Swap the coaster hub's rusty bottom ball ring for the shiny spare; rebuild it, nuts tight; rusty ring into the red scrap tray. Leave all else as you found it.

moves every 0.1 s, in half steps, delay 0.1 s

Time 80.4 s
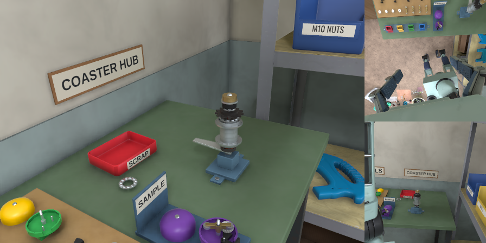C526 R528495283499600500537501593138e616428275

hold
B505499500
B518496500
B533492500
B544489500
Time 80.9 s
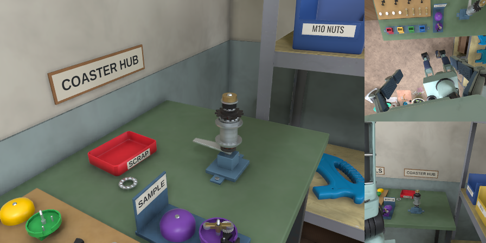C526 R525495285499600500537500593138e614428276

B545489500
B537491500
B522495500
hold
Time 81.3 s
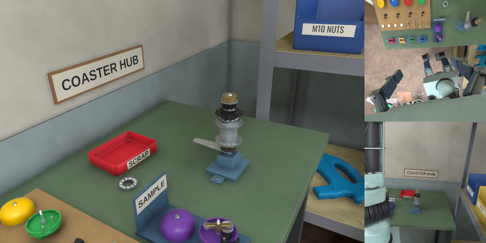C526 R510496295499600500537501593138e598428287

hold
hold
hold
hold
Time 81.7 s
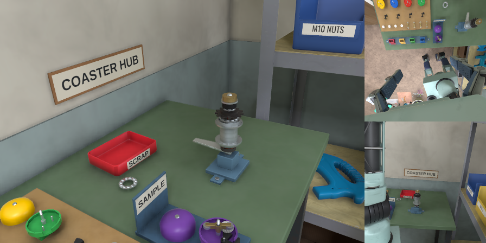C526 R509495296499600500537501593138e597428288

hold
R503508517500508500500
R505518535501518497500
R507526550501528497500
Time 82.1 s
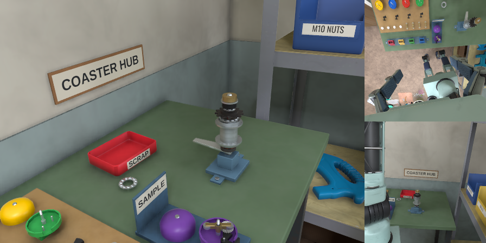C526 R510497298500600500541500591138e597428288

R507532557500534500500
R510540569501536502500
R512548580501538502500
R510552581500538500500
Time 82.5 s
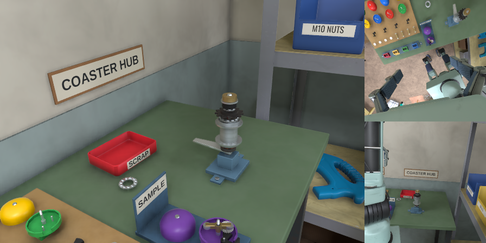C526 R511504312500600500563500578138e596428288

R510554581502536499500
R512554580503536501500
R512554580501538502500
R512556580501538502500
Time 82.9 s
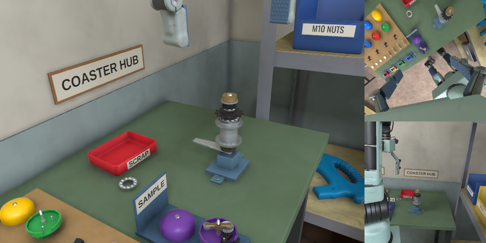C526 R514516330500600499582500557138e590428289

R511556578502536499500
R511550574502538499500
R508542566503538501500
R508536554503536501500
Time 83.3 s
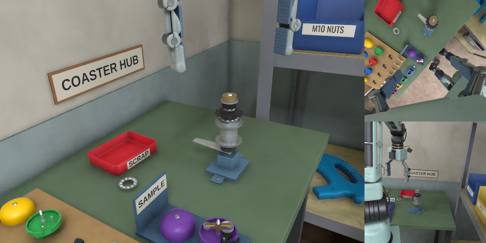C526 R516528347500600499595500531138e579429292

R506528543503534501500
R503516524503522501500
hold
R500500500500500500500
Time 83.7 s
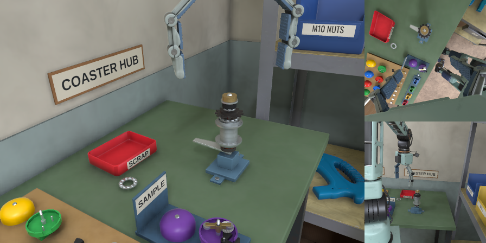C526 R517533354500600500599500511138e573430295

hold
R500500500
hold
hold
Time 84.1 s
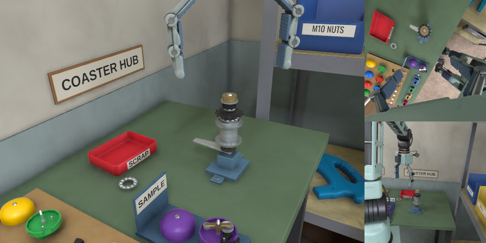C526 R517533354500600500599500511138e573430295

R499500498
hold
hold
R502500499
hold
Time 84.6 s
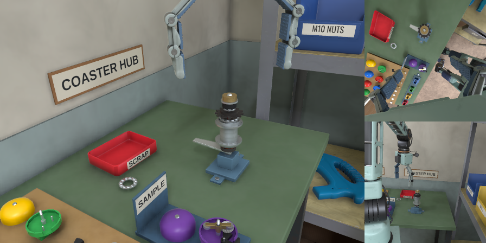C526 R517533354500600500599500511138e573430295

hold
R501502516500508500460
R504506533500518500460
R506510548500526500460e465510512
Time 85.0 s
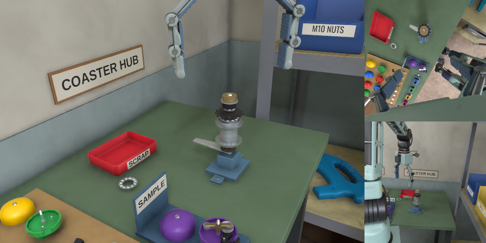C526 R518533355500600500600500509138e572430295

R507510557500534500460
R508516566500538500460
R509522570502538499460
R507528564502536499460
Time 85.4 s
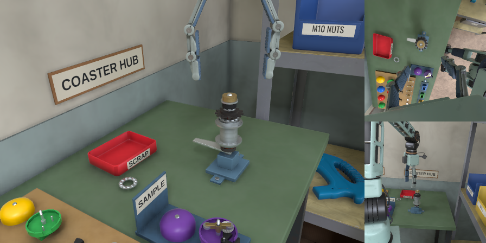C526 R519536367500600499599500485091e563433300

R507534552501536502469
R506538536501536502500
R504536521503538501500
R501528509502538499500
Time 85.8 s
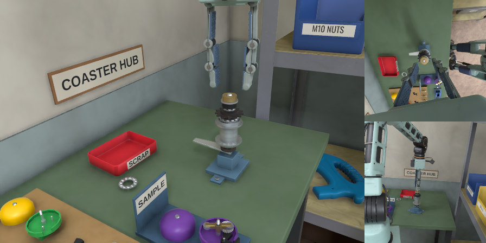C526 R521543379500600499591500458045e554438306

R499520503502534499500
R500510500503520501500
hold
R500498500500500500500
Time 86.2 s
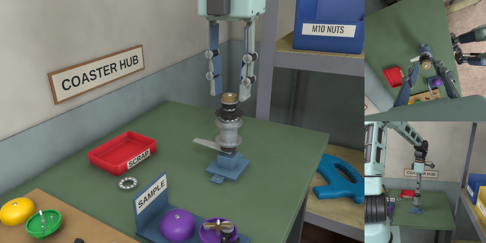C526 R521548380500600500578500438045e551440307

R498500501
hold
R500502496
R500506496
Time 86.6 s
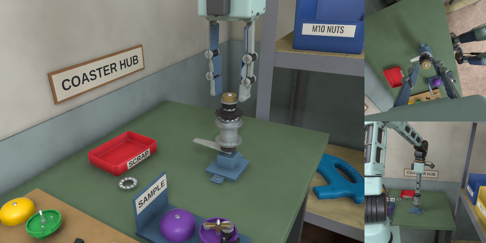C526 R521548380500600500578500438045e551440307

R500506496
R499504498
hold
R501500502500500500460
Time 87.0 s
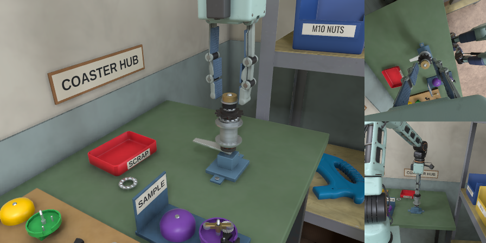C526 R521549379500600500578500438045e551440307

R501500502500500500460
R500500500500500500460
R500500500500500500465
hold
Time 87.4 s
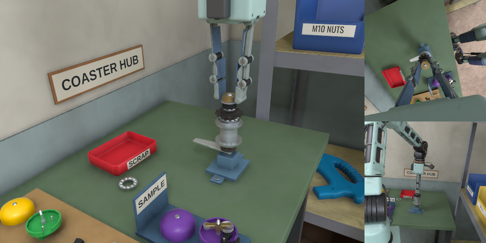C526 R521549380500600500578500438026e551440307

hold
hold
hold
R500500500500494500500
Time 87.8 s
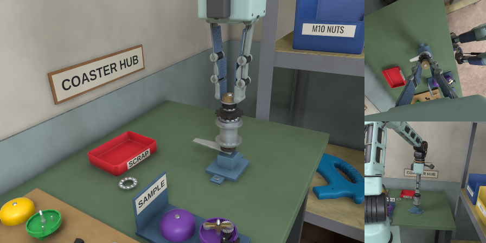C526 R521549380500600500578500438025e551440307

R500500500500458500500
R500500500498418501500
R500500500498398501500
R502500499498396501500
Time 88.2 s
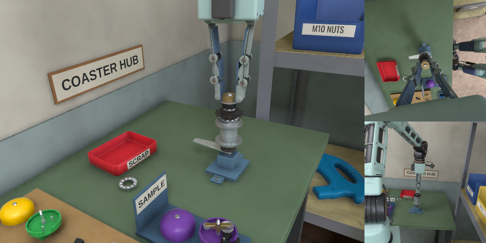C526 R521549380500600500593500465025e553439308

R502500499498396501500
R502500499498396501500
R502500499498398501500
R502500499498398501500
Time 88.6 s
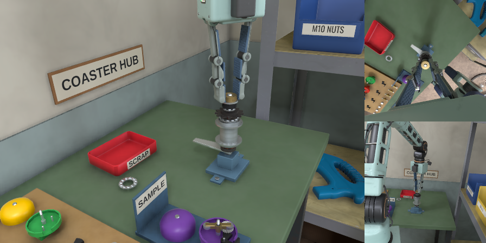C526 R520548380500600501591500541025e557438311

R503500498497398499500
R504500500497398499500
R504500500497398499500
R504500500497396499500
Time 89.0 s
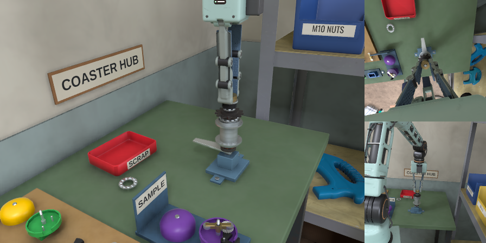C526 R520548379500600501537499593025e560437313

R506500501497396499500
R504500502497398499500
R504500502497400499500
R504500502497398499500
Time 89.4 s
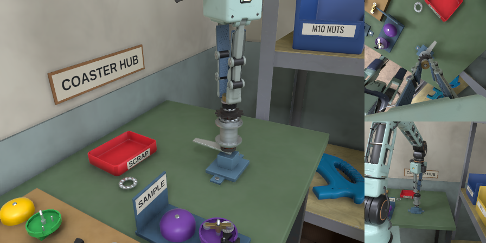C526 R520548379500600501460499592025e563437315

R504500502497396499500
R502500503499398498500
R502500503499398498500e503502508
R502500503499398498500
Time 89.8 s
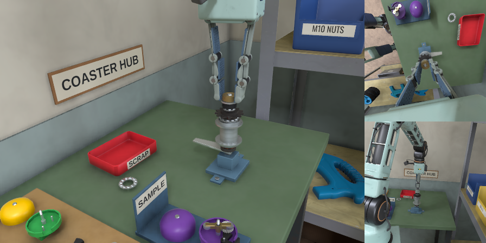C526 R520548379499600500407499538025e566437317

R500500504500398500500
R500500504500406500500
R500500504500440500500
hold
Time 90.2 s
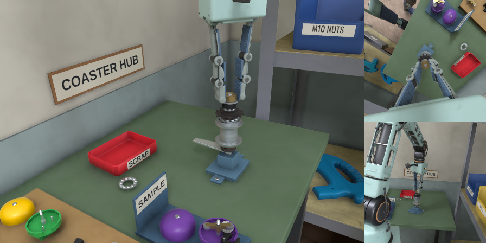C526 R521548379500600500404500472025e568437318

hold
hold
R500500504502546499511
R500500504502594499500
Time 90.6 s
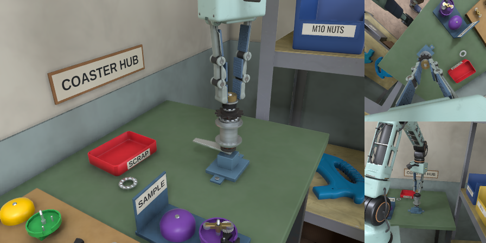C526 R521548379500600500410500456025e568437319

R499502503500612500500
R497502499500612500500
R500500500502610499500
R500500500502610499500
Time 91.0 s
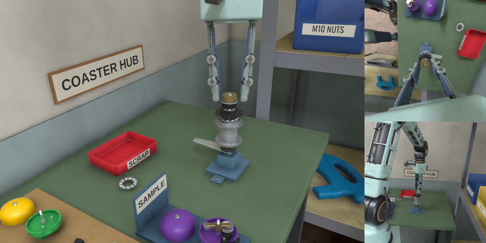C526 R521549380500600500404500529036e566437317

R500500500500610500500
R500500500500610500500
R500500500502610499500
R499500498502610499500
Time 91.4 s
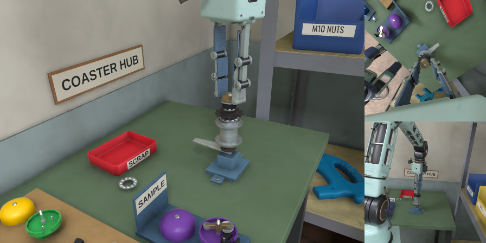C526 R521548380500600500457500590036e563437315

R500500500500610500500
R500500500500612500500
R500500500499610498500
R499500498500610500500
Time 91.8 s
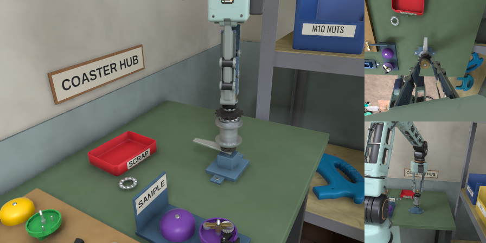C526 R521548380500600500538500592036e560437313

R500500500502610499500
R502500499502612499500
R500500500500610500500e477506486
R500500500500608500500
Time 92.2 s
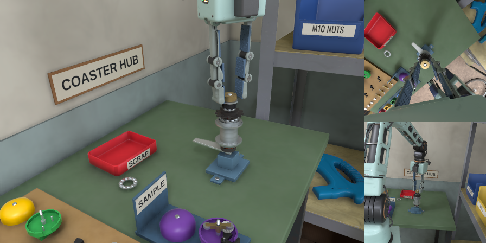C526 R521548379500600500594500533036e557438310

R500500500502610499500
R500500500502608499500
R499502498500610500500
R500502500500610500500
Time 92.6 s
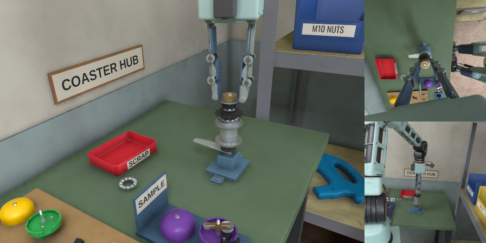C526 R521548379500600500588500453036e552439307

R500500500502610499500
R500500500502610499500
R499500498500610500500
R500500500500610500500
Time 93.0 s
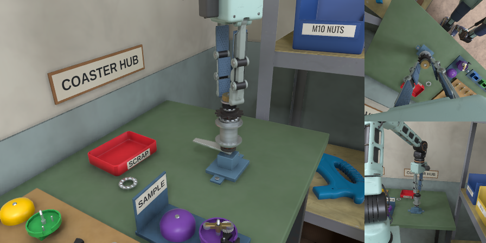C526 R521549379500600500524500403036e547441304

R500500500502610499500
R500500500502608499500
R500500500500610500500e457524480
R500500500500602500500
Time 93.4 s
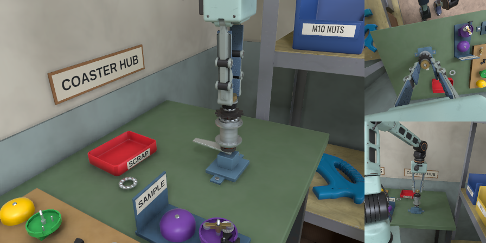C526 R520548379500600500445500417036e540444301

R499500498502562499500
R500502500
R501500502500504500500
hold
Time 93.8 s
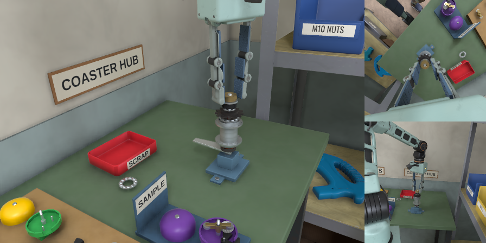C526 R520548379500600501412500453036e534448298

hold
R502500499499452498464
R500500500497406499500
R500500500498392501500
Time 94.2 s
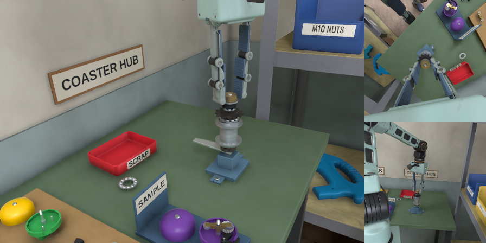C526 R520549379500600500419500441034e536447298

R500500500499390503500
R499498498498390501500
R499498498498390501500
R499498498498390501500
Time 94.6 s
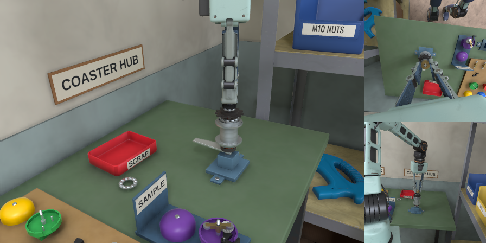C526 R521549379500600500489500401024e543442303

R499498498498392501500
R499498498497390502500
R499498498497390502500
R499498498498390501500
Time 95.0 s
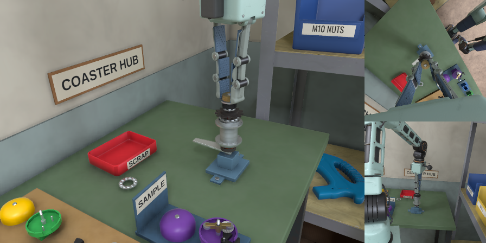C526 R521548379500600501566500425024e550440306

R498498497497390499500
R500498496497390499500
R500498496497390499500
R501496497497388499500
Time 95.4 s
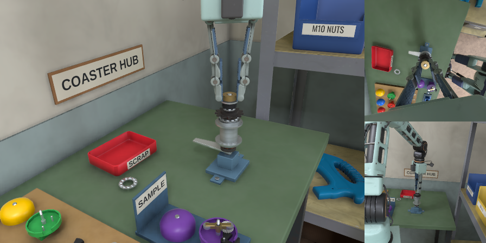C526 R520548380500600501600500497024e555438309

R501496497497390499500
R501496497497392499500
R501496497497390499500
R501496497497388499500
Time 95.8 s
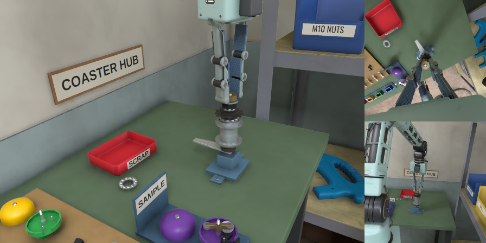C526 R520548379500600501569499572024e559437312

R501496497497390499500
R501496497497392499500
R502496499497390499500
R502496499496392500500
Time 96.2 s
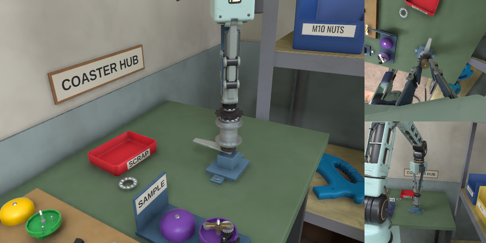C526 R520548379500600501502499600024e562437314

R502494499496390500500
R502494499497390499500e508500505
R502494499500388500500
R502494499500388500500
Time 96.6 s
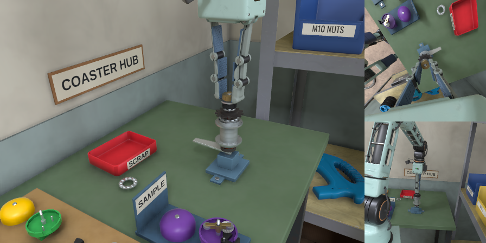C526 R520548379500600500422500562024e565437316

R500494500498390501500
R500494500498390501500
R500494500500398500500
R500494500500436500500
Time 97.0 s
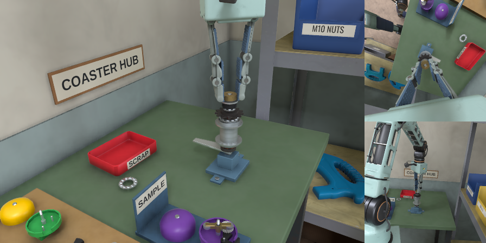C526 R521548379500600500400500493024e567437318

hold
hold
hold
R500494500500546500511
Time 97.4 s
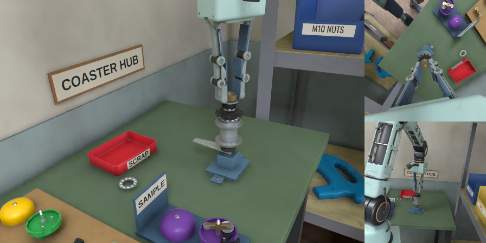C526 R521548379500600500410500456024e568437318

R500494500500592500500
R499496498500608500500
R499502498500610500500
R502502499502610499500
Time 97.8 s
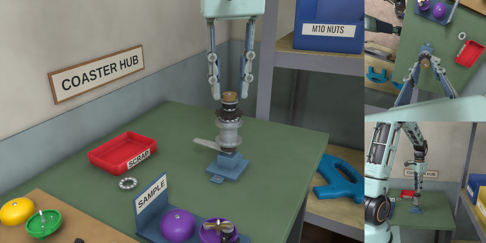C526 R520547379500600500400500509035e567437317

R503500501501610497500
R500500500499610498500
R500502500500610500500
R500502500502610499500
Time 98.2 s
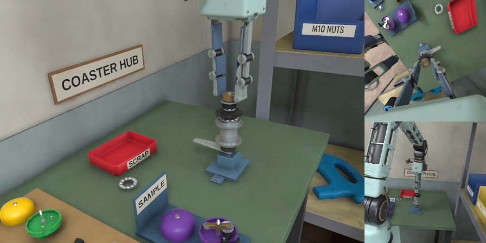C526 R520547379500600500440500580035e564437315

R500500500502610499500
R500500500500610500500
R500500500500608500500
R500500500500608500500
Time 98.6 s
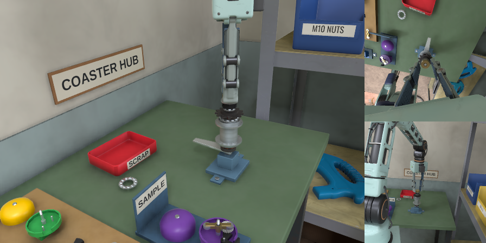C526 R520547379500600500509500600035e561437313

R500500500500608500500
R500500500501610497500
R500500500501610497500e477504486
R500500500502610499500
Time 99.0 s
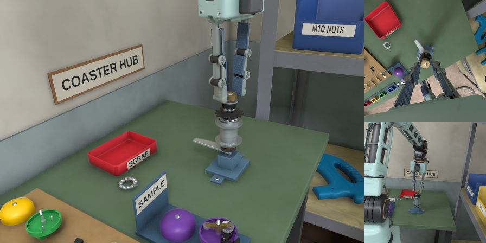C526 R521547379500600500579500561035e558438311

R500500500501610502500
R500500500500610500500
R500500500500610500500
R500500500502608499500
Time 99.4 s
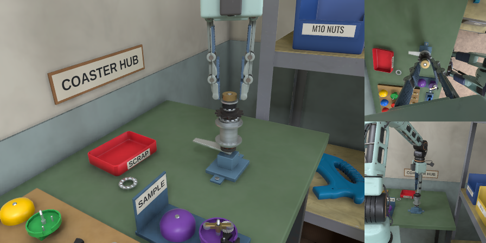C526 R521547379500600500596500472035e554438308

R500500500502610499500
R500502500502612499500
R500500500500610500500e468512482
R500500500500610500500
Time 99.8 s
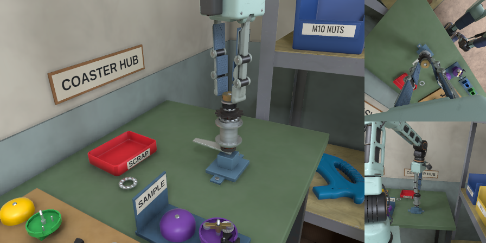C526 R520548379500600500544500410035e549440305

R498500501502610499500
R500500500502610499500
R500500500500610500500
R500500500500610500500
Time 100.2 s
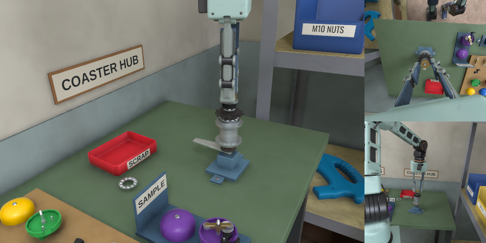C526 R520547379500600500463500407035e542443301

R500500500501602497500
R500500500502562499500
R500502500500522500500
hold
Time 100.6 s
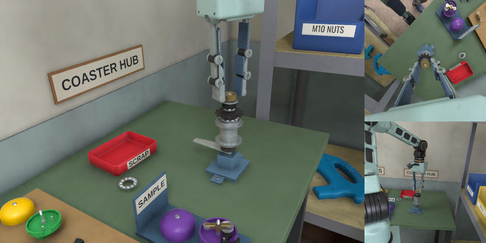C526 R520547379500600500413500451035e535447298

hold
hold
hold
R500498500500452500465
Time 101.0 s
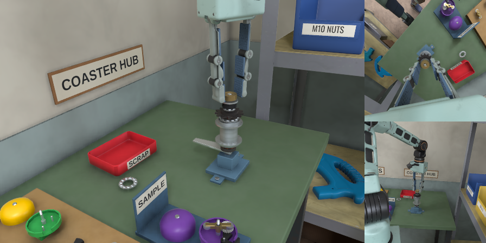C526 R520548379500600500412500453035e535447298

R500500500500406500500
R500500500498392501500
R500500500498392501500
R500500500498388501500
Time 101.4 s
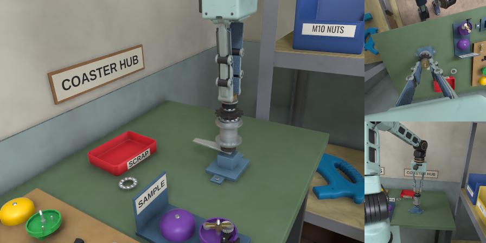C526 R520548379500600500458500409025e540444301

R500500500498390501500
R500500500498390501500
R500500500498390501500
R499500498497390502500
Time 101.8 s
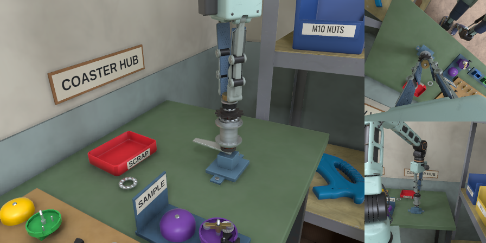C526 R521548379500600501540501408024e548440304

R499500498496390500500
R499500498497392499500
R499500498497392499500
R499500498497390499500
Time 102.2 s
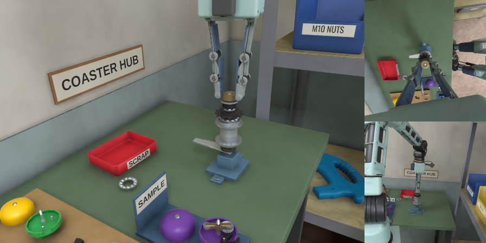C526 R521547379500600501594501467024e553438308

R499500498497388499500
R499500498497388499500
R499500498497390499500
R499500498497390499500
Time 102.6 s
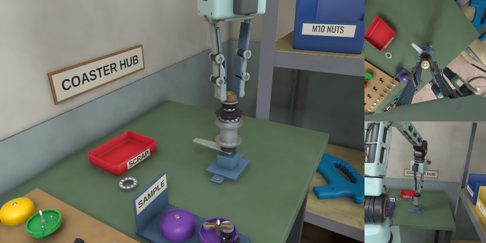C526 R520547379500600500588500548024e558437310

R501500497498390501500
R501500497498390501500
R501500497498388501500
R501500497498390501500
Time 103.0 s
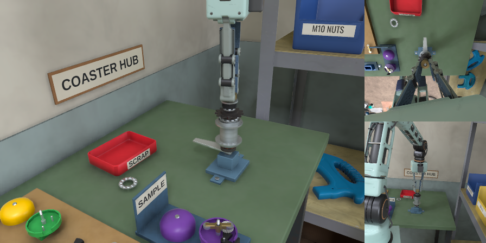C526 R520547379500600500533500594024e561437313

R501500497497390499500
R502500499497392499500e506502506
R502500499497390499500
R500500500497390499500
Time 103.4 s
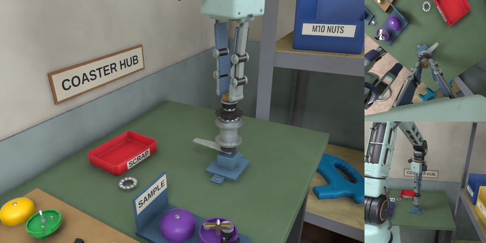C526 R520547379500600501444499583024e564437314

R500500500497390499500
R500500500497390499500
R500500500497390499500
R500500500497390499500
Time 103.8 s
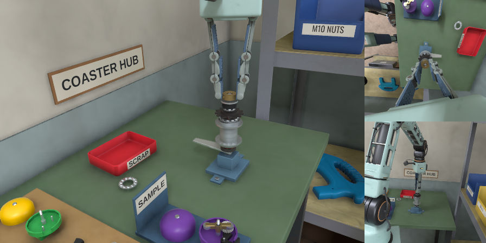C526 R521547379500600500401500514024e566437316

R500500500500398500500
R499500498500436500500
hold
R499500498500496500500
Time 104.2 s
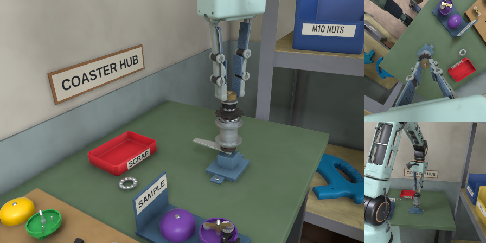C526 R521547379500600500410500456024e569437318

hold
hold
R500500500500546500511
R500500500500594500500
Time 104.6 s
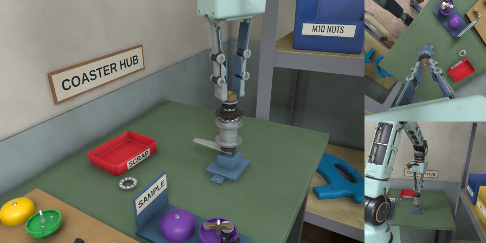C526 R521547379500600500408500460024e569437318

R499500498500610500500
R500500500502610499500
R501500502502610499500
R500500500500610500500
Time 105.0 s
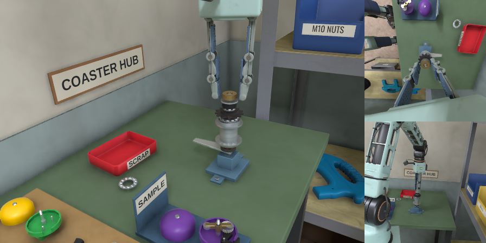C526 R521547379500600500408500539035e566437316

R500500500500610500500
R500500500499610498500
R500500500499608498500
R500500500502608499500
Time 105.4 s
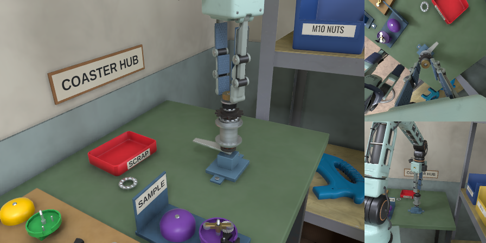C526 R520547379500600500468500595035e564437315

R500500500502610499500
R500500500500610500500
R501500502500608500500
R500500500502610499500
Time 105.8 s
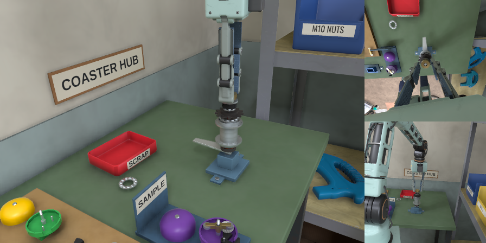C526 R521547379500600500548500588035e561437313

R500500500502610499500
R500500500500610500500e477504486
R500500500500612500500
R497500499500610500500
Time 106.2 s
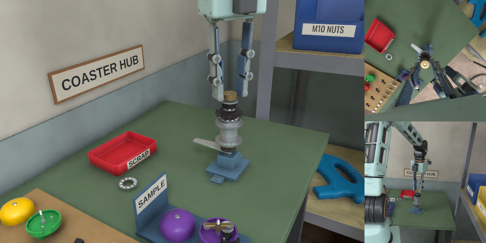C526 R521547379500600500597500523035e557438310

R500500500502608499500
R501500502502608499500
R500500500500610500500
R500500500500610500500
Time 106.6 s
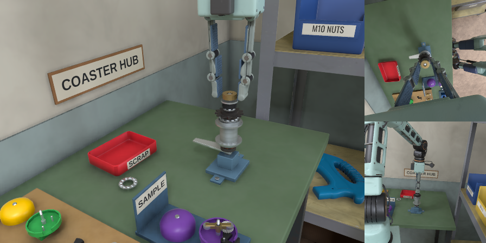C526 R520547379500600500583500444035e553439307

R500500500500612500500
R500500500502608499500
R500500500502608499500
R500500500500610500500
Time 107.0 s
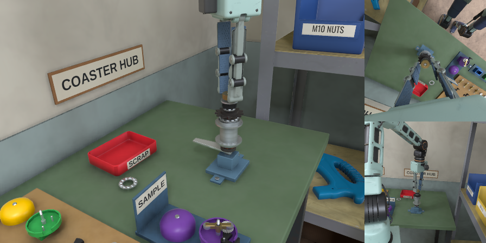C526 R520547379500600500525500403035e548440304

R500500500500610500500
R500502500501610497500
R500500500502610499500
R498500501500600500500
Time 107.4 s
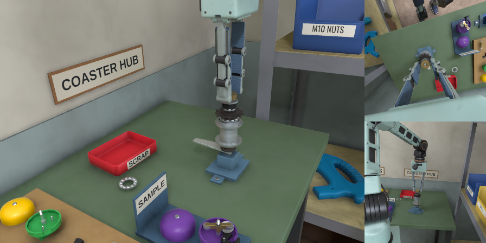C526 R520547379500600500436500423035e541444301

R500500500500564500500
hold
hold
R500500500500500500500
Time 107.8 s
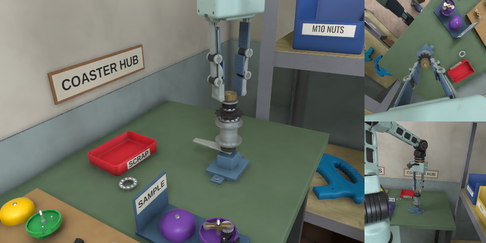C526 R520547379500600500412500453035e537446299

R500500500
R500500500500492500465
R500500500500452500500
R500500500500412500500
R500500500498394501500
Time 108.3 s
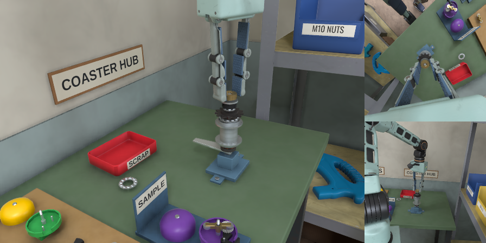C526 R520547379500600500420500440027e538445299

R500500500498390501500
R500500500498390501500
R500500500498390501500
R500500500498390501500
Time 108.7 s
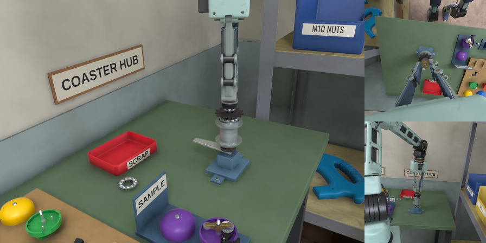C526 R520547379500600500488500401025e545441303

R500500500498392501500
R500500500498388501500e520494513
R500500500497388499500
R500500500497392499500
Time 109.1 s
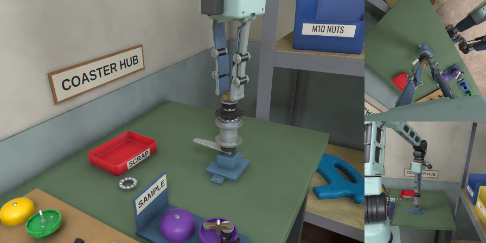C526 R520547379500600501566501425025e551439306

R500500500497392499500
R500500500497390499500
R500500500497388499500
R500500500497388499500
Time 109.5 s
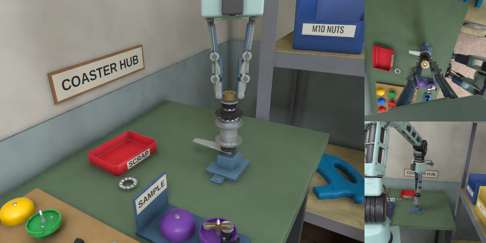C526 R521547379500600501600501497025e556438309

R500500500499390498500
R500500500500390500500
R500500500498390501500
R500500500498388501500
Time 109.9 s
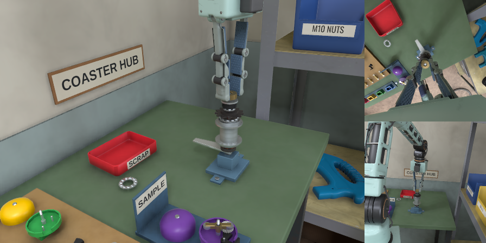C526 R521547379500600500569500572024e559437311

R499500498500390500500
R499500498498392501500
R499500498498390501500
R499500498498390501500
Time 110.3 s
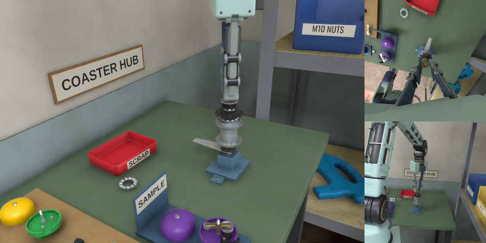C526 R521547379500600500492500600024e563437314

R499500498498390501500
R499500498498390501500
R499500498497390499500
R499500498497392499500
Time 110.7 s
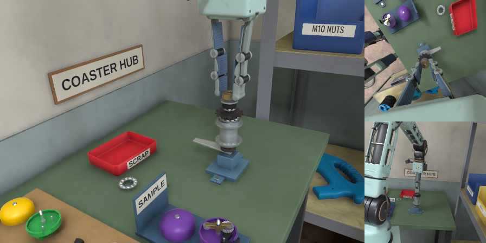C526 R521547379500600501421499561024e566436316

R499500498497390499500
R501500497497390499500
R501500497498398501500
R501500497500436500500
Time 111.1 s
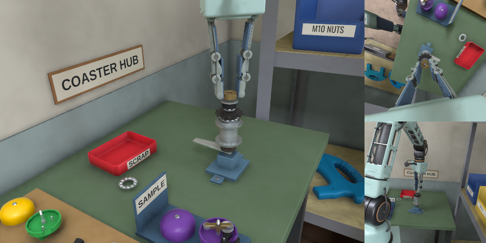C526 R521547379500600500400500493024e568437318

R501500497499478498500
hold
hold
R501500497500546500511
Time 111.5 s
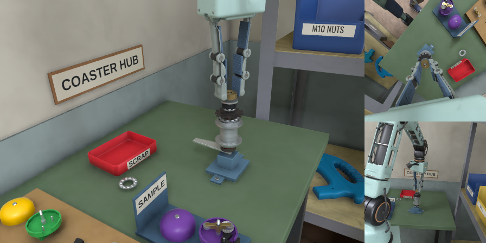C526 R521547379500600500410500456024e569437318

R501500497500592500500e484500489
R499500498499612498500
R499500498499614498500
R499500498500614500500
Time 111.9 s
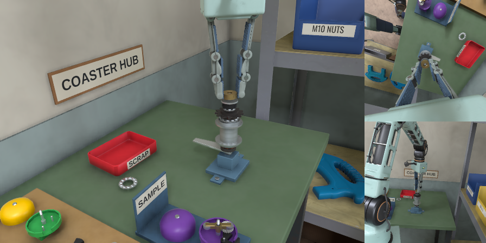C526 R521547379500600500400500507024e567437317

R499500498500612500500
R501500502501612497500
R501500502501610497500
R500500500500608500500
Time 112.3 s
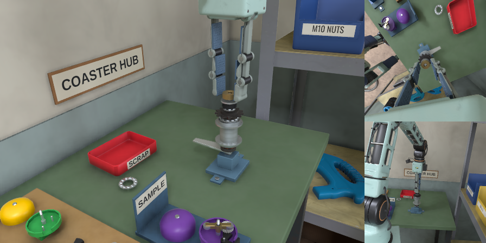C526 R520547379500600500440500580036e564437315

R502500499500610500500
R501500502502610499500
R498500501502610499500
R500500500500610500500
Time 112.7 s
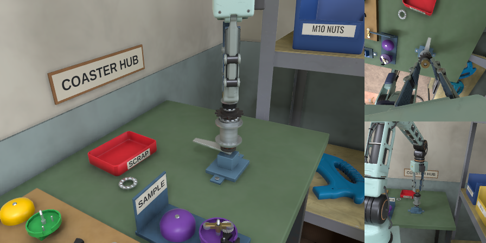C526 R521547379500600500519500598036e562437313

R500500500500610500500
R500500500500610500500
R499500498500608500500
R500500500500608500500
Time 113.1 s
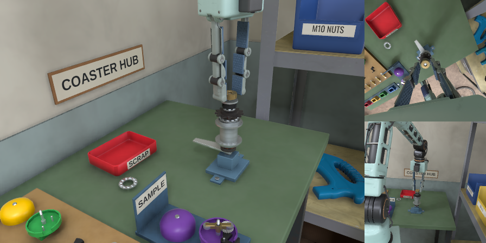C526 R520547379500600500585500552036e559437311

R500500500502610499500
R500500500501612497500e474506485
R500500500500610500500
R499500503500610500500
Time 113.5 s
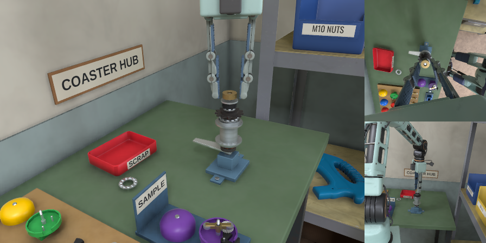C526 R520547379500600500596500472036e554438308

R503500501502610499500
R500500500502608499500
R499500498500610500500
R500500500500610500500
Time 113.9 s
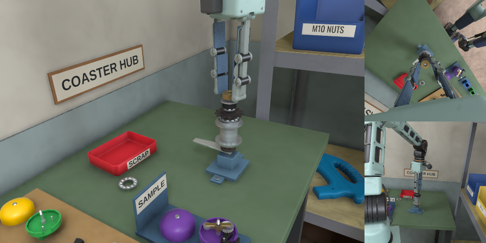C526 R520547379500600500544500410036e550440305

R500502500502610499500
R500500500502610499500e464518480
R500500500502610499500
R498500501500608500500
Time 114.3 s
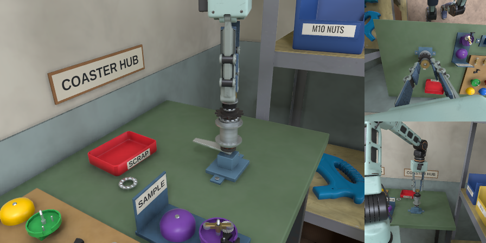C526 R521547379500600500462500407036e543443302

R500500500500602500500
R501500502500564500500
R500500500500522500500
R500500500
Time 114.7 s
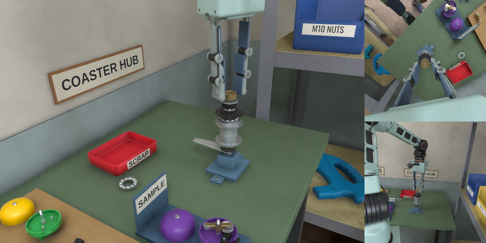C526 R520547379500600500412500452036e537446299

hold
R500500500499492498464
R500500500500454500500
R500500500500412500500
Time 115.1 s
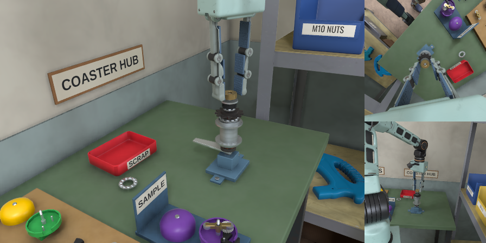C526 R520547379500600500413500451033e537446299

R502500499500394500500
R502500499498392501500
R502498499498390501500
R502498499498390501500
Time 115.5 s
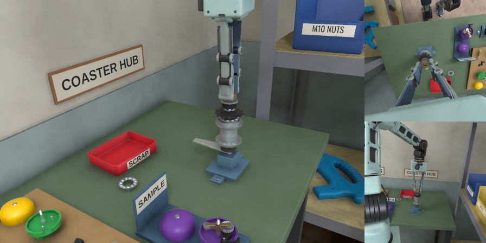C526 R520547379500600500468500405025e544442302

R502498499498390501500
R502498499498392501500
R502498499497392499500
R500498500497390499500
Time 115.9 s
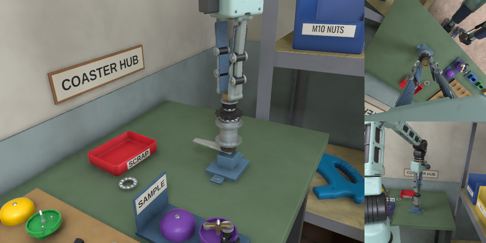C526 R520547379500600501549501413025e550439305

R501498502497390499500
R501496502497390499500
R500496500497390499500
R500496500500390500500
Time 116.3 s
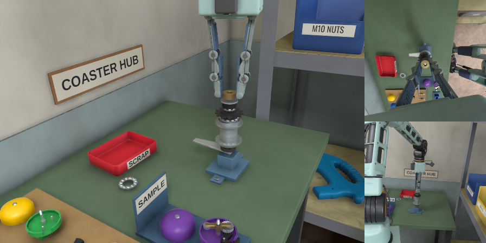C526 R520547379500600500597500477025e555438308

R500496500500392500500
R500496500500390500500
R500496500498390501500
R500496500498388501500
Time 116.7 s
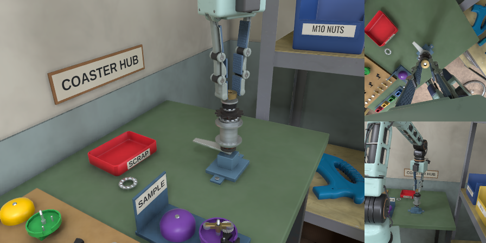C526 R521547379500600500583500556025e559437311

R500494500498390501500
R499494498498390501500
R499494498498390501500
R499494498498392501500
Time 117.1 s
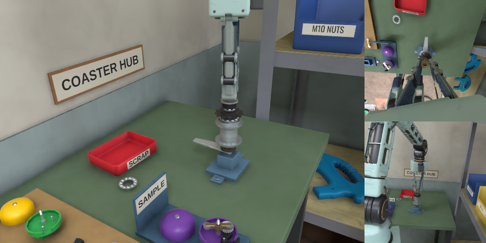C526 R521547379500600500514499599025e562437313

R499494498498390501500
R499494498497390499500
R499494498497390499500
R499494498497398499500
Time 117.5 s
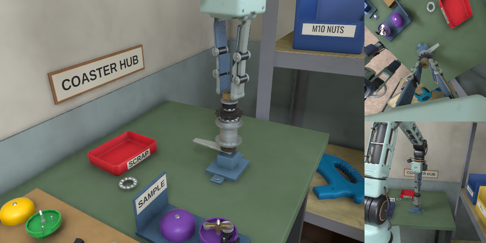C526 R521547379500600501436499577025e565436315

R499494498497436499500
R501494497497478499500
hold
hold
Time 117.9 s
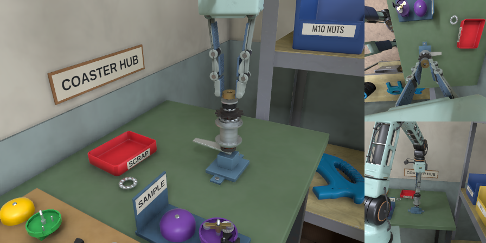C526 R521546379500600500408500538025e567436316

R501494497500468500500
R501496497498438501500e500500500
R501496497497426499500
R501498497500424500500
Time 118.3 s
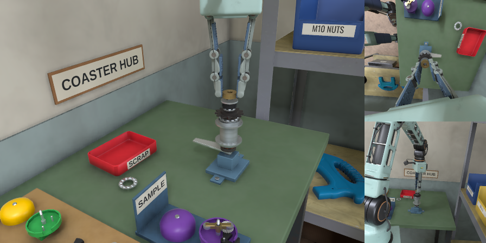C526 R521546380500600500401500516025e567436316

R501500497500426500500
R501500497500430500500
R501500497498458501500
R501502497497486499500
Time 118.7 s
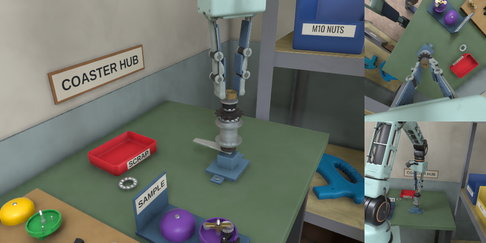C526 R521546379500600501408500462025e568436317

R501502497499498498500
hold
R501502497500508500511
R501502497500546500500
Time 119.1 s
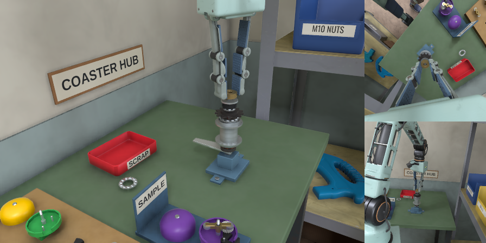C526 R520546379500600500410500456025e568437318

R500500500500586500500
R500500500500604500500
R501500502500606500500
R500500500500606500500
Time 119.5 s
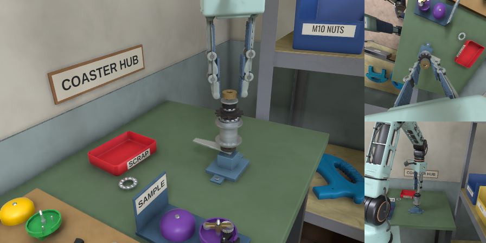C526 R521547379500600500400500508036e567436316

R500500500502606499500
R500500500501606497500
R500500500500608500500
R500500500500608500500
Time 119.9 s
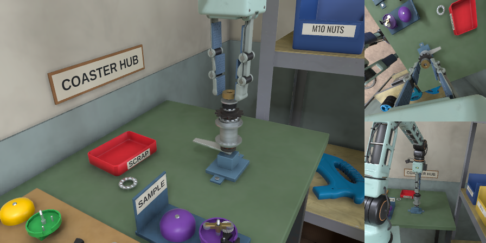C526 R521547379500600500429500570036e564437315

R500500500500606500500
R500500500502606499500
R500500500502606499500
R500500500500606500500
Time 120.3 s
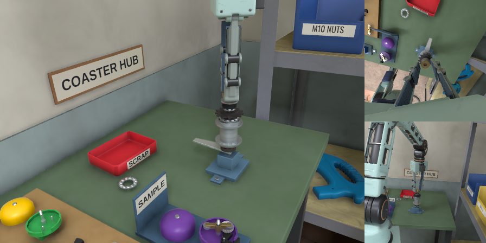C526 R520547379500600500502500600036e562437313

R500500500500606500500
R500500500499606498500
R500500500500606500500
R498500501502606499500
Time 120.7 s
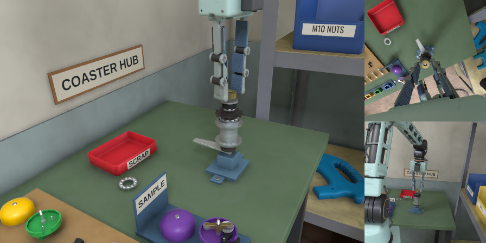C526 R521547379500600500580500560036e559437311

R500500500502598499500
R500500500500560500500
R501500502500522500500
hold
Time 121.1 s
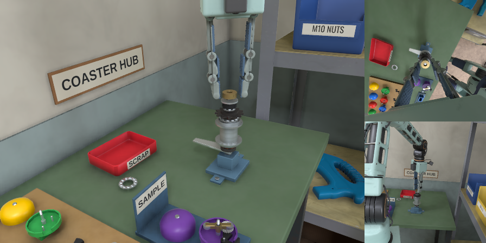C526 R520547379500600500600500501036e556438309

R500500500
R500500500500492500464
R500500500500456500500
R500498500498418501500
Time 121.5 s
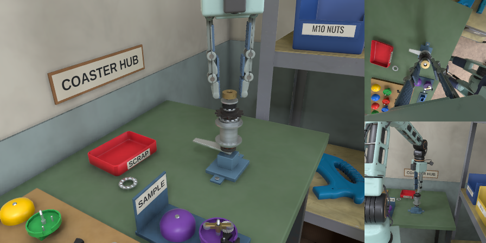C526 R520547379500600500600500497036e556438309

R502498499498402501500
R500498500500400500500
R499498498500400500500
R500498500498400501500
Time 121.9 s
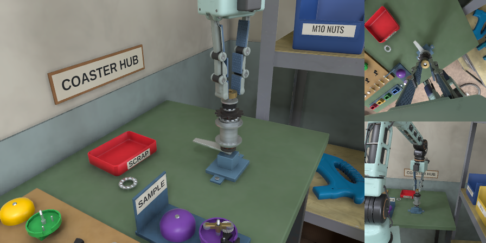C526 R521546379500600500579500562024e559437311

R500498500498398501500
R500498500498398501500
R500498500500400500500
R500498500500400500500
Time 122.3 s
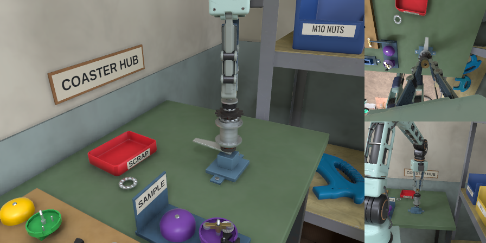C526 R521546379500600500514500599024e562437313

R500498500500400500500
R500498500498400501500e507498503
R500498500498398501500
R499500498498406501500
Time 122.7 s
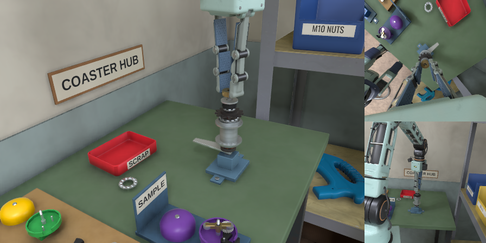C526 R521546379500600500450500587024e564436314

R502500499500442500500
hold
hold
R500500500500500500500
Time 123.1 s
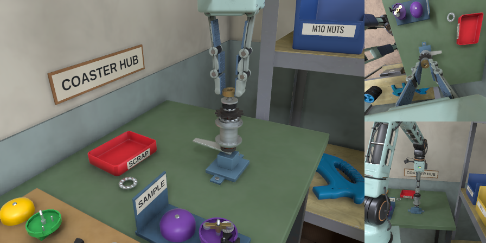C526 R521545379500600500412500548024e566436315

hold
R500500500500502500500
R500496500500516500500
R500490500500530500500
R500480500500538500500
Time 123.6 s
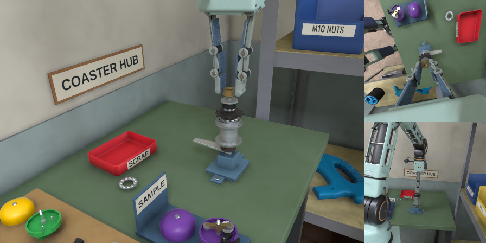C526 R521545379500600500416500555024e566436315

R499474498500538500500
R494472490500538500500
R486474481500538500500
R477484467500536500500
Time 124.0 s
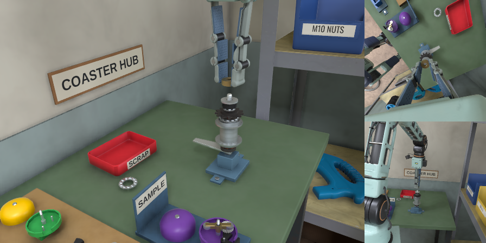C526 R520539378500600500436500577024e566435312

R470500455500536500500
R465522449500538500500
R466538450500538500500
R471552457500538500500
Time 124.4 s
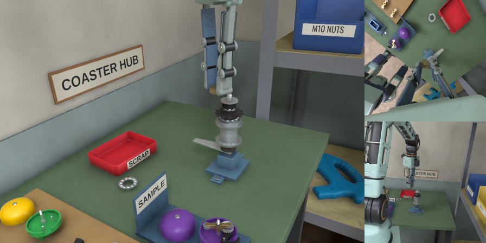C526 R513541368500600500460500592024e566434308

R476562461500538500500
R481568469500536500500
R485568476500536500500
R489570483498538501500
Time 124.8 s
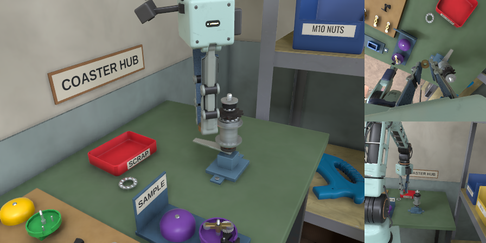C526 R508555360501600500487500599024e560436308

R492572486498538501500
R495570492500538500500
R496564493503538501500
R498552497503536501500
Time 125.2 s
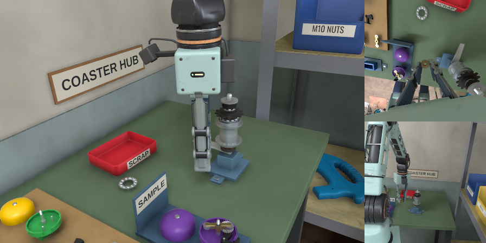C526 R506571358501600499516501599024e551441311

R502544499500536500500
R500538500500530500500
R500530500500522500500
R500520500500526500500
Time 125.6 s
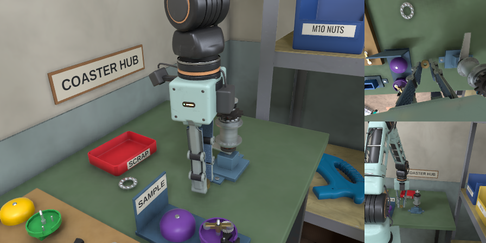C526 R506581357500600500540500592024e545445313

R500514500501532502500
R500506500500522500500
hold
hold
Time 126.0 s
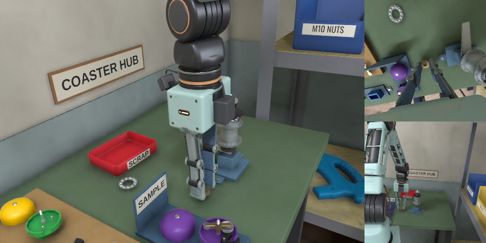C526 R506583357500600500555500583024e542447314

R500500500
R500502500
R500514500
R500524500
R500520500
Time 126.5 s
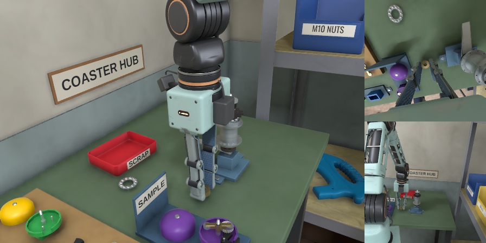C526 R506584357500600500555500583024e542447314

R500512500
R499506498501500502500
hold
hold
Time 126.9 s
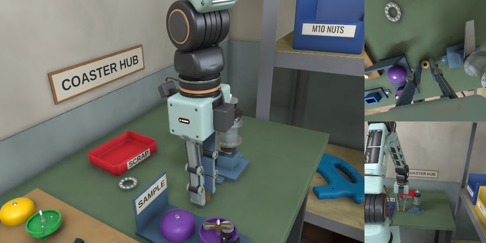C526 R506586357500600500555500583024e540448315

R500504500500500500520
R500502500
R500504500
R499506498
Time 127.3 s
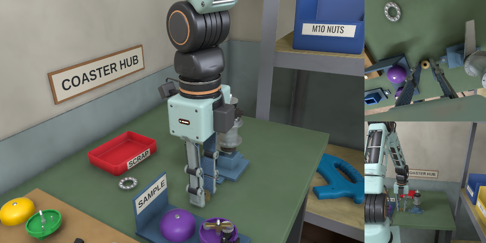C526 R506587357500600500555500583034e540448315

hold
hold
R499500498
R499490498
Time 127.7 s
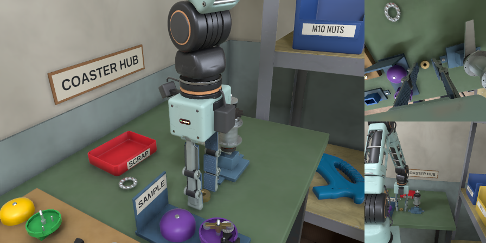C526 R506587358500600500555500583044e541448315

R499474498
R500460500
R500450500
R501440502500500500505
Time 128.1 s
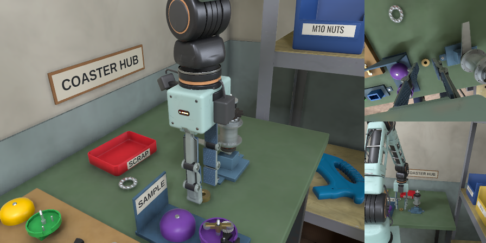C526 R506582357500600500555500583044e543446313

R501426502
R501414506
R507406515
R515402524
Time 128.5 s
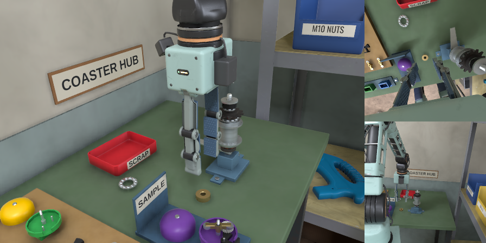C526 R506566358499600500555500583049e551439307

R524404535
R532414548
R538436561
R544460570
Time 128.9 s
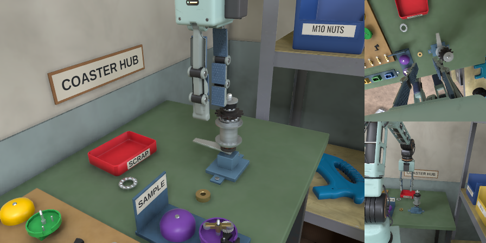C526 R511545365499600500555500583049e561435305

R540494564
R531522549
R516538525
R507540507
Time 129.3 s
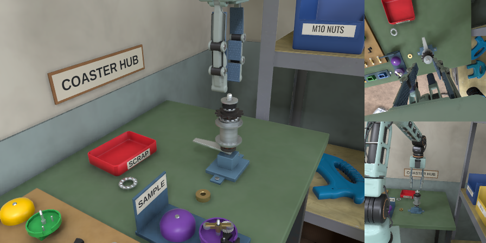C526 R519541377500600500555500583049e561436310

R502534499
R500526500
R498518501
R500512500
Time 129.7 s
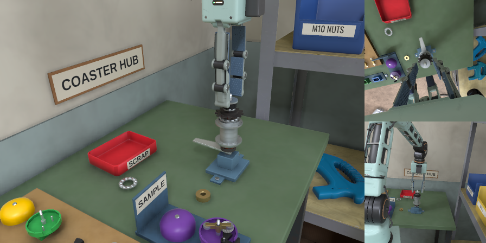C526 R521549379500600500555500583049e559438312

hold
hold
hold
R499500498500500500460
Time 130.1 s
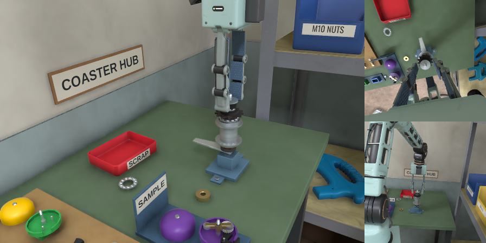C526 R521551379500600500555500583049e558438313

R500500500500500500460
R500500500500500500460
R500500500500500500461
hold
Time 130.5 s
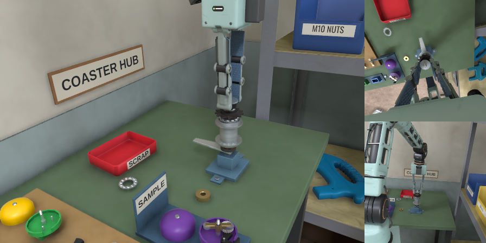C526 R521551379500600500555500583031e558438313

hold
hold
hold
hold
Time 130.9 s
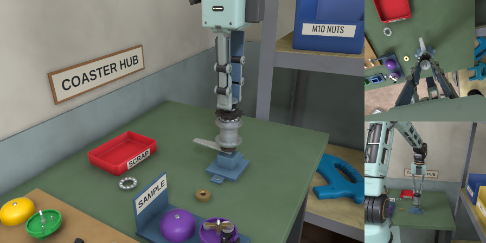C526 R521551379500600500555500583030e558438313

hold
R500496500
R500488500
R500478500
R500472500
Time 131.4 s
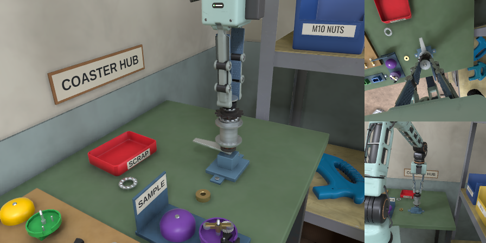C526 R521549379500600500555500583030e559438312

R498460501
R496454498
R487458480
R474470462
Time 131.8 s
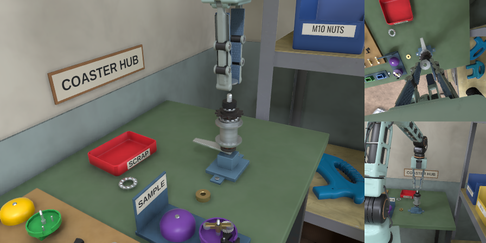C526 R520541379500600500555500583030e561436310

R462500443
R456532433
R459560438
R468574452e466512495
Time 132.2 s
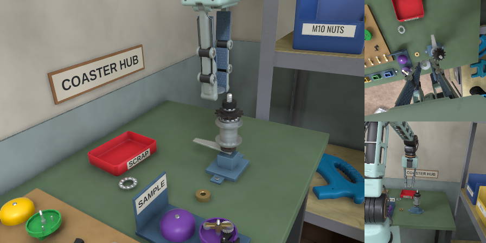C526 R512543366500600500555500584030e562434305

R477586463
R482590471
R489590483
R493586488
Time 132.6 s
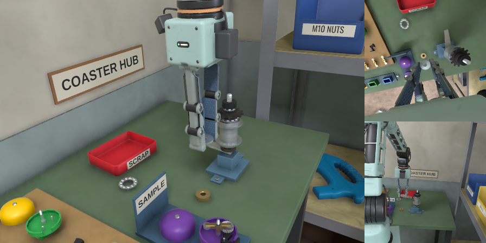C526 R507562359500600500555500583030e553438306

R497574492
R499562498
R500550500
R500540500
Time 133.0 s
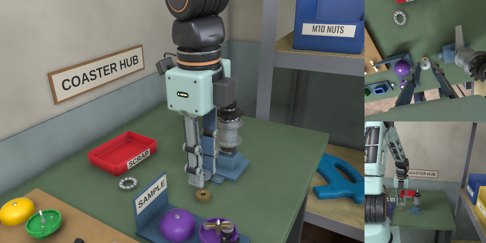C526 R506578357500600500555500583030e545444311

R500528500
R500518500
hold
R500502500
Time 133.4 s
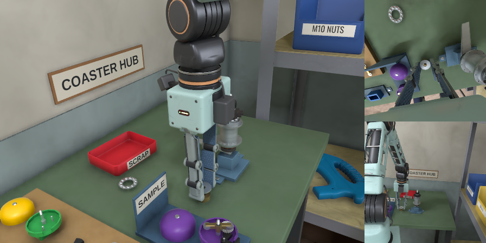C526 R506583357500600500555500583030e542447313

hold
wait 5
R500506500
R500512500
R500514500
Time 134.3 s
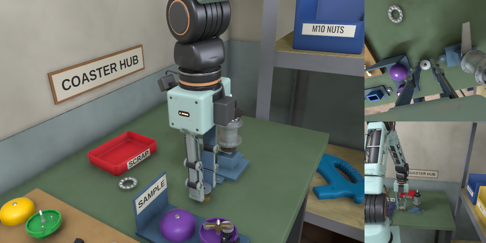C526 R506584357500600500555500583030e542447314

R500510500
hold
R500502500500500500519
R500502500
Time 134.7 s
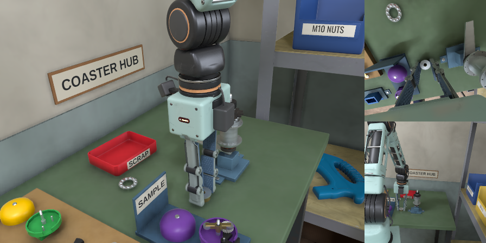C526 R506586357500600500555500583030e541448314

hold
hold
hold
hold
R500494500500516500500
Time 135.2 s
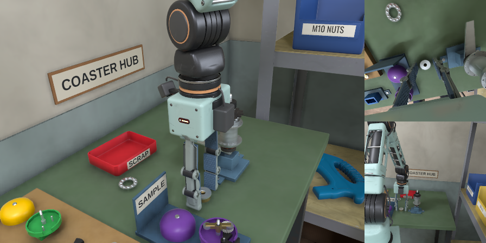C526 R506586357500600500555500583049e541448315

R500484500500532500500
R500474500500538500500
R500468500500538500495
R501460502500538500500
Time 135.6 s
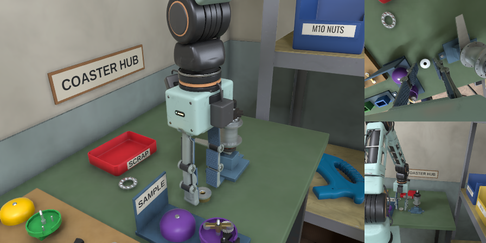C526 R506584357500600500567500574049e541447312

R499450503500538500500
R502438503499538498500
R504428507501536497500
R506422510502536499500
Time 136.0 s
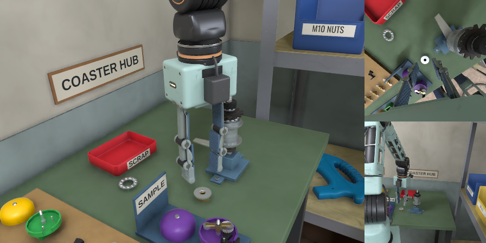C526 R506572358500600500588500548044e545443306

R510420515500538500500
R515420524500538500500
R518424529499538498500
R523428537499538498500
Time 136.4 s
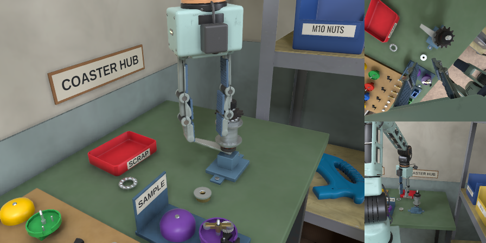C526 R508555361499600500598500522044e552438301

R530438547500536500500
R537456555500536500500
R539474558499538498500
R532500551499538498500
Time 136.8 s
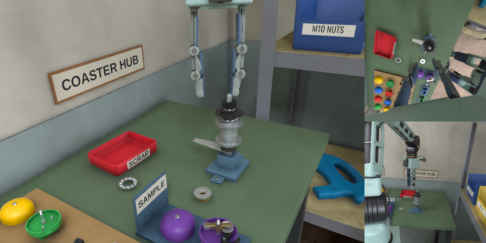C526 R515541371499600500600501493044e556436302

R524522539502536499500
R514536519502536499500
R505540504502536499500
R500536500502530499500e476510499
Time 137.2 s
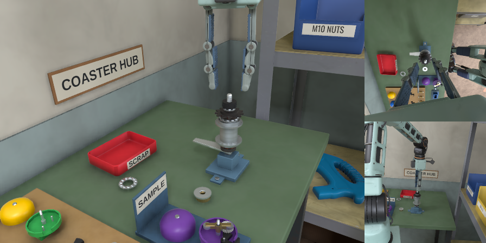C526 R520544379500600499594500465044e553439306

R500528500500524500500e478510499
R500518500500528500500
R500512500501530502500
R499504498503520501500
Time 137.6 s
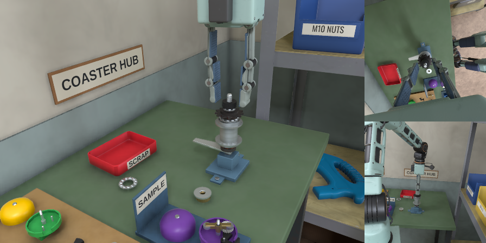C526 R521550380500600499584499445044e548441307

R500500500
hold
R500500500498500501460
R500500500498500501460
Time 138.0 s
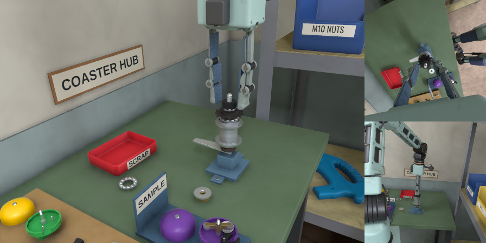C526 R520551380500600501578500438044e548441306

R500500500500500500460
R500500500500500500462
hold
hold
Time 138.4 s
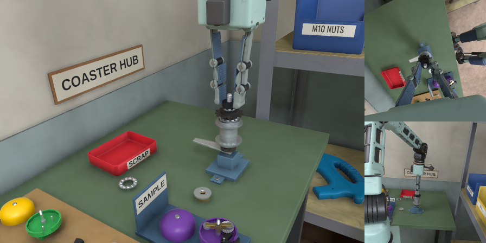C526 R521551379500600500578500438025e548441306

hold
hold
hold
hold
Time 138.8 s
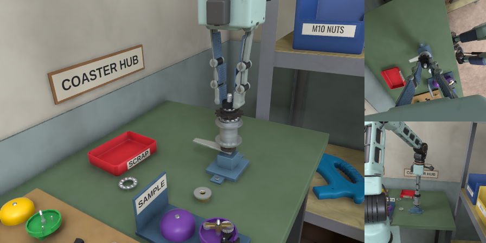C526 R521551379500600500578500438025e548441306

R500500500500456500500
R500500500500412500500
R500500500500396500500
R500500500500398500500
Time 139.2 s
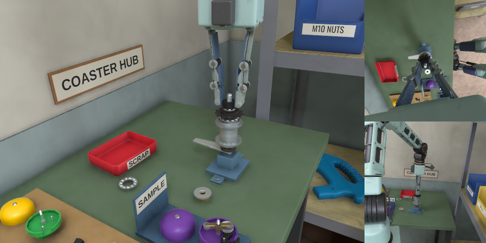C526 R520551379500600500594500465025e550440307

R500500500498398501500
R500500500498398501500
R500500500500396500500
R500500500498398501500
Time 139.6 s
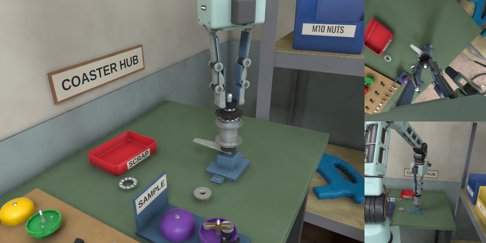C526 R520551379500600500591500541025e554439310

R500500500498398501500
R500500500498398501500
R500500500498398501500
R500500500498396501500
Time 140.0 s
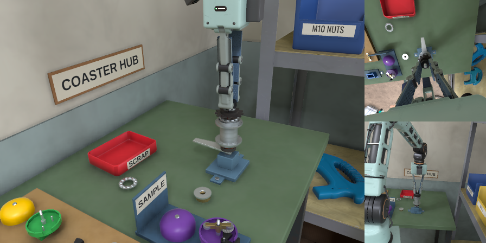C526 R520551379500600501537499593025e558438313

R500500500498396501500
R500500500497400499500
R501500502497400499500
R501500502497398499500
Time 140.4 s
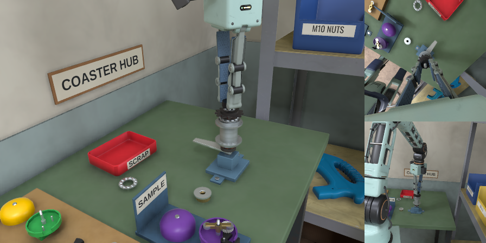C526 R520551379500600501461499592025e562437315

R501500502497398499500e505500508
R501500502497396499500
R500500500499396498500
R500500500500398500500
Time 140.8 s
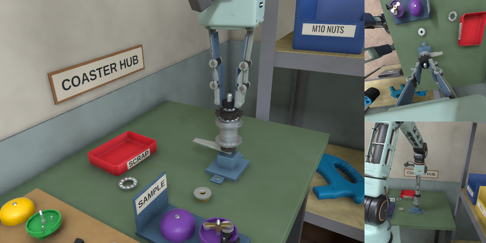C526 R521551379500600500408500538025e564437317

R500500500500398500500
R500500500500404500500
R498500501500440500500
R498500501500480500500
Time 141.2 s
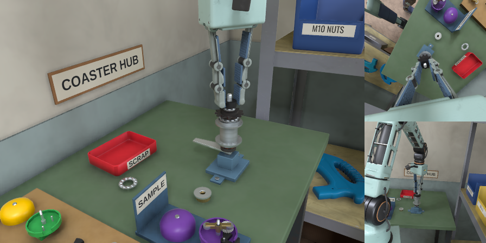C526 R521551379500600500407500464025e567437319

R498500501500496500500
hold
hold
R498500501500548500510
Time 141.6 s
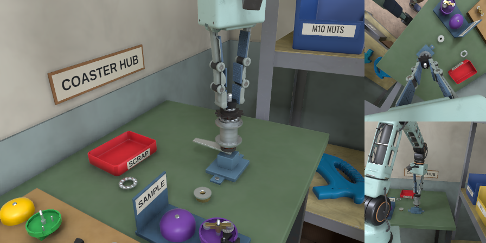C526 R521551379500600500410500455025e567437319

R498500501500594500500
R500500500501608497500
R502500499501608497500
R500502500500610500500
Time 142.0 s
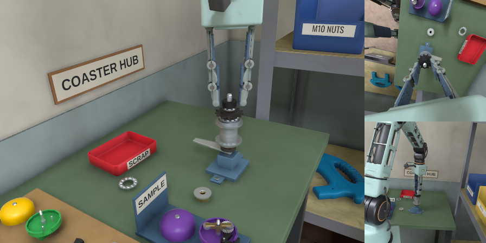C526 R520551379500600500402500519035e565437318

R500500500500610500500
R500500500502610499500
R500500500502610499500
R500500500500610500500
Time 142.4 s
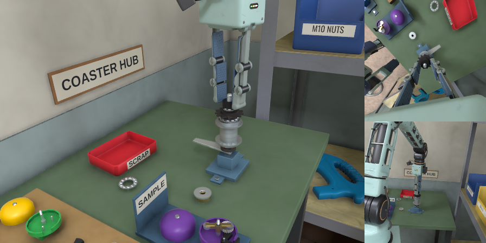C526 R520551379500600500448500585035e562437316

R500500500500612500500
R500500500499610498500
R500500500499610498500
R500502500502610499500e478504483
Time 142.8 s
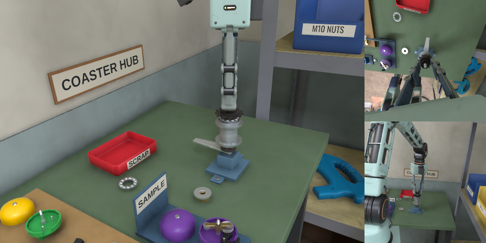C526 R520551379500600500529500596035e559438314

R499502498502608499500
R499500498502610499500
R501500502500610500500
R502500499500610500500
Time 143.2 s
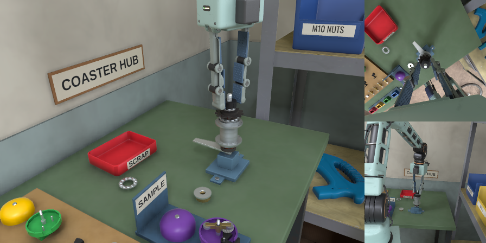C526 R520551379500600500590500543035e555439311

R500500500502610499500
R500500500502608499500
R500500500500610500500
R500500500500610500500
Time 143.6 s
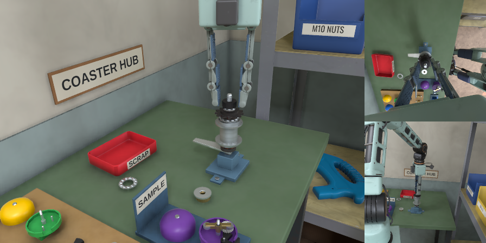C526 R520551379500600500593500463035e550440308

R500500500500610500500
R500500500502610499500e467514481
R500500500502610499500
R497502499500608500500
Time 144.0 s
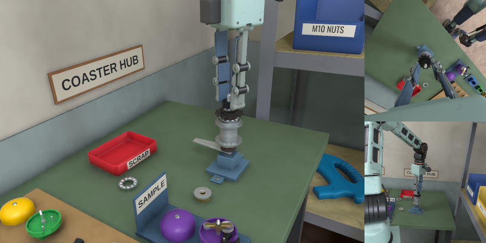C526 R520551379500600500534500406035e545442304

R500502500500610500500
R501500502502610499500
R500500500502610499500
R500500500500610500500
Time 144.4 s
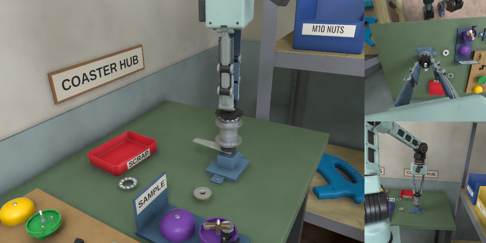C526 R520551379500600500453500412035e537446301

R500500500500602500500
R500500500500562500500
R500500500499522498500
hold
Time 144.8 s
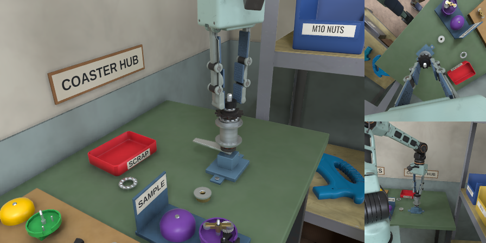C526 R520551379500600500412500453035e531451298

hold
R502500499500452500465
R500500500500406500500e530478510
R500500500499390503500
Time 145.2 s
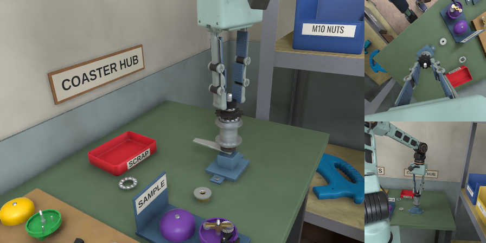C526 R520551379500600500419500442034e532450298

R500500500498390501500
R500500500498390501500
R500500500500390500500
R500500500498390501500
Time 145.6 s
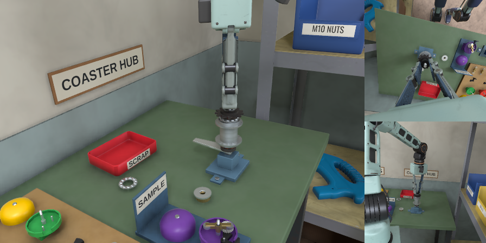C526 R520551379500600500499500400024e540445302

R501500502498392501500
R501500502498390501500
R501500502498390501500
R501500502498390501500
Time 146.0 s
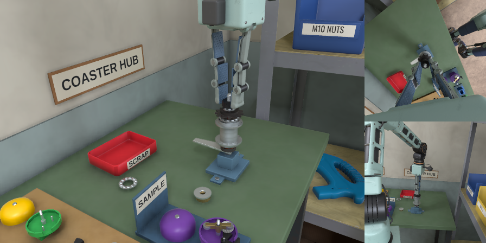C526 R520551379500600501574500432024e547441306

R501500502498392501500
R501500502497390499500
R501500502497390499500e513496513
R501500502498392501500
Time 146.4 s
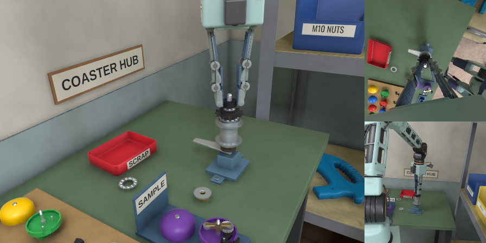C526 R520551379500600500600500509024e553439309

R499500503500390500500
R498500501498390501500
R498500501498390501500
R498500501498390501500
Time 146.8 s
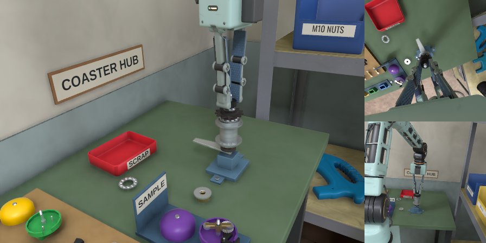C526 R521551379500600500561499579024e556438312

R498500501498388501500
R498500501498390501500
R498500501498390501500
R498500501497390499500
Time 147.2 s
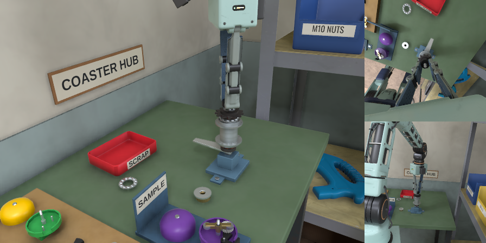C526 R521551379500600501482499598024e560437314

R500500500497392499500
R500500500496390500500
R500500500497390499500
R500500500497390499500
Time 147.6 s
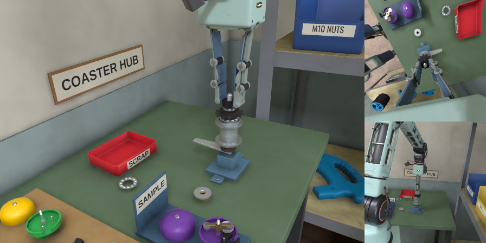C526 R521551379500600500415500553024e564437316

R500500500498390501500
R500500500500390500500e508500505
R499500498500398500500
R500500500500436500500
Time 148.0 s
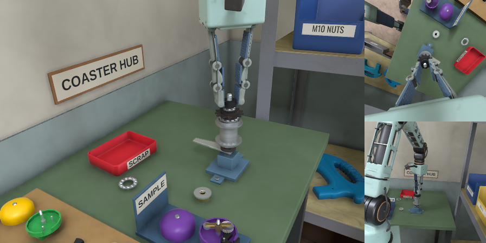C526 R521551379500600500404500473024e566437319

R500500500500478500500
hold
hold
R500500500500546500511
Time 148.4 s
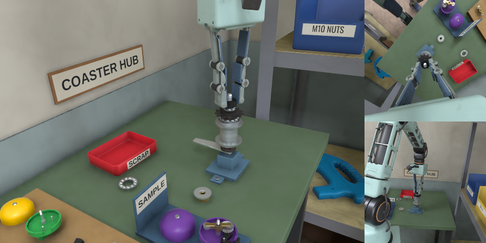C526 R521551379500600500410500456024e567437319

R500500500500592500500
R500500500500610500500
R500500500500610500500
R500500500499612498500
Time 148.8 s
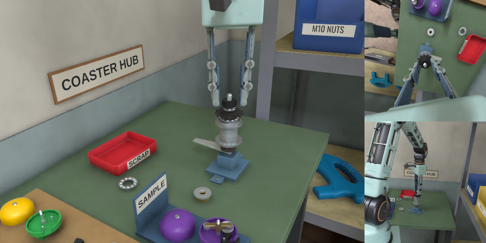C526 R521551379500600500400500509035e565437318

R500500500501608497500
R500502500502608499500
R499500498502610499500
R500500500500610500500
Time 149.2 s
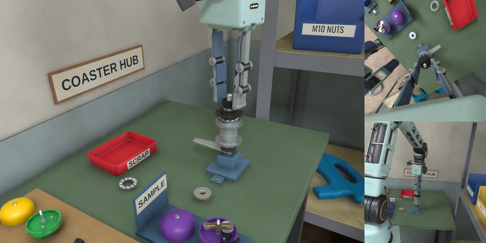C526 R520551379500600500440500580035e562437316

R500500500500610500500
R500500500502610499500
R500500500502610499500
R500502500500608500500
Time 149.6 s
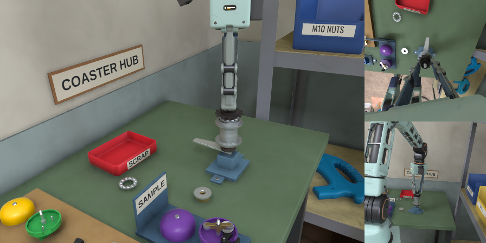C526 R520551379500600500528500596035e559438313

R500502500500612500500
R500500500500612500500e476506484
R500500500500608500500
R500500500500610500500
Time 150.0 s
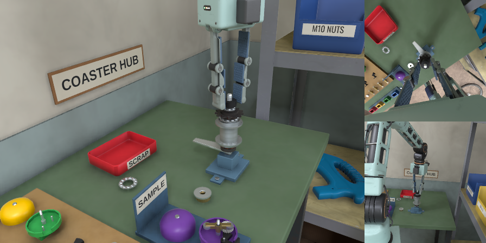C526 R520551379500600500590500543035e555439311

R500500500501610497500
R500500500501608497500
R500500500502610499500
R500500500501612502500
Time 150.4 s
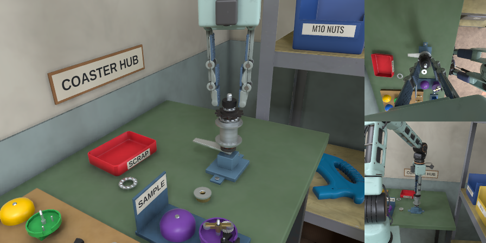C526 R520551379500600500593500463035e550440308

R500500500500610500500
R500500500502608499500
R500500500502610499500
R500500500500608500500
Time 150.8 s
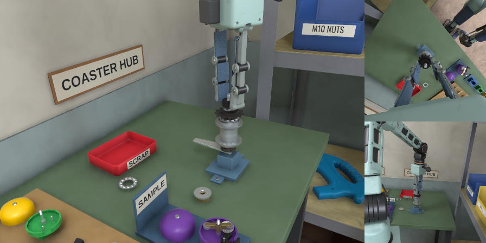C526 R520551379500600500535500406035e545442305

R500500500500610500500e462520481
R500502500502610499500
R499502498502608499500
R500500500500608500500
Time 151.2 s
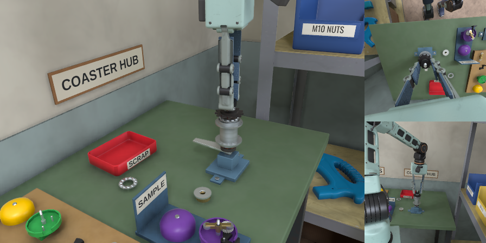C526 R520551379500600500453500412035e537446300

R500500500500602500500
R500500500500564500500
R500500500499522498500
hold
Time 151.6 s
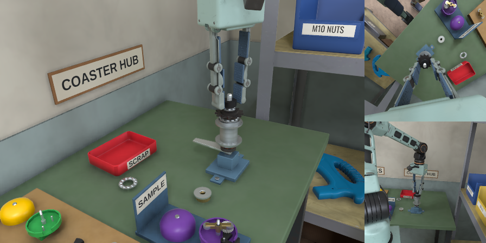C526 R520551379499600500412500453035e531451297

hold
R500500500500452500465
R500500500500406500500
R501500502499392503500
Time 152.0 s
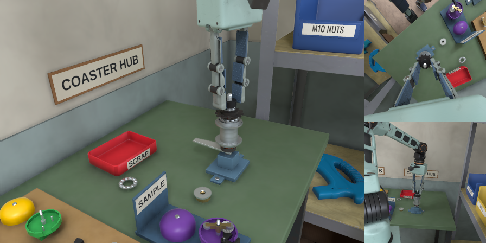C526 R520551379500600500426500433032e532450298

R500500500498392501500
R500500500500390500500
R500500500498390501500
R501500502498390501500
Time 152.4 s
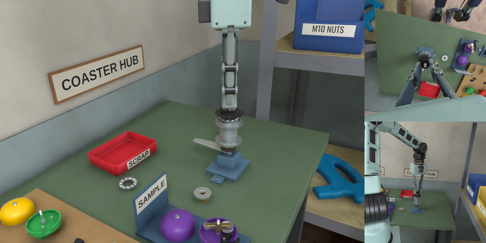C526 R520551379500600500499500400024e540445302

R501500502498390501500
R501500502498390501500
R501500502498390501500
R501500502498392501500e520494513
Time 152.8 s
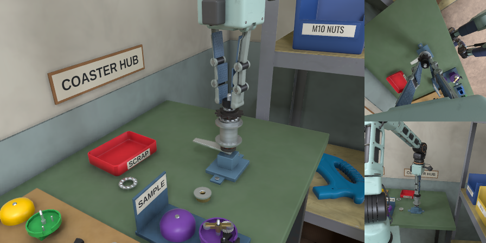C526 R520551379500600501574500433024e547441306

R501500502498392501500
R501500502498390501500
R501500502497390499500
R499500503497390499500
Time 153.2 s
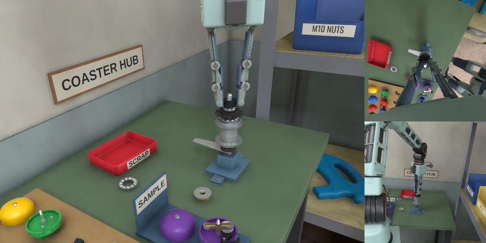C526 R520551379500600501600500509024e552439308

R499500503498392501500
R498500501498392501500
R498500501498392501500
R498500501498390501500
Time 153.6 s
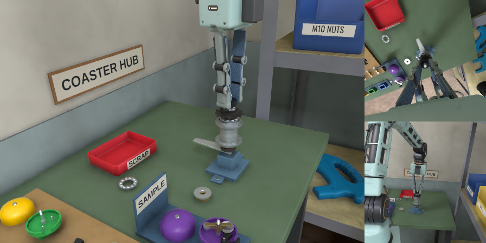C526 R521551379500600500561500579024e557438312

R498500501498390501500
R498500501498390501500
R498500501498390501500
R498500501497390502500
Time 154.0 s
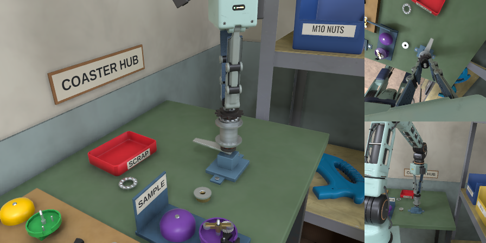C526 R521551379500600501482499598024e560438314

R500500500496390500500
R500500500497390499500
R499500498497390499500
R499500498497390499500
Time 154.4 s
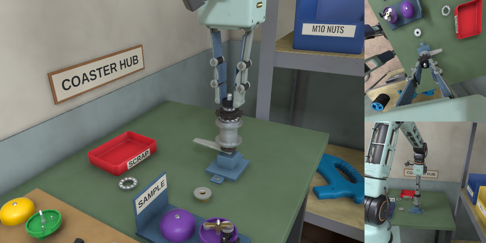C526 R521551379500600501415499553024e564437316

R499500498497388499500e505500508
R499500498497390499500
R500500500500398500500
R500500500500436500500
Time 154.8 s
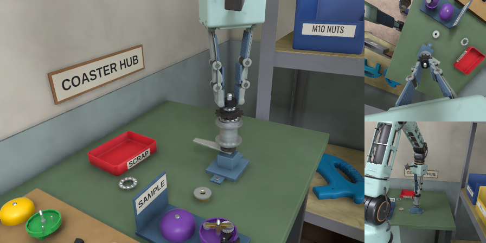C526 R521551380500600500403500474024e566437318

R500500500500476500500
R500500500500496500500
hold
R502500499500508500511
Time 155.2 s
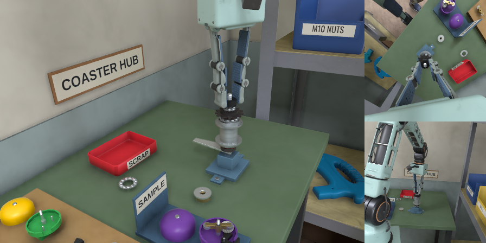C526 R521551379500600500410500456024e567437319

R502500499500548500500
R500500500499588498500
R498500501499606498500
R500502500502610499500
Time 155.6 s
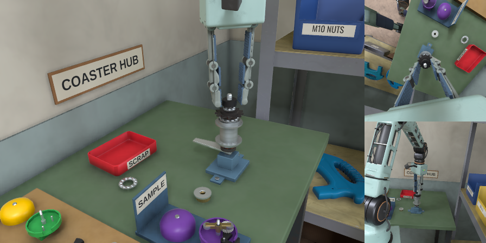C526 R521551379500600500400500499035e566437318

R500500500502610499500
R500500500500608500500
R500500500500608500500
R500500500502610499500
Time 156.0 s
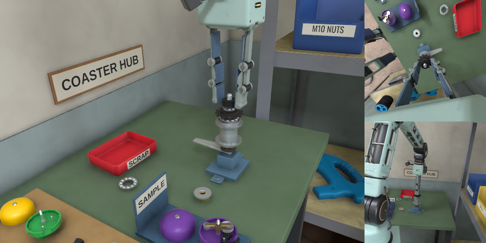C526 R521551379500600500432500573035e563437316

R499500498502610499500
R500500500500610500500
R500500500500612500500
R500500500500608500500
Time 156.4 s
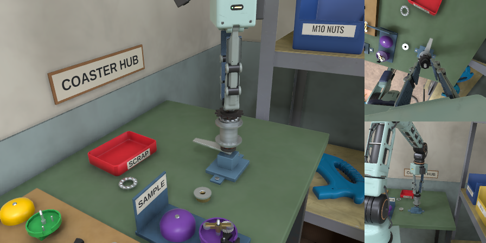C526 R521551379500600500508500600035e560438314

R500500500501610497500
R500502500499610498500
R500502500500610500500
R500500500502610499500e478506483
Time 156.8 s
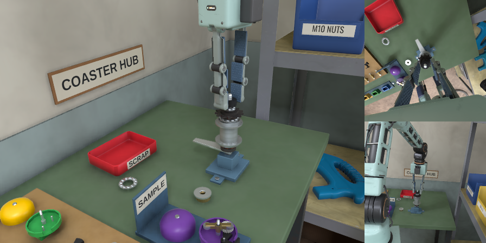C526 R520551379500600500573500569035e556438312

R500498500502610499500
R500500500502610499500
R500502500500610500500
R500502500500610500500
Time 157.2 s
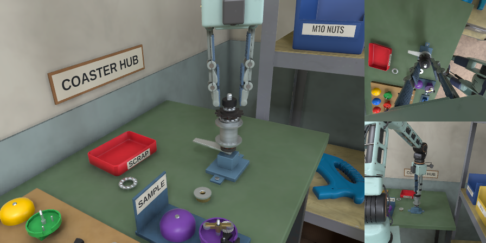C526 R521551379500600500598500482035e552440309

R500500500502610499500
R500500500502610499500
R500500500500610500500e467512481
R500500500500610500500
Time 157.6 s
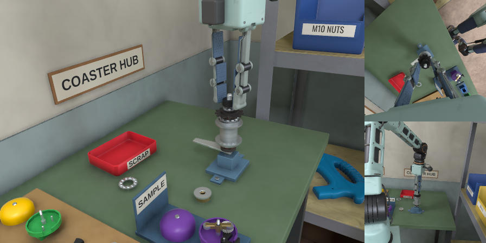C526 R520551379500600500553500415035e547441306

R500500500502610499500
R500500500502610499500
R500500500500610500500
R500500500500610500500
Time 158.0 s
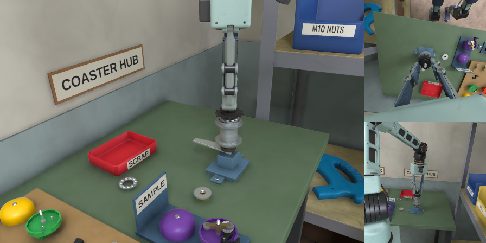C526 R520551379500600500473500404035e539445302

R500500500502610499500
R500502500501602497500
R500502500500562500500
R500500500500522500500
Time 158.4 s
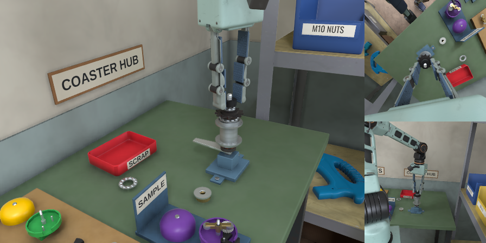C526 R520551379500600500414500450035e532450298

hold
hold
R500500500500452500465
R500500500500406500500
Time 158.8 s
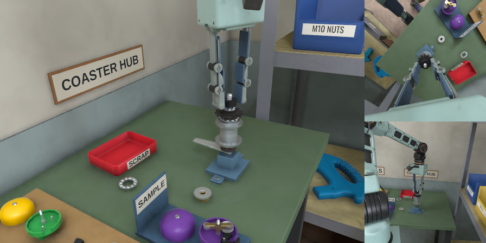C526 R520551379500600500414500449035e531451297

R501500502498392501500
R500500500498392501500
R500500500498390501500
R500500500498388501500
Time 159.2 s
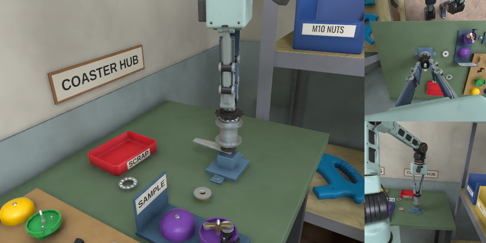C526 R520551379500600500478500402025e538445301

R500500500498390501500
R500500500498390501500
R500500500498390501500
R501500502498392501500e521492515
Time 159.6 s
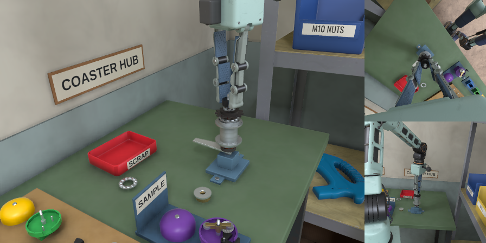C526 R520551379500600501558500418024e546442305

R501500502498390501500
R500500500497390499500
R500500500497390499500
R500500500497390499500
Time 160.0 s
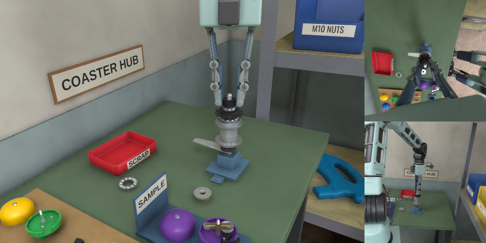C526 R520551379500600500599500488024e551439308

R500500500498390501500
R500500500498392501500
R500500500500390500500
R500500500498390501500
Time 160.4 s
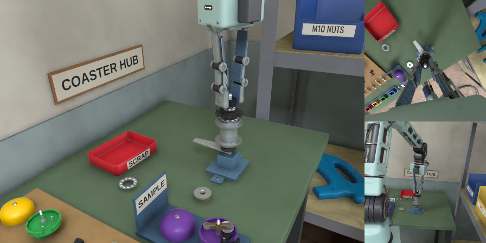C526 R521551379500600500576500565024e556438311

R500500500498388501500
R500500500498390501500
R500500500498392501500
R500500500498390501500
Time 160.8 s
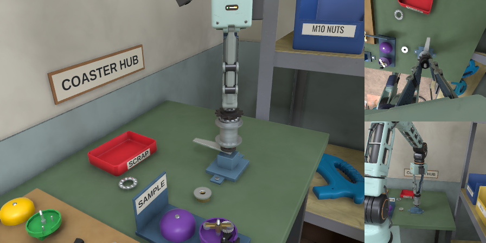C526 R521551379500600500503500600024e560438314

R500500500498388501500
R500500500498390501500
R500500500497390499500
R500500500497388499500
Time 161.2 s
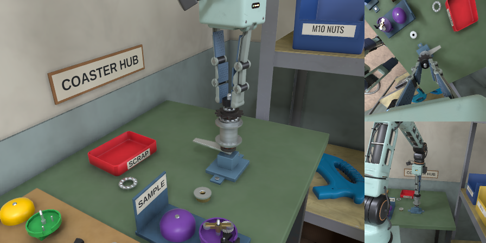C526 R521551379500600501428499570024e563437316

R500500500498388501500e507502507
R500500500498390501500
R500500500500390500500
R500500500500396500500
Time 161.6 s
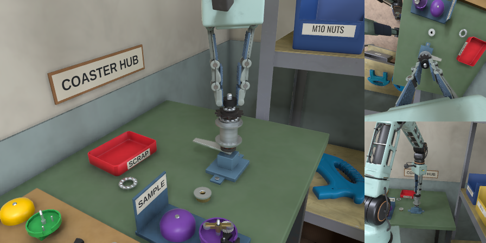C526 R521551379500600500400500493024e566437318

R500500500500436500500
hold
hold
R500500500500500500500
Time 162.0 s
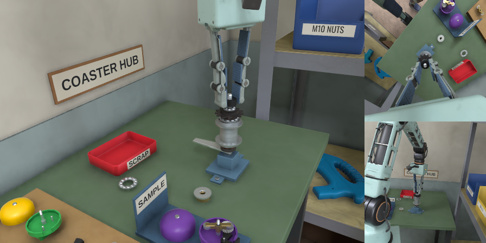C526 R521551379500600500410500456024e567437319

hold
R500500500500508500510
R500500500500546500500
R500500500500588500500
R500500500500606500500
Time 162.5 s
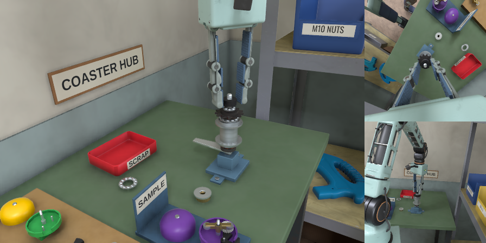C526 R521551379500600500402500478034e567437319

R500500500499610498500
R500500500499610498500
R500500500502610499500
R500500500502610499500
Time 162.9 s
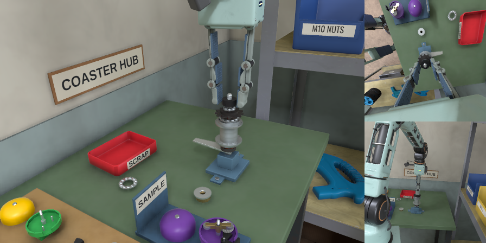C526 R521551379500600500418500558034e564437317

R500500500502610499500
R500502500500610500500
R500500500500610500500
R500500500500610500500
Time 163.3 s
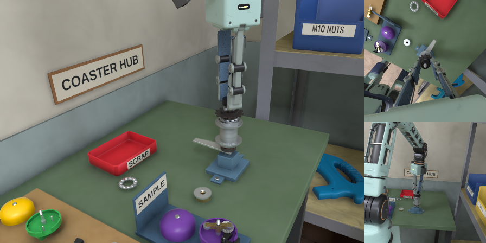C526 R521551379500600500487500599034e561438315

R500500500502610499500
R500500500501610497500
R499500498500610500500
R500500500500610500500
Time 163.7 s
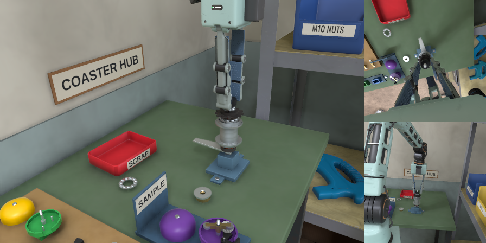C526 R521551379500600500557500582034e558438312

R500500500500610500500e476506484
R500500500502608499500
R500500500502608499500
R500500500500610500500
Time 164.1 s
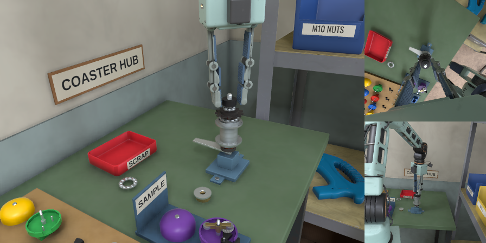C526 R520551379500600500600500503034e553439309

R500500500500610500500
R500500500502610499500
R500500500502608499500
R500502500500610500500
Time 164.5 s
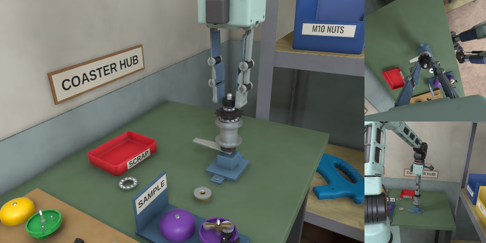C526 R521551379500600500569500428034e548441306

R500500500500608500500
R500500500502610499500
R499500498502610499500
R500500500500610500500e459522481
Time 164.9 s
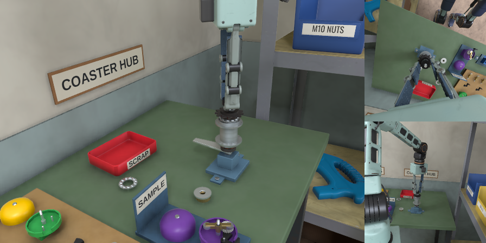C526 R520551379500600500504500400034e542443303

R501500502500610500500
R498500501502610499500
R499500498502600499500
R500500500500562500500
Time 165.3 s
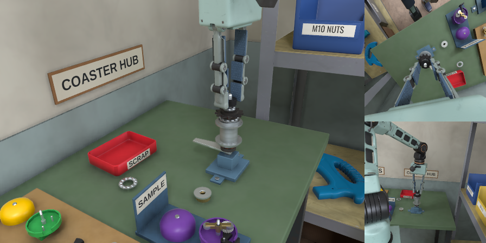C526 R520550379500600500422500437034e534448299

R501502502500522500500
hold
hold
R499500498500452500466
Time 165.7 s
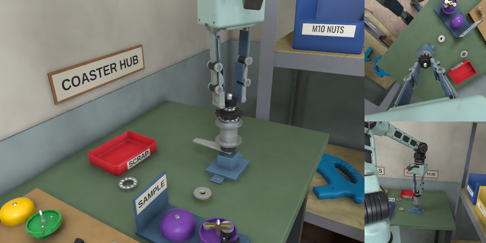C526 R520551380500600500412500453034e531450297

R500500500497406499500
R502498499497392499500
R500498500498392501500
R500498500499390503500
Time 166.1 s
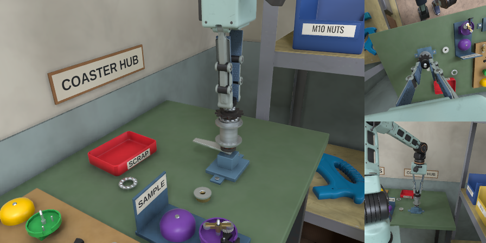C526 R520551379501600500458500409025e536447300

R500498500499390503500
R500498500498390501500
R500498500498390501500
R500498500498390501500
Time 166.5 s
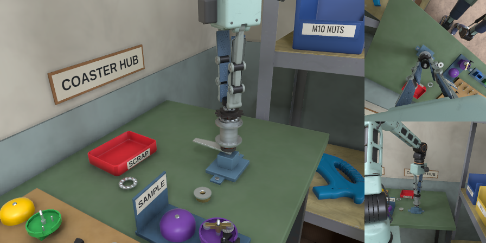C526 R520551379500600501539500408025e544442304

R500498500498390501500
R500498500498390501500
R500498500497390499500
R500498500497392499500
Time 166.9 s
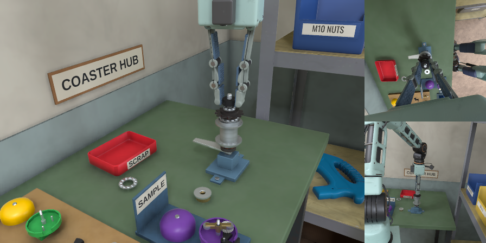C526 R520551379500600501591500458025e551440307

R500498500497392499500
R500498500497388499500
R500498500498390501500
R500498500498390501500e511498507
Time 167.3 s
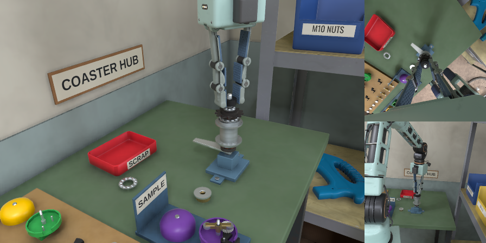C526 R520551379500600500588500548025e555438311

R500498500500390500500
R500498500498390501500
R500498500498390501500
R500498500498388501500
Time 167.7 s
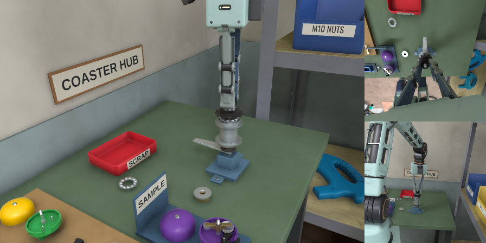C526 R521551379500600500523500597025e558438313

R500498500498390501500
R500498500498390501500
R500498500498390501500
R500498500497390499500
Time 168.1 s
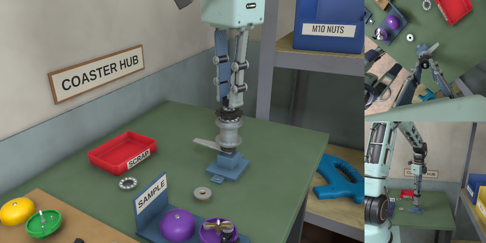C526 R521550379500600501444499583025e562437315

R500498500497390499500
R500498500497390499500
R500498500497390499500
R500498500498390501500
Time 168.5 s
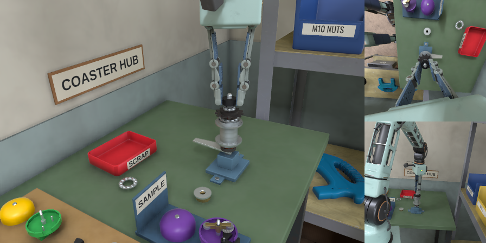C526 R521550379500600500403500524025e565437317

R500498500500398500500
R500500500500438500500
R500502500500478500500
R500502500500496500500
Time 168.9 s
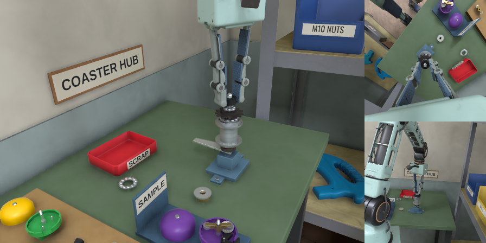C526 R521550379500600500410500456025e568437319

hold
R500500500500508500510
R500500500500546500500
R500500500500584500500
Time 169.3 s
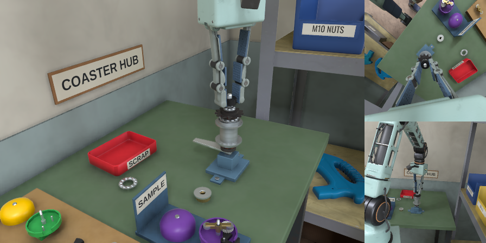C526 R521550379500600500408500462025e568437319

R500498500500602500500
R500498500502608499500
R500500500501608497500
R499502498499608498500
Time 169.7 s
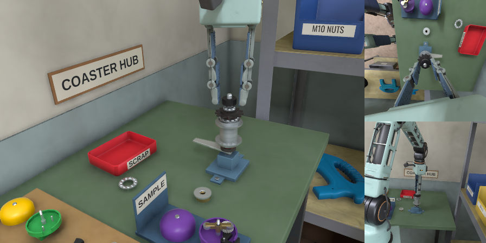C526 R521550379500600500407500537035e565437317

R500500500500606500500
R502500499502606499500
R502500499502606499500
R500500500500606500500e480502487
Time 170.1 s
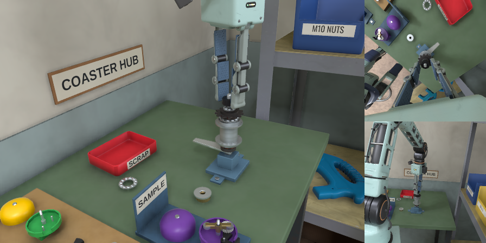C526 R521550379500600500462500593035e563437316

R500500500500606500500
R498500501502606499500
R500500500502606499500
R500500500500606500500
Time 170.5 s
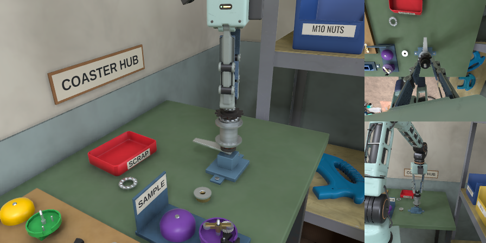C526 R520550379500600500541500591035e559438313

R500500500500606500500
R500500500500606500500
R500500500500606500500
R500500500500600500500
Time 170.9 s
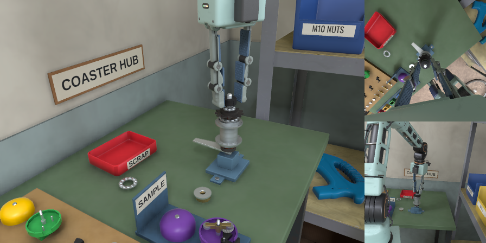C526 R520550379500600500594500534035e555438310

R500500500500560500500
R500500500500522500500
hold
hold
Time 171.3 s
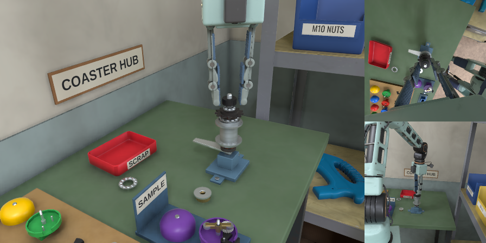C526 R520550379499600500600501496035e553439309

R500500500500456500465
R500500500500414500500
R500498500500400500500
R500498500500398500500
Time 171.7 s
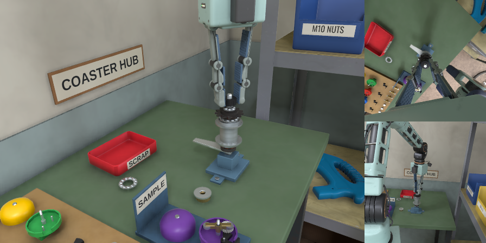C526 R520550379500600500593500537025e555439310

R500498500500400500500
R500498500500400500500
R500498500498400501500
R500498500498400501500
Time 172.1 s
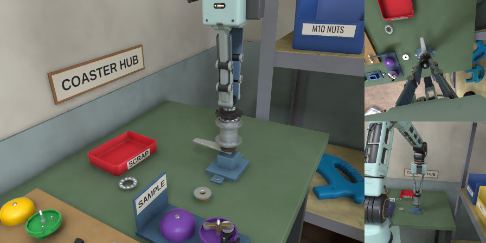C526 R521550379500600500542500591024e558438312

R500498500500398500500
R500498500500400500500
R500498500500400500500
R500498500498400501500
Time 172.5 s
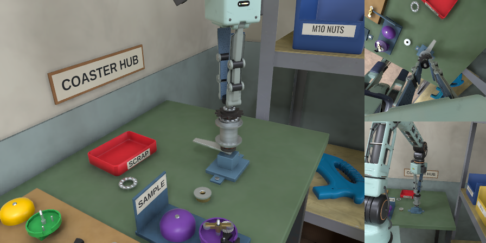C526 R521550379500600500467500594024e562437315

R500498500498400501500
R500498500500406500500e507500503
R500498500500440500500
hold
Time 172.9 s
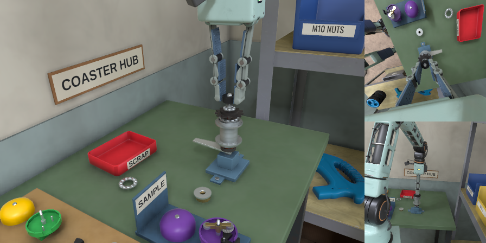C526 R521549379500600500414500551024e564437316

hold
hold
R500498500500516500500
R500492500500532500500
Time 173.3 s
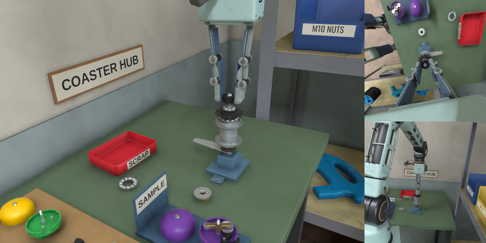C526 R521549379500600500413500549024e564437316

R500482500500538500500
R500476500500538500500
R500468500500538500500
R497462499500538500500
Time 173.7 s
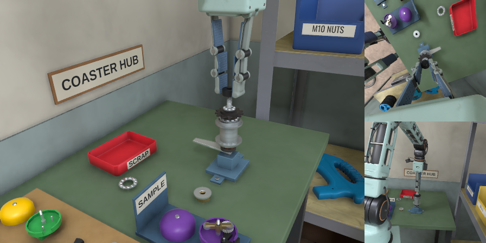C526 R521545379500600500430500571024e564437315

R482462495500538500500
R463470490502536499500
R443490484501536497500
R430512482499538498500
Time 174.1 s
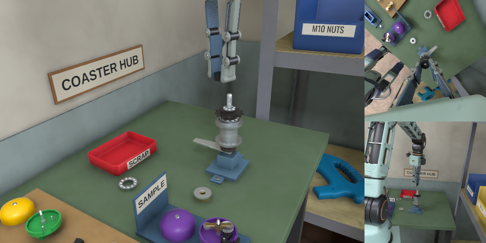C526 R515538378500600501453499588024e564436312

R426534483500538500500
R430550482501538502500
R443562484501538502500
R452572488501538502500
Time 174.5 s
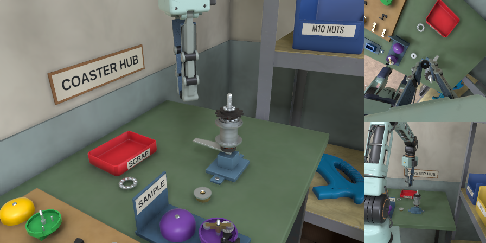C526 R499546374501600500481500598024e554440314

R463578490501536502500
R473584491501538502500
R482582495500538500500
R488578496500536500500
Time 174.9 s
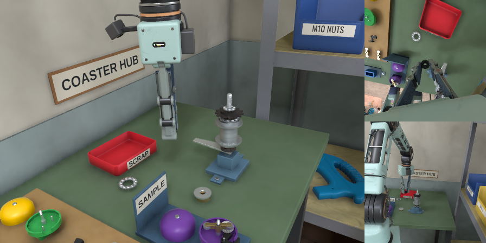C526 R492564372500600500510500600024e544447317

R493568500501536502500
R497558499501536502500
R499546498501530502500
R502540499500524500500
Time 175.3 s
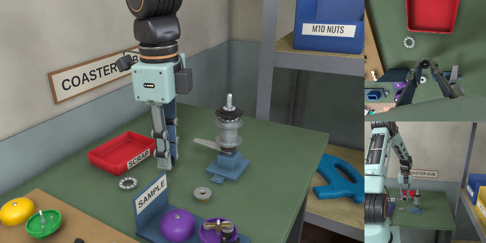C526 R490578371500600500536500593024e536454319

R503528501500526500500
R501518502500530500500
R499508498500522500500
hold
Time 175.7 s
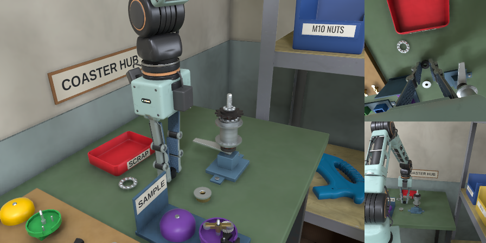C526 R491584371500600500554500584024e533457320

hold
hold
R500506500
R500512500
R500512500
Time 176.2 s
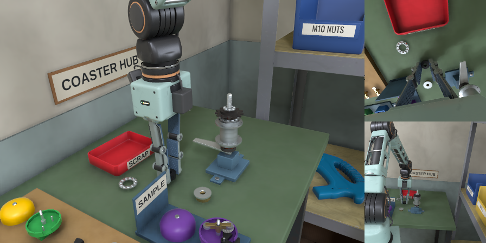C526 R491585371500600500555500583024e532457320

R500508500
R500506500
R500504500500500500520
hold
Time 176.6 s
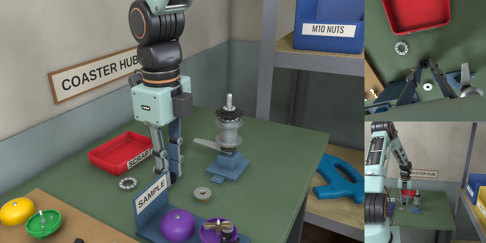C526 R491587371500600500555500583024e532458320

hold
hold
hold
hold
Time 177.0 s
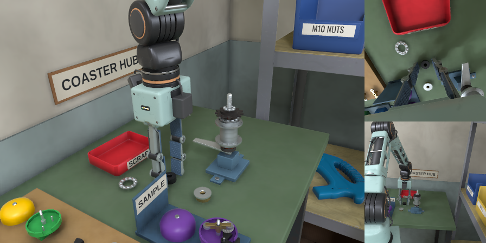C526 R491587371500600500555500583044e532459320

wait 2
R501494502
R501486502e500494488
R500474500e503488486
R499464498500500500528
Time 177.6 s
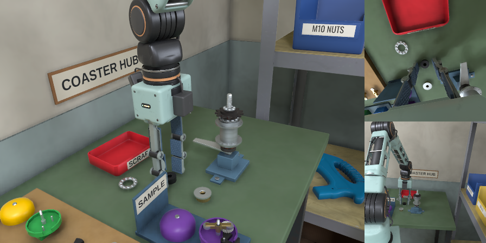C526 R491585372500600500555500583044e532458320

R501454502
R501442502
R506428501
R511416503
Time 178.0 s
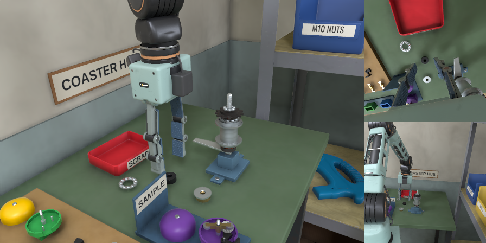C526 R491575372500600500555500583063e535453317

R520408506
R531408509
R543412513
R554420515
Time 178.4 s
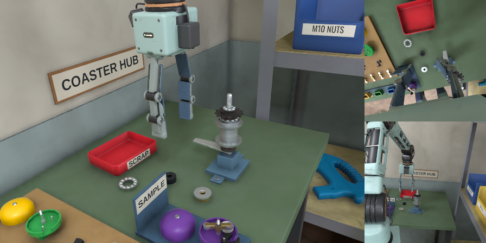C526 R495556373500600500555500583072e544445312

R568434519
R578452522
R583484523
R578518522
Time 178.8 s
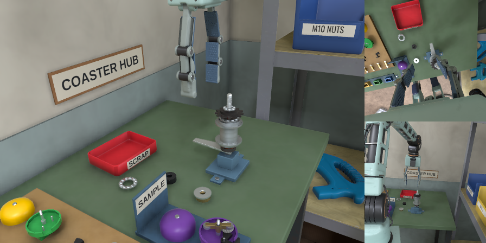C526 R510541376499600500555501583072e556438309

R546548514
R514568503
R501578497
R499576498
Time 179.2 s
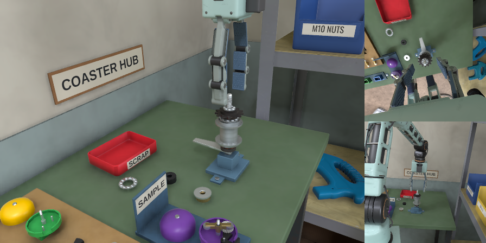C526 R521550380500600499555501583072e557438312

R500568500
R500558500
R502548499
R500534500
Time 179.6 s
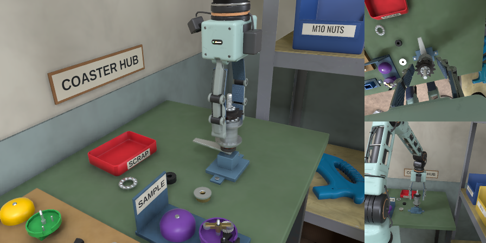C526 R520565379500600499555500583072e552442317

R500524500
R500514500
R500506500
hold
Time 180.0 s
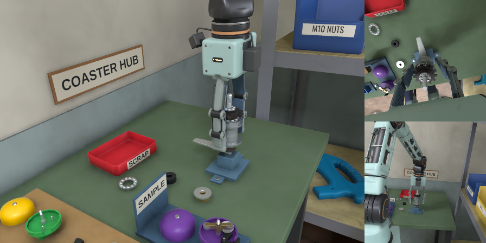C526 R521571380500600500555500583072e550444319

R500500500500500500460
R500500500500500500460
R500500500500500500460
R500500500500500500460
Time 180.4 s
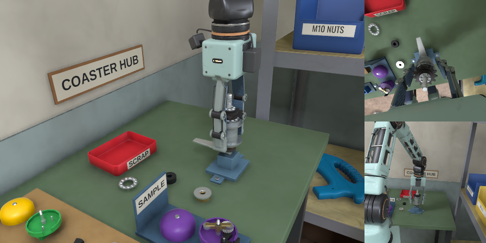C526 R521571380500600500555500583061e550445319

R500500500500500500460
R500500500500500500490
R500500500500500500490
R500500500500500500490
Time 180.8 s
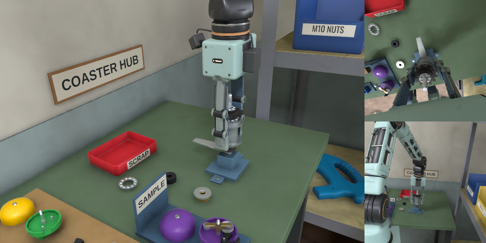C526 R521571380500600500555500583051e550445319

hold
hold
R500494500
R500486500
R500472500
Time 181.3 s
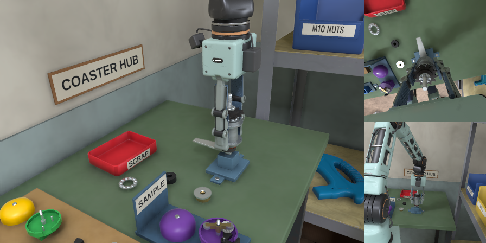C526 R521571379500600499555500583051e550444319

R500460500
R500444500
R498434501
R498426501
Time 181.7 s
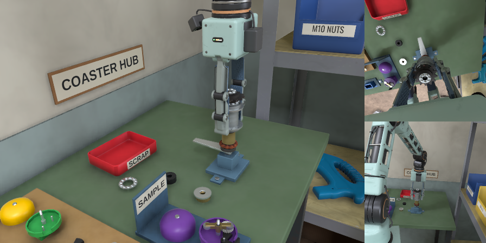C526 R521563379500600500555500583051e553441316

R500426500
R500422500
R499424506
R495440529e497502499
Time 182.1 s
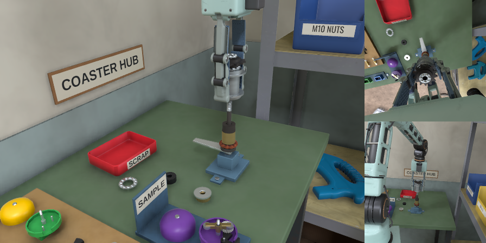C526 R520544379500600500555500583051e559437311

R492466555
R488496571
R488518576
R490536570
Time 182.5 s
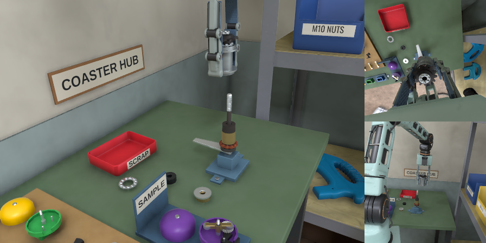C526 R519539392500600499555501583051e555440315

R490548563
R493560554
R494566544
R495572534
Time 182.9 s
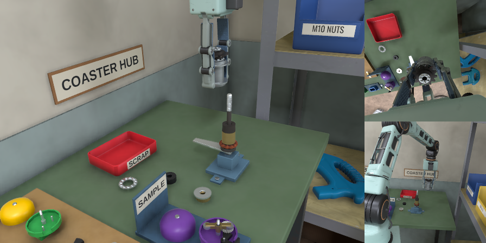C526 R517548404500600499555501583051e548450328

R495574527
R497578518
R499576513
R499568506
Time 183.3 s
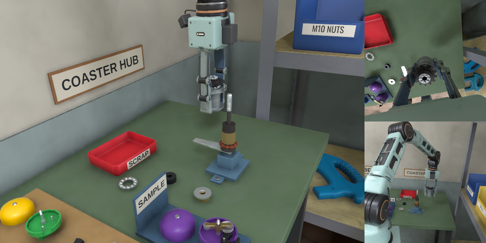C526 R516568410500600499555501583051e544459336

R499558503
R500548500
R502538499
R502526499
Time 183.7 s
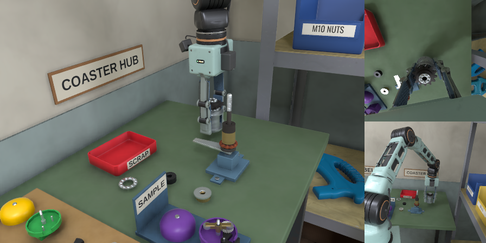C526 R516580411500600499555500583051e542465340

R502516499
hold
R499500498
hold
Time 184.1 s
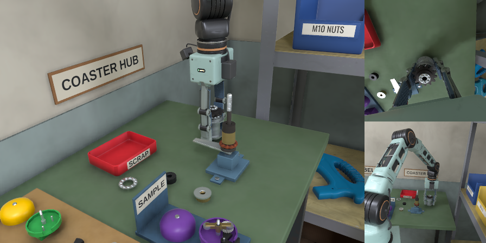C526 R516584411500600500555500583051e541467342

hold
R500504500
R500512500
R500512500
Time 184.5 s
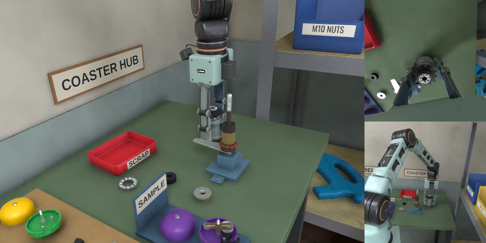C526 R516585411500600500555500583051e541467342

R500506500
R500502500
R500504500500500500522
hold
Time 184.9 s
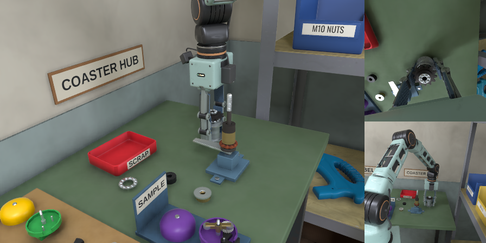C526 R516586411500600500555500583051e541468342

hold
hold
hold
hold
R500492500
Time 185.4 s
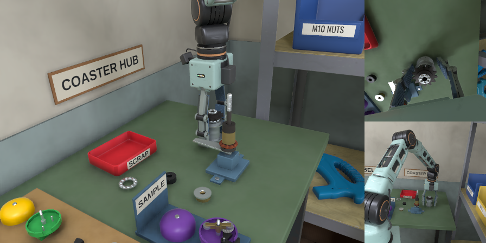C526 R516587411500600500555500583073e540468342

R500482500
R500470500
R500460500
R500448500
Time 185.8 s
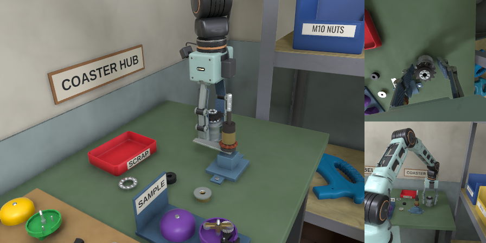C526 R516582411500600500555500583073e541466341

R500440500
R501430502e507472477
R500424500500500500471
R500420496
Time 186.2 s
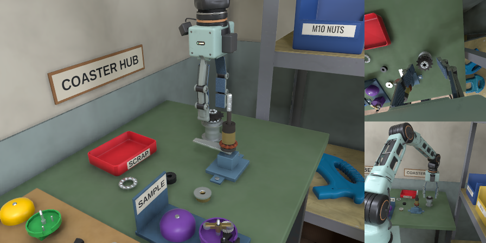C526 R516568411500600500555500583073e543461337

R501418487
R503420475
R506424461
R509434447
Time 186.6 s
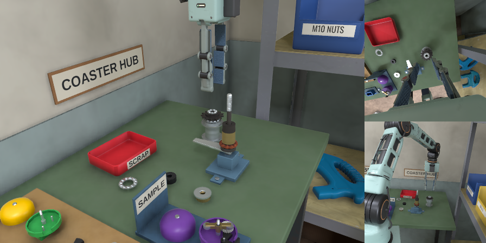C526 R516550407500600500555500583044e547453331

R511446434
R512462422
R514478416
R513504419
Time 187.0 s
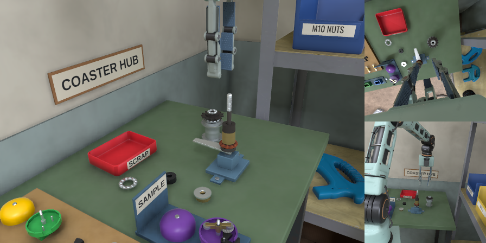C526 R519540391500600500555500583044e554442318

R510530430
R505564459
R501590487
R500594500
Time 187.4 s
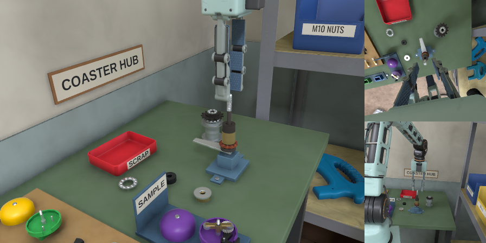C526 R521549379500600500555500583044e558437311

R500580500
R502562499
R502548499
R500532500
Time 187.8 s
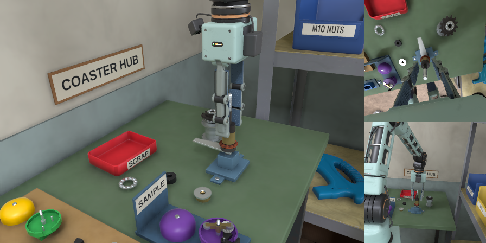C526 R521566379500600500555500583044e552442317

R500520500
R500508500
hold
hold
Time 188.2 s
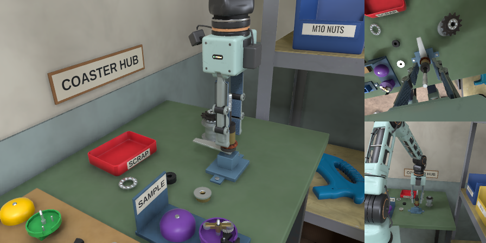C526 R521569379500600500555500583044e550444319

R500500500500500500460
R500500500500500500460
R500500500500500500460
R500500500500500500462
hold
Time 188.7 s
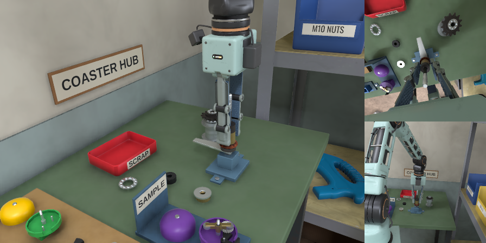C526 R520569379500600500555500583027e550444319

hold
hold
hold
hold
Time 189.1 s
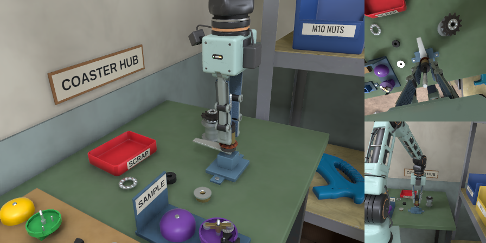C526 R520569379500600500555500583025e550444319

hold
R500494500
R500486500
R500474500
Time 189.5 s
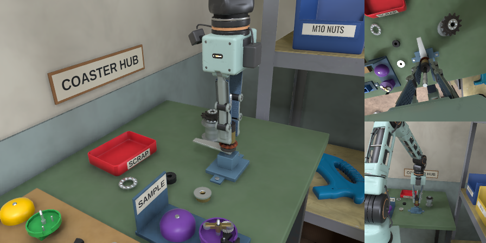C526 R520569379500600500555500583025e550444318

R500464500
R500450500
R500440500
R498432501
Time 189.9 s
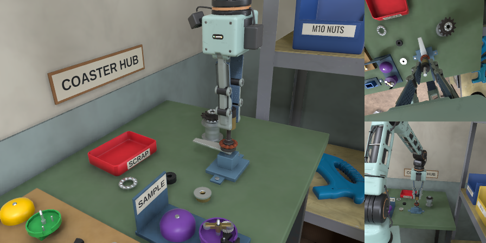C526 R521560379500600500555500583025e553441315

R498430501
R501426502
R503430505
R517446527
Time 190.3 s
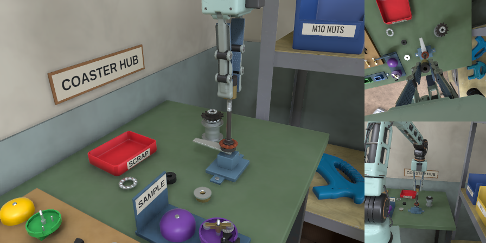C526 R521544380500600500555500583025e559437311

R534470554
R542502568
R545530568e482524542
R540554560
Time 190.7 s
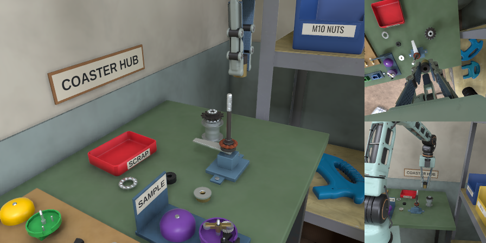C526 R528540391500600499555501583025e560438315

R535568551
R527576540
R519582531
R513588520
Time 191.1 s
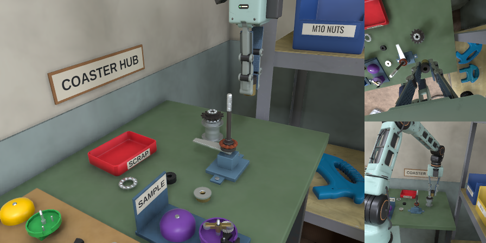C526 R535555401500600499555501583025e555445325

R511590514
R507580507
R502566503
R500552500
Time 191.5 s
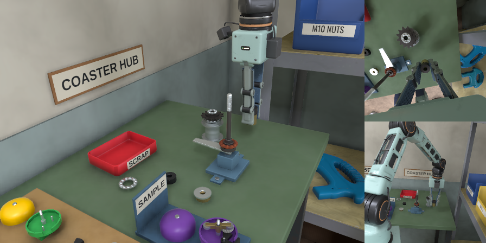C526 R537574404500600499555500583025e552452334

R500542500
R500526500
R502516499
R500508500
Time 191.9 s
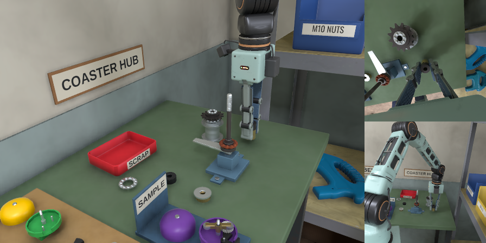C526 R537582404500600500555500583025e550456338

hold
hold
hold
R502506499
R502512499
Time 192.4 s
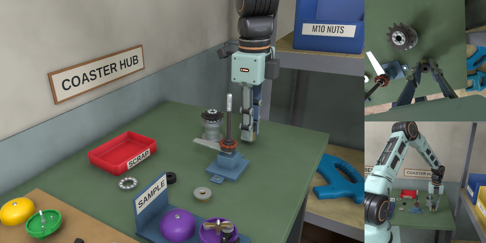C526 R537583405500600500555500583025e550457338

R499512498
R499508498
R500504500
R500504500500500500519
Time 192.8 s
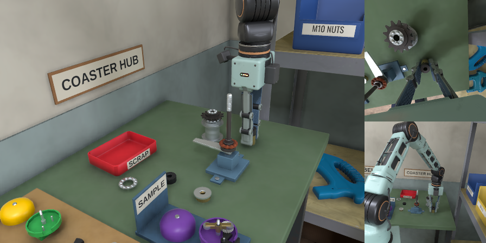C526 R537585404500600500555500583025e549458339

hold
hold
hold
hold
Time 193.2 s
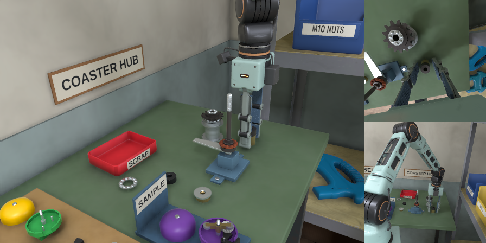C526 R537586404500600500555500583044e549458340

hold
R500492500
R500484500
R500476500
R500468500
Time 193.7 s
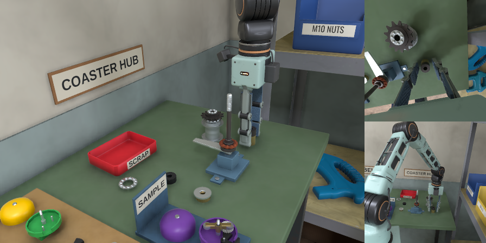C526 R537584404500600500555500583044e550457339

R500456500
R500446500500500500510
R500434500
R498424497
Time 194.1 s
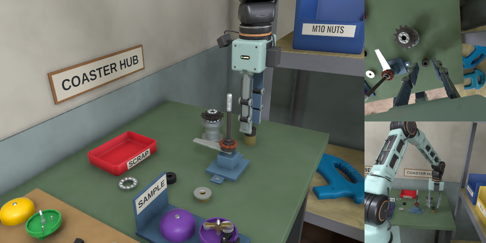C526 R537576404500600500555500583044e552453335

R491412489
R485406479e512464452
R477408467e511464446
R469414454
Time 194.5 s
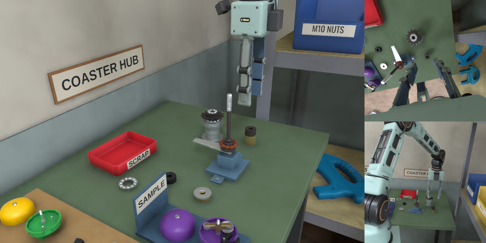C526 R536559402500600500555500583054e555445326

R460432440
R454452430
R452486426
R456518430
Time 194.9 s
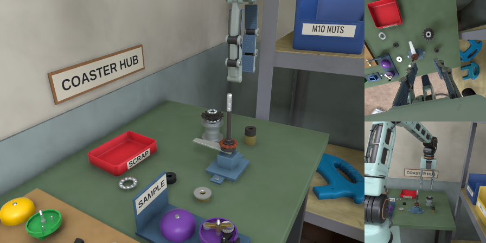C526 R527541389500600500555500583054e559438314

R471552457
R490574485
R500582500
R501580502
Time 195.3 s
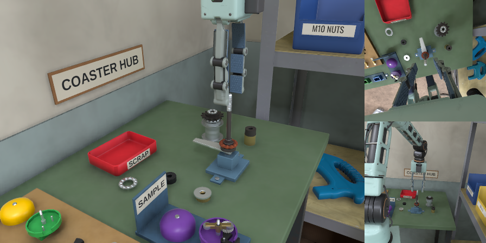C526 R520550379500600500555500583054e556438311

R500572500
R500560500
R502548499
R500538500
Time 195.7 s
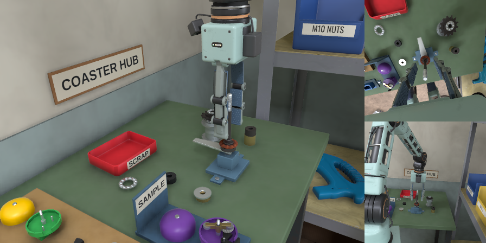C526 R520566380500600499555500583054e551443317

R500524500
R500514500
R500506500
hold
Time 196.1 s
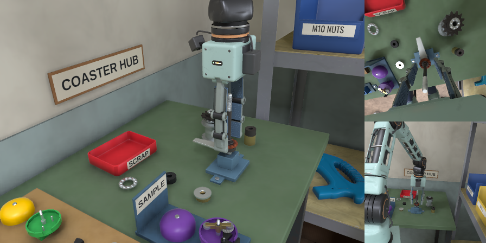C526 R520572380500600500555500583054e549445319

hold
R500500500500500500460
R500500500500500500460
R500500500500500500460
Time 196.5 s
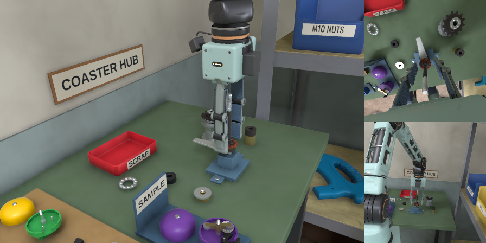C526 R520572380500600500555500583050e548445320

R500500500500500500460
R500500500500500500464
hold
hold
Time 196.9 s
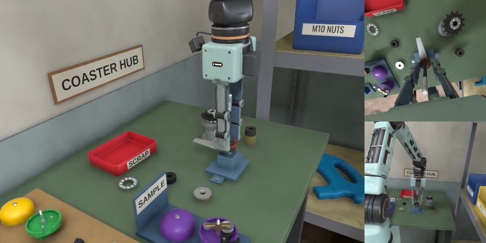C526 R520572380500600500555500583035e548445320

hold
hold
hold
R500494500
R500486500
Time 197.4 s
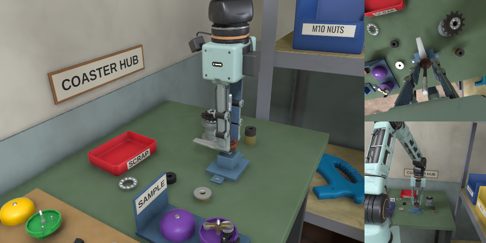C526 R520572380500600500555500583035e548445320

R500474500
R500464500
R500452500500498500500
R500442500
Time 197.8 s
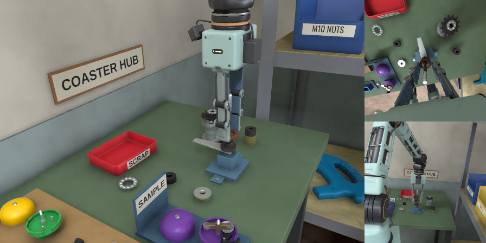C526 R521566379500600500555500583035e550443317

R500430500
R500420500500498500500
R500418500
R494422501
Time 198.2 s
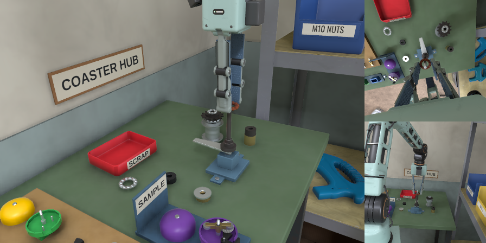C526 R521550379499600500554500584035e556438312

R464440511499498498500
R432462519
R411486523
R406502523
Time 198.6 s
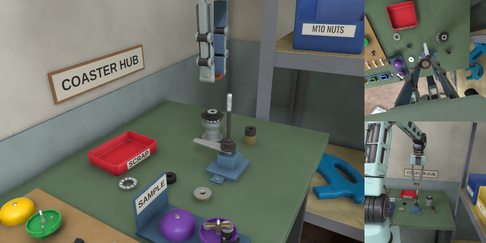C526 R511538382500600499553500585035e556438311

R407512525501498502500e437546528
R407518525
R409526524
R413532524501498502500
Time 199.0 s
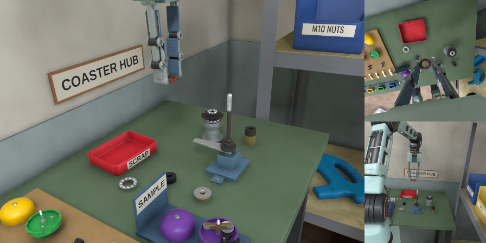C526 R490541387501600499552500585035e542449318

R418542523
R423552520
R432564519
R441572516501498502500
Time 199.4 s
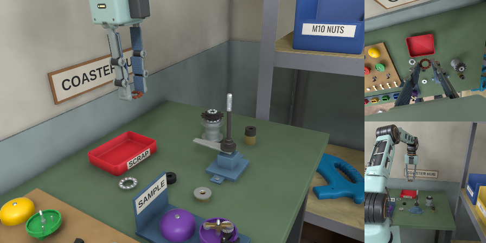C526 R473551392501600499551500586035e530464326

R456574513
R472572508
R486564504
R492554503501498502500
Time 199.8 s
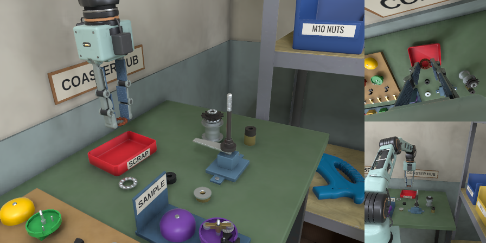C526 R464566394501600499551500586035e523478332

R498540501
R500532500
R500522500
R500514500
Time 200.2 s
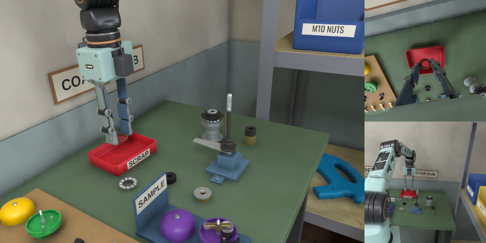C526 R463575394500600500550500587035e522482333

R502508499
hold
hold
hold
R501516502
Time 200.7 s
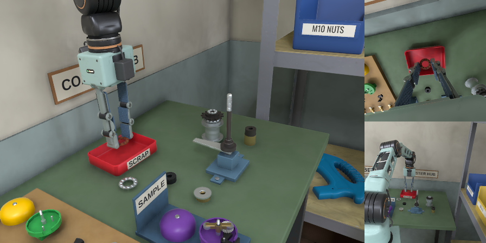C526 R464577394500600500550500587035e521483333

R501532502
R500540500
R500534500
R500522500
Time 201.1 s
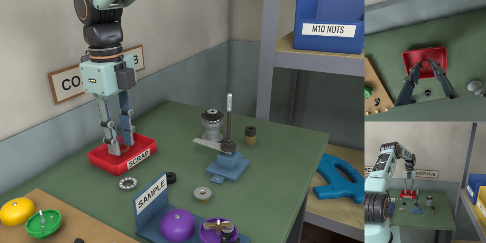C526 R464581394500600500550500587035e521485334

R500512500501500502512
hold
hold
hold
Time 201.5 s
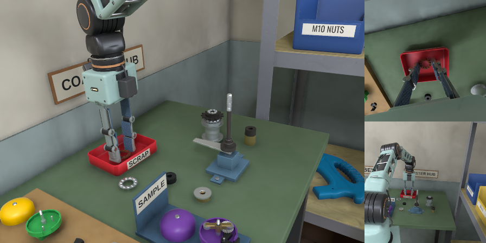C526 R464585394500600500550500587043e520486334

hold
hold
R500494500
R500488500
R500478500500504500500
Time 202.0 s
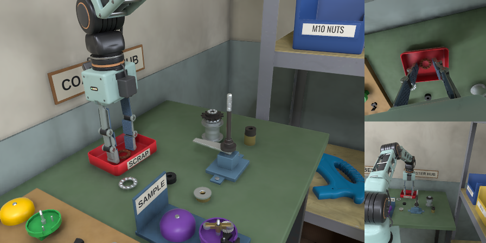C526 R463585394500600500550500587047e520486334

R500472500500508500500
R498462501500512500500
R501456497499516498507
R504456481499518498500
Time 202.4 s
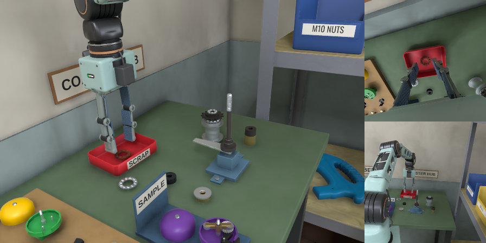C526 R463579394500600500555500584047e521483333

R510462459500518500500
R514474432500518500500e505434440
R519490417500518500500
R519506422502518499500
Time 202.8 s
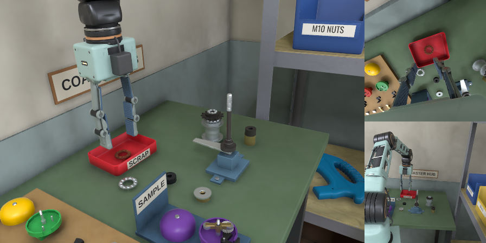C526 R466571383499600500567500574054e522473325

R518518434499518498500
R512528452499518498500
R507534470499516498500
R502530485499514498500
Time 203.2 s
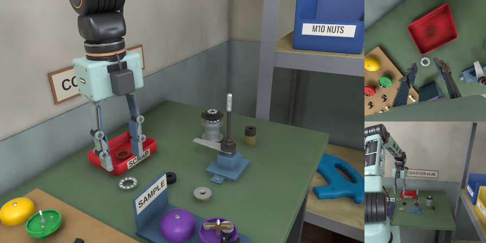C526 R469575371500600500576500564054e523464315

R502524496500510500500
R500518500
R500514500
hold
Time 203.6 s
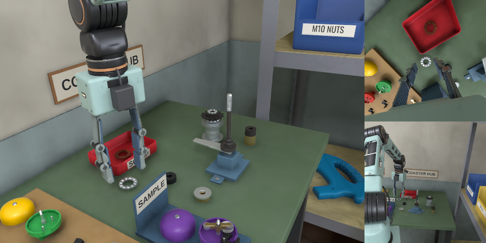C526 R469580369500600500580500560054e522466314

hold
hold
R502516499
R506530499
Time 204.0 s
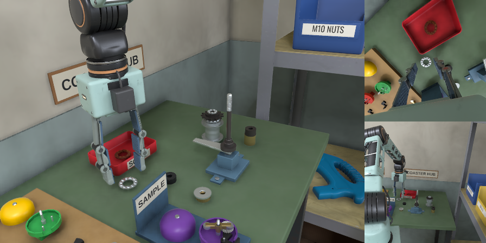C526 R469581370500600500580500560054e521466314

R504528500
R502516499
R502508499
hold
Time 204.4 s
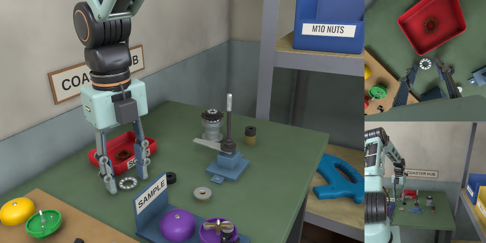C526 R470586369500600500580500560054e520468315

hold
R500500500500502500460
R498500501500502500460
R500500500500500500460
R500500500500500500460
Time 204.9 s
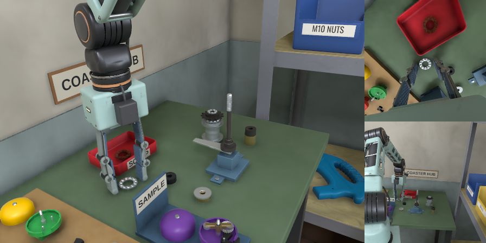C526 R470586369500600500581500559045e520469315

R500500500500500500464
hold
hold
hold
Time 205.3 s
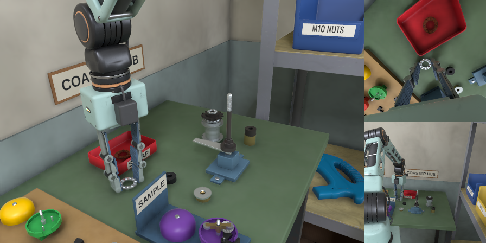C526 R470586369500600500581500559035e520469315

hold
hold
R500490500
R500476500
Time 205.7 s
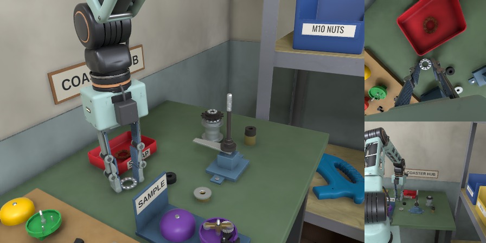C526 R470586369500600500580500559035e520469315

R500460500500496500500
R500448500499494498500
R503436501499492498500
R506428501500490500500
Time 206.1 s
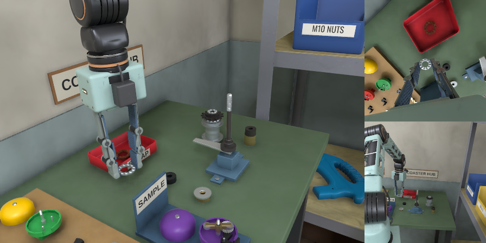C526 R470577369500600500579500562035e523465314

R514418503500490500500
R525410506500488500500
R540412508500488500500
R554418511499488498500
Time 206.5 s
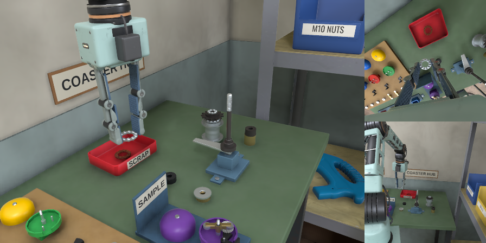C526 R474558370499600501573500569035e530456312

R562428513499490498500e546460490
R571440515499490498500e547462489
R581450516499488498500e553462490
R587458519499488498500
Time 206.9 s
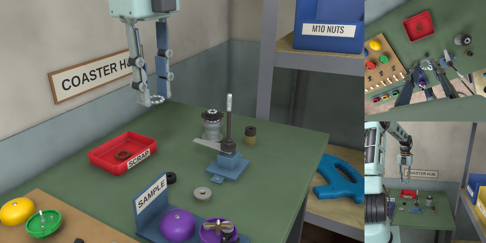C526 R489543373500600500567500574035e541446309

R590470519499488498500
R592480518499488498500
R585492515500490500500
R575502514500490500500
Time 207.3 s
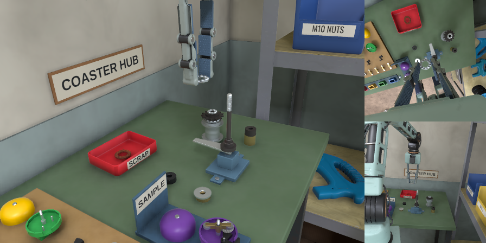C526 R509537377500600500560500580035e553439308

R557514512499492498500
R540522511499494498500
R521526503
R507524500
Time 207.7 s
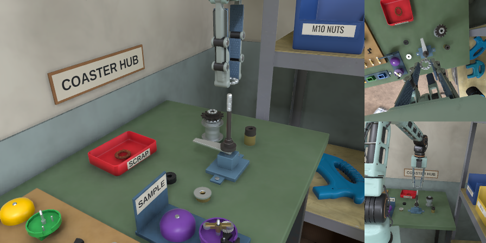C526 R520541379500600500555501583035e559437309

R499514498
hold
R500500500
hold
R500502500
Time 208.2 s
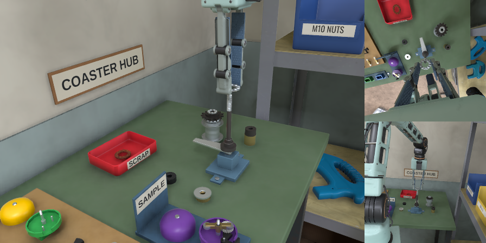C526 R521543379500600500555500583035e558437309

R498514501
R498530501
R500544500
R500552500
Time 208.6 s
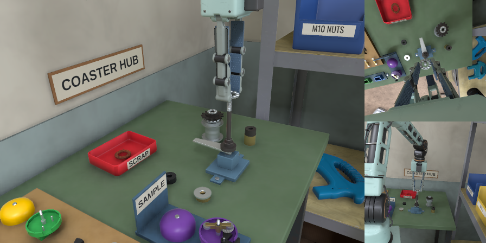C526 R520548379500600500555500583035e557438310

R500562500
R500566500
R502562499
R502550499
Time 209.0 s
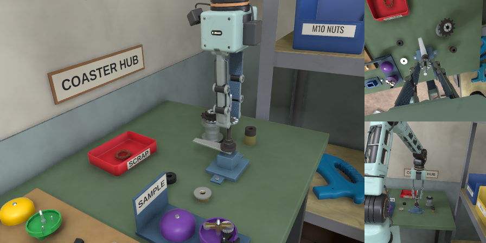C526 R520562379500600499555500583035e552441314

R500538500
R500528500
R500520500
R500516500
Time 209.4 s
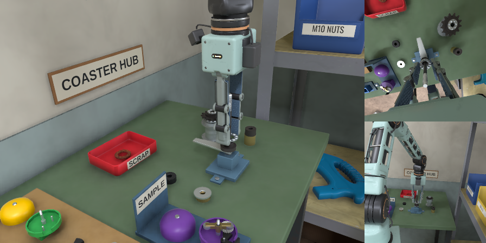C526 R520570379500600500555500583035e549444318

R500514500
R500512500
R500508500
hold
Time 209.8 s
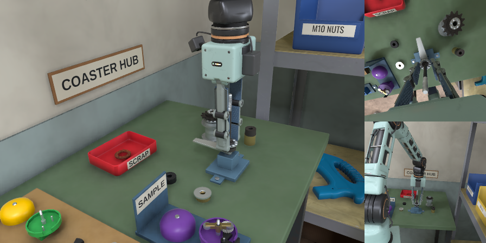C526 R520572380500600500555500583035e548445319

hold
hold
R500500500500498500519
hold
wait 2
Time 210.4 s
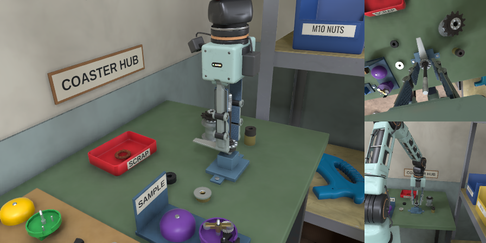C526 R520573380500600500555500584045e548446319

hold
hold
R500490500
R500476500
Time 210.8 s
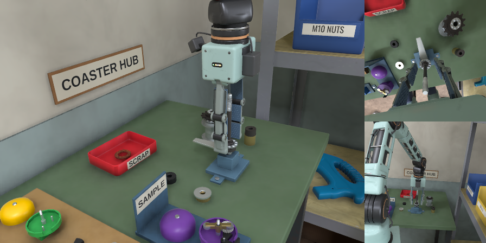C526 R520572380500600500555500584054e548446319

R500460500
R500446500
R500432500
R500418500
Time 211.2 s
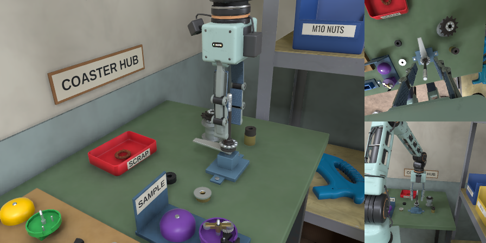C526 R520562379500600500555500584054e551442316

R500406500
R503404505500502500490
R517428527e514492492
R532458551
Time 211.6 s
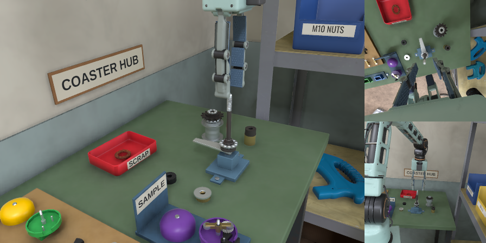C526 R521543380499600501555500583046e558437310

R541494566
R545522568
R542544563
R537556555
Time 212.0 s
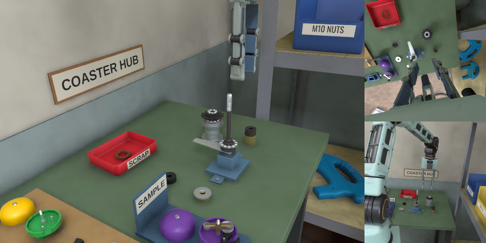C526 R530543394500600500555500583044e557440316

R529568543
R523576533
R514574522
R507566512
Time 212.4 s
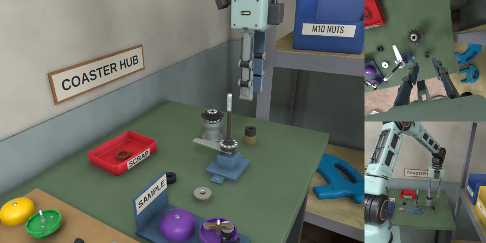C526 R536558403500600500555500583044e554446327

R503554505
R504546502
R500534500
R500524500
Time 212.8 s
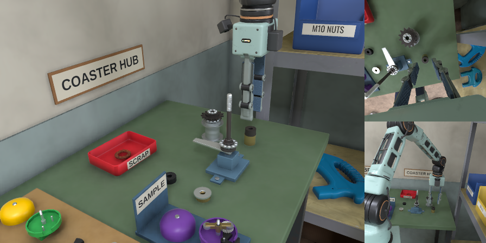C526 R537569404500600500555500583044e551451332

R500516500
R500512500
hold
R500502500
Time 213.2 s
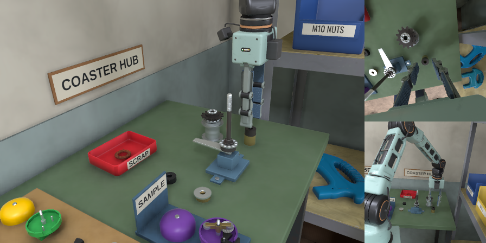C526 R537573404500600500555500583044e551452334

hold
hold
R500512500
R500526500
R500538500
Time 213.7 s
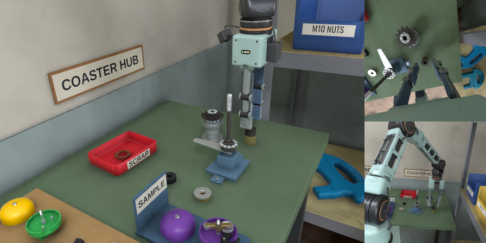C526 R537575404500600500555500583044e550453334

R501542497
R502538499
R500530500
R498520501
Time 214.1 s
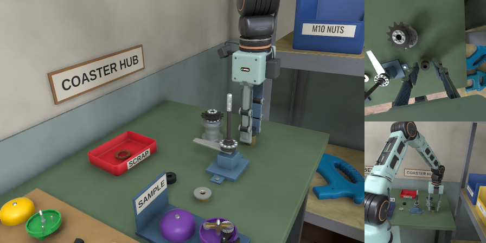C526 R537583404500600500555500583044e549457338

R499512498
hold
hold
R501500502500500500460
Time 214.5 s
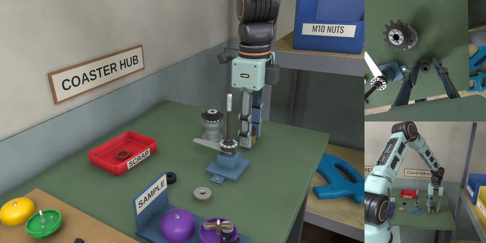C526 R537585404500600500555500583044e548458339

R501500502500500500460
R500500500500500500460
R500500500500500500467
hold
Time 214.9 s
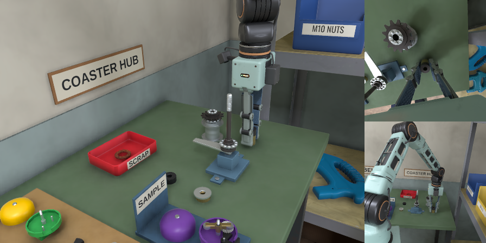C526 R537585404500600500555500583026e548458339

hold
hold
hold
hold
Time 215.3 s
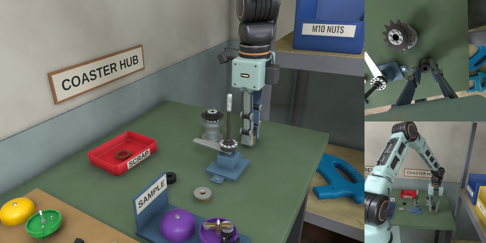C526 R537585404500600500555500583025e548458339

hold
R500490500
R500476500
R500460500
R499448498e503480479
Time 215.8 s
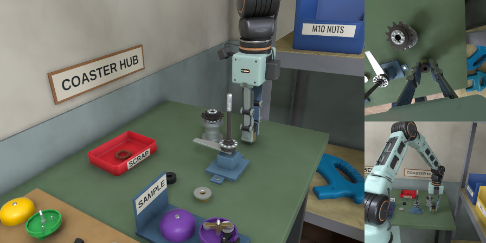C526 R537582404500600500555500583025e549457338

R497436499
R496428498
R497422495
R494418490
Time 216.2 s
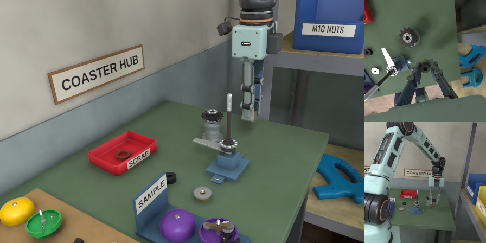C526 R537568404500600500555500583025e551451332

R489418483
R483420477
R478424469
R474430462
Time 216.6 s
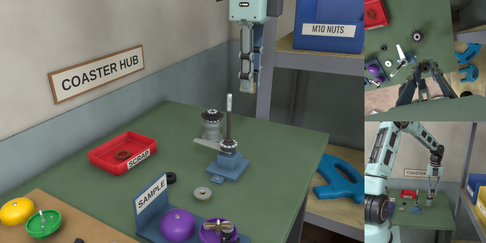C526 R534550400500600501555500583025e555444324

R470440453
R463452445
R460468440
R461486442
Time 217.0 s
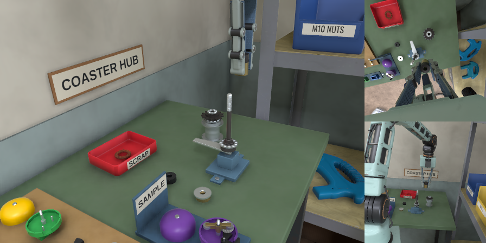C526 R527538389500600501555500583025e559438314

R470508453
R477522467
R488526484
R497524495
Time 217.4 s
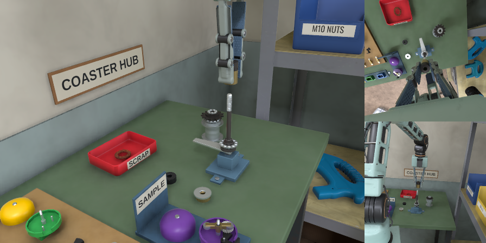C526 R521540379500600500555500583025e560436308

R502514499
R501504502
hold
hold
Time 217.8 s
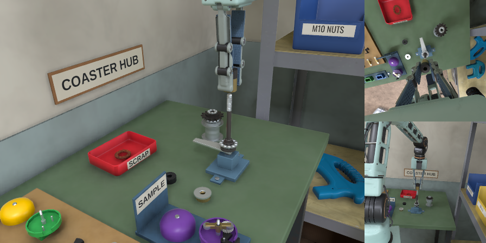C526 R521543379500600500555500583025e559437309

R500514500
R500528500
R500528500
R502518499
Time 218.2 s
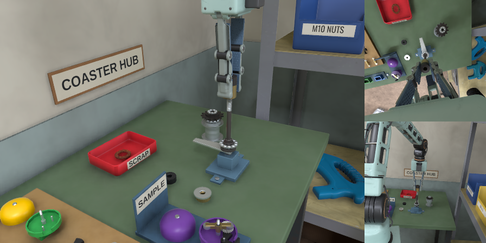C526 R520547379500600500555500583025e557437310

hold
hold
hold
R500502500
R500506500
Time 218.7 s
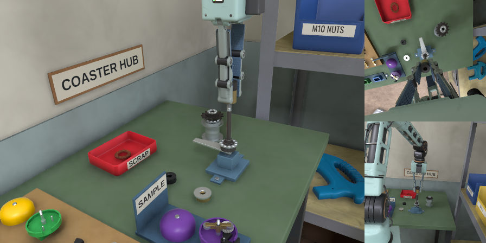C526 R521548379500600500555500583025e557438310

R500508500
R500512500
R500524500
R500536500
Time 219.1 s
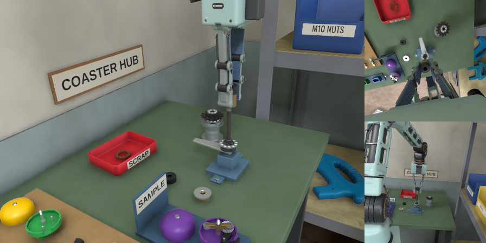C526 R521551379500600500555500583025e556438311

R500542500
R500542500
R500542500e478514509
R500540500
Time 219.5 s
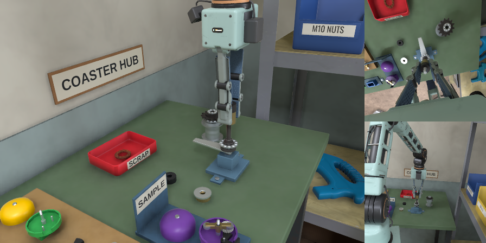C526 R521560379500600500555500583025e553441314

R499538498
R500534500
R500526500
R500516500
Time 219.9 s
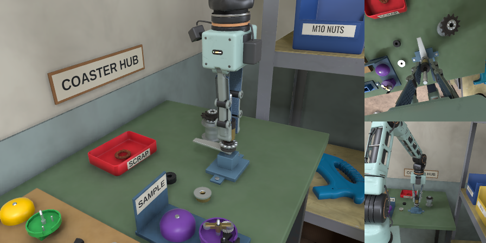C526 R520568379500600500555500583025e549444316

R500506500
hold
hold
R500502500500500500519
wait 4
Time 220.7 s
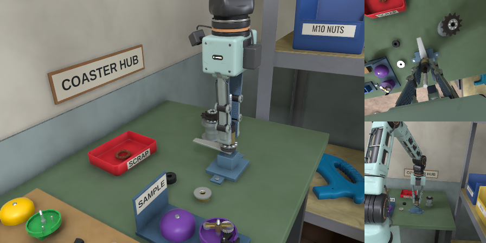C526 R520569379500600500555500583025e548444317

hold
hold
hold
hold
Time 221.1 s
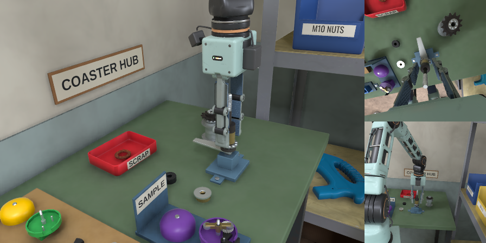C526 R520570379500600500555500583044e548444317

hold
R500490500
R500478500
R500464500
R500452500
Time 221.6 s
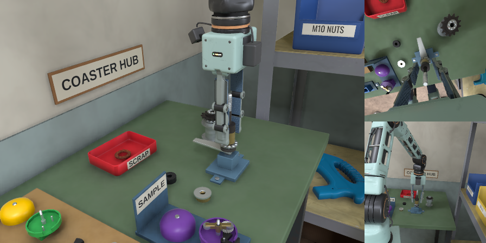C526 R520567379500600500555500583044e549444316

R500438500
R500426500
R500416500
R498414508499500498529
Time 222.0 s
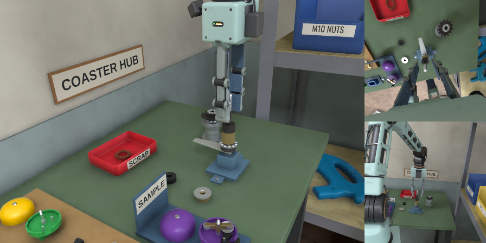C526 R520554379500600500555500583044e554439312

R493432535
R488458567
R484490588
R485516592
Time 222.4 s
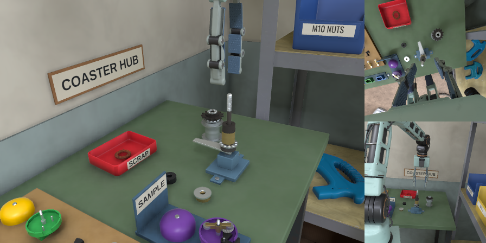C526 R519539386500600500555500583065e555439313

R486540587
R488554576501500502500
R491564557
R495566536
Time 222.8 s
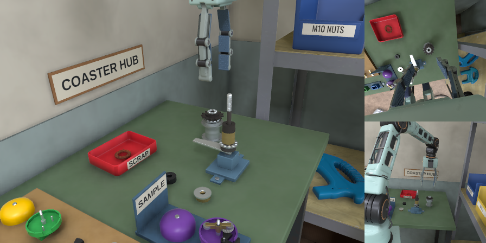C526 R516546405501600499555500583073e547450328

R497560518
R498550508
R499536503
R500528500
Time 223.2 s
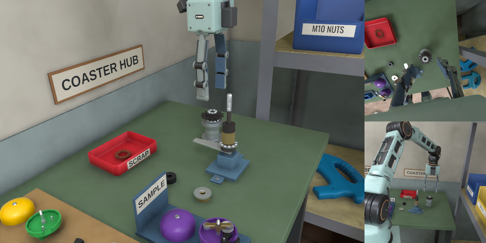C526 R516557410500600499555500583073e544457334

R500518500
R500512500
hold
R500502500
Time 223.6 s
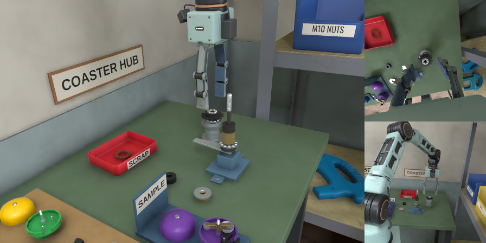C526 R515563411500600500555500583073e543458335

hold
hold
R500516500
R500534500
R502550499e485520510
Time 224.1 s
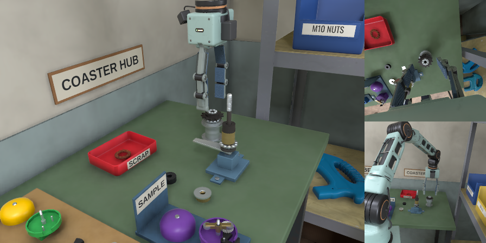C526 R515564411500600500555500583073e543459336

R501558502
R500562500
R500560500
R500550500
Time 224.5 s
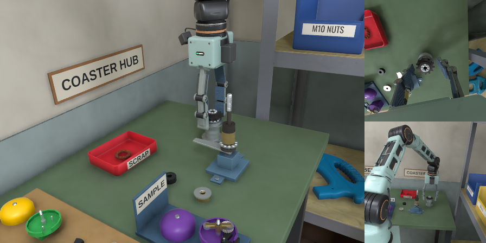C526 R515575411500600500555500583073e540464338

R500538500
R501526497
R499514498
R500506500
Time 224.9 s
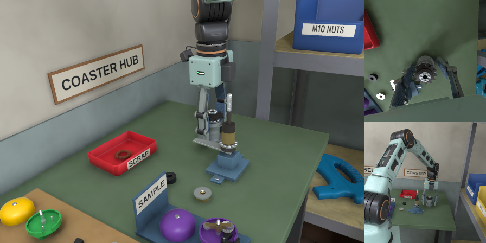C526 R516586411500600500555500583073e539468341

hold
R500500500500500500460
R500500500500500500460
R500500500500500500460
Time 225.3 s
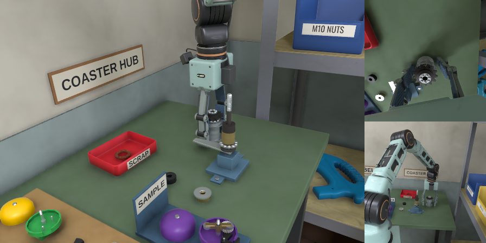C526 R516586411500600500555500583071e539468341

R500500500500500500460
R500500500500500500490
R500500500500500500490
R500500500500500500490
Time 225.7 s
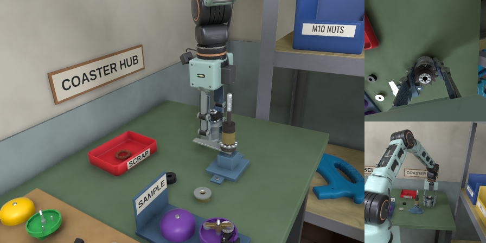C526 R516586411500600500555500583051e539468341

hold
hold
hold
R500490500
R500476500
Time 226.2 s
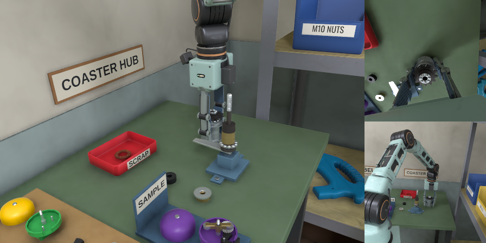C526 R516586411500600500555500583051e539468341

R500458500
R500444500
R499432498
R501426497
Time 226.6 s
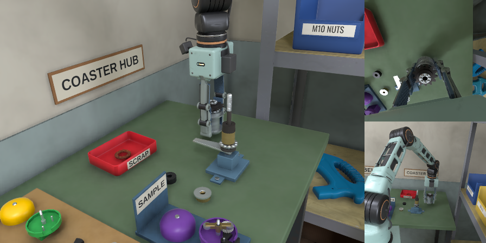C526 R516579410500600500555500583051e540464339

R502418492
R503416486
R502416477
R504418469
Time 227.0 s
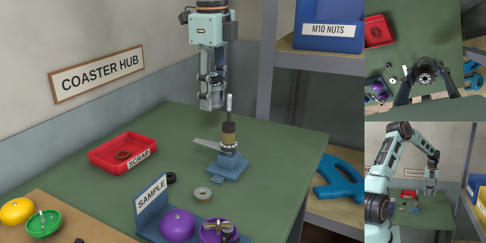C526 R516561409500600500555500583051e544456333

R506422461
R510430451e520458450
R509440440
R509452431
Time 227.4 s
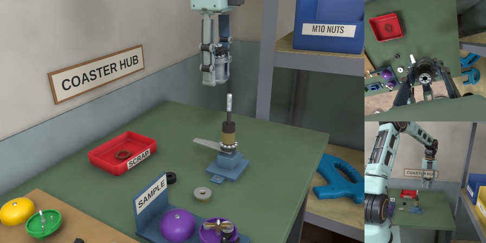C526 R517545400500600500555500583051e549447323

R513470426
R512486429
R510506444
R506520461
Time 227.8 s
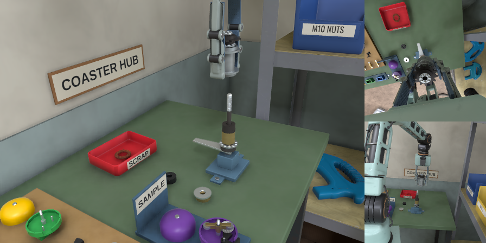C526 R520538385500600500555500583051e557438311

R503526479
R500522493
R500512500
hold
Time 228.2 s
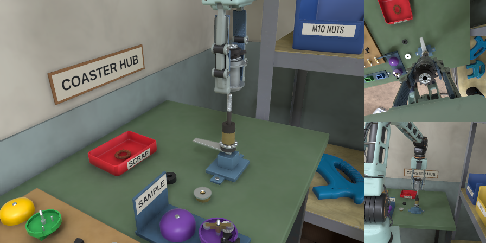C526 R521543379500600500555500583051e558437309

hold
hold
R500516500
R500534500
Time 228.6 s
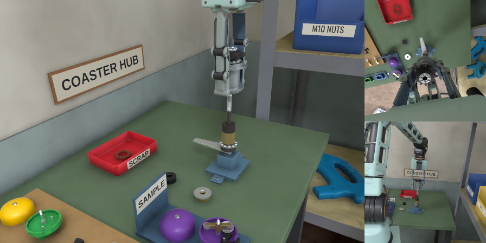C526 R521544379500600500555500583051e558437309

R502546499
R500544500
R500534500
R502520499
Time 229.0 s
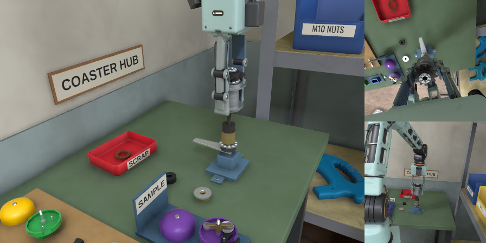C526 R521554379500600499555500583051e555439312

R502508499
hold
hold
R500500500
R500504500
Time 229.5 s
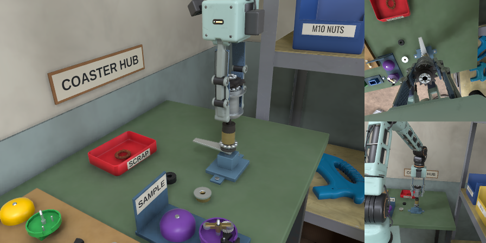C526 R521556379500600500555500583051e554440312

R500508500
R500510500
R500512500
R500516500
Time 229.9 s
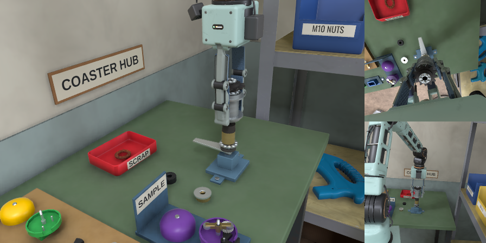C526 R521558379500600500555500583051e553440313

R500520500
R500518500
R502516499
R502516499
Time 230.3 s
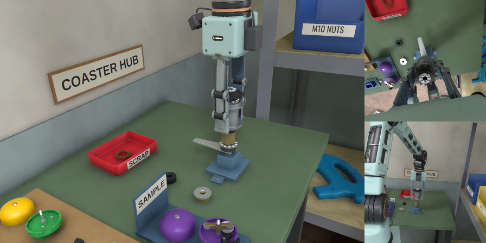C526 R521562379500600500555500583051e551442315

R500522500
R498526501
R500526500
R500522500
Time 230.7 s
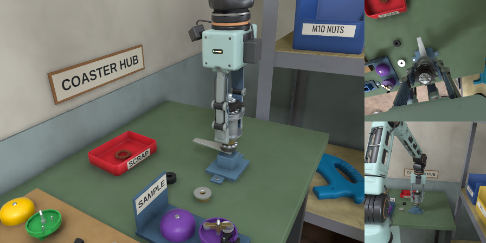C526 R520568379500600500555500583051e549443317

R502516499
R500508500
hold
R499500498
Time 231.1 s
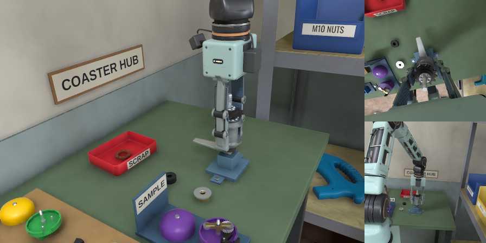C526 R521571379500600500555500583051e548445318

hold
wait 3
R500500500500500500522
hold
hold
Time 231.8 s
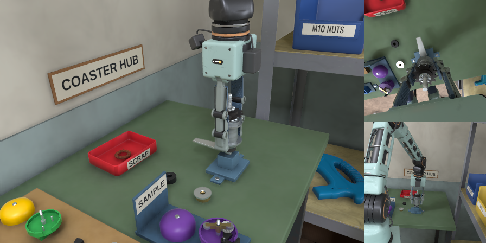C526 R521571379500600500555500583051e548445318

hold
hold
hold
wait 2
R500490500
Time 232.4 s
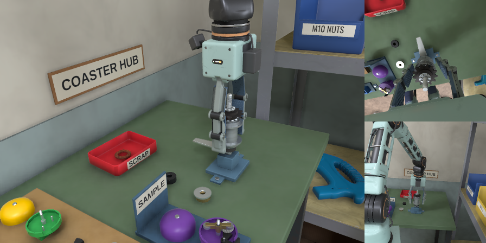C526 R521571379500600500555500583073e548445318

R500478500
R500462500
R501450502
R501434502
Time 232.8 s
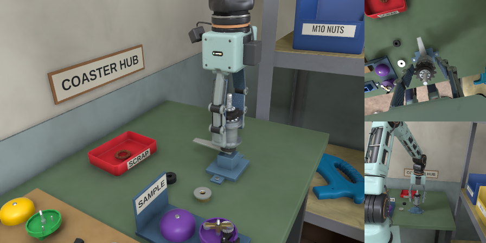C526 R520567379500600500555500583073e550443316

R500422500
R498410501
R493410500500500500471
R466432491
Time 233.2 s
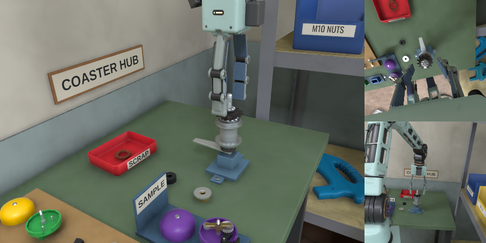C526 R521552379500600500555500583073e556438311

R433464483
R413504479e455520495
R412534477
R425558478
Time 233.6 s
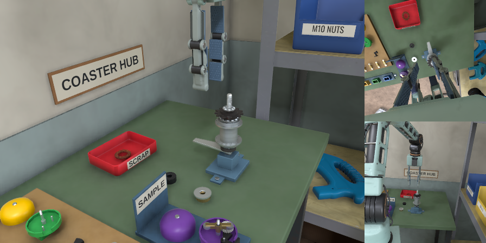C526 R511540377500600500555500583045e553439308

R437572483
R452584488
R463590490
R477586493
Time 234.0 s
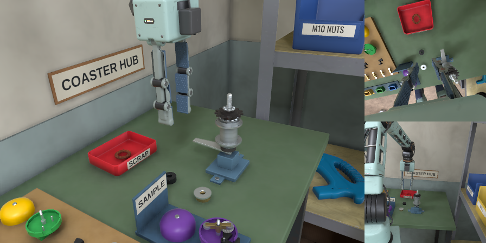C526 R494556372500600500555500583044e542446311

R488576496
R494562499
R497548499
R500536500
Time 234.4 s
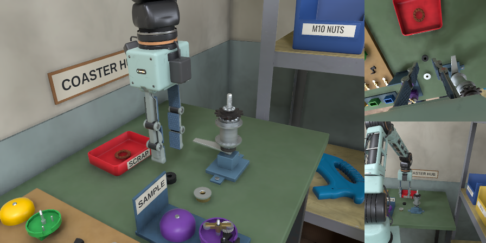C526 R490573371500600500555500583044e534453315

R503526501
R502516499
R500512500
hold
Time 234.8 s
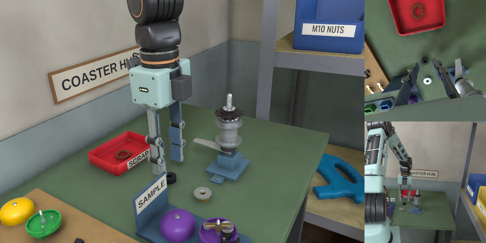C526 R491579371500600500555500583044e532456316

R500502500
hold
hold
R500510500
R500522500
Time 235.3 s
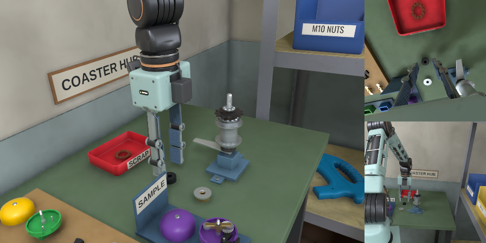C526 R490580371500600500555500583044e532456317

R500526500
R500524500
R502518499
R500512500
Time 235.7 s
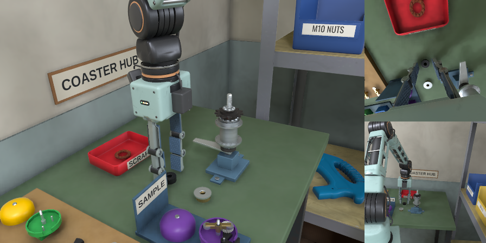C526 R490585371500600500555500583044e530458318

hold
hold
R500500500500500500460
R500500500500500500460
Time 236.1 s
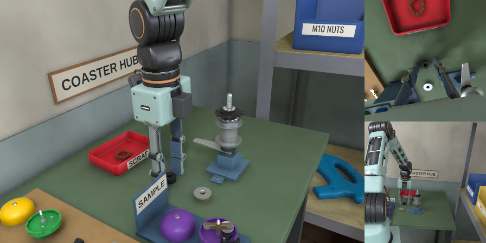C526 R490587371500600500555500583044e530459318

R500500500500500500460
R500500500500500500466
hold
hold
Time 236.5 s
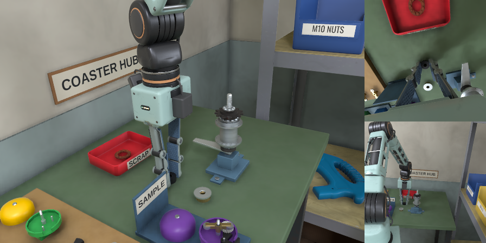C526 R490587371500600500555500583025e530459318

hold
hold
hold
hold
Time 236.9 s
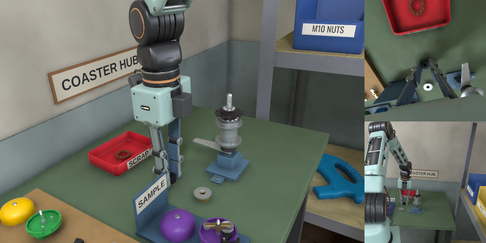C526 R490587371500600500555500583024e530459318

R500490500500484500500
R500476500500468500500
R500460500500462500500
R500450500500462500500
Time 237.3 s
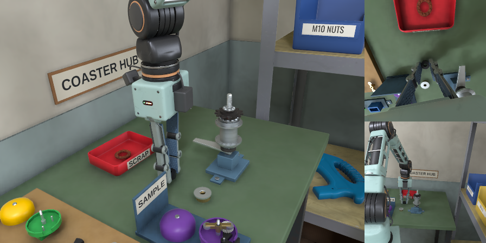C526 R490583371500600500542500591024e532458319

R501448502500462500500
R503446501500462500500
R504442502499462498500
R506436501499462498500
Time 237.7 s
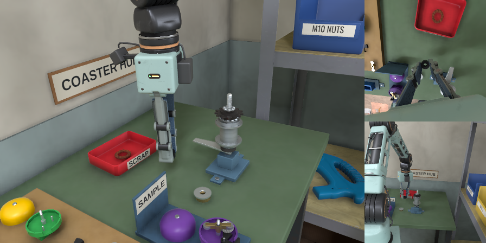C526 R491573372500600500517500598024e538452317

R511434503500464500500
R517434504498464501500
R519436504497462499500
R524438508499462498500
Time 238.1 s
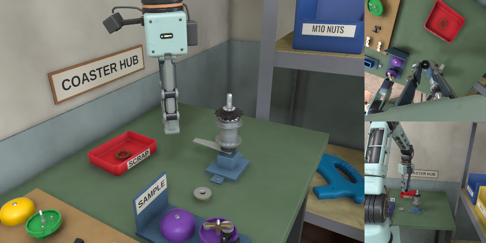C526 R493558372500600500489500599024e545446316

R530442510500464500500
R537446510500464500500
R544452510500462500500
R550458511500462500500
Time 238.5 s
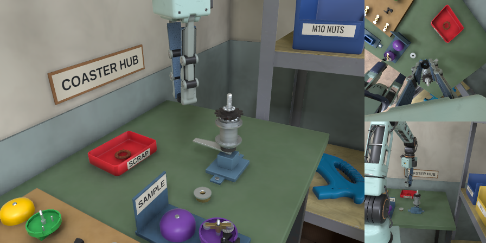C526 R501544374500600500458500591024e554441314

R557468516499462498500
R560478517499462498500
R556490514500462500500
R550502511500464500500
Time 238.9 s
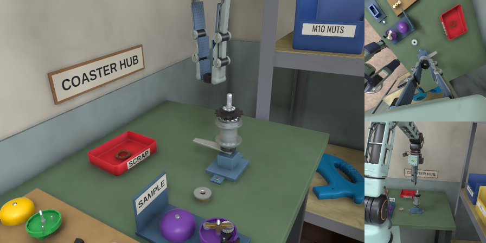C526 R512538377500600500436500577024e562437313

R535512511499472498500
R523522507499476498500
R512526504500472500500
R503524501500470500500
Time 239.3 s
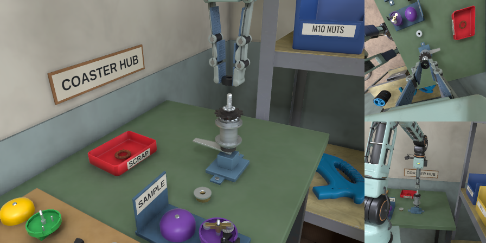C526 R520540379500600500420500560024e566436313

R500514500500480500500
hold
hold
R500502500
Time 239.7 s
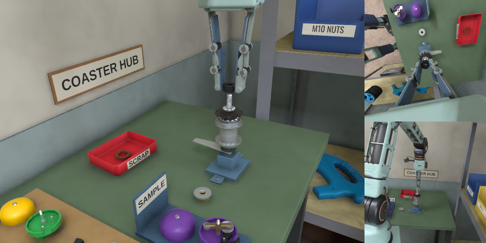C526 R521544379500600500412500548024e566436314

R500508500
R500512500
R500514500
R500520500e489504502
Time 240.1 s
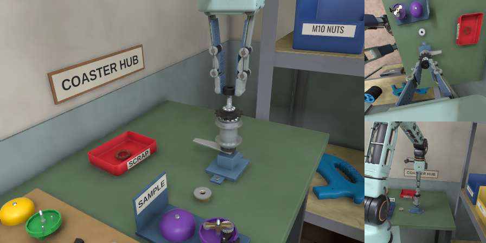C526 R521546379500600500412500548024e565436315

R500526500e488504503
R499522498
R500514500
hold
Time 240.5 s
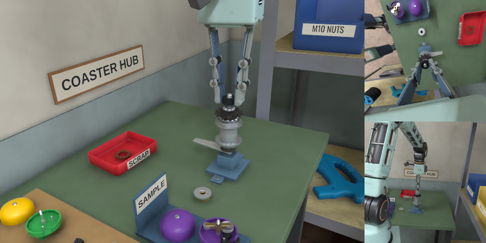C526 R521550379500600500412500548024e563437316

hold
R500502500500544500500
R500502500500590500500
R500502500500606500500
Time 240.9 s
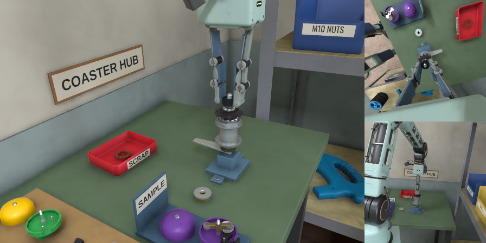C526 R520550379500600500425500566024e563437316

R500502500502608499500
R500502500502608499500
R500502500502608499500
R500502500502610499500
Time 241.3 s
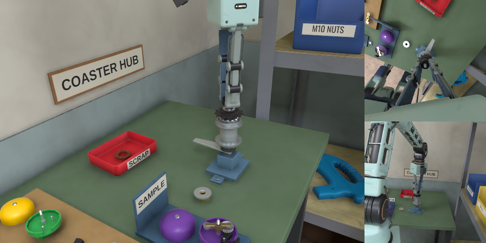C526 R520550379500600500496500600024e560438314

R500502500502608499500
R500502500502608499500
R500502500502610499500
R500502500501608497500e473506484
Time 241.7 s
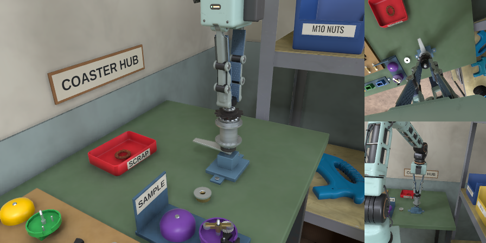C526 R520550379499600500563501578024e556438312

R500502500501606497500
R500502500501608497500
R500502500501608497500
R500502500501606497500
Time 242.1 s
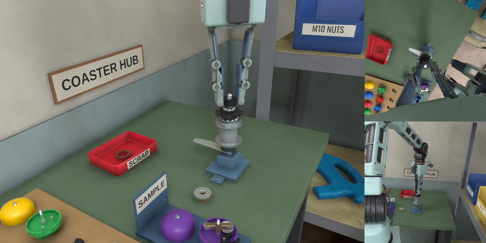C526 R520551379499600500600501497024e552439309

R500502500501608497500
R500502500501608497500
R500500500501608497500
R500500500501606497500
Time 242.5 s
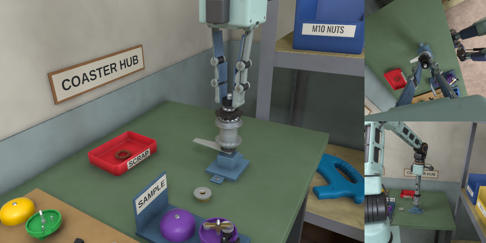C526 R521551379499600500566501425024e547441305

R500500500501608497500e459520481
R500500500501608497500
R500500500499608498500
R500500500499608498500
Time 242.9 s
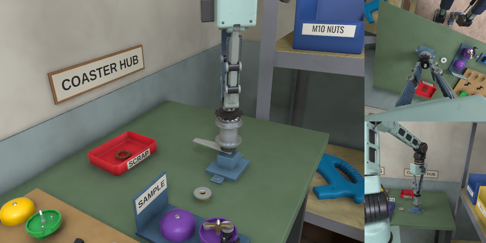C526 R520551379499600500491500400024e540444301

R500500500501606497500
R500500500501608497500
R500500500501600497500
R500500500501562497500
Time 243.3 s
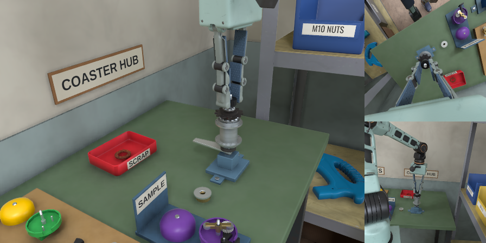C526 R520551379500600500422500437024e532450298

hold
hold
hold
R500500500500454500511
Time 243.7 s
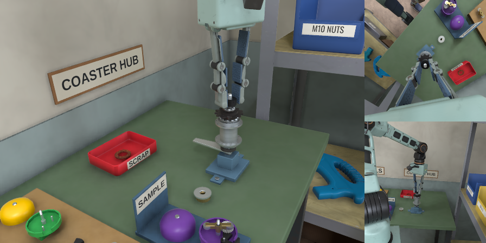C526 R520551379500600500412500453024e529452297

R500500500500408500500
R500500500500392500500
R500498500500390500500e533478515
R500498500500390500500
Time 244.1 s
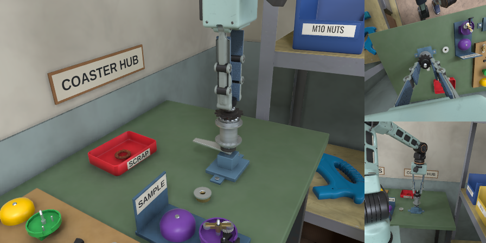C526 R520551379500600500459500409035e535447299

R500500500500390500500
R500500500498390501500
R500500500498392501500
R500498500500390500500
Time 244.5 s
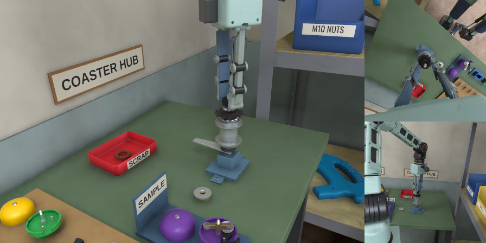C526 R520551379500600500540500408035e542443303

R500498500500390500500
R500500500498392501500
R500500500498392501500
R500498500500390500500
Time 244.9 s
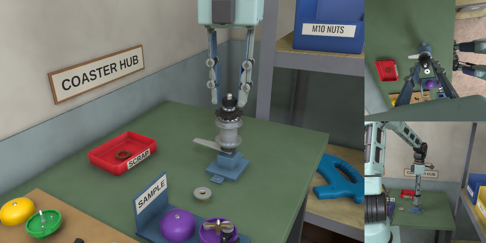C526 R520550379500600500595500468035e549440307

R500498500500390500500
R500500500498390501500
R500500500498390501500
R500500500500390500500
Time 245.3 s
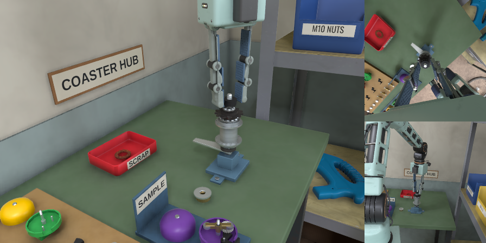C526 R520550379500600500587500548035e554439310

R500500500500392500500
R500500500498392501500e511498507
R500498500498390501500
R500498500500390500500
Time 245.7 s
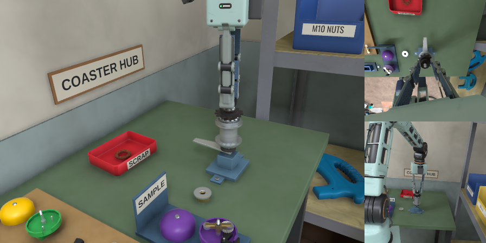C526 R520550379500600500523500597035e558438312

R500500500500390500500
R502500499500390500500
R500500500498392501500
R500498500498392501500
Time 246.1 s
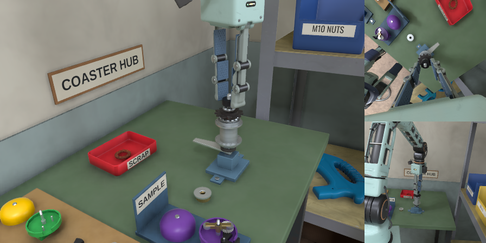C526 R521550379500600500452500588035e561437314

R500500500500390500500
R500500500500390500500
R500500500498392501500
R500500500498390501500
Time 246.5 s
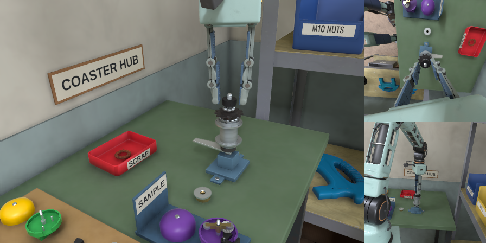C526 R521550379500600500403500524035e564437317

R500500500500398500500
R499498498500436500500
hold
R500500500
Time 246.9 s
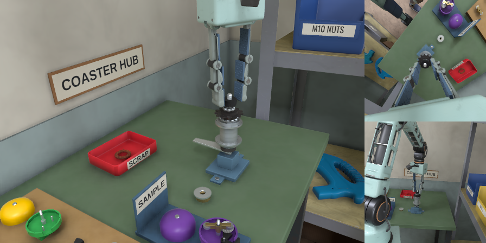C526 R520550379501600500410501456035e567437319

hold
R500500500500508500465
R500500500500546500500
R500500500500588500500
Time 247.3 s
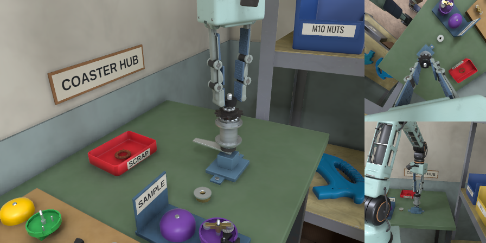C526 R521550379500600500408500462029e567437318

R500500500500608500500
R500500500502608499500
R500502500502610499500
R500502500500610500500e480502487
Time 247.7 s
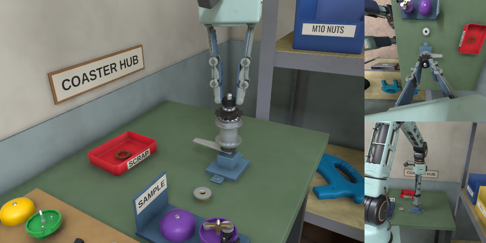C526 R521550379500600500408500539025e565437317

R500502500500610500500
R500502500502610499500
R500502500501610497500
R500502500501608497500
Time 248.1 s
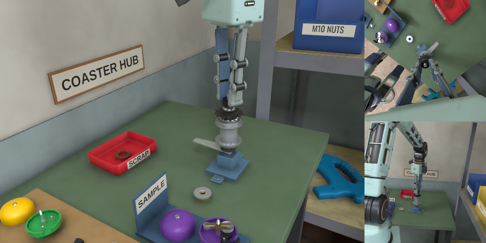C526 R520550379500600500467500595025e561437314

R500502500502610499500
R500502500502610499500
R500502500502610499500
R500502500502610499500
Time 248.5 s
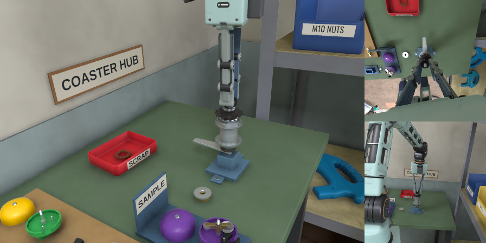C526 R520550379500600500539500592025e557438312

R500502500502610499500
R500502500502610499500
R500502500501610497500
R500502500501610497500
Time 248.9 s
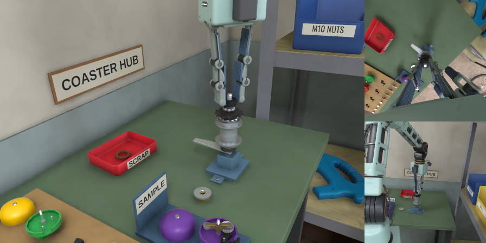C526 R520550379499600500597501524025e554439310

R499502498501610497500e469510481
R499502498501610497500
R499502498501610497500
R500502500501610497500
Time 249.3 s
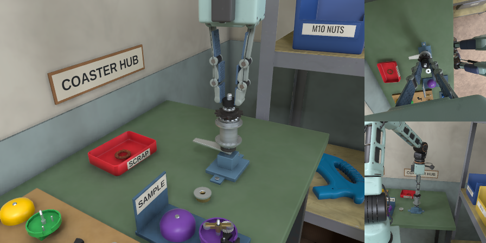C526 R521550379499600500583501444025e549440306

R500502500499608498500
R500502500499610498500
R500502500499610498500
R500502500499612498500
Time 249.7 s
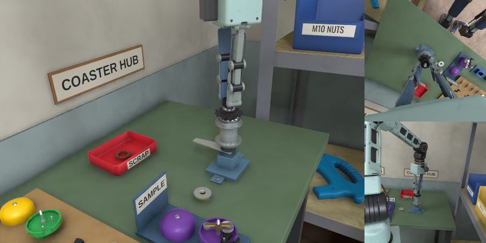C526 R521550379499600500514501401025e543443303

R500502500499610498500e455526481
R498502501499610498500
R500502500499608498500
R500500500502602499500
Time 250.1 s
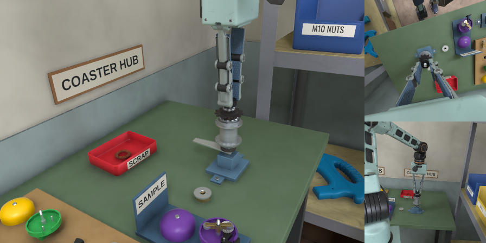C526 R520550379500600500436500423025e534448299

R500500500502564499500
R498500501500522500500
hold
hold
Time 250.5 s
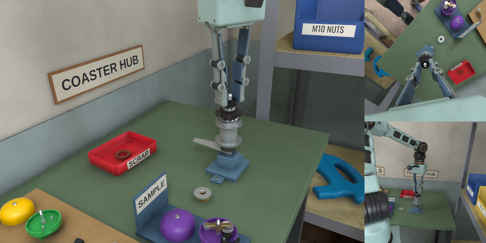C526 R520550379500600500412500453025e530452296

R500500500500454500510
R500500500500408500500
R500500500499390498500
R500500500499388498500
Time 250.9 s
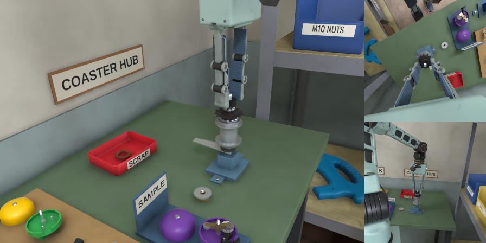C526 R520550379500600500432500427035e533449298

R500500500498390501500
R500500500498390501500
R501500502498390501500
R500500500498388501500
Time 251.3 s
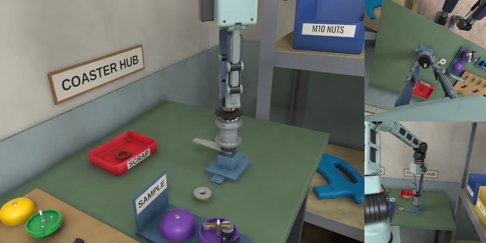C526 R520550379500600500509500400035e541444302

R500500500498390501500
R500500500498392501500
R500500500499392503500e522492510
R500498500499392503500
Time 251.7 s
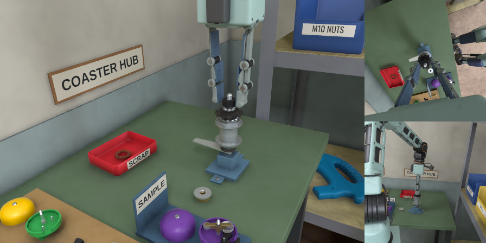C526 R520550379500600500586500449035e548441306

R499500498500390500500
R500500500500390500500
R500500500498392501500
R500500500498390501500
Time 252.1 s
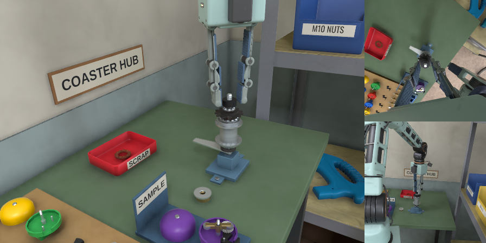C526 R520550379500600500596500529035e553439309

R500500500500390500500
R500500500500390500500
R500500500498392501500
R500500500498392501500
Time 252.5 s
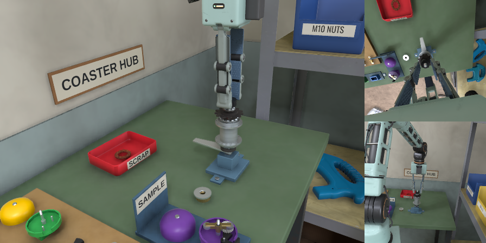C526 R520550379500600500543500590035e557438312

R500500500500390500500
R500500500500390500500
R500500500498388501500
R500500500498390501500
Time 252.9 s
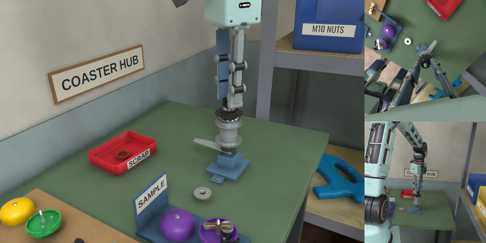C526 R520550379500600500461500592035e561438314

R500500500500392500500
R500500500500390500500
R502500499498390501500
R500500500498392501500e510498505
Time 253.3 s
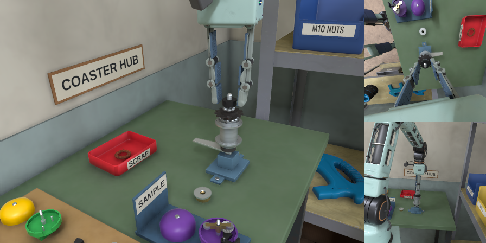C526 R520550379500600500406500534035e564437317

R500500500498390501500
R500500500498396501500
R500500500500436500500
hold
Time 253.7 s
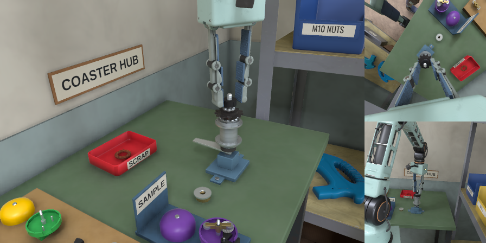C526 R521550379500600500409500459035e566437319

hold
hold
R501500502500546500465
R500500500500592500500
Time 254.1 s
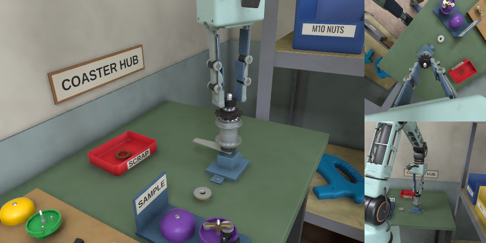C526 R521550379501600500408501460035e567437319

R500500500500610500500
R500500500502610499500
R500500500502610499500
R500500500502610499500
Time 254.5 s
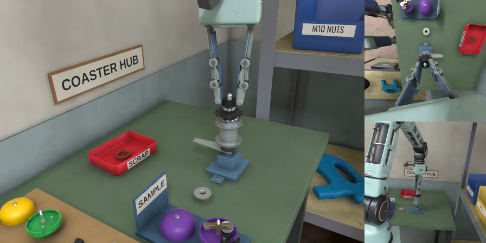C526 R521550379500600500408500539025e564437317

R500500500500610500500
R500500500500610500500
R500500500502612499500
R500500500502610499500
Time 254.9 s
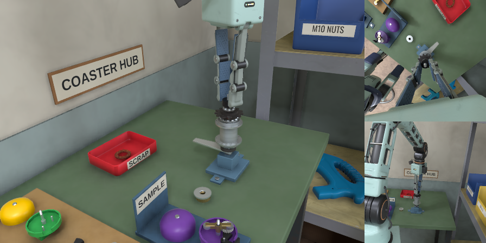C526 R521550379500600500467500594024e561438315

R500500500502610499500e479502485
R500500500502610499500
R500500500501610497500
R500500500501610497500
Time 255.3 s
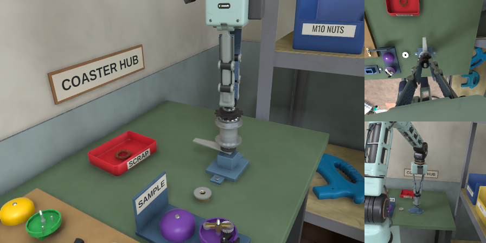C526 R521550379499600500548501588024e558438312

R500500500502608499500
R500500500502610499500
R500500500501610497500
R500500500501610497500
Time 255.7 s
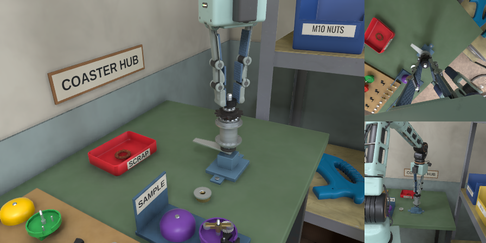C526 R521550379499600500597501523024e554439310

R500500500501610497500
R500500500501610497500
R500500500501610497500e467514481
R500500500501610497500
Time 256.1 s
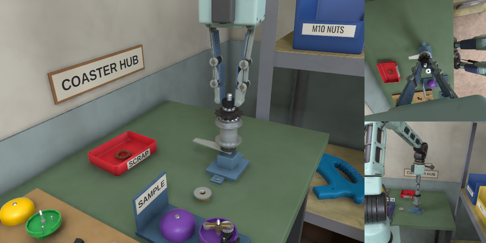C526 R520550379499600500583501444024e550440307

R500500500501608497500
R500500500499610498500
R500500500499610498500
R500500500499608498500
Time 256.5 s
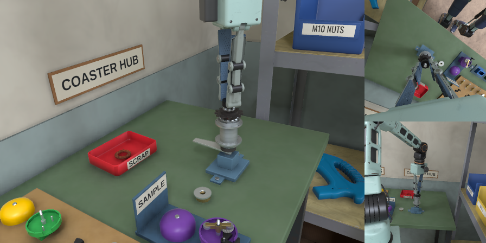C526 R520550379499600500514500401024e543443303

R500500500499608498500
R500500500499610498500
R500500500501610497500
R500500500502604499500e458532482
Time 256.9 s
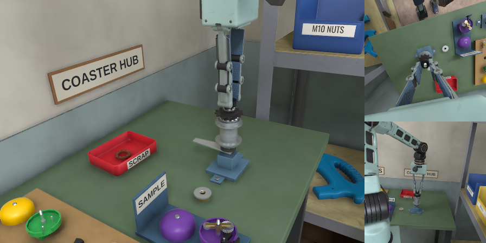C526 R520550379500600500436500423024e535448299

R500500500500564500500
hold
R500500500500502500500
hold
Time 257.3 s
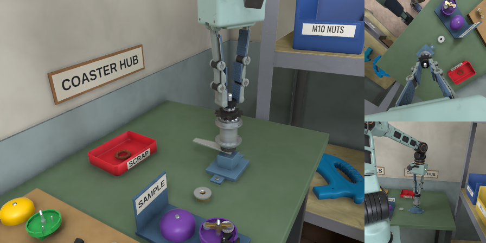C526 R520550379500600500412500453024e530452297

R500500500500492500510
R500500500500454500500
R500500500500412500500
R500500500500392500500
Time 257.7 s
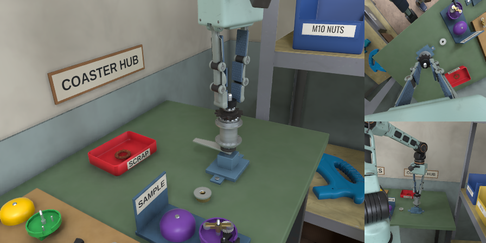C526 R520551379500600500426500433035e531451297

R500500500500392500500
R500500500500390500500
R500500500498390501500
R500500500498392501500
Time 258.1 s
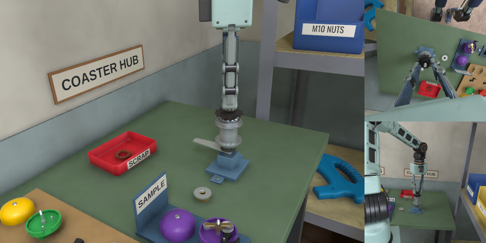C526 R520551379500600500499500400034e539445301

R500500500500390500500
R502498499500390500500
R500498500498390501500
R500500500498390501500
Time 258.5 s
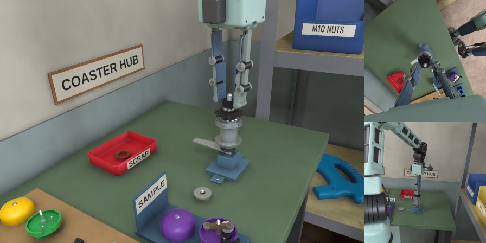C526 R520550379500600500566500425034e547441305

R500500500498390501500
R500500500498390501500e516494511
R500500500500392500500
R499500498500390500500
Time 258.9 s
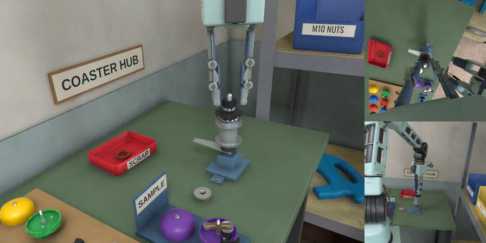C526 R520550379500600500600500509034e552440308

R500500500498390501500
R501500502498390501500
R500500500500392500500
R499500498500390500500
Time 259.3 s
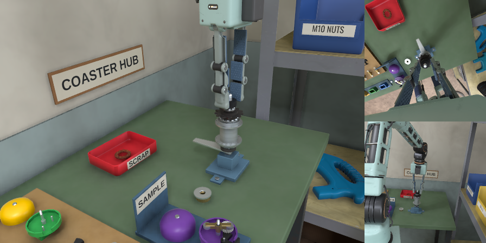C526 R520550379500600500560500580034e556438311

R500500500498392501500
R501500502498390501500
R500500500498390501500
R499500498500390500500
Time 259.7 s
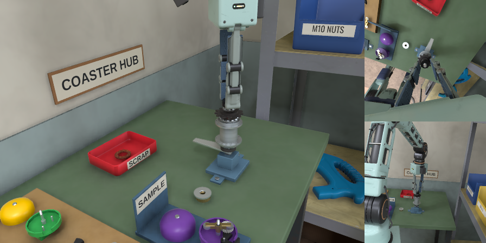C526 R521550379500600500492500600034e560438314

R500500500500390500500
R500500500498392501500
R500500500498392501500
R500500500500390500500
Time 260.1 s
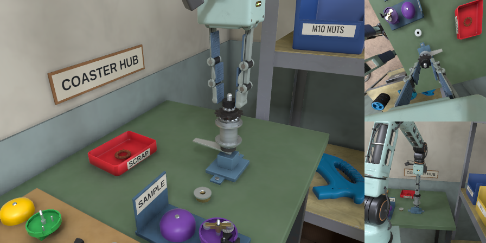C526 R520550379500600500421500561034e563437316

R500500500500390500500
R500500500498390501500e510500505
R500500500498398501500
R499500498498436501500
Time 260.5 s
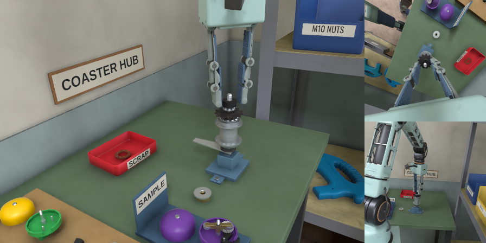C526 R521550379500600500404500473034e566437318

hold
R500500500500498500500
hold
R500500500501508502466
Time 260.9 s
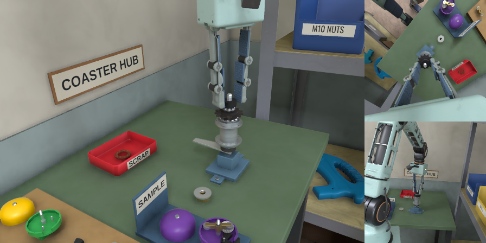C526 R521550379500600500410500456034e567438319

R500500500500546500500
R500500500500588500500
R500500500502608499500
R500500500502610499500
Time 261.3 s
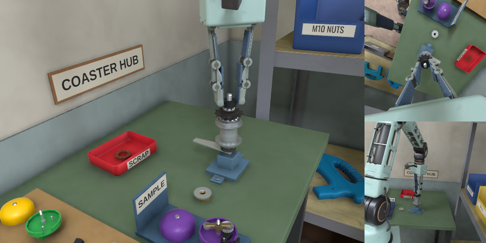C526 R521550379500600500400500498025e566437318

R500500500500610500500
R500500500500608500500
R500502500501608497500
R500502500501610497500
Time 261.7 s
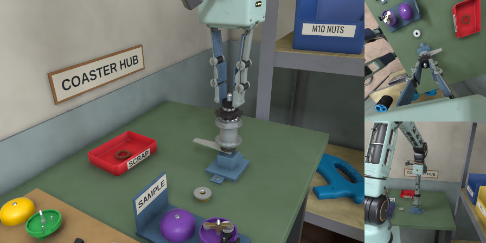C526 R520550379500600500432500573025e563437316

R500502500500610500500
R500502500500610500500
R500502500501610497500
R500502500501610497500e477504486
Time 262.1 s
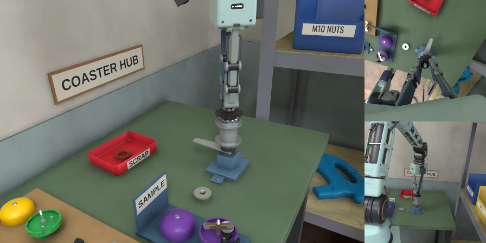C526 R520550379500600500508500600025e560438314

R502502499500610500500
R502502499502610499500
R502502499501610497500
R502502499502610499500
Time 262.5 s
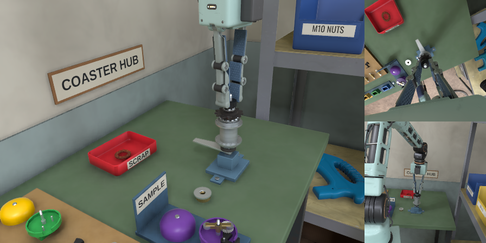C526 R520550379500600500579500561025e556438311

R500502500502610499500
R499502498501610497500
R499502498501610497500
R499502498501610497500e468510482
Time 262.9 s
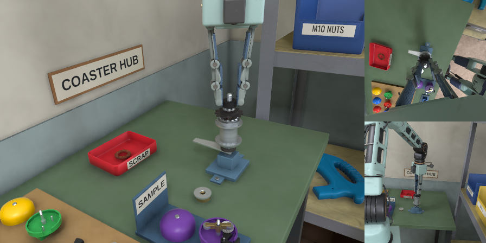C526 R521550379499600500598501482025e552439308

R499502498499610498500
R499502498499610498500
R499500498501608497500
R499500498501610497500
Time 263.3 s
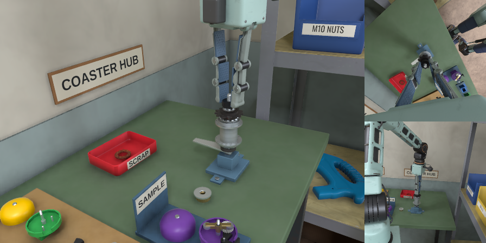C526 R521551379499600500553501415025e546441305

R500502500499610498500
R500502500500610500500e461524482
R498502501500610500500
R498502501499610498500
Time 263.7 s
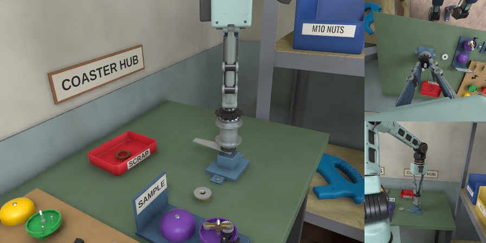C526 R521551379500600500473500404025e539445301

R498500501501608497500
R498500501502602499500
R498500501502564499500
R498500501502522499500
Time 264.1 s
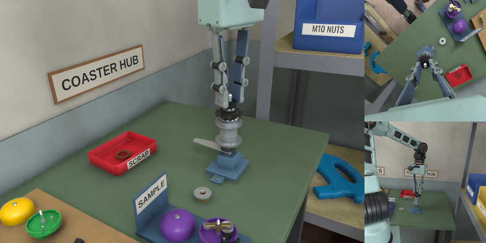C526 R520551379500600500414500449025e531451297

hold
hold
R500500500500454500510
R500500500500406500500
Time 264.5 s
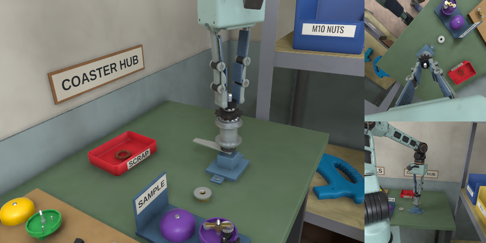C526 R520551379500600500414500449025e530452297

R501500502500390500500
R501500502500390500500
R498500501500388500500
R500500500498388501500
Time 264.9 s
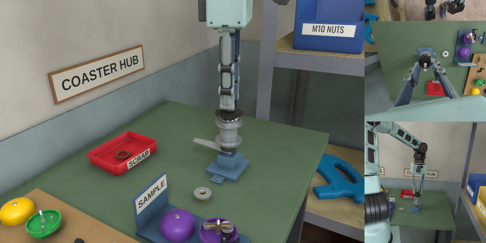C526 R520551379500600500478500402035e537446301

R502500499498390501500
R500500500498392501500
R500500500498390501500e525488513
R500500500499392503500
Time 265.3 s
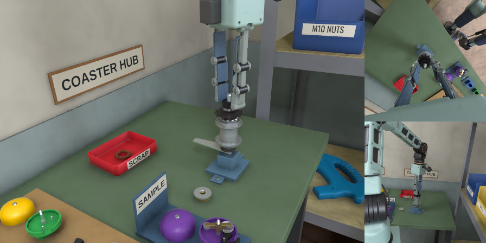C526 R520551379500600500558500418035e545442305

R500500500501390502500
R500498500500390500500
R499500498497390499500
R500500500498390501500
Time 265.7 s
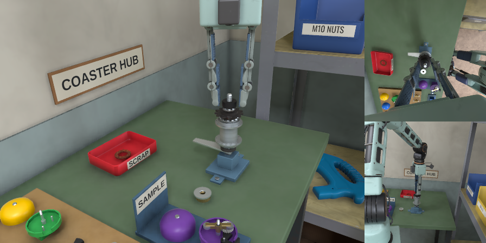C526 R520551379500600500599500488035e550440308

R501500502498390501500
R500500500500390500500
R500500500500390500500
R500500500498392501500
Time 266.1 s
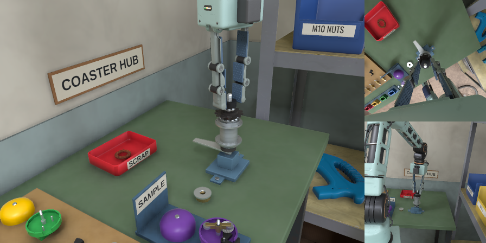C526 R520551379500600500582500558035e555439311

R500500500498390501500
R500500500498390501500
R502500499498392501500
R500500500500392500500
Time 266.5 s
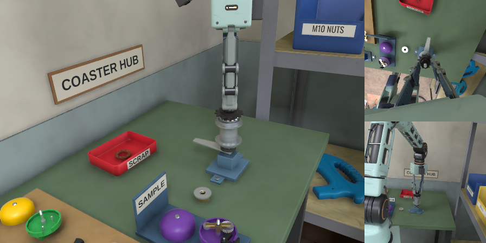C526 R521551379500600500503500600035e559438314

R500500500500388500500e510498505
R500500500498390501500
R499500498498390501500
R500500500499390503500
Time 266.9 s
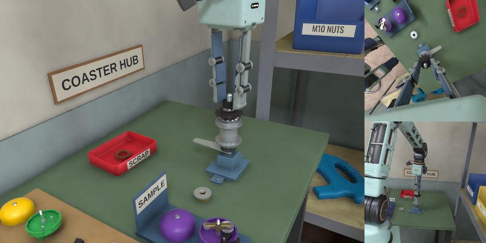C526 R521551379500600500428500569035e562438316

R500498500499390503500
R501500502500390500500
R500500500500390500500
R499500498500398500500
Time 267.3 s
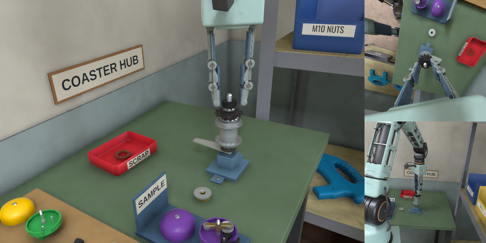C526 R521551379500600500400500493035e565437318

R500500500500438500500
R500500500498478501500
hold
hold
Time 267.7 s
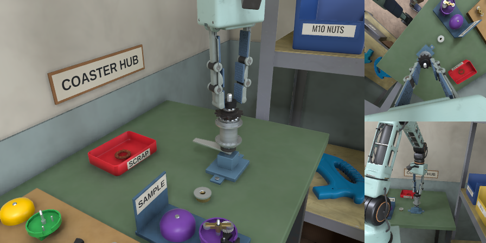C526 R521551379500600500411500455035e567437319

R500500500502546499465
R500500500502590499500
R499500498500606500500
R500502500500606500500
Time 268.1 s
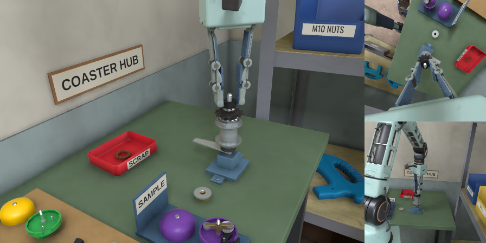C526 R521551379500600500400500497025e566437318

R500502500502606499500
R500502500502606499500
R500502500500604500500
R500502500500606500500e478502488
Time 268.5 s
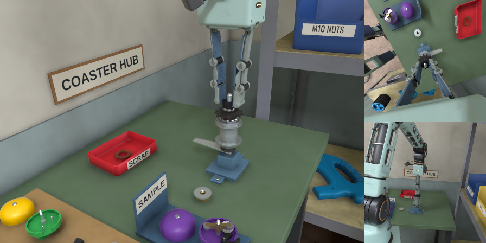C526 R520551379500600500429500570024e563437316

R500502500500606500500
R500502500501606497500
R500502500501606497500
R500502500500606500500
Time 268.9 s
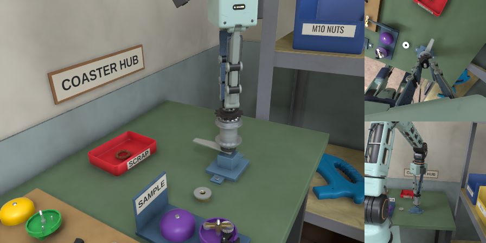C526 R520551379500600500500500600024e559438314

R500502500500606500500
R500502500502606499500
R500502500502606499500
R500502500501606497500
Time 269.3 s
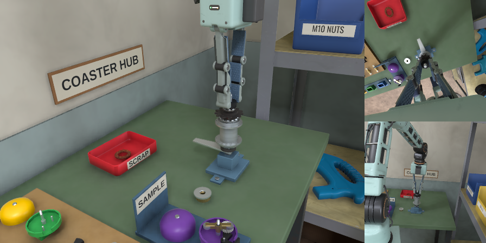C526 R520551379499600500572501569024e556438312

R500502500501606497500
R499502498501606497500
R499502498501606497500
R499502498501606497500
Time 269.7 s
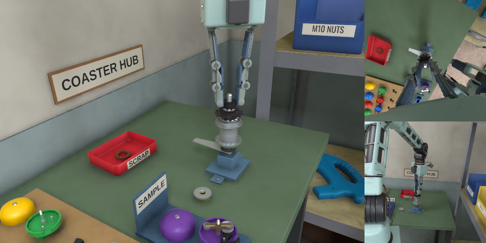C526 R521551379499600500600501495024e552439309

R499502498501606497500
R499502498501606497500e467514481
R499502498501608497500
R500502500499608498500
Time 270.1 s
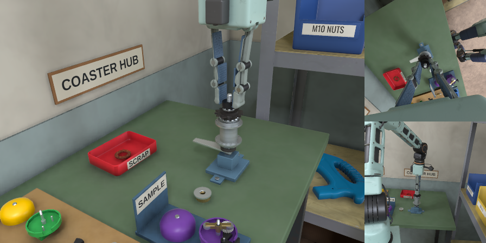C526 R520551379500600500567501426025e547441306

R501502502500608500500
R503502501500610500500
R500500500502612499500
R500500500501600497500
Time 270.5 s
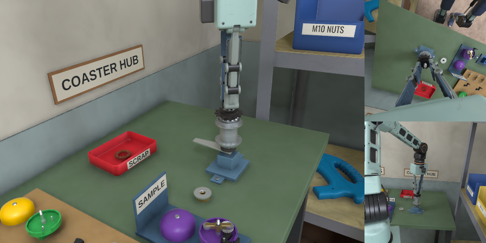C526 R520551379500600500494500400025e541444302

R500500500500566500500
R500500500500526500500
hold
hold
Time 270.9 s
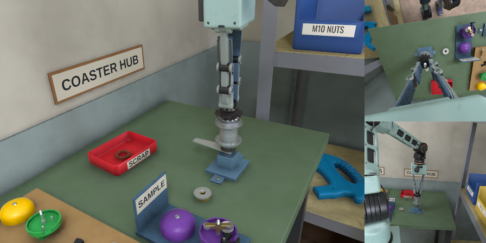C526 R520551379500600500457500410024e536447300

R502500499500536500500
R502500499500570500500
R500500500502584499500
R498500501502580499500e464526485
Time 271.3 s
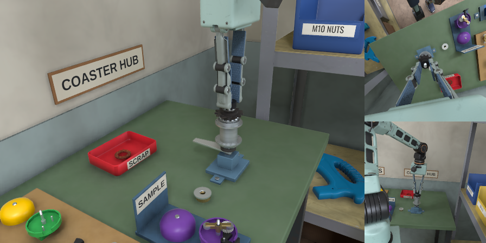C526 R520551379500600500436500423025e534448299

R500500500500550500500
R500500500500518500500
hold
hold
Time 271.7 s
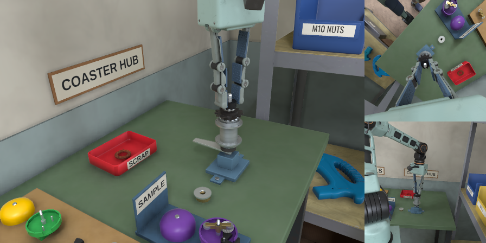C526 R520551379500600500413500452024e530452297

R500500500500504500511
hold
hold
hold
R500500500500494500500
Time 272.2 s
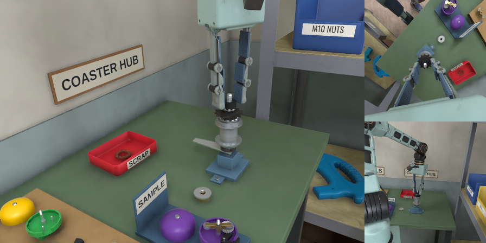C526 R520551379500600500412500452036e530452297

R500500500500456500500
R500502500500414500500
R500500500500396500500
R502498499500396500500
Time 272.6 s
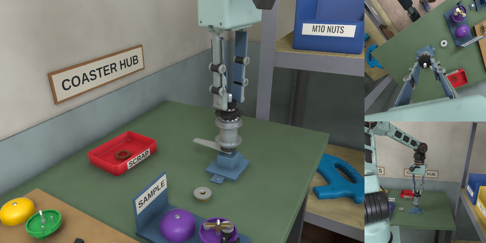C526 R520551379500600500432500427035e533449298

R500498500498394501500
R501500502498394501500
R500500500500394500500
R500500500500394500500
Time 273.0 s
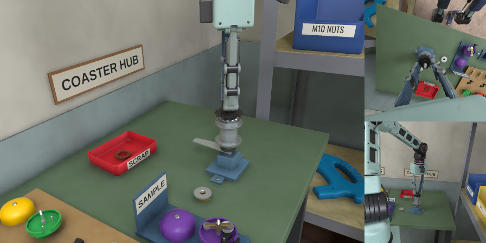C526 R520551379500600500506500400035e541444303

R500500500498394501500
R500500500498394501500
R500500500498394501500
R500500500500396500500
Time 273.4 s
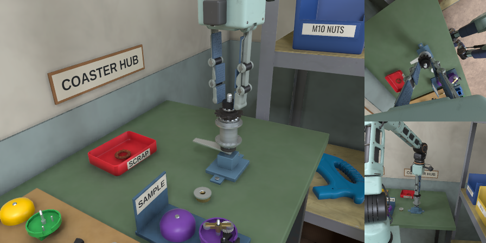C526 R520551379500600500569500428035e548441306

R500500500500394500500
R502500499498394501500e516496511
R500500500498394501500
R500500500498394501500
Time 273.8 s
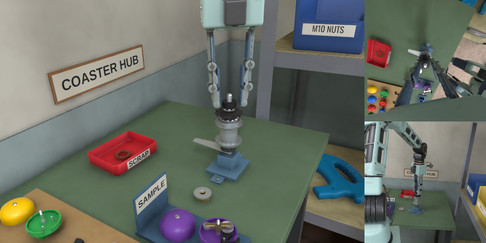C526 R521551379500600500600500509035e552439309

R500500500500394500500
R500500500500402500500
R499500498498440501500
R500500500498478501500
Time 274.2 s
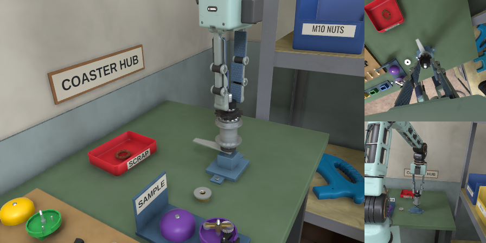C526 R521551379500600500564500577035e556438312

hold
hold
R500500500502538499465
R500500500502576499500
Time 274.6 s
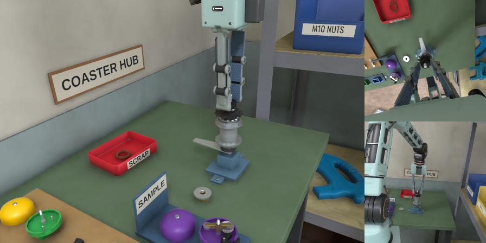C526 R520551379500600500556500583035e557438312

R499500498500590500500
R500500500500590500500
R500500500500588500500
R500500500502584499500
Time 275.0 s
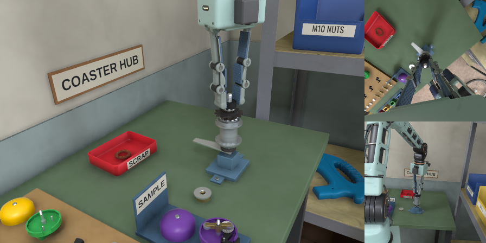C526 R521551379500600500590500543026e554439310

R500500500502554499500
hold
hold
hold
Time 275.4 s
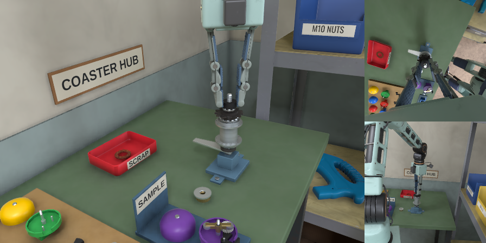C526 R520551379500600500600500497024e552439309

R500500500500538500500
R500500500500574500500
R500500500500588500500e475510487
R500500500500580500500
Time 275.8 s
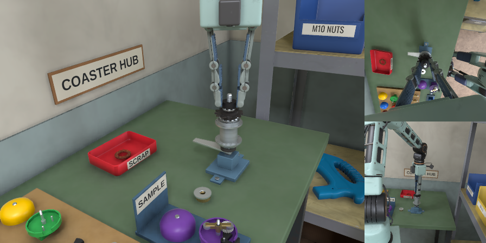C526 R520551379500600500596500472025e551440308

R500500500500550500500
hold
R501500502500508500500
hold
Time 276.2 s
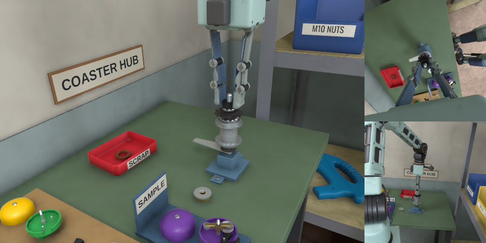C526 R520551379500600500580500440025e548441306

hold
R500500500500504500519
hold
hold
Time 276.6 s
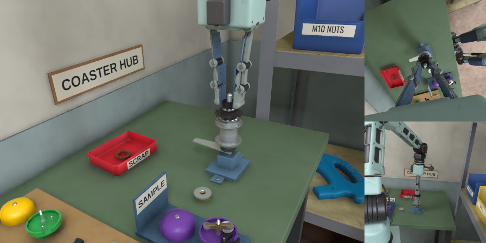C526 R520551379499600500579500439025e548441306

hold
hold
hold
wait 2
R500490500500484500500
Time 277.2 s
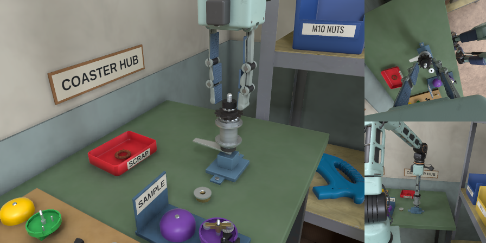C526 R520551379500600500578500438044e548441306

R500478500500468500500
R501462502500462500500
R500454500500462500506
R490456487500462500500
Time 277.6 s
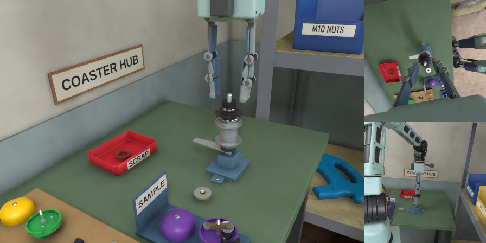C526 R521547379500600500589500454044e551439306

R480468472499462498500
R472488459499462498500
R466506450500462500500
R465524449500462500500
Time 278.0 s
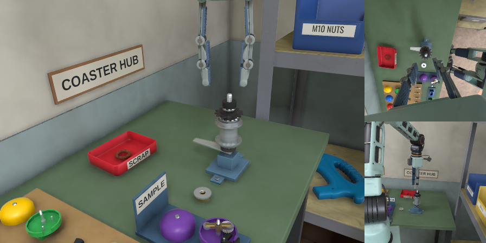C526 R517540374500600500598500481050e555437303

R469538454500464500500
R473550460498464501500
R479556466498462501500
R483562473500462500500
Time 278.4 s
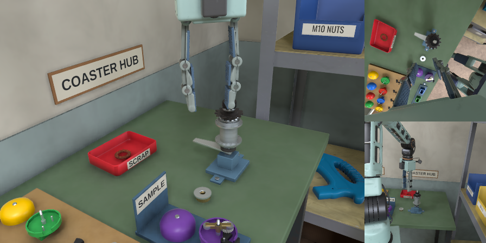C526 R510547364500600500600500509050e554436300

R486566478500462500500
R490566485498462501500
R493566488498464501500
R496560493501464502500
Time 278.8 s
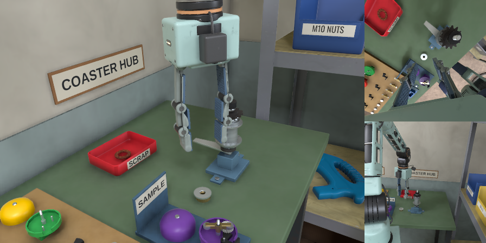C526 R507560359501600500594499535050e549440303

R497552495501462502500
R499542498498462501500
R499536498498464501500
R499528498500472500500
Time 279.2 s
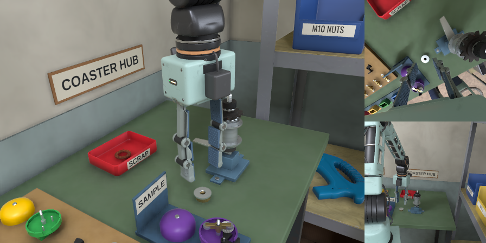C526 R506573358500600500578500563050e544443307

R502522499500478500500
R502518499500472500500
R501512502500468500500
R500504500501480502500
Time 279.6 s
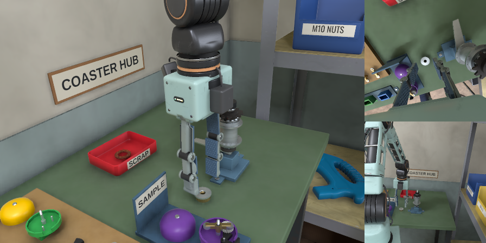C526 R506579357500600500563500578050e543445311

hold
R500500500500500500500
hold
R498502501
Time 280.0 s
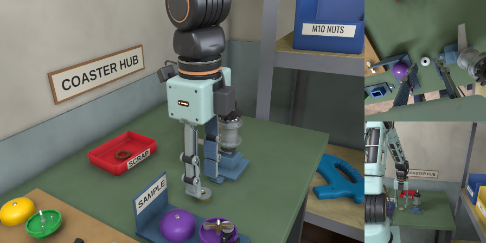C526 R506580357500600500555500583050e543445311

R500510500
R500520500
R500526500
R500524500
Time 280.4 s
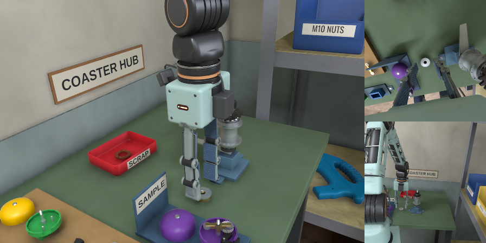C526 R506581357500600500555500583050e542446312

R502518499
R500510500
R500504500
hold
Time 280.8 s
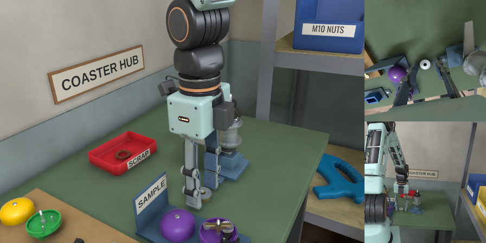C526 R506586358500600500555500583050e540448314

R500500500500500500460
R500500500500500500460
R500500500500500500460
R500500500500500500460
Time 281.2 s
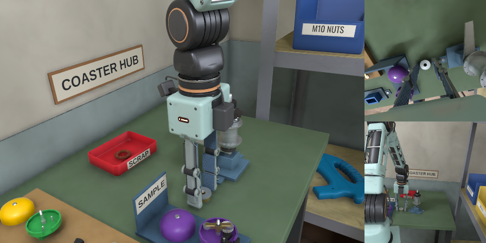C526 R506586358500600500555500583036e540448314

R500500500500500500469
hold
hold
hold
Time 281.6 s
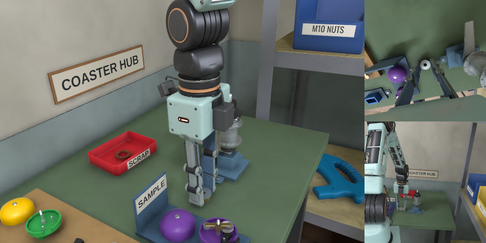C526 R506586358500600500555500583030e540448314

hold
hold
R500490500
R500476500
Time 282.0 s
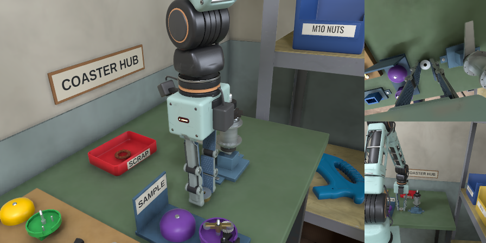C526 R506586358500600500555500583030e540448314

R500460500
R500448500
R500436500
R502428503
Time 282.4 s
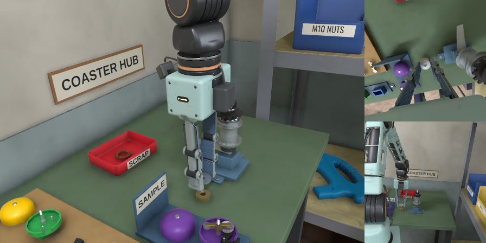C526 R506576357500600500555500583030e544444311

R505416508
R510408515
R513406525
R520412532
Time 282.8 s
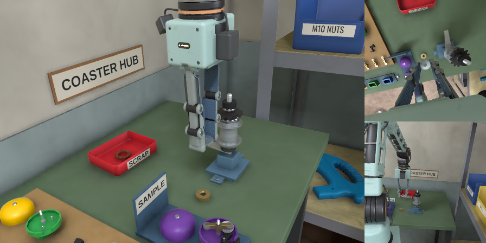C526 R507557360500600500555500583030e554438306

R529422546
R537434555
R540456560
R539480558e496504517
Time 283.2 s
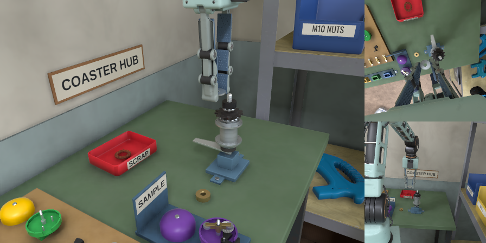C526 R514541370500600500555500583030e561435305

R531506549
R520524532
R511530517
R503524505
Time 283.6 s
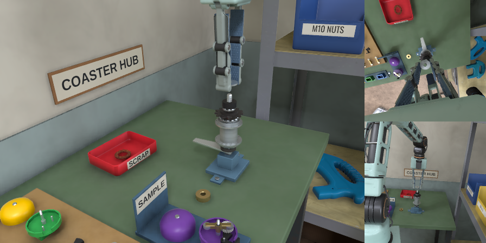C526 R520543379500600500555500583030e559436309

R500514500
hold
hold
hold
R500504500
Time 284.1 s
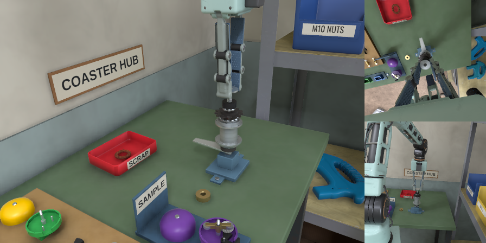C526 R520545379500600500555500583030e558437310

R500508500
R500512500
R500514500
R500516500
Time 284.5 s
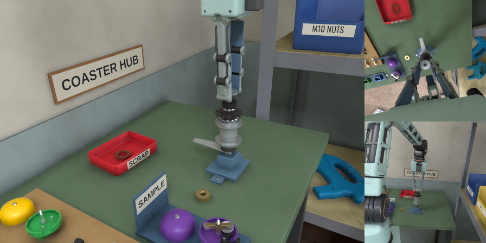C526 R520547379500600500555500583030e558437311

R500518500
R500514500
R500510500
hold
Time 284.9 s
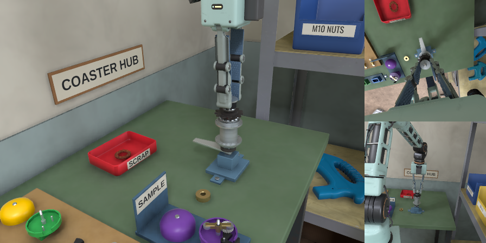C526 R520551379500600500555500583030e557438312

hold
R500502500500500500519
hold
hold
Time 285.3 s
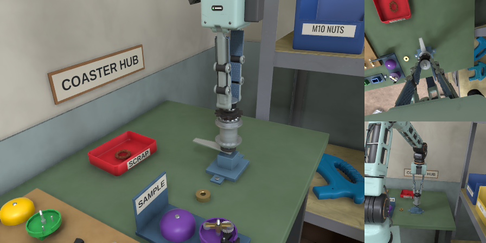C526 R520551379500600500555500583030e557438312

hold
hold
hold
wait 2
R500490500
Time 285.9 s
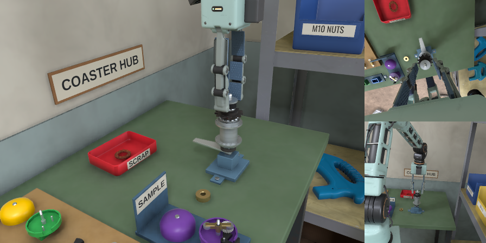C526 R520551379500600500555500583049e557438312

R500478500
R500462500
R498454497500500500495
R486456478
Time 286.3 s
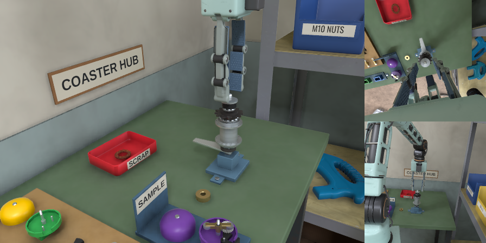C526 R520545379500600500555500583049e558437311

R472470459
R459502443
R456534433
R460558440
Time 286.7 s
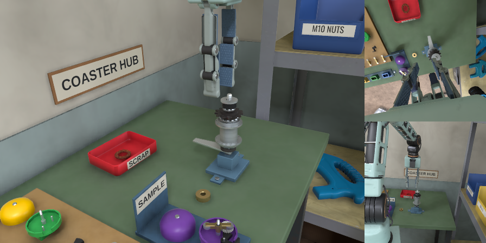C526 R515541371500600500555500583044e561435306

R468574449
R478586464
R483592473
R489586483
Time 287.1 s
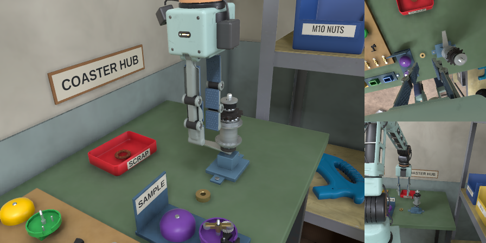C526 R508556360500600500555500583044e555437305

R496574490
R500560496
R499548498
R499534498
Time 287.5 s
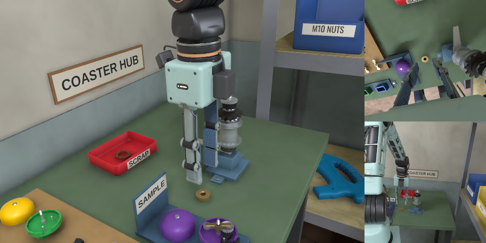C526 R506573358500600500555500583044e546443309

R499526498
R500518500
R501512502
hold
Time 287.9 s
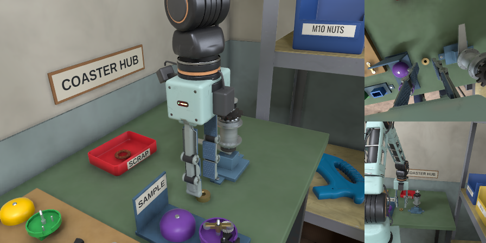C526 R506580357500600500555500583044e543445311

R500502500
hold
hold
R500518500
R500534500
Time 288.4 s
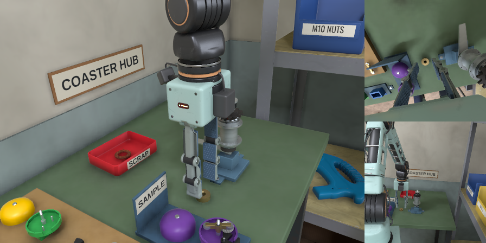C526 R506581358500600500555500583044e543445312

R500530500
R500516500
hold
R500502500
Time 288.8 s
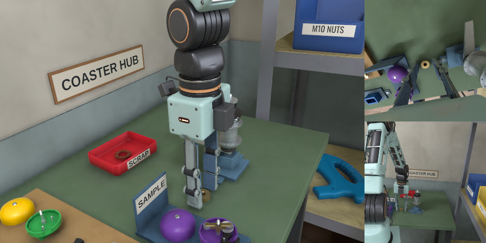C526 R506586357500600500555500583044e540448314

hold
R500500500500500500460
R500500500500500500460
R500500500500500500460
R500500500500500500467
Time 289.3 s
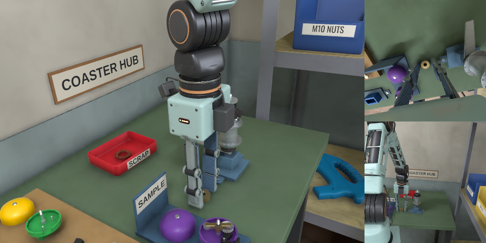C526 R506586358500600500555500583033e540448314

hold
hold
hold
hold
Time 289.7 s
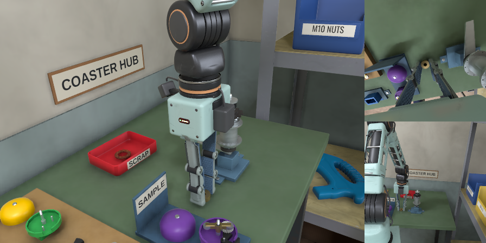C526 R506586358500600500555500583024e540448314

hold
hold
R500490500500484500500
R500476500500468500500
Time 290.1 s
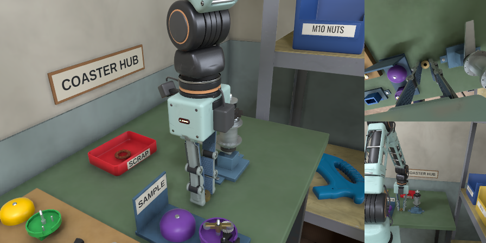C526 R506586357500600500554500584024e540448314

R500460500500462500500
R500452500500462500500
R500448500500462500500
R499448503498462501500
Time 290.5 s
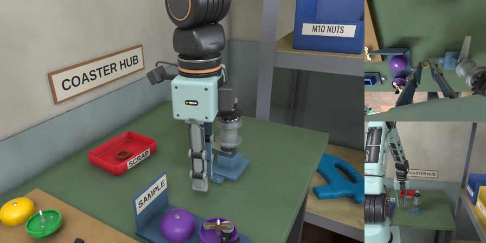C526 R506577357500600501528499596024e545444313

R502444503497462499500
R503440505499462498500
R504438507500464500500
R505438508500464500500
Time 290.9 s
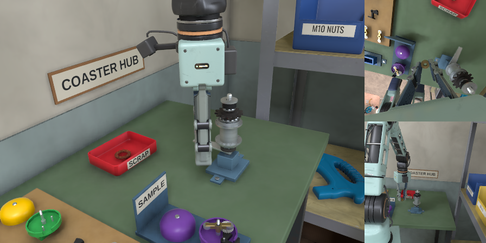C526 R506565358500600500499500600024e553439311

R508440514500462500500
R511440517500462500500
R514442522500462500500
R516446525499464498500
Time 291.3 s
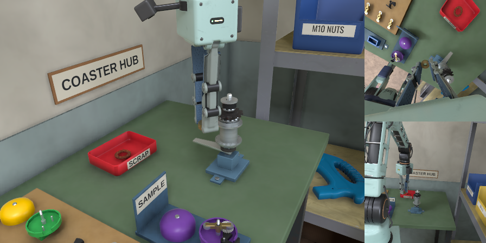C526 R509551361499600500471499596024e561436308

R519450531499464498500
R522454536500462500500
R528464541500462500500
R530472545500462500500
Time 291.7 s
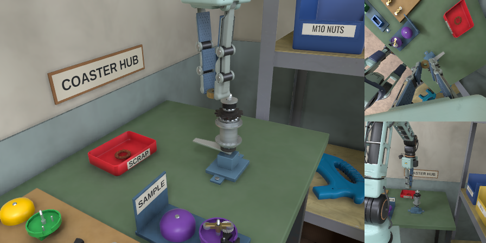C526 R513540368500600500445500584024e566434308

R529488546500462500500
R527502540500464500500
R518514529500472500500
R512522519500476500500
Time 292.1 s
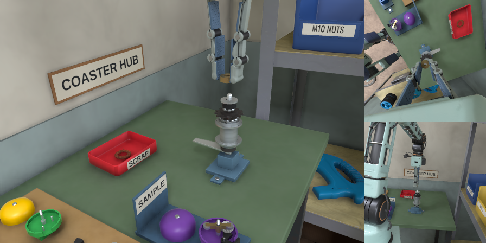C526 R520538378500600500424500565024e567435312

R505524508500472500500
R503522501500470500500e492504503
R500514500502480499500
hold
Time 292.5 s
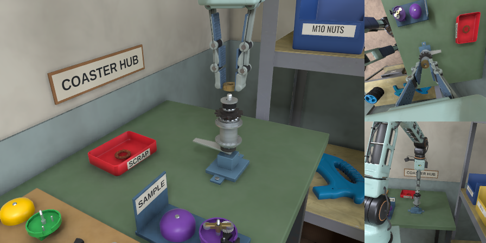C526 R521543379500600500413500549024e566436314

R500500500500498500500
hold
hold
R500504500
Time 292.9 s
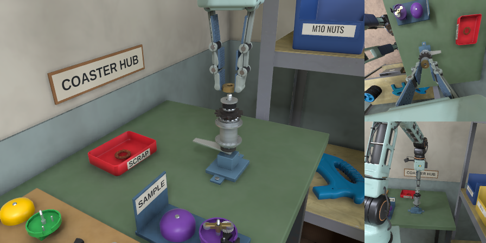C526 R520544379500600500412500547024e566436314

R502508499
R502512499
R500512500
R498512501
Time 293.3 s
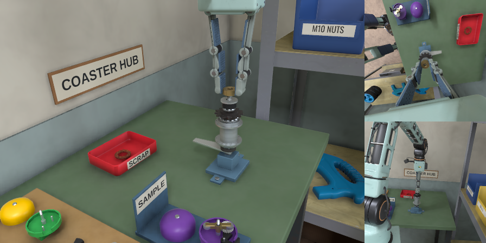C526 R521546379500600500412500547024e565436315

R500510500
hold
hold
R500504500500546500500
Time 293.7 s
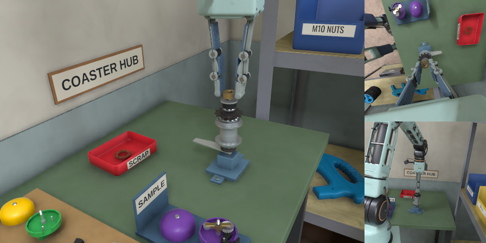C526 R521547379500600500412500547024e565437315

R500504500500592500500
R500504500500608500500
R500504500502608499500
R500504500502610499500
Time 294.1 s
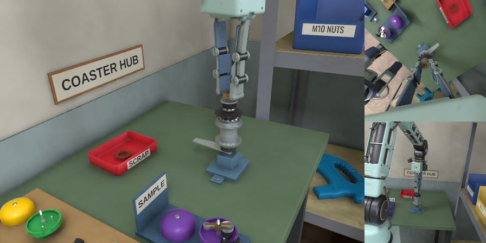C526 R521547379500600500457500590024e563437314

R500504500500608500500
R500504500502608499500
R500504500502610499500
R500504500502608499500
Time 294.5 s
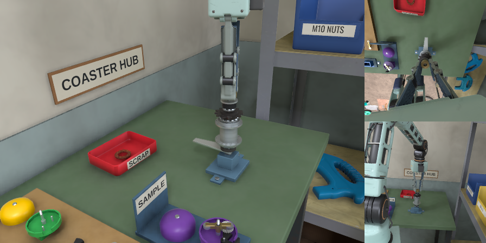C526 R521547379500600500536500593024e560437312

R500504500501610497500
R500504500501610497500
R500504500502610499500
R499504498502608499500
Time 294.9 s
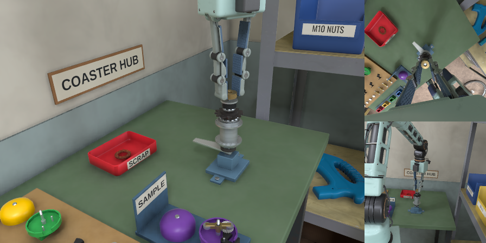C526 R521547379499600500593501537024e557438310

R499502498501608497500
R500502500501608497500
R500502500501610497500e472508485
R500502500501608497500
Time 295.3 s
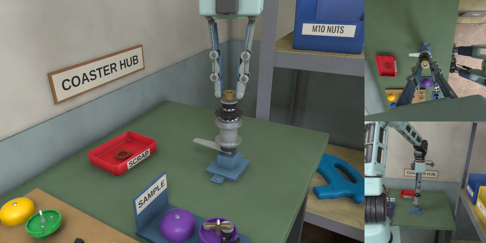C526 R521547379499600500591501458024e554438308

R500502500501608497500
R500502500499608498500
R500502500499606498500
R500502500499608498500
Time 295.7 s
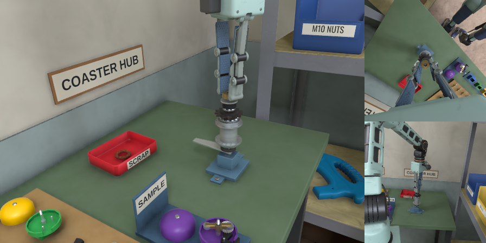C526 R521547379499600500532500405024e548440304

R500502500499610498500
R500502500499610498500
R500502500499608498500e458524482
R500502500501606497500
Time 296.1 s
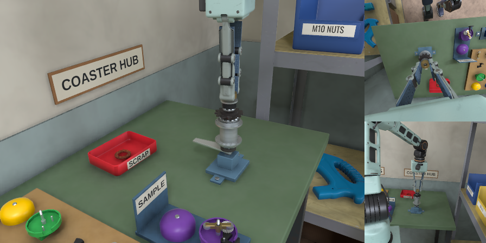C526 R520547379499600500452500412024e542443301

R500502500501600497500
R500502500500562500500
R500502500502522499500
hold
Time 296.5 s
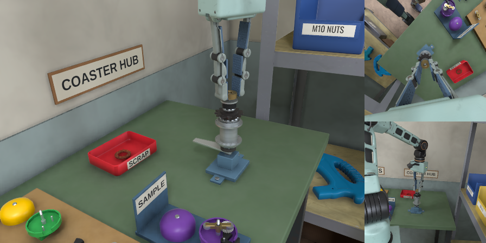C526 R520547379499600500412499453024e535447298

hold
R500502500499454498511
R500500500499408498500
R500500500500388500500
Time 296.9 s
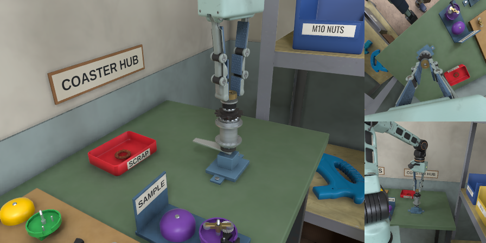C526 R520547379500600500418500442025e536447298

R500498500500390500500
R500500500498390501500
R498500501498392501500
R500498500498388501500
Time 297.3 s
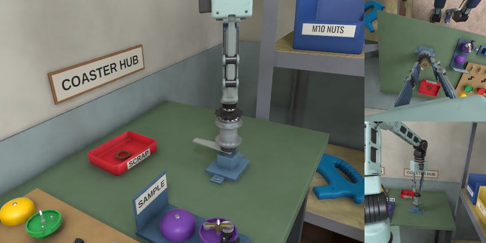C526 R520547379500600500499500400035e544442302

R500498500498390501500
R500500500499392503500
R500500500501390502500
R500498500500390500500
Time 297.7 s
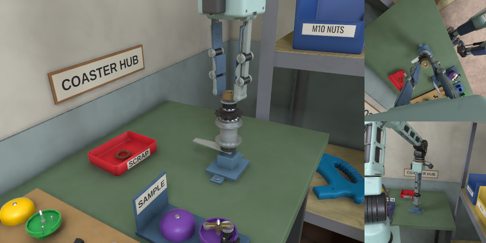C526 R520547379500600500573500432035e550440306

R500498500498390501500
R500500500498390501500
R500500500500392500500
R500500500500392500500
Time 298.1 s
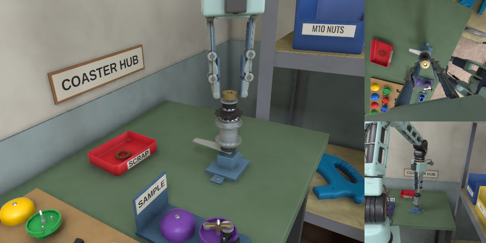C526 R520547379500600500600500509035e555438309

R500500500498390501500
R500500500498390501500
R500498500500392500500
R500498500500390500500
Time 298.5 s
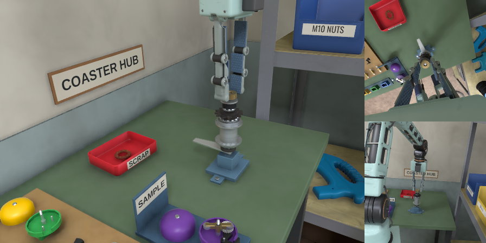C526 R520547379500600500561500579035e559437311

R500500500498390501500
R500500500498390501500
R500500500500390500500e508500505
R500500500500388500500
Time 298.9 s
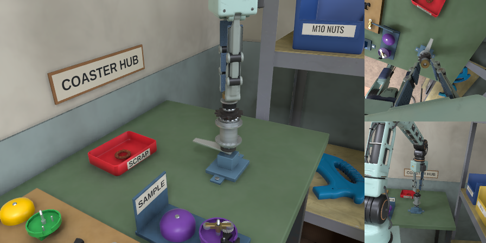C526 R521546379500600500482500598035e562437313

R499500498500390500500
R502498499498392501500
R502498499498390501500
R501500502500390500500
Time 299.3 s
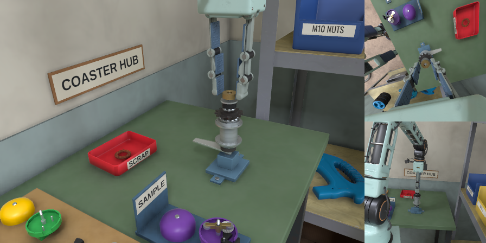C526 R521546379500600500415500553035e565437315

R498500501500390500500
R500500500498390501500
R500500500498398501500
R500500500500436500500
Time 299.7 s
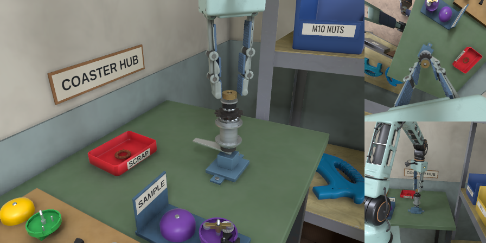C526 R521546379500600500404500474035e567437317

hold
R500500500500498500500
hold
R500500500500508500465
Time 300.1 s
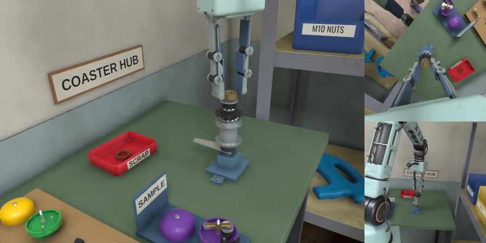C526 R521546379500600500410500456035e568437318

R500500500500546500500
R500500500500588500500
R500500500500606500500
R500500500502608499500
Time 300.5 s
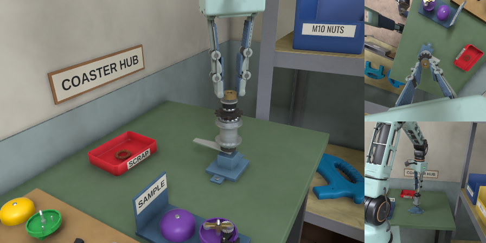C526 R521546379500600500400500498025e567437317

R500500500502610499500
R500500500502610499500
R500500500502610499500
R500500500502612499500
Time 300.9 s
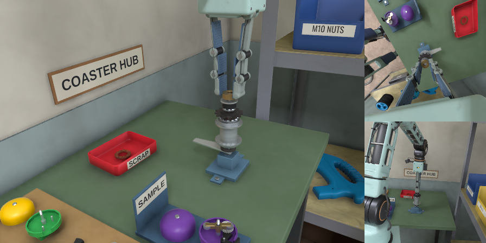C526 R521546379500600500432500573025e565437315

R500500500500610500500
R500500500500608500500
R500500500502610499500
R500500500502610499500e480502487
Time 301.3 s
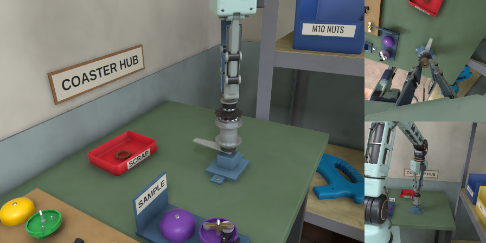C526 R521546379500600500508500600025e562437313

R500500500502610499500
R500500500502612499500
R500500500501610497500
R500500500501608497500
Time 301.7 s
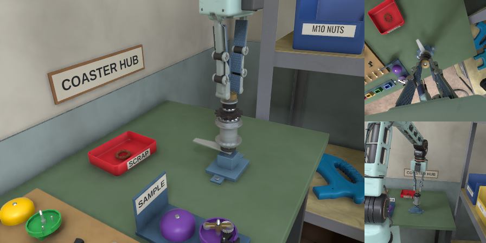C526 R521546379499600500579501561025e559437311

R500500500502610499500
R500500500502610499500
R500500500501610497500
R499500498501610497500
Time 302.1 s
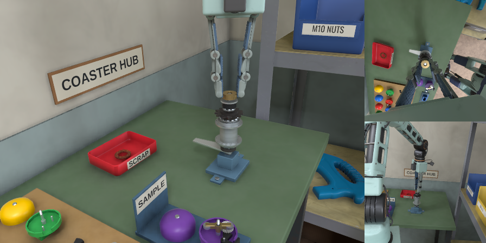C526 R521546379499600500598501482025e555438308

R499500498501610497500
R500500500501610497500
R500500500499612498500e466514483
R500500500499610498500
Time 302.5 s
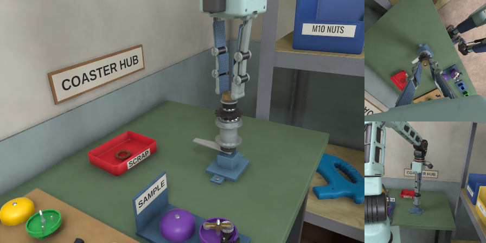C526 R521547379499600500553501415025e551439305

R500500500501610497500
R500500500499610498500
R500500500499610498500
R500500500499610498500
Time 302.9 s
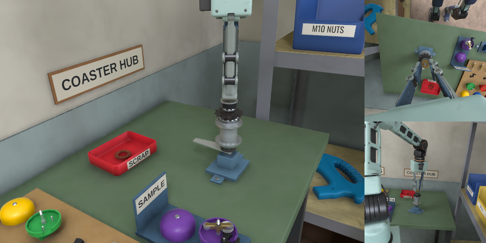C526 R520547379500600500473500404025e544442302

R500500500499610498500
R500500500500602500500
R500500500502564499500
R500500500502524499500
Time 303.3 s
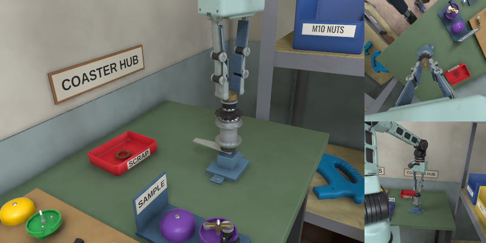C526 R520547379500600500414500449025e537446298

R500500500500504500500
hold
R500500500500492500510
R500500500500454500500
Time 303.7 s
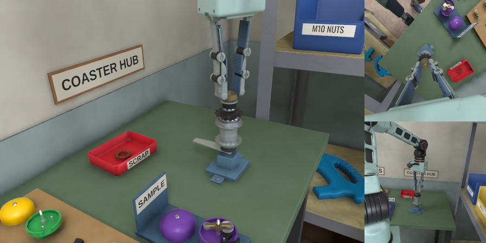C526 R520547379500600500412500452025e535447298

R500500500500412500500
R500500500500394500500
R500500500500390500500
R500500500498390501500
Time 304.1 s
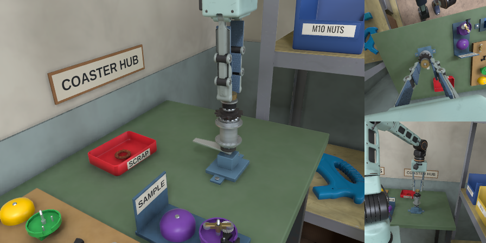C526 R520547379500600500458500409035e541444300

R500498500498390501500
R500498500500390500500
R500500500500390500500
R500500500498390501500
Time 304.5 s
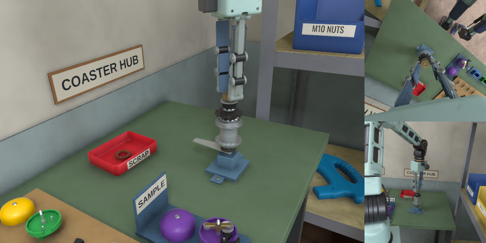C526 R520547379500600500539500408035e548440304

R501500502498390501500
R500500500500392500500
R500500500500392500500
R500500500498388501500
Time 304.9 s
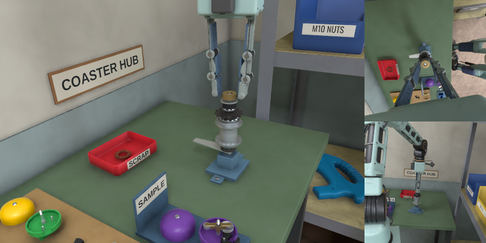C526 R520547379500600500594500467035e553439307

R500500500498390501500
R500500500500392500500
R499500498500390500500
R500500500498390501500
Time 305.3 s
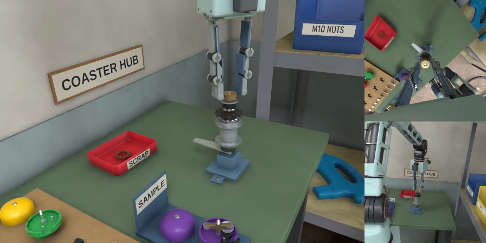C526 R520547379500600500588500548035e557438310

R500500500498390501500
R500500500498390501500
R502500499500392500500
R500500500500390500500
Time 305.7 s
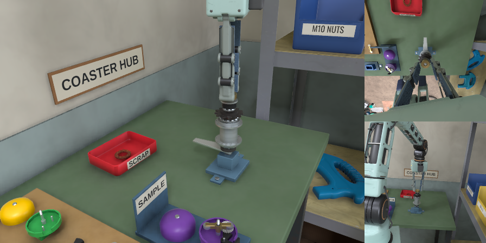C526 R520547379500600500524500597035e561437312

R500500500500388500500e506498506
R500500500498390501500
R500500500498390501500
R501500502500390500500
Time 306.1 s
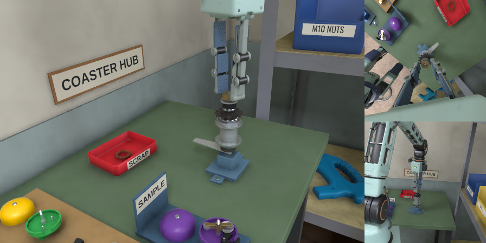C526 R520547379500600500444500583035e563437314

R500500500500390500500
R501500497500390500500
R500500500498392501500
R500500500498388501500
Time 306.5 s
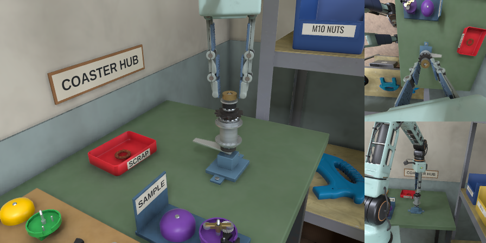C526 R521547379500600500401500514035e566436316

R500500500498396501500
R500500500500438500500
R500500500501478502500
R500500500
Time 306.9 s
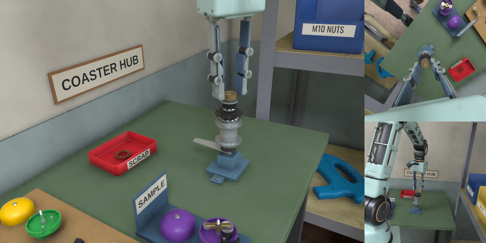C526 R520547379500600500410500456035e568437318

hold
R500500500500510500465
R500500500500548500500
R500500500500588500500
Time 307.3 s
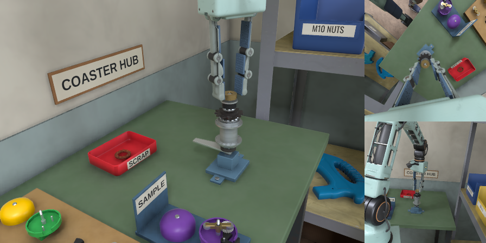C526 R521547379500600500407500462032e569436318

R498500501500606500500
R500500500501610497500
R500500500501610497500
R500500500500608500500
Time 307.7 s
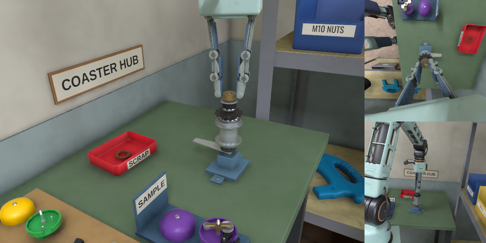C526 R521547379500600500408500539024e566436316

R500500500500610500500
R500500500501610497500
R500500500502610499500
R500500500502610499500
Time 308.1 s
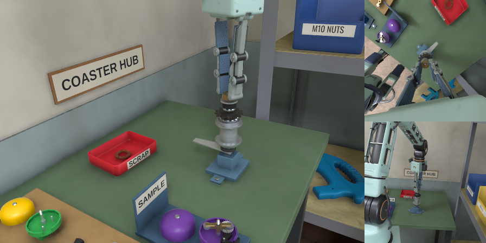C526 R520547379500600500467500594024e563437314

R500500500500610500500
R500500500502610499500
R500500500501610497500e479504485
R502500499502610499500
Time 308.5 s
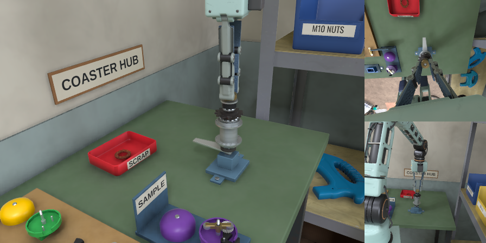C526 R520547379500600500548500588024e561437312

R502500499502610499500
R500500500501610497500
R499500498501610497500
R499500498501610497500
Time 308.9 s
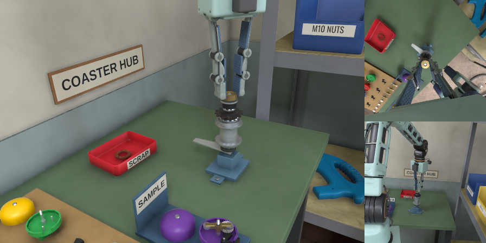C526 R520547379500600500597501524024e557438310

R499500498501610497500
R499500498501610497500
R499500498501610497500
R499500498501610497500
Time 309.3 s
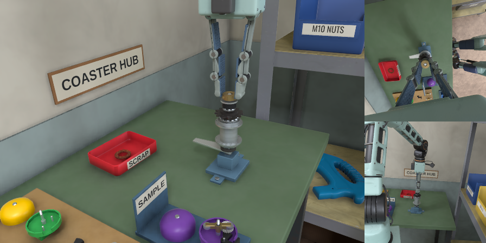C526 R521547379499600500588501453024e553439307

R499500498501610497500
R499500498499610498500e466514483
R497500499500610500500
R497500499501610497500
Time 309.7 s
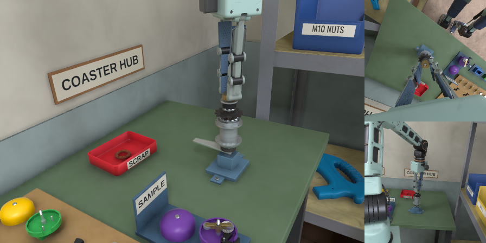C526 R521547379499600500514500401024e547441304

R498500501501608497500
R498500501502610499500
R498500501502610499500
R498500501502602499500
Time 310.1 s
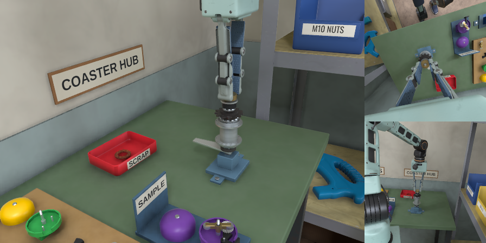C526 R521547379500600500436500423024e540444300

R498500501502564499500
hold
hold
R498500501502500499500
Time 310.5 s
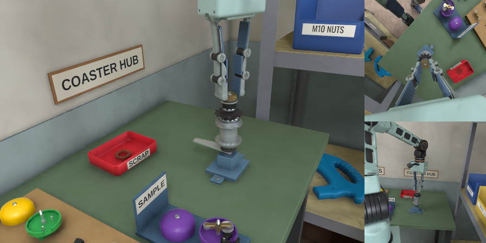C526 R520547379500600499412499453024e535447298

hold
hold
R498500501500452500511
R498500501500406500500
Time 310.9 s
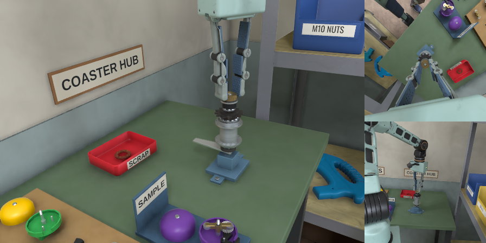C526 R520547379500600500413500450025e535447298

R501500502500388500500
R502500499500388500500
R500500500500388500500
R500500500500390500500
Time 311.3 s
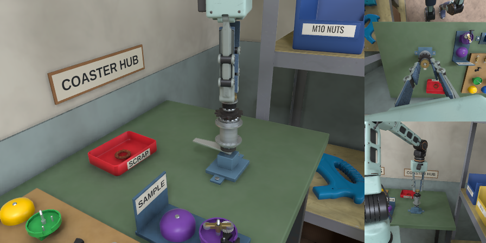C526 R520547379500600500478500402035e543443302

R501500502498390501500
R503500501498390501500
R500498500499390503500
R500498500498392501500
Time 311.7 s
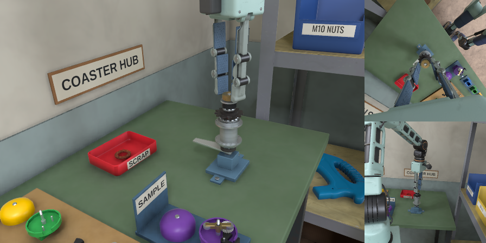C526 R520547379500600500558500419035e549440305

R500500500500392500500
R500502500500392500500
R500500500498390501500
R500498500498390501500
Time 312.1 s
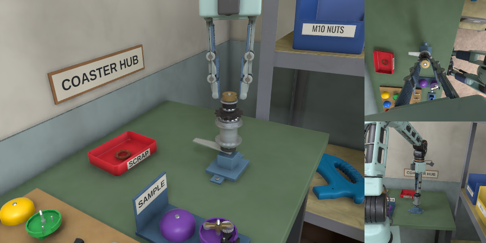C526 R520547379500600500599500488035e554438308

R500500500498390501500
R500500500498390501500
R500500500500390500500
R500500500500390500500
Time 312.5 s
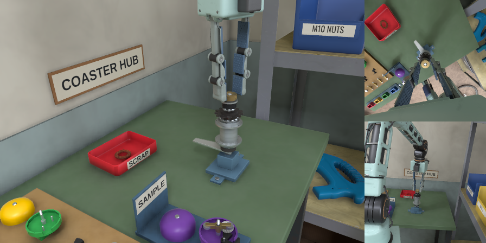C526 R520547379500600500576500565035e558437311

R500500500498390501500
R500500500498390501500e509498506
R500500500498390501500
R499500498500390500500
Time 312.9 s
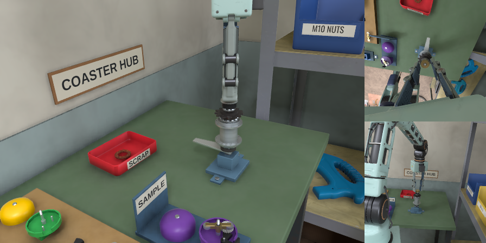C526 R520547379500600500503500600035e561437313

R503500501500390500500
R502500499498390501500
R500500500498390501500
R500500500500392500500
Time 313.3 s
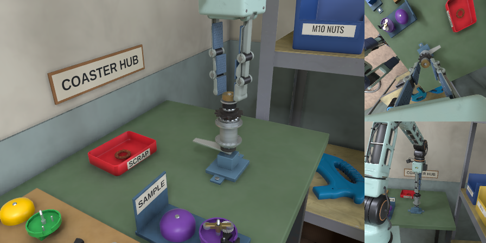C526 R521547379500600500428500569035e564437315

R500500500501390502500
R500500500498388501500
R500500500498388501500
R498500501498398501500
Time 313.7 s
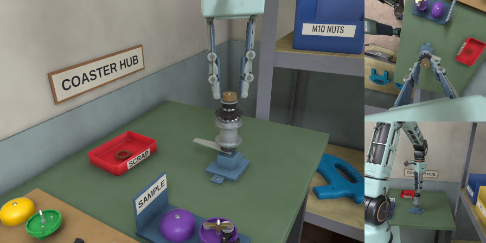C526 R521547379500600500400500493035e567437317

R500500500500438500500
R500500500500478500500
hold
hold
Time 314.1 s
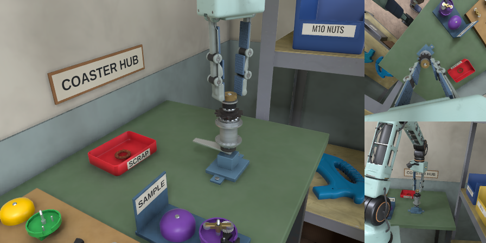C526 R520547379500600500410500455035e568437318

R500500500500548500465
R500500500502594499500
R500500500502608499500
R500500500500610500500
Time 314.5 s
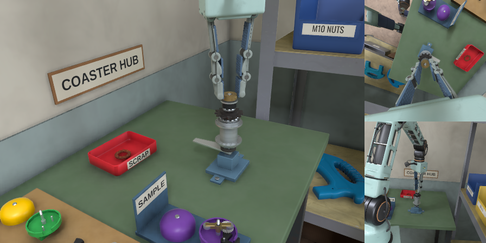C526 R521547379500600500400500499025e567437318

R500500500500610500500
R500500500502610499500
R500500500502610499500
R500500500502610499500
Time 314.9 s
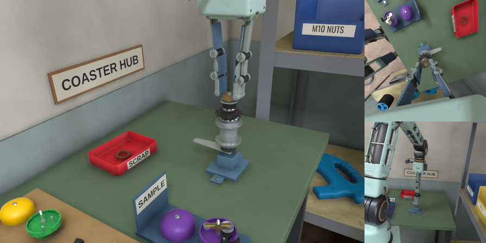C526 R521547379500600500432500573024e565437316

R500500500502610499500
R500500500500610500500
R500500500500612500500
R500500500502610499500e480502487
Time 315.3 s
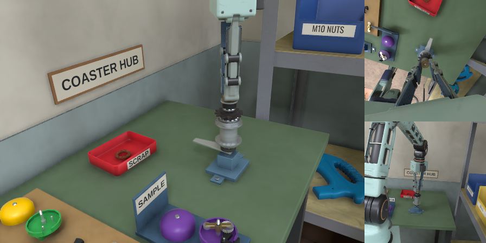C526 R521547379500600500509500600024e562437314

R500500500502608499500
R500500500502610499500
R500500500502610499500
R500500500501610497500
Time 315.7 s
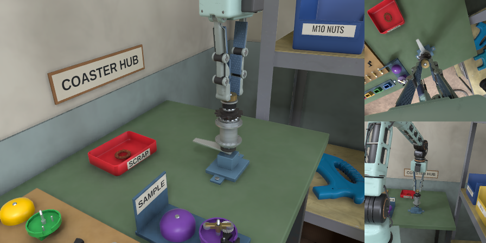C526 R521547379499600500572501569024e558437311

R500500500501612497500
R500500500501612497500
R500500500502610496500
R500500500502610496500
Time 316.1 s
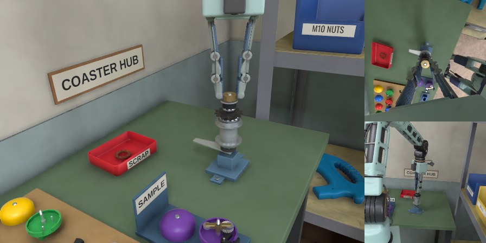C526 R521547379499600499598501482024e555438309

R500500500501610497500
R500500500501608497500
R500500500501610497500e468512482
R500500500501610497500
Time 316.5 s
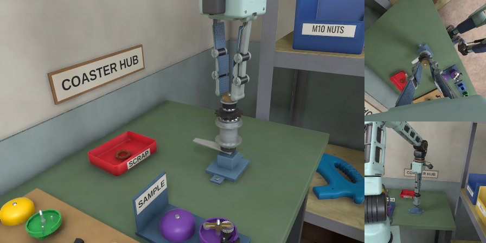C526 R520547379500600500554500416024e551439306

R500500500499612498500
R500500500500610500500
R500500500502610499500
R500500500501608497500
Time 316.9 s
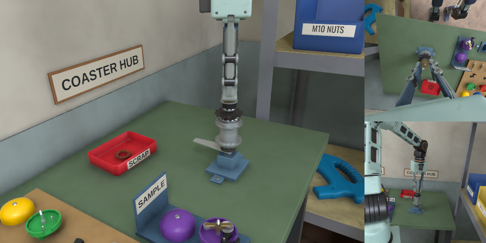C526 R520547379499600500473500404024e544442302

R500500500501612497500
R500500500502604499500
R500500500502562499500
R500500500502522499500
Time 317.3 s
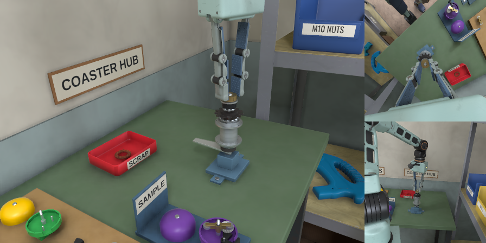C526 R520547379500600500414499449024e537446299

hold
hold
R500500500500454500510
R500500500500406500500
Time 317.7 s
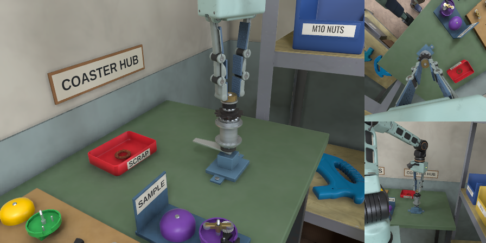C526 R520547379499600500414499449024e536447299

R500500500500392500500
R500500500500390500500
R500500500500390500500
R500500500500390500500
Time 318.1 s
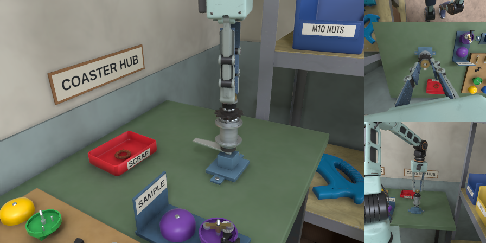C526 R520547379500600500478500402034e543443302

R500500500498390501500
R500500500498390501500
R500498500498392501500
R500500500498392501500
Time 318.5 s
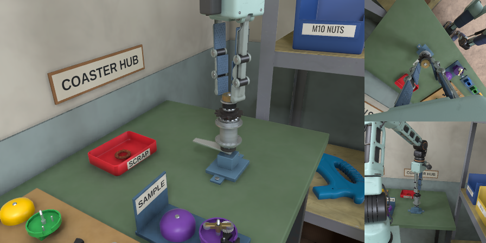C526 R520547379500600500558500419034e549440306

R500500500500390500500
R500500500500390500500
R500500500498390501500
R500500500498390501500
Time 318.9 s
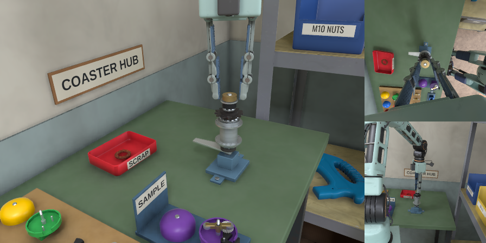C526 R520547379500600500599500488034e554438308

R500500500498390501500
R500500500498392501500
R500500500498390501500e510498505
R500500500500390500500
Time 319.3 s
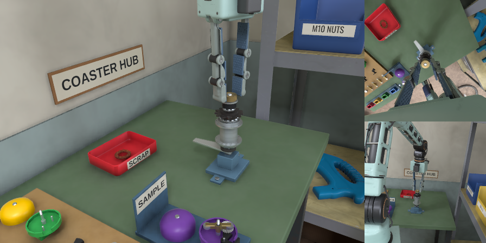C526 R520547379500600500575500566034e558437311

R499500498500392500500
R500498500498392501500
R503500501498390501500
R500500500498390501500
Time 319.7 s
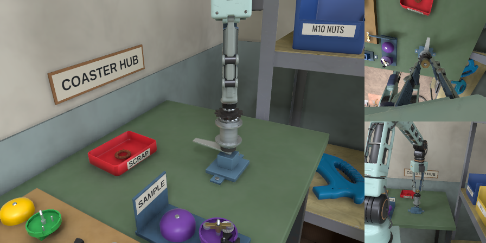C526 R520547379500600500503500600034e561437313

R500500500500390500500
R500500500500388500500
R500500500498392501500
R500500500498392501500
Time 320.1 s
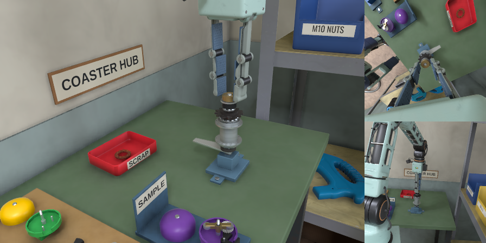C526 R521547379500600500428500569034e564437315

R500500500498390501500
R500500500501390502500
R500500500501390502500
R500500500498396501500
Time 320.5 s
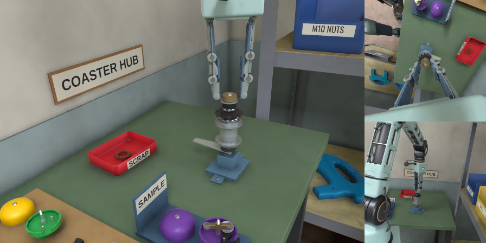C526 R521547379500600500400500493034e567437317

R500500500498438501500
R500500500500478500500
hold
hold
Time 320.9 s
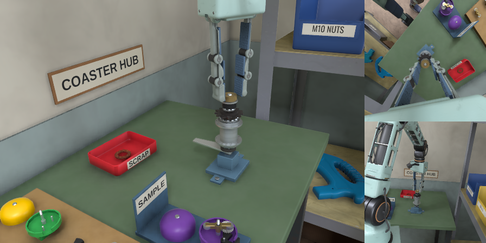C526 R521547379500600500410500455034e569437319

R500500500500546500466
R500500500500590500500
R500500500502606499500
R500500500502606499500
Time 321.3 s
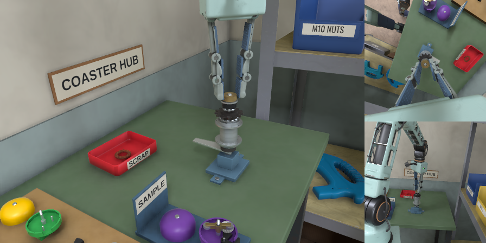C526 R521547379500600500401500487027e568437318

R500500500500606500500
R500500500500606500500
R500500500500606500500
R500500500502606499500
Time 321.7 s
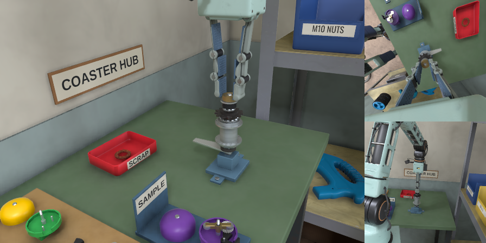C526 R521547379500600500429500570024e565437316

R500500500502606499500
R500500500500608500500
R500500500500608500500e480502487
R500500500502606499500
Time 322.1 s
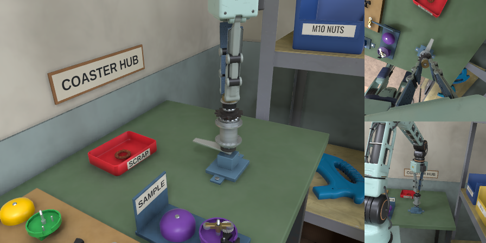C526 R520547379500600500500500600024e563437314

R500500500501606497500
R500500500501606497500
R500500500502606499500
R500500500502606499500
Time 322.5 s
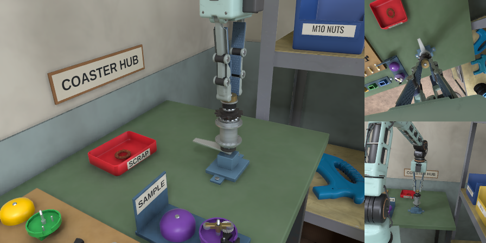C526 R520547379500600500572500569024e559437311

R500500500502606499500
R499500498502606499500
R499500498501606497500
R499500498501606497500
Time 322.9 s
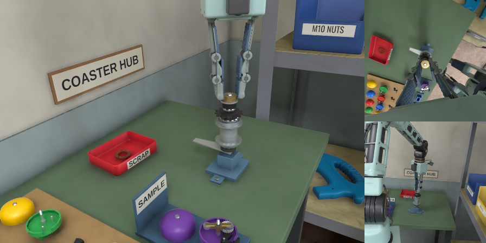C526 R521547379499600500600501506024e556438309

R499500498501606497500
R499500498501606497500
R499500498501606497500
R499500498499608498500
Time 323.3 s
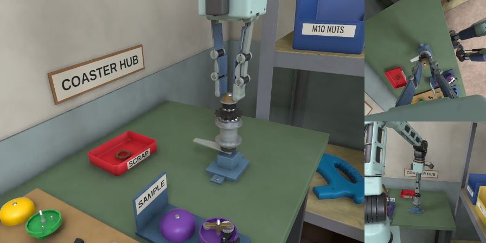C526 R521547379499600500567501426024e552439306

R500500500499608498500
R498500501499608498500
R498500501500608500500e463518483
R500500500502602499500
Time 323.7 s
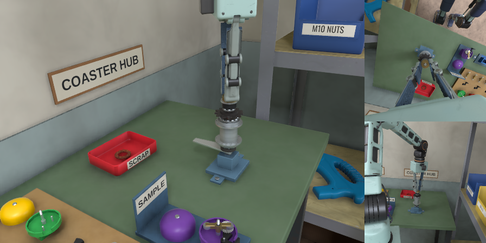C526 R521547379500600500504500400024e546441304

R500500500502566499500
R500500500502526499500
hold
hold
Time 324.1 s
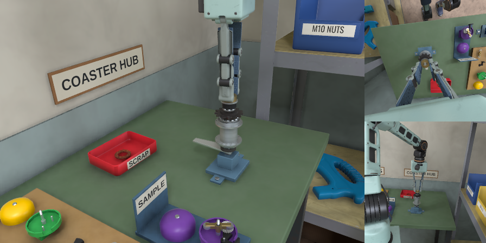C526 R520547379500600500458500409024e541443301

R500500500500538500500
R500500500500574500500
R500502500500586500500
R500502500502580499500
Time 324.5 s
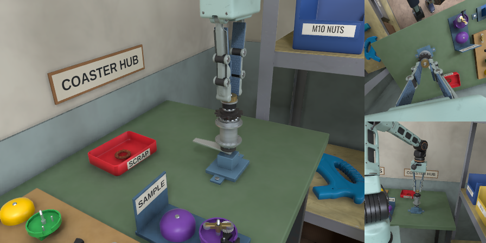C526 R520547379500600500430500429025e539445300

R500502500501550497500
hold
R500502500500506500500
hold
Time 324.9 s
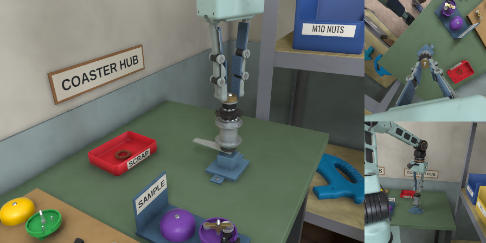C526 R520547379500600500412500452025e535447298

hold
R500502500498502501510
hold
R500500500500502500500
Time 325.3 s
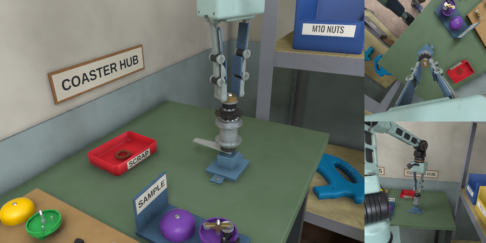C526 R520548379500600500412500452029e535447298

hold
R500500500500492500500
R500500500500456500500
R500500500500416500500
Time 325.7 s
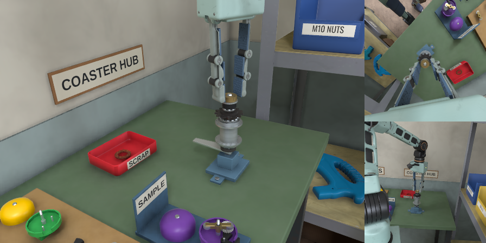C526 R520548379500600500415500447035e535447298

R502500499498396501500
R500500500498396501500
R500500500498394501500
R500498500500394500500
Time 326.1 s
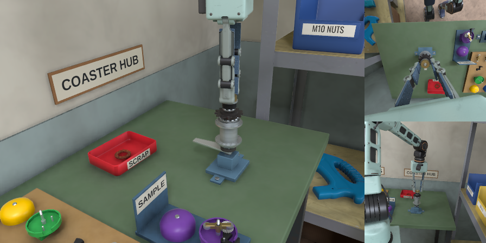C526 R520548379500600500476500403035e542443302

R500498500500396500500
R500500500498394501500
R500500500498394501500
R500500500498394501500
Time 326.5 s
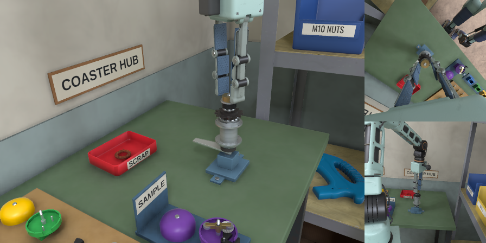C526 R520548379500600500553500415035e549440305

R500500500498396501500
R500500500498396501500
R500500500500394500500
R500500500500394500500
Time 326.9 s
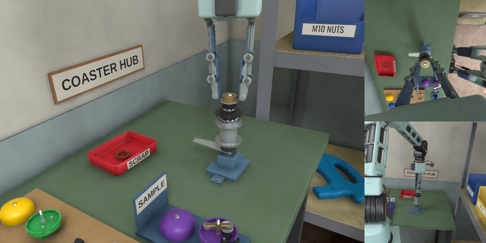C526 R520548379500600500598500479035e554439308

R500500500498394501500
R500500500498394501500
R500500500498394501500
R500500500498400501500
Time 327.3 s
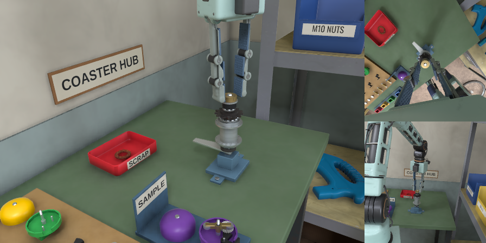C526 R520548379500600500588500547035e558438311

R500500500500438500500
hold
R500500500500498500500
hold
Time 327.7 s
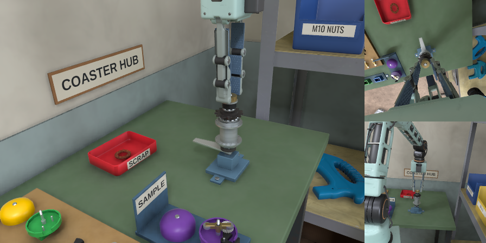C526 R520548379500600500556500583035e560437312

hold
R500500500500538500465
R500500500500574500500
R500500500500588500500
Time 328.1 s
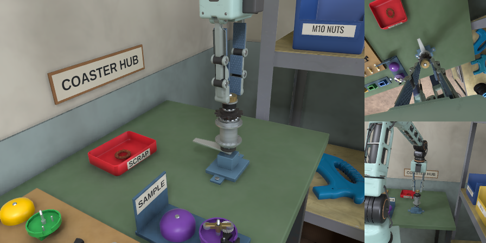C526 R521548379500600500571500570033e559437312

R499500498502590499500
R499500498502590499500e482504486
R500500500500584500500
R500500500500552500500
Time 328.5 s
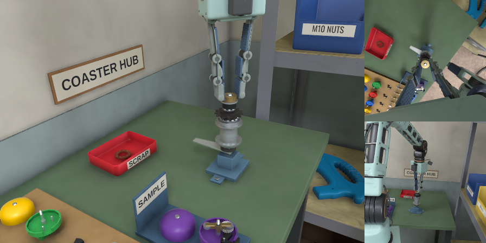C526 R520548379500600500599500512025e556438310

R500500500500520500500
hold
hold
R500500500500538500500
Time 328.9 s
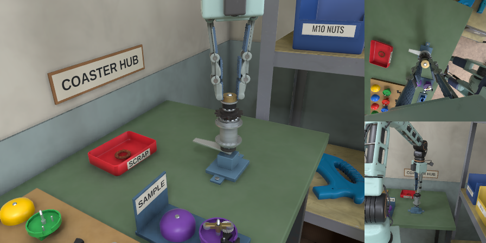C526 R520548379500600500600500497024e555438309

R500500500500572500500
R500500500502584499500
R500500500502578499500
R500500500500552500500
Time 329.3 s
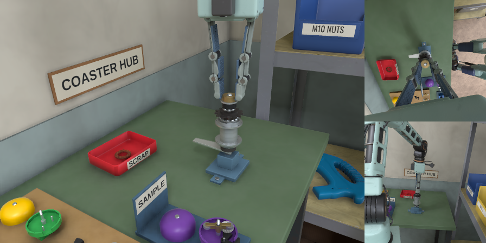C526 R520548379500600500587500452025e553439308

R500500500500522500500
hold
hold
R501500502500502500519
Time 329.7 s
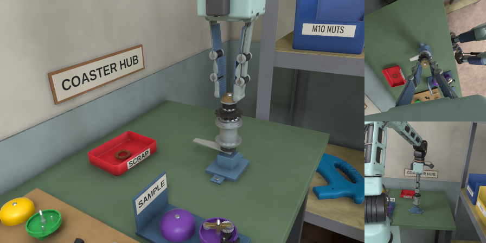C526 R520548379500600500579500438024e552439307

hold
hold
R499500498500500500500
R499500498
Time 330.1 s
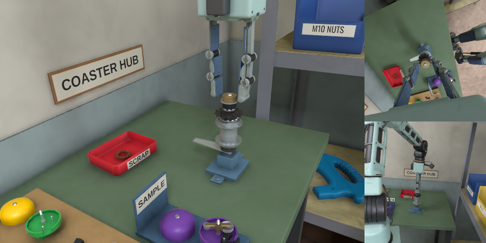C526 R521548379500600500578500438044e552439307

hold
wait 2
R500488500
R500472500500500500536
R502456499
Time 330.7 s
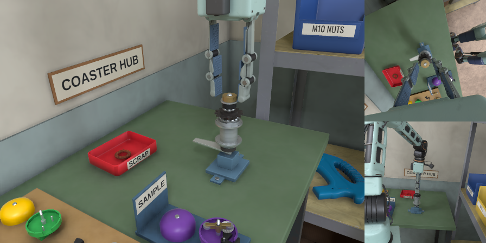C526 R520547379500600500578500438044e552439307

R502446496
R507434489
R513428480
R520438468
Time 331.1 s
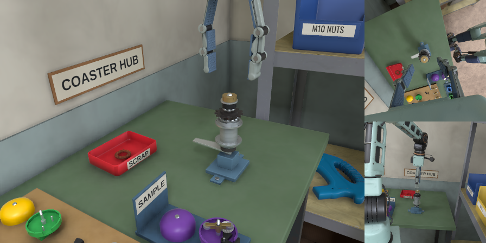C526 R521537379500600500578500438075e558436303

R523456462
R523472465
R518482472
R509492485
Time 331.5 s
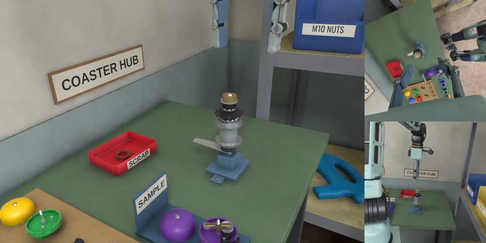C526 R526524371499600500578501438080e569431297

R502498496
hold
hold
hold
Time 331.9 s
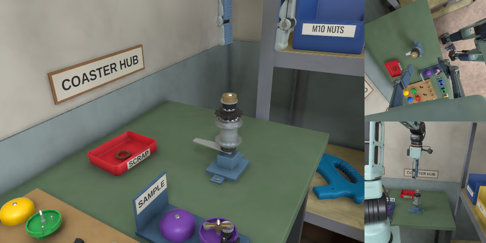C526 R527523369500600500578500438080e572430296

hold
hold
hold
hold
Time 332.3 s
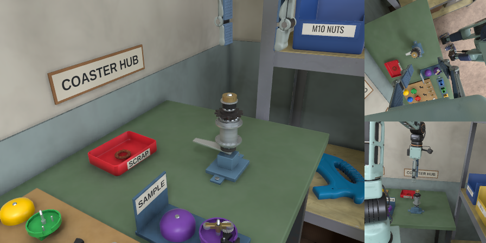C526 R527523369500600500578500438080e571431296

hold
hold
hold
hold
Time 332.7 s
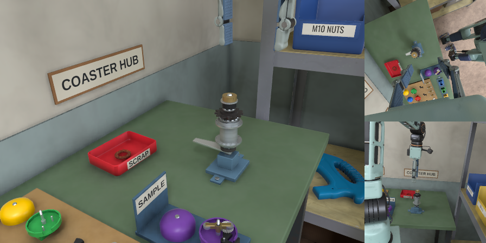C526 R527523369500600500578500438080e571431297

done
